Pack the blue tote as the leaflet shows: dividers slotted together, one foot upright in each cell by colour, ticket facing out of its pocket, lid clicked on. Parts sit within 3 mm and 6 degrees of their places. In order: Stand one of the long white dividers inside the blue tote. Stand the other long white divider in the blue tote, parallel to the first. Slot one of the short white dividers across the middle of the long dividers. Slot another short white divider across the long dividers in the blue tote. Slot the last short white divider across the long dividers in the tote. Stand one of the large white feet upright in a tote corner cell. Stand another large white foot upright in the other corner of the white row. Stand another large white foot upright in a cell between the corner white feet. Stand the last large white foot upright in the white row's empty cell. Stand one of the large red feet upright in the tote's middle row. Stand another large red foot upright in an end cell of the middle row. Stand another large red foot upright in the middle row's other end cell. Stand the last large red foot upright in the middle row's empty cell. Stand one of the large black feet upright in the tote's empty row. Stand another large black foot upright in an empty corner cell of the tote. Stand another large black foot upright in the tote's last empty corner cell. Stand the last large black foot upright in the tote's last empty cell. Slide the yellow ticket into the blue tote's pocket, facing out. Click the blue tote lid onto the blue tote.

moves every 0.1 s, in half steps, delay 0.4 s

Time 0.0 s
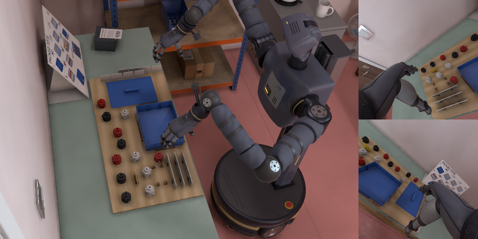C551 R510833609500600500406500467096t515488623i521606624m504606625r487607622l472604602e580779683 L520828494500600500594500533096t515512623i521394624m504394625r487393622l472396602e597814452

hold
B500500496
B500500484
B500500468
R500500504 L499498505 B500500454
B500500443
R500500504 B500500434
L501500502 B500500430
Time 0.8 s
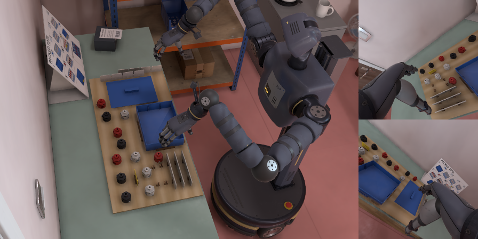C551 R511832612500600500405500469096t515488623i521606624m504606625r487607622l472604602e582779684 L518828497500600500595500531096t515512623i521394624m504394625r487393622l472396602e595814453

R503500501 B500500430
B500500434
B500500440
B500500450
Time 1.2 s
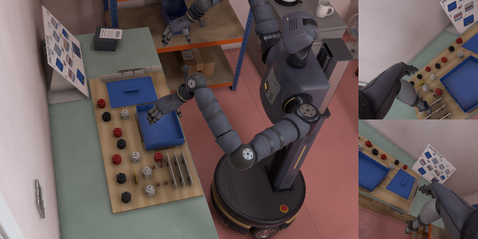C551 R519833634500600500401500484096t515488623i521606624m504606625r487607622l472604602e601779694 L508828519500600500599500516096t515512623i521394624m504394625r487393622l472396602e576814464

R499498498 B500500464
R498498497 L500500496 B500500479
B501500496
R497500495 L499500494 B507500513
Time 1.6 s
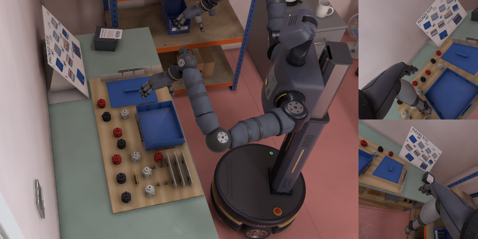C551 R536833662500600500400500506096t515488623i521606624m504606625r487607622l472604602e627779702 L500828552500600500600500494096t515512623i521394624m504394625r487393622l472396602e556814482

B516500531
R494502497 L495504496 B525501546
R491502496 L492506495 B531502559
B535502565
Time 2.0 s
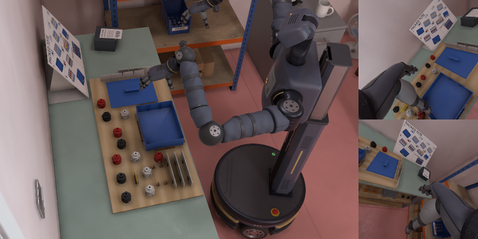C551 R540832667500600500401500511096t515488623i521606624m504606625r487607622l472604602e636779703 L499828559500600500599500489096t515512623i521394624m504394625r487393622l472396602e550814489

B537502566
L503498498 B536502564
B532502558
B525501546
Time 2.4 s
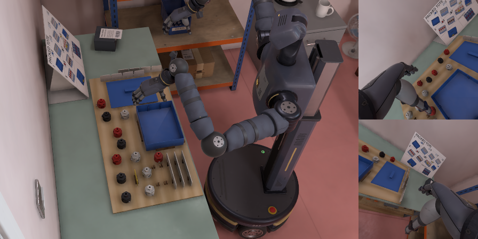C551 R515833649500600500400500496096t515488623i521606624m504606625r487607622l472604602e609778700 L490828537500600500600500504096t515512623i521394624m504394625r487393622l472396602e552814476

L504498502 B516501530
B507500513
R509498507 L505494509
hold
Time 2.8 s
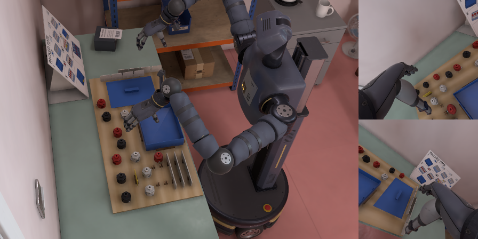C551 R488833623500600500402500478096t515488623i521606624m504606625r487607622l472604602e570778690 L485829508500600500598500522096t515512623i521394624m504394625r487393622l472396602e557814459

hold
hold
L498502497
hold
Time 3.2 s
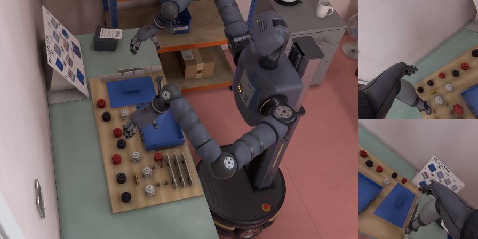C551 R484832618500600500403500474096t515488623i521606624m504606625r487607622l472604602e560778686 L485828503500600500597500526096t515512623i521394624m504394625r487393622l472396602e559814455

hold
hold
hold
hold
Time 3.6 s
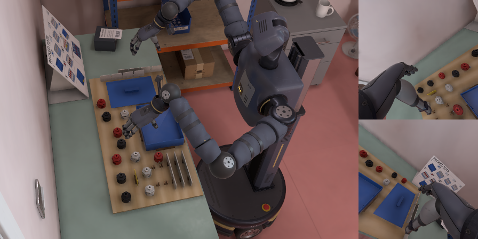C551 R484833618500600500403500474096t515488623i521606624m504606625r487607622l472604602e560779686 L485828502500600500597500526096t515512623i521394624m504394625r487393622l472396602e559814455

R499500503
R499500510500504500500
R496498521498508501500
R494500534498512501500
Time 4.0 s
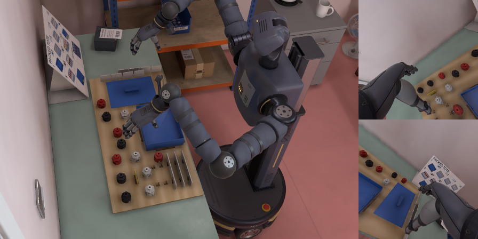C551 R484833618500600500403500474096t515488623i521606624m504606625r487607622l472604602e560779686 L485828503500600500597500526096t515512623i521394624m504394625r487393622l472396602e559814455

R492502545498516501500e518514515
R491502552496520500500e522518517
R492504558496522500500e522526522
R494512564495524499500e523532523
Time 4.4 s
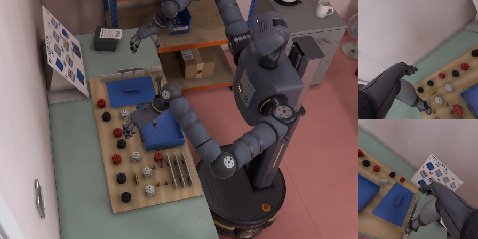C551 R484832621500600499402500478096t515488623i521606624m504606625r487607622l472604602e561780687 L485828503500600500597500526096t515512623i521394624m504394625r487393622l472396602e559814455

R494518569492528498500e524540525
R494524569492528498500
R496530563491528496500
R496536556491528493500e508554518
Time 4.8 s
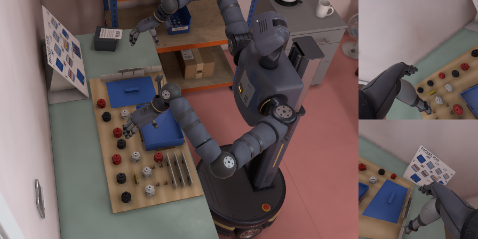C551 R482833631499600496400499491096t515488623i521606624m504606625r487607622l472604602e565785691 L485828503500600500597500526096t515512623i521394624m504394625r487393622l472396602e559814455

R495542547491528493500e502558515
R494548536491526493500e495562512
R491552524491522493500e488564507
R488554512492518491500e479564503
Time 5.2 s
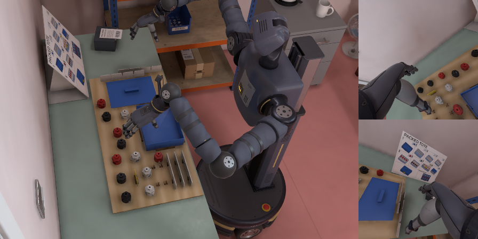C551 R481839647500599488401502515096t515488623i521606624m504606625r487607622l472604602e570795697 L485828503500600500597500526096t515512623i521394624m504394625r487393622l472396602e559814455

R486552496495516491500e467560496
R483548482498514492500e463558492
R480544475498512492500e454556485
R476536468501510495500e449544481
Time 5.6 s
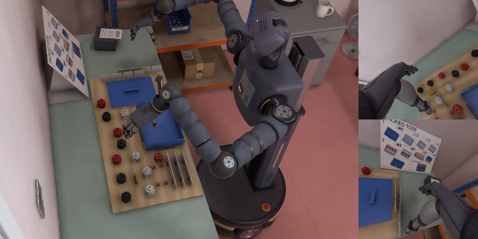C551 R479850653502598481406509532096t515488623i521606624m504606625r487607622l472604602e569808699 L485828503500600500597500526096t515512623i521394624m504394625r487393622l472396602e559814455

R475526461505508497500e446528476
R473516458508506498500e444518473
R475512457509504499500e445510470
R476504459510502501500e450502471
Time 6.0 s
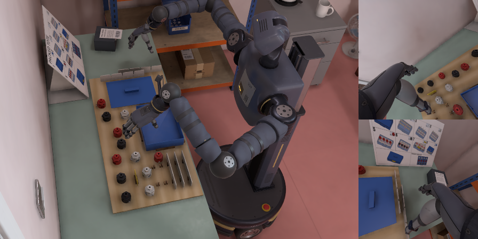C551 R476859650506597478410515540096t515488623i521606624m504606625r487607622l472604602e561821697 L485828503500600500597500526096t515512623i521394624m504394625r487393622l472396602e559814455

R476498463513502502500e453494472
R478492467514504504500e455488471
R479488468512504505500e460490472
R480486475510502506500e467486475
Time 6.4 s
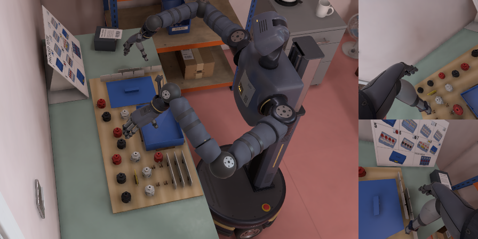C551 R469864641507598483412514546096t515488623i521606624m504606625r487607622l472604602e549826692 L485828503500600500597500526096t515512623i521394624m504394625r487393622l472396602e559814455

R483486480510502506500e475484482
R488486484510502506500e477490481
R492490486509500504500e482488485
R493492492506500503500
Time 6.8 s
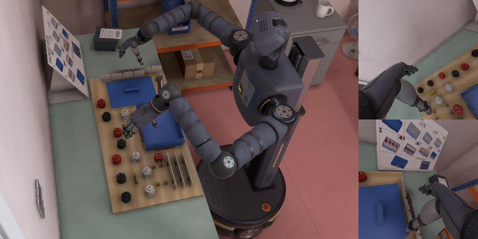C551 R465862634505600491413508549096t515488623i521606624m504606625r487607622l472604602e540824685 L485828503500600500597500526096t515512623i521394624m504394625r487393622l472396602e559814455

hold
R500498500
R500498500
hold
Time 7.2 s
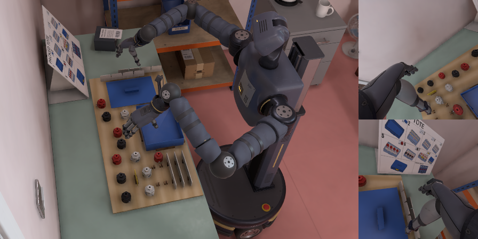C551 R461860631501600499413501550096t515488623i521606624m504606625r487607622l472604602e535821681 L485828503500600500597500526096t515512623i521394624m504394625r487393622l472396602e559814455

hold
R500500500
Rr500499500
Ri501500500m501500500r500480501l501492504
Ri502500500m502500500r501448487l503463506
Ri502500500r502439457l507440486
Rr502461448l506449460
Rr502488463l507477456
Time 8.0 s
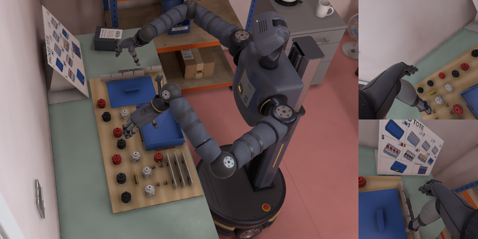C551 R461859631500600500413500550096t515488623i521606624m504606625r487606622l472604602e534820681 L485828503500600500597500526096t515512623i521394624m504394625r487393622l472396602e559814455

Rr501499489l501496475
Rr500500498l500500492
R500502500500504500500t500504501i500493501m500496500r500500497l500501495
R495514503500516500500t500512501i500485501m500488500
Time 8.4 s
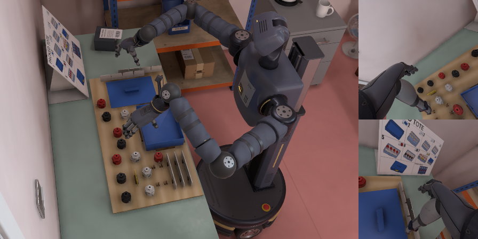C551 R461859631500600500413500550096t515488623i523605624m506606625r489541582l479542588e534820681 L485828503500600500597500526096t515512623i521394624m504394625r487393622l472396602e559814455

R490528506500530500500i501486500m500488500l500500498
R483546507500550500500t500513500i501489500m500488500
R477560512500566500500t500512500i500488500m500488500
R475564513501570502500t500513500i500487500m500488500
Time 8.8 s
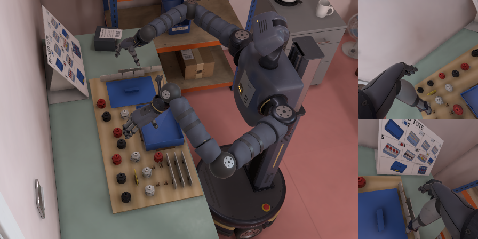C551 R461859631500600500414500551096t515489623i523603625m506605625r490540568l479539562e534820681 L485828503500600500597500526096t515512623i521394624m504394625r487393622l472396602e559814455

R477560512503566501500t500513500i500488500m500488500e461520446
R485546509502552499500t500511500i500488500m500488500e472518456
R490530506500536500500t500510500i500493500m500488500e482514469
R495516503501518502500t500509500i500495500m501490500
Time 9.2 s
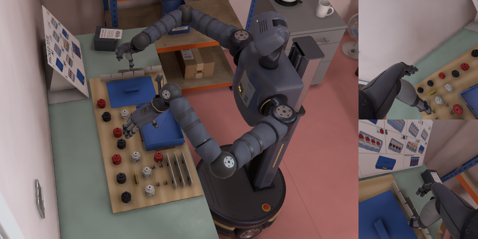C551 R458868633500600499437501578066t515505624i524585625m506589625r490540566l479539560e527824674 L485828503500600500597500526096t515512623i521394624m504394625r487393622l472396602e559814455

R498504501501506502500t500504500i500497500m501495500
Rt500503500m500497500
Rt500502499i500498499m500498499
R500500500t500502500i500497500m500496500
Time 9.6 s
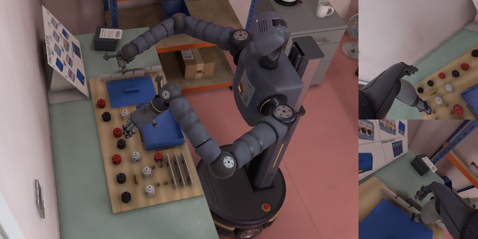C551 R454878635500600500470500595039t515519624i524571625m506575625r490540566l479539560e521829664 L485828502500600500597500526096t515512623i521394624m504394625r487393622l472396602e559814455

R500512500t500504500i500496500m500495500
R500524500
R500528500t500504500i500495500m500495500
R500524500t500504500i500496500m500495500
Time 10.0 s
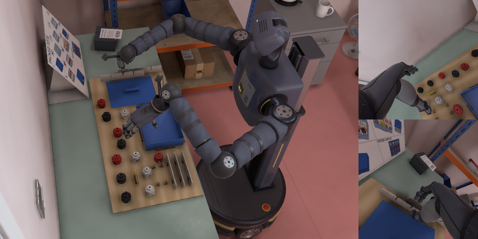C551 R453880635500600500475500597025t515526624i524566625m506566625r490540566l479539560e521829663 L485828503500600500597500526096t515512623i521394624m504394625r487393622l472396602e559814455

R499522498t500504500i500495500m500495500
R500520500t500504500i500495500m500495500
R502512499t500504500i500495500m500495500
Rt500504500i500495500m500495500
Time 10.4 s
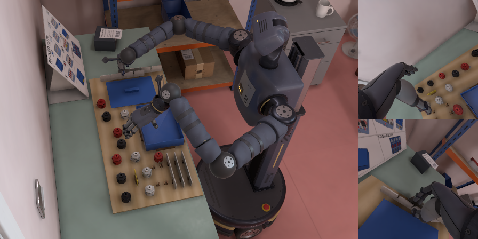C551 R453884635500600500475500597017t515529624i524562625m506561625r490540566l479539560e521831663 L485828503500600500597500526096t515512623i521394624m504394625r487393622l472396602e559814455

Rt499504500i500495500m500496500
Rt499504500
Rt501509497i499496498m499495497l500500499
Rt503525488i496489494m498488492r500500498l500500498
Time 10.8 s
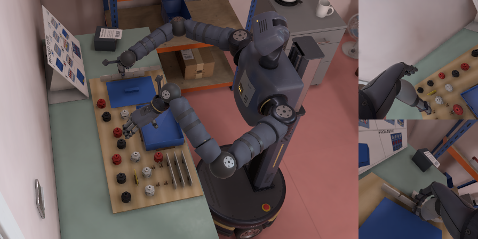C551 R453888635500600500475500597005t516534624i524556625m506554625r490540566l479539560e521832663 L485828503500600500597500526096t515512623i521394624m504394625r487393622l472396602e559814455

Rt506538478i495482490m498481487r500500497l501500497
Rt506539477i495480489m500481487r500500497
Rt506537478i496479489m501481488r500500497l501501497
Rr500500497
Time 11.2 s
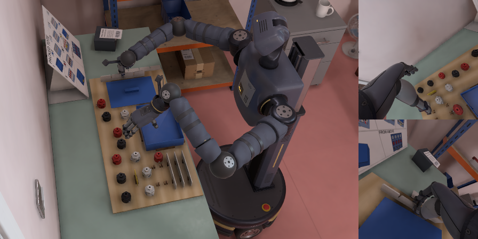C551 R453888635500600500475500597000t515537625i524552626m506552626r490540566l479539560e521832663 L485828503500600500597500526096t515512623i521394624m504394625r487393622l472396602e559814455

Rl501499498
hold
hold
hold
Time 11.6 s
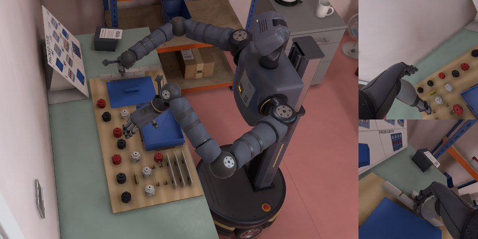C551 R453888635500600500475500597000t516540623i523552625m506551624r490540562l479540556e521832663 L485828503500600500597500526096t515512623i521394624m504394625r487393622l472396602e559814455

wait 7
Li501500500r500508501l500501501
Li502500500m501500500r500538496l502520507
Li502500500m502500500r502562471l505552498
Lr502551451l507561471
Lr503523453l505538452
Ll502511465
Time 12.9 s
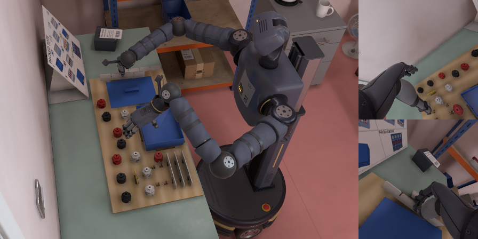C551 R453888635500600500475500597000t516540623i523552625m506551625r491539561l480538554e521832663 L485828503500600500597500526096t515512623i522395624m504394625r487400622l472397603e559814455

Ll500499484
Lr500500498
R500484500 L504504500500510500500t500492501i500511501m500508500r500500499l500500497
R500458500 L513514499500528500500t500488501i500515501m500512500
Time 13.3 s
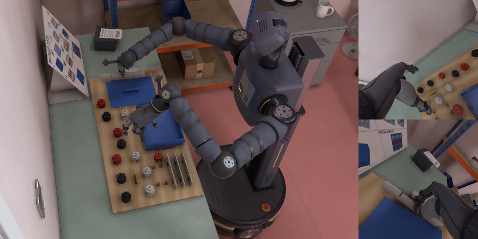C551 R453888635500600500475500597000t516540623i523552625m506551625r491539561l480538554e521832663 L485828503500600500597500526096t515512623i523394624m506394625r490460571l479462568e559814455

R502434499500498500500 L523524496500548500500t500487501i501513500m500512500
R504418495 L531534493500568500500t500488500i501511500m500512500
R511426479500488500500 L536540495500580500500t500487500i500512500m500512500
R524456453502472499500e501478506 L539542495502584499500t500488500i500512500m500512500
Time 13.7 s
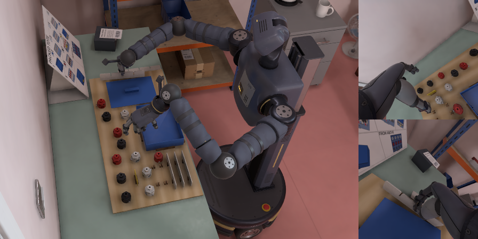C551 R453885635500600500475500597000t516540623i523552625m506551625r491539561l480538554e521832663 L485829503500600500598500520092t515507624i523402626m506399625r490460567l478461560e559815455

R538482426504458500500e498484501 L539542495502586499500t500488500i500512500m500512500
R547496407504446500500 L539542495502588499500t500490500i500512500m500512500
R553500397503438501500 L538542494502588499500t500491500i500505500m500512500
R556500395503436501500 L539542495500586500500t500491500i500505500m500505500e507524500
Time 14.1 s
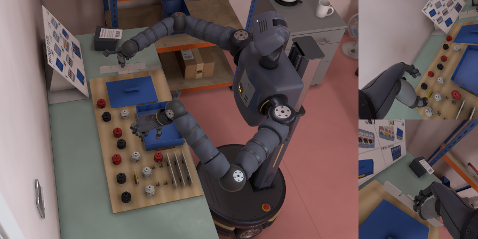C551 R454871633499600500471500596000t516540623i523552625m506551625r491539561l480538554e521827664 L491836502500600499597500476063t515493624i524416625m506413625r490460566l478461560e567822447

R556500395503438501500 L538544498500586500500t500497500i500503500m500505500e497518506
R556500395503438501500 L537544496502588499500t500496500
R556502395502438503500 L537544496502588499500t500496499i500503499m500503499r500500499
R554502396502438503500 L536542495500588500500t501486496i499507498m500507497r500500497l501499498
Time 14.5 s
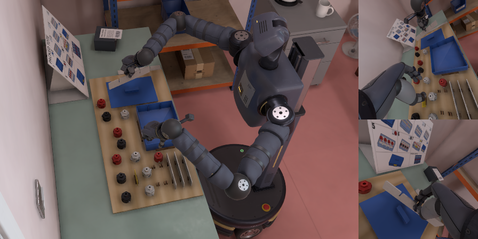C551 R465869611498600503432496573000t516540623i523552625m506551625r491539561l480538554e520825664 L501846501500600500556500417033t515478625i524430625m506430625r490460566l478461560e573831444

R557500396501436502500e483498468 L539542495499588498500t500499500i500500501m501500500r499500500l501500500e476506521
R557498396499436503500e484494465 L540542497499588498500i500497501r500500501l500500501e478482513
R554500398499438503500e484498461 L539542495498588501500e481464507
R553502401499440503500e484504458 L537542496498586501500i500499500e481454507
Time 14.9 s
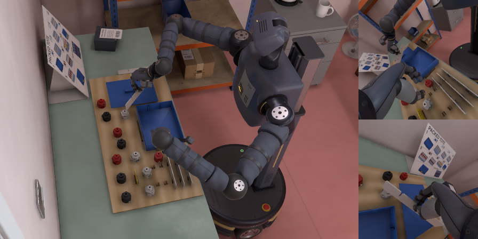C551 R476869591495600504408493540000t516540623i523552625m506551625r491539561l480538554e517826658 L508854500500600501502501400025t515473624i524434625m506434625r490460566l478461560e571835446

R543510419499452503500e489508465 L537544496499584498500e481450507
R529522448499468503500e494514478 L536548495499584498500e482450508
R515524475498482501500e499514491 L528552497500566500500e485464509
L516552500500538500500e489482509
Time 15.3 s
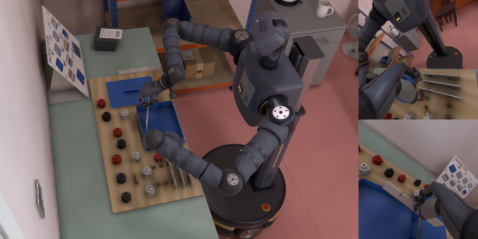C551 R490869565491600502401491487000t516540623i523552625m506551625r491539561l480538554e513825650 L518865499499600500434500425023t515472624i524434625m507434625r490460566l478461560e567833449

R500502500 L509540499500518500500e492494507
L503518498e498494501
hold
hold
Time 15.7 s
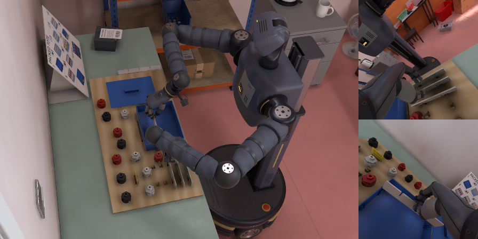C551 R495873555489599499407489466000t516540623i523552625m506551625r491539561l480538554e512828644 L524876498500600500405500470023t515472624i524434626m507434625r490460566l478461560e563823451

L500498500
R500500500
hold
R500502500501500502500
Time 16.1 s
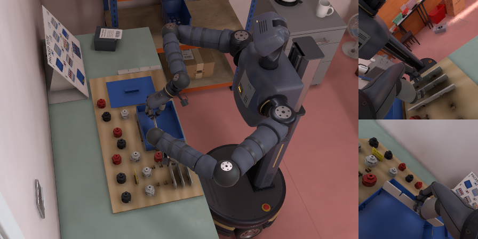C551 R495873555489599499406489466000t516540623i523552625m506551625r491539561l480538554e512828645 L525879498500600500403500475023t515472624i524434626m507434625r490460566l478461560e562822451

R501506502499500503500
R501510502
R500512500
R501510497
R503506494
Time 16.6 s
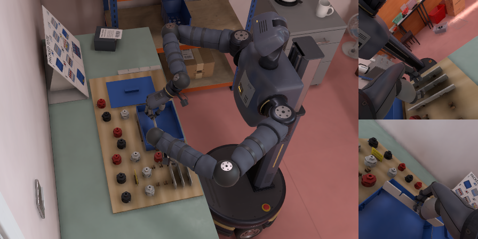C551 R495873555488599499407489466000t516540623i523552625m506551625r491539561l480538554e512828645 L525879498500600500403500474023t515472624i524434626m507434625r490460566l478461560e562822451

R501504495 L500500500
R500506500498500501500
R499514503496500500500
R499518503495500499500
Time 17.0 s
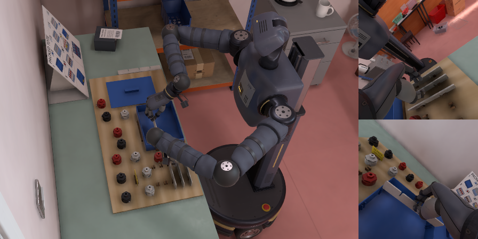C551 R495876555488599499407488466000t516540623i523552625m506551625r491539561l480538554e512830645 L525879498500600500403500474023t515472624i524434626m507434625r490460566l478461560e562822451

R499514503
hold
hold
hold
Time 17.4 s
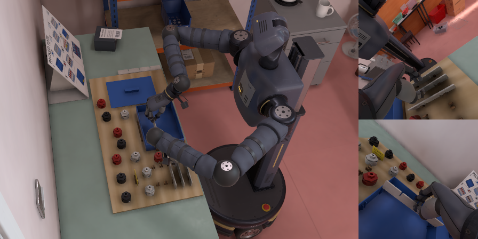C551 R495877555488599497407487467000t516540623i523552625m506551625r491539561l480538554e512831645 L525879498500600500403500474023t515472624i524434626m507434625r490460566l478461560e562822451

R500516500
R500532500
R501538502
R500534500e504514502
R500520500e501502502
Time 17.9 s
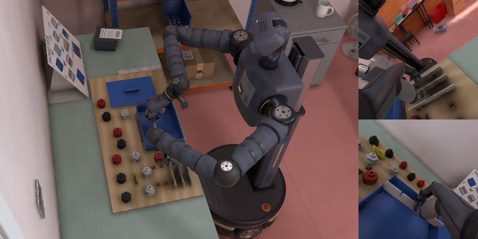C551 R495879555488599496407488467000t516540623i523552625m506551625r491539561l480538554e513832646 L525879498500600500403500474023t515472624i524434626m507434625r490460566l478461560e562822451

hold
hold
hold
Rt502520491i497489495m499490494l500499500
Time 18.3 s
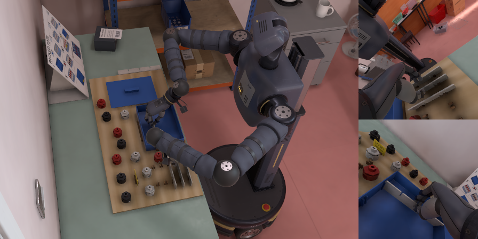C551 R495886555488599496407488467000t516540623i523552625m506551625r491539561l480538554e514836646 L525879498500600500403500474023t515472624i524434626m507434625r490460566l478461560e562821451

Rt500501500i500499500m500499500l500500501
Rt500499500i500501500m500501500l500501500
Rt500498500i501503500m499503500
Rt500497499i500504499m500503499l501500500
R500496500t500492500i500509500m500510500r500500501l500500501
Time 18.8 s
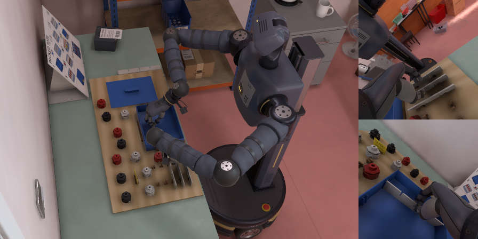C551 R495887555488599496407488467000t516540623i523552625m507551625r491539561l480538554e514836646 L525879498500600500403500474023t515472624i524434626m507434625r490460566l478461560e562821451

R500472500t499489500i500511500m500512500r500500503l500500503
R499446503t499493501r500501504
R497436518499508498500l500500503
R493440539500520496500r499500502
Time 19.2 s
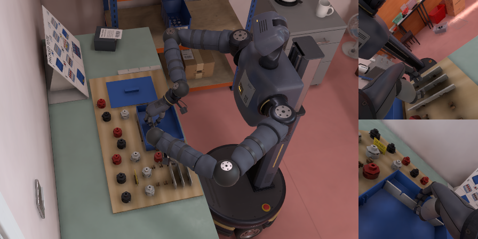C551 R495887555488599496407488467004t516536623i523556625m507555625r491540561l479539555e514836646 L525879498500600500403500474023t515472624i524434626m507434625r490460566l478461560e562821451

R483462573501536495500e510472536
R476486600502550492500r500500501l500500501
R473498616501556490500
R473502619500558488500
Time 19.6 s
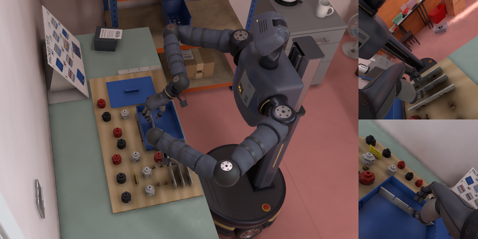C551 R495876558489599496405488471023t515527624i523566625m507566625r491540565l479539558e513831647 L525879498500600500403500474023t515472624i524434626m507434625r490460566l478461560e562821451

R472500621500560488500e534490561
R472500621498560489500e537490559
R472500621498560492500e540494555
R472502621497560490500e541490553
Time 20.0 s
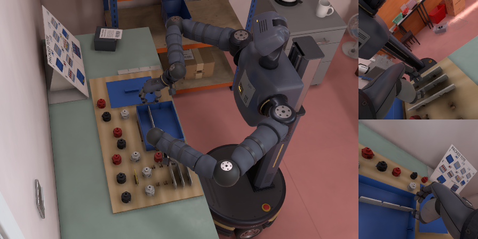C551 R490873577494600499400494502023t515527624i523566625m507566625r490540566l479539559e517828658 L525879498500600500403500474023t515472624i524434626m507434625r490460566l478461560e562821451

R470500622497560490500
R472500621495560491500
R475500622494560494500
R474500620492558495500
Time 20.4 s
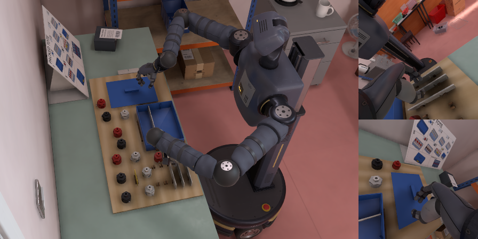C551 R485873603501600498411502545023t515527624i523566625m507566625r490540566l479539559e526827671 L525879498500600500403500474023t515472624i524434626m507434625r490460566l478461560e562821451

R473504616492556495500
R478514604494550497500
R486528571496534498500
R494536536499518498500e509502507
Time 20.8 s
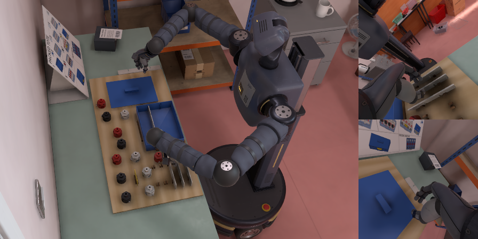C551 R478873633505599491445511583023t515527624i523566625m507566625r490540566l479539559e535825681 L525879498500600500403500474023t515472624i524434626m507434625r490460566l478461560e562821451

R496526514500508500500e500498500
hold
hold
hold
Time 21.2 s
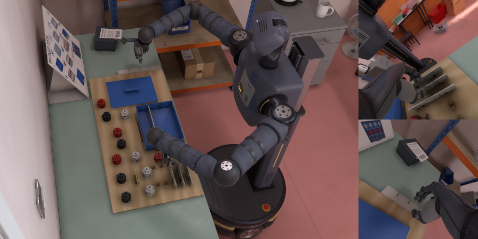C551 R474877651505599484474516595023t515527624i523566625m507566625r490540566l479539559e541825686 L525879498500600500403500474023t515472624i524434626m507434625r490460566l478461560e562821451

hold
Rt500496501i500506502m499497498
Rt500484502i498519503m499485486
Rt500471501i497531501m499477468
Rt500467498i495530497m500485462
Rt500476497i494519496m501495471
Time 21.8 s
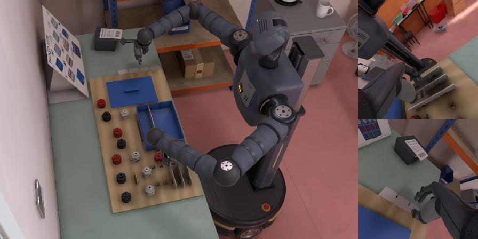C551 R473880652504599484476516596023t515527624i523566625m507566625r490540566l479539559e541825686 L525879498500600500403500474023t515472624i524434626m507434625r490460566l478461560e562821451

Ri495508497m501499486
Rm500498493
Rm500500495
hold
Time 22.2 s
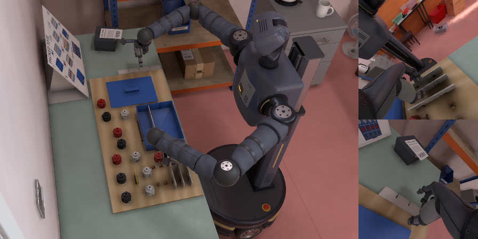C551 R473879652504599485476516596056t515499626i520598627m505543592r490540566l479539559e541825686 L525879498500600500403500474023t515472624i524434626m507434625r490460566l478461560e562821451

hold
hold
hold
hold
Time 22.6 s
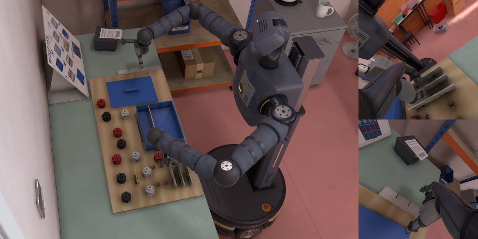C551 R473879652504599485476516596071t515488623i515605624m506543576r490540566l479539559e541825686 L525879498500600500403500474023t515472624i524434626m507434625r490460566l478461560e562821451

hold
Rt500512501i500494501
Rt500516501i500488502
Rt500515497i500488500
Rt500511492i500495499
Rt501512484i500498497
Rt501509486i500492486
Rt500504492i501489482
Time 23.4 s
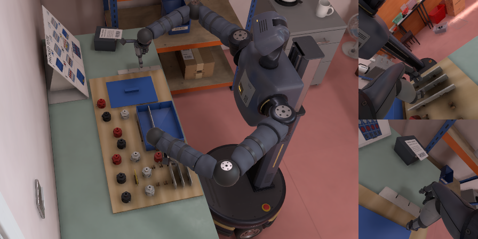C551 R473879652504599485476516596061t515495624i515599626m506544574r490540566l479539559e541825686 L525879498500600500403500474023t515472624i524434626m507434625r490460566l478461560e562821451

Rt499502499i500494495
Rt500510498i500492503m500500498r500500498l500501499
Rt500500499i500499496m501500500r500500501l500501500
Rt500505499i501493494m500500499r500500499l500500499
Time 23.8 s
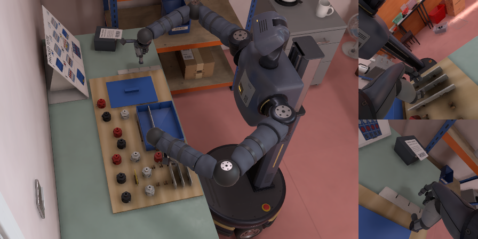C551 R473879652504599485476516596038t516513612i515589625m506544574r490540566l479539559e541825686 L525879498500600500403500474023t515472624i524434626m507434625r490460566l478461560e562821451

Rt501512497i502486491m500500497r500500497l501500498
Rt500497500i500503498m500500501r500500501l501500501
Rm500500502
Rr500500502l500500502
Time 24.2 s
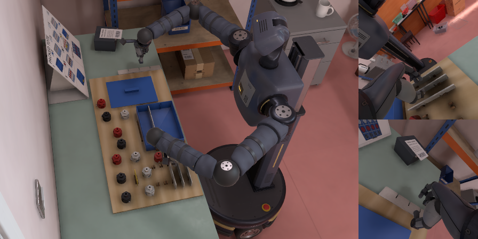C551 R473879652504599485476516596024t516521607i516575614m506544573r490540565l478539559e541825686 L525879498500600500403500474023t515472624i524434626m507434625r490460566l478461560e562821451

hold
hold
Rt500499500
hold
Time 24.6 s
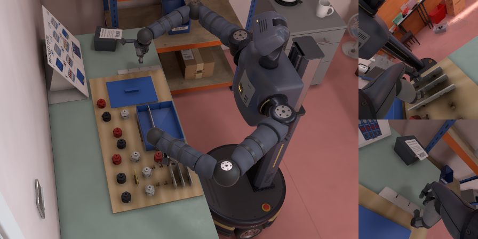C551 R473879652504599485476516596020t516523606i517572608m506543573r490540565l479539559e541825686 L525879498500600500403500474023t515472624i524434626m507434625r490460566l478461560e562821451

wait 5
R502518499
R503538501
R501548502
R500548500503500501500
R502548499
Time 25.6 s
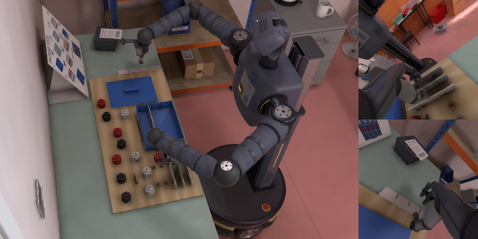C551 R473879652504599485476516596030t516516607i516578608m506544574r490540566l479539560e541825686 L525879498500600500403500474023t515472624i524434626m507434625r490460566l478461560e562821451

R503546498
R503538498
R502530499
R502522499
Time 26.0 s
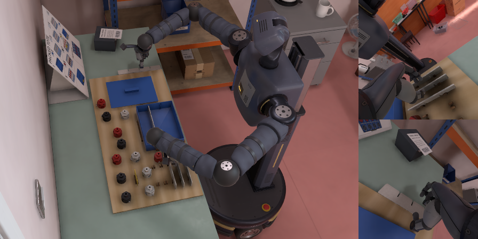C551 R474888653504599485476516596030t516516607i516578608m506544574r490540566l479539560e540827685 L525879498500600500403500474023t515472624i524434626m507434625r490460566l478461560e562821451

R501516497
hold
hold
R500504500
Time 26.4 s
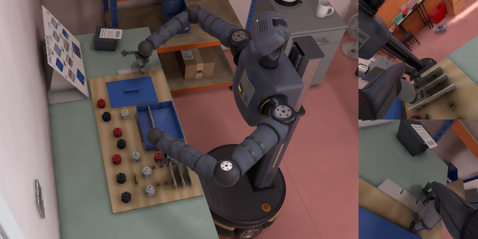C551 R474897652504599486476515596030t516516607i516578608m506544574r490540566l479539560e540830685 L525879498500600500403500474023t515472624i524434626m507434625r490460566l478461560e562821451

hold
Rt501503500i500496500
Rt501505500i500495500
Ri501495500
Rt502505500i501495500
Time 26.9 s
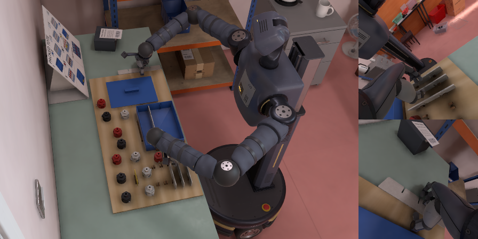C551 R474899652503599485476515596029t515516607i516578608m506544574r490540566l479539560e540831684 L525879498500600500403500474023t515472624i524434626m507434625r490460566l478461560e562821451

Ri501495500
Rt501505500i500495500
Ri501495500
Rt500499500i500499500
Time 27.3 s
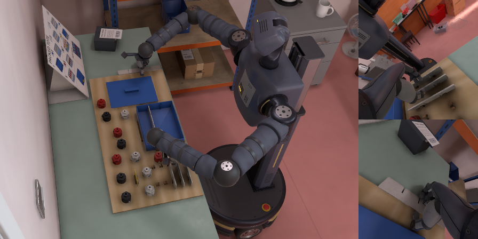C551 R474899652503599485476515596025t515518607i517572608m506544574r490540566l479539560e540831684 L525879498500600500403500474023t515472624i524434626m507434625r490460566l478461560e562821451

Rt500502499i500497498m500500499r500500499l500500499
Rt500503499i500496498m500500497r500500497l500500497
hold
Rt500504499i501496499m500500497r500500497l501500497
Rm500500497r500500497
R501498502m500500497l501501498
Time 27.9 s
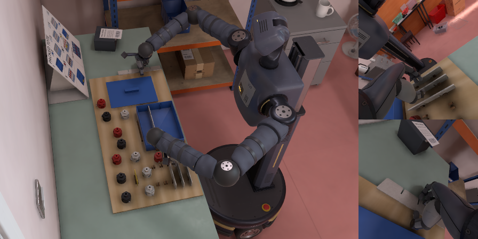C551 R474899652503599486476515596020t516520606i517567607m506544574r490540565l479539559e540831684 L525879498500600500403500474023t515472624i524434626m507434625r490460566l478461560e562821451

R499492503t499502499m500500497r500500497l500500498
R498486501t500502500i500497500m500500497l500500498
R500482500t500502500i500497500m500500497r499501498l500501498
R502480499t501502501i500499501m500500507r499500507l500499506
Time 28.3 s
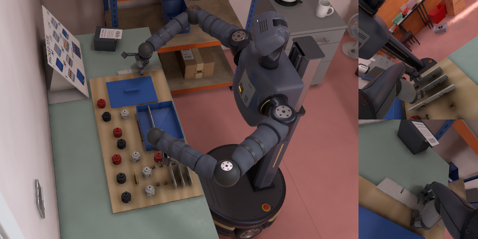C551 R474899652503599486476515596018t517522606i517567607m506544569r491540561l479539556e540831684 L525879498500600500403500474023t515472624i524434626m507434625r490460566l478461560e562821451

R500480500t501504501i500496501
R500480500t500504501
R500488500t500505500i500495500
Rt500505500i500495500
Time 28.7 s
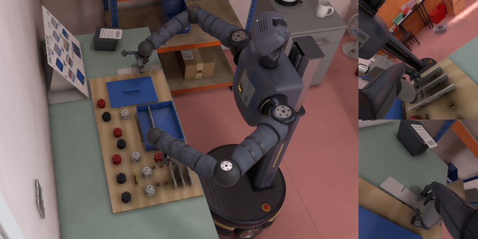C551 R474896652504599486476515596012t517526606i518562607m506544566r490540559l479540553e540830685 L525879498500600500403500474023t515472624i524434626m507434625r490460566l478461560e562821451

Rt500504500i500495500
Rt500504500i500495500
Rt500504500i500496500
Rt500504500i500497500
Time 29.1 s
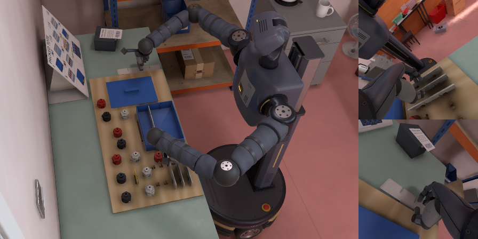C551 R474893652504599486476515596005t517531607i518558608m506544574r490540566l479539560e540829685 L525879498500600500403500474023t515472624i524434626m507434625r490460566l478461560e562821451

R502498499t500504500
R505494488511500503500t500504499
R508488474522502506500t500505499
R511484468525504506500t500500499i500499499
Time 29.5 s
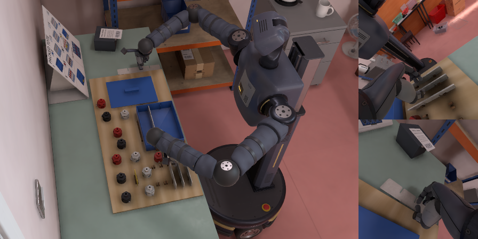C551 R474893652504599486476515596000t517536607i519552608m506544574r490540566l479539560e540829685 L525879498500600500403500474023t515472624i524434626m507434625r490460566l478461560e562821451

R510484471523502507500t501502499i501497498m500500499r500501499l500501499
R506490483516500504500m500500497r500500497l501500498
R503498494m500500497l501500497
Rt500502499m500500497r500500497l501500497
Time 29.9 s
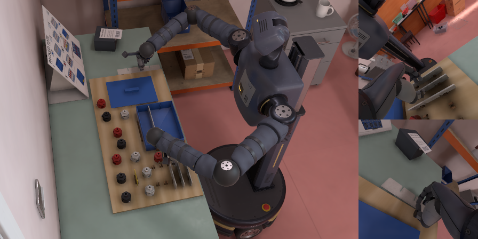C551 R475892650502600494476507597000t517539607i519552608m506544574r490540566l479539560e538830683 L525879498500600500403500474023t515472624i524434626m507434625r490460566l478461560e562821451

Rm500500497
R500500500i500498500r500501498
Ri500499501
Ri500503502
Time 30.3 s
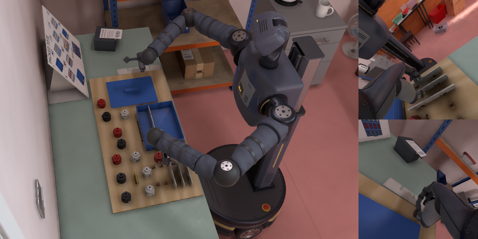C551 R476890646498600505477494597000t518539606i520551608m506544571r490540564l479539557e534831679 L525879498500600500403500474023t515472624i524434626m507434625r490460566l478461560e562821451

Ri500503502
Ri500503502
Ri500503502
hold
Ri500502501
Ri500501501
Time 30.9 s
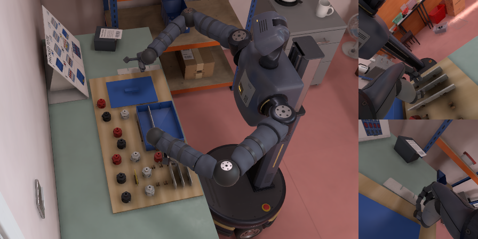C551 R476890646498600505477494597000t517540606i520553610m506544568r490541561l479539556e534831679 L525879498500600500403500474023t515472624i524434626m507434625r490460566l478461560e562821451

hold
Ri500501501
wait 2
Rt503501500i500504502m500500501
Rt520510501i501516506m499499514r500500502
Rt537524496i502548506m498517544r499502531l501499513
Rt540538484i506570490m497566553r495538557l495513539
Rt524544473i506561478m499607515r490593539l485552544
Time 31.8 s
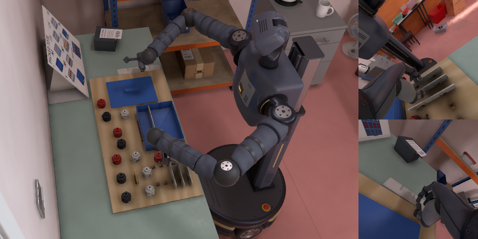C551 R476890646498600505477494597000t518541605i520558613m506544568r490541561l479539556e534831679 L525879498500600500403500474023t515472624i524434626m507434625r490460566l478461560e562821451

Rt502540471i504530483m500588486r494593507l480583513
Rt491526480i502510492r498556482l484564491
Rt494510490i500503497m500505496l496525486
Rt498495505i494484514m500480514r500502498l500504496
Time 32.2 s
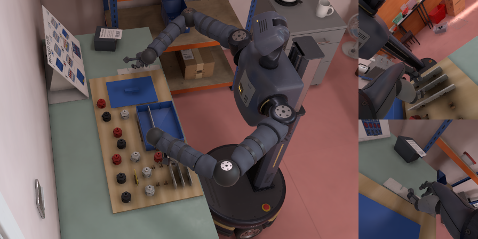C551 R476890646498600505477495597008t556564603i522608620m504565617r489545598l480538575e534831679 L525879498500600500403500474023t515472624i524434626m507434625r490460566l478461560e562821451

Rt495480513i491451527m499434519r502462516l502486509
Rt486467514i493421523m501405487r505416501l510445510
Rt474458504i497429508m502423458r507413465l517425483
Rt472463495m503464458r505450449l513445459
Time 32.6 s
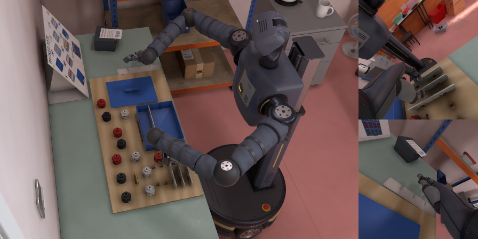C551 R476890646498600505477494597027t559603573i526640601m504651605r483638604l459617591e534831680 L525879498500600500403500474023t515472624i524434626m507434625r490460566l478461560e562821451

Rt479475494r502486465l510480465
Rt490489496i500497499m500498493l503498486
Rt493497497m500500494r500499495l501500494
R497502506503500501500t497499499
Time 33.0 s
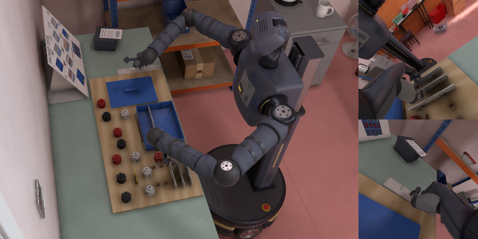C551 R476890646498600505477494597000t538564586i517555627m505547590r489545590l471546588e534831679 L525879498500600500403500474023t515472624i524434626m507434625r490460566l478461560e562821451

R492508518507500500500t499499499
R489516525511500503500t499499499
R491520524511500503500t499500499
R493520516508500502500
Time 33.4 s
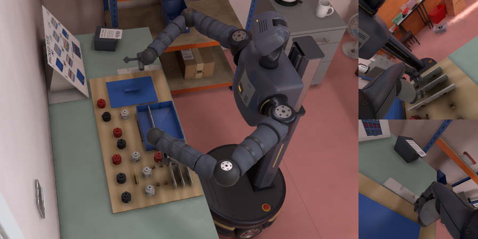C551 R476890646498600506477494597000t523545582i517549625m506544576r490540567l478539561e534831679 L525879498500600500403500474023t515472624i524434626m507434625r490460566l478461560e562821451

R495516508
R499512503
hold
R500502504
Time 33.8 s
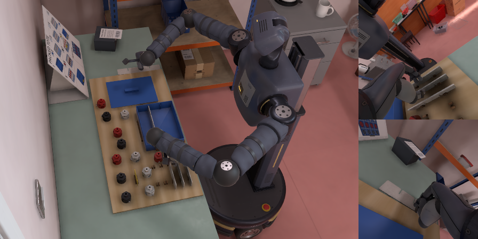C551 R474893651497599513477487596000t521544581i517547624m506544574r490540566l478539560e534832679 L525879498500600500403500474023t515472624i524434626m507434625r490460566l478461560e562821451

R497500511
R496500516
R496498516
R497498518
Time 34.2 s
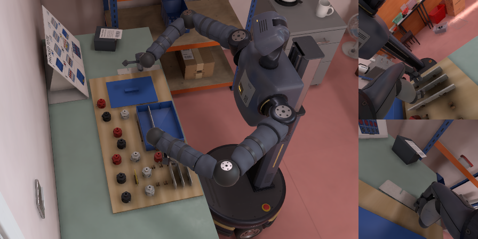C551 R474895652497599514477486596000t521544581i517547624m506544574r490540566l478539560e534833679 L525879498500600500403500474023t515472624i524434626m507434625r490460566l478461560e562821451

R497500518
R497500518
R496500516
R496500514
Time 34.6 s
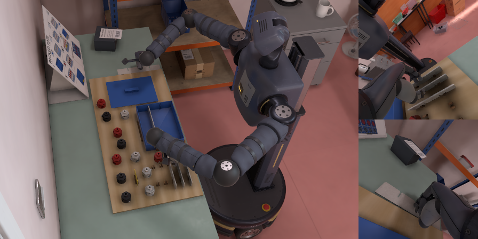C551 R473895655497599513477486596000t521544581i517547624m506544574r490540566l478539560e535833680 L525879498500600500403500474023t515472624i524434626m507434625r490460566l478461560e562821451

hold
R499490503
R500474500
R500462500
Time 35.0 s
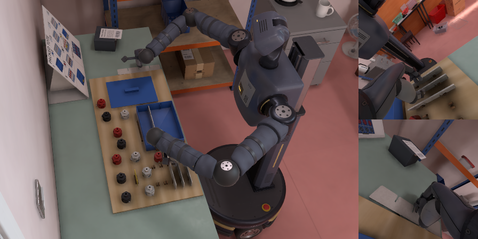C551 R472896659497599513477486596000t521544581i517547624m506544574r490540566l478539560e537832681 L525879498500600500403500474023t515472624i524434626m507434625r490460566l478461560e562821451

R500460500e499482503
R502470499
R502484499
hold
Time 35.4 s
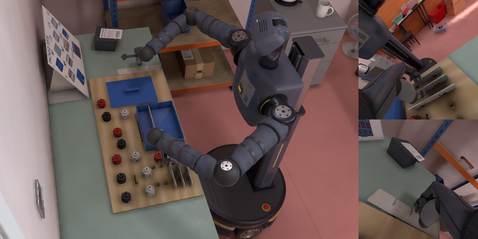C551 R472892660497599514477486596000t521544581i517547624m506544574r490540566l478539560e537831682 L525879498500600500403500474023t515472624i524434626m507434625r490460566l478461560e562821451

hold
hold
R502510487508500502500
R505520474516500504500
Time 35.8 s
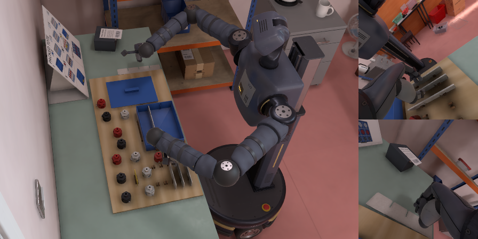C551 R472887660497599514477486596000t521544581i517547624m506544574r490540566l478539560e537829683 L525879498500600500403500474023t515472624i524434626m507434625r490460566l478461560e562821451

R507526465519500505500
R507526468519500505500
R506526478514502504500
R505524488508502502500
R501520495
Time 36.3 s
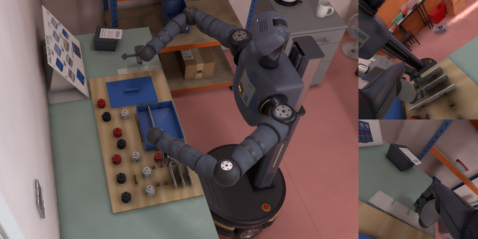C551 R472888658496598518477482596000t521544581i517547624m506544574r490540566l478539560e535831681 L525879498500600500403500474023t515472624i524434626m507434625r490460566l478461560e562821451

R501516497
R500508500
hold
hold
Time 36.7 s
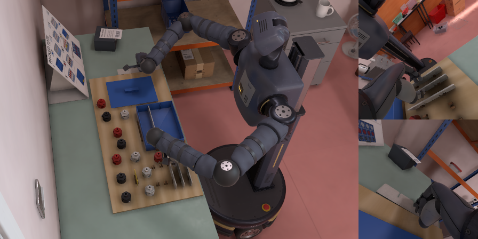C551 R474894653493595530479469593000t521544581i517547624m506544574r490540566l478539560e531835675 L525879498500600500403500474023t515472624i524434626m507434625r490460566l478461560e562821451

R500504500
R501506502
R498506508
R498506515i500502501
R496506521
R496506521
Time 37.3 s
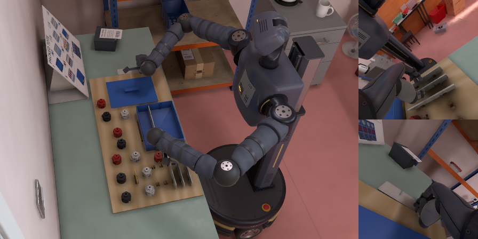C551 R474896652492595530479469593000t521544581i517547624m506544574r490540566l478539560e531836674 L525879498500600500403500474023t515472624i524434626m507434625r490460566l478461560e562821451

R496508521i499504501
R494508522
R495508524i499503501
R496508521
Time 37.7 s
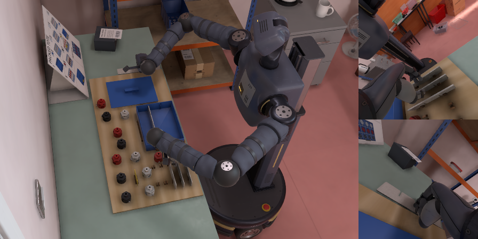C551 R473896655492595530479469593000t521544580i518546624m506544574r490540566l478539560e531836676 L525879498500600500403500474023t515472624i524434626m507434625r490460566l478461560e562821451

R498508513
R500508507
Ri499503501
Ri499503501
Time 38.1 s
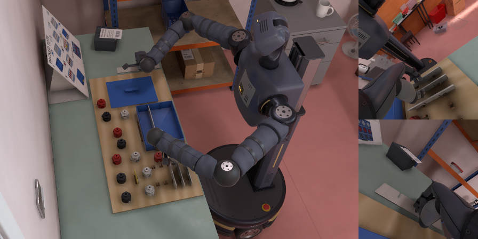C551 R472896658492595530479469593000t521544581i518545623m506544574r490540566l478539560e533835677 L525879498500600500403500474023t515472624i524434626m507434625r490460566l478461560e562821451

hold
hold
Ri499502501
R501506502
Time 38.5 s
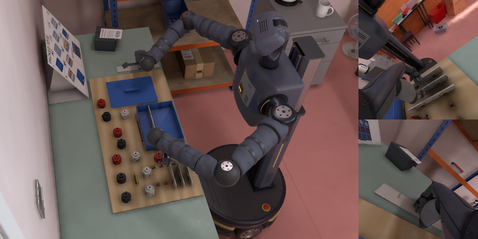C551 R472896660492595530479469593000t521544581i517547624m506544574r490540566l478539560e533835678 L525879498500600500403500474023t515472624i524434626m507434625r490460566l478461560e562821451

Ri499503501
hold
hold
R500506507i500502500
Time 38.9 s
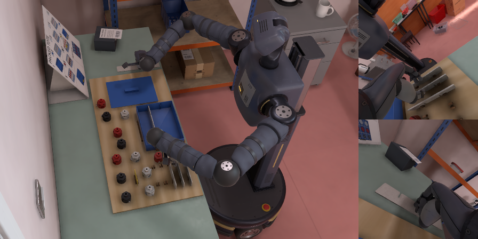C551 R472896660492595530479469593000t521544581i517548625m506544574r490540566l478539560e533835678 L525879498500600500403500474023t515472624i524434626m507434625r490460566l478461560e562821451

R499506514501500497500i500501500
R497508518i500501500
R497508518e503492505
R498498515
R499484510499500498500i499505502
R499470503492500498500i499501501
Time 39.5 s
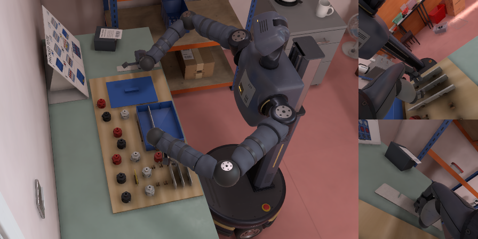C551 R472896661493595530479469593000t521544581i517547624m506544574r490540566l478539560e534835678 L525879498500600500403500474023t515472624i524434626m507434625r490460566l478461560e562821451

R500464500484498496500i500497499
R501468502475498494500i500498500
R501476502470500492500
R498484501470500492500
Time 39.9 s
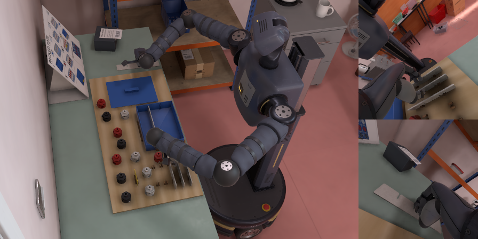C551 R471895664493595530478469593000t521544581i517549625m506544574r490540566l478539560e535833679 L525880498500600500403500474023t515472624i524434626m507434625r490460566l478461560e562821451

R498486501474500495500
R500490500482500497500
R500494500
hold
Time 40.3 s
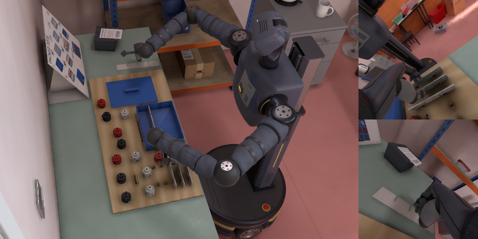C551 R471888663497599513477486596000t521544580i517548624m506544574r490540566l478539560e539829684 L525879498500600500403500474023t515472624i524434626m507434625r490460566l478461560e562821451

hold
hold
Rt500500503i499507502
Rt498495525i497524505
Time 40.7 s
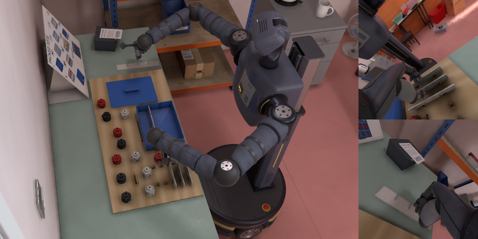C551 R471886663500600500476500597000t521544580i517547624m506544574r490540566l478539560e541827686 L525879498500600500403500474023t515472624i524434626m507434625r490460566l478461560e562821451

Rt496473542i497537504
Rt495449536i499545499l501500500
Rt496454517i499537495
Rt498471500i501522495
Rt499488497
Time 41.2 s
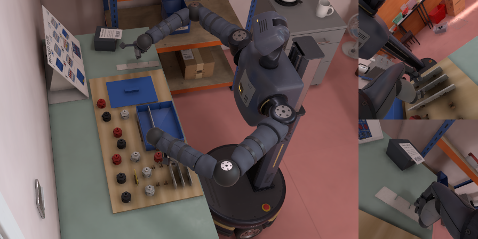C551 R471886663500600500476500597000t521544583i517550625m506544574r490540566l478539560e541827686 L525879498500600500403500474023t515472624i524434626m507434625r490460566l478461560e562821451

hold
hold
hold
hold
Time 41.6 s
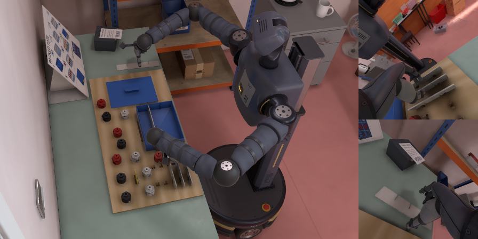C551 R471886663500600500476500597065t515493625i515603625m506544574r490540566l478539560e541827686 L525879498500600500403500474023t515472624i524434626m507434625r490460566l478461560e562821451

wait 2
R500504500t500508502i499492502
R500506500t500516501i499483499
R500506500t500515499i500484497
R502506499t500511495i500488490
R502508499t500509489i501489484
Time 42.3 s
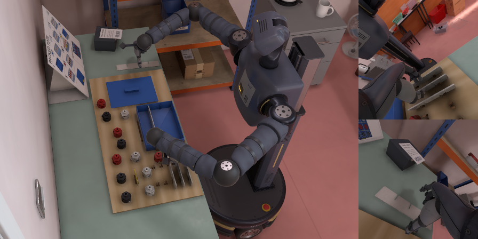C551 R471886663500600500476500597071t515488623i515605624m506544574r490540566l478539560e541827686 L525879498500600500403500474023t515472624i524434626m507434625r490460566l478461560e562821451

R500508500t501511485i500496493
R500506500t500505491i501497494
R500506500t500503495i500500499
R500506500t500504500i501494498m500500499r500501499l501500499
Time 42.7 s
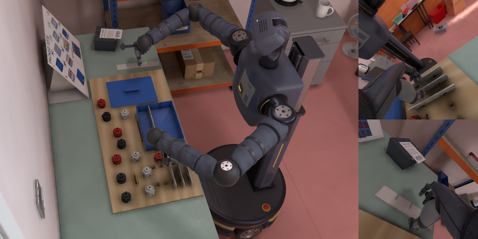C551 R471888663500600500477500597044t515505622i515586620m506544574r490540566l478539560e541828686 L525879498500600500403500474023t515472624i524434626m507434625r490460566l478461560e562821451

R500508500t500501497i500499498m501500500r500501500l501500500
R500508500t500504500i501495498m500500499r500500499l500500499
R500506500t500499498i500502499m500500501r500500501l500500501
R500506500
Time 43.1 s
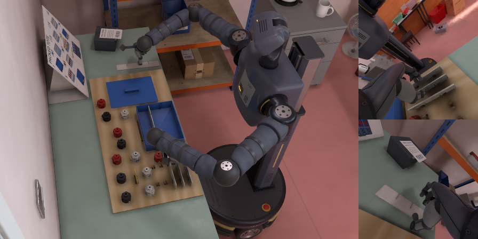C551 R471889663500600500477500597031t515515609i516579609m506544574r490540566l478539559e541828686 L525879498500600500403500474023t515472624i524434626m507434625r490460566l478461560e562821451

R502506499
hold
R500500500
hold
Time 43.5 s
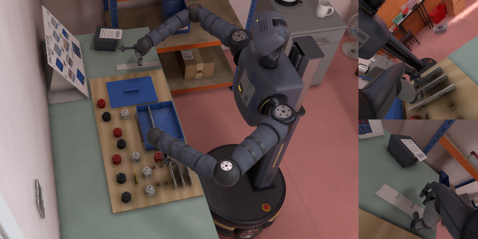C551 R471891663500600500476500597026t516518608i516575608m506544574r490540565l479539559e541829686 L525879498500600500403500474023t515472624i524434626m507434625r490460566l478461560e562821451

hold
R501518497500502500500
R503536494
R503538494500502500500
R501528497
R502522499
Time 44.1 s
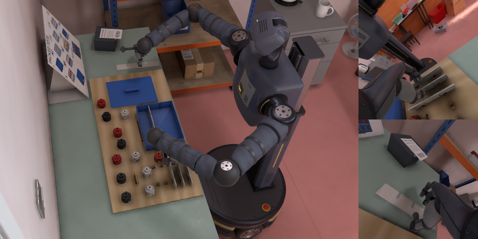C551 R471892663500600500476500597030t516516607i516578608m506544575r490540566l479539560e541829686 L525879498500600500403500474023t515472624i524434626m507434625r490460566l478461560e562821451

R502516499e496498498
R499508498
hold
Rt501500500
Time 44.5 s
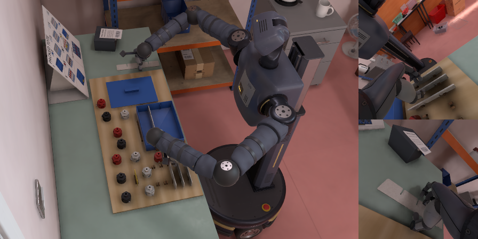C551 R471899662500600500478500598030t516516607i516578608m506544575r490540566l479539560e540831684 L525879498500600500403500474023t515472624i524434626m507434625r490460566l478461560e562821451

R500506500
Rt501503500i500496500
Rt501505499i500495500
Ri500495500
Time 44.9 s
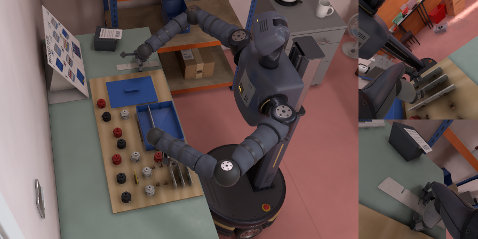C551 R471900662500600499478501598030t515516607i516578607m506544575r490540566l479539560e539831684 L525879498500600500403500474023t515472624i524434626m507434625r490460566l478461560e562821451

Rt502505500i501495500
Rt501503500i500495500
Ri500496501
Rt500499500i500499500m500500499l500500499
Rt500501499i500497499m500500497r500500498l500501498
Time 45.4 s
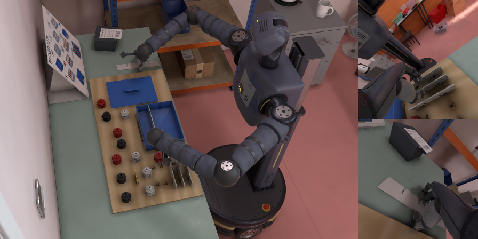C551 R471900662500600499478501598025t515518606i516574607m506544575r490540566l479539560e539831684 L525879498500600500403500474023t515472624i524434626m507434625r490460566l478461560e562821451

Rt500502499r500500497l501500497
Rt500504499i500496499m500500497r500500497l501501497
Rm500500497r500500497
Rm500500497r500500497l500500498
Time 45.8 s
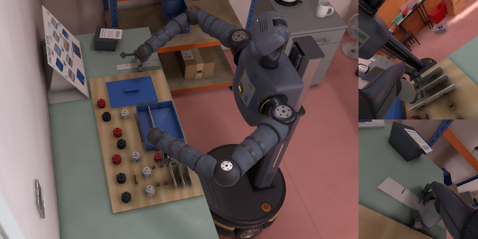C551 R471901662500600500478500598021t516521606i517570607m506544574r490540566l478539559e539831684 L525879498500600500403500474023t515472624i524434626m507434625r490460566l478461560e562821451

Rm500500497r500500497l500500498
R502498499
R502492499i501495499m500500497r500501498l500501498
R500486500
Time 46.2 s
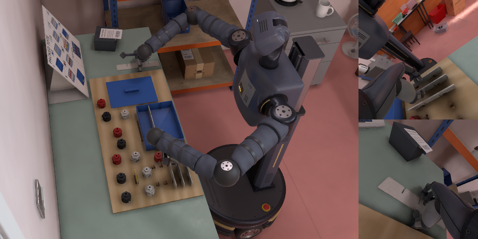C551 R471901662500600500478500598021t516521606i517571607m506544570r490540562l479540556e539831684 L525879498500600500403500474023t515472624i524434626m507434625r490460566l478461560e562821451

R500482500
R500480500m500501498r500501498l500501499
R500480500
R500478500
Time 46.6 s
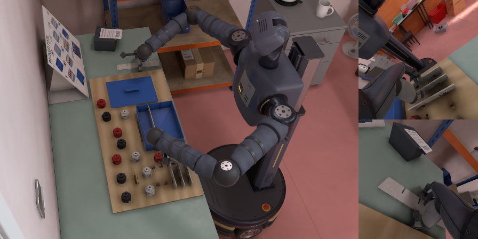C551 R471900662500600500478500598021t516522606i517571608m506544566r490541559l478540554e539831684 L525879498500600500403500474023t515472624i524434626m507434625r490460566l478461560e562821451

R501476502
R501474502
R500470500
R499468498
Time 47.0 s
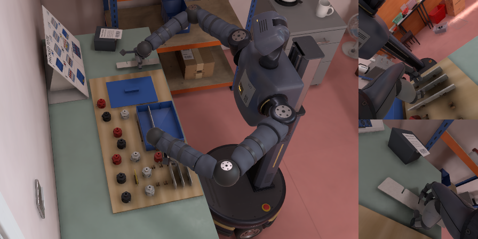C551 R471896662500600500478500598021t516522606i517571608m506545564r490542558l478541552e540830685 L525879498500600500403500474023t515472624i524434626m507434625r490460566l478461560e562821451

R500470500
R500482500
R500494500
hold
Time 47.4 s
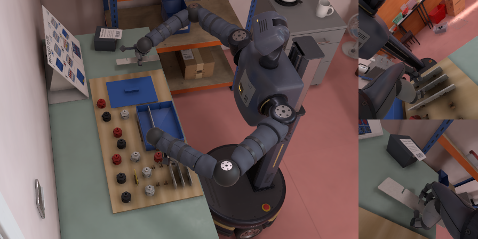C551 R471889662500600500478500598021t516522606i517571608m506545564r490542557l478542552e540828685 L525879498500600500403500474023t515472624i524434626m507434625r490460566l478461560e562821451

hold
R500472500t501505499i501493498 L497482499500484500500t500503500i500498500m499498500
R502444499t501506498i501491497r499501499l500500499 L496462498500464500500
R505426492503494501500t501507498m500500499 L494442497500444500500t500502500
R507424484505484501500e501490502 L491430496500430500500e535472470
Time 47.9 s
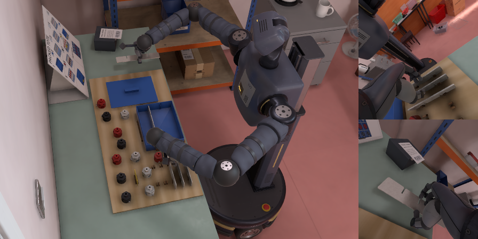C551 R471886662500600500478500598021t516522606i517571608m506545564r490542557l478542552e541827686 L525879498500600500403500474023t515472624i524434626m507434625r490460566l478461560e562821451

R510438473506468503500e511476510 L490420494500422500500e545466466
R514458464509456504500e517478513 L490418494501420502500e551466465
R517470458510450506500 L490416494501420502500e551468468
R517478458511450507500 L488416495502418499500e553468471
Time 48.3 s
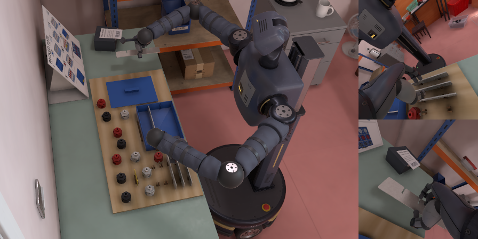C551 R472876661500600501476499597021t517522607i517571608m506545564r490543557l478542552e541825686 L524872498500600499413500451028t515475624i524432626m506432625r490460566l478461560e566819448

R518482459510450508500 L488416495502418499500e555466475
R516484460510450508500 L488416495500418500500e554468477
R516482460508450509500 L489416497500418500500e554462482
R518482459506448510500 L491418496500418500500
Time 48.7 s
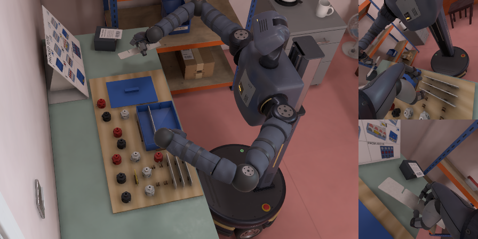C551 R474866654496600507449492585021t517522607i517571608m506545563r489543556l478542551e544821689 L521854497500600499455499411028t515475624i524432626m506432625r490460566l478461560e576812441

R518482459506448510500 L491420496500422500500
R518482459504450511500 L491424496501428502500
R517482462503450512500 L491442496501442502500
R517482462501450513500 L494460497500460500500
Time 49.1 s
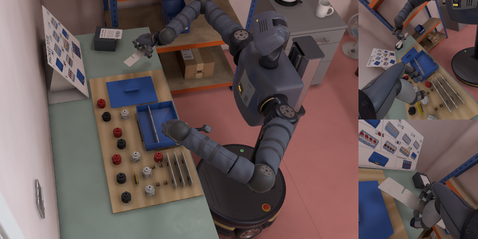C551 R478861644484598511419481555021t517522607i517571608m506545563r489543556l478542551e550820692 L518834496500600500524500403028t515475624i524432626m506432625r490460566l478461560e587804436

R517484462500450512500 L497480499500480500500
R517484462500448512500
R515482463498448513500
R515482463495450512500
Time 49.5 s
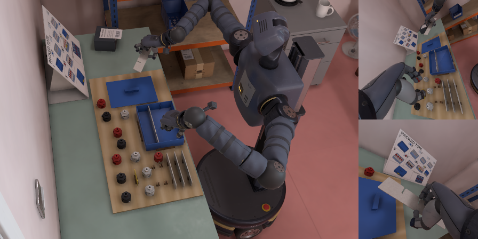C551 R481857635472596506406471520021t517522607i517571608m506545563r489543556l478542551e559819697 L516819495500600500566500425028t515475624i524432626m506432625r490460566l478461560e594797435

R514482461495450512500
R516484460493448511500
R516484460493450511500
R516484460491452512500
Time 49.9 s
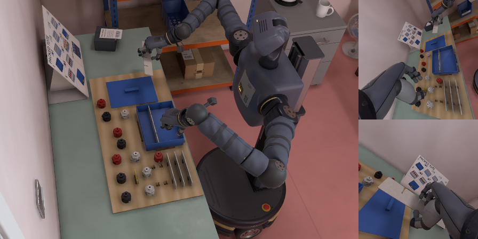C551 R484853626463593494409463483021t517522607i517571608m506545563r489543556l478542551e569817700 L516818495500600500570500429028t515475624i524432626m506432625r490460566l478461560e595795436

R514486461490456511500
R512488465491460508500
R510490466491464508500
R510490466491466508500e483512499
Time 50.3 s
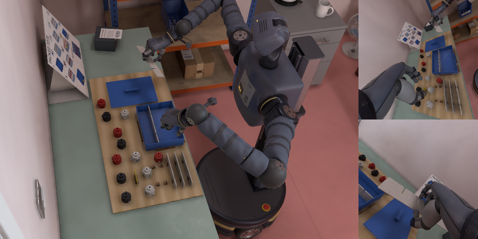C551 R488850618461589478422455456021t517522607i517571608m506545563r489543556l478542551e576815702 L516818495500600500570500429028t515475624i524432626m506432625r490460566l478461560e595795436

R510490466490468506500 Le503492501
R512490465490468506500
R513492460488464507500
R516490456486462508500
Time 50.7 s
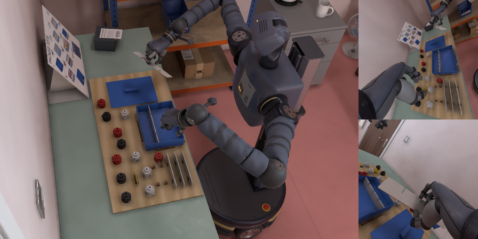C551 R491847608465584459444446437021t517522607i517571608m506545563r489543556l478542551e576814701 L516818495500600500570500429028t515475624i524432626m506432625r490460566l478461560e595795436

R511490463487470505500
R507494477492482502500
R505496485497488502500
R505496488497492502500
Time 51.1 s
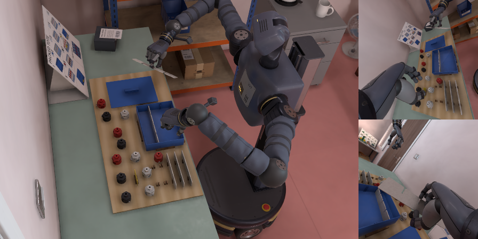C551 R494845601472580446461439430021t517522607i517571608m506545563r489543556l478542551e570817700 L516818495500600500570500429028t515475624i524432626m506432625r490460566l478461560e595794436

R505496488496492500500
R505498488496492500500
R503498489497492502500
R505498488497490502500
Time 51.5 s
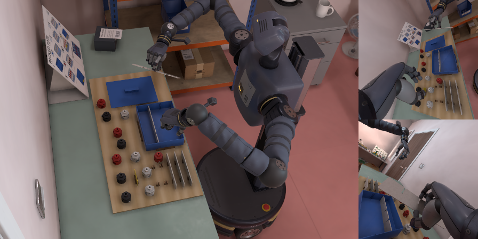C551 R496843594479575437476434429021t517522607i517571608m506545563r489543556l478542551e564818699 L516818495500600500570500429028t515475624i524432626m506432625r490460566l478461560e595794436

R505496485497490502500e486510492
R504498486496492500500e487516494
R507496477491484501500e475532489
R512494458485470502500e455558475
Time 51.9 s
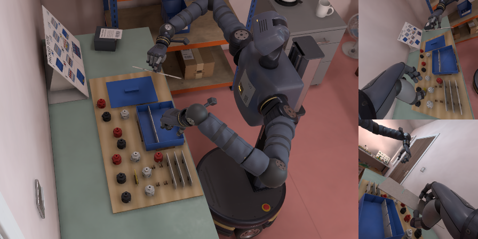C551 R496843592482573434480432430021t517522607i517571608m506545563r489543556l478542551e562819698 L516818495500600500570500429028t515475624i524432626m506432625r490460566l478461560e595794436

R516492444482464501500e444576464
R518492436479464501500e438580451
R520494435478464499500e439582441
R520494435479466496500e445588430
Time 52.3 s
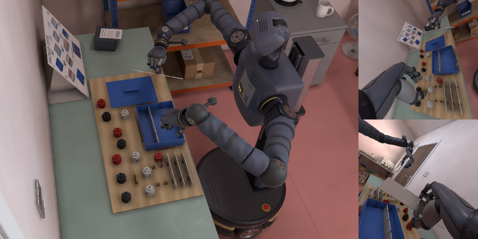C551 R498841587490569428489428432021t517522607i517571608m506545563r489543556l478542551e558822696 L516818495500600500570500429028t515475624i524432626m506432625r490460566l478461560e595794436

R520494435481468495500e450590420
R520496432479470496500t500507498r500501499e457586412
R519498430480470493500e463584403
R519498430480472493500e471578396
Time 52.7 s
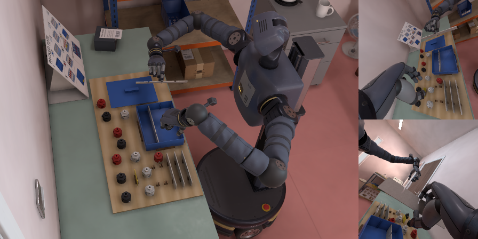C551 R503840573511557419507418443021t517522607i517571608m506545563r489543556l478542551e545840686 L516818495500600500570500429028t515475624i524432626m506432625r490460566l478461560e595794436

R522498431482474492500e481572393
R522498431481476491500e488564389
R521500429481478491500e497558385
R521500429482478490500e504552381
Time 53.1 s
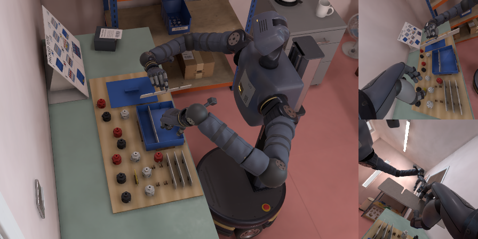C551 R508838558533543416514410459021t517522607i517570608m506545563r490543556l478542551e536859667 L516818495500600500570500429028t515475624i524432626m506432625r490460566l478461560e595794436

R523500428483480487500e510540387
R524500427483482487500e512528395
R524502427483482487500
R523502428483484487500
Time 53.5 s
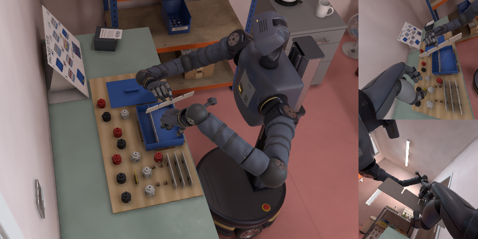C551 R514837542551528419514404476021t516522607i517570608m506545563r490543556l478542551e533873643 L516818495500600500570500429028t515475624i524432626m506432625r490460566l478461560e595794436

R521502434484486489500
R519502442487488489500
R516504456492490491500
hold
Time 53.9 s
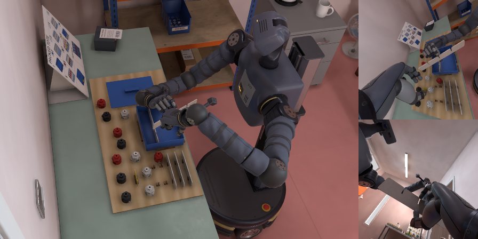C551 R519837529563514424507401488021t516522607i517570608m506545563r490543556l478542551e535880619 L516818495500600500570500429028t515475624i524432626m506432625r490460566l478461560e595794436

R502506485 L498504489502498499500
R501506490
hold
L495502491
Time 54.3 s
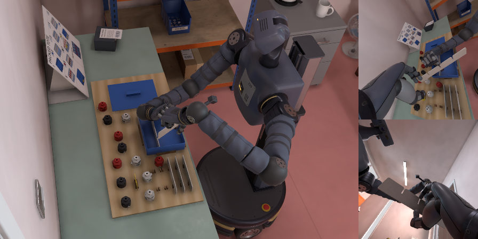C551 R523836518570501429501400499021t516522607i517570608m506545563r490543556l478542551e537879605 L517817496499600499570500428028t515475624i524432626m506432625r490460566l478461560e595794436

hold
hold
L494502494
hold
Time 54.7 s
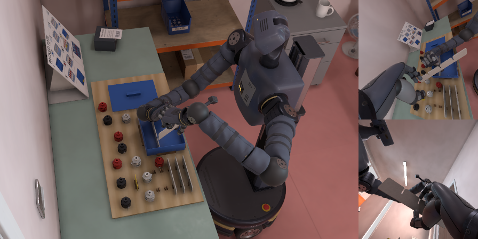C551 R523836518570501429501400499021t516522607i517570608m506545563r490543556l478542551e538880604 L517817496500600500571500429028t515475624i524432626m506432625r490460566l478461560e595794436

hold
L496504493
hold
hold
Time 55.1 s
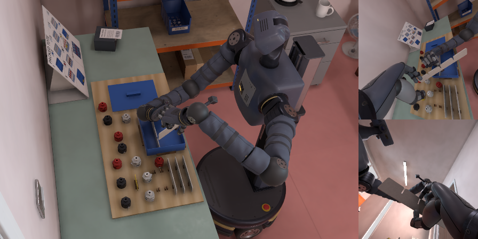C551 R523836518570501429501400499021t516522607i517570608m506545563r490543556l478542551e537880604 L517817496500600500571500429028t515475624i524432626m506432625r490460566l478461560e595794436

L492506510502502499500
L485510530
L481516546500502500500
L479522554500502500500
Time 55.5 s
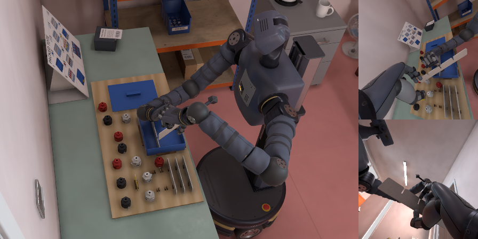C551 R523836518570501429501400499021t516522607i517570608m506545563r490543556l478542551e537880604 L517817496500600500571500429028t515475624i524432626m506432625r490460566l478461560e595794436

L483528542
L489528521e486496508
L492520502502500499500
hold
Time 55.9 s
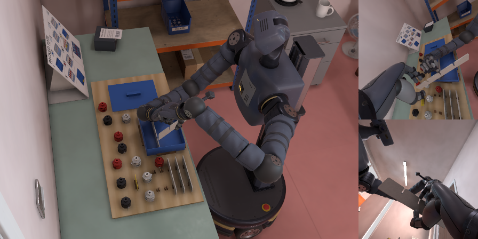C551 R523836518570501429501400499021t516522607i517570608m506545563r490543556l478542551e537880604 L515819504500600500570500428028t515475624i524432626m506432625r490460566l478461560e591793438

hold
hold
hold
hold
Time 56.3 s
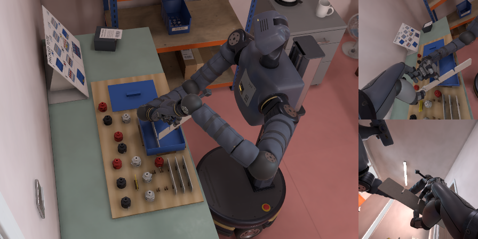C551 R523836518570501429501400499021t516522607i517570608m506545563r490543556l478542551e537880604 L513823510500600500569500428028t515475624i524432626m506432625r490460566l478461560e587792440

L494504490
L492506486
L490506487
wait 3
L497518495t500495500i500506500m500505500
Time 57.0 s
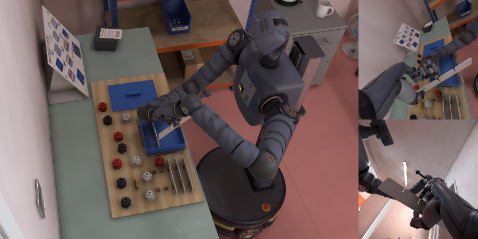C551 R523836518570501429501400499021t516522607i517570608m506545563r490543556l478542551e537880604 L513823509500600500569500428028t515475624i524432626m506432625r490460566l478461560e587793440

L499530498
L499534498t500495500i500506500m500505500
L498530497t500496500i500506500m500505500
L496526493t500496500i500506500m500505500
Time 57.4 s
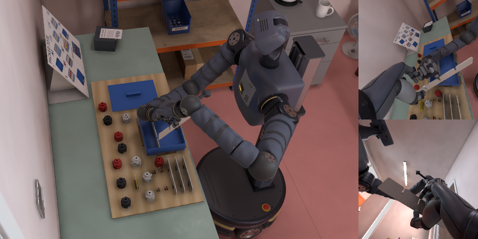C551 R523836518570501429501400499021t516522607i517570608m506545563r490543556l478542551e537880604 L513824509500600500569500428028t515475624i524432626m506432625r490460566l478461560e587793440

L496524493t500496500i500506500m500505500
L494516494t500496500i500507500m500505500
Lt500496500i500507499m500505500
Lt500496500i500505499m500505500
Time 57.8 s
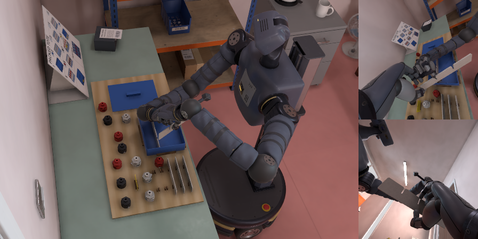C551 R523836518570501429501400499021t516522607i517570608m506545563r490543556l478542551e537880604 L513829510500600500569500428015t515469624i524439626m506438625r490460566l478461560e587795439

Lt500495500i500502499m500505500
L495504491t501492497i498506498m500503498r500500499l500500499
Lt503476489i496514494m499509493r500500497l501500498
Lt505463479i494521490m499516489l501500497
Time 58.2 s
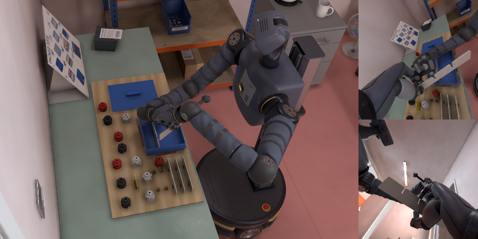C551 R523836518570501429501400499021t516522607i517570608m506545563r490543556l478542551e537880604 L513832510500600500569500428002t515464624i524447626m506445625r490460566l478461560e587796439

Lt505462477i493523488m499518489r500500497
Lt505462477i492524488r500500497l501500497
Rt500504498i501493497 Lr500500497
Rt500502498i501495498 Ll501501498
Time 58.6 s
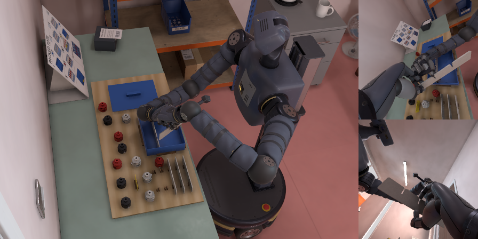C551 R523836518570501429501400499021t516522607i517570608m506545563r490543556l478542551e537880604 L513832510500600500569500428000t516460624i525448626m505448624r490460564l479461558e587796438

Ri501496498m500500501r500499501
Rl501500501
Rr500499501
Li492524487
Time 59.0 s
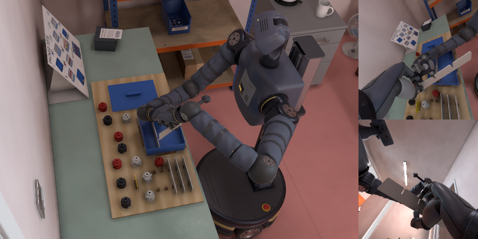C551 R523836518570501429501400499021t516521607i517570608m506545563r490543556l478542551e537880604 L513832510500600500569500428000t515460623i525448626m506448624r491460561l479461555e587796438

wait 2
Rt500503499m500500501
Ri500495499
hold
Rm500500499
Rt501503498i501496498
Rm500499500
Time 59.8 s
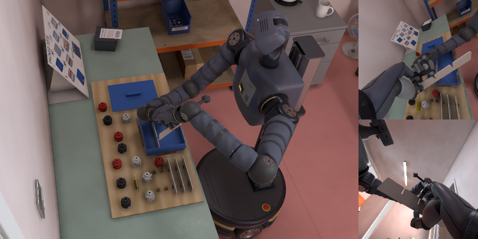C551 R523836517570501429501400499021t516521607i517570607m506545564r490542557l478542552e537880604 L513832510500600500569500428000t515460623i524449626m506449624r491460560l480462554e587796438

Rt501502499i501497499m500500501
Rt500501500i500499500
Rt500499500i500501500m500501500
Rt499497500i499502500
Rt499496500i499505500
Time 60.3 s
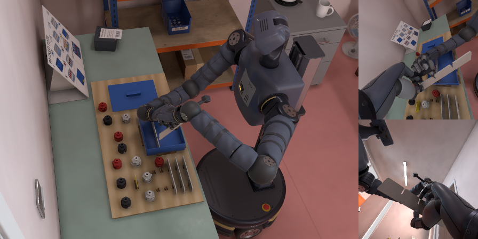C551 R523836518570501429501400499021t516521607i517570607m506545564r490542557l478542552e537880604 L513832510500600500569500428000t515460623i524449626m506449624r491460560l480462554e587796438

Rt498490506i498512507m500499504r500500502l500499503
Rt499491507i499510508m500499506r501497504
Ri499508506m500500506r500498506l501498505
R496506493t500498503m500499505r500500504l501499504
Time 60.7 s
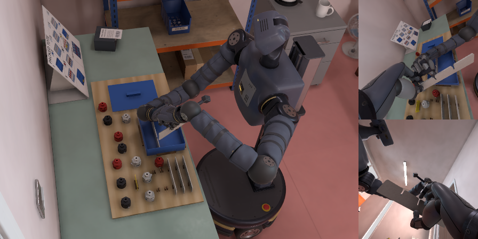C551 R523836518570501429501400499022t516521607i517571607m506545565r490542557l478542552e537880604 L513832510500600500569500428000t515460623i524449626m506448624r491460560l480462554e587796438

R486506504i500501501r500501503l501499503
R474506515m500499502r500500502l500500502
R461506525t501500500m500500501r500500502
R458508534l500500501
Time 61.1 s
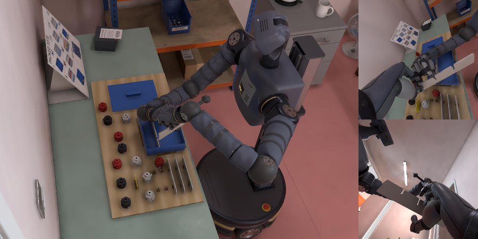C551 R523836517570501429501400499039t514510614i515583615m506544570r490540561l478540556e537880604 L513832510500600500569500428000t515460623i524449626m506448624r491460560l480462554e587796438

R460506550r500500501 L490504506500500500500
R471500561
R480498572
R481500578
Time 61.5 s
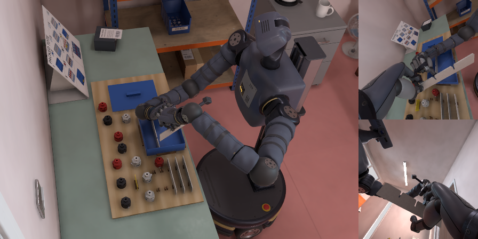C551 R520836520571501429501400498039t515510616i515584616m506543574r490540565l479539559e536879605 L514832508500600500569500428000t515460623i524449626m506448624r491460560l480462554e587796438

R476502582e498500555 L500502500
R478502580
R482502569e505502532 L501502497
R488500551e509506511
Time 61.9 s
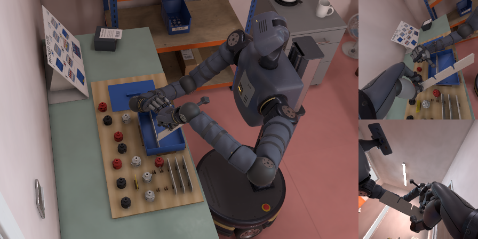C551 R513837533571501429500400498039t515510615i515584616m506543574r490540566l479539560e535879613 L513832509500600500569500428000t515460623i524449626m506448624r491460560l480462554e587796438

R495500526 L502500499
R498502508
hold
hold
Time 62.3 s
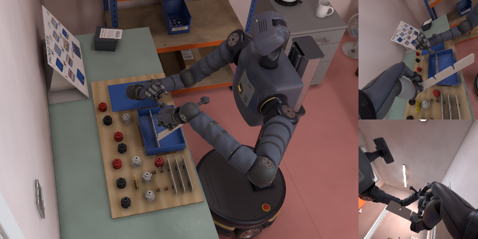C551 R508837548570501429500400498039t515510615i515584616m506543574r490540566l479539560e535880623 L512832509500600500569500428000t515460623i524449626m506448624r491460560l480462554e587796438

R491506508511510510500t500503496i500496494e500500504 L500520516501484502500
R479514515523520519500t501512491i501488491e494494522 L502542534501466502500
R468518521531528526500i501489493 L502556547501452502500
R465520523538532529500t501506498i500500499 L500564556502446503500
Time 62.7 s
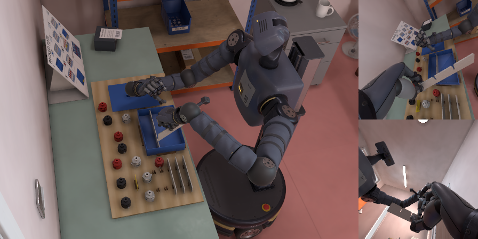C551 R507837553570501429500400498039t515510615i515584616m506543574r490540566l479539560e536880623 L513832509500600500569500428000t515460623i524449626m506448624r491460560l480462554e587796438

R463522524545536529500t500502498i500497499r500500499l500500499 L503570561503442505500e442502532
R460526523551538528500t500502499r499500500l501500500 L504574562501438506500e415534541
R458528523555540526500i501496499r500500501 L501576564501434506500e394548560
R453530523560542523500t500500499i500498499r500500501 L499580568501430506500
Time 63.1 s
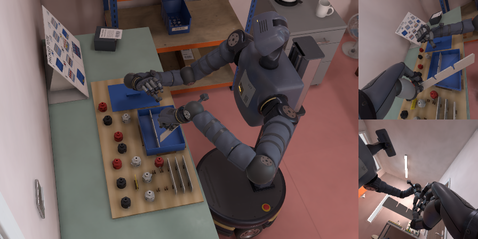C551 R503840556560520422511402483024t516520608i516574608m506543574r490540566l479539560e535879629 L513840515499600501583501445000t515460623i524449626m506448624r491460560l480462554e585794440

R452532524565546520500t501504499i501495499m500500498r500500498l500500498 L500582567500432507500
R449534523568548513500t501500500i500499500m500500501r500500499l499500500 L503572552500450507500
R449534521571546507500t500503499i500497499m500500499r500500499l500500499 L501556530500470504500
R449534516570546500500t500499501i500502501m500500501r500500501l500500501 L501532509499486503500
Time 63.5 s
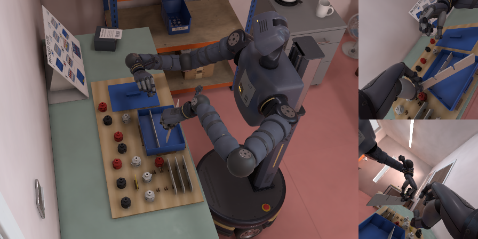C551 R493847561529559425519419444020t516522606i517571607m506543574r490540566l479539560e532871645 L513856528495600500599505487000t515460623i524449626m506448624r491460560l480462554e568799449

R450532513563544497500 L502512499500496500500
R459526513550534494500r500500501
R473518509534524494500t500499500
R486510504520512498500
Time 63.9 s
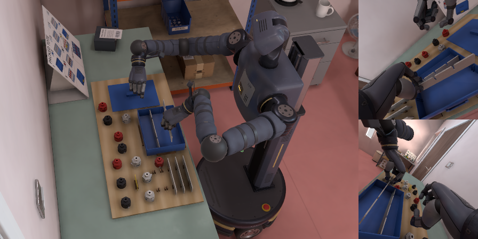C551 R481856567502592460500460408017t517524606i517568607m506543574r490540565l478539559e527857657 L513871540491600498597509525000t515460623i524449626m506448624r491460560l480462554e550808467

R496504500507504500500
L500500500
hold
hold
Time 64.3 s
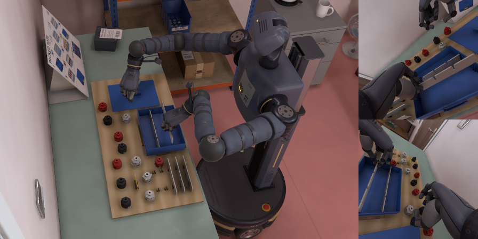C551 R472862571500600497474497403018t517523607i517570608m506543574r490540566l478539560e520848653 L513873539491600498596509526000t515460623i524449626m506448624r491460560l480462554e549809468

hold
L501500502
L505498504
L506498506
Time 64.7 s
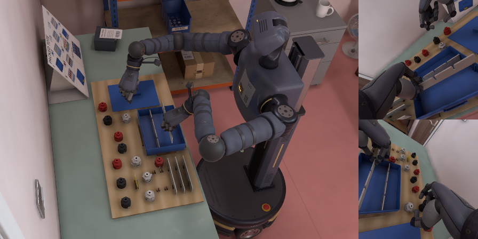C551 R471863572500600500472500404018t517523606i517570608m506543574r490540566l478539560e520847652 L513873540491600498596509526000t515460623i524449626m506448624r491460560l480462554e549809468

L502498503
hold
hold
L500502496498498501500
L499506494497496502500
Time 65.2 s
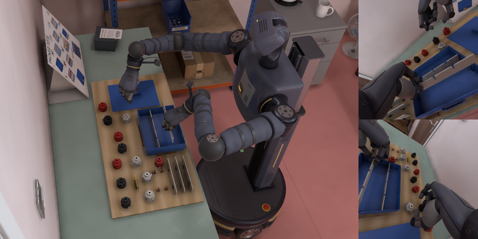C551 R471863572500600500472500404018t517523606i517570608m506543574r490540566l478539560e520847652 L514873540491600498596509526000t515460623i524449626m506448624r491460560l480462554e549809469

L500510496
L500512500
L499510503
L499506505
L500504504503500501500e499498505
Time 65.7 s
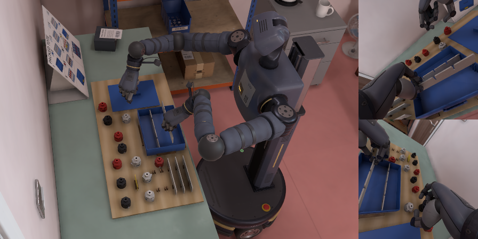C551 R471863572500600500472500404018t517523606i517570608m506543574r490540566l478539560e520847652 L514873540491599497596510527000t515460623i524449626m506448624r491460560l480462554e548809470

L500508500
L502514496503500501500
L502520496505500501500
L502514496
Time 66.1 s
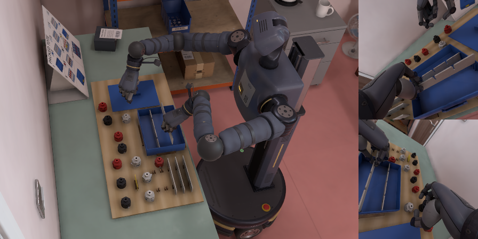C551 R471863572500600500472500404018t517523606i517570608m506543574r490540566l478539560e520847652 L513875540490599496596510528000t515460623i524449626m506448624r491460560l480462554e548810470

hold
hold
hold
hold
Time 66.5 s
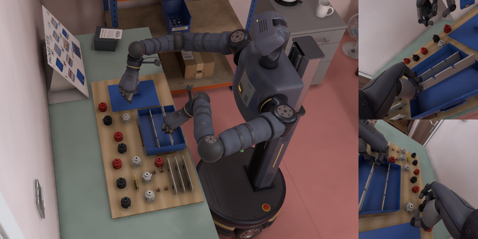C551 R471863572500600500472500404018t517523606i517570608m506543574r490540566l478539560e520847652 L514878540490599499595510528000t515460623i524449626m506448624r491460560l480462554e548812469

L499516498
L499534498
L499540498
L500536500
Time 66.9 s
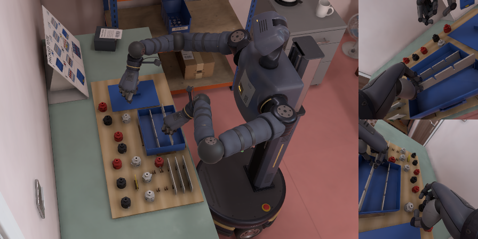C551 R471863572500600500472500404018t517523606i517570608m506543574r490540566l478539560e520847652 L514879540490599500595510528000t515460623i524449626m506448624r491460560l480462554e548812469

L500522500e497510506
Le498500501
hold
hold
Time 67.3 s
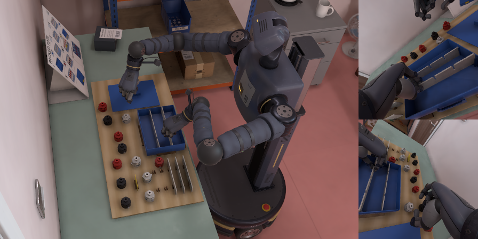C551 R471863572500600500472500404018t517523606i517570608m506543574r490540566l478539560e520847652 L513884540490599500595510528000t515460623i524449626m506448624r491460560l480462554e548816469

Lt504470484i494518491m499514492l500501500
Lt501489496i498506498m500505498l500501500
Lt500501500i500499500m500499500l500499500
Lt500502500i500498500m500498500l500499500
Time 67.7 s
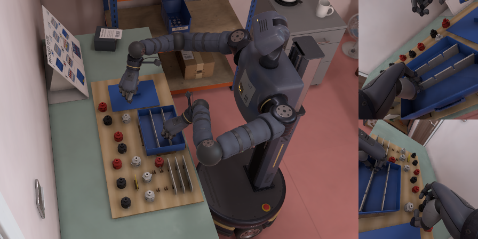C551 R471863572500600500472500404018t517523606i517570608m506543574r490540566l478539560e520847652 L514887540490599500595510528000t515460623i524449626m506448624r491460560l480462554e548818470

Lt500502499i500496500m500497499
L500496500t500503500i500496500m500496500
L500470500t500512500i500484500m500488500r500500502l500500502
L500444496t500509501i499488500m500490501
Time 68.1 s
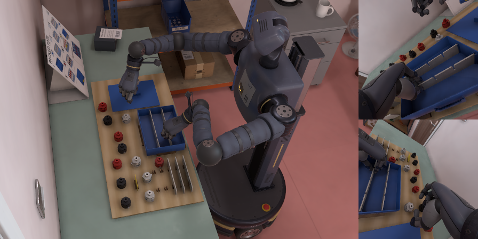C551 R471863572500600500472500404018t517523606i517570608m506543574r490540566l478539560e520847652 L513887540490599500595510528000t515462624i525448626m506447625r491460560l479462554e548818470

L503436477501500497500r500500502e520454474
L505442453500500496500i499499499r500500502l500500502
R502500499 L506464415500502496500m500499500
L508488384500504493500r500500502
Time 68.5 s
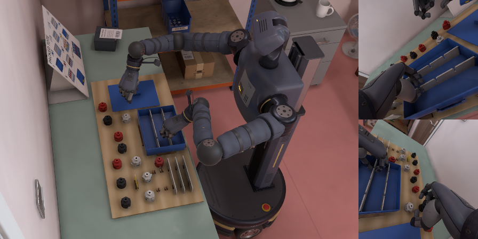C551 R471863572500600500472500404018t517523606i517570608m506543574r490540566l478539560e520847652 L513883539489599500595510528017t515470624i525437626m506438625r491460561l479462555e548816469

L510500368499504491500r500500502l501500502e610492400
L511502366500502493500e621494410
L509504374500502493500r499500502l500499501e620504424
L509510385499504494500e608512443
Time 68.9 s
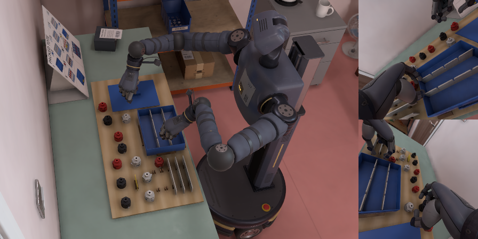C551 R471863572500600500472500404018t517523606i517570608m506543574r490540566l478539560e520847652 L514873526492600500596507527024t515473624i523434625m506434625r491460564l478462558e556808458

L506526420500502496500e568516469
L503538459
L501528486499500498500
hold
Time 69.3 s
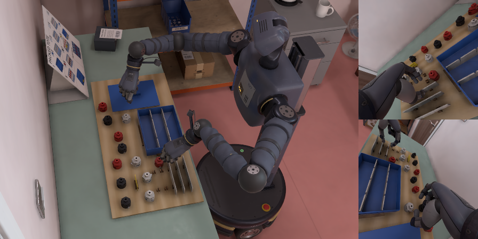C551 R471863571500600500472500404018t517523606i517570608m506543574r490540566l478539560e520847652 L516874501498600500597502525024t515473624i523434625m506434625r490460566l479462559e582808438

L500500500
hold
L500502500t500496500i500503500m500504500
L498512501t500495500m500505500
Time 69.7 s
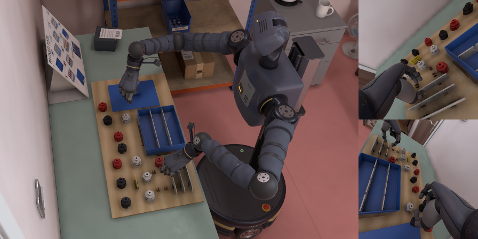C551 R471863571500600500472500404018t517523606i517570608m506543574r490540566l478539560e520847652 L517880489500600500597500524024t515473624i523434625m506434625r490460566l478461559e591811434

L499524503i500504500m500505500
L501528502t500496500i500504500m500505500
L500526500t500496500i500504500m500505500
L500522500t500496500i500504500m500505500
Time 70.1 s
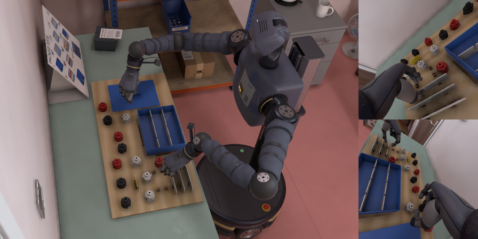C551 R471863571500600500472500404018t517523606i517570608m506543574r490540566l478539560e520847652 L518880489500600500597500524022t515472624i523434625m506435625r490460566l478461559e591811434

L500518500t500496500i500504500m500505500
L500510500t500496500i500504500m500505500
Lt500496500i500504500m500505500
Li500504500m500501500
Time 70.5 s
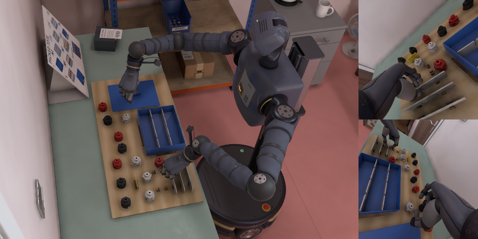C551 R471863571500600500472500404018t517523606i517570608m506543574r490540566l478539560e520847652 L517886489500600500597500524009t515466624i523440625m506442625r490460566l478461559e590814434

Lt500500499i500505500
Lt500497499i500500499m500503499
L500496500t501491497i499502498m500506497r500500498l500500499
L500472500t501485495i499503498m499508496r500500497l501500497
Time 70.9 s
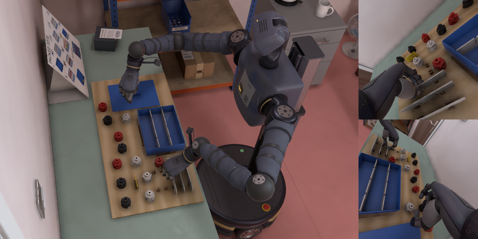C551 R471863572500600500472500404018t517523606i517570608m506543574r490540566l478539560e520847652 L517888489500600500597500524001t515463625i523445625m506447626r490460566l478461559e589815434

L501444502t501485495i499505499m499508496
L500422504498502501500r500500497l501499497e512462497
L498418513500510500500i499506497r500500497e508460502
L491444540500530500500r500500497l500500498e494470506
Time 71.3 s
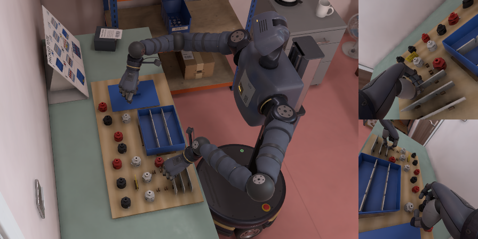C551 R471863571500600500472500404018t517523606i517570608m506543574r490540566l478539560e520847652 L517887489500600500597500524000t515462624i523447624m507447626r490460565l478461559e590815434

L484474567500550500500r500500497l500500498e473482514
L478492592501566502500e457492518
L474498606501578502500i498506498r500499497l500499498e445490525
L475500610501582502500e438486532
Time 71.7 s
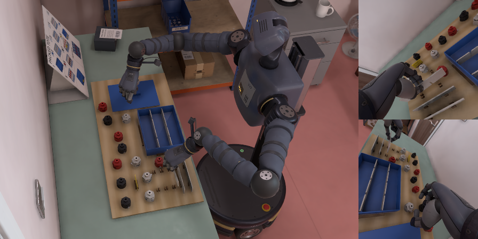C551 R471863572500600500472500404018t517523606i517570608m506543574r490540566l478539560e520847652 L517871492500600500598500518000t515460624i524446625m506448626r490460561l479460555e592808434

L476500612502582503500
L476500612502582503500r500499499l500499499
L475502610503582501500
L474502609503580501500
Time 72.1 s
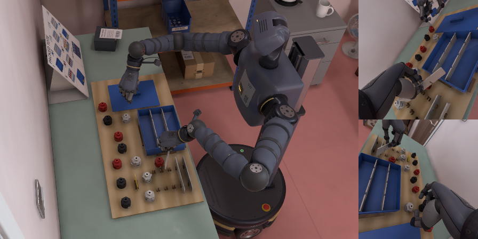C551 R471863571500600500472500404018t517523606i517570608m506543574r490540566l478539560e520847652 L512869512499600500594501467000t515460624i523446625m506448626r490459558l478459553e583805438

L476506600504576502500r500499499
L484516575503556501500
L492526545503534501500
L498518520503516501500
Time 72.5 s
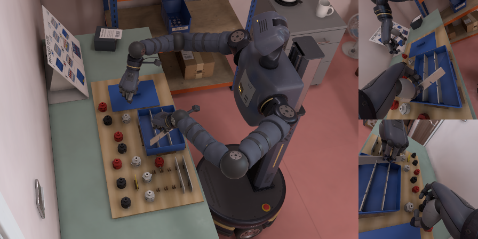C551 R471863571500600500472500404018t517523606i517570608m506543574r490540566l478539560e520847652 L507869536499600501558502419000t515460624i523446625m506448626r490458557l478458551e567804449

L499506505
hold
hold
L501502497503510501500
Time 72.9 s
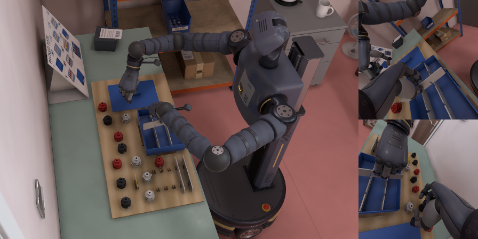C551 R471863572500600500472500404018t517523606i517570608m506543574r490540566l478539560e520847652 L504872550499600503526503404000t515460624i523446625m506448626r490458556l478458551e554814461

L502506496506518503500
L502512496505514501500
L501518497503508501500
L500518500
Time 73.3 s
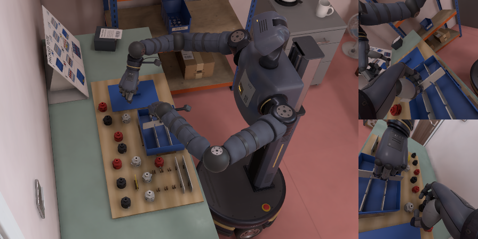C551 R471863572500600500472500404018t517523606i517570608m506543574r490540566l478539560e520847652 L503873551499600504524504403000t515460624i523446625m506448626r490458556l478458551e553815461

L500518500e500502500
L500522500
L500524500
L502528499
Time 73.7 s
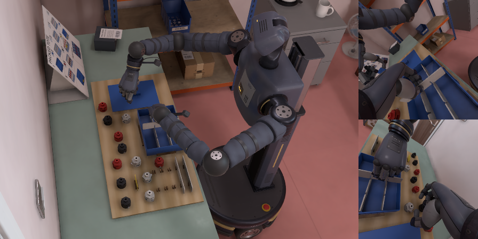C551 R471863571500600500472500404018t517523606i517570608m506543574r490540566l478539560e520847652 L504876550498600507514508401000t515460624i523446625m506448626r490458556l478458551e554820461

L500528500
L500526500
L500524500
L500514500t500487496r500499499
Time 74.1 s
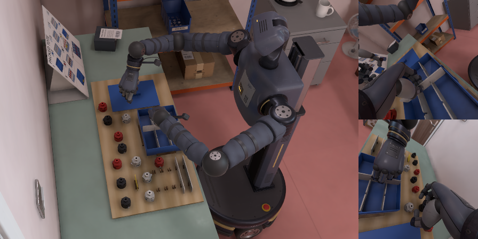C551 R471863572500600500472500404018t517523606i517570608m506543574r490540566l478539560e520847652 L504880550498600507514508401000t515460624i523446625m506448626r490458556l478458551e553822461

hold
hold
hold
Rt500500501i499502502
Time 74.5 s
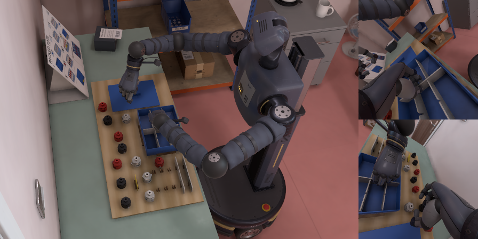C551 R471863572500600500472500404018t517523606i517570608m506543574r490540566l478539560e520847652 L504887550498600507514508401000t515460624i523446625m506448626r490458556l478458551e553825462

Rt501495508i498509510
Rt502483516i497521516
Rt499472515i499527512
Rt498474508i500520505
Rt499482501
Rt499493499i501503500
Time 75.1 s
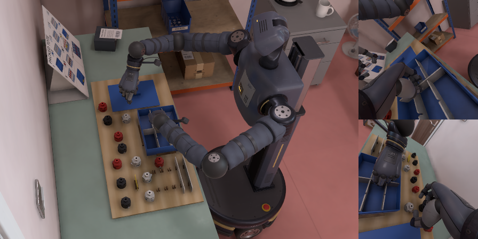C551 R471863572500600500472500404025t518520612i515577616m506543574r490540566l478539560e520847652 L504887550498600507514508401000t515460624i523446625m506448626r490457556l478458551e553826462

Rt499497499i501504499
hold
hold
hold
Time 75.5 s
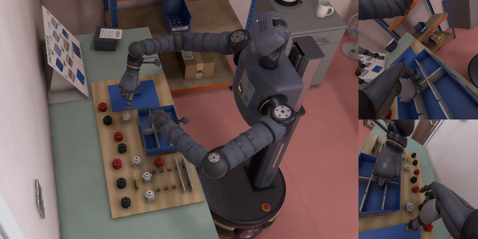C551 R471863572500600500472500404068t517490624i515602625m506543574r490540566l478539560e520847652 L504887550498600507514508401000t515460624i523446625m506448626r490457556l478458551e553826462

R492500530500494500500t499513501i499492501 Lt500494498i500503499m500504498
R485500560500488500500t499516502i499488502 Lt501500500i500501500m500501500
R481500570500488500500t500514501i500488501 Lt500502500i500499500m500499500
R485498560500488500500t500511500i500487500 Lt500503500i500497500m500497500
R491498536t500510500i500489500 Lt500503500i500496500m500496500
Rt500511500i500488500 L502496499t500507500i500492500m500490500r500501502l500501501
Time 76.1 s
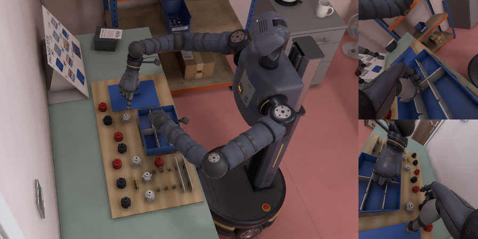C551 R470863574500600500474500403066t515492624i515603624m506543574r490540566l478539560e520847653 L504887550498600507514508401000t515460624i523446625m506448626r490457556l478458551e553826462

Rt500510500i500488500 L500474500t500509500i500491501m500489500r500504503l500500503
Rt500509500i500488500 L501450497500502500500i500493500r500502506l500501504
Rt500508500 L505438485498510501500r500501504e506466490
Rt500502500i500495500 L512442470497522499500r500500503l501502504
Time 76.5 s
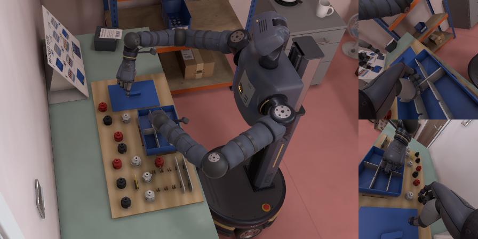C551 R467863586500600499482499402040t515509625i515586625m506543574r490540566l478539560e522846659 L504887550498600507514507401005t515464625i523443625m506445626r490457556l478458551e553826462

Rt500504500i500496500 L521462441497542499500m500500499r500500502
Rt500503499i500496499 L532488416497560499500r500500502l501501503
Rt501509498i501492498m500500498r500500498l501500498 L535500402497570499500r500500502e518512480
Rt500503499i500497499m500501500r499500500l501500500 L538500399497574499500r500500502e514502485
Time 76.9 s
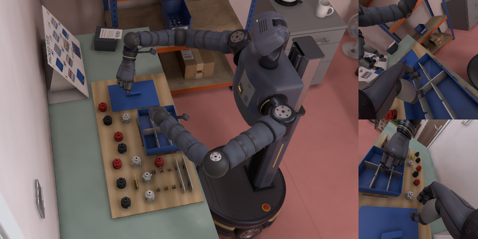C551 R467863586500600500482500402023t515520625i515573626m506543574r490540566l478539560e522845659 L504880550498600507512507401022t515472625i523434625m506434626r490460560l478459555e554821460

Rt500506499i500495499m500500499r500500499l500500499 L538500399496574500500r500500502l500500501e510500489
Rt501509498i501491498m500500497r500500497l500500497 L539502398496574500500e508498490
Rt500497501i500504501m500500501r500500501l500500501 L539502398496574500500e510494489
Ri499507502r500500502 L538502399494574501500e514490485
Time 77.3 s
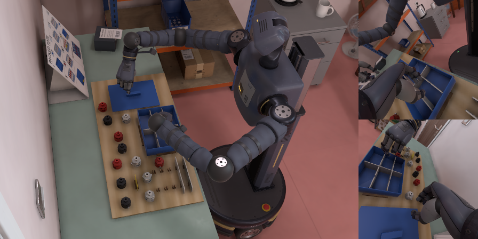C551 R467863586500600500482500402013t515526624i516566625m506543573r490540565l479539559e522846659 L510873533500600505471505404024t515473625i523434625m506434625r490460564l479461559e558822456

Rl500500502 L536508404495570503500e516492484
Rm500500501 L532516413496562500500e521486481
L521526441497542499500e512480488
L512536470497522499500
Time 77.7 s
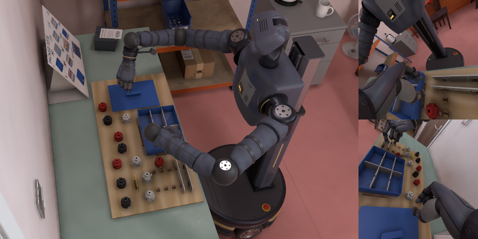C551 R467863586500600500482500402004t516533623i516560624m506543571r490540564l479539557e523845659 L519873511501600503425503434024t515473625i523434625m506434625r490460566l479461560e561822452

L503526489498510501500
hold
hold
hold
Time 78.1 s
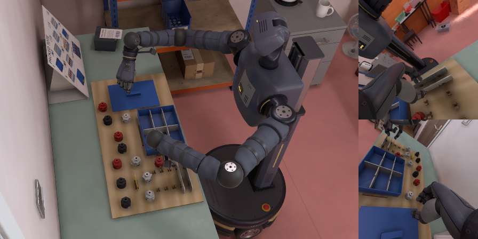C551 R467863586500600500482500402014t515526624i515568625m506543574r490540566l478539559e522846659 L525876493500600501404500472024t515473625i523434625m506434625r490460566l479461560e565819449

L501512502t500494500i500504501m500504501
L501526502499500498500
L500530500t500495500i500505500m500505500
L500526500t500495500i500507500m500506500
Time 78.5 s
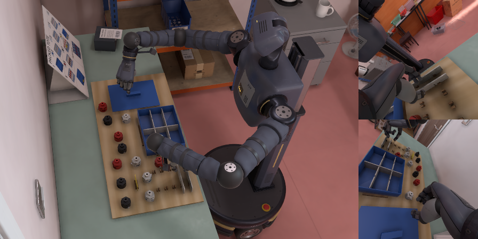C551 R467863586500600500482500402015t515526624i515568625m506543574r490540566l478539559e522846659 L526880491500600501403500476024t515473625i523434625m506434625r490460566l479461560e565820449

L500520500t500495500i500507500m500506500
L500518500t500495500i500507500m500506500
L502512499t500495499i500507499m500506499
Lt500495499m500506499
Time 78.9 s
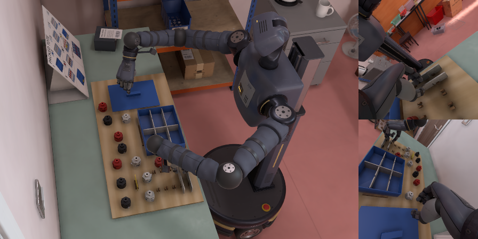C551 R467863586500600500482500402015t515526624i515568625m506543574r490540566l478539559e522846659 L526883492500600500403500476015t515468625i523437626m506437626r490460566l479461560e565822449

Lt500497499i500503499m500501499
Lt501491497i499504498m500502498r500500499l500500499
L500500500t501486495i498506497m499505497r500500497l501500497
L500496500t501485495i498507497m499506497
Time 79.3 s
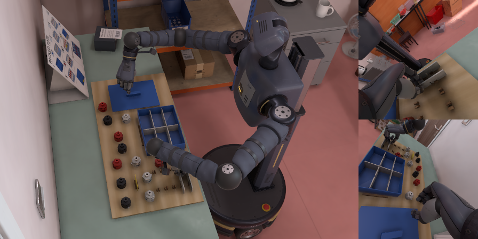C551 R467863586500600500482500402015t515526624i515568625m506543574r490540566l478539559e522846659 L526888492500600500403500476001t515462625i524446626m506446626r490460566l479461560e565824449

L500472500r500500497l501499497
L498444501t502487495r500500497l501500497e504466495
L499424505500498500500i498508497m500506497r500500497l500500498e500458496
L498418513500492500500r500500497l500500498e498444504
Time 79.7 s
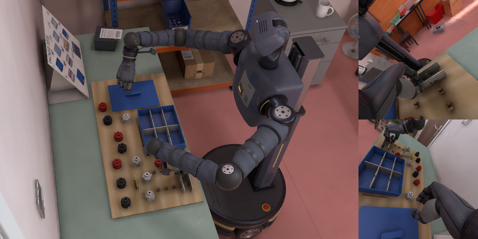C551 R467863586500600500482500402015t515526624i515568625m506543574r490540566l478539559e522846659 L526888492500600500403500476000t515461624i524447625m506446625r490460564l479461558e565824449

Re501498502 L487442538500476500500e488456512
L476472565499460498500r500499498l500499498e479486519
L467492589501446497500e473502525
L464502605502436499500e471510529
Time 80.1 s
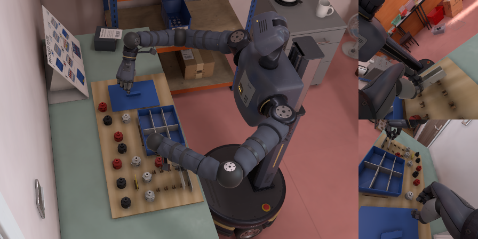C551 R467863586500600500482500402015t515526624i515568625m506543574r490540566l478539559e522845659 L526877492500600500403500475000t515460624i524447625m506447625r491460560l479461555e565818449

L461502611502430499500r499499499l500499499e474512527
L460500612503428501500
L461498611503430501500
L462500613503430501500r500499499l500499499e477494528
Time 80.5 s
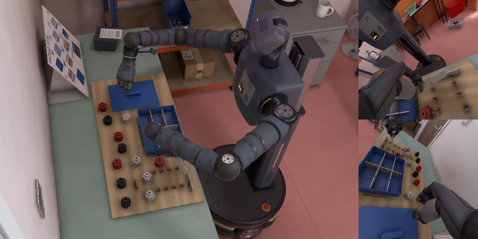C551 R467862586500600500482500402015t515526624i515568625m506543574r490540566l478539559e523845659 L522869502501600500411500455000t515460624i523447625m507447625r491460558l479460553e561813453

L461500614503430501500e478486529
L461502611504430502500e475480536
L464504608504432502500e473472544
L467504601502438503500e474460550
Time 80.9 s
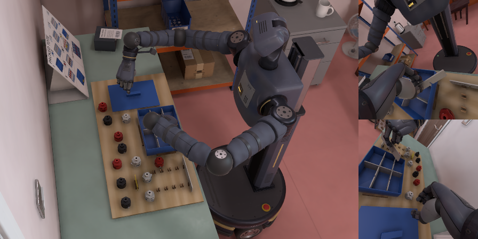C551 R467863586500600500482500402015t515526624i515568625m506543574r490540566l478539559e522846659 L513869529502600501450501413000t515460624i523447625m507447625r490459557l478459552e555815459

L475516575502454503500e478470545
L485524546502472503500e486482531
L492518518501486502500
hold
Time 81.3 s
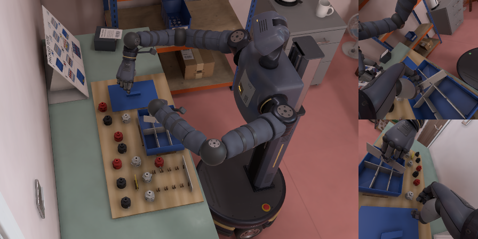C551 R467863586500600500482500402015t515526624i515568625m506543574r490540566l478539559e522845659 L505869550501600502494502400000t515460624i523447625m507447625r490458556l478458551e549810467

hold
L502500499501500502500
hold
hold
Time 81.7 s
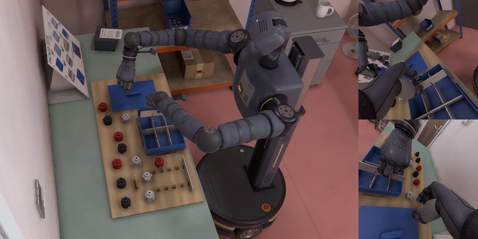C551 R467863586500600500482500402015t515526624i515568625m506543574r490540566l478539559e522845659 L500873565500600503524503403000t515460624i523447625m507447625r490458556l478458551e546805475

L501512497502498499500
L501522497
L502522499502498499500
L500520500
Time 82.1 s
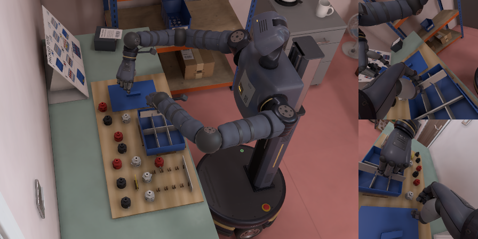C551 R467863586500600500482500402015t515526624i515568625m506543574r490540566l478539559e522845659 L500873564499600503524504403000t515460624i523447625m507447625r490458556l478458551e546805475

L500522500
L500526500
L500528500
L500528500
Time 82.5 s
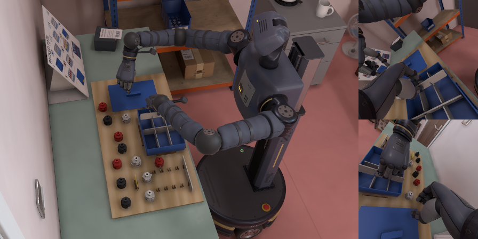C551 R467863586500600500482500402015t515526624i515568625m506543574r490540566l478539559e522845659 L500877564500600505525504403000t515460624i523447625m507447625r490458556l478458551e546808474

L502528499
L503526501e498508504
L500516500
L500504500
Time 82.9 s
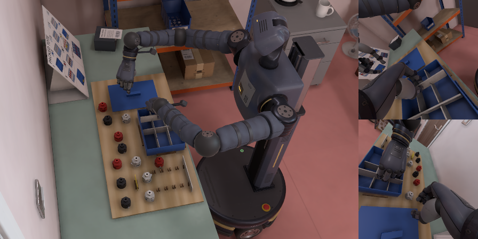C551 R467863586500600500482500402015t515526624i515568625m506543574r490540566l478539559e522845659 L500882564500600505525505403000t515460624i523447625m507447625r490458556l478458551e545811475

hold
hold
Lt501490497i499506498m499505498r500499500
Lt500497499i500502499m500502499
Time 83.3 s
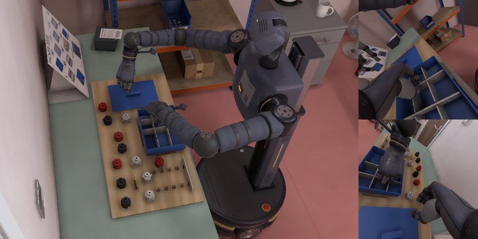C551 R467863586500600500482500402015t515526624i515568625m506543574r490540566l478539559e522845659 L500887564500600505525505403000t515460624i523447625m507447625r490458556l478458551e545813475

Lt500501500i500499500m500499500r500501500
Lt500502500i500498500m500498500r500501500
Lt500503500i500497500m500496500
L500496500t500504500i500496500m500496500
L500474500t500510500i500489500m500490500r500500503l500502503
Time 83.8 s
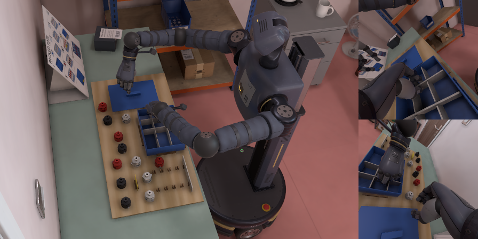C551 R467863586500600500482500402015t515526624i515568625m506543574r490540566l478539559e522845659 L500887564500600505525505403000t515461624i524447626m506447625r490457556l478458551e545813475

L502448499t500508500m500491500r500501504l500501503
L508436486500508500500r500501507l501502505
L514440469500520500500t500502500l500500503e516488472
L527462440498538501500r500500504l500500503e525512455
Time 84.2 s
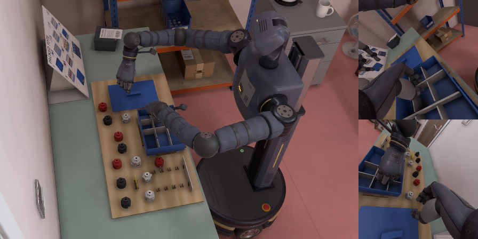C551 R467863586500600500482500402015t515526624i515568625m506543574r490540566l478539559e522845659 L500887564500600505525505403006t515464624i524444625m507443625r490458556l478458551e545813475

L539486417497554499500l500500502e529532448
L546500401497564499500r500500502e532536448
L548500397499568498500l500500501e532524456
L551502398499568498500e530518461
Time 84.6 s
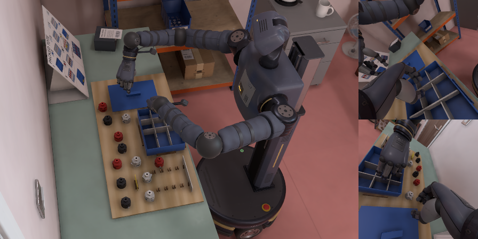C551 R467863586500600500482500402015t515526624i515568625m506543574r490540566l478539559e522845659 L502875561500600505519505402023t515472624i524434625m507434625r490459563l478460556e547809471

L548500397497568499500l501500501e527512468
L548500397497568499500l501501501e527506470
L550502396497568499500e526502473
L549502394497568502500e529494471
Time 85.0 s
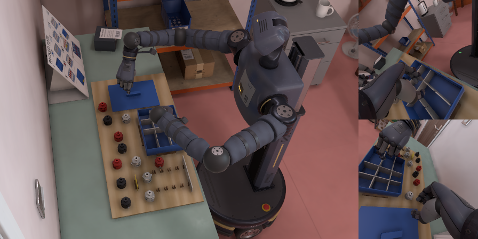C551 R467863586500600500482500402015t515526624i515568625m506543574r490540566l478539559e522845659 L511873541501600503474503403024t515472624i524434625m507434625r490459566l478460558e554815460

L548504397497566502500e529492474
L547508403497564499500e532498472
L541516413497558499500e530502475
L527528440497538499500
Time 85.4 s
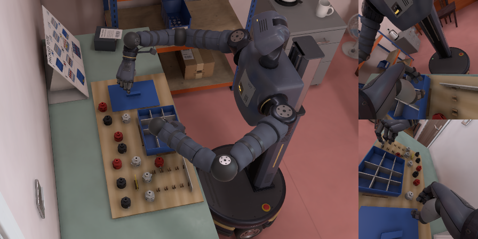C551 R467863586500600500482500402015t515526624i515568625m506543574r490540566l478539559e522845659 L522873519501600502430502428024t515472624i524434625m507434625r490459566l479461559e561817453

L515538470497520499500
L505526488
L501510497
hold
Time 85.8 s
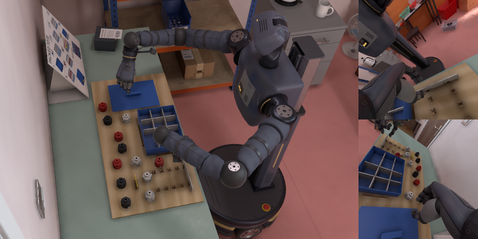C551 R467862586500600500482500402015t515526624i515568625m506543574r490540566l478539559e522845659 L532874498499600501405500467024t515472624i524434625m507434625r490459566l479461559e568816446

hold
R496514474500496500500 L500512500t500496500i500505500m500504500
R489530446500494500500 L501526502t500495500
R483548420500490500500 L500530500i500506500m500505500
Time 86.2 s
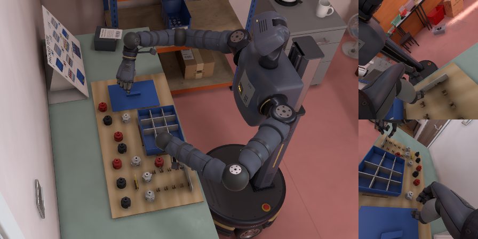C551 R467863586500600500482500402015t515526624i515568625m506543574r490540566l478539559e522845659 L534880493500600500403500476024t515472624i524434625m507434625r490459566l479461559e569818445

R482558411500488500500 L499526498t500496500i500506500m500505500
R489560434500492500500 L500522500t500496500i500506500m500505500
R496552465 L501518502t500496500i500506500m500505500
R499532491 L501510502t500496500i500506500m500505500
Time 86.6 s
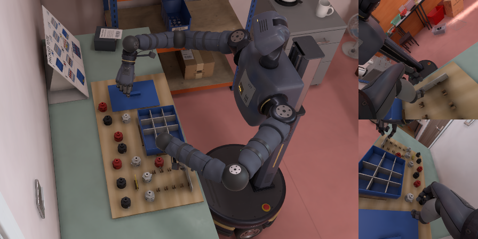C551 R467865583500600500484500401015t515526624i515568625m506543574r490540566l478539559e521847654 L534881494500600500403500476019t515470624i524437626m507436625r490459566l479461559e569819445

Lt500496500i500505499m500505500
Lt500496500m500505500
R500500500 Lt500497499i499503499m500501499
Lt501492497i498505498m499502498r500500498l500500499
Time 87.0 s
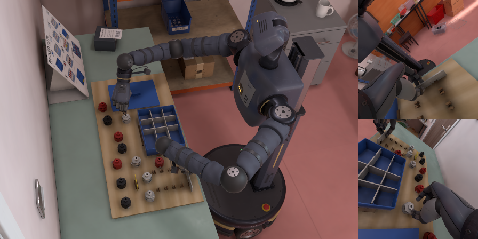C551 R463877567501600500490500401015t515526624i515568625m506543574r490540566l478539559e518851643 L534887494500600500403500476007t515465624i524444626m507442625r490459566l479461559e569822446

R500500500 L500496500t501486495i498508497m499504497r500500497l500500497
L500472500i498508497l501500497
L500446500t501487495i498509497m500505498r500500497e502470496
L499426503r500500497l501499498e502458499
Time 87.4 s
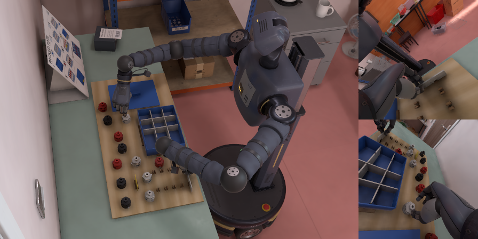C551 R463879566500600500490500401015t515526624i515568625m506543574r490540566l478539559e518852643 L534888494500600500403500476000t515463625i524448626m507447626r490459566l479461559e569822446

L498420508499494498500l500500498
L485440525499474498500m499506497r500500497l500500498
L473470544502454499500
L460490561502434499500i497507497r500499497l500499498
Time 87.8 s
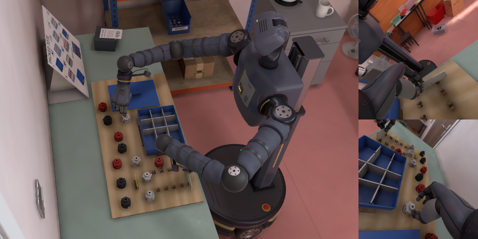C551 R463880566500600500490500401015t515526624i515568625m506543574r490540566l478539559e518852643 L534882494500600500403500476000t515461624i524449626m506447625r490460563l479461556e569819445

L453498574502422499500e487500510
L450502581502416499500e489498509
L450502581502414499500t503487495r499499498l500499499e491496508
L450502581503414501500e494496506
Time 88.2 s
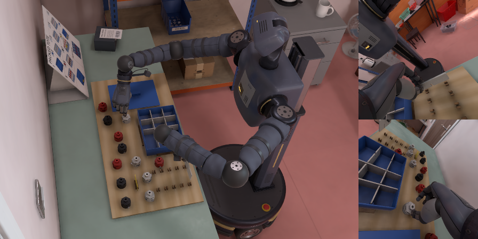C551 R463879566500600500490500401015t515526624i515568625m506543574r490540566l478539559e518852643 L531870499500600500409500458000t515461624i524449626m506447625r491460559l479460554e568814446

L450500581503414501500e494492506
L451502578504416502500e494486506
L457504572504424502500e488472514
L469516553504444502500e488480514
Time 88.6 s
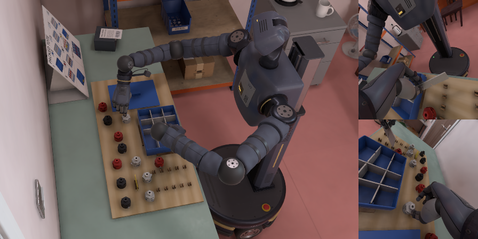C551 R463880567500600500490500401015t515526624i515568625m506543574r490540566l478539559e518852643 L520869516502600501449501414000t515461624i523449626m506447625r490459557l479459552e565814449

L482524532502466503500
L492520514501484502500
hold
L500502500501500502500
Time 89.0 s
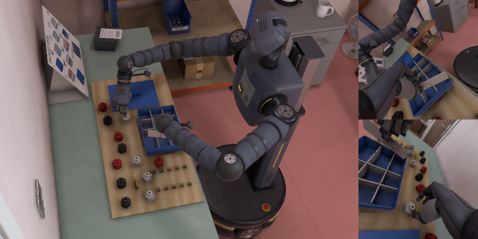C551 R463880566500600500490500401015t515526624i515568625m506543574r490540566l478539559e518852643 L510870532501600502508502400000t515461624i523449626m506447625r490458556l478459551e563810451

hold
L500500500501498502500
L499502498505492501500
L501506497509486499500
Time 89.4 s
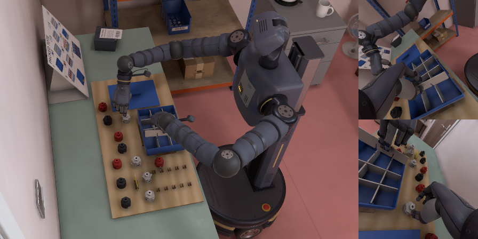C551 R463880566500600500490500401015t515526624i515568625m506543574r490540566l478539559e518852643 L507873537500600503524503403000t515461624i523449626m506447625r490458556l478459551e561809453

L502514499509488499500
L502518499504494500500
L500520500
L500520500500498500500
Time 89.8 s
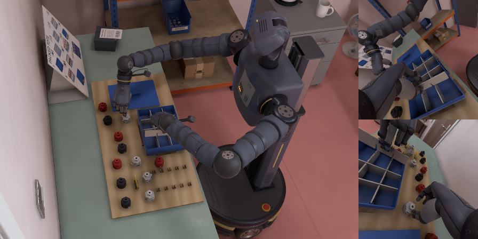C551 R463880566500600500490500401015t515526624i515568625m506543574r490540566l478539559e518852643 L507873537499600505526505404000t515461624i523449626m506447625r490458556l478459551e562809452

L500522500
L500524500
L500526500
L500526500e498508501
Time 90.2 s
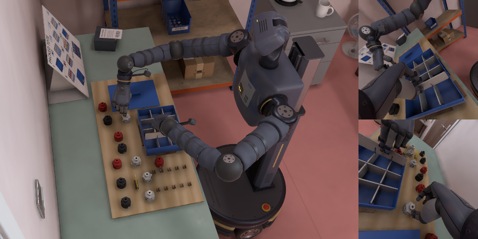C551 R463880566500600500490500401015t515526624i515568625m506543574r490540566l478539559e518852643 L507877537499600509532509406000t515461624i523449626m506447625r490458556l478459551e563812451

L500528500e498506501
L500524500
L500514500t502487496r500499499
hold
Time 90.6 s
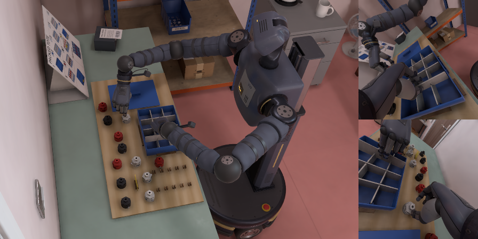C551 R463880566500600500490500401015t515526624i515568625m506543574r490540566l478539559e518852643 L507882537499600509532509406000t515461624i523449626m506447625r490458556l478459551e563815451

hold
R500522500500498500500t500505500i500496500 Lt501490497i499506498m500505498
R498540501t500506500i500495500 Lt500497499i500502499m500502499
R497536499500498500500t500506500i500495500 Lt500501500i500499500m500499500
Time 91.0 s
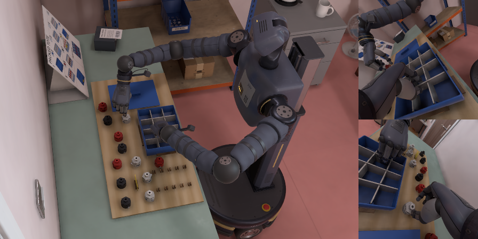C551 R463880566500600500490500401015t515526624i515568625m506543574r490540566l478539559e518852643 L507887537499600509533509406000t515461624i523449626m506447625r490458556l478459551e562817452

R500518500t500505500i501494500 Lt500502500i500498500m500498500
R502508499t500504500i501494500 Lt500503500i500497500m500497500
Rt500501500i500498500 L500496500t500504500i499496500m500496500
Rt500505498i500495498m500500499r500500499l501500499 L500472500t500512500i500485500m500488500r500502504l500501502
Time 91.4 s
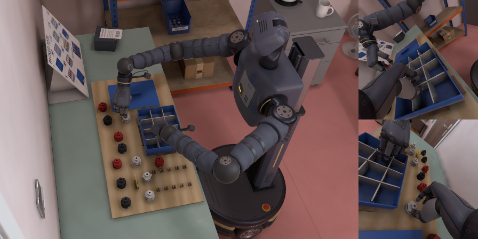C551 R463884566500600500491500400009t515530624i515565626m506543574r490540566l478539559e519854642 L507887537499600509533509406000t515462624i524449626m506447625r490457556l478459551e562817452

R500498500t501508497i501493497m500500497r500500497l501500497 L501446497500498500500t501511500i500484500m500487500r500501503l500502505
R501476502 L496436481500490500500m500490500r500501506l500501504
R500448500500502500500t500509498i501492498m500500497r500500497l501500497 L494442459500478500500e534454475
R502426499500508500500m500500497r500500497 L489464427497460499500i500499500l501500502e550448466
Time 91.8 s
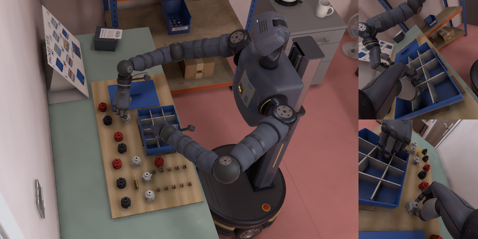C551 R463886566500600499491499400005t515532625i516561626m506543574r490540566l478539559e519855642 L507887537499600509532509406004t514464624i524446626m506444625r490457556l478459551e562816452

R507422500500518500500t501508498m500500497l500500498 L485486400496444498500t500501500r500500502e557450466
R513448502502538499500m500500497r500500497l500500498 L481498386496436498500r500500502l500500502
R519476500500558500500 L479500382496434498500r500500502l500500502
R524494502500572500500m500500497r500501498l500501498 L480500384496434498500r500500502e552488474
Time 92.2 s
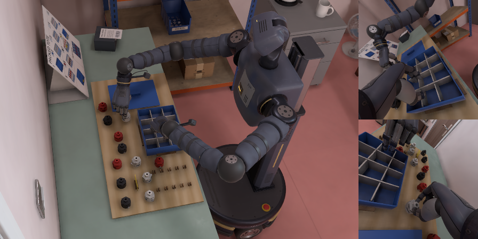C551 R463881567500600500491500400004t515533624i516561625m506544571r490540563l479539556e518853642 L506875532498600509540509409031t515476624i524430626m506430625r490459562l478460556e566809448

R526498501500580500500 L479500382495434496500e547504474
R526500501500584500500 L480500379495432496500r500501501
R526500501500584500500m500501499r500501499l500501499 L478500381495434496500l501501501
R526500501500584500500 L479504387496436498500
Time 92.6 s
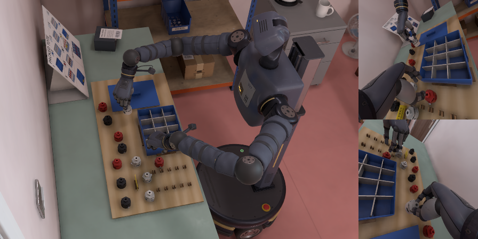C551 R466870567500600500464500407004t515533624i515561626m507544568r490540559l479539554e519850647 L502873508496600505577506436032t515476624i524429626m506430625r490459564l478460558e579800441

R526500501500584500500 L481512397498442497500e511520491
R525500499499584498500 L488528428498460497500e501524495
R525500499501582497500 L494538462498480497500
R523500500502570499500e482494443 L497528488497492499500
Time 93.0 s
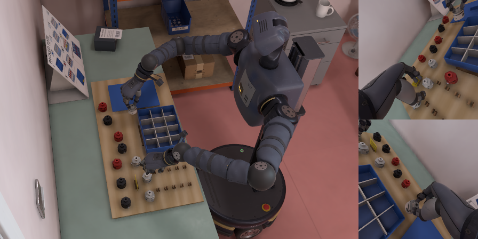C551 R471869567500600500417500445004t515533624i515561626m507544565r490541558l478540552e521852649 L498873483498600502598502480032t515476624i524429626m506430625r490460566l479461559e588801437

R520500498502558499500e465436476
R518500499502554499500e452382498
R518500503501560497500e455356492
R521502504501568497500e467358471 L500500500
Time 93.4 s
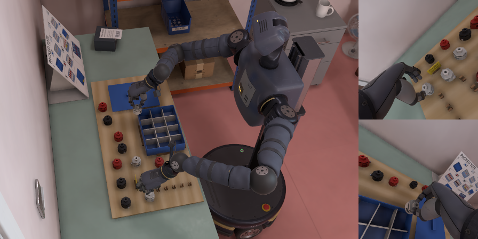C551 R477869567500600499400500504005t515533624i515561626m507545565r490541557l478541552e519856638 L495878466500600501599500511032t515476624i524429626m506430625r490460566l479461560e589805435

R516510504501558497500e481404465
R509520504501540497500e494466474
R505518501501520497500e498494485
Re499496494
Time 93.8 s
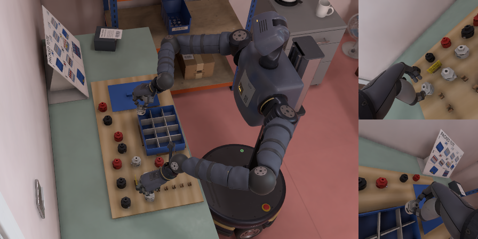C551 R481870567499600499411500546005t515533624i515561626m507545565r490541557l478541552e511835635 L495879466500600500599500512032t515476624i524429626m506430625r490460566l479461560e589806435

hold
hold
R500498500500500500500
hold
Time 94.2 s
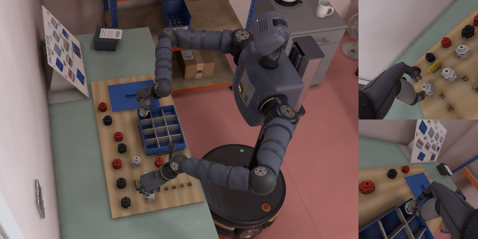C551 R484873568500600500430500571005t515533624i515561626m507545565r490541557l478541552e508823629 L495880466500600500599500512032t515476624i524429626m506430625r490460566l479461560e589805435

hold
hold
L500498500
hold
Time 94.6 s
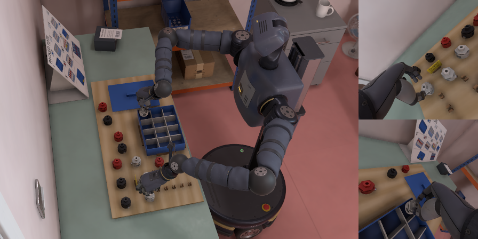C551 R484873568500600500430500571005t515533624i515561626m507545565r490541557l478541552e508823629 L495880466500600500599500512032t515476624i524429626m506430625r490460566l479461560e589806435

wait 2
Lt500501500i500499500
Lt500507501i499492501m500506497
Lt500518502i497480502m499518482
Lt500528500i496471499m499526462
Lt500527498i494475497m500518461
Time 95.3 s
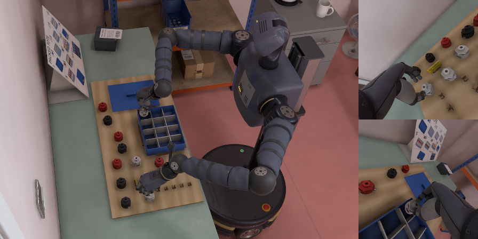C551 R484873568500600500430500572005t515533624i515561626m507545565r490541557l478541552e508823629 L495879466500600500599500512032t515476624i524429626m506430625r490460566l479461560e589806435

Lt500518497i494486496m501506472
Lm501501490
Lm501500495
Li500497499m500500497
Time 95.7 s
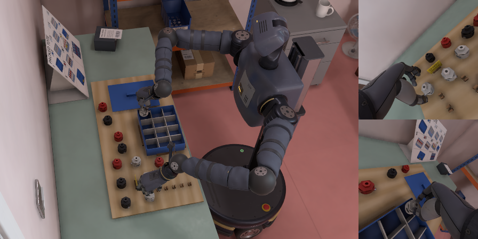C551 R484873568500600500430500572005t515533624i515561626m507545565r490541557l478541552e508823629 L495879466500600500599500512050t515494626i521408627m505450604r490460566l479461560e589806435

R502502499501500502500 Lt500494501i500506500
R503508498502502503500 Lt500489501i500512500
R505518497503502505500e499500491 Lt500486501i500513500
R503530498e499494491 Lt500487500i500512500
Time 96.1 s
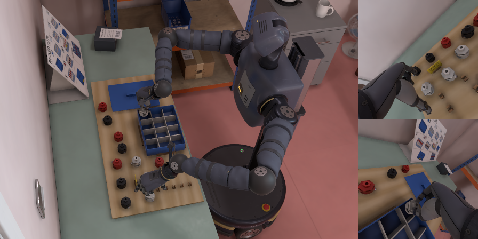C551 R484873568500600500430500572005t515533624i515561626m507545565r490541557l478541552e508823629 L495879466500600500599500512069t515512623i515398625m506457577r490460566l479461560e589806435

R504540500e499488494 Lt500488500i500513500
R503542501e499488494 Lt500487500i500513500
R503534501e499488494 Lt500488500i500512500
R503522501e500492496 Lt500489500i500510500
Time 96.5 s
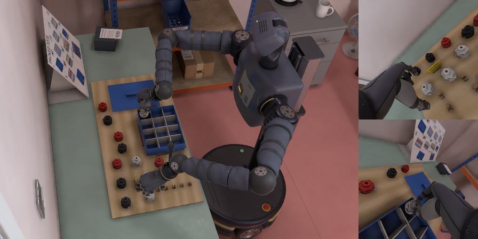C551 R484875568498600502431497572005t515533624i515561626m507545565r490541557l478541552e508823628 L495879466500600500599500512053t515501624i515410625m506457574r490460566l479461560e589806435

R503512501e500494496 Lt500491500i500505500
R500504500e500494496 Lt500502500i500501500
Lt500497499i500506499m500500499r500499499l500499499
Lt500496500i500502500m500499500r500499500l500499500
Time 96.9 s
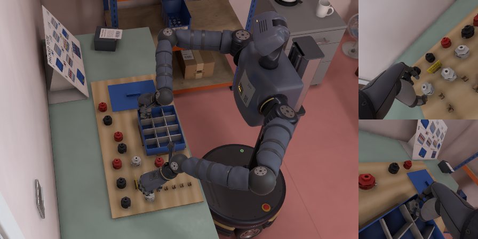C551 R485884567497600502431497572005t515533624i515561626m507545565r490541557l478541552e508820626 L495879466500600500599500512029t515485624i515425625m506457574r490460566l479461560e589806435

hold
Lt500501500m500500501
Rt500504499i501495499r500501500 L500508500t500496499i500506499m500500499r500500499l500500499
Rt500501500i500499500r500501500e500490500 L499528498500498500500t500495500i500505500m500500501r500501500l500501500
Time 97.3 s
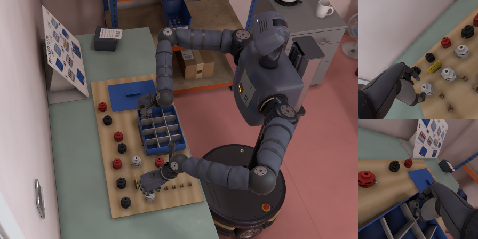C551 R485885567497600502431497572004t515533624i515561626m507545565r490541557l478541552e508820626 L495879466500600500599500512022t515480624i515430625m506457574r490460566l479461560e589806435

Rt500499500i500501500r500499500 L497540499t500496500m500500501
Rt500498500i499502500r500499500e500486496 L499532498502498499500t500497500i500503500m500500501
Rt500496500i499504500 L500516500t500496500i500504500
Rt500494500i499506500m500500501r500500501l500500501 Li500504500
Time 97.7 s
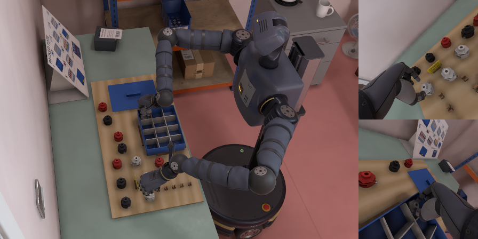C551 R485885567497600502431497572005t515533624i515561626m507545565r490542557l478541552e508820626 L495880466500600500599500512016t515476624i515433625m506457574r490459566l479460559e589806435

R501490502m500498504r500499504l500500503e501480497 L501502502t500497500i499500500
R500464500m500499503l500499503e502450496 Lt500499500i500502499
R494444510i500501500m500498504l501497504e504448511 Lt500495499i501507498m500500498r500499498l500499499
R483438531m500499504r500500502l501498503e508456537 Lt500494498i501508498m500500497r500500497l501500497
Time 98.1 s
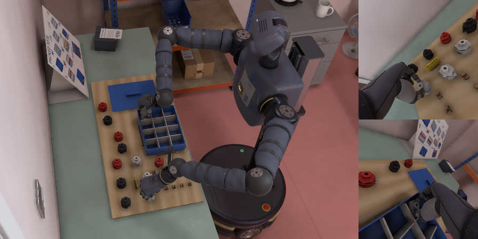C551 R485885567497600502431497572008t515531625i515563626m507545565r491541558l478541552e508817625 L495886466500600500599500514009t515471624i516438625m506457575r490460566l478461560e587808436

R470446560r500500502l501499503e513464565 Lm500500497r500500497l501499497
R453460589499500498500r500500502e519476587 Lt501494498m500500497r500500497
R442472606i500499499m499500502r500500502e525486597 L500490500m500500497r500500497l500500498
R440476615499500498500m499501502r500500502l500500501e531490596 L500464500m500500497r500500497l500500498
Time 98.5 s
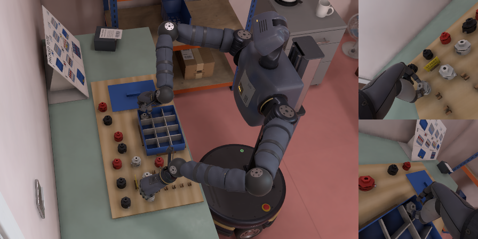C551 R484878568497600502431497572015t515526625i514568626m507543569r491540561l478539555e508809626 L495886466500600500599500514007t515469624i515439625m506456574r490460566l478461559e587809436

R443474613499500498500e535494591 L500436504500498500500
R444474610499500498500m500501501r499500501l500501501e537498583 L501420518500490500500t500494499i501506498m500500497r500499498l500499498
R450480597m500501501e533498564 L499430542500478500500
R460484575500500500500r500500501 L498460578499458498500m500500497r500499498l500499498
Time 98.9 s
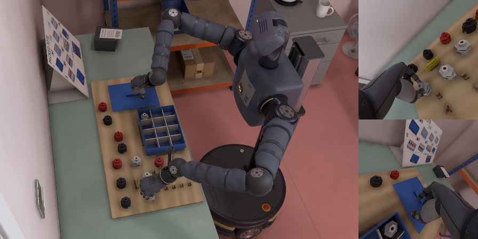C551 R477870583498600501431498572015t515526625i515568626m507542572r491540564l479538558e512804643 L495886466500600500599500514006t515469624i515439625m506456571r490460562l479460556e587808436

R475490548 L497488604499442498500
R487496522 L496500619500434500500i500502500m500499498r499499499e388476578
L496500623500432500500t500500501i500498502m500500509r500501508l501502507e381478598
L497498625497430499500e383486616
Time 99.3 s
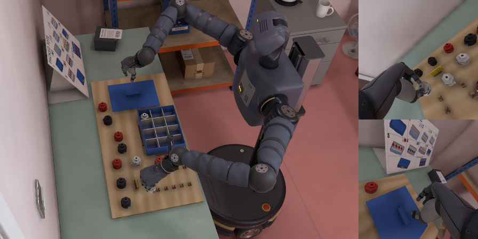C551 R464865607500600500431500572015t515526625i515568625m506543573r490540565l479539559e520803660 L495873469500600501598500519005t515469624i516441625m506456567r490459559l479460554e587802437

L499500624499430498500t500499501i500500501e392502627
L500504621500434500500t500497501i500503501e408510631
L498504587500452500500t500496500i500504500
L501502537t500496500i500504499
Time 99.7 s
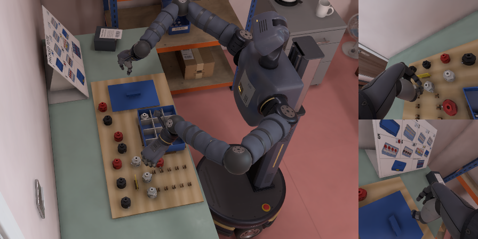C551 R460863615500600500431500572015t515525625i515568625m506544574r490540566l479539560e522803664 L494870495500600501577500564000t515463623i517446624m507456567r490459560l479460554e565797452

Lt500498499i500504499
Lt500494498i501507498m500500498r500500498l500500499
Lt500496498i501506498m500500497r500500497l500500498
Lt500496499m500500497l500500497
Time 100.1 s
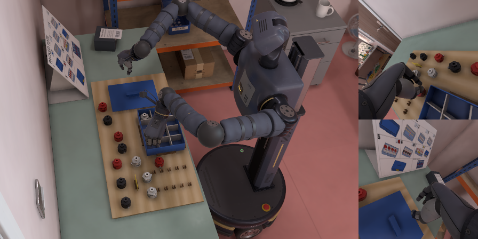C551 R459863616500600500431500572015t515525625i515568625m506544574r490540566l479539560e522803664 L494870519500600500541500591000t515461624i516447626m506456574r490460566l479461559e546798477

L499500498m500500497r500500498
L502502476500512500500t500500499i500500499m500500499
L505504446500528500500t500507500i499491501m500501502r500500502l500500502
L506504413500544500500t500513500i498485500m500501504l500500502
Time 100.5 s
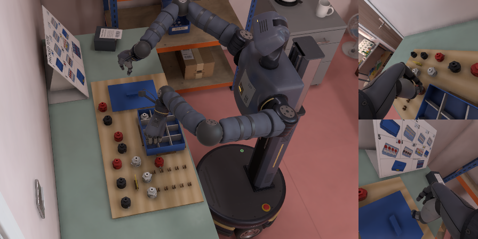C551 R460863615500600500431500572015t515525625i515568625m506544574r490540566l479539560e522803664 L494870519500600500539500592000t515460624i517449625m506456572r490460564l479461558e546799478

L506506389500558500500t500512501i499486500e585494385
L509506378500564500500r500500502l500500502e605498382
L510508376500566500500t500503500e618510388
L509512378500564500500e621524403
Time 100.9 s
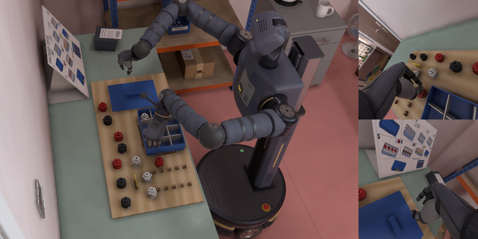C551 R460863615500600500431500572015t515525625i515568625m506544574r490540566l479539560e522803664 L494870514500600500548500588000t515462624i516447625m506456571r491460563l479461557e549798472

L508518388501560502500e611528425
L506530420501542502500e572522457
L502538457498522501500e531520482
L500528484498510501500
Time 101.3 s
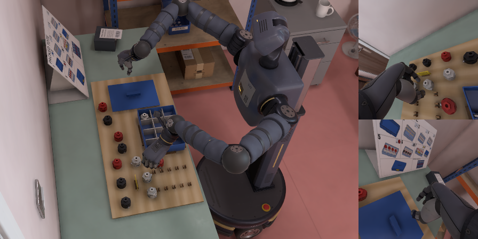C551 R460863615500600500431500572015t515525625i515568625m506544574r490540566l479539560e522803664 L496872489500600500582500557013t515474625i516433625m507457574r491460566l479461560e570799447

L500512496500502500500
hold
hold
L500520500500494500500t500496500i499502500
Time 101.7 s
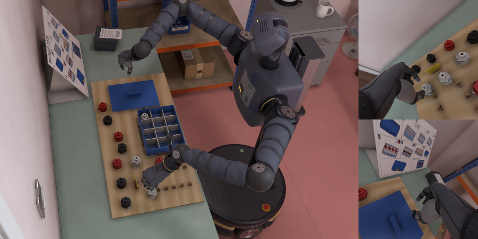C551 R460863615500600500431500572015t515525625i515568625m506544574r490540566l479539560e522803664 L497878471500600500596500528014t515474624i516433625m507457574r491460566l479461560e586804437

L498540501500490500500t500494500i500504500
L500536500i500504500
L500520500t500496500i500505500
Lt500496500i500504500
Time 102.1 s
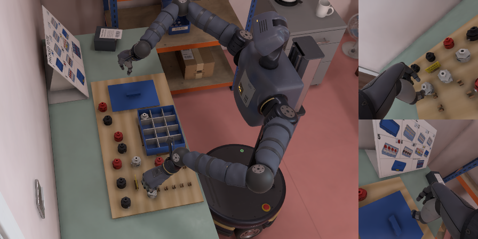C551 R460863615500600500431500572015t515525625i515568625m506544574r490540566l479539560e522803664 L497880470500600500596500527014t515474624i516433625m507457574r491460566l479461560e587805436

Lt500498500i500501500
Lt501497499i501504499r500500499l500500499
L500498500t500494498i501508498m500500497r500500497l501500497
L500474500
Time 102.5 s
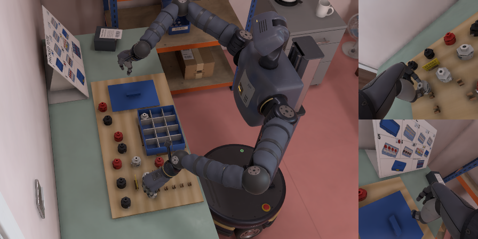C551 R460863615500600500431500572015t515525625i515568625m506544574r490540566l479539560e522803664 L497886470500600500595500531007t515469624i515436625m507457574r491460566l479461560e584808437

L501446502t500493498i501508498m500500497r500500497l501499497
L499426510500494500500t501493498m500500497r500500497l500500497e505462504
L499424526500486500500m500500497l500500498
L497448558500472500500m500500497r499500497l500500498
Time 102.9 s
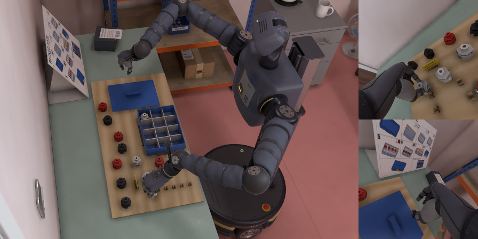C551 R460863615500600500431500572015t515525625i515568625m506544574r490540566l479539560e522803664 L497886470500600500595500531005t515467624i515437626m507457574r491460565l478461559e584808437

L495478589499456498500
L491494610499446498500m500500497r500499498l500499498e391474579
L491500619500442500500e387478595
L492500621500440500500e389492610
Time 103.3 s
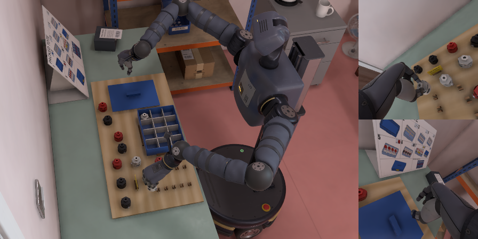C551 R460863615500600500431500572015t515525625i515568625m506544574r490540566l479539560e522803664 L497872473499600500593501536004t515467624i515439625m507457569r491460561l479461555e585801438

L494500620500438500500m500499499r499499499l500499499e397502621
L494502615500440500500e413510624
L495506605499446498500e431518615
L498516578499462498500e454520588
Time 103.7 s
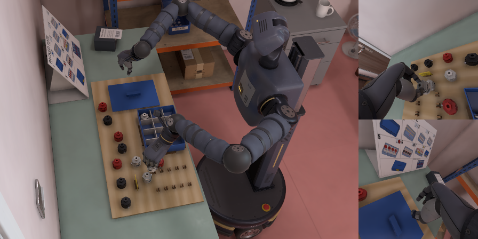C551 R460863615500600500431500572015t515525625i515568625m506544574r490540566l479539560e522803664 L496869495500600500574500568004t515467624i515439625m507456566r490459558l479460553e565796453

L498522548500478500500
L500516519501490502500
hold
L501500497502500499500
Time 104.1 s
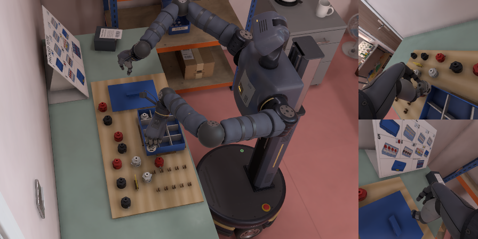C551 R460863615500600500431500572015t515525625i515568625m506544574r490540566l479539560e522803664 L494870517500600500542500591004t515467624i515439625m507456565r490459558l478459552e546798479

hold
L500500500
L500502500
L501506502498500504500
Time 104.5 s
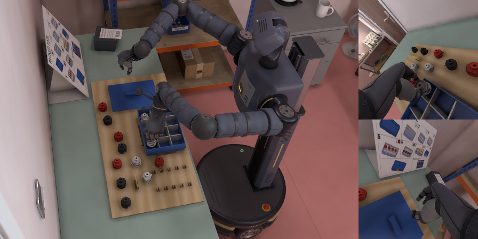C551 R460863615500600500431500572015t515525625i515568625m506544574r490540566l479539560e522803664 L494873526500600499528501596004t515467624i515439625m507456565r490459558l478459552e542801486

L502514503497498506500
L502526503
L503536501498500501500
L503540501
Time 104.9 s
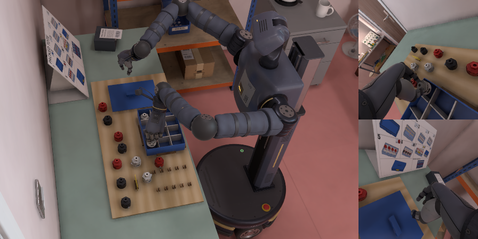C551 R460863615500600500431500572015t515525625i515568625m506544574r490540566l479539560e522803664 L494873526500600500528500596004t515467624i515439625m507456565r490459558l478459552e542801486

L504538502
L504528502
L502516499
L502506499
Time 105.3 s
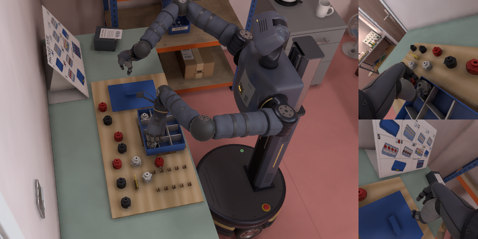C551 R460863615500600500431500572015t515525625i515568625m506544574r490540566l479539560e522803664 L494879526498600498527502596004t515467624i515439625m507456565r490459558l478459552e541805487

L502502499
hold
L500500500
Lt501495499i501505499r500499500
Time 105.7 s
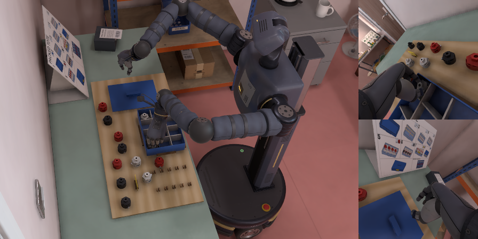C551 R460863615500600500431500572015t515525625i515568625m506544574r490540566l479539560e522803664 L495885526498600498527503596004t515467624i515439625m507456565r490459558l478459552e540808488

Lt500498500i500502500
Lt500501500i500499500r500501500
Lt500502500i500498500r500501500
Lt500503500i500497500
Lt500504500i499496500
L500496500t500505500i499496500m500501503r500500502l500501503
L500476500m500502504
L500456496500498500500m500502505r500501506e506470494
L499446482500494500500m500501504l501502503e509466488
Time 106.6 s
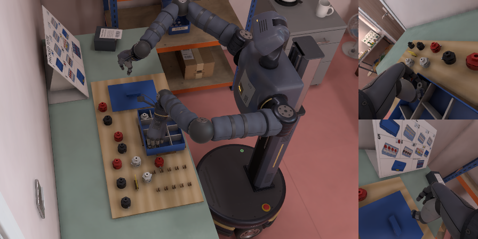C551 R460863615500600500431500572015t515525625i515568625m506544574r490540566l479539560e522803664 L495885526498600498527503596009t515470624i515436626m507456565r490459558l478459552e540809488

L498448466502486499500r500500504l501502503e513470478
L495466436502474499500m499500502r500500502l501501503
L490486408502464499500m499500502r500500502
L488498393501458497500m500499502
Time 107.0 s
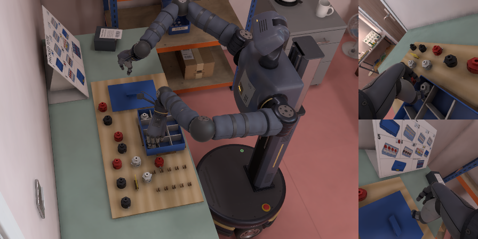C551 R460863615500600500431500572015t515525625i515568625m506544574r490540566l479539560e522803664 L495879526498600498526503597013t515474624i515432626m507458570r490460562l478460555e541806487

L490502392501458497500l500499501
L492508400502460499500m500499501e517510462
L492516412502464499500m500499501e515510470
L494528443500476500500
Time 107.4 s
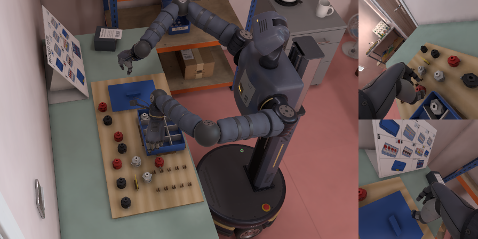C551 R460863615500600500431500572015t515525625i515568625m506544574r490540566l479539560e522803664 L493873510499600499505501600014t515474624i515432626m506458572r490460566l479462558e544802479

L498534473
L499522491498498501500
hold
L500500500500500500500
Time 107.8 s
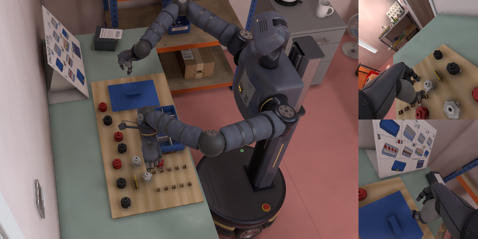C551 R460863615500600500431500572015t515525625i515568625m506544574r490540566l479539560e522803664 L492876490500600500476500597014t515474624i515432626m507457573r490460566l479461559e548805471

hold
L501504502t500496500i501506500
L501520502t500495500i501507500
L501536502t500495500i501507499
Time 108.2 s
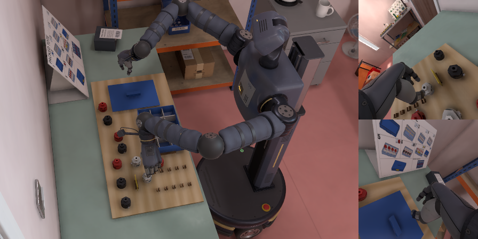C551 R460863615500600500431500572015t515525625i515568625m506544574r490540566l479539560e522803664 L491880488500600500474500597014t515474624i515432626m507457574r490460566l479461559e548808470

L501534502t500496500i500507500
L500520500t500496500i500506500
L500508500t500499499i500502499
Lt501494498i501506497m500500499r500500498l500500499
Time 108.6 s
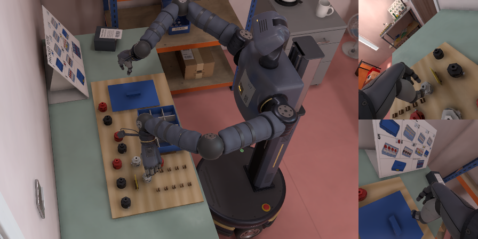C551 R460863615500600500431500572015t515525625i515568625m506544574r490540566l479539560e522803664 L492883488500600500474500597008t515470624i516438626m507457574r490460566l479461559e548809470

Lt501493498i501508497m500500497r500500497l501500497
L500498500t500492498r500500497
L500478500m500500497r500500497l501500497
L501452502500502500500m500500497r500500497
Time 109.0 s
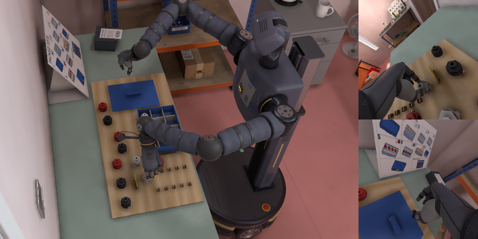C551 R460863615500600500431500572015t515525625i515568625m506544574r490540566l479539560e522803664 L492886488500600500474500597006t515469624i515440626m507457574r490460566l479461559e547812471

L501432509m500500497r500500497l500500498e508460498
L500426519500506500500e504452507
L498444548500514500500t501493499m500500497r500499498l500499498e497454523
L499470577500522500500e486460543
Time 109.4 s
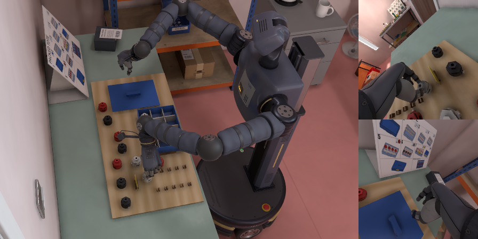C551 R460863615500600500431500572015t515525625i515568625m506544574r490540566l479539560e522803664 L491883488500600500474500597005t514468624i516441626m507456570r490460562l479461556e548811470

L499490600499530498500e479478554
L499496612500534500500m500499498r500499499l500499499e476488561
L499500617500534500500
L500500614500534500500
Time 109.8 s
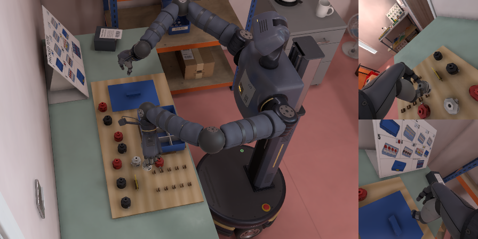C551 R460863615500600500431500572015t515525625i515568625m506544574r490540566l479539560e522803664 L491871493500600500480500598005t514468624i516441626m507456567r490460560l479460554e548802472

L500502609502534499500r500499499
L499506600502530499500
L501516572500522500500e486530539
L499522542501512502500e490538515
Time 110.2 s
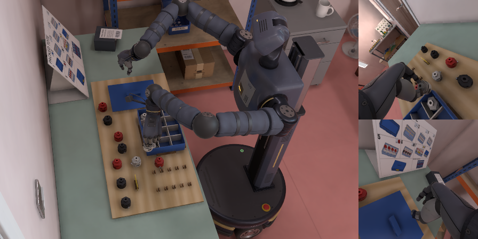C551 R460863615500600500431500572015t515525625i515568625m506544574r490540566l479539560e522803664 L491869517500600499504501600005t514468625i516441626m507455565r490459558l478459552e543798485

L500516516501506502500e495526503
hold
hold
hold
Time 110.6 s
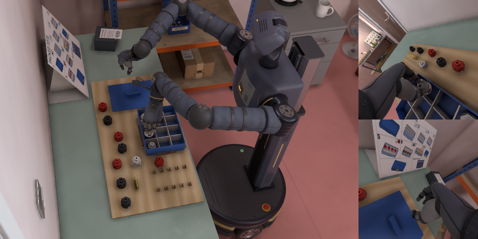C551 R460863616500600500431500572015t515525625i515568625m506544574r490540566l479539560e522803664 L491872538501600499526501596005t514468625i516441626m507455565r490458557l478459552e539802498

L499506498504498500500
L501514497507496500500t502493498
L502526499505496501500
L502536499
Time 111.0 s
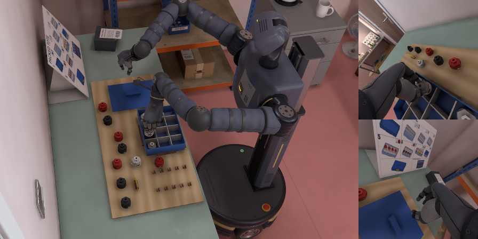C551 R460863615500600500431500572015t515525625i515568625m506544574r490540566l479539560e522803664 L491873540500600500528500596005t514468625i516441626m507455565r490458557l478459552e538805498

L503540501
L504538502
L503528501
L502518499
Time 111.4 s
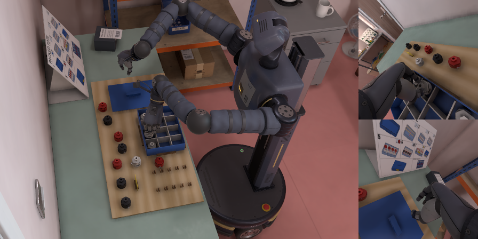C551 R460863615500600500431500572015t515525625i515568625m506544574r490540566l479539560e522803664 L491877540499600503526497597005t515468625i516441626m507455565r490458557l478459552e538807497

Le498512501
hold
hold
hold
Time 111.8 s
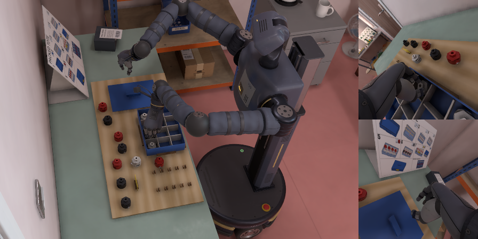C551 R460863615500600500431500572015t515525625i515568625m506544574r490540566l479539560e522803664 L492885540499600503526497597005t515468624i516441626m507455565r490458557l478459552e538812497

hold
L502500499
L501500497
hold
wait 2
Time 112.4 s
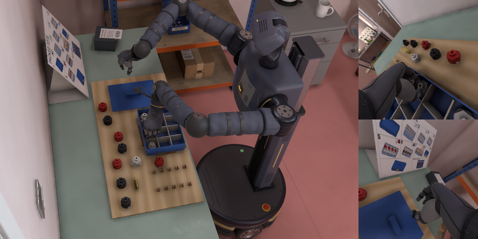C551 R460863615500600500431500572015t515525625i515568625m506544574r490540566l479539560e522803664 L492885540499600503526497597005t515468625i516441626m507455565r490458557l478459552e538813497

Lt500496499i501504499
Lt500501500i500501500
Lt500502500i500498500
Lt500502500i499497500
Lt500503500i499496500
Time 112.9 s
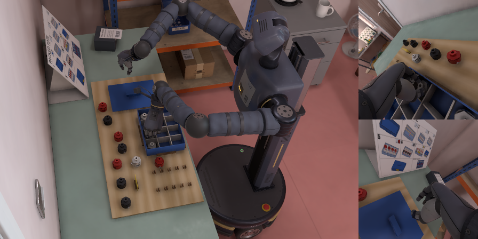C551 R460863615500600500431500572015t515525625i515568625m506544574r490540566l479539560e522803664 L492885539499600503526497597005t515468625i516441626m507455565r490458557l478459552e538813497

L500496500t500505500i499493500m500500502r500500502l500500502
L502474499t500503500m500501505
L500450496m499500504r500503504l501503503
L491444477500496500500i500499500m499501506r500503504l501502503
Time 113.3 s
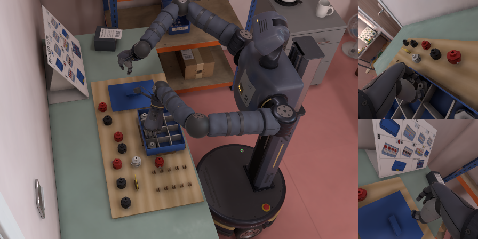C551 R460863615500600500431500572015t515525625i515568625m506544574r490540566l479539560e522803664 L492885539499600503526497597009t515471625i515439626m507455565r490458557l478459552e538813497

L481452453497492499500m500501505l500501502
L468472419497488499500r500500502l500500502
L458492394497486499500m500500502r500500502l500500502e514494452
L455506389497484499500e514500457
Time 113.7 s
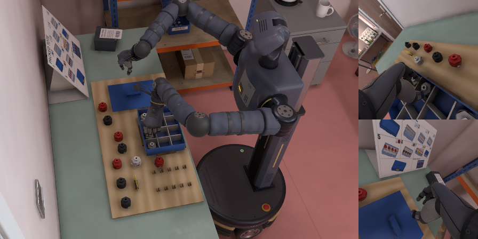C551 R460863615500600500431500572015t515525625i515568625m506544574r490540566l479539560e522803664 L491878539499600503526497597016t515474625i515432626m506456569r490460561l479461555e538810496

L460514401497486499500r500500502l500500502e509508469
L475526434497490499500r500499501
L488536468r500499501
L496526489498498501500
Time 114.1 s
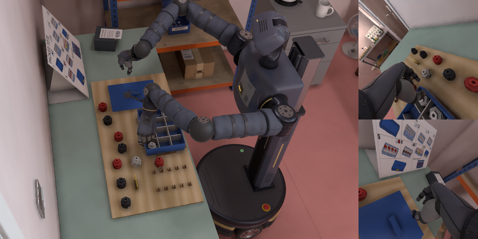C551 R460863615500600500431500572015t515525625i515568625m506544574r490540566l479539560e522803664 L484873520500600501516499599015t515475625i515432626m507457574r490461564l479461558e541807488

hold
hold
hold
hold
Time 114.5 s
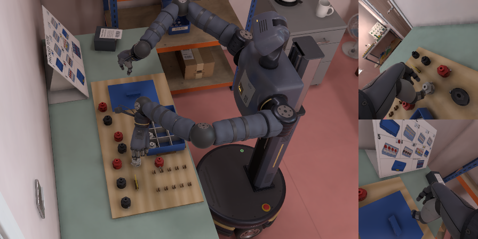C551 R460863615500600500431500572015t515525625i515568625m506544574r490540566l479539560e522803664 L479879507500600500510500599015t515475625i515432626m506457574r490460566l478461559e542810483

hold
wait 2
R487506482 L501520502t500494500i501507500
R470512462500498500500 L501540502
R453520440 L500538500502500499500t500494500i501507500
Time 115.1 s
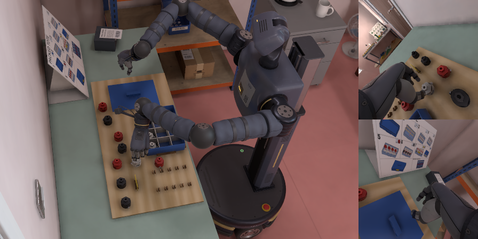C551 R460863615500600500431500572015t515525625i515568625m506544574r490540566l479539560e522803664 L479880507500600499510501600015t515475625i515432626m506457574r490460566l478461559e542811483

R441524424500496500500 L499520498t500495500i500507500
R435526413e460512401 L499508498t500495500i500501500
R434528411500496500500 Lt500496499i500505499
R437534417501496502500 Lt501492497i502509497m500500498r500499498l500499498
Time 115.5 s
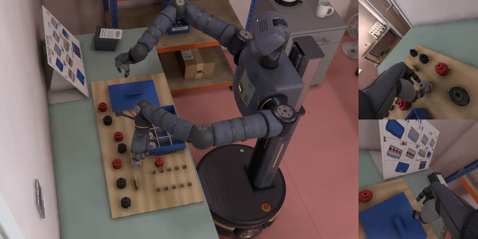C551 R455865610500600500430500572015t515525625i515568625m506544574r490540566l479539560e519804660 L479885508500600500510500600007t515469625i516438626m506457574r490460566l478461559e541814484

R443542427499496503500 L500500500m500500497r500500497l501500497
R463542452 L501476502t501490497i502510497m500500497l501499497
R483540480 L501448502m500500497r500500497l501499498e504466495
R495522496 L503426505500508500500m500500497r500500497l500500498e507452491
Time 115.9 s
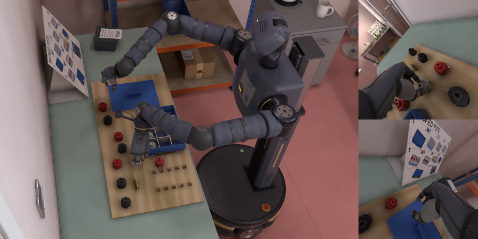C551 R441871592501600500428500570015t515525625i515568625m506544574r490540566l479539560e510807639 L479886507500600500510500600005t515468625i515439626m506457574r490460566l478461559e541815484

R500506500 L504422511500520500500m500500497l500500498e511450487
L504446519500542500500m500500497r499500497l500500498
L506476529500562500500
L507494535500574500500m500500497r500499498l500499498
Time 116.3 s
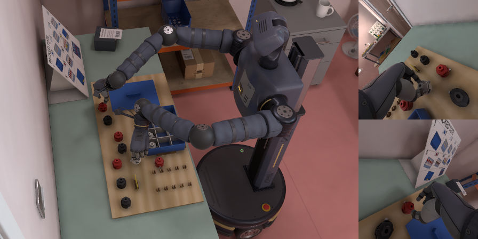C551 R435879583500600500427500569015t515525625i515568625m506544574r490540566l479539560e508814624 L479879508500600500511500599004t515468624i516440626m506457570r491460562l479460556e541812483

L507500540500582500500e521484462
L508500542500586500500e523486461
L509498543500586500500m500499499r499499499e526492457
L508500542502584499500e526500457
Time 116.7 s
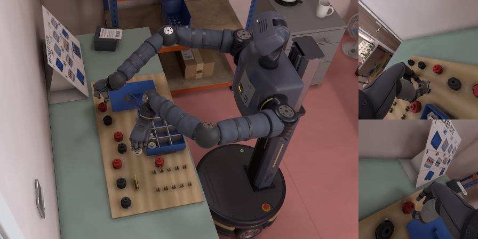C551 R434880583500600500427500569015t515525625i515568625m506544574r490540566l479539560e508815624 L480869513500600500545500589004t515468624i516440626m506456567r490460559l479460553e545803479

L507500540503584501500e525504460
L508500542503586501500e520510467
L508500542500586500500e519508470
L508500542502586499500e513512478
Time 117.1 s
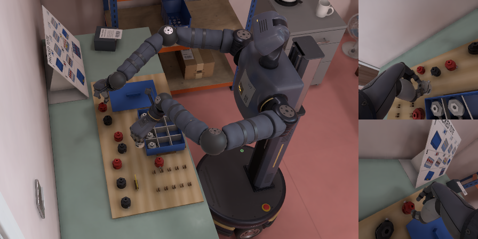C551 R435879583500600500427500569015t515525625i515568625m506544574r490540566l479539560e508815624 L482870522500600499590500544005t515468624i516440626m507456564r490459558l479459552e549801470

L506500541502584499500e506516487
L505500539503580501500e498522497
L506500538503578501500
L506500538502580499500
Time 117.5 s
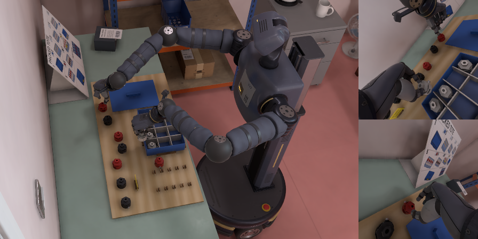C551 R435880583500600500427500569015t515525625i515568625m506544574r490540566l479539560e508815624 L484870531500600499598499481005t515468624i516440626m507455564r490458557l478459552e554802463

L507500540502582499500
L507500540502582499500
L507500543500584500500
L508502542500584500500e462534569
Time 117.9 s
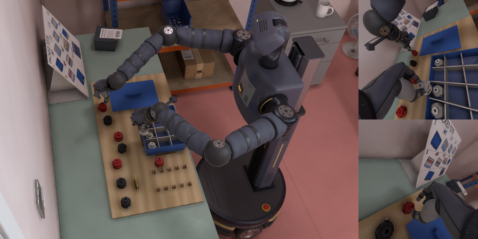C551 R435879583500600500427500569015t515525625i515568625m506544574r490540566l479539560e508815624 L485870539500600499570499428005t515468624i516440626m507455564r490458557l478459552e554807462

L507504540500580500500e464520577
L506510529501564502500
L504522519501542502500
L502520508500520500500
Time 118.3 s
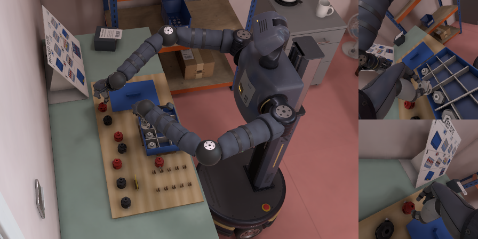C551 R434880583500600500427500569015t515525625i515568625m506544574r490540566l479539560e508815624 L487870548500600500515500401005t515468624i516440626m507455564r490458557l478459552e547818470

Lt502491498r500499500
hold
L500500500500500500500
hold
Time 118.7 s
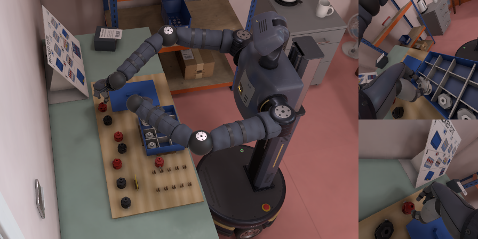C551 R434880583500600500427500569015t515525625i515568625m506544574r490540566l479539560e508815624 L488872554500600500475500403005t515468624i516440626m507455564r490458557l478459552e541823484

hold
L497502499
L496510498502498499500
L497522499502496499500
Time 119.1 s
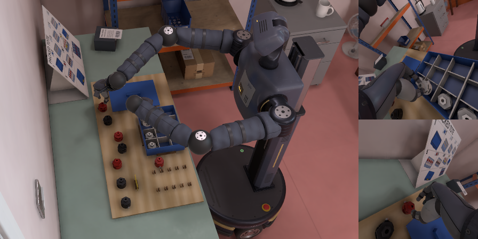C551 R435879583500600500427500569015t515525625i515568625m506544574r490540566l479539560e508815624 L488873554500600500473500404005t516468625i516440626m507455564r490458557l478459552e541824485

L500534500
L503540501
L504540500
L503532501
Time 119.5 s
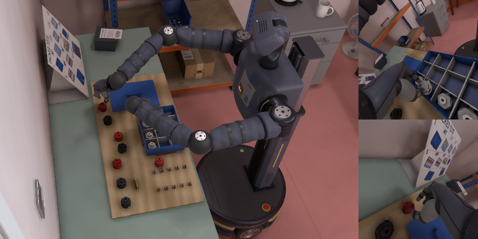C551 R435879583500600500427500569015t515525625i515568625m506544574r490540566l479539560e508815624 L487874554501600501473501404005t516468625i516440626m507455564r490458557l478459552e541824486

L502520499
L500510500
hold
hold
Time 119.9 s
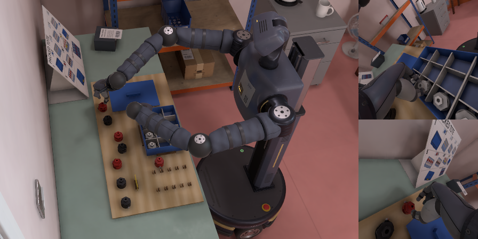C551 R434880583500600500427500569015t515525625i515568625m506544574r490540566l479539560e508815624 L488882554501600501474501403005t516468625i516440626m507455564r490458557l478459552e541829486

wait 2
R500522500500498500500t500506500i500496500 Lt500494498i500506498
R498540501e498516492 Lt500499500i500501500
R498536501t500505500i500496500 Lt500501500i500499500
R499520498500500500500t500505500i500495500 Lt500502500i500498500
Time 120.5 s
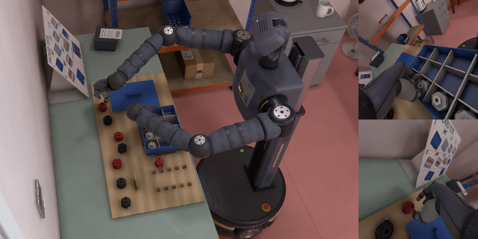C551 R435879583500600500427500569015t515525625i515568625m506544574r490540566l479539560e508815624 L488885554501600501474501403005t516468625i516441626m507455564r490458557l478459552e541831486

Rt500505500 Lt500503500i500496500
Rt500503500 L502496499t500505500i499493500m500500501r500500501l500500501
Rt501504498i501495498m500500499r500500499 L500472500i499493500m500499503r500502503l500501504
R500496500t501507497i501492497m500500497r500500497l500500497 L500446496500496500500i499496499m500500504r500502504l500501503e501468486
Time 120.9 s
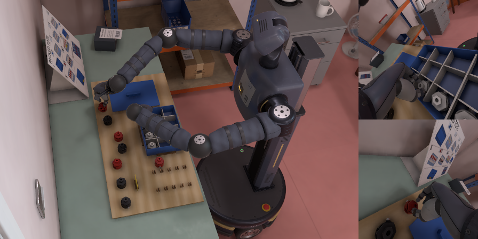C551 R434885583500600500427500568009t515530625i515565625m506544574r490540566l479539560e507817623 L488885554501600501474501403006t516469625i516440626m507455564r490458557l478459552e541830486

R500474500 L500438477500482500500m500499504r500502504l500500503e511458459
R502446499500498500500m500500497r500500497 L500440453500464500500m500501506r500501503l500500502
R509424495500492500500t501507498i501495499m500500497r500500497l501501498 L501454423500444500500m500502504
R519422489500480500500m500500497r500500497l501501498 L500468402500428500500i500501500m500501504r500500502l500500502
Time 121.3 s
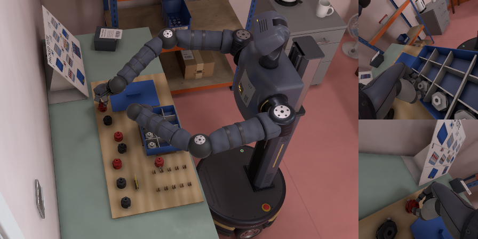C551 R434886583500600500427500568006t515532625i515563626m506544574r490540566l479539560e507818622 L488884554501600501474501403013t515473625i516434626m507455565r490458558l478459553e541830486

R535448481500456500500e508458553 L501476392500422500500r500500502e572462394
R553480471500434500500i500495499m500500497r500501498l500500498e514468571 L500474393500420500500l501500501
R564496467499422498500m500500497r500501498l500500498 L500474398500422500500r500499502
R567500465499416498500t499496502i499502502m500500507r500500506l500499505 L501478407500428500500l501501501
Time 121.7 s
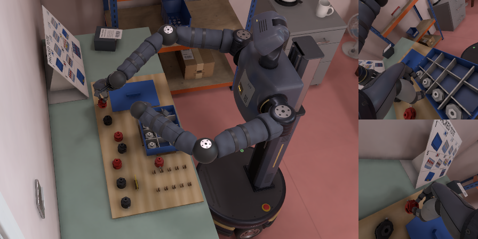C551 R435877582500600500425500566004t515533624i516561625m506544570r490540562l479540556e508813625 L488871544500600501500501400016t515475625i515431625m507456572r490460563l478460557e547821472

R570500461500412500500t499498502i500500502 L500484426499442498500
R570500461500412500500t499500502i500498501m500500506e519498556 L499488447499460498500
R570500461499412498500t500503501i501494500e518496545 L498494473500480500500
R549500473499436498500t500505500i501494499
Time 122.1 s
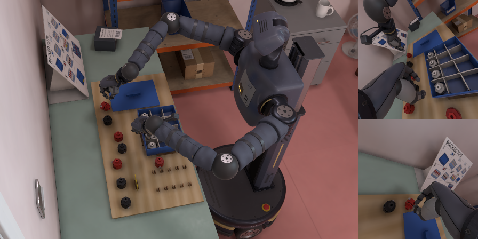C551 R445870577500600500404500527000t516539622i516556624m506544566r491541559l479540554e510806638 L488865521499600500556501417015t515475625i515432625m507456574r490460565l478460558e562813452

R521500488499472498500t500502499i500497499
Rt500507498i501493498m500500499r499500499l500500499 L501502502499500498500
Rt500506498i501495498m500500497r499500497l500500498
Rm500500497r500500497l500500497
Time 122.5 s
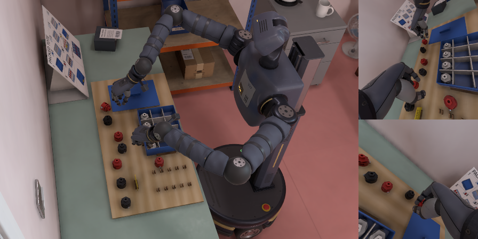C551 R461869568500600501407500463000t515538625i516555626m506544574r491540566l479539559e514806651 L487863509499600501579501439015t515475625i515432625m507456574r490460566l479461559e570808446

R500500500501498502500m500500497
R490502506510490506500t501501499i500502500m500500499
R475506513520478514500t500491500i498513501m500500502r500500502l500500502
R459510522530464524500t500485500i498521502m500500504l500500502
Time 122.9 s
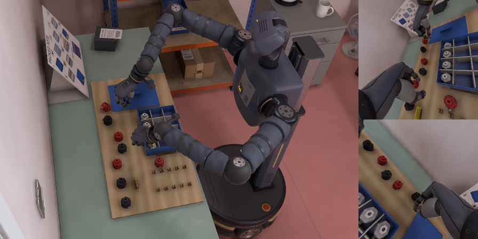C551 R463870567500600501413500451000t515541624i517552626m506544573r490540565l479539559e515806652 L488863509500600500579500439015t515475625i515432625m507456574r490460566l479461559e570808446

R450514530538452533500t500485500i498520500r500500502
R448524531540450539500t500491500i499510499r500500502l500500502
R453536530532454539500e500510504
R470546520521468527500
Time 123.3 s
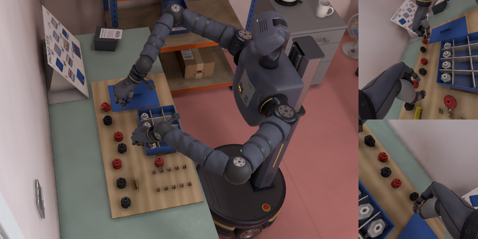C551 R460870568495600508417500444000t515537624i517553626m506544571r490540563l479539557e514806651 L488863509500600500579500439015t515475625i515432625m507456574r490460566l479461559e570808446

R487546510508484514500
R498532504t500501500
hold
hold
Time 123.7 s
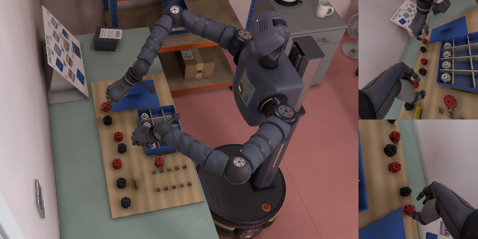C551 R448875575463589527442500419019t515523624i515570626m506544574r490540566l478539560e514807651 L488863509500600500579500439015t515475625i515432625m507456574r490460566l479461559e570808446

R500498500
R498502501
R495512503
R493526504
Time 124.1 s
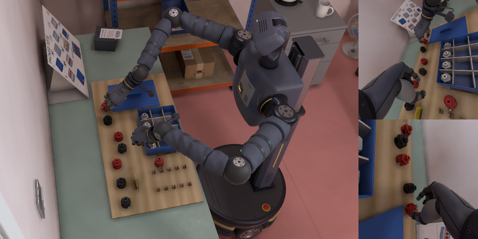C551 R446882577455585527448500415019t515523625i515570625m506544574r490540566l478539560e514811651 L488863509500600500579500439015t515475625i515432625m507456574r490460566l479461559e570808446

R491532505500502500500
R490530506
R490526506
R491522505
R493514504
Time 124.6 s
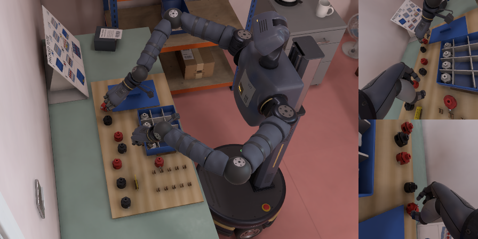C551 R445883577455585527447500415019t515523625i515570625m506544574r490540566l478539560e514813651 L488863509500600500579500439015t515475625i515432625m507456574r490460566l479461559e570808446

hold
hold
hold
hold
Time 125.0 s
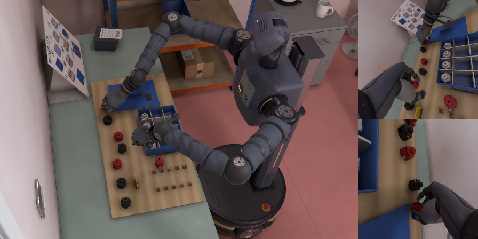C551 R443890578456585527447500415019t515523625i515570625m506544574r490540566l478539560e513816650 L488863509500600500579500439015t515475625i515432625m507456574r490460566l479461559e570808446

Rt500504500i500497500
Rt500505500i500495500
Rt500505500i500495500
Rt500505500i500495500
Rt500505500i500495500
Rt500504500i501494500
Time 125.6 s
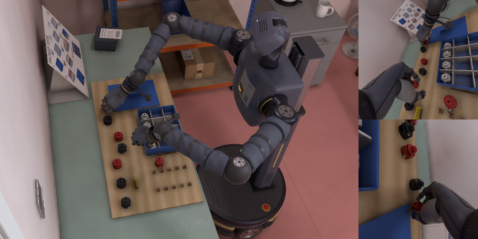C551 R443891579456585527447500415016t515525625i515569626m506544574r490540566l478539560e513817650 L488863509500600500579500439015t515475625i515432625m507456574r490460566l479461559e570808446

Rt500502499i501497499
Rt500506498i501493498m500500498r500501498l501500498
Rm500500497r500500497
R500496500t500507498m500500497r500500497l501500497
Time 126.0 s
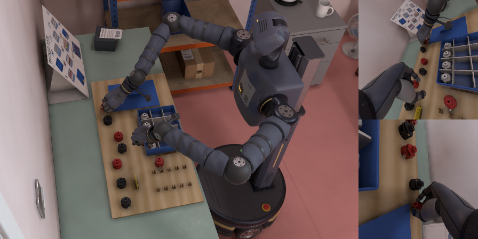C551 R443891579456585527447499415009t515530625i515564626m506544574r490540566l478539560e513817650 L488863509500600500579500439015t515475625i515432625m507456574r490460566l479461559e570808446

R500474500t501507498i501494498m500500497r500500497e500480500
R500450500m500500497r500500497l500500498e502466503
R502438499m500500497r500500497l500500498e505458504
R502436499m500500497r500500497l500500498e507466508
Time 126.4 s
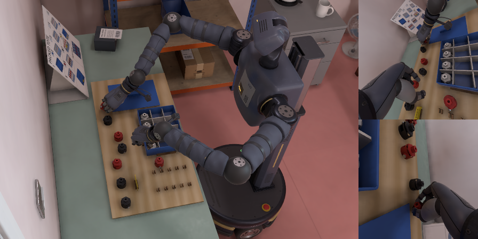C551 R443891579456585527447500415006t515531624i516561625m506544572r490540565l479539558e513817650 L488863509500600500579500439015t515475625i515432625m507456574r490460566l479461559e570808446

R502438499496504493500m500500497l500501498e508464505
R503450498491506485500m500500497r499501498l500501498e506468503
R507470496485508474500
R509488495479512468500
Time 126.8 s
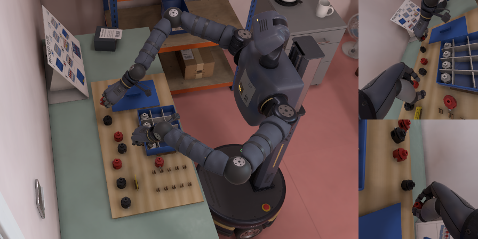C551 R443882579456585527447499415005t515532624i516561625m507544569r490540561l479539556e514811651 L488863509500600500579500439015t515475625i515432625m507456574r490460566l479461559e570808446

R507496496475514466500r500501499l500501499
R508498498473514467500
R508498498473514467500
R510500497472514468500
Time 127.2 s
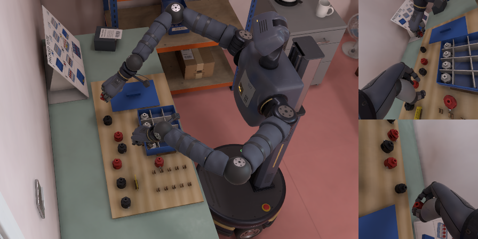C551 R444872578469593522442500418005t515532624i516561625m507544565r490541558l478540553e515805652 L488863509500600500579500439015t515475625i515432625m507456574r490460566l479461559e570808446

R510500497472514468500
R510500497471514471500
R511500498469514472500
R511502498469514472500
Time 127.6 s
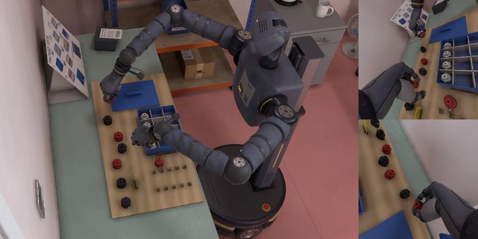C551 R447872576495600504434500425005t515532624i516561625m507544565r490542557l478541552e515808653 L488863509500600500579500439015t515475625i515432625m507456574r490460566l479461559e570808446

R509502499469514472500
R511502498468514473500e506528515
R512504497466514474500
R512504497466514474500
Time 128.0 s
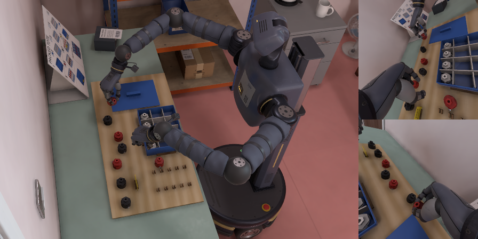C551 R450872575517597481426500432005t515532624i516561625m507544565r490542557l478541552e516814656 L488863509500600500579500439015t515475625i515432625m507456574r490460566l479461559e570808446

R512504500467514475500
R512504497465514476500
R512506497463514478500
R512508497464514479500
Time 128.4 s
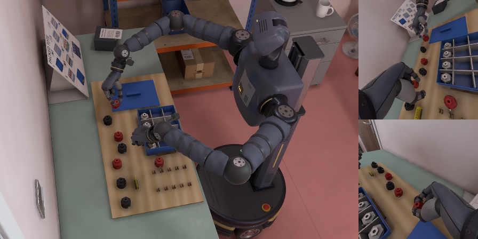C551 R453872573532584456420500441005t515532624i516561625m507544565r490542557l478541552e517821659 L488863509500600500579500439015t515475625i515432625m507456574r490460566l479461559e570808446

R511520498475510485500
R508534498485506490500
R503538498491504496500
R502536499
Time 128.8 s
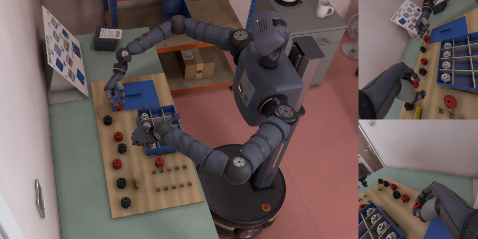C551 R456872572539566435414500448005t515532624i516561625m507544565r490542557l478541552e521830663 L488863509500600500579500439015t515475625i515432625m507456574r490460566l479461559e570808446

R500534500e503532489
R500532500e506534490
R502522499e503520494
Re501506497
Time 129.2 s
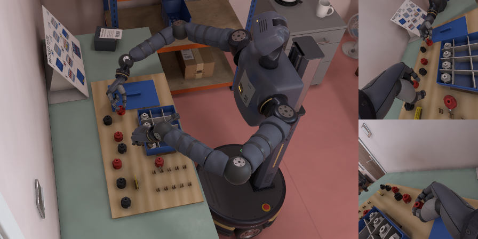C551 R457878571540553425412500453005t515532624i516561625m507544565r490542557l478541552e523839664 L488863509500600500579500439015t515475625i515432625m507456574r490460566l479461559e570808446

hold
hold
R500506500503500501500
R500514500
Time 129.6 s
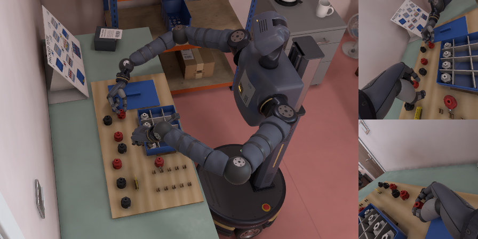C551 R457884571540552425412500453005t515532624i516561625m507544565r490542557l478541552e524844662 L488863509500600500579500439015t515475625i515432625m507456574r490460566l479461559e570808446

R500514500503500501500
R500510500
hold
R502502499
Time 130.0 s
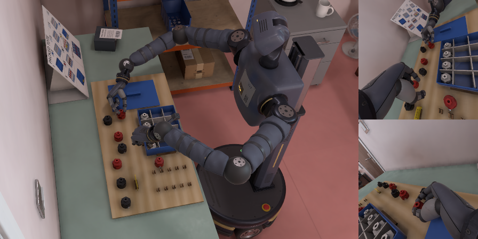C551 R457885571539553425412500453005t515532624i516561625m507544565r490542557l478541552e524845662 L488863509500600500579500439015t515475625i515432625m507456574r490460566l479461559e570808446

hold
hold
Rt501505499i500496499r500501500
Rt500502500i500499500r500501500
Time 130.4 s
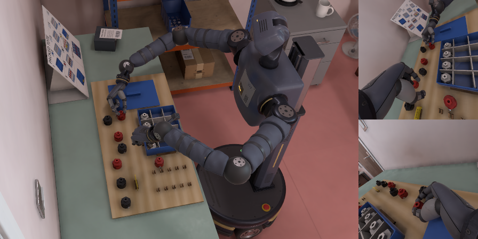C551 R457887571539554426411500453005t515532624i516561625m507544565r490542557l478541552e524845661 L488863509500600500579500439015t515475625i515432625m507456574r490460566l479461559e570808446

Rt500499500i500501500r500499500
R499496503t500498500i500502500r500499500
R494482513503500501500t500497500i500503500
R489470521506500503500t500496500i500504500
R494470513522500510500t500494500i500506500m500499503r500500502l500499502
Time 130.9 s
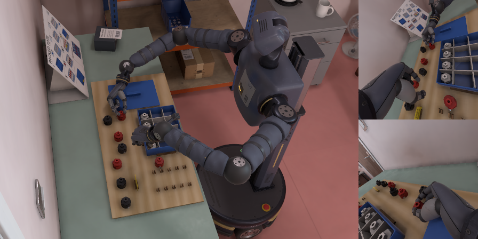C551 R457887571539554426412500453006t515532624i516561625m507544565r490542557l478541552e524845661 L488863509500600500579500439015t515475625i515432625m507456574r490460566l479461559e570808446

R502480499540500520500m500498504r500501504l501497503
R506484487554498528500i499503500m500500506r500499505l501498504
R509486483564498534500m500501506r500500504l501498503
R509484481568500536500t500499500l500500502e471390471
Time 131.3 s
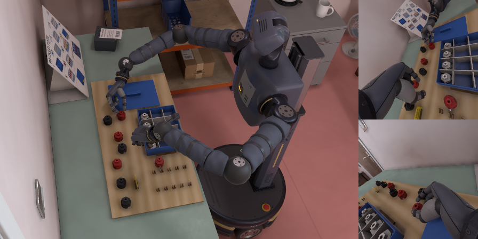C551 R456885573539555426411501454010t515529624i516564625m507544565r490541558l478541552e524843663 L488863509500600500579500439015t515475625i515432625m507456574r490460566l479461559e570808446

R509486481568500536500i500501500r500500502l500500502e471402452
R509490483559500533500r500500502
R505494488546502526500m499500501l500500502
R500494493528502516500r500499501
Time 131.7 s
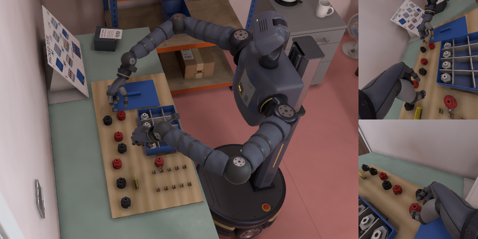C551 R456882573528581449412501453017t515524624i515569625m507543570r490541562l479539556e520826663 L488863509500600500579500439015t515475625i515432625m507456574r490460566l479461559e570808446

R501500497513500506500m500500501r500499501
hold
R500500500
hold
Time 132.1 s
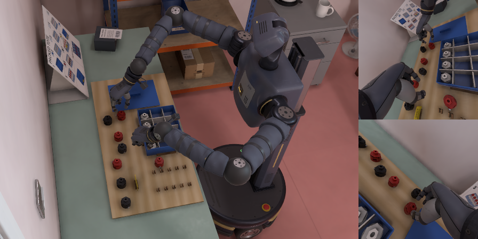C551 R457880571503600495411500454018t515524624i515571625m506544574r490541565l479538559e515810654 L488863509500600500579500439015t515475625i515432625m507456574r490460566l479461559e570809446

Rt500502500i500498500 L511510498500494500500
Rt501506499i501494499m500500497r500500498l501501498 L527528498500486500500
Rt500502500i500498500m499500500r499500500l501501500 L546548496500476500500
Rt500505499i500495499m500500499r500500499l500501499 L563564493500468500500
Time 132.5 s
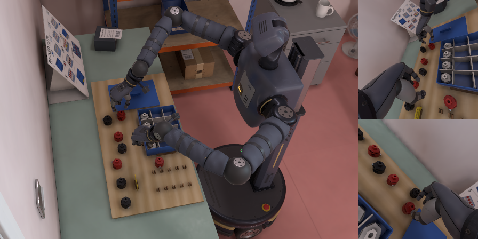C551 R457880571500600500411500454019t515524624i515571625m506544574r490540566l478539559e514809652 L488863509500600500579500439015t515475625i515432625m507456574r490460566l479461559e570809446

Rt500499500i499500500m500500501r500500501l500500501 L562562496500470500500
Rt500504499i500495499m500500499r500500499l500500499 L547548498500476500500
Rt500497501i500502501m500500501r500500501l500500501 L528528500500486500500
L512512500500494500500
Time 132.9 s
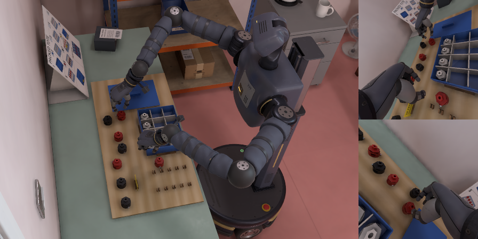C551 R457880571500600500411500454013t516527624i516567625m506544573r490540565l479539558e514809652 L493869509500600500585500448015t515475625i515432625m507456574r490460566l479461559e573810443

L502502499
hold
hold
hold
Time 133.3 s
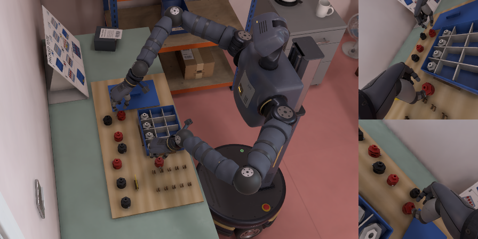C551 R457880571500600500411500454012t515528624i516566625m506543573r490540565l478539559e514809652 L504880508500600500593500464015t515475625i515432625m507456574r490460566l479461559e578813440

R500500500500486500500 L498520501t500493499i500504500
R501500502500468500500 L498538501
R501500502500452500500 L500534500i500505500e493510504
R500500500500440500500 L500520500t499497500i500505500
R498500501500436500500 L501508502i500505500
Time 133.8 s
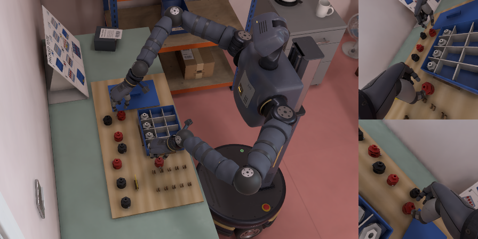C551 R457880571500600500411500454015t515526624i516568626m506543574r490540566l478539559e514809652 L504880508500600500593500464015t515475625i515432625m507456574r490460566l479461559e579814439

R498500501500436500500e499550503 Lt500502500i501505500e498502501
R500500500500432500500 Lt501497499i501503499r500500499
R501502502500426500500 Lt501492498i501506498m500500498r500500497l500500498
R500498500498424501500 Lt501492498i501506497m500500497
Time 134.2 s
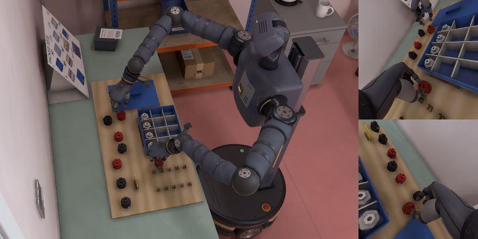C551 R457880571500600500432500427015t515526624i516568626m506543574r490540566l478539559e515811654 L503886508500600500593500464006t515468624i515438625m507456574r490460566l479461559e577816440

R502500499500428500500 Lt501492498i501508497m500500497r500500497l501500497
R500500500500438500500 Lm500500497r500500497
R500500500500452500500 Li501508498m500500497r500500497l501499498
R500500500500470500500 L500488500m500500497r500500497l500500498
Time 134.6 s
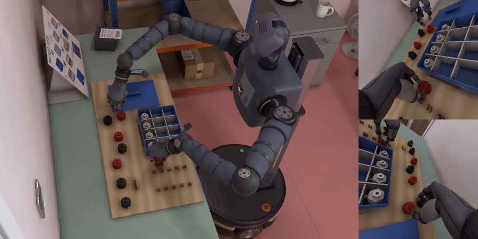C551 R457880571500600501476501403015t515526624i516568626m506543574r490540566l478539559e514821652 L503886508500600500593500464005t515468624i516440625m507456573r490460565l479461559e577816440

L500464500
L501440502500498500500m500500497r500499497l500500498
L501424509500490500500
R500500500500500500500 L501432521499476498500t500492498m500500497r500499498l500499498
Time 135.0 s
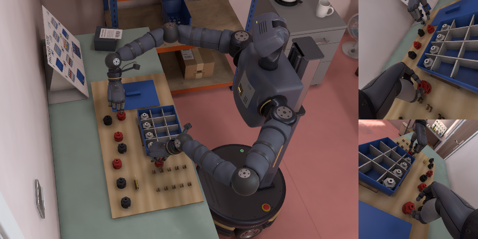C551 R457879571500600500518500402015t515526624i516568626m506543574r490540566l478539559e511826642 L503886508500600500593500464005t515468624i516440625m507456570r490460562l479460556e577816440

R500500500 L501458537499454498500e459470529
L501484548500434500500m500499498r500499498e434478549
L500496558500422500500t501492498l500499499e411486574
L500500563498416501500e402490590
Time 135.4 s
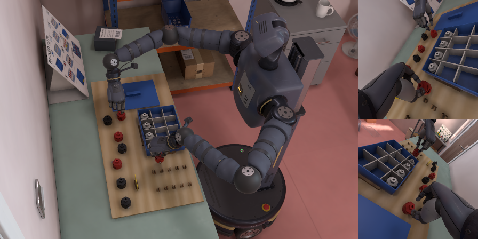C551 R457879571500600500527500404015t515526624i516568626m506543574r490540566l478539559e510827640 L504875508500600500594500467005t515468624i516440625m507456566r490459558l479460553e578811440

L501500564498414501500m500500499r499499499e403494606
L503500563500416500500e412500615
L503502563499416498500e424498622
L503502563499418498500e439488625
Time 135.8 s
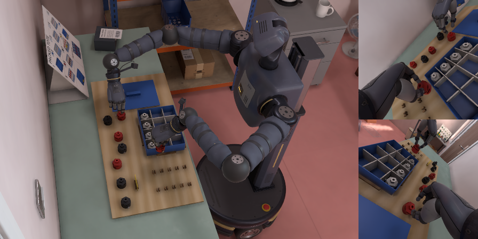C551 R457880571500600500527500404015t515526624i516568626m506543574r490540566l478539559e510826639 L504869518500600500599500512005t515468624i516440625m507455564r490458556l478459552e566807450

L502502562499420498500e456474622
L502508550497432499500e473468607
L502520534498454501500e484484575
L501522518500474500500e492502537
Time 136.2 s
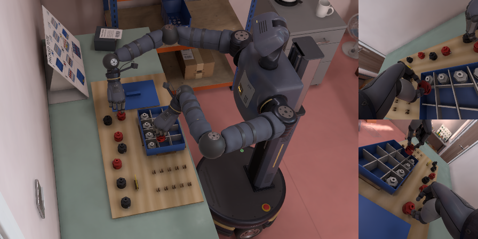C551 R457879571500600500527500404015t515526624i516568626m506543574r490540566l478539559e510826639 L504869530500600501578500562005t515468624i516440625m507455563r490457556l478458551e547806473

hold
hold
hold
L501500502
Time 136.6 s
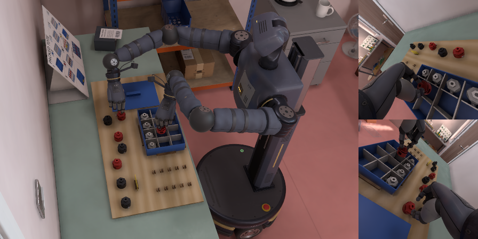C551 R457880571500600500527500404015t515526624i516568626m506543574r490540566l478539559e510826639 L504871542500600499535501594005t515468624i516440625m507455563r489457556l478458551e540801495

L501504502501500502500
L503510501501498502500
L504520500501496502500
L503532501501498502500
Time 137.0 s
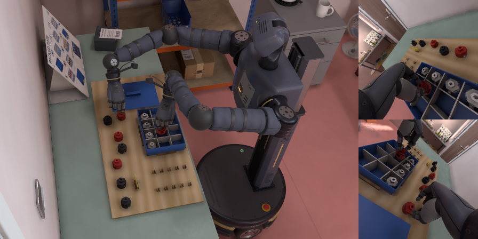C551 R457880571500600500527500404015t515526624i516568626m506543574r490540566l478539559e510826639 L504873543501600500528500596005t515468624i516440625m507455563r489457556l478458551e540802497

L503540501
L503540501e495536499
L503534501e496532498
L503524501e498526497
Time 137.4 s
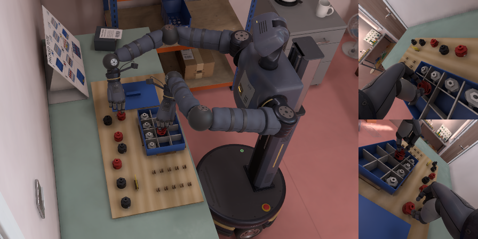C551 R457880571500600500527500404015t515526624i516568626m506543574r490540566l478539559e510826639 L505875543500600500526500597005t515468624i516440625m507455563r489457556l478458551e539803497

L503512501e498522497
Le500510496
hold
hold
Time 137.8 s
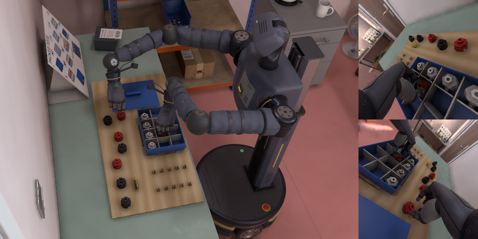C551 R457880571500600500527500404015t515526624i516568626m506543574r490540566l478539559e510826640 L505884543499600500526500597005t515468624i516440625m507455563r489457556l478458551e538810497

hold
R500520500t500505500i500495500 Lt501495499i501504499
R500538500501498502500 L500500500t500499500i500501500
R500536500t500505500i500494500 Lt500501500i500499500
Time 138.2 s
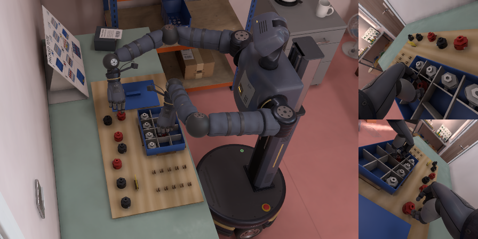C551 R457880571500600500527500404015t515526624i516568626m506543574r490540566l478539559e510826639 L506885543499600500526500597005t515468624i516440625m507455563r489457556l478458551e538812497

R500520500t500504500i500494500 Lt500503500i500497500
R500508500t499504500i500494500 Lt500504500i500496500
Rt500502500i500499499 L500496500t500505500i499495500m500500502r500501502l500500501
Rt500504499i501494498 L499474498t500503500i499496500m500501505r500501504l501502503
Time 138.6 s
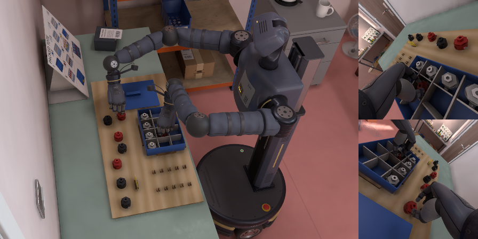C551 R457882571500600500527500404011t515528624i516565626m506543574r490540566l478539559e510828639 L506885543499600500526500597006t515468624i516440625m507455563r489457556l478458551e538812497

Rt501508497i502490497m500500497r500500497l501500498 L495450496500502500500l501503504
Rt501508497 L481442483500510500500m499501507r500501506l501502505
Rt501509497m500500497r500500497l501500497 L462450467500518500500i500499500m499500504l500500504
Ri501491497m500500497r500500497 L435472445500530500500m499499504r500501505e516472456
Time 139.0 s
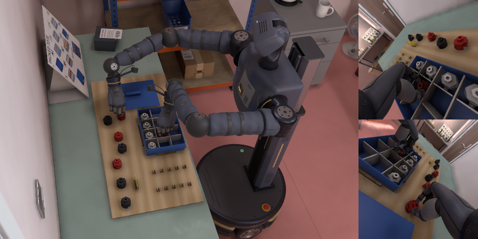C551 R457886571500600500528500404005t515532625i515561626m506543574r490540566l478539559e510830639 L506885543499600500526500597012t515473624i516435625m507455563r490458556l478458551e538812497

R500498500m500500497r500500497l501500498e498490501 L415492427500540500500m500500502r500500502l500500502e518482445
R500476500m500500497r500500497l500500498 L405500419500544500500m500500502r500500502e521492441
R500448500500502500500 L405500419500546500500m500500502l501500501
R504426500500508500500m500500497r500501497l500500498 L405498419498546501500m500500502
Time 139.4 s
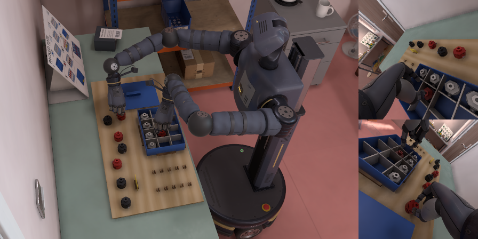C551 R457886571500600500528500404004t515532624i516560626m506544571r490540563l479540557e510830639 L501874540499600501533500594014t514474624i515432625m506457570r490459563l478461557e540806492

R510422501500518500500 L405500419498546501500
R522446501500540500500m500500497r500501498l500501498 L409506421499544503500e513514467
R531476501500560500500e526468575 L419514430501540502500e508506482
R538494501500570500500e531462572 L445524454501528502500e504524486
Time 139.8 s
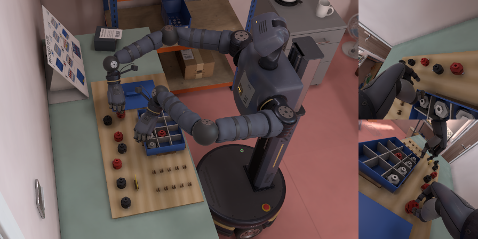C551 R457881571500600500527500404004t515532624i516559626m506544568r490540560l479540554e510826640 L482873523500600501561499579015t514474624i515432626m506456573r490460566l478461559e544804480

R539496500499572498500m500501498r499501499l500501499e530454559 L472532477499514503500e499536491
R539498500499568498500e525454543 L489530490e500528496
R537498499500564500500 L496514498501502502500e501510497
R535500500500564500500r500502499
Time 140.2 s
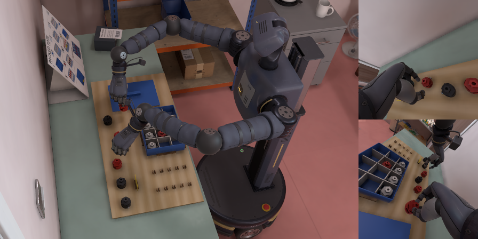C551 R461870571499600501499501400004t515532624i516559626m507544564r490541557l478540552e514819651 L462874507501600500583499556015t514474624i515432626m506457574r490460566l479461559e546806474

R537500499499566498500e507494512
R537500499499570498500e499504498
R537500499500576500500e492498486
R539498500501582502500e482492466
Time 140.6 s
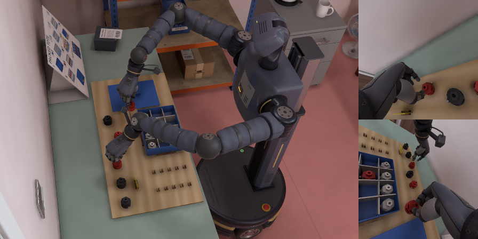C551 R469869571500600501450501413005t515532624i516559626m507545563r490542556l478541551e519809661 L458880503500600500587500550015t514474624i515432626m506457574r490460566l479461559e546812473

R543498498501584502500e475490450
R543500498500586500500e471486436
R544500500502586499500
R545500501502586499500
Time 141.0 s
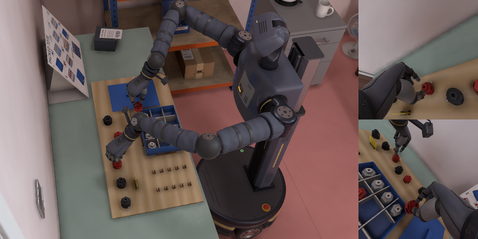C551 R477870571501600500418501443005t515532624i516559626m507545562r490543556l478541551e519808661 L459880504500600500587500550015t514474624i515432626m506457574r490460566l479461559e546812473

R544500500502584499500e476494417
R542502501503580498500e486466413
R535510500503568498500e495452424
R525520499502546499500e498472445
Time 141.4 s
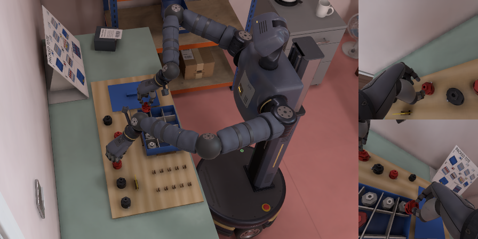C551 R487869571500600499401500511005t515532624i516559626m507545562r490543556l478541551e514806649 L459880504500600500587500550015t514474624i515432626m506457574r490460566l479461559e546812473

R514520501502526499500
hold
R500502500501502497500
hold
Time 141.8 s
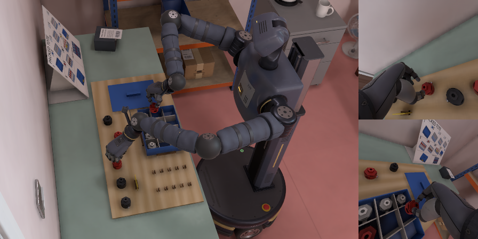C551 R496870571499600500422500563005t515532624i516559626m507545562r490543556l478541551e511801632 L459880504500600500587500550015t514474624i515432626m506457574r490460566l479461559e546812473

R502500499
hold
hold
R502506499501502502500
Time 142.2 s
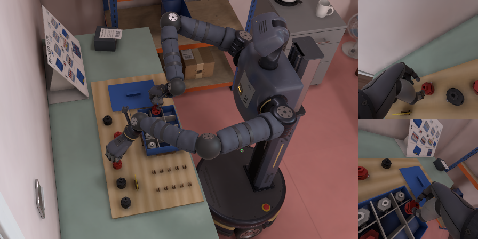C551 R497873572500600500430500572005t515532624i516559626m507545562r490543556l478541551e510800629 L458880504500600500587500550015t514474624i515432626m506457574r490460566l479461559e546812473

R502514496503502505500
R502526496
R502536499
R502540503
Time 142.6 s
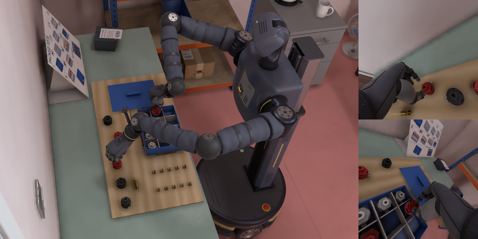C551 R498873571500600500430500571005t515532624i516559626m507545562r490543556l478541551e510800629 L458880504500600500587500550015t514474624i515432626m506457574r490460566l479461559e546812473

R504538502
R503528501
R503516501
R502508499
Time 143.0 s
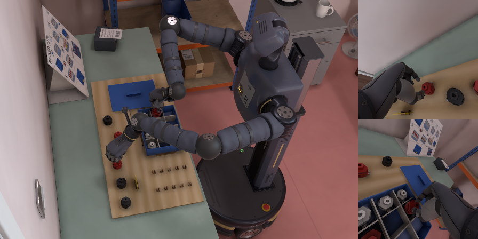C551 R498879571498600502431497572005t515532624i516559626m507545562r490543556l478541551e509804626 L459880503500600500587500550015t514474624i515432626m506457574r490460566l479461559e546812473

R500502500
hold
hold
Rt501507498i501493498 L500520500t501496500i500505500
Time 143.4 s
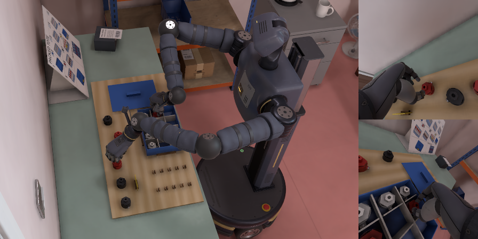C551 R498885571498600502431497572005t515532624i516559626m507545562r490543556l478541551e508807625 L458880503500600500587500550015t514474624i515432626m506457574r490460566l479461559e546812473

Rt500502500i500498500 L500538500498498501500t500495500
Rt500499500i500501500 L500536500i500506500
Rt500498500i500502500 L500520500t500496500i500506500
Rt500497500i500503500 L500508500t500496500i500506500
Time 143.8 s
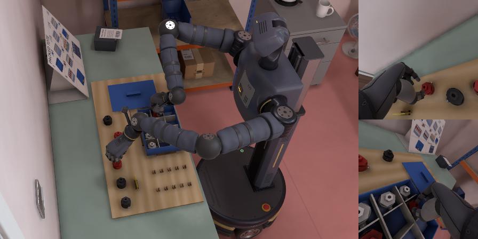C551 R498885571498600502431497572005t515532624i516559626m507545562r490543556l478541551e508808625 L458880504500600500587500550015t514474624i515432626m506457574r490460566l479461559e546812473

R502496499t500496500i499504500 Lt500501500i501506500
R500478500t500496500i499506500m500499505r500498504l500499501 Lt501497499i501505498
R498456501500498500500t500498500m500499504r500499503l501498505e506466510 Lt501492498i501509497m500500497r500500497l500500498
R489442502500486500500t500499500m500499507r500498506l500499504 L503502501t501490497i502509496
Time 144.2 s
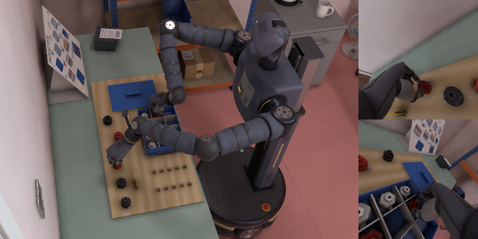C551 R498885571498600502431497572008t515530624i516562626m507545562r490543556l478541551e508808625 L458886504500600499586501551006t515469624i515439626m506457574r490460566l479461559e546815474

R477438500500472500500r500499504 Lm500500497r500500497l501500497
R456450500499452498500m500501504r500500504l500500502 Lt501491498m500500497r500500497
R441466502499436498500m499501503r500500502 L500496500m500500497l501499498
R432474503499426498500r500500502e521486574 L498474501m500500497r500500497l500500498e502480499
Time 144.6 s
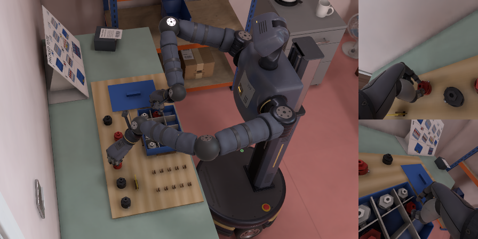C551 R498879571498600502429498571014t515526624i515568626m507544566r490542559l478540554e509804626 L458886504499600499586501551006t515469624i515440626m506456573r490460564l479461558e546816474

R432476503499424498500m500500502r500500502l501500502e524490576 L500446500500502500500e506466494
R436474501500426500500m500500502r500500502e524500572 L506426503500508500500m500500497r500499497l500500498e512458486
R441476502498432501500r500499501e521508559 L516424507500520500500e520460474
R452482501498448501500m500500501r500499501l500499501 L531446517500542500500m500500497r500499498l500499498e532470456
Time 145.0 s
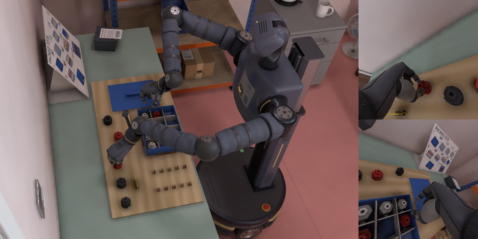C551 R490870571499600501410499545015t515526624i515568626m507544571r490541563l478540557e512798637 L459886504500600499586501551005t515468624i516441625m506456569r490460562l479460556e546815473

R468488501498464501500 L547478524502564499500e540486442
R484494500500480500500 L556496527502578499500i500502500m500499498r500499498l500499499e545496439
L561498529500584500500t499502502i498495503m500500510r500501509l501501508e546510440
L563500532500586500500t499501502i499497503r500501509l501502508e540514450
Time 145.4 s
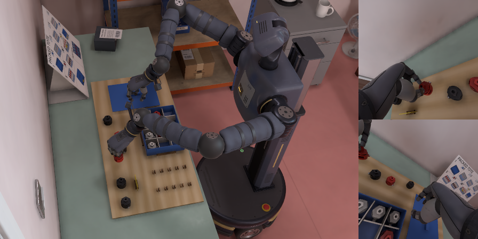C551 R476864572500600501400500491015t515526624i515568626m506544574r490541566l479540559e517797651 L460872504499600499590501544004t515468624i517442625m506456566r490459558l479460553e548807470

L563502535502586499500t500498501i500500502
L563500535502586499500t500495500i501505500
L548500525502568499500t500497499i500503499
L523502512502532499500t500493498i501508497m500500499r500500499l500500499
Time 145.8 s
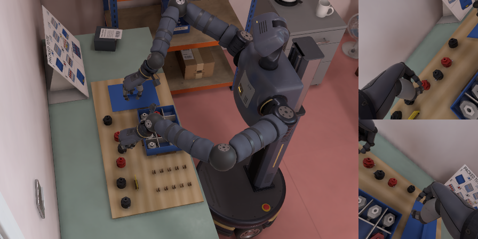C551 R471863572500600501403500474015t515526624i515568626m506544574r490540566l478539559e518798654 L473869511499600499599501483000t515462624i516445625m507457570r490460562l479461556e558806458

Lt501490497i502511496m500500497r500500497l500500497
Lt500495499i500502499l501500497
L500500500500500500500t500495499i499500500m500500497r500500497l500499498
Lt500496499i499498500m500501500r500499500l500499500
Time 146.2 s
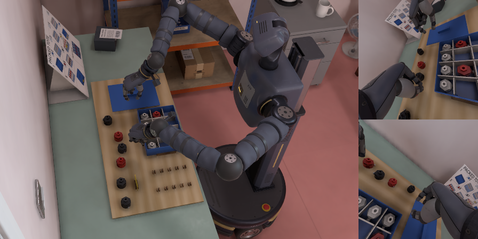C551 R471863572500600500403500475015t515526624i515568626m506544574r490540566l478539559e518798654 L484869517499600500578500437000t515460625i517447626m506456574r490460566l479461560e563811451

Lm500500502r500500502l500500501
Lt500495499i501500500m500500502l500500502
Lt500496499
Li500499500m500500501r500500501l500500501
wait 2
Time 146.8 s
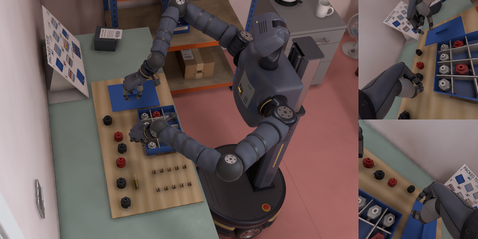C551 R471863572500600500403500475015t515526624i515568626m506544574r490540566l478539559e518798654 L485870517499600500576500435000t515461625i517450625m506456572r490459564l479461558e564811451

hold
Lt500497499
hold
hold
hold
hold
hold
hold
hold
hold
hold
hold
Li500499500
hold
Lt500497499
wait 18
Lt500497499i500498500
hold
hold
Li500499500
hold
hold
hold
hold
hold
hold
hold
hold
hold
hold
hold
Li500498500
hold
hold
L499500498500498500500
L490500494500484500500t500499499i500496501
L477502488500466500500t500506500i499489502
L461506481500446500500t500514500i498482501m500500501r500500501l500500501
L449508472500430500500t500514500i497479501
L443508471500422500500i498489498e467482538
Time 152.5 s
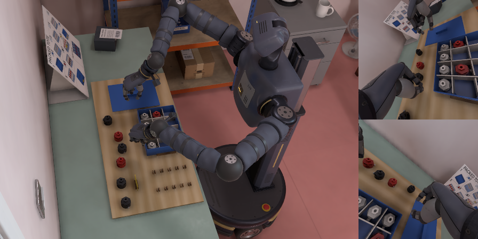C551 R471863572500600500403500475015t515526624i515568626m506544574r490540566l478539559e518798654 L485870517499600500576500435000t514461625i518450625m506456573r490460565l479461559e564811451

L440510470500418500500t500503500e460488547
L443514471498422501500e455496554
L450522474498430501500
L466532483498452501500
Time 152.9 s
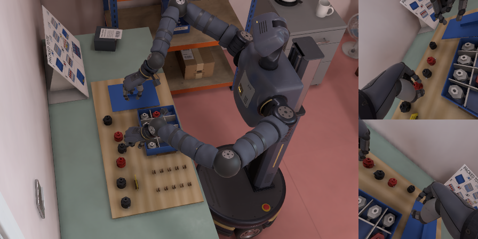C551 R471863572500600500403500475015t515526624i515568626m506544574r490540566l478539559e518798654 L478871514500600500592500461008t514470625i516437627m506456574r490460566l478461559e561809454

L485540490498474501500t500499500
L495528496
L499508498500498500500
hold
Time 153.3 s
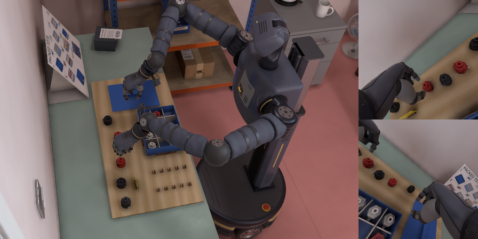C551 R471863572500600500403500475015t515526624i515568626m506544574r490540566l478539559e518798654 L466873508500600500598500518017t514476625i515430625m507456574r490460566l478461560e552808464

hold
L500522500
L502540499500502500500
L502536499
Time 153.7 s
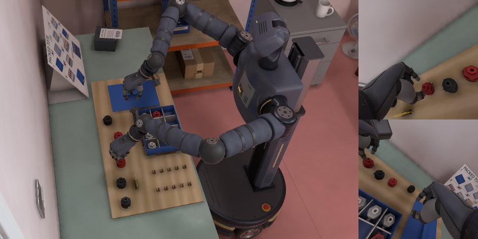C551 R471863572500600500403500475015t515526624i515568626m506544574r490540566l478539559e518798654 L462879506500600500594500535017t514475625i515430625m507456574r490460566l478461560e549811468

L500520500
hold
L501502502
hold
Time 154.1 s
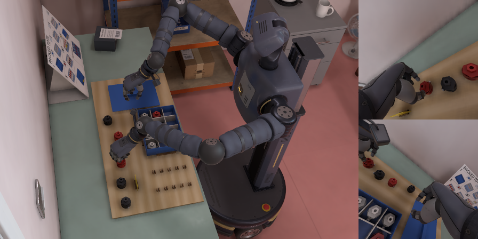C551 R471863572500600500403500475015t515526624i515568626m506544574r490540566l478539559e518798654 L463884506500600500594500535017t514475625i515430625m507456574r490460566l478461560e549814468

hold
Lt500494500i500504500
hold
Lt500494500i500504500
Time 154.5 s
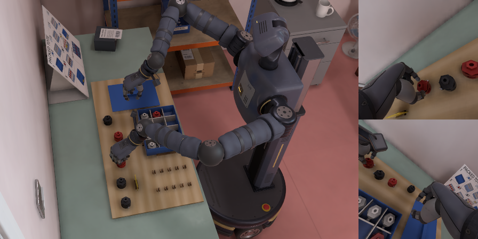C551 R471863572500600500403500475015t515526624i515568626m506544574r490540566l478539559e518798654 L463887506500600500594500534017t514475625i515430625m507456574r490460566l478461560e549815468

Lt500495500i500504500
Lt500495500i500504500
Lt500495500i500504500
Lt501497499i501502499
Lt501493497i501506498m500500498r500500499l501500499
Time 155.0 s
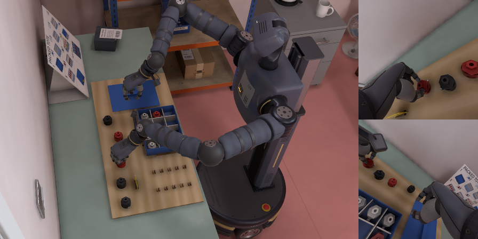C551 R471863572500600500403500475015t515526624i515568626m506544574r490540566l478539559e518798654 L463887506500600500594500534010t515470625i515433626m507456574r490460566l478461560e549815468

Lt501492497i501508498m500500497r500500497l501500497
Lm500500497
Lm500500497r500500497l500500497
Li501508498m500500497r500500497
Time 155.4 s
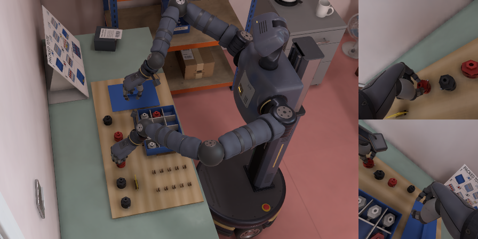C551 R471863572500600500403500475015t515526624i515568626m506544574r490540566l478539559e518798654 L463886506500600500594500534005t514467625i515436626m507456574r490460566l478461560e549815468

Lm500500497l500499498
hold
Lm500500498r499499499
hold
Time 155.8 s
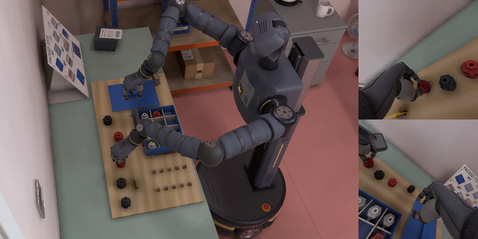C551 R471863572500600500403500475015t515526624i515568626m506544574r490540566l478539559e518798654 L463886506500600500594500534005t514466624i515436626m507456571r490460563l479461557e549815468

L500486500e499484503
L500458500
L504430502500506500500
L513420506500516500500t501491497i501509497m500500499r500499498l500500499
L526434512500534500500t502489497i502510497m500500498l500499498
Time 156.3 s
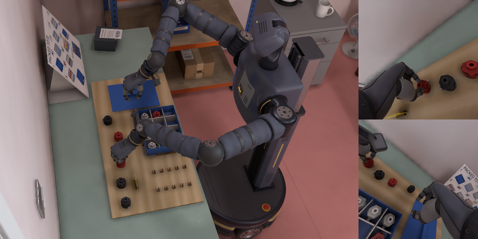C551 R471863572500600500403500475015t515526624i515568626m506544574r490540566l478539559e518798654 L463886506500600500594500534004t514466624i515437626m507456567r490459560l479460555e549815468

L544466523500560500500e536482455
L557490529500578500500t502488497i502511497m500499498r500499498l500499498e543498447
L563500532500586500500e540510450
L566500533500590500500
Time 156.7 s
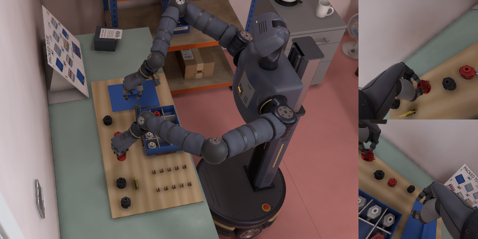C551 R471863572500600500403500475015t515526624i515568626m506544574r490540566l478539559e518798654 L464872507500600500597500526003t515465624i515438625m507456566r490459559l478459554e551808466

L565500536502592499500t501489496m500500498r500499499
L565502536502592499500
L565502536502592499500
L566502533501592497500
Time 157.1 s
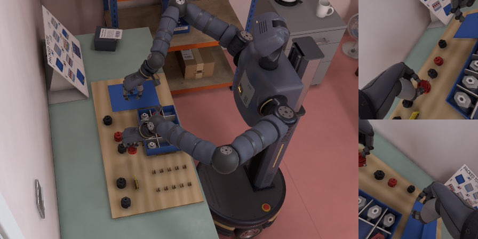C551 R471863572500600500403500475015t515526624i515568626m506544574r490540566l478539559e518798654 L477869513499600499595500468003t515465624i516438626m507455564r490458557l478458552e560807455

L565500536501592497500e487530513
L565502536502590499500e478524518
L563502535502588499500e475522524
L552510529501574497500
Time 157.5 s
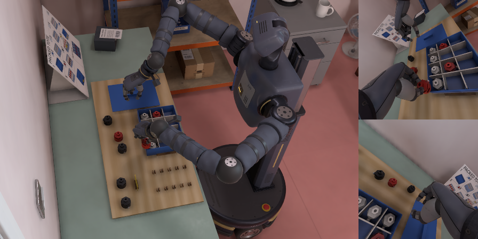C551 R471863572500600500403500475015t515526624i515568626m506544574r490540566l478539559e518798654 L491869521499600499553500415003t515465624i516438626m507455562r490457557l478458552e564814450

L537522520501552497500
L521524511501528497500
L509514504499510498500
hold
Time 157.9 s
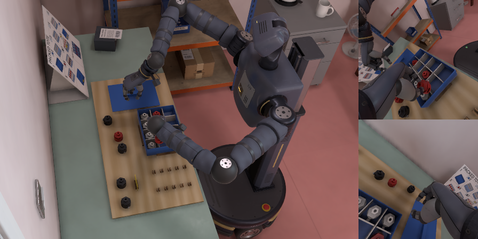C551 R471863572500600500403500475015t515526624i515568626m506544574r490540566l478539559e518798654 L505870528499600500490500400003t515465624i516438626m507455562r490457557l478458552e560820453

hold
hold
L498506497502498496500
L496514493503498494500
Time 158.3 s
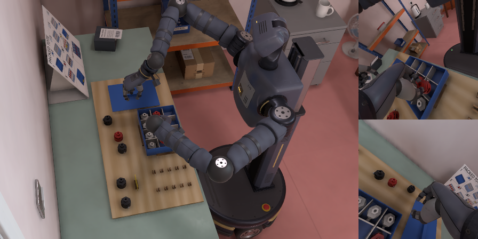C551 R471863572500600500403500475015t515526624i515568626m506544574r490540566l478539559e518798654 L508873530500600500473500404003t515465624i516438626m507455562r490457557l478458552e558823456

L496526493501498495500
L499536498
L503540501
L504538500e499514503
L503528501e502504499
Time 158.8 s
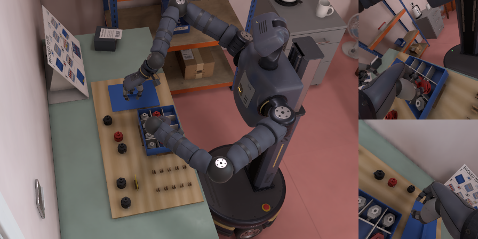C551 R471863572500600500403500475015t515526624i515568626m506544574r490540566l478539559e518798654 L508875529502600501473502404003t515465624i516438626m507455562r490457557l478458552e557824456

L503518501e500504500
hold
hold
L500500500
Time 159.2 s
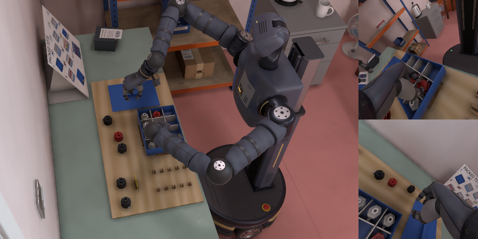C551 R471863572500600500403500475015t515526624i515568626m506544574r490540566l478539559e518798654 L508883529503600501474502404003t515465624i516438626m507455562r490457557l478458552e558828457

hold
Lt501492498i501509498l500500499
Lt500497499i500503499l500500499
Lt500501500i500499500l500500501
Lt500502500i500498500l500500501
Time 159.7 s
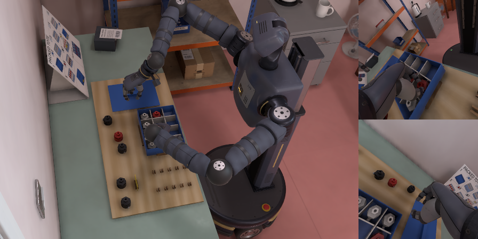C551 R471863572500600500403500475015t515526624i515568626m506544574r490540566l478539559e518798654 L509885529503600502474502403003t515465624i516438626m507455562r490457557l478458552e558829457

Lt500503500i500497500
Lt500504500i500496500
R498500497 L500496500t500506500m500501505r500502504l501502502
R490506476500502500500 L500472500t500505500m500501506r500501504l501501502
R478516450500506500500 L497448495500496500500t500505500i499500500m499500507r500502506l501502505
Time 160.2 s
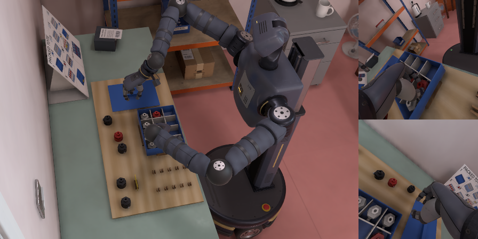C551 R471863572500600500403500475015t515526624i515568626m506544574r490540566l478539559e518798654 L509885529503600502474502403007t515467624i516436626m507455562r490457556l477458552e558829457

R464526419500510500500 L488444477500484500500m499500506r500500504
R453534398500510500500e463518382 L479454457500468500500m500500505r500500502l500500503
R452542391500512500500e471524376 L465474430500448500500t501500500r500500502l500500502
R457546400498512501500e480534384 L456490410498432501500m500500502
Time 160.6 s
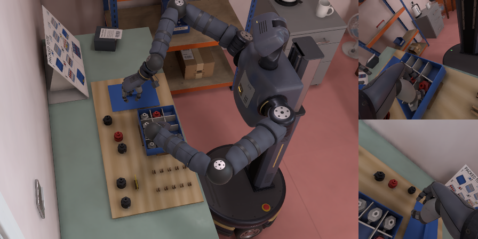C551 R470864568500600500403500476015t515526624i515568626m506544574r490540566l478539559e517798652 L509881529503600502474502403014t515473624i516432626m507456568r490458560l478460554e558828457

R471548431 L451500401498426501500l501500501
R485546467499504503500 L449500402498424501500r500501501l501500501e548482463
R493530492 L449498402498424501500e542480468
L449498402497424502500r500501501e537482476
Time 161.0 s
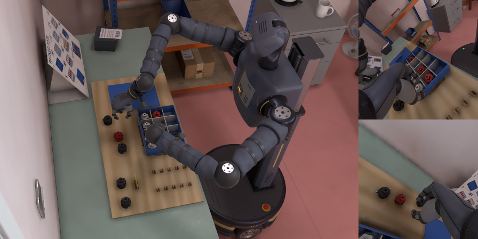C551 R460872547501600501401501484015t515526624i515568626m506544574r490540566l478539559e510802629 L502873518503600502504502400015t515475624i515432626m507456573r490459564l478461558e563823451

L448500401497424502500e529480483
R502500499 L448500401498424501500e515480491
L448500401498424501500e505480497
L449500402497424502500e495478503
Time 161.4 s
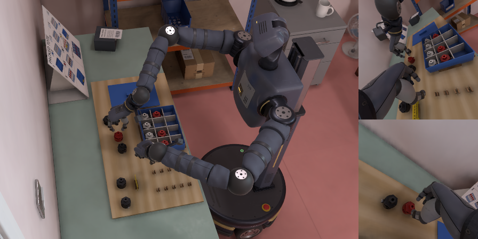C551 R457880540500600500401500487015t515526624i515568626m506544574r490540566l478539559e508809617 L491873496501600502558501419015t515474624i515432626m506457574r490460565l479461559e573820442

L449504407497428502500e489480509
L455512415497436499500
L469528444497456499500
L484536472497476499500
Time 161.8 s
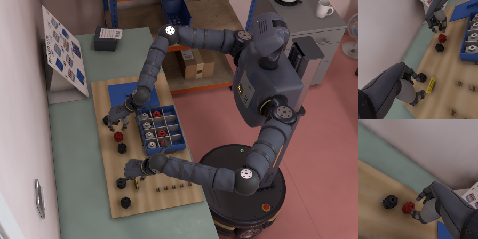C551 R457880540500600500401500487015t515526624i515568626m506544574r490540566l478539559e508808617 L480873474500600501593500464015t515474624i515432626m506456574r490460566l479461559e577816440

L495526491
L499510498498498501500
hold
hold
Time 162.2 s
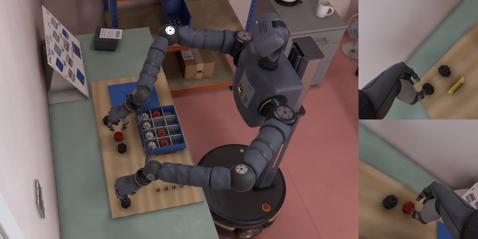C551 R457880540500600500401500487015t515526624i515568626m506544574r490540566l478539559e508809617 L472877459500600501600500503015t515474624i515432626m506456574r490460566l479461559e574814442

R500520500
R500540500
R501536502
R499520503
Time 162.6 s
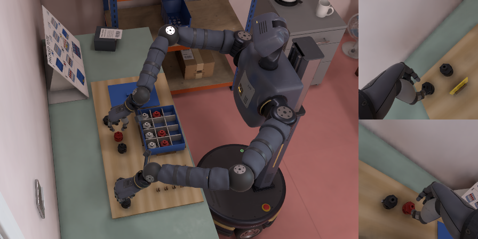C551 R457879540500600500401500487015t515526624i515568626m506544574r490540566l478539559e508809617 L472880458500600500600500506015t515474624i515432626m506456574r490460566l479461559e573815443

L501498502
hold
hold
hold
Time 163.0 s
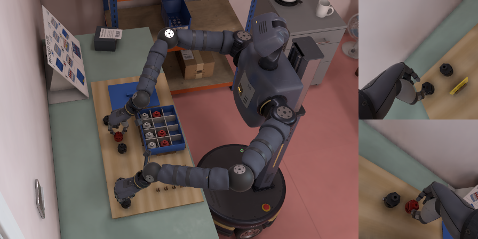C551 R457886540500600500401500487015t515526624i515568626m506544574r490540566l478539559e508812616 L471880458500600500600500506015t515474624i515432626m506456574r490460566l479461559e573815443

R500500500t500504500i501493499
Rt500505500
Ri501494500
Rt500504500i500496500
Rt500504500i500501500
Rt500499500i500499500
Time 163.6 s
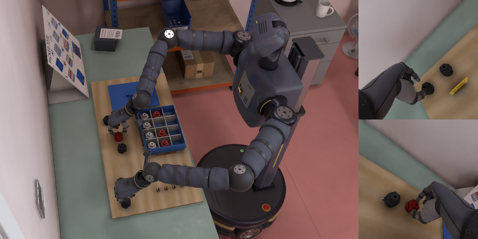C551 R457886540500600500401500487015t515526624i515568626m506544574r490540566l478539559e508813616 L472880458500600500600500506015t515474624i515432626m506456574r490460566l479461559e573815443

Rt501503499i501494499r500500499
Rt501508497i502489497m500500497r500500497l501501498
Rt500507498i501491497
Rm500500497r500500497l501500497
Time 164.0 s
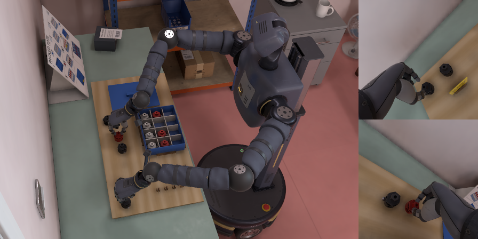C551 R457886540500600500401500487006t515531625i516562626m506544574r490540566l478539559e508813616 L472880458500600500600500506015t515474624i515432626m506456574r490460566l479461559e573815443

Rt500507498m500500497r500500497l500500498
Rt501508498i501492498m500500497r500500497l500500498
Rt501510497i501491497m500500497r500500497l500500498
hold
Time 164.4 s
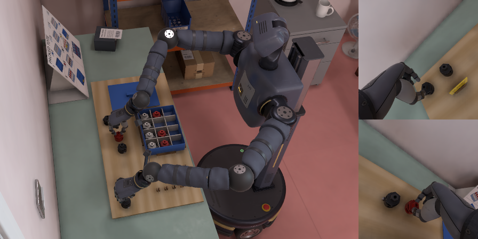C551 R456886540499600500401499487005t515532624i516561626m506544572r490540564l479539558e508813616 L472880458500600500600500506015t515474624i515432626m506456574r490460566l479461559e573815443

R500496500t501511497i502489497m500500497r500501498l500501498
R500476500
R500452500m500500497r500501498l500501498e503470505
R506432503500504500500e505458509
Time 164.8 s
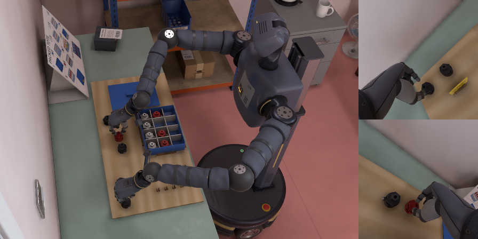C551 R457886540500600500401500487005t515532624i516559625m507544568r490540560l479539555e508813616 L472880458500600500600500506015t515474624i515432626m506456574r490460566l479461559e573815443

R517426506500510500500m500501498r500501498l500501498e507454512
R541444515500526500500e508458509
R566470526500540500500e508464505
R586490535502552499500m500500499r499501499
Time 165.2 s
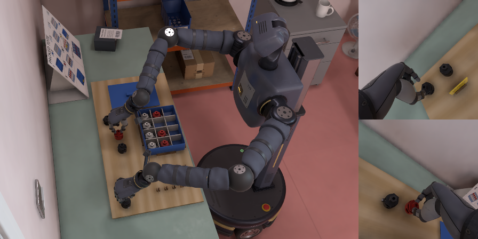C551 R456881540500600500401500487005t515532624i516559626m507544565r490541558l478541553e508810617 L471880458500600500600500506015t515474624i515432626m506456574r490460566l479461559e573815443

R597498538501558497500
R602500539501560497500e504486486
R601500540502562499500e503488482
R597504538502560499500e502496480
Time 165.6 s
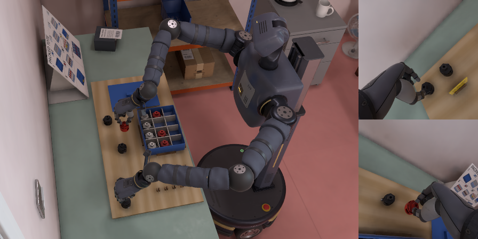C551 R463870543499600500400499500005t515532624i516559626m507545563r490542556l478541551e510801619 L472880458500600500600500506015t515474624i515432626m506456574r490460566l479461559e573815443

R587508532502554499500e505490476
R563516523502538499500e506486475
R539522514502522499500e503494482
R518518508501512497500
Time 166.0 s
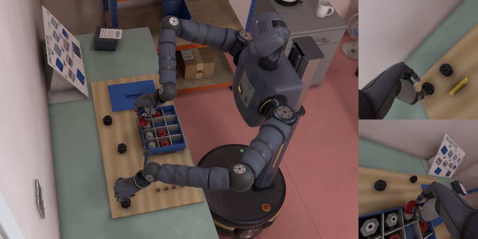C551 R486869552499600499412500547005t515532624i516559626m507545563r490542556l478542551e510797618 L472879458500600500600500506015t515474624i515432626m506456574r490460566l479461559e573815443

R505508501501504497500
hold
R500500500
hold
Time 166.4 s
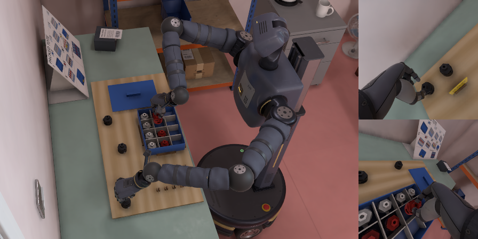C551 R500871557499600500428499570005t515532624i516559626m507545563r490542556l478542551e511795613 L472880458500600500600500506015t515474624i515432626m506456574r490460566l479461559e573815443

R503506501501502506500
R504514500502504511500
R503526498502502508500
R502536499
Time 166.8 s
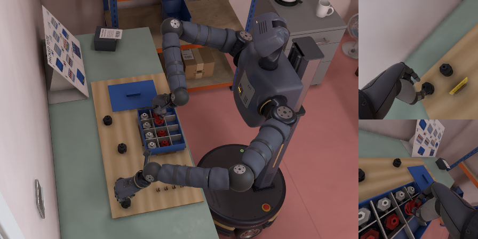C551 R501873558500600500430500572005t515532624i516559626m507545563r490542556l478542551e511796613 L472880458500600500600500506015t515474624i515432626m506456574r490460566l479461559e573815443

R501540502
R504538502
R503528501
R503516501
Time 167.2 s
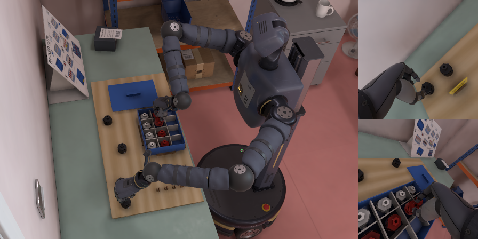C551 R502877557495600501432495573005t515532624i516559626m507545563r490542556l478542551e511798610 L472880458500600500600500506015t515474624i515432626m506456574r490460566l479461559e573815443

R500506500t502512497r500501500
hold
hold
L500522500
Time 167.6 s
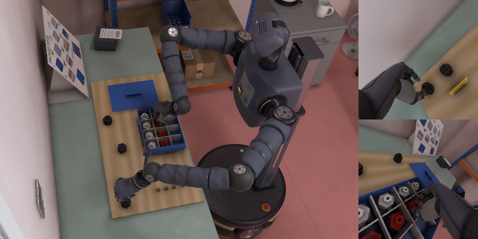C551 R502885558495600501432495573005t515532624i516559626m507545563r490542556l478542551e510803609 L472880458500600500600500506015t515474624i515432626m506456574r490460566l479461559e573815443

L499540498500498500500
L499536498
L498520501
hold
L500502500
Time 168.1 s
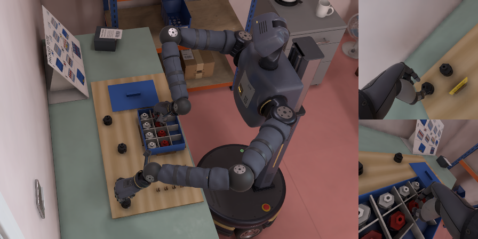C551 R502885558495600501432495573005t515532624i516559626m507545563r490543556l478542551e510803608 L472880458500600500600500506015t515474624i515432626m506456574r490460566l479461559e573816443

hold
hold
Rt501508498i501492498 Lt500496500i501506499
Rt500503499i500497499 Li501507499
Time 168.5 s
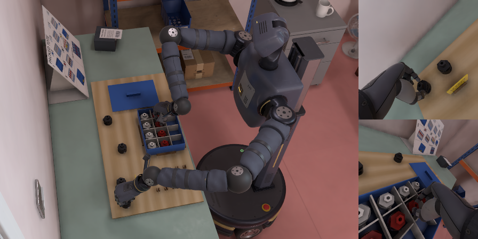C551 R502885558495600501432495573005t515532624i516559626m507545563r490543556l478542551e510803609 L471886458500600500600500506015t515474624i515432626m506456574r490460566l479461559e572818443

Rt500499500i500501500 Lt499496500i500506500
Rt500498500i500502500 Lt500496500i500501500
Rt500497500i500503500 Lt500496500i500498500
R501496502t500496500i499504500 Lt500501500i500501500
R500474500t500495500i499506500m500499505r500498503l500499504 Lt500497499i500506499
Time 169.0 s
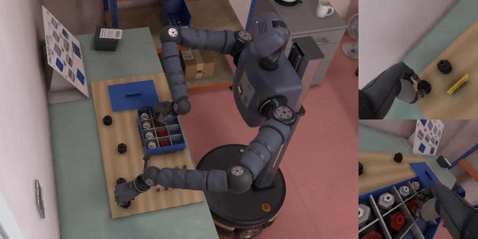C551 R502885558495600501432495573005t515532624i516560626m507545563r490543556l478542551e510803609 L471887458500600500600500506010t515472624i516437625m506456574r490460566l479461559e572818443

R497450502500496500500t500497500m500499504r500497504l500499503e507462512 L500496500t501493498i501511498m500500497r500500498l500500498
R488442514500482500500t500499500m500499507r500500505l501498506 L500472500t500494499i501508498r500500497
R476446530500464500500m500500504r500500503l501500503 L502446503t500493498i501508497m500500497r500500497l500500497
R460460550499442498500m499501504l500500503 L505426513500496500500t501491498i502508498m500500497r500500497e511462496
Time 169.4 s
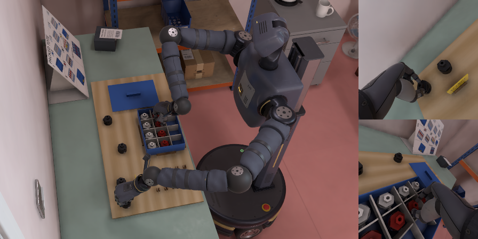C551 R502884558495600502432495573012t515528624i515564626m507545563r490543556l478542551e510803609 L471887458500600500600500506008t515469624i516437626m506456574r490460566l479461559e572818443

R444476563499426498500m500500502r500500502l500500502 L514424527500490500500t501489497i501509497m500500497r500500497l501499498e510456497
R440484571501418497500m500500502r500500502 L528446555500478500500t501488497i501510497m500500497r500500497l501499498e512458497
R441484570501416497500m500500502r500500502 L544476583500468500500
R444484566501418497500m500500502r500500502l501500501e555514648 L551494598500462500500i502511497m500500497r500499497l500500498
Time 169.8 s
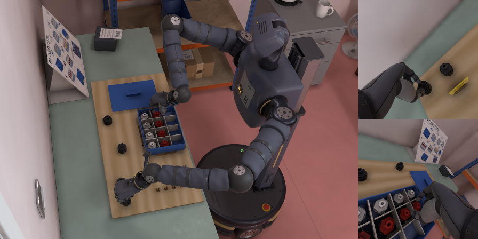C551 R498872562495600500419496558015t515526624i515568626m507544570r490541562l479540557e511794617 L472879458500600500600500507005t515469624i516441625m506456571r490460563l479461557e573816443

R444486563502422499500e559516623 L552498599500460500500
R448486557500430500500m500500501r500499501l500499501e554518596 L548500593499464498500i502511496m500500497l500499498
R453488551500438500500r500499501 L542502582501468497500
R458490546500444500500 L539502574502468499500m500499498r500499499
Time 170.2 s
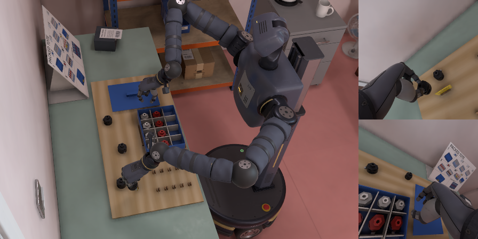C551 R485869576498600498400498501015t515526624i515568626m506544573r490541564l478540558e518792649 L479869472499600500597501525004t515468624i516441625m506456567r490460560l479460554e575807442

R458490543502446499500 L538500573502470499500t502488497m500499498l500499499
R460488542502448499500e516534530 L539500574501470497500
R462490541500448500500e504554523 L540502576501470497500r499499499
R467494538501452502500e502544515 L546502589499466498500
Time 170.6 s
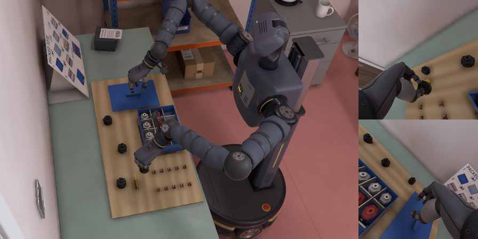C551 R475866588500600499412499452015t515526624i515568626m507544574r490540565l478539560e529796670 L489869491499600500587501550005t515468624i516441625m507456564r490459557l479459552e569804447

R473494532501460502500 L552500604499460498500e434492585
R485494518500476500500 L558500610499456498500e433492603
R494496506500490500500 L559500611502456499500e442480614
L558502610502456499500e452480619
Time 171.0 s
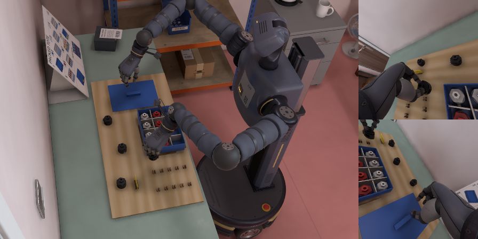C551 R466864597501600499437500422015t515526624i515568626m507544574r490540566l478539560e532803676 L498869507499600500573500568005t515468624i516441625m507455563r490458556l478458551e560802456

L554504603499458498500e464478619
L542512579501468497500e475490596
L526522552502480499500
L513520522502490499500
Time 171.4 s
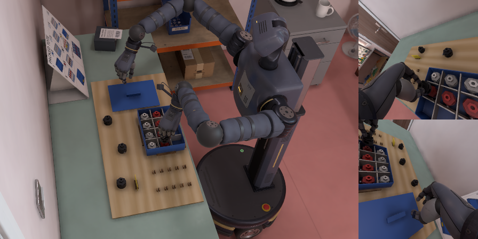C551 R463863601500600500449500414015t515526624i515568626m507544574r490540566l478539560e531806677 L510869531499600500547500588005t515468624i516441625m507455563r490458556l478458551e546800477

L503510505
R502500499
hold
L501498502
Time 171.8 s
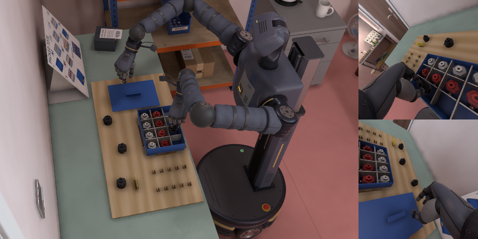C551 R463863601500600500449500414015t515526624i515568626m507544574r490540566l478539560e531806677 L518873546500600499528501596005t515468625i516441625m507455563r490458556l478458551e540798497

hold
L502502499
L504508500502498503500
L504518500503498505500
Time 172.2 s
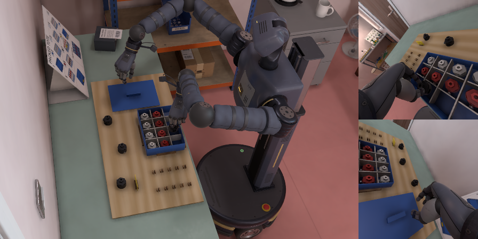C551 R463863601500600500449500414015t515526624i515568626m507544574r490540566l478539560e531806677 L518873546500600500528500596005t515468625i516441625m507455563r490458556l478458551e540799498

L504530500e494530497
L502538499e492544498
L502540499e493544500
L504536500e495536499
L503524501e496530498
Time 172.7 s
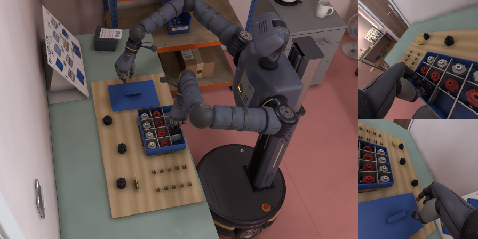C551 R463863601500600500449500414015t515526624i515568626m507544574r490540566l478539560e531806677 L519875546498600501527500596005t515468625i516441625m507455563r490458556l478458551e540800498

L503514501e498522497
hold
hold
Lt502490497i501509498r500499500
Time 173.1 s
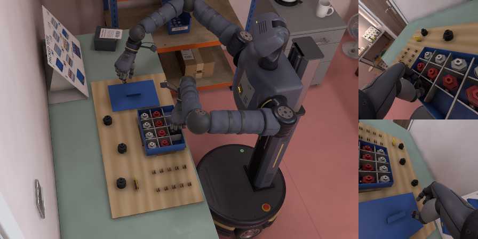C551 R463863601500600500449500414015t515526624i515568626m507544574r490540566l478539560e531806677 L519883546498600501527499596005t515468625i516441625m507455563r490458556l478458551e538809497

L500500500500498500500t501496499i501504499
Lt500501500i500499500r500501500
L500502500500500500500t500502500i500498500r500501500
Lt500503500i500497500
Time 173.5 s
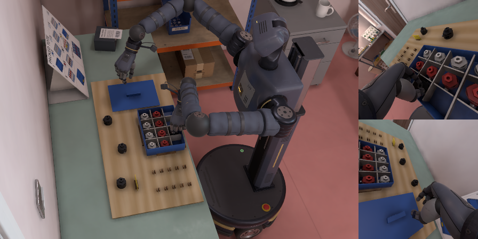C551 R463863601500600500449500414015t515526624i515568626m507544574r490540566l478539560e531806677 L520885547498600501527500596005t515468625i516441625m507455563r490458556l478458551e538812497

L500496500t500504500i500496500
L500474500t500504500i499492500m500501504r500500503l500502502e503476501
L498450497500502500500i499495500r500501504l500501503e508446498
L487442482500508500500m500502507r500503504l501502506e514436485
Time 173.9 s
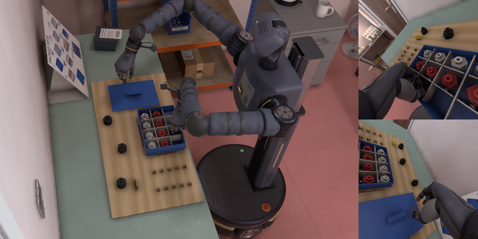C551 R463863601500600500449500414015t515526624i515568626m507544574r490540566l478539560e531806677 L519885547498600501526500597008t515470625i516440625m507455562r490458556l478458551e538812497

L471450463500516500500m500501507r500501505
L449470437500526500500r500500504l500500503
R499500494 L431490415499536498500m500499503r500499503l500500502
R500502472 L425500405499540498500m500500502r500500502
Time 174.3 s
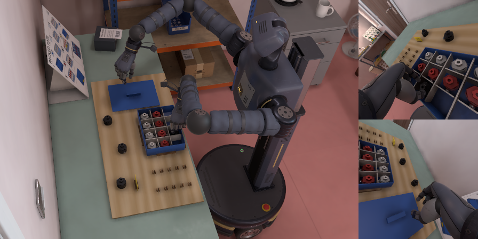C551 R463863601500600500449500414015t515526624i515568626m507544574r490540566l478539560e531807677 L519880546498600501527500596015t515474625i515433625m507456566r490459559l478459553e539806497

R500506444 L423500406500542500500m500500502r500500502
R499512412 L422500404498542501500l500500501
R498514390e452480431 L421500402498542501500
R498516375 L421502402500542500500
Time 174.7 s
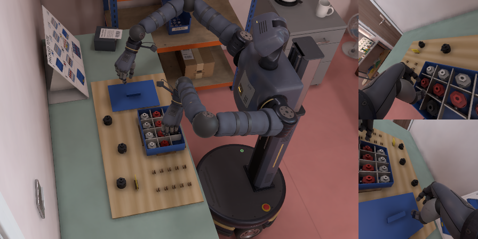C551 R464863601500600500449500414015t515526624i515568626m507544574r490540566l478539560e531807676 L511873537498600501541500591015t515475625i515433626m507457572r490460564l478460558e544799484

R499516373 L422500404501542502500
R499518373 L422500404499542503500
R497516374e460492393 L422502404498542501500e528518465
R499516373 L428508410498540501500e518520475
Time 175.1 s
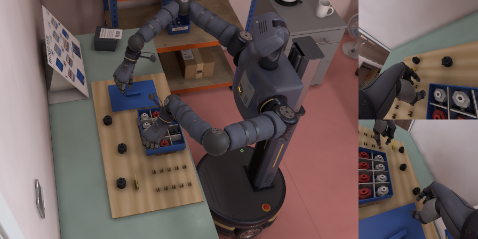C551 R463865583501600500449500414015t515526624i515568626m507544574r490540566l478539560e523804666 L492873513500600501570500571015t515475625i515433626m507457574r490460566l478461559e552799467

R499516373 L436514419499534503500e510528482
R498522378499502503500 L456528445499524503500e500528493
R499528392 L476538472501512502500
R499536428 L491526493
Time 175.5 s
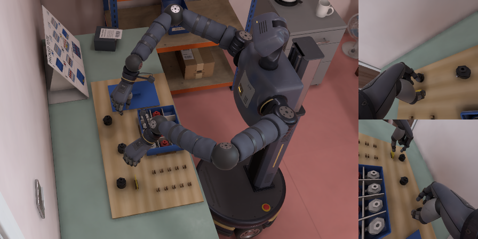C551 R463869555501600500449500414015t515526624i515568626m507544574r490540566l478539560e513803644 L475873493501600500589499546015t515475625i515433626m507457574r490460566l478460560e560803456

R498540466
R498526492 L499500503498500501500
R500508500
hold
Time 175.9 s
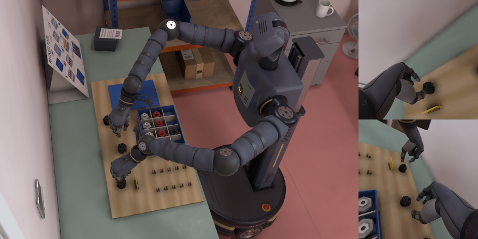C551 R463874529500600500449500414015t515526624i515568626m507544574r490540566l478539560e509805619 L466879480500600500596500529015t515475625i515433626m507457574r490460566l478460560e560809454

hold
R498520501
R499538503500498500500
R499536503
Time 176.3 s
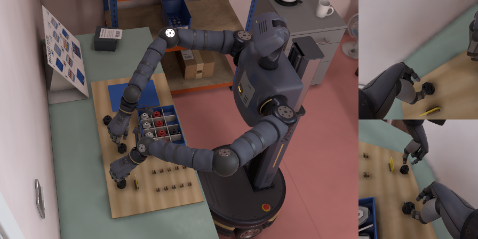C551 R462880524500600500449500414015t515526624i515568626m507544574r490540566l478539560e508809614 L465879480500600500596500528015t515475625i515433626m507457574r490460566l478460560e560809454

R498520501
R500508500
hold
hold
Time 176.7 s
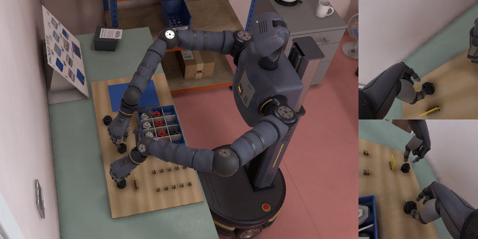C551 R462884524500600500449500414015t515526624i515568626m507544574r490540566l478539560e508812614 L465880480500600500596501528015t515475625i515433626m507457574r490460566l478460560e560810454

Rt500504500i500494499
Rt500505500i500493499
Ri500494500
Rt500504500i500498500
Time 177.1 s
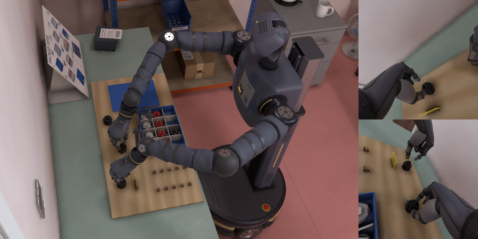C551 R462886524500600500449500414015t515526624i515568626m507544574r490540566l478539560e508814614 L465880480500600500596501528015t515475625i515433626m507457574r490460566l478460560e560810454

Rt500504500i500502500
Rt500504500
Rt500502499i500495499
Rt500506498i501490498m500500498r500500498l501501498
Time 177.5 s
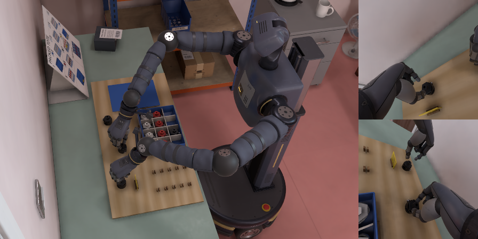C551 R462886524500600500449500414007t515530624i515562626m507544574r490540566l478539560e508814614 L465880480500600500596500528015t515475625i515433626m507457574r490460566l478460560e560810454

Rt501510496i502486496m500500497r500500497
Rt501507498i502490497m500500497r500500497l501501497
Rt501509497i502490497m500500497r500500497
Rt501510497m500500497r500500497l500500498
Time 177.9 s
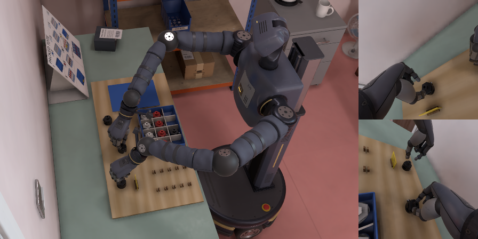C551 R462886524500600500449500414006t515532624i515562625m507544574r490540566l478539560e508814614 L465880480500600500596500528015t515475625i515433626m507457574r490460566l478460560e560810454

Rt501511497i501489497m500500497r500500497l500500498
hold
Rm500500497r500501497l500501498
hold
R500496500m500500497r500501498l500501498
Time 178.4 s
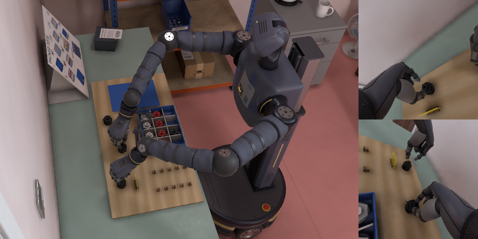C551 R462886524500600500449500414004t515533624i516560625m507544570r490540562l479540556e508814614 L465880480500600500596500528015t515475625i515433626m507457574r490460566l478460560e560810454

R500472500
R503444501m500501498r500501499l500501498e503466510
R510426508500494500500e504456519
R521424520500486500500
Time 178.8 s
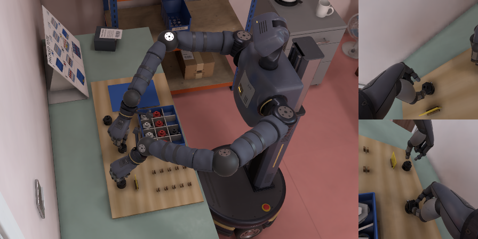C551 R462886524500600500449500414004t515532624i516560625m507544566r490541558l478541553e508814614 L465880480500600500596500528015t515475625i515433626m507457574r490460566l478460560e560810454

R543448544500468500500m500500499r499501499
R565478566500450500500
R577496580501440497500e508526600
R583500586501436497500e513526592
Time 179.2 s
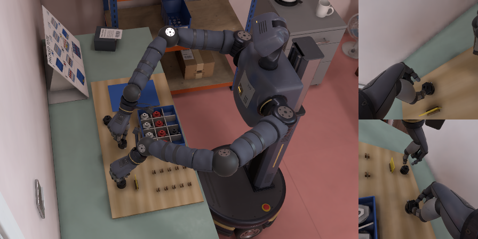C551 R463876525500600500451500413005t515532624i516560625m507545563r490542557l478542551e508808616 L465880480500600500596500528015t515475625i515433626m507457574r490460566l478460560e560810454

R586500586500436500500e518530589
R588502585500434500500e520528577
R588502585501434497500e523526570
R586502586501434497500e523520558
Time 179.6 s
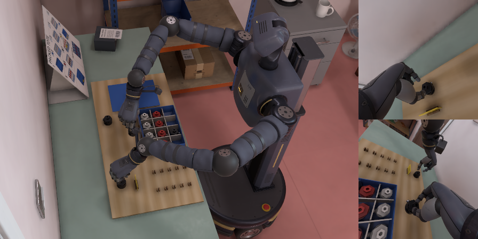C551 R473869536499600500476500403005t515533624i516560625m507545563r490543556l478542551e509808634 L465880480500600500596500528015t515475625i515433626m507457574r490460566l478460560e560810454

R582502584501436497500
R578506577501442497500
R559516556503456498500
R537524534502472499500
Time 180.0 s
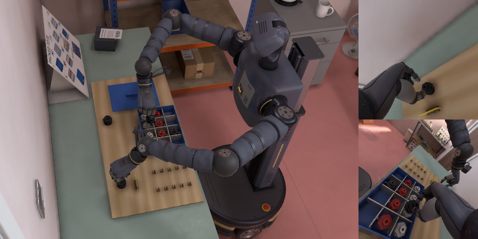C551 R494869556499600499529500404005t515533624i516560625m507545563r490543556l478542551e514813652 L465879480500600500596500528015t515475625i515433626m507457574r490460566l478460560e560810454

R516520516
R505508504501496497500
hold
hold
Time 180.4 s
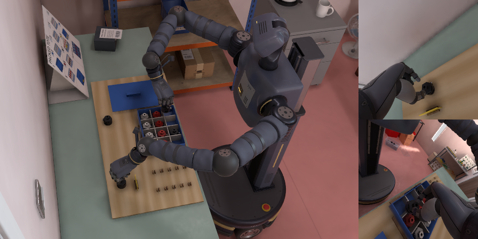C551 R510871572499600499565500424005t515533624i516560625m507545563r490543556l478542551e519817662 L465879480500600500596501528015t515475625i515433626m507457574r490460566l478460560e560810454

R497506499502504496500e496498498
R497516499502506492500e496500498
R499528498
R502538499499502498500
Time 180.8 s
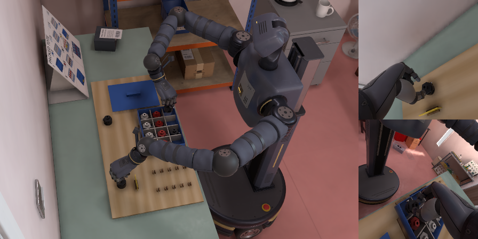C551 R512873574500600499570499428005t515533624i516560625m507545563r490543556l478542551e519818663 L465880480500600500596500528015t515475625i515433626m507457574r490460566l478460560e560810454

R503540501
R504538502
R503528501
R502516499
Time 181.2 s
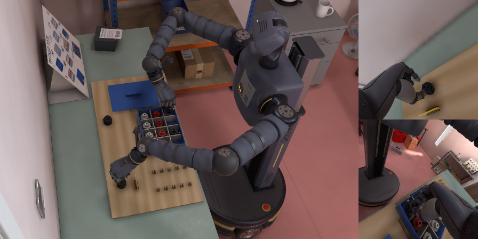C551 R512877574504600500568498426005t515533624i516560625m507545563r490543556l478542551e519819662 L465880480500600500596500528015t515475625i515433626m507457574r490460566l478460560e560809454

hold
hold
R500500500
hold
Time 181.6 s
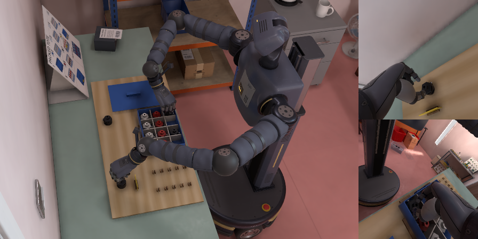C551 R512884574504600500567497426005t515533624i516560625m507545563r490543556l478542551e519823662 L465880480500600500596500528015t515475625i515433626m507457574r490460566l478460560e560809454

L500502500
L501520502
L501538502
L500536500
L500520500500498500500
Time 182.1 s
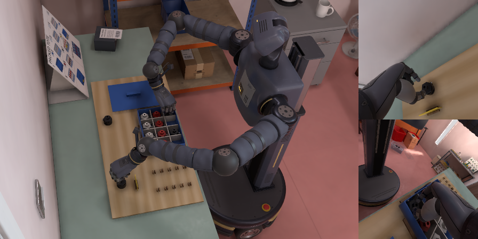C551 R512885574504600500567497426005t515533624i516560625m507545563r490543556l478542551e519823662 L465880480500600500596501528015t515475625i515433626m507457574r490460566l478460560e560809454

L500506500
hold
hold
Rt500505499i501495499 Lt500494500i500505500
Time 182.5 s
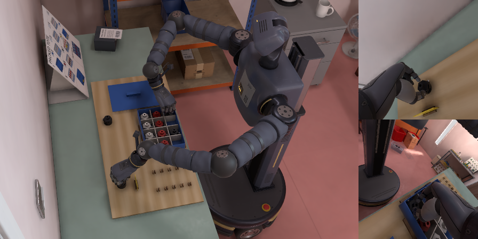C551 R512885574504600500567497426005t515533624i516560625m507545563r490543556l478542551e519823662 L465886480500600500596500528015t515475625i515433626m507457574r490460566l478460560e559812455

Rt499500500i500499500
Rt500498500i500501500 Lt499494500i500506500
Rt500497500i499503500 L500500500t499495500i500506500
Rt500497500i499504500 Lt500495500i500501500
R500494500t500495500i499506500m500500502r500499502l500499501 Lt501497499i501504499
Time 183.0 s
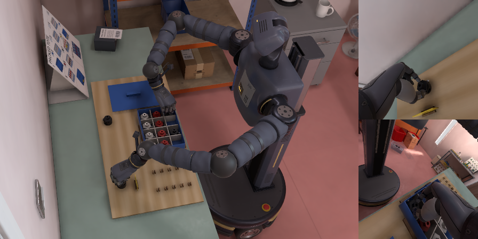C551 R512885574504600500567497426005t515532624i516560626m507545563r490543556l478542551e519823662 L465886480500600500596500529013t515473625i515434626m507457574r490460566l478460560e559813455

R500470500t500497500i500505500m500497504r501497503l501498505 Lt501493497i501508497m500500498r500500498l501500499
R495448499500504500500m500499505r500498506l500499503e500472504 L500496500t501490496i502512496m500500497r500500497l501500497e500498500
R475444496500516500500m500498505r500499504l501498503 L500472500t501489497i502512496m500500497r500500497e503484498
R449454493501534502500m499500507l501498503 L503444501500502500500t501488497i502511497m500500497r500500497l501500497e509468495
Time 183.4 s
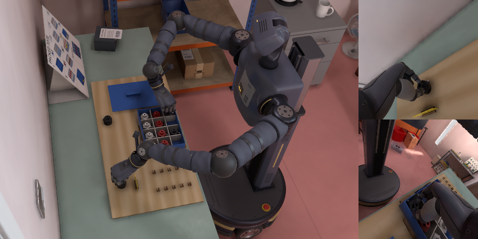C551 R512885574504600500567497426010t515529624i515563626m507545563r490543556l478542551e519823662 L465886480500600500596501529005t515468625i515438626m507457574r490460566l478460560e559813455

R421474489501554502500r500500502 L510424508500510500500m500500497r500500497
R399492486501570502500r500500502 L521426520500522500500m500500497r500500497l500500498
R387498481501578502500m500501502r500500502l500500502 L542450540502546499500
R386500479501578502500r500500502e493482483 L563480560501570497500i502512496m500500497r500499497l500500498
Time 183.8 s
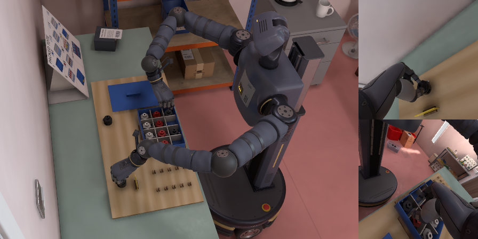C551 R508875573503600499561497421014t515526624i515568626m507543569r490540562l478539555e519818663 L465882480500600500596500529004t515467624i516440625m507457571r490460563l479460557e559811455

R386500479499578503500r500500502e487476475 L576496569500582500500e542500466
R384498480502580503500l500501501e485472467 L582500575500588500500m500500497r500499498l500499498
R385500482502580503500e479466452 L581496578502590499500
R387504481502578503500e477472442 L583502577502590499500m500499498r500499499l500499499
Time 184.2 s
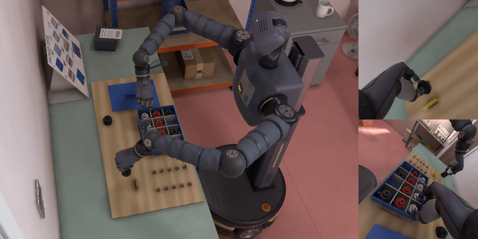C551 R489873571503600499520499402015t515526624i515568626m506543573r490540564l479538558e519816662 L470870485500600500599500511003t515467624i516439626m507457568r490460560l479460555e565805450

R388504480502574503500e478470432 L582502575502590499500
R399514483502568503500 L583504577501590497500
R430526488502548503500 L581500578502590499500m500499499r499499499l500499499
R464538494501526502500 L582500579502588499500
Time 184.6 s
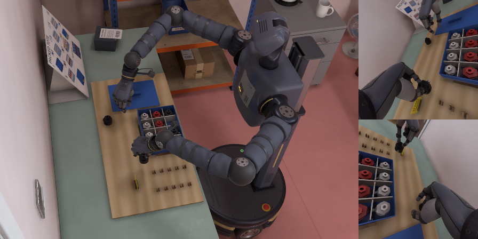C551 R464873567502600499462500408015t515526624i515568626m506544574r490540566l478539559e515811654 L487869501500600499586500449004t515467624i516440626m507456565r490459557l478459552e573807444

R487528498 L581502578501586497500e462520527
R497510499 L575506572501582497500e458516532
L557516552501560497500e465520530
R500502500501500502500 L535526532501538497500e476520521
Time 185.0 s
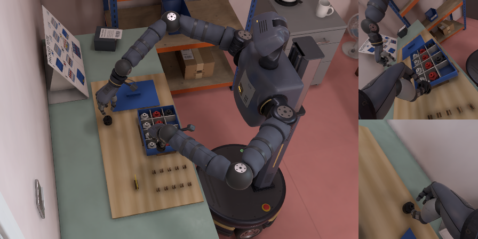C551 R443877563501600500422501437015t515526624i515568626m506544574r490540566l478539560e511807640 L507869519499600500528500404004t515467624i516440626m507455563r490458556l478458551e572813444

L515520514501518497500
R500498500 L503506505
L501500502500500500500
Lt502489496i501511496r500499499
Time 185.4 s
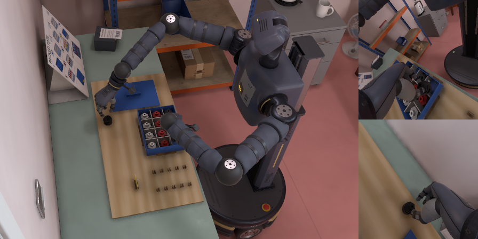C551 R442880563500600500421500439015t515526624i515568626m506544574r490540566l478539560e510809637 L521872532500600500477500403004t515467624i516440626m507455563r490458556l478458551e564817450

L500500500
L498506497501496497500
L500514496502494496500
L501526497
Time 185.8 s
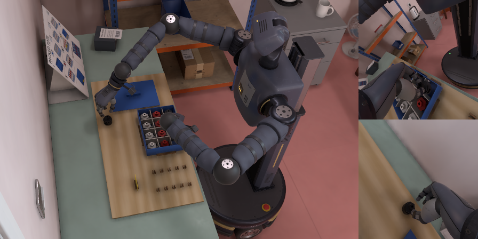C551 R442880563500600500421500439015t515526624i515568626m506544574r490540566l478539560e510809637 L522873534500600500472500404004t515467624i516440626m507455563r490458556l478458551e562818451

L502536499
L503540501
L503538501
L503528501
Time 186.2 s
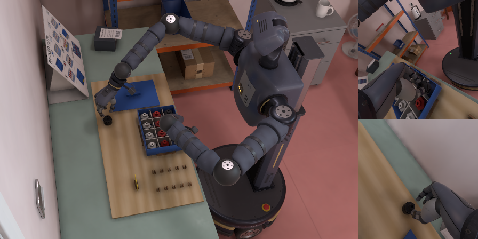C551 R442880563500600500421500439015t515526624i515568626m506544574r490540566l478539560e510809637 L522875533502600501475502403005t516467624i516440625m507455563r490457556l478458551e563820451

L503516501e498498501
L502508499e498494501
Le500498500
hold
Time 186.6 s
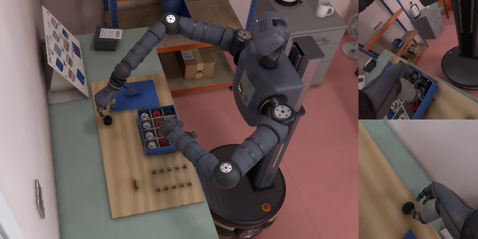C551 R442880563500600500421500439015t515526624i515568626m506544574r490540566l478539560e510809637 L522884533502600501475502403005t516467624i516440625m507455563r490457556l478458551e563824451

hold
R500522500498498501500
R501540502498496501500
R501536502500496500500
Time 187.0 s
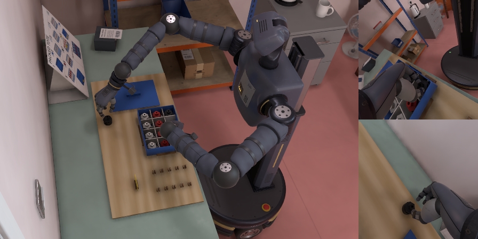C551 R442879563500600500421500439015t515526624i515568626m506544574r490540566l478539560e510809637 L523885533502600501475502403005t516467624i516440625m507455563r490457556l478458551e563824451

R500518500
R502506499
hold
hold
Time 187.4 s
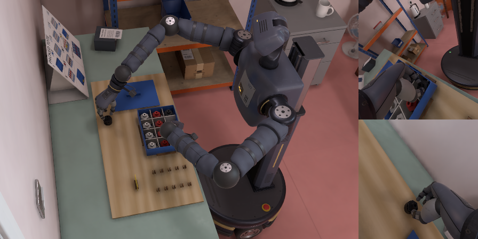C551 R442885563500600500422500437015t515526624i515568626m506544574r490540566l478539560e510812637 L523885533502600501475502403005t516467624i516440625m507455563r490457556l478458551e563824451

hold
Rt500505500i500493499 Lt501494499i501505499
R500500500 Lt501500500i500501500
Rt500505500i500494500 Lt500502500i500499500
Rt501504500i500501500 Lt500503500i500498500
Rt500504500i500501500 Lt500503500i500496500
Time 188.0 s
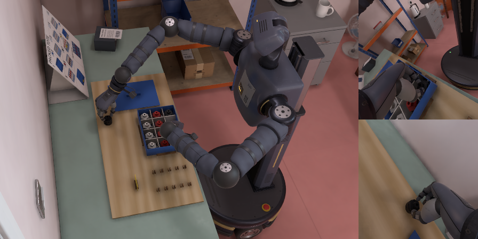C551 R442886563500600500423500437015t515526624i515568626m506544574r490540566l478539560e509813637 L523885533502600501475502403005t516467624i516440625m507455563r490457556l478458551e563824451

Rt501502499i501496499 L500496500t499505500i499495500m500500502r500501502l500501501
Rt501505498i501491498m500500498r500501498l501500499 L500474500t499505500i499495500m500502506r500502506l501502505
R500496500m500500497r500500497l501500497 L498450497499496498500t499505500m500501504r500501504l500501503
R500472500t501506498m500500497r500500497e501484502 L489444486500484500500t500502500m500502505r500503504l501502503
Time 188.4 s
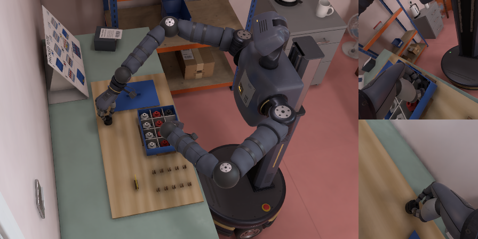C551 R442886563500600500423500437007t515531624i515563626m506544574r490540566l478539560e509813637 L523885533502600501475502403008t516470624i516438626m507455563r490457556l478458551e563824451

R503446501500498500500i501493498m500500497r500500497l500500497e505470509 L475452470500466500500m499502504r500502504l501502503
R507426500500492500500t500508498i501493498m500500497r500500497e506468515 L462470451500444500500t500499500m499501504
R515424498500480500500t500509498i501492498m500500497l500500498e508478521 L450490435498428501500
R528448497500456500500t501510497i502491497m500500497r500501497l501501498e505500525 L443500427498418501500m500499502r500499502l500500501
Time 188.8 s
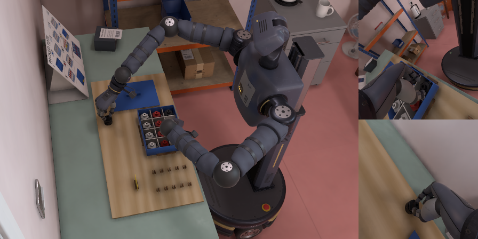C551 R442886563500600500423500437005t515532624i516561625m506544572r490540564l479539558e509813637 L522880533502600501476502403015t515475624i515432626m507456568r490459560l478460555e563822451

R544478500500434500500t501511497i502490497m500500497l501501498e505522527 L440500426498416501500l500500501
R552496502499422498500 L440500426498416501500m500499502
R557500501499414498500i501490497m500500497r500501498l500501498 L440500426498416501500r500500501l500499501
R559500498499412498500 L441500424498416501500e517472493
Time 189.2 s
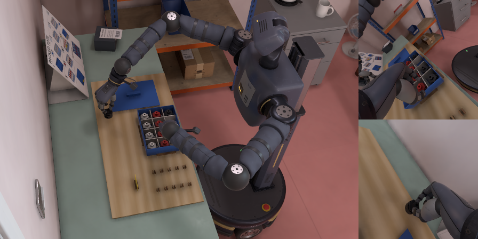C551 R444872563500600500427500431005t515532624i516560625m506544569r490540561l479539555e511807640 L514873523501600501514501401015t515475624i515432626m506458572r490461564l479462557e571816444

R561502497499412498500 L441500424498414501500e504474500
R561502497500412500500m500501498r499501499l500501499 L439500425498414501500e492480507
R559502498502412499500 L438502427498416501500e479486515
R559502498501412497500 L443506431496420500500
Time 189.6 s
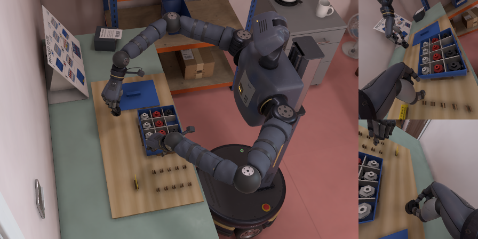C551 R453869563500600500467500406004t515533624i516560625m506544566r490541558l479540553e511814645 L503873509501600501565500424015t515474624i515432626m506457573r490460565l479462558e579811440

R559502498501412497500 L449512437496428500500
R560502499502412499500e490496448 L466528458498450501500
R562500498502412499500 L482536478498474501500
R562500498502412499500 L495528491
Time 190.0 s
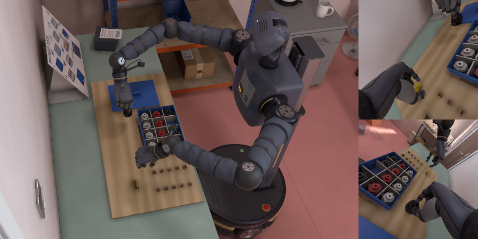C551 R466869562499600499532500405005t515533624i516560625m507545563r490542557l478542551e510819639 L490873492501600502597500477015t515474624i515432626m506457574r490460566l478461559e577807441

R561500497502412499500
R559500498502412499500e496492458
R560502499503412501500e500476461 Le500498500
R559500498503412501500e502454464
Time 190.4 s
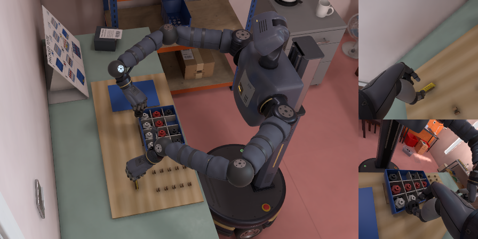C551 R479870562500600499583500444005t515533624i516560625m507545563r490542556l478542551e508819630 L481877481500600501598500522015t515474624i515432626m506457574r490460566l478461559e572809444

R559500498502412499500e505436462
R560500499502412499500e509430460
R560500499502414499500e510446466
R557500499502416499500e507472473
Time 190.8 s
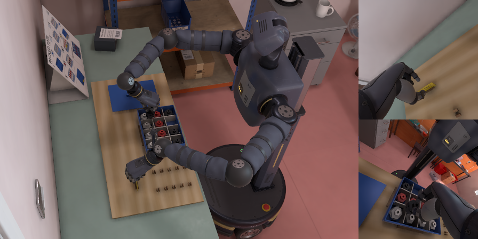C551 R493869562500600499599500516005t515533624i516560625m507545563r490542556l478542551e507817621 L480880480500600500597500524015t515474624i515432626m506457574r490460566l478461559e571810445

R553504499500424500500e505484481
R538514498500444500500
R523522500502464499500
R512518500
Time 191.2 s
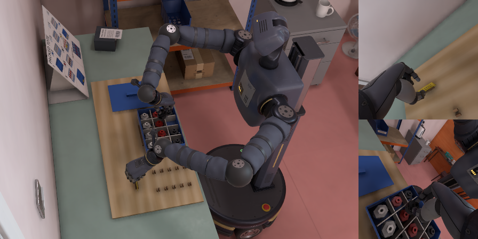C551 R506869561500600500568500573005t515533624i516560625m507545563r490542556l478542551e509804613 L481880480500600500597500524015t515474624i515432626m506457574r490460566l478461559e571810445

R503506501500496500500
hold
R500500500
hold
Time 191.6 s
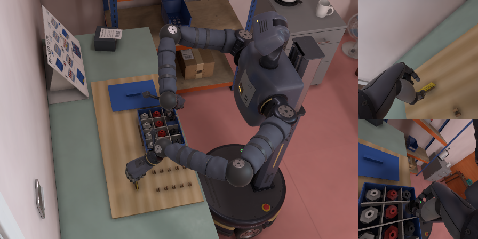C551 R515872561500600501530499596005t515533624i516560625m507545563r490542556l478542551e510803610 L481879480500600500597500524015t515474624i515432626m506457574r490460566l478461559e571810445

R501506497504500502500
R501514495507502508500t502511497r500501499
R502526496
R502536499
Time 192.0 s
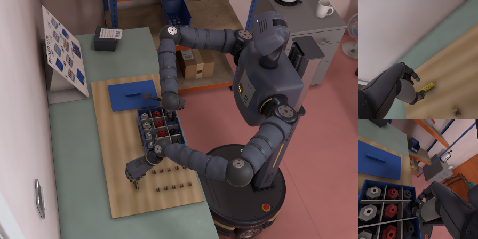C551 R515873561500600501528500596005t515533624i516560625m507545563r490542556l478542551e510803609 L481879480500600500597500524015t515474624i515432626m506457574r490460566l478461559e571810445

R501540502e499516491
R504538502e499516491
R503528501
R502516499
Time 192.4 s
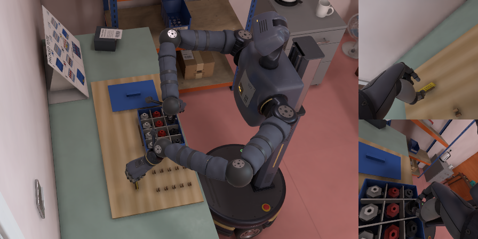C551 R515876561497600504529497596005t515533624i516560625m507545563r490543556l478542551e510805607 L481880480500600500597500524015t515474624i515432626m506457574r490460566l478461559e571810445

R500506500
hold
hold
hold
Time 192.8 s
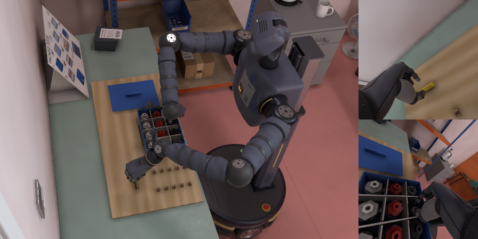C551 R516885561497600504529497596005t516533624i516560625m507545563r490543556l478542551e509809605 L481879480500600500597500524015t515474624i515432626m506457574r490460566l478461559e571810445

R500500500t501505499i501495499 L500516500500498500500t500495500i500506500
Rt501500500i500499500 L500532500
Rt500499500i500501500 L500534500500498500500t500496500i501507500
Rt500497500i500503500 L500528500t500496500i501507500
Rt500497500i500504500 L500516500i501507500
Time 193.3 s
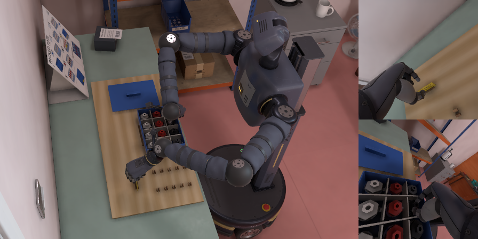C551 R516885561497600504529498596005t516533624i516560625m507545563r490543556l478542551e509809605 L481880480500600500597500524015t515474624i515432626m506457574r490460566l478461559e571810445

R500496500t500495500i500506500m500500502r500499502l500499501 Lt500496500i501507500
R500476500t499497500i499504500m500497504r500497503l500500503 Lt500496500i501507499
R499452503500502500500m500499505r500498506l500499503 Lt500496500
R492444510500514500500m500499504r500499504l501498506 Lt500496500
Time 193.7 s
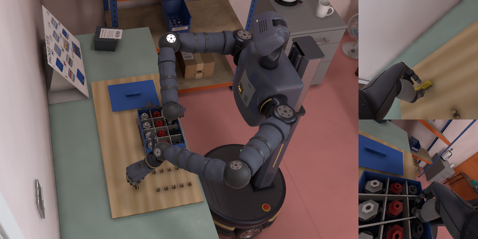C551 R516885561497600504529498596008t516531624i516562626m507545563r490543556l478542551e509809605 L481886480500600500597500525006t515469624i516440626m506457574r490460566l478461559e570813445

R482450517500530500500t500499500m500500503e500472528 Lt500495500
R469470530500548500500m500498504r500500502l500500503e497486539 Lt500498499i500502499
R461490537499560498500m500499504r500500502l500500502e496500551 Lt500495498i501507498m500500498r500499498l501500499
R467500534499554498500m500500502r500500502 Li501508497m500500497r500500497l501500497
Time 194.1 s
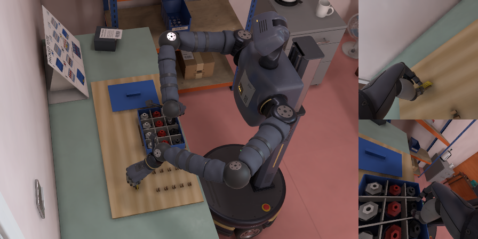C551 R516880561497600504529498596013t515527624i515567626m507543566r490540559l478541554e509807606 L480887480500600500597500525000t515464624i517448625m506457574r490460566l478461559e570814445

R475500524500538500500m500501502r500500502 Lt500494498m500500497r500500497
R488500512500520500500r500500502 Li501506498m500500497r500500497l501500497
Rr500500502 Lt501493498m500500497r500500497
Rm499501501 Lm500500497r500500497l500500498
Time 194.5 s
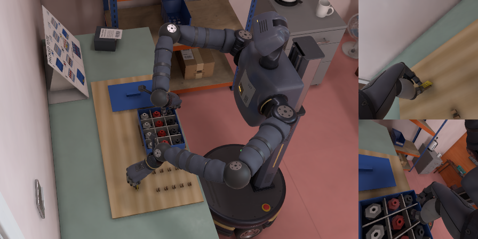C551 R510873566498600504559498581014t515526624i515567626m507542571r490540563l478540558e509804615 L481887480500600500597500525000t515462624i517448625m506457574r490460565l479461559e570814445

R500500500m499501501 Lm500500497r500500497l500499498
Rm500501501 Lr500499498l501501500
Ll501501500
Lm500500499
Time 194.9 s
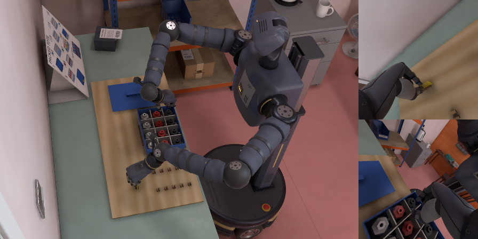C551 R507873570499600504573498569014t515526624i515567626m507543573r490540566l478540559e509805620 L481887480500600500597500525000t515462624i517449625m506456569r490460561l479461555e570814445

Ll501501500
hold
hold
hold
hold
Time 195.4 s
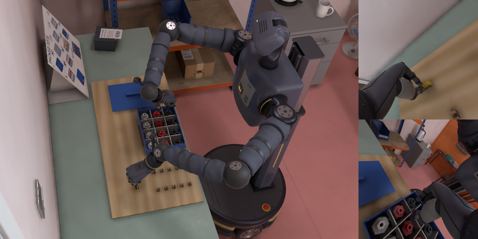C551 R506873570499600504572498569015t515526624i515568626m507544574r490540566l478540559e509805620 L480887480500600500597500525000t515462624i517449625m506456566r490459559l479461554e570814445

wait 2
Rt500499500i500502500m500500501
Rt500491502i500512502m499501512
Rt500478502i503524502m498513534
Rt500469499i506530499m498542546
Rt500472497i505523497m500553536
Ri506513497m502546514
Rm502525501
hold
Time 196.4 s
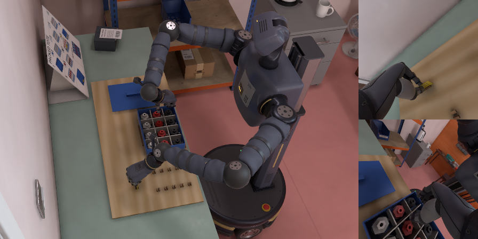C551 R506873570499600504572498569043t515510626i517587628m505550601r490540566l478540559e509805620 L480887480500600500597500525000t515462624i517449625m506456566r490459559l480462554e570814445

hold
Ri500501500m500501500
hold
R494500506500510500500t500512501i500492501m500491500 L500484500
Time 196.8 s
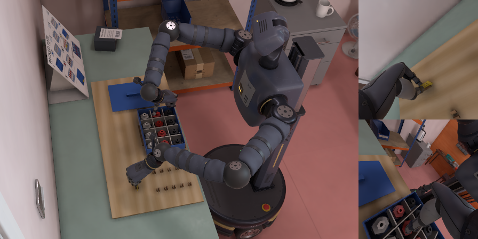C551 R506873570499600504572498569096t515488623i524605625m506604625r490540566l478540559e509805620 L480887480500600500597500525000t515462624i517449625m506456566r490459559l480462554e570814445

R484500516500526500500t500516501i500488500m500487500 L500458500e504472500
R471500529498546501500t500514501i500490500m500488500 L502434503
R458500543498566501500t500512500i500495498m500488500e502506559 L506420510
R451500550497578499500t500513500i500491499m500488500e506506569 L517432529498498501500
R449498551497582499500t500513500i500489500m500488500e511506573 L535462559498496504500
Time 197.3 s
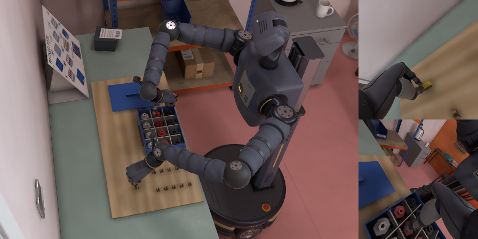C551 R506873570499600504574498567096t515491624i524602626m506604625r490540566l478540559e509805620 L480886480500600500597500525000t515462624i517449625m506456566r490459559l480462554e570813445

R447500552498584501500t500510500i500487500m500488500e514510575 L551488586496494505500
R447500552499586503500t500502500i500489500m500495500e521506578 L562496605495492508500
R447500552498586501500t500502500i500495500m500495500e522504573 L567500614495492508500
R447498552498584501500t500499500i501500500m500499500 L571502616494492506500
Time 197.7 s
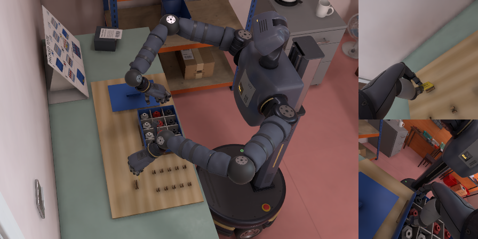C551 R496873580501600503598498519058t515512625i524586625m506584625r490540566l478540559e509806632 L483870485499600499597501526000t515462624i517449625m506456566r490459559l480462554e572805445

R447498552499584503500t500505499i500499500m500497500r500500498l501500499 L571500616494492506500
R449500551499584503500t500501500i500499500m500499500r501500500l500499500e535504570 L569502617496492505500
R451502550499580503500t500505500i499496500m500498500r500500499l500500499e535498563 L568502615496492505500e427494597
R453508546499576503500t500499500i500499500m500501500r500500501l500500501e535500556 L568500615494492506500e426496611
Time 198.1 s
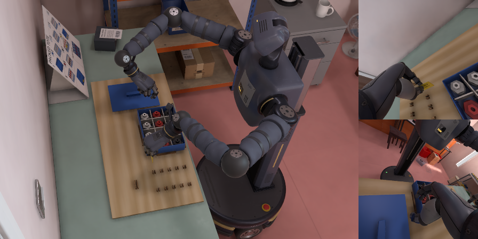C551 R486873589502600501593499463042t515518625i524575625m506576625r490540566l478540559e513808648 L495869504494600496595507531000t515462624i517449625m506456566r490459559l480462554e567802449

R464520538499560503500t500499500m500500501e527506542 L569500613494492506500e432506624
R478534522499536503500m500500501e513512522 L568502611494494506500e442508634
R491534508501516502500m500499500 L557510592496494505500e461500626
R498516501 L537518562498496504500e477512590
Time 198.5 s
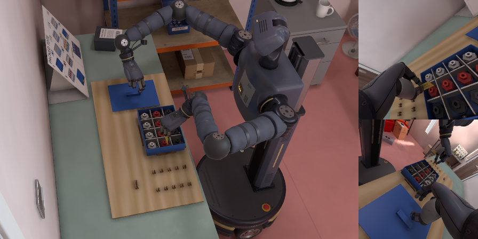C551 R475873600501600500553500415037t515521624i524574625m506574625r491540565l479539559e520809663 L510869529489599492592513536000t515462624i517449625m506456566r490459559l480462554e552801466

L519518533498498501500e486528543
L509508511
R501500497 L503502501
hold
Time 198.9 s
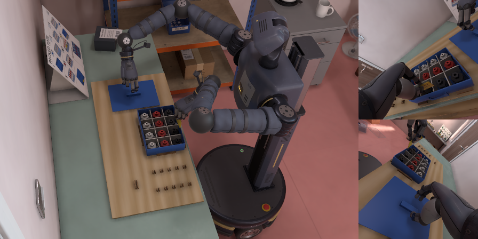C551 R469879606500600500524500403038t515520624i524573625m506574626r490540566l479539560e524811669 L524870552485598487590519540000t515462624i517449625m506456566r490459559l480462554e540802493

hold
L500504500499510498500e501506490
L501508497499518498500
Le503492489
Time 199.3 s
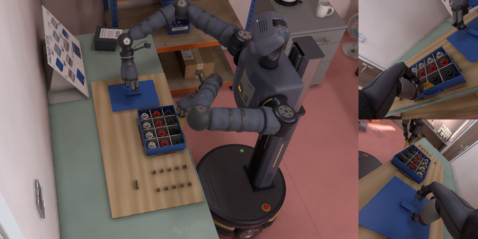C551 R469880606500600500524500403038t515520624i524573625m506573625r490540566l479539560e524811669 L526872556484598487589520541000t515462624i517449625m506456566r490459559l480462554e538805499

L502502499500504500500
hold
hold
L500514500
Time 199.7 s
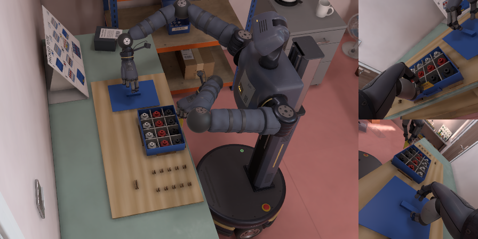C551 R469880606500600500524500403038t515520624i524573625m506573625r490540566l479539560e524811669 L526873556484598487592519535000t515462624i517449625m506456566r490459559l480462554e538806497

L500526500502502499500e497528499
L496526500e498528497
L492518498500500500500e499516498
L496514498
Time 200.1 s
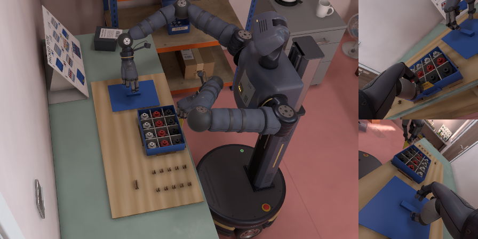C551 R469880606500600500524500403038t515520624i524573625m506573625r490540566l479539560e524811669 L527874556484598487592519533000t515462624i517449625m506456566r490459559l480462554e539805497

L500514500
L499510503e498516501
L499504505e498518501
L501504502503500501500e500504500
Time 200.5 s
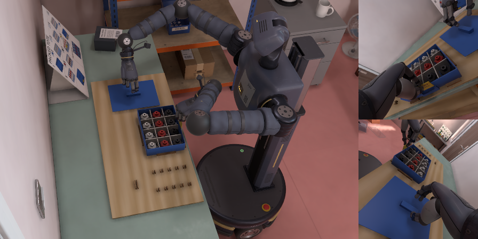C551 R469880606500600500524500403038t515520624i524573625m506573625r490540566l479539560e524811669 L526879556484598488593519532000t515462624i517449625m506456566r490459559l480462554e538810497

L502504499505500501500e502494499
L502504496505500501500
L501504497505500501500
L501502497
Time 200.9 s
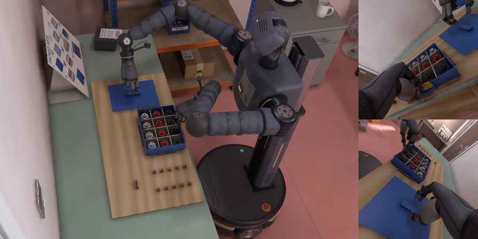C551 R469880606500600500524500403038t515520624i524573625m506573625r490540566l479539560e524811669 L525881557485598487593519532000t515462624i517449625m506456566r490459559l480462554e538813497

hold
hold
hold
R500518500t500505500i500495500m500495500 Lt500497499i500503499l500500501
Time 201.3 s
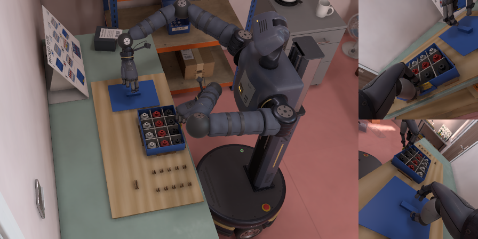C551 R469880606500600500524500403038t515520624i524573625m506573625r490540566l479539560e524811669 L526882557483598492593518533000t515462624i517449625m506456566r490459559l480462554e538812496

R499536498 Lt500501500i500501500l500500501
R497542499t500505500i500495500m500495500 Lt500502500i500499500l501500500
R500538500t500504500i500495500m500495500 Lt500503500i500497500l500500499
R501532502t500504500i500495500m500495500 Lt501503500i500495500
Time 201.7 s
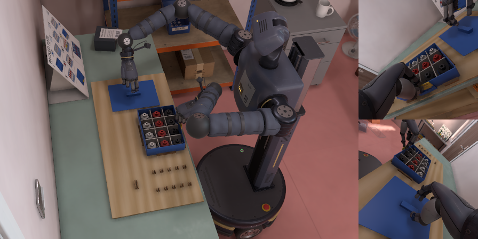C551 R469880606500600500524500403038t515520624i524573625m506573625r490540566l479539560e524811669 L526882557483598492593518533000t515462624i517449625m506456566r490459559l480462554e538812496

R500526500t500504500i500495500m500495500 L500496500t500507500i498486500m500500502r500500502l500500501
R500516500t500504500i500495500m500495500 L499478498t500513500i498477498m500500505r500501503
Rt500504500i500495500m500494500 L498458492t500509500i499482498m500500506r500502503l500499504
Rt500504500i500499500m500500499 L486452473501500497500i499491500m500500502r500501503
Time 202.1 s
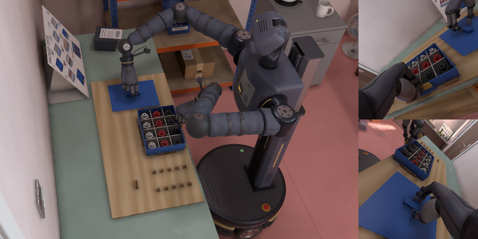C551 R469889606500600500524500403024t515527624i524566625m506566626r490540566l479539560e522815668 L526882556483598492593518533000t515465624i517450625m506456566r490459559l479462554e538812496

Rt500507498i499496499m500496498 L472456449502500496500i499499501m500500502l500500502e525464432
R500500500499502498500t502524491i498488495m499488494r500500498l500500498 L459470427504500495500i500502501m500500502r500500502l500500502e537468409
Rt505536482i497480491m499480490r500500497 L454480418503500494500e544478402
R502498499500500500500t506540478i496478490m499479489r500500497l501500497 L463488429503500494500m500500502r500500502e541490420
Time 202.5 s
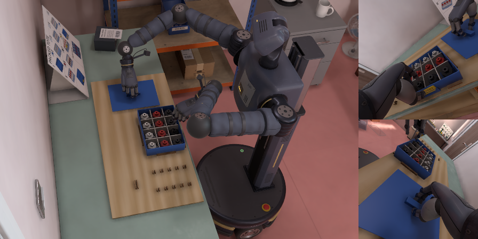C551 R469891606500600500525500403015t515530625i524561626m506561626r490540566l479539560e522817667 L525876555484598492593518533018t515476624i515429624m506457571r491461562l479462557e539810494

Rt506540478m498479489r500500497 L474492453r500499501l500499501e529494448
Rr500500497l501501498 L487496478
Ri500476490r500500497l500500498 L496498493r499499501
Rt503539479m500481490r500500497l500500498
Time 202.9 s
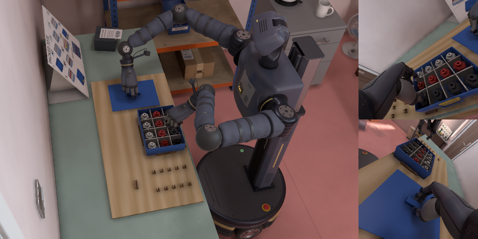C551 R469892606501600500524499403012t516533624i525560625m508560625r490540564l478539558e522817667 L516870540488599494593513534018t515477624i515429626m506457573r491461564l479462559e546803476

hold
Rt501540478i495478490r500501497l500501498
hold
R500500500l502498501
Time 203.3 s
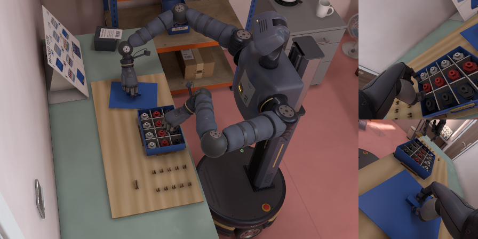C551 R469891606500600500524500403011t519534624i524561626m505558625r490540560l479540555e522817667 L514869535489599494593512534018t515477624i515430626m506457574r490460566l478461560e550802469

Rt505542478
hold
Rt507542478
Rm501480489
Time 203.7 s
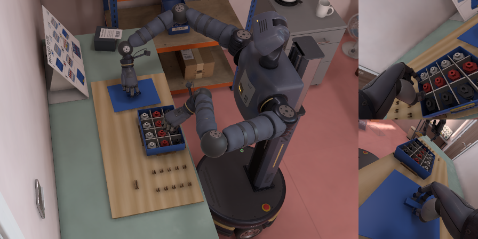C551 R469891606500600500524500403011t515531624i531556624m504559625r490541557l479540553e522817667 L514869535489599494593513534018t515477624i515430626m506457574r490460566l478461560e550802469

hold
hold
hold
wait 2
R500470500e504480502 L489498481501500497500
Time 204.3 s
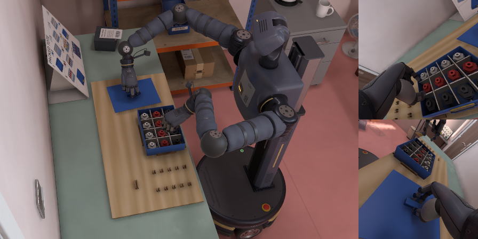C551 R469892606500600500524500403011t515531624i530556624m506559625r491541557l480538554e522817667 L514869535489599494593513534018t515477624i515430626m506457574r490460566l478461560e550802469

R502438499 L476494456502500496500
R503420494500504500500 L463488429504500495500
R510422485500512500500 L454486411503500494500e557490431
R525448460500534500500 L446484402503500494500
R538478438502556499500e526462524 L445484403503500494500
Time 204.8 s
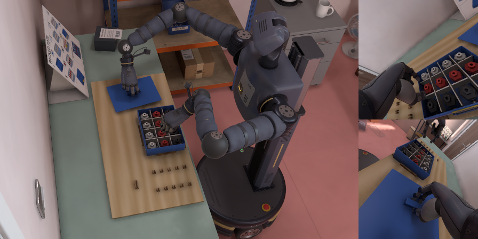C551 R469889606500600500524499403011t515531624i530556624m507559625r491541557l480538554e522815667 L513869534489599494593512534018t515477624i515430626m506457574r490460566l478461560e551802467

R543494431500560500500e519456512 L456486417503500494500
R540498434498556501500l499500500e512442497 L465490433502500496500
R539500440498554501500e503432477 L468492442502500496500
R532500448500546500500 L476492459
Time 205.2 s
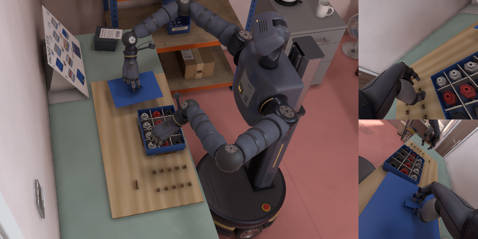C551 R472874600500600500506500400000t514545620i526549621m507554623r491541557l480538554e526808671 L502866513495600497594506534018t515477624i515430626m506457574r490460566l478461560e562801454

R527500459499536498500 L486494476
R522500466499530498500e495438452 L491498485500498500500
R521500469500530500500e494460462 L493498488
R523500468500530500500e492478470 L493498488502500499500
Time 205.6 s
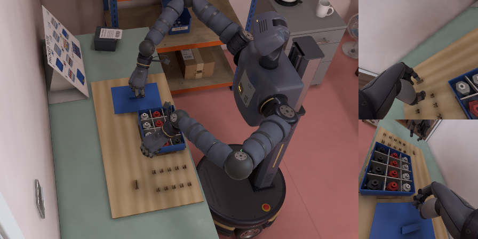C551 R481874586499600500465500406000t516551618i525547620m506553622r491541557l479538554e529796671 L494864499499600499594501534018t515477624i515430626m506457574r490460566l478461560e570802447

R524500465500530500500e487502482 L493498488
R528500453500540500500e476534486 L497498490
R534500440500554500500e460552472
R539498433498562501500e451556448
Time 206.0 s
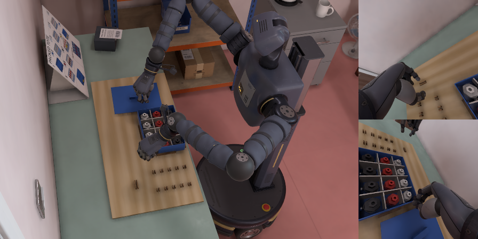C551 R486874579500600500444500417000t516551618i525547620m506552622r491541557l479538554e527783661 L492863496499600500594501534018t515477624i515430626m506457574r490460566l478461560e571802446

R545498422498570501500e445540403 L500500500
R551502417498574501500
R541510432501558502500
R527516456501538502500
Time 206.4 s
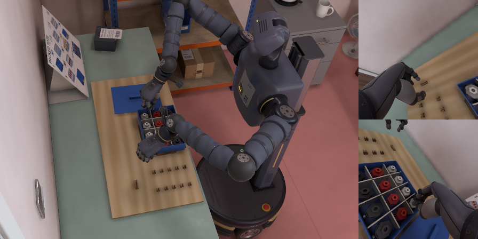C551 R492874569500600501424501435000t516551618i525547620m506552622r491541557l479538554e522788656 L491863494500600500594500534018t515477624i515430626m506457574r490460566l478461560e572802445

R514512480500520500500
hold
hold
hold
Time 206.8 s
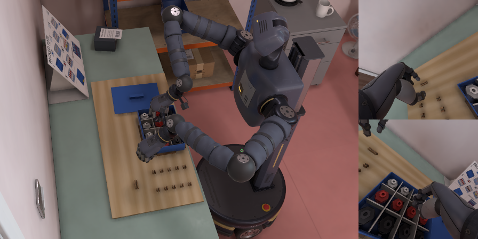C551 R501875553499600500402499478000t516551618i525547620m506552622r491541557l479538554e512794632 L491863494500600500594500534018t515477624i515430626m506457574r490460566l478461560e572802445

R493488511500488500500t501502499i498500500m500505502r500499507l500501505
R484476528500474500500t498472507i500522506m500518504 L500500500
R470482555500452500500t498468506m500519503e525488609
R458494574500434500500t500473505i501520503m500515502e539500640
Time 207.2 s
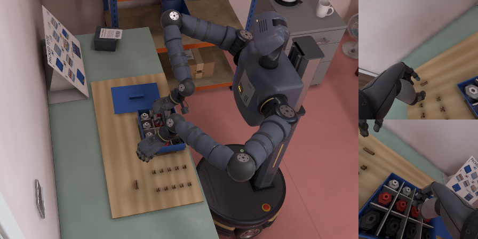C551 R503876551499600500401499487000t516551618i525547620m506552622r491541557l479538554e511796626 L491863494500600500594500534018t515477624i515430626m506457574r490460566l478461560e572802445

R457498577499432498500t500490501i499510500m500506500r499500502e548504632
R460500570499438498500i498505500e550492600
R464500561500442500500t501500500
R468498552500450500500i499500500
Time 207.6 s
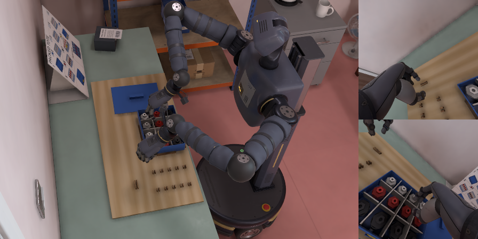C551 R498873559499600500408499461028t514525624i525566626m506570625r491540564l478539559e514794639 L491863494500600500594500534018t515477624i515430626m506457574r490460566l478461560e572802445

R472498547500456500500
R473500544501458502500e518532543
R473500544501458502500e515556545
R471502550500456500500e513568541 L500500500499500498500
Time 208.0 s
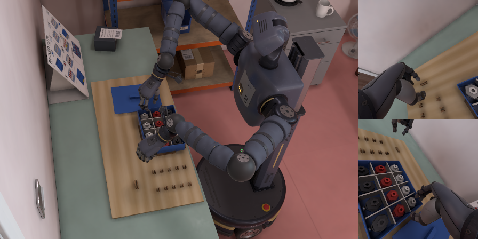C551 R490873573500600500434500425038t515520624i524573626m506573625r490540566l478539559e523793662 L491863494500600500594500534018t515477624i515430626m506457574r490460566l478461560e572802445

R470500551500452500500e509570532 L500500500
R471500552500450500500e504564519
R466504560500442500500e495556503
R460512570500434500500
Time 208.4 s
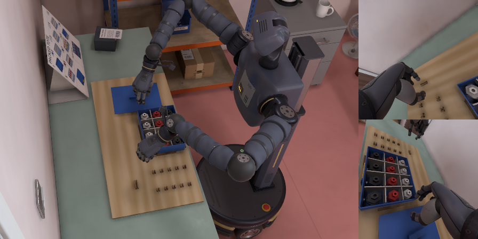C551 R484873583500600500461500408038t515520624i524573626m506573625r490540566l478539559e528799671 L491863494500600500594500534018t515477624i515430626m506457574r490460566l478461560e572802445

R468524556500446500500
R482536529500470500500
R493530511501486502500
hold
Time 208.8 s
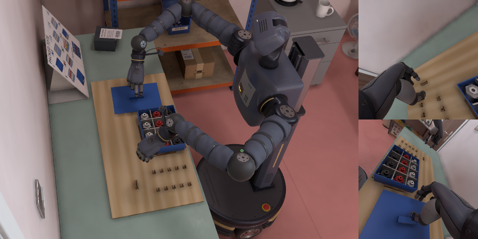C551 R476874596500600500500500400038t515520624i524573626m506573625r490540566l478539559e529812675 L491863494500600500594500534018t515477624i515430626m506457574r490460566l478461560e572802446

hold
R500518500t500501500i500497500m500498500
R500536500t500504500i500494500m500495500
R499542498502502499500t500504500i500494500m500495500
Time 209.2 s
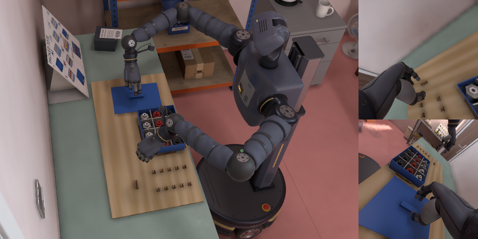C551 R473880602500600499521499402038t515520624i524573626m506573625r490540566l478539559e526818672 L491863494500600500594500534018t515477624i515430626m506457574r490460566l478461560e572802446

R500540500t500504500i500494500m500495500
R500534500t500504500i500493500m500495500
R500526500i500493500m500495500
R502514499t500504500i500493499m500495500e499498498
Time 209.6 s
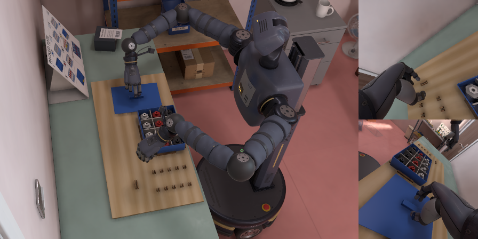C551 R473885602500600500521500402031t515523624i524569626m506570625r490540566l478539559e525819672 L491863494500600500594500534018t515477624i515430626m506457574r490460566l478461560e572802446

Rt500504500i500499499m500495500
R500500500t500504500m500495500
Rt500499500m500495500
Rt500501500i500499500m500499499
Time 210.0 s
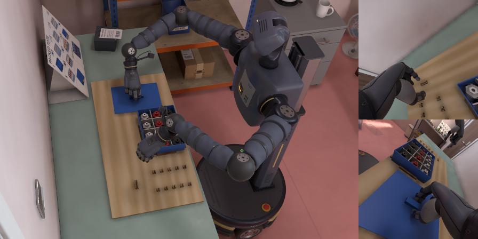C551 R473891602500600500521500402022t515527624i524562626m506564625r490540566l478539559e525822670 L491863494500600500594500534018t515477624i515430626m506457574r490460566l478461560e572802446

Rt501517495i499491498m500492496r500501499l501500499
Rt503533486i497484494m499485492r500500497l501500497
Rt505542478i496480491m498480488
Rt505540479r500500498l501499496
hold
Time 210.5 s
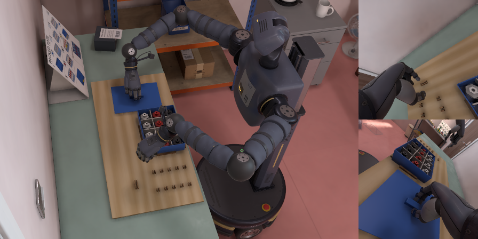C551 R473891602500600500521500402017t515528624i524561625m506559626r490540566l478539559e524822670 L491863494500600500594500534018t515477624i515430626m506457574r490460566l478461560e572802446

Rm496480489
hold
Rl501500500
hold
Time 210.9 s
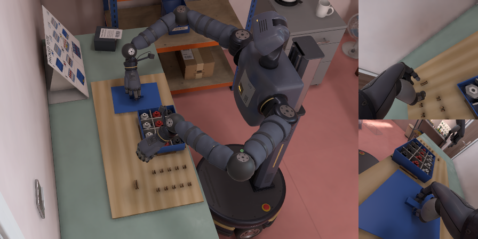C551 R473892602500600500521500402011t515532624i521559625m509559625r490540563l479539556e524822670 L491863494500600500594500534018t515477624i515430626m506457574r490460566l478461560e572802446

hold
hold
hold
hold
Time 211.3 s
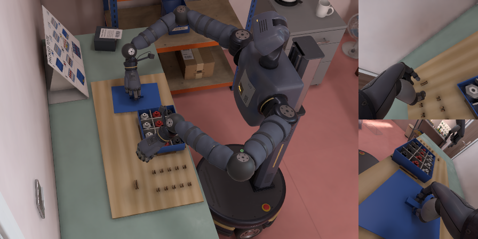C551 R473892602500600500521500402011t515532624i520559625m507559625r490540562l479538554e524822670 L491863494500600500594500534018t515477624i515430626m506457574r490460566l478461560e572802446

R500472500
R500444500
R502424496500502500500
R507422489500508500500
R518444468500528500500e514468515
R531474447500546500500e517466518
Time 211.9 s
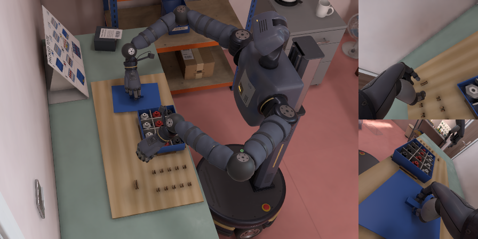C551 R473891602500600500521500402011t516532624i520559625m507559625r490540562l480538554e525821671 L491863494500600500594500534018t515477624i515430626m506457574r490460566l478461560e572802446

R538490435500552500500e511470510
R540496434500554500500e506466503
R540498434500554500500
R538498438500552500500
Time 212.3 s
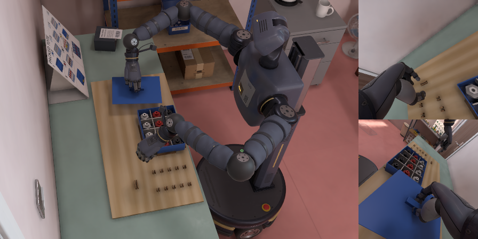C551 R474875599500600500511500401011t516532624i520559625m507558625r490540562l480538554e527815673 L491863494500600500594500534018t515477624i515430626m506457574r490460566l478461560e572802446

R535498442500548500500e484476477
R535500445499546498500e479504476
R536500439497550499500e470522465
R537500434498556501500e459538447
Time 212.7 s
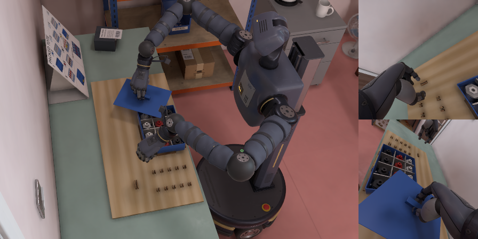C551 R483874585500600501472501404011t516532624i520559625m507558625r490540562l480538554e528808674 L491863494500600500594500534018t515477624i515430626m506457574r490460566l478461560e572803446

R540498430500562500500e451532425
R543498423500566500500e444518394
R545500420499568503500e445506368
R537508436499554503500
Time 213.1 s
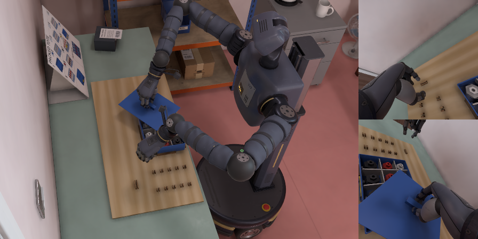C551 R490874574501600501444501417011t516532624i520559625m507558625r490540562l480538554e523807667 L491863494500600500594500534018t515477624i515430626m506457574r490460566l478461560e572802446

R522514459500534500500
R510510482500516500500
R505504497500506500500
R501500502
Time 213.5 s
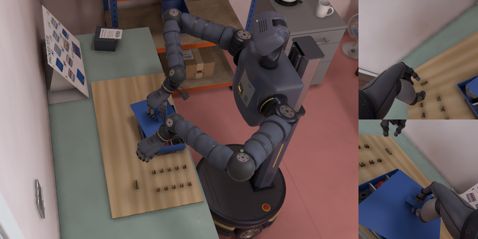C551 R500874556500600500410500457011t516532624i520559625m507558625r490540562l480538554e512811646 L491863494500600500594500534018t515477624i515430626m506457574r490460566l478461560e572802446

hold
R500500500
R498506501499496498500
R499514503497494499500
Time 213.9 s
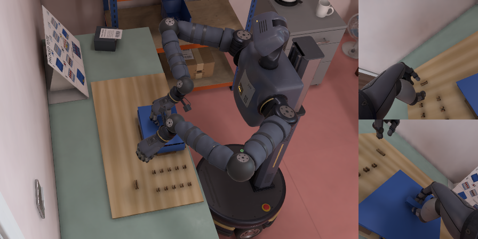C551 R503876550500600500404500472011t516532624i520559625m507558625r490540562l480538554e509813635 L491863494500600500594500534018t515477624i515430626m506457574r490460566l478461560e572802446

R501514502
R501512502
R500512500
R500512500
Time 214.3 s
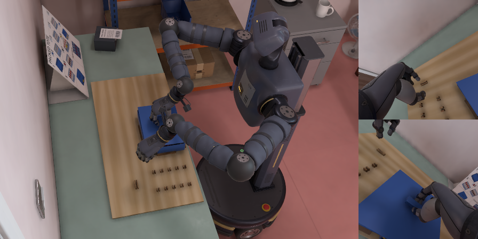C551 R503877550500600500404500471011t516532624i520559625m507558625r490540562l480538554e509814635 L491863494500600500594500534018t515477624i515430626m506457574r490460566l478461560e572802446

R501514502
R501518502
R501520502
R500518500501500497500
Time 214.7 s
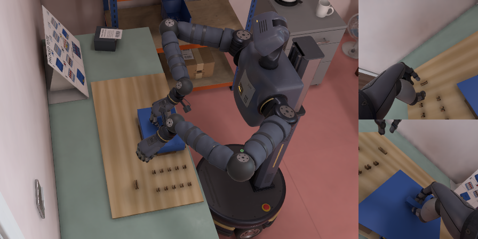C551 R503880550500600499405500470011t516532624i520559625m507558625r490540562l480538554e509816636 L491863494500600500594500534018t515477624i515430626m506457574r490460566l478461560e572802446

hold
hold
R500504500
R500494500
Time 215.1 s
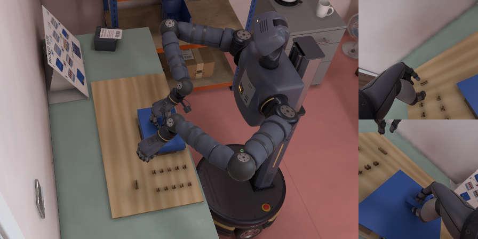C551 R503880550499600498405499470011t516532624i520559625m507558624r490540562l480538554e509816636 L492863494500600500594500534018t515477624i515430626m506457574r490460566l478461560e572802446

R500492500
hold
hold
Rt502521492i500490496m499490495l500499500
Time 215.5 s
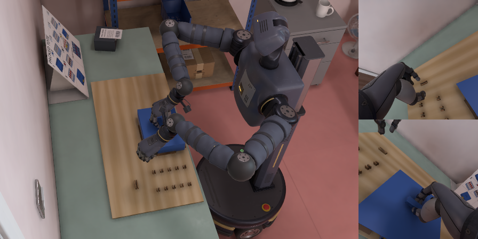C551 R503880550500600498405499470011t516532624i520559625m507558624r490540562l480538554e509816636 L492863494500600500594500534018t515477624i515430626m506457574r490460566l478461560e572802446

R500494500t500499500i500499500m500499500l500500499
Rt500499500i500501500m500501500l500501500
Rt500498500i499503500m500503500
Rt500498500i499504500m500504500l501500500
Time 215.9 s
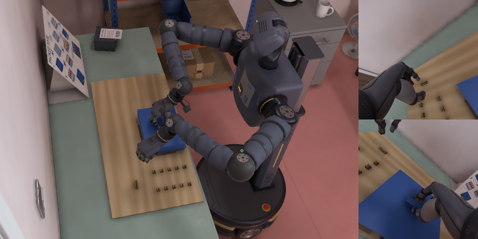C551 R503880550501600498405500470011t516532624i520559625m507558625r490540562l480538554e509816637 L491863494500600500594500534018t515477624i515430626m506457574r490460566l478461560e572802446

R501496502t500494500i500508500m500509500r500500501l501500501e501490497
R500472504t499486500i501516500m500516500r500500502l500500502e502476503
R502444515t499482500i502520500m500520500r500500502l500500502e507468519
R502430550i502514500m499514500r500500502l500500502e519462556
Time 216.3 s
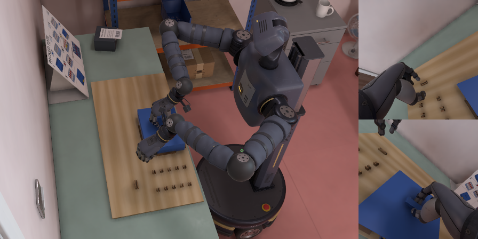C551 R503879550500600498405500470017t516529624i520561625m507560625r490540562l479539554e509816637 L491863494500600500594500534018t515477624i515430626m506457574r490460566l478461560e572802446

R503430587i502507500m499507500r500500502e535462595
R502432610t500498500l500500502e552470620
R505440614e564484620
R503454591i501500500e561490599
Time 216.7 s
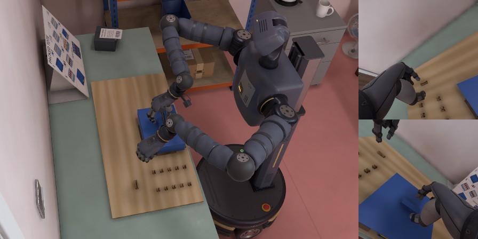C551 R503873552500600498405500470046t515516624i521578625m507577625r490540564l479538556e510811639 L491863494500600500594500534018t515477624i515430626m506457574r490460566l478461560e572802446

R502470562l500501501
R501486532
hold
R500500500
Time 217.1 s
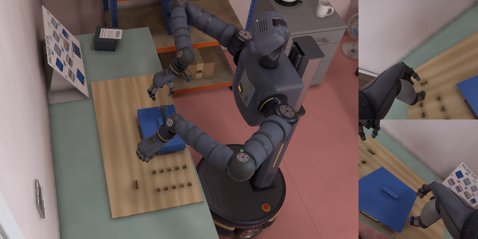C551 R504858573500600498405500470060t515509624i523584625m506584625r490540566l478538558e520805662 L491863494500600500594500534018t515477624i515430626m506457574r490460566l478461560e572802446

hold
hold
hold
hold
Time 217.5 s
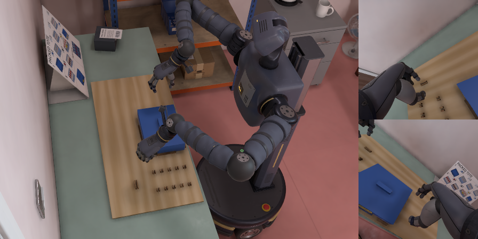C551 R504854582500600498405500470060t515509624i524584625m506584625r490540566l478539559e527805672 L491863494500600500594500534018t515477624i515430626m506457574r490460566l478461560e572802446

hold
hold
hold
hold
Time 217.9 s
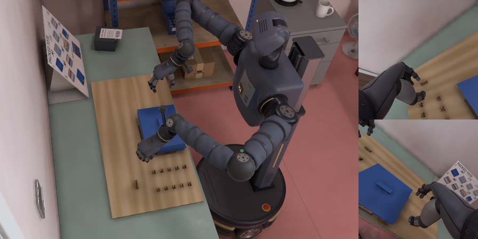C551 R504854582501600498405500470060t515509624i524584625m506584625r490540566l478539559e527805671 L491863494500600500594500534018t515477624i515430626m506457574r490460566l478461560e572802446

hold
hold
hold
hold
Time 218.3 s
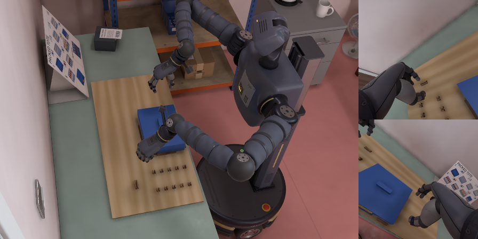C551 R504854582501600498405500470060t515509624i524584625m506584625r490540566l478539559e527805671 L491863494500600500594500534018t515477624i515430626m506457574r490460566l478461560e572802446

done
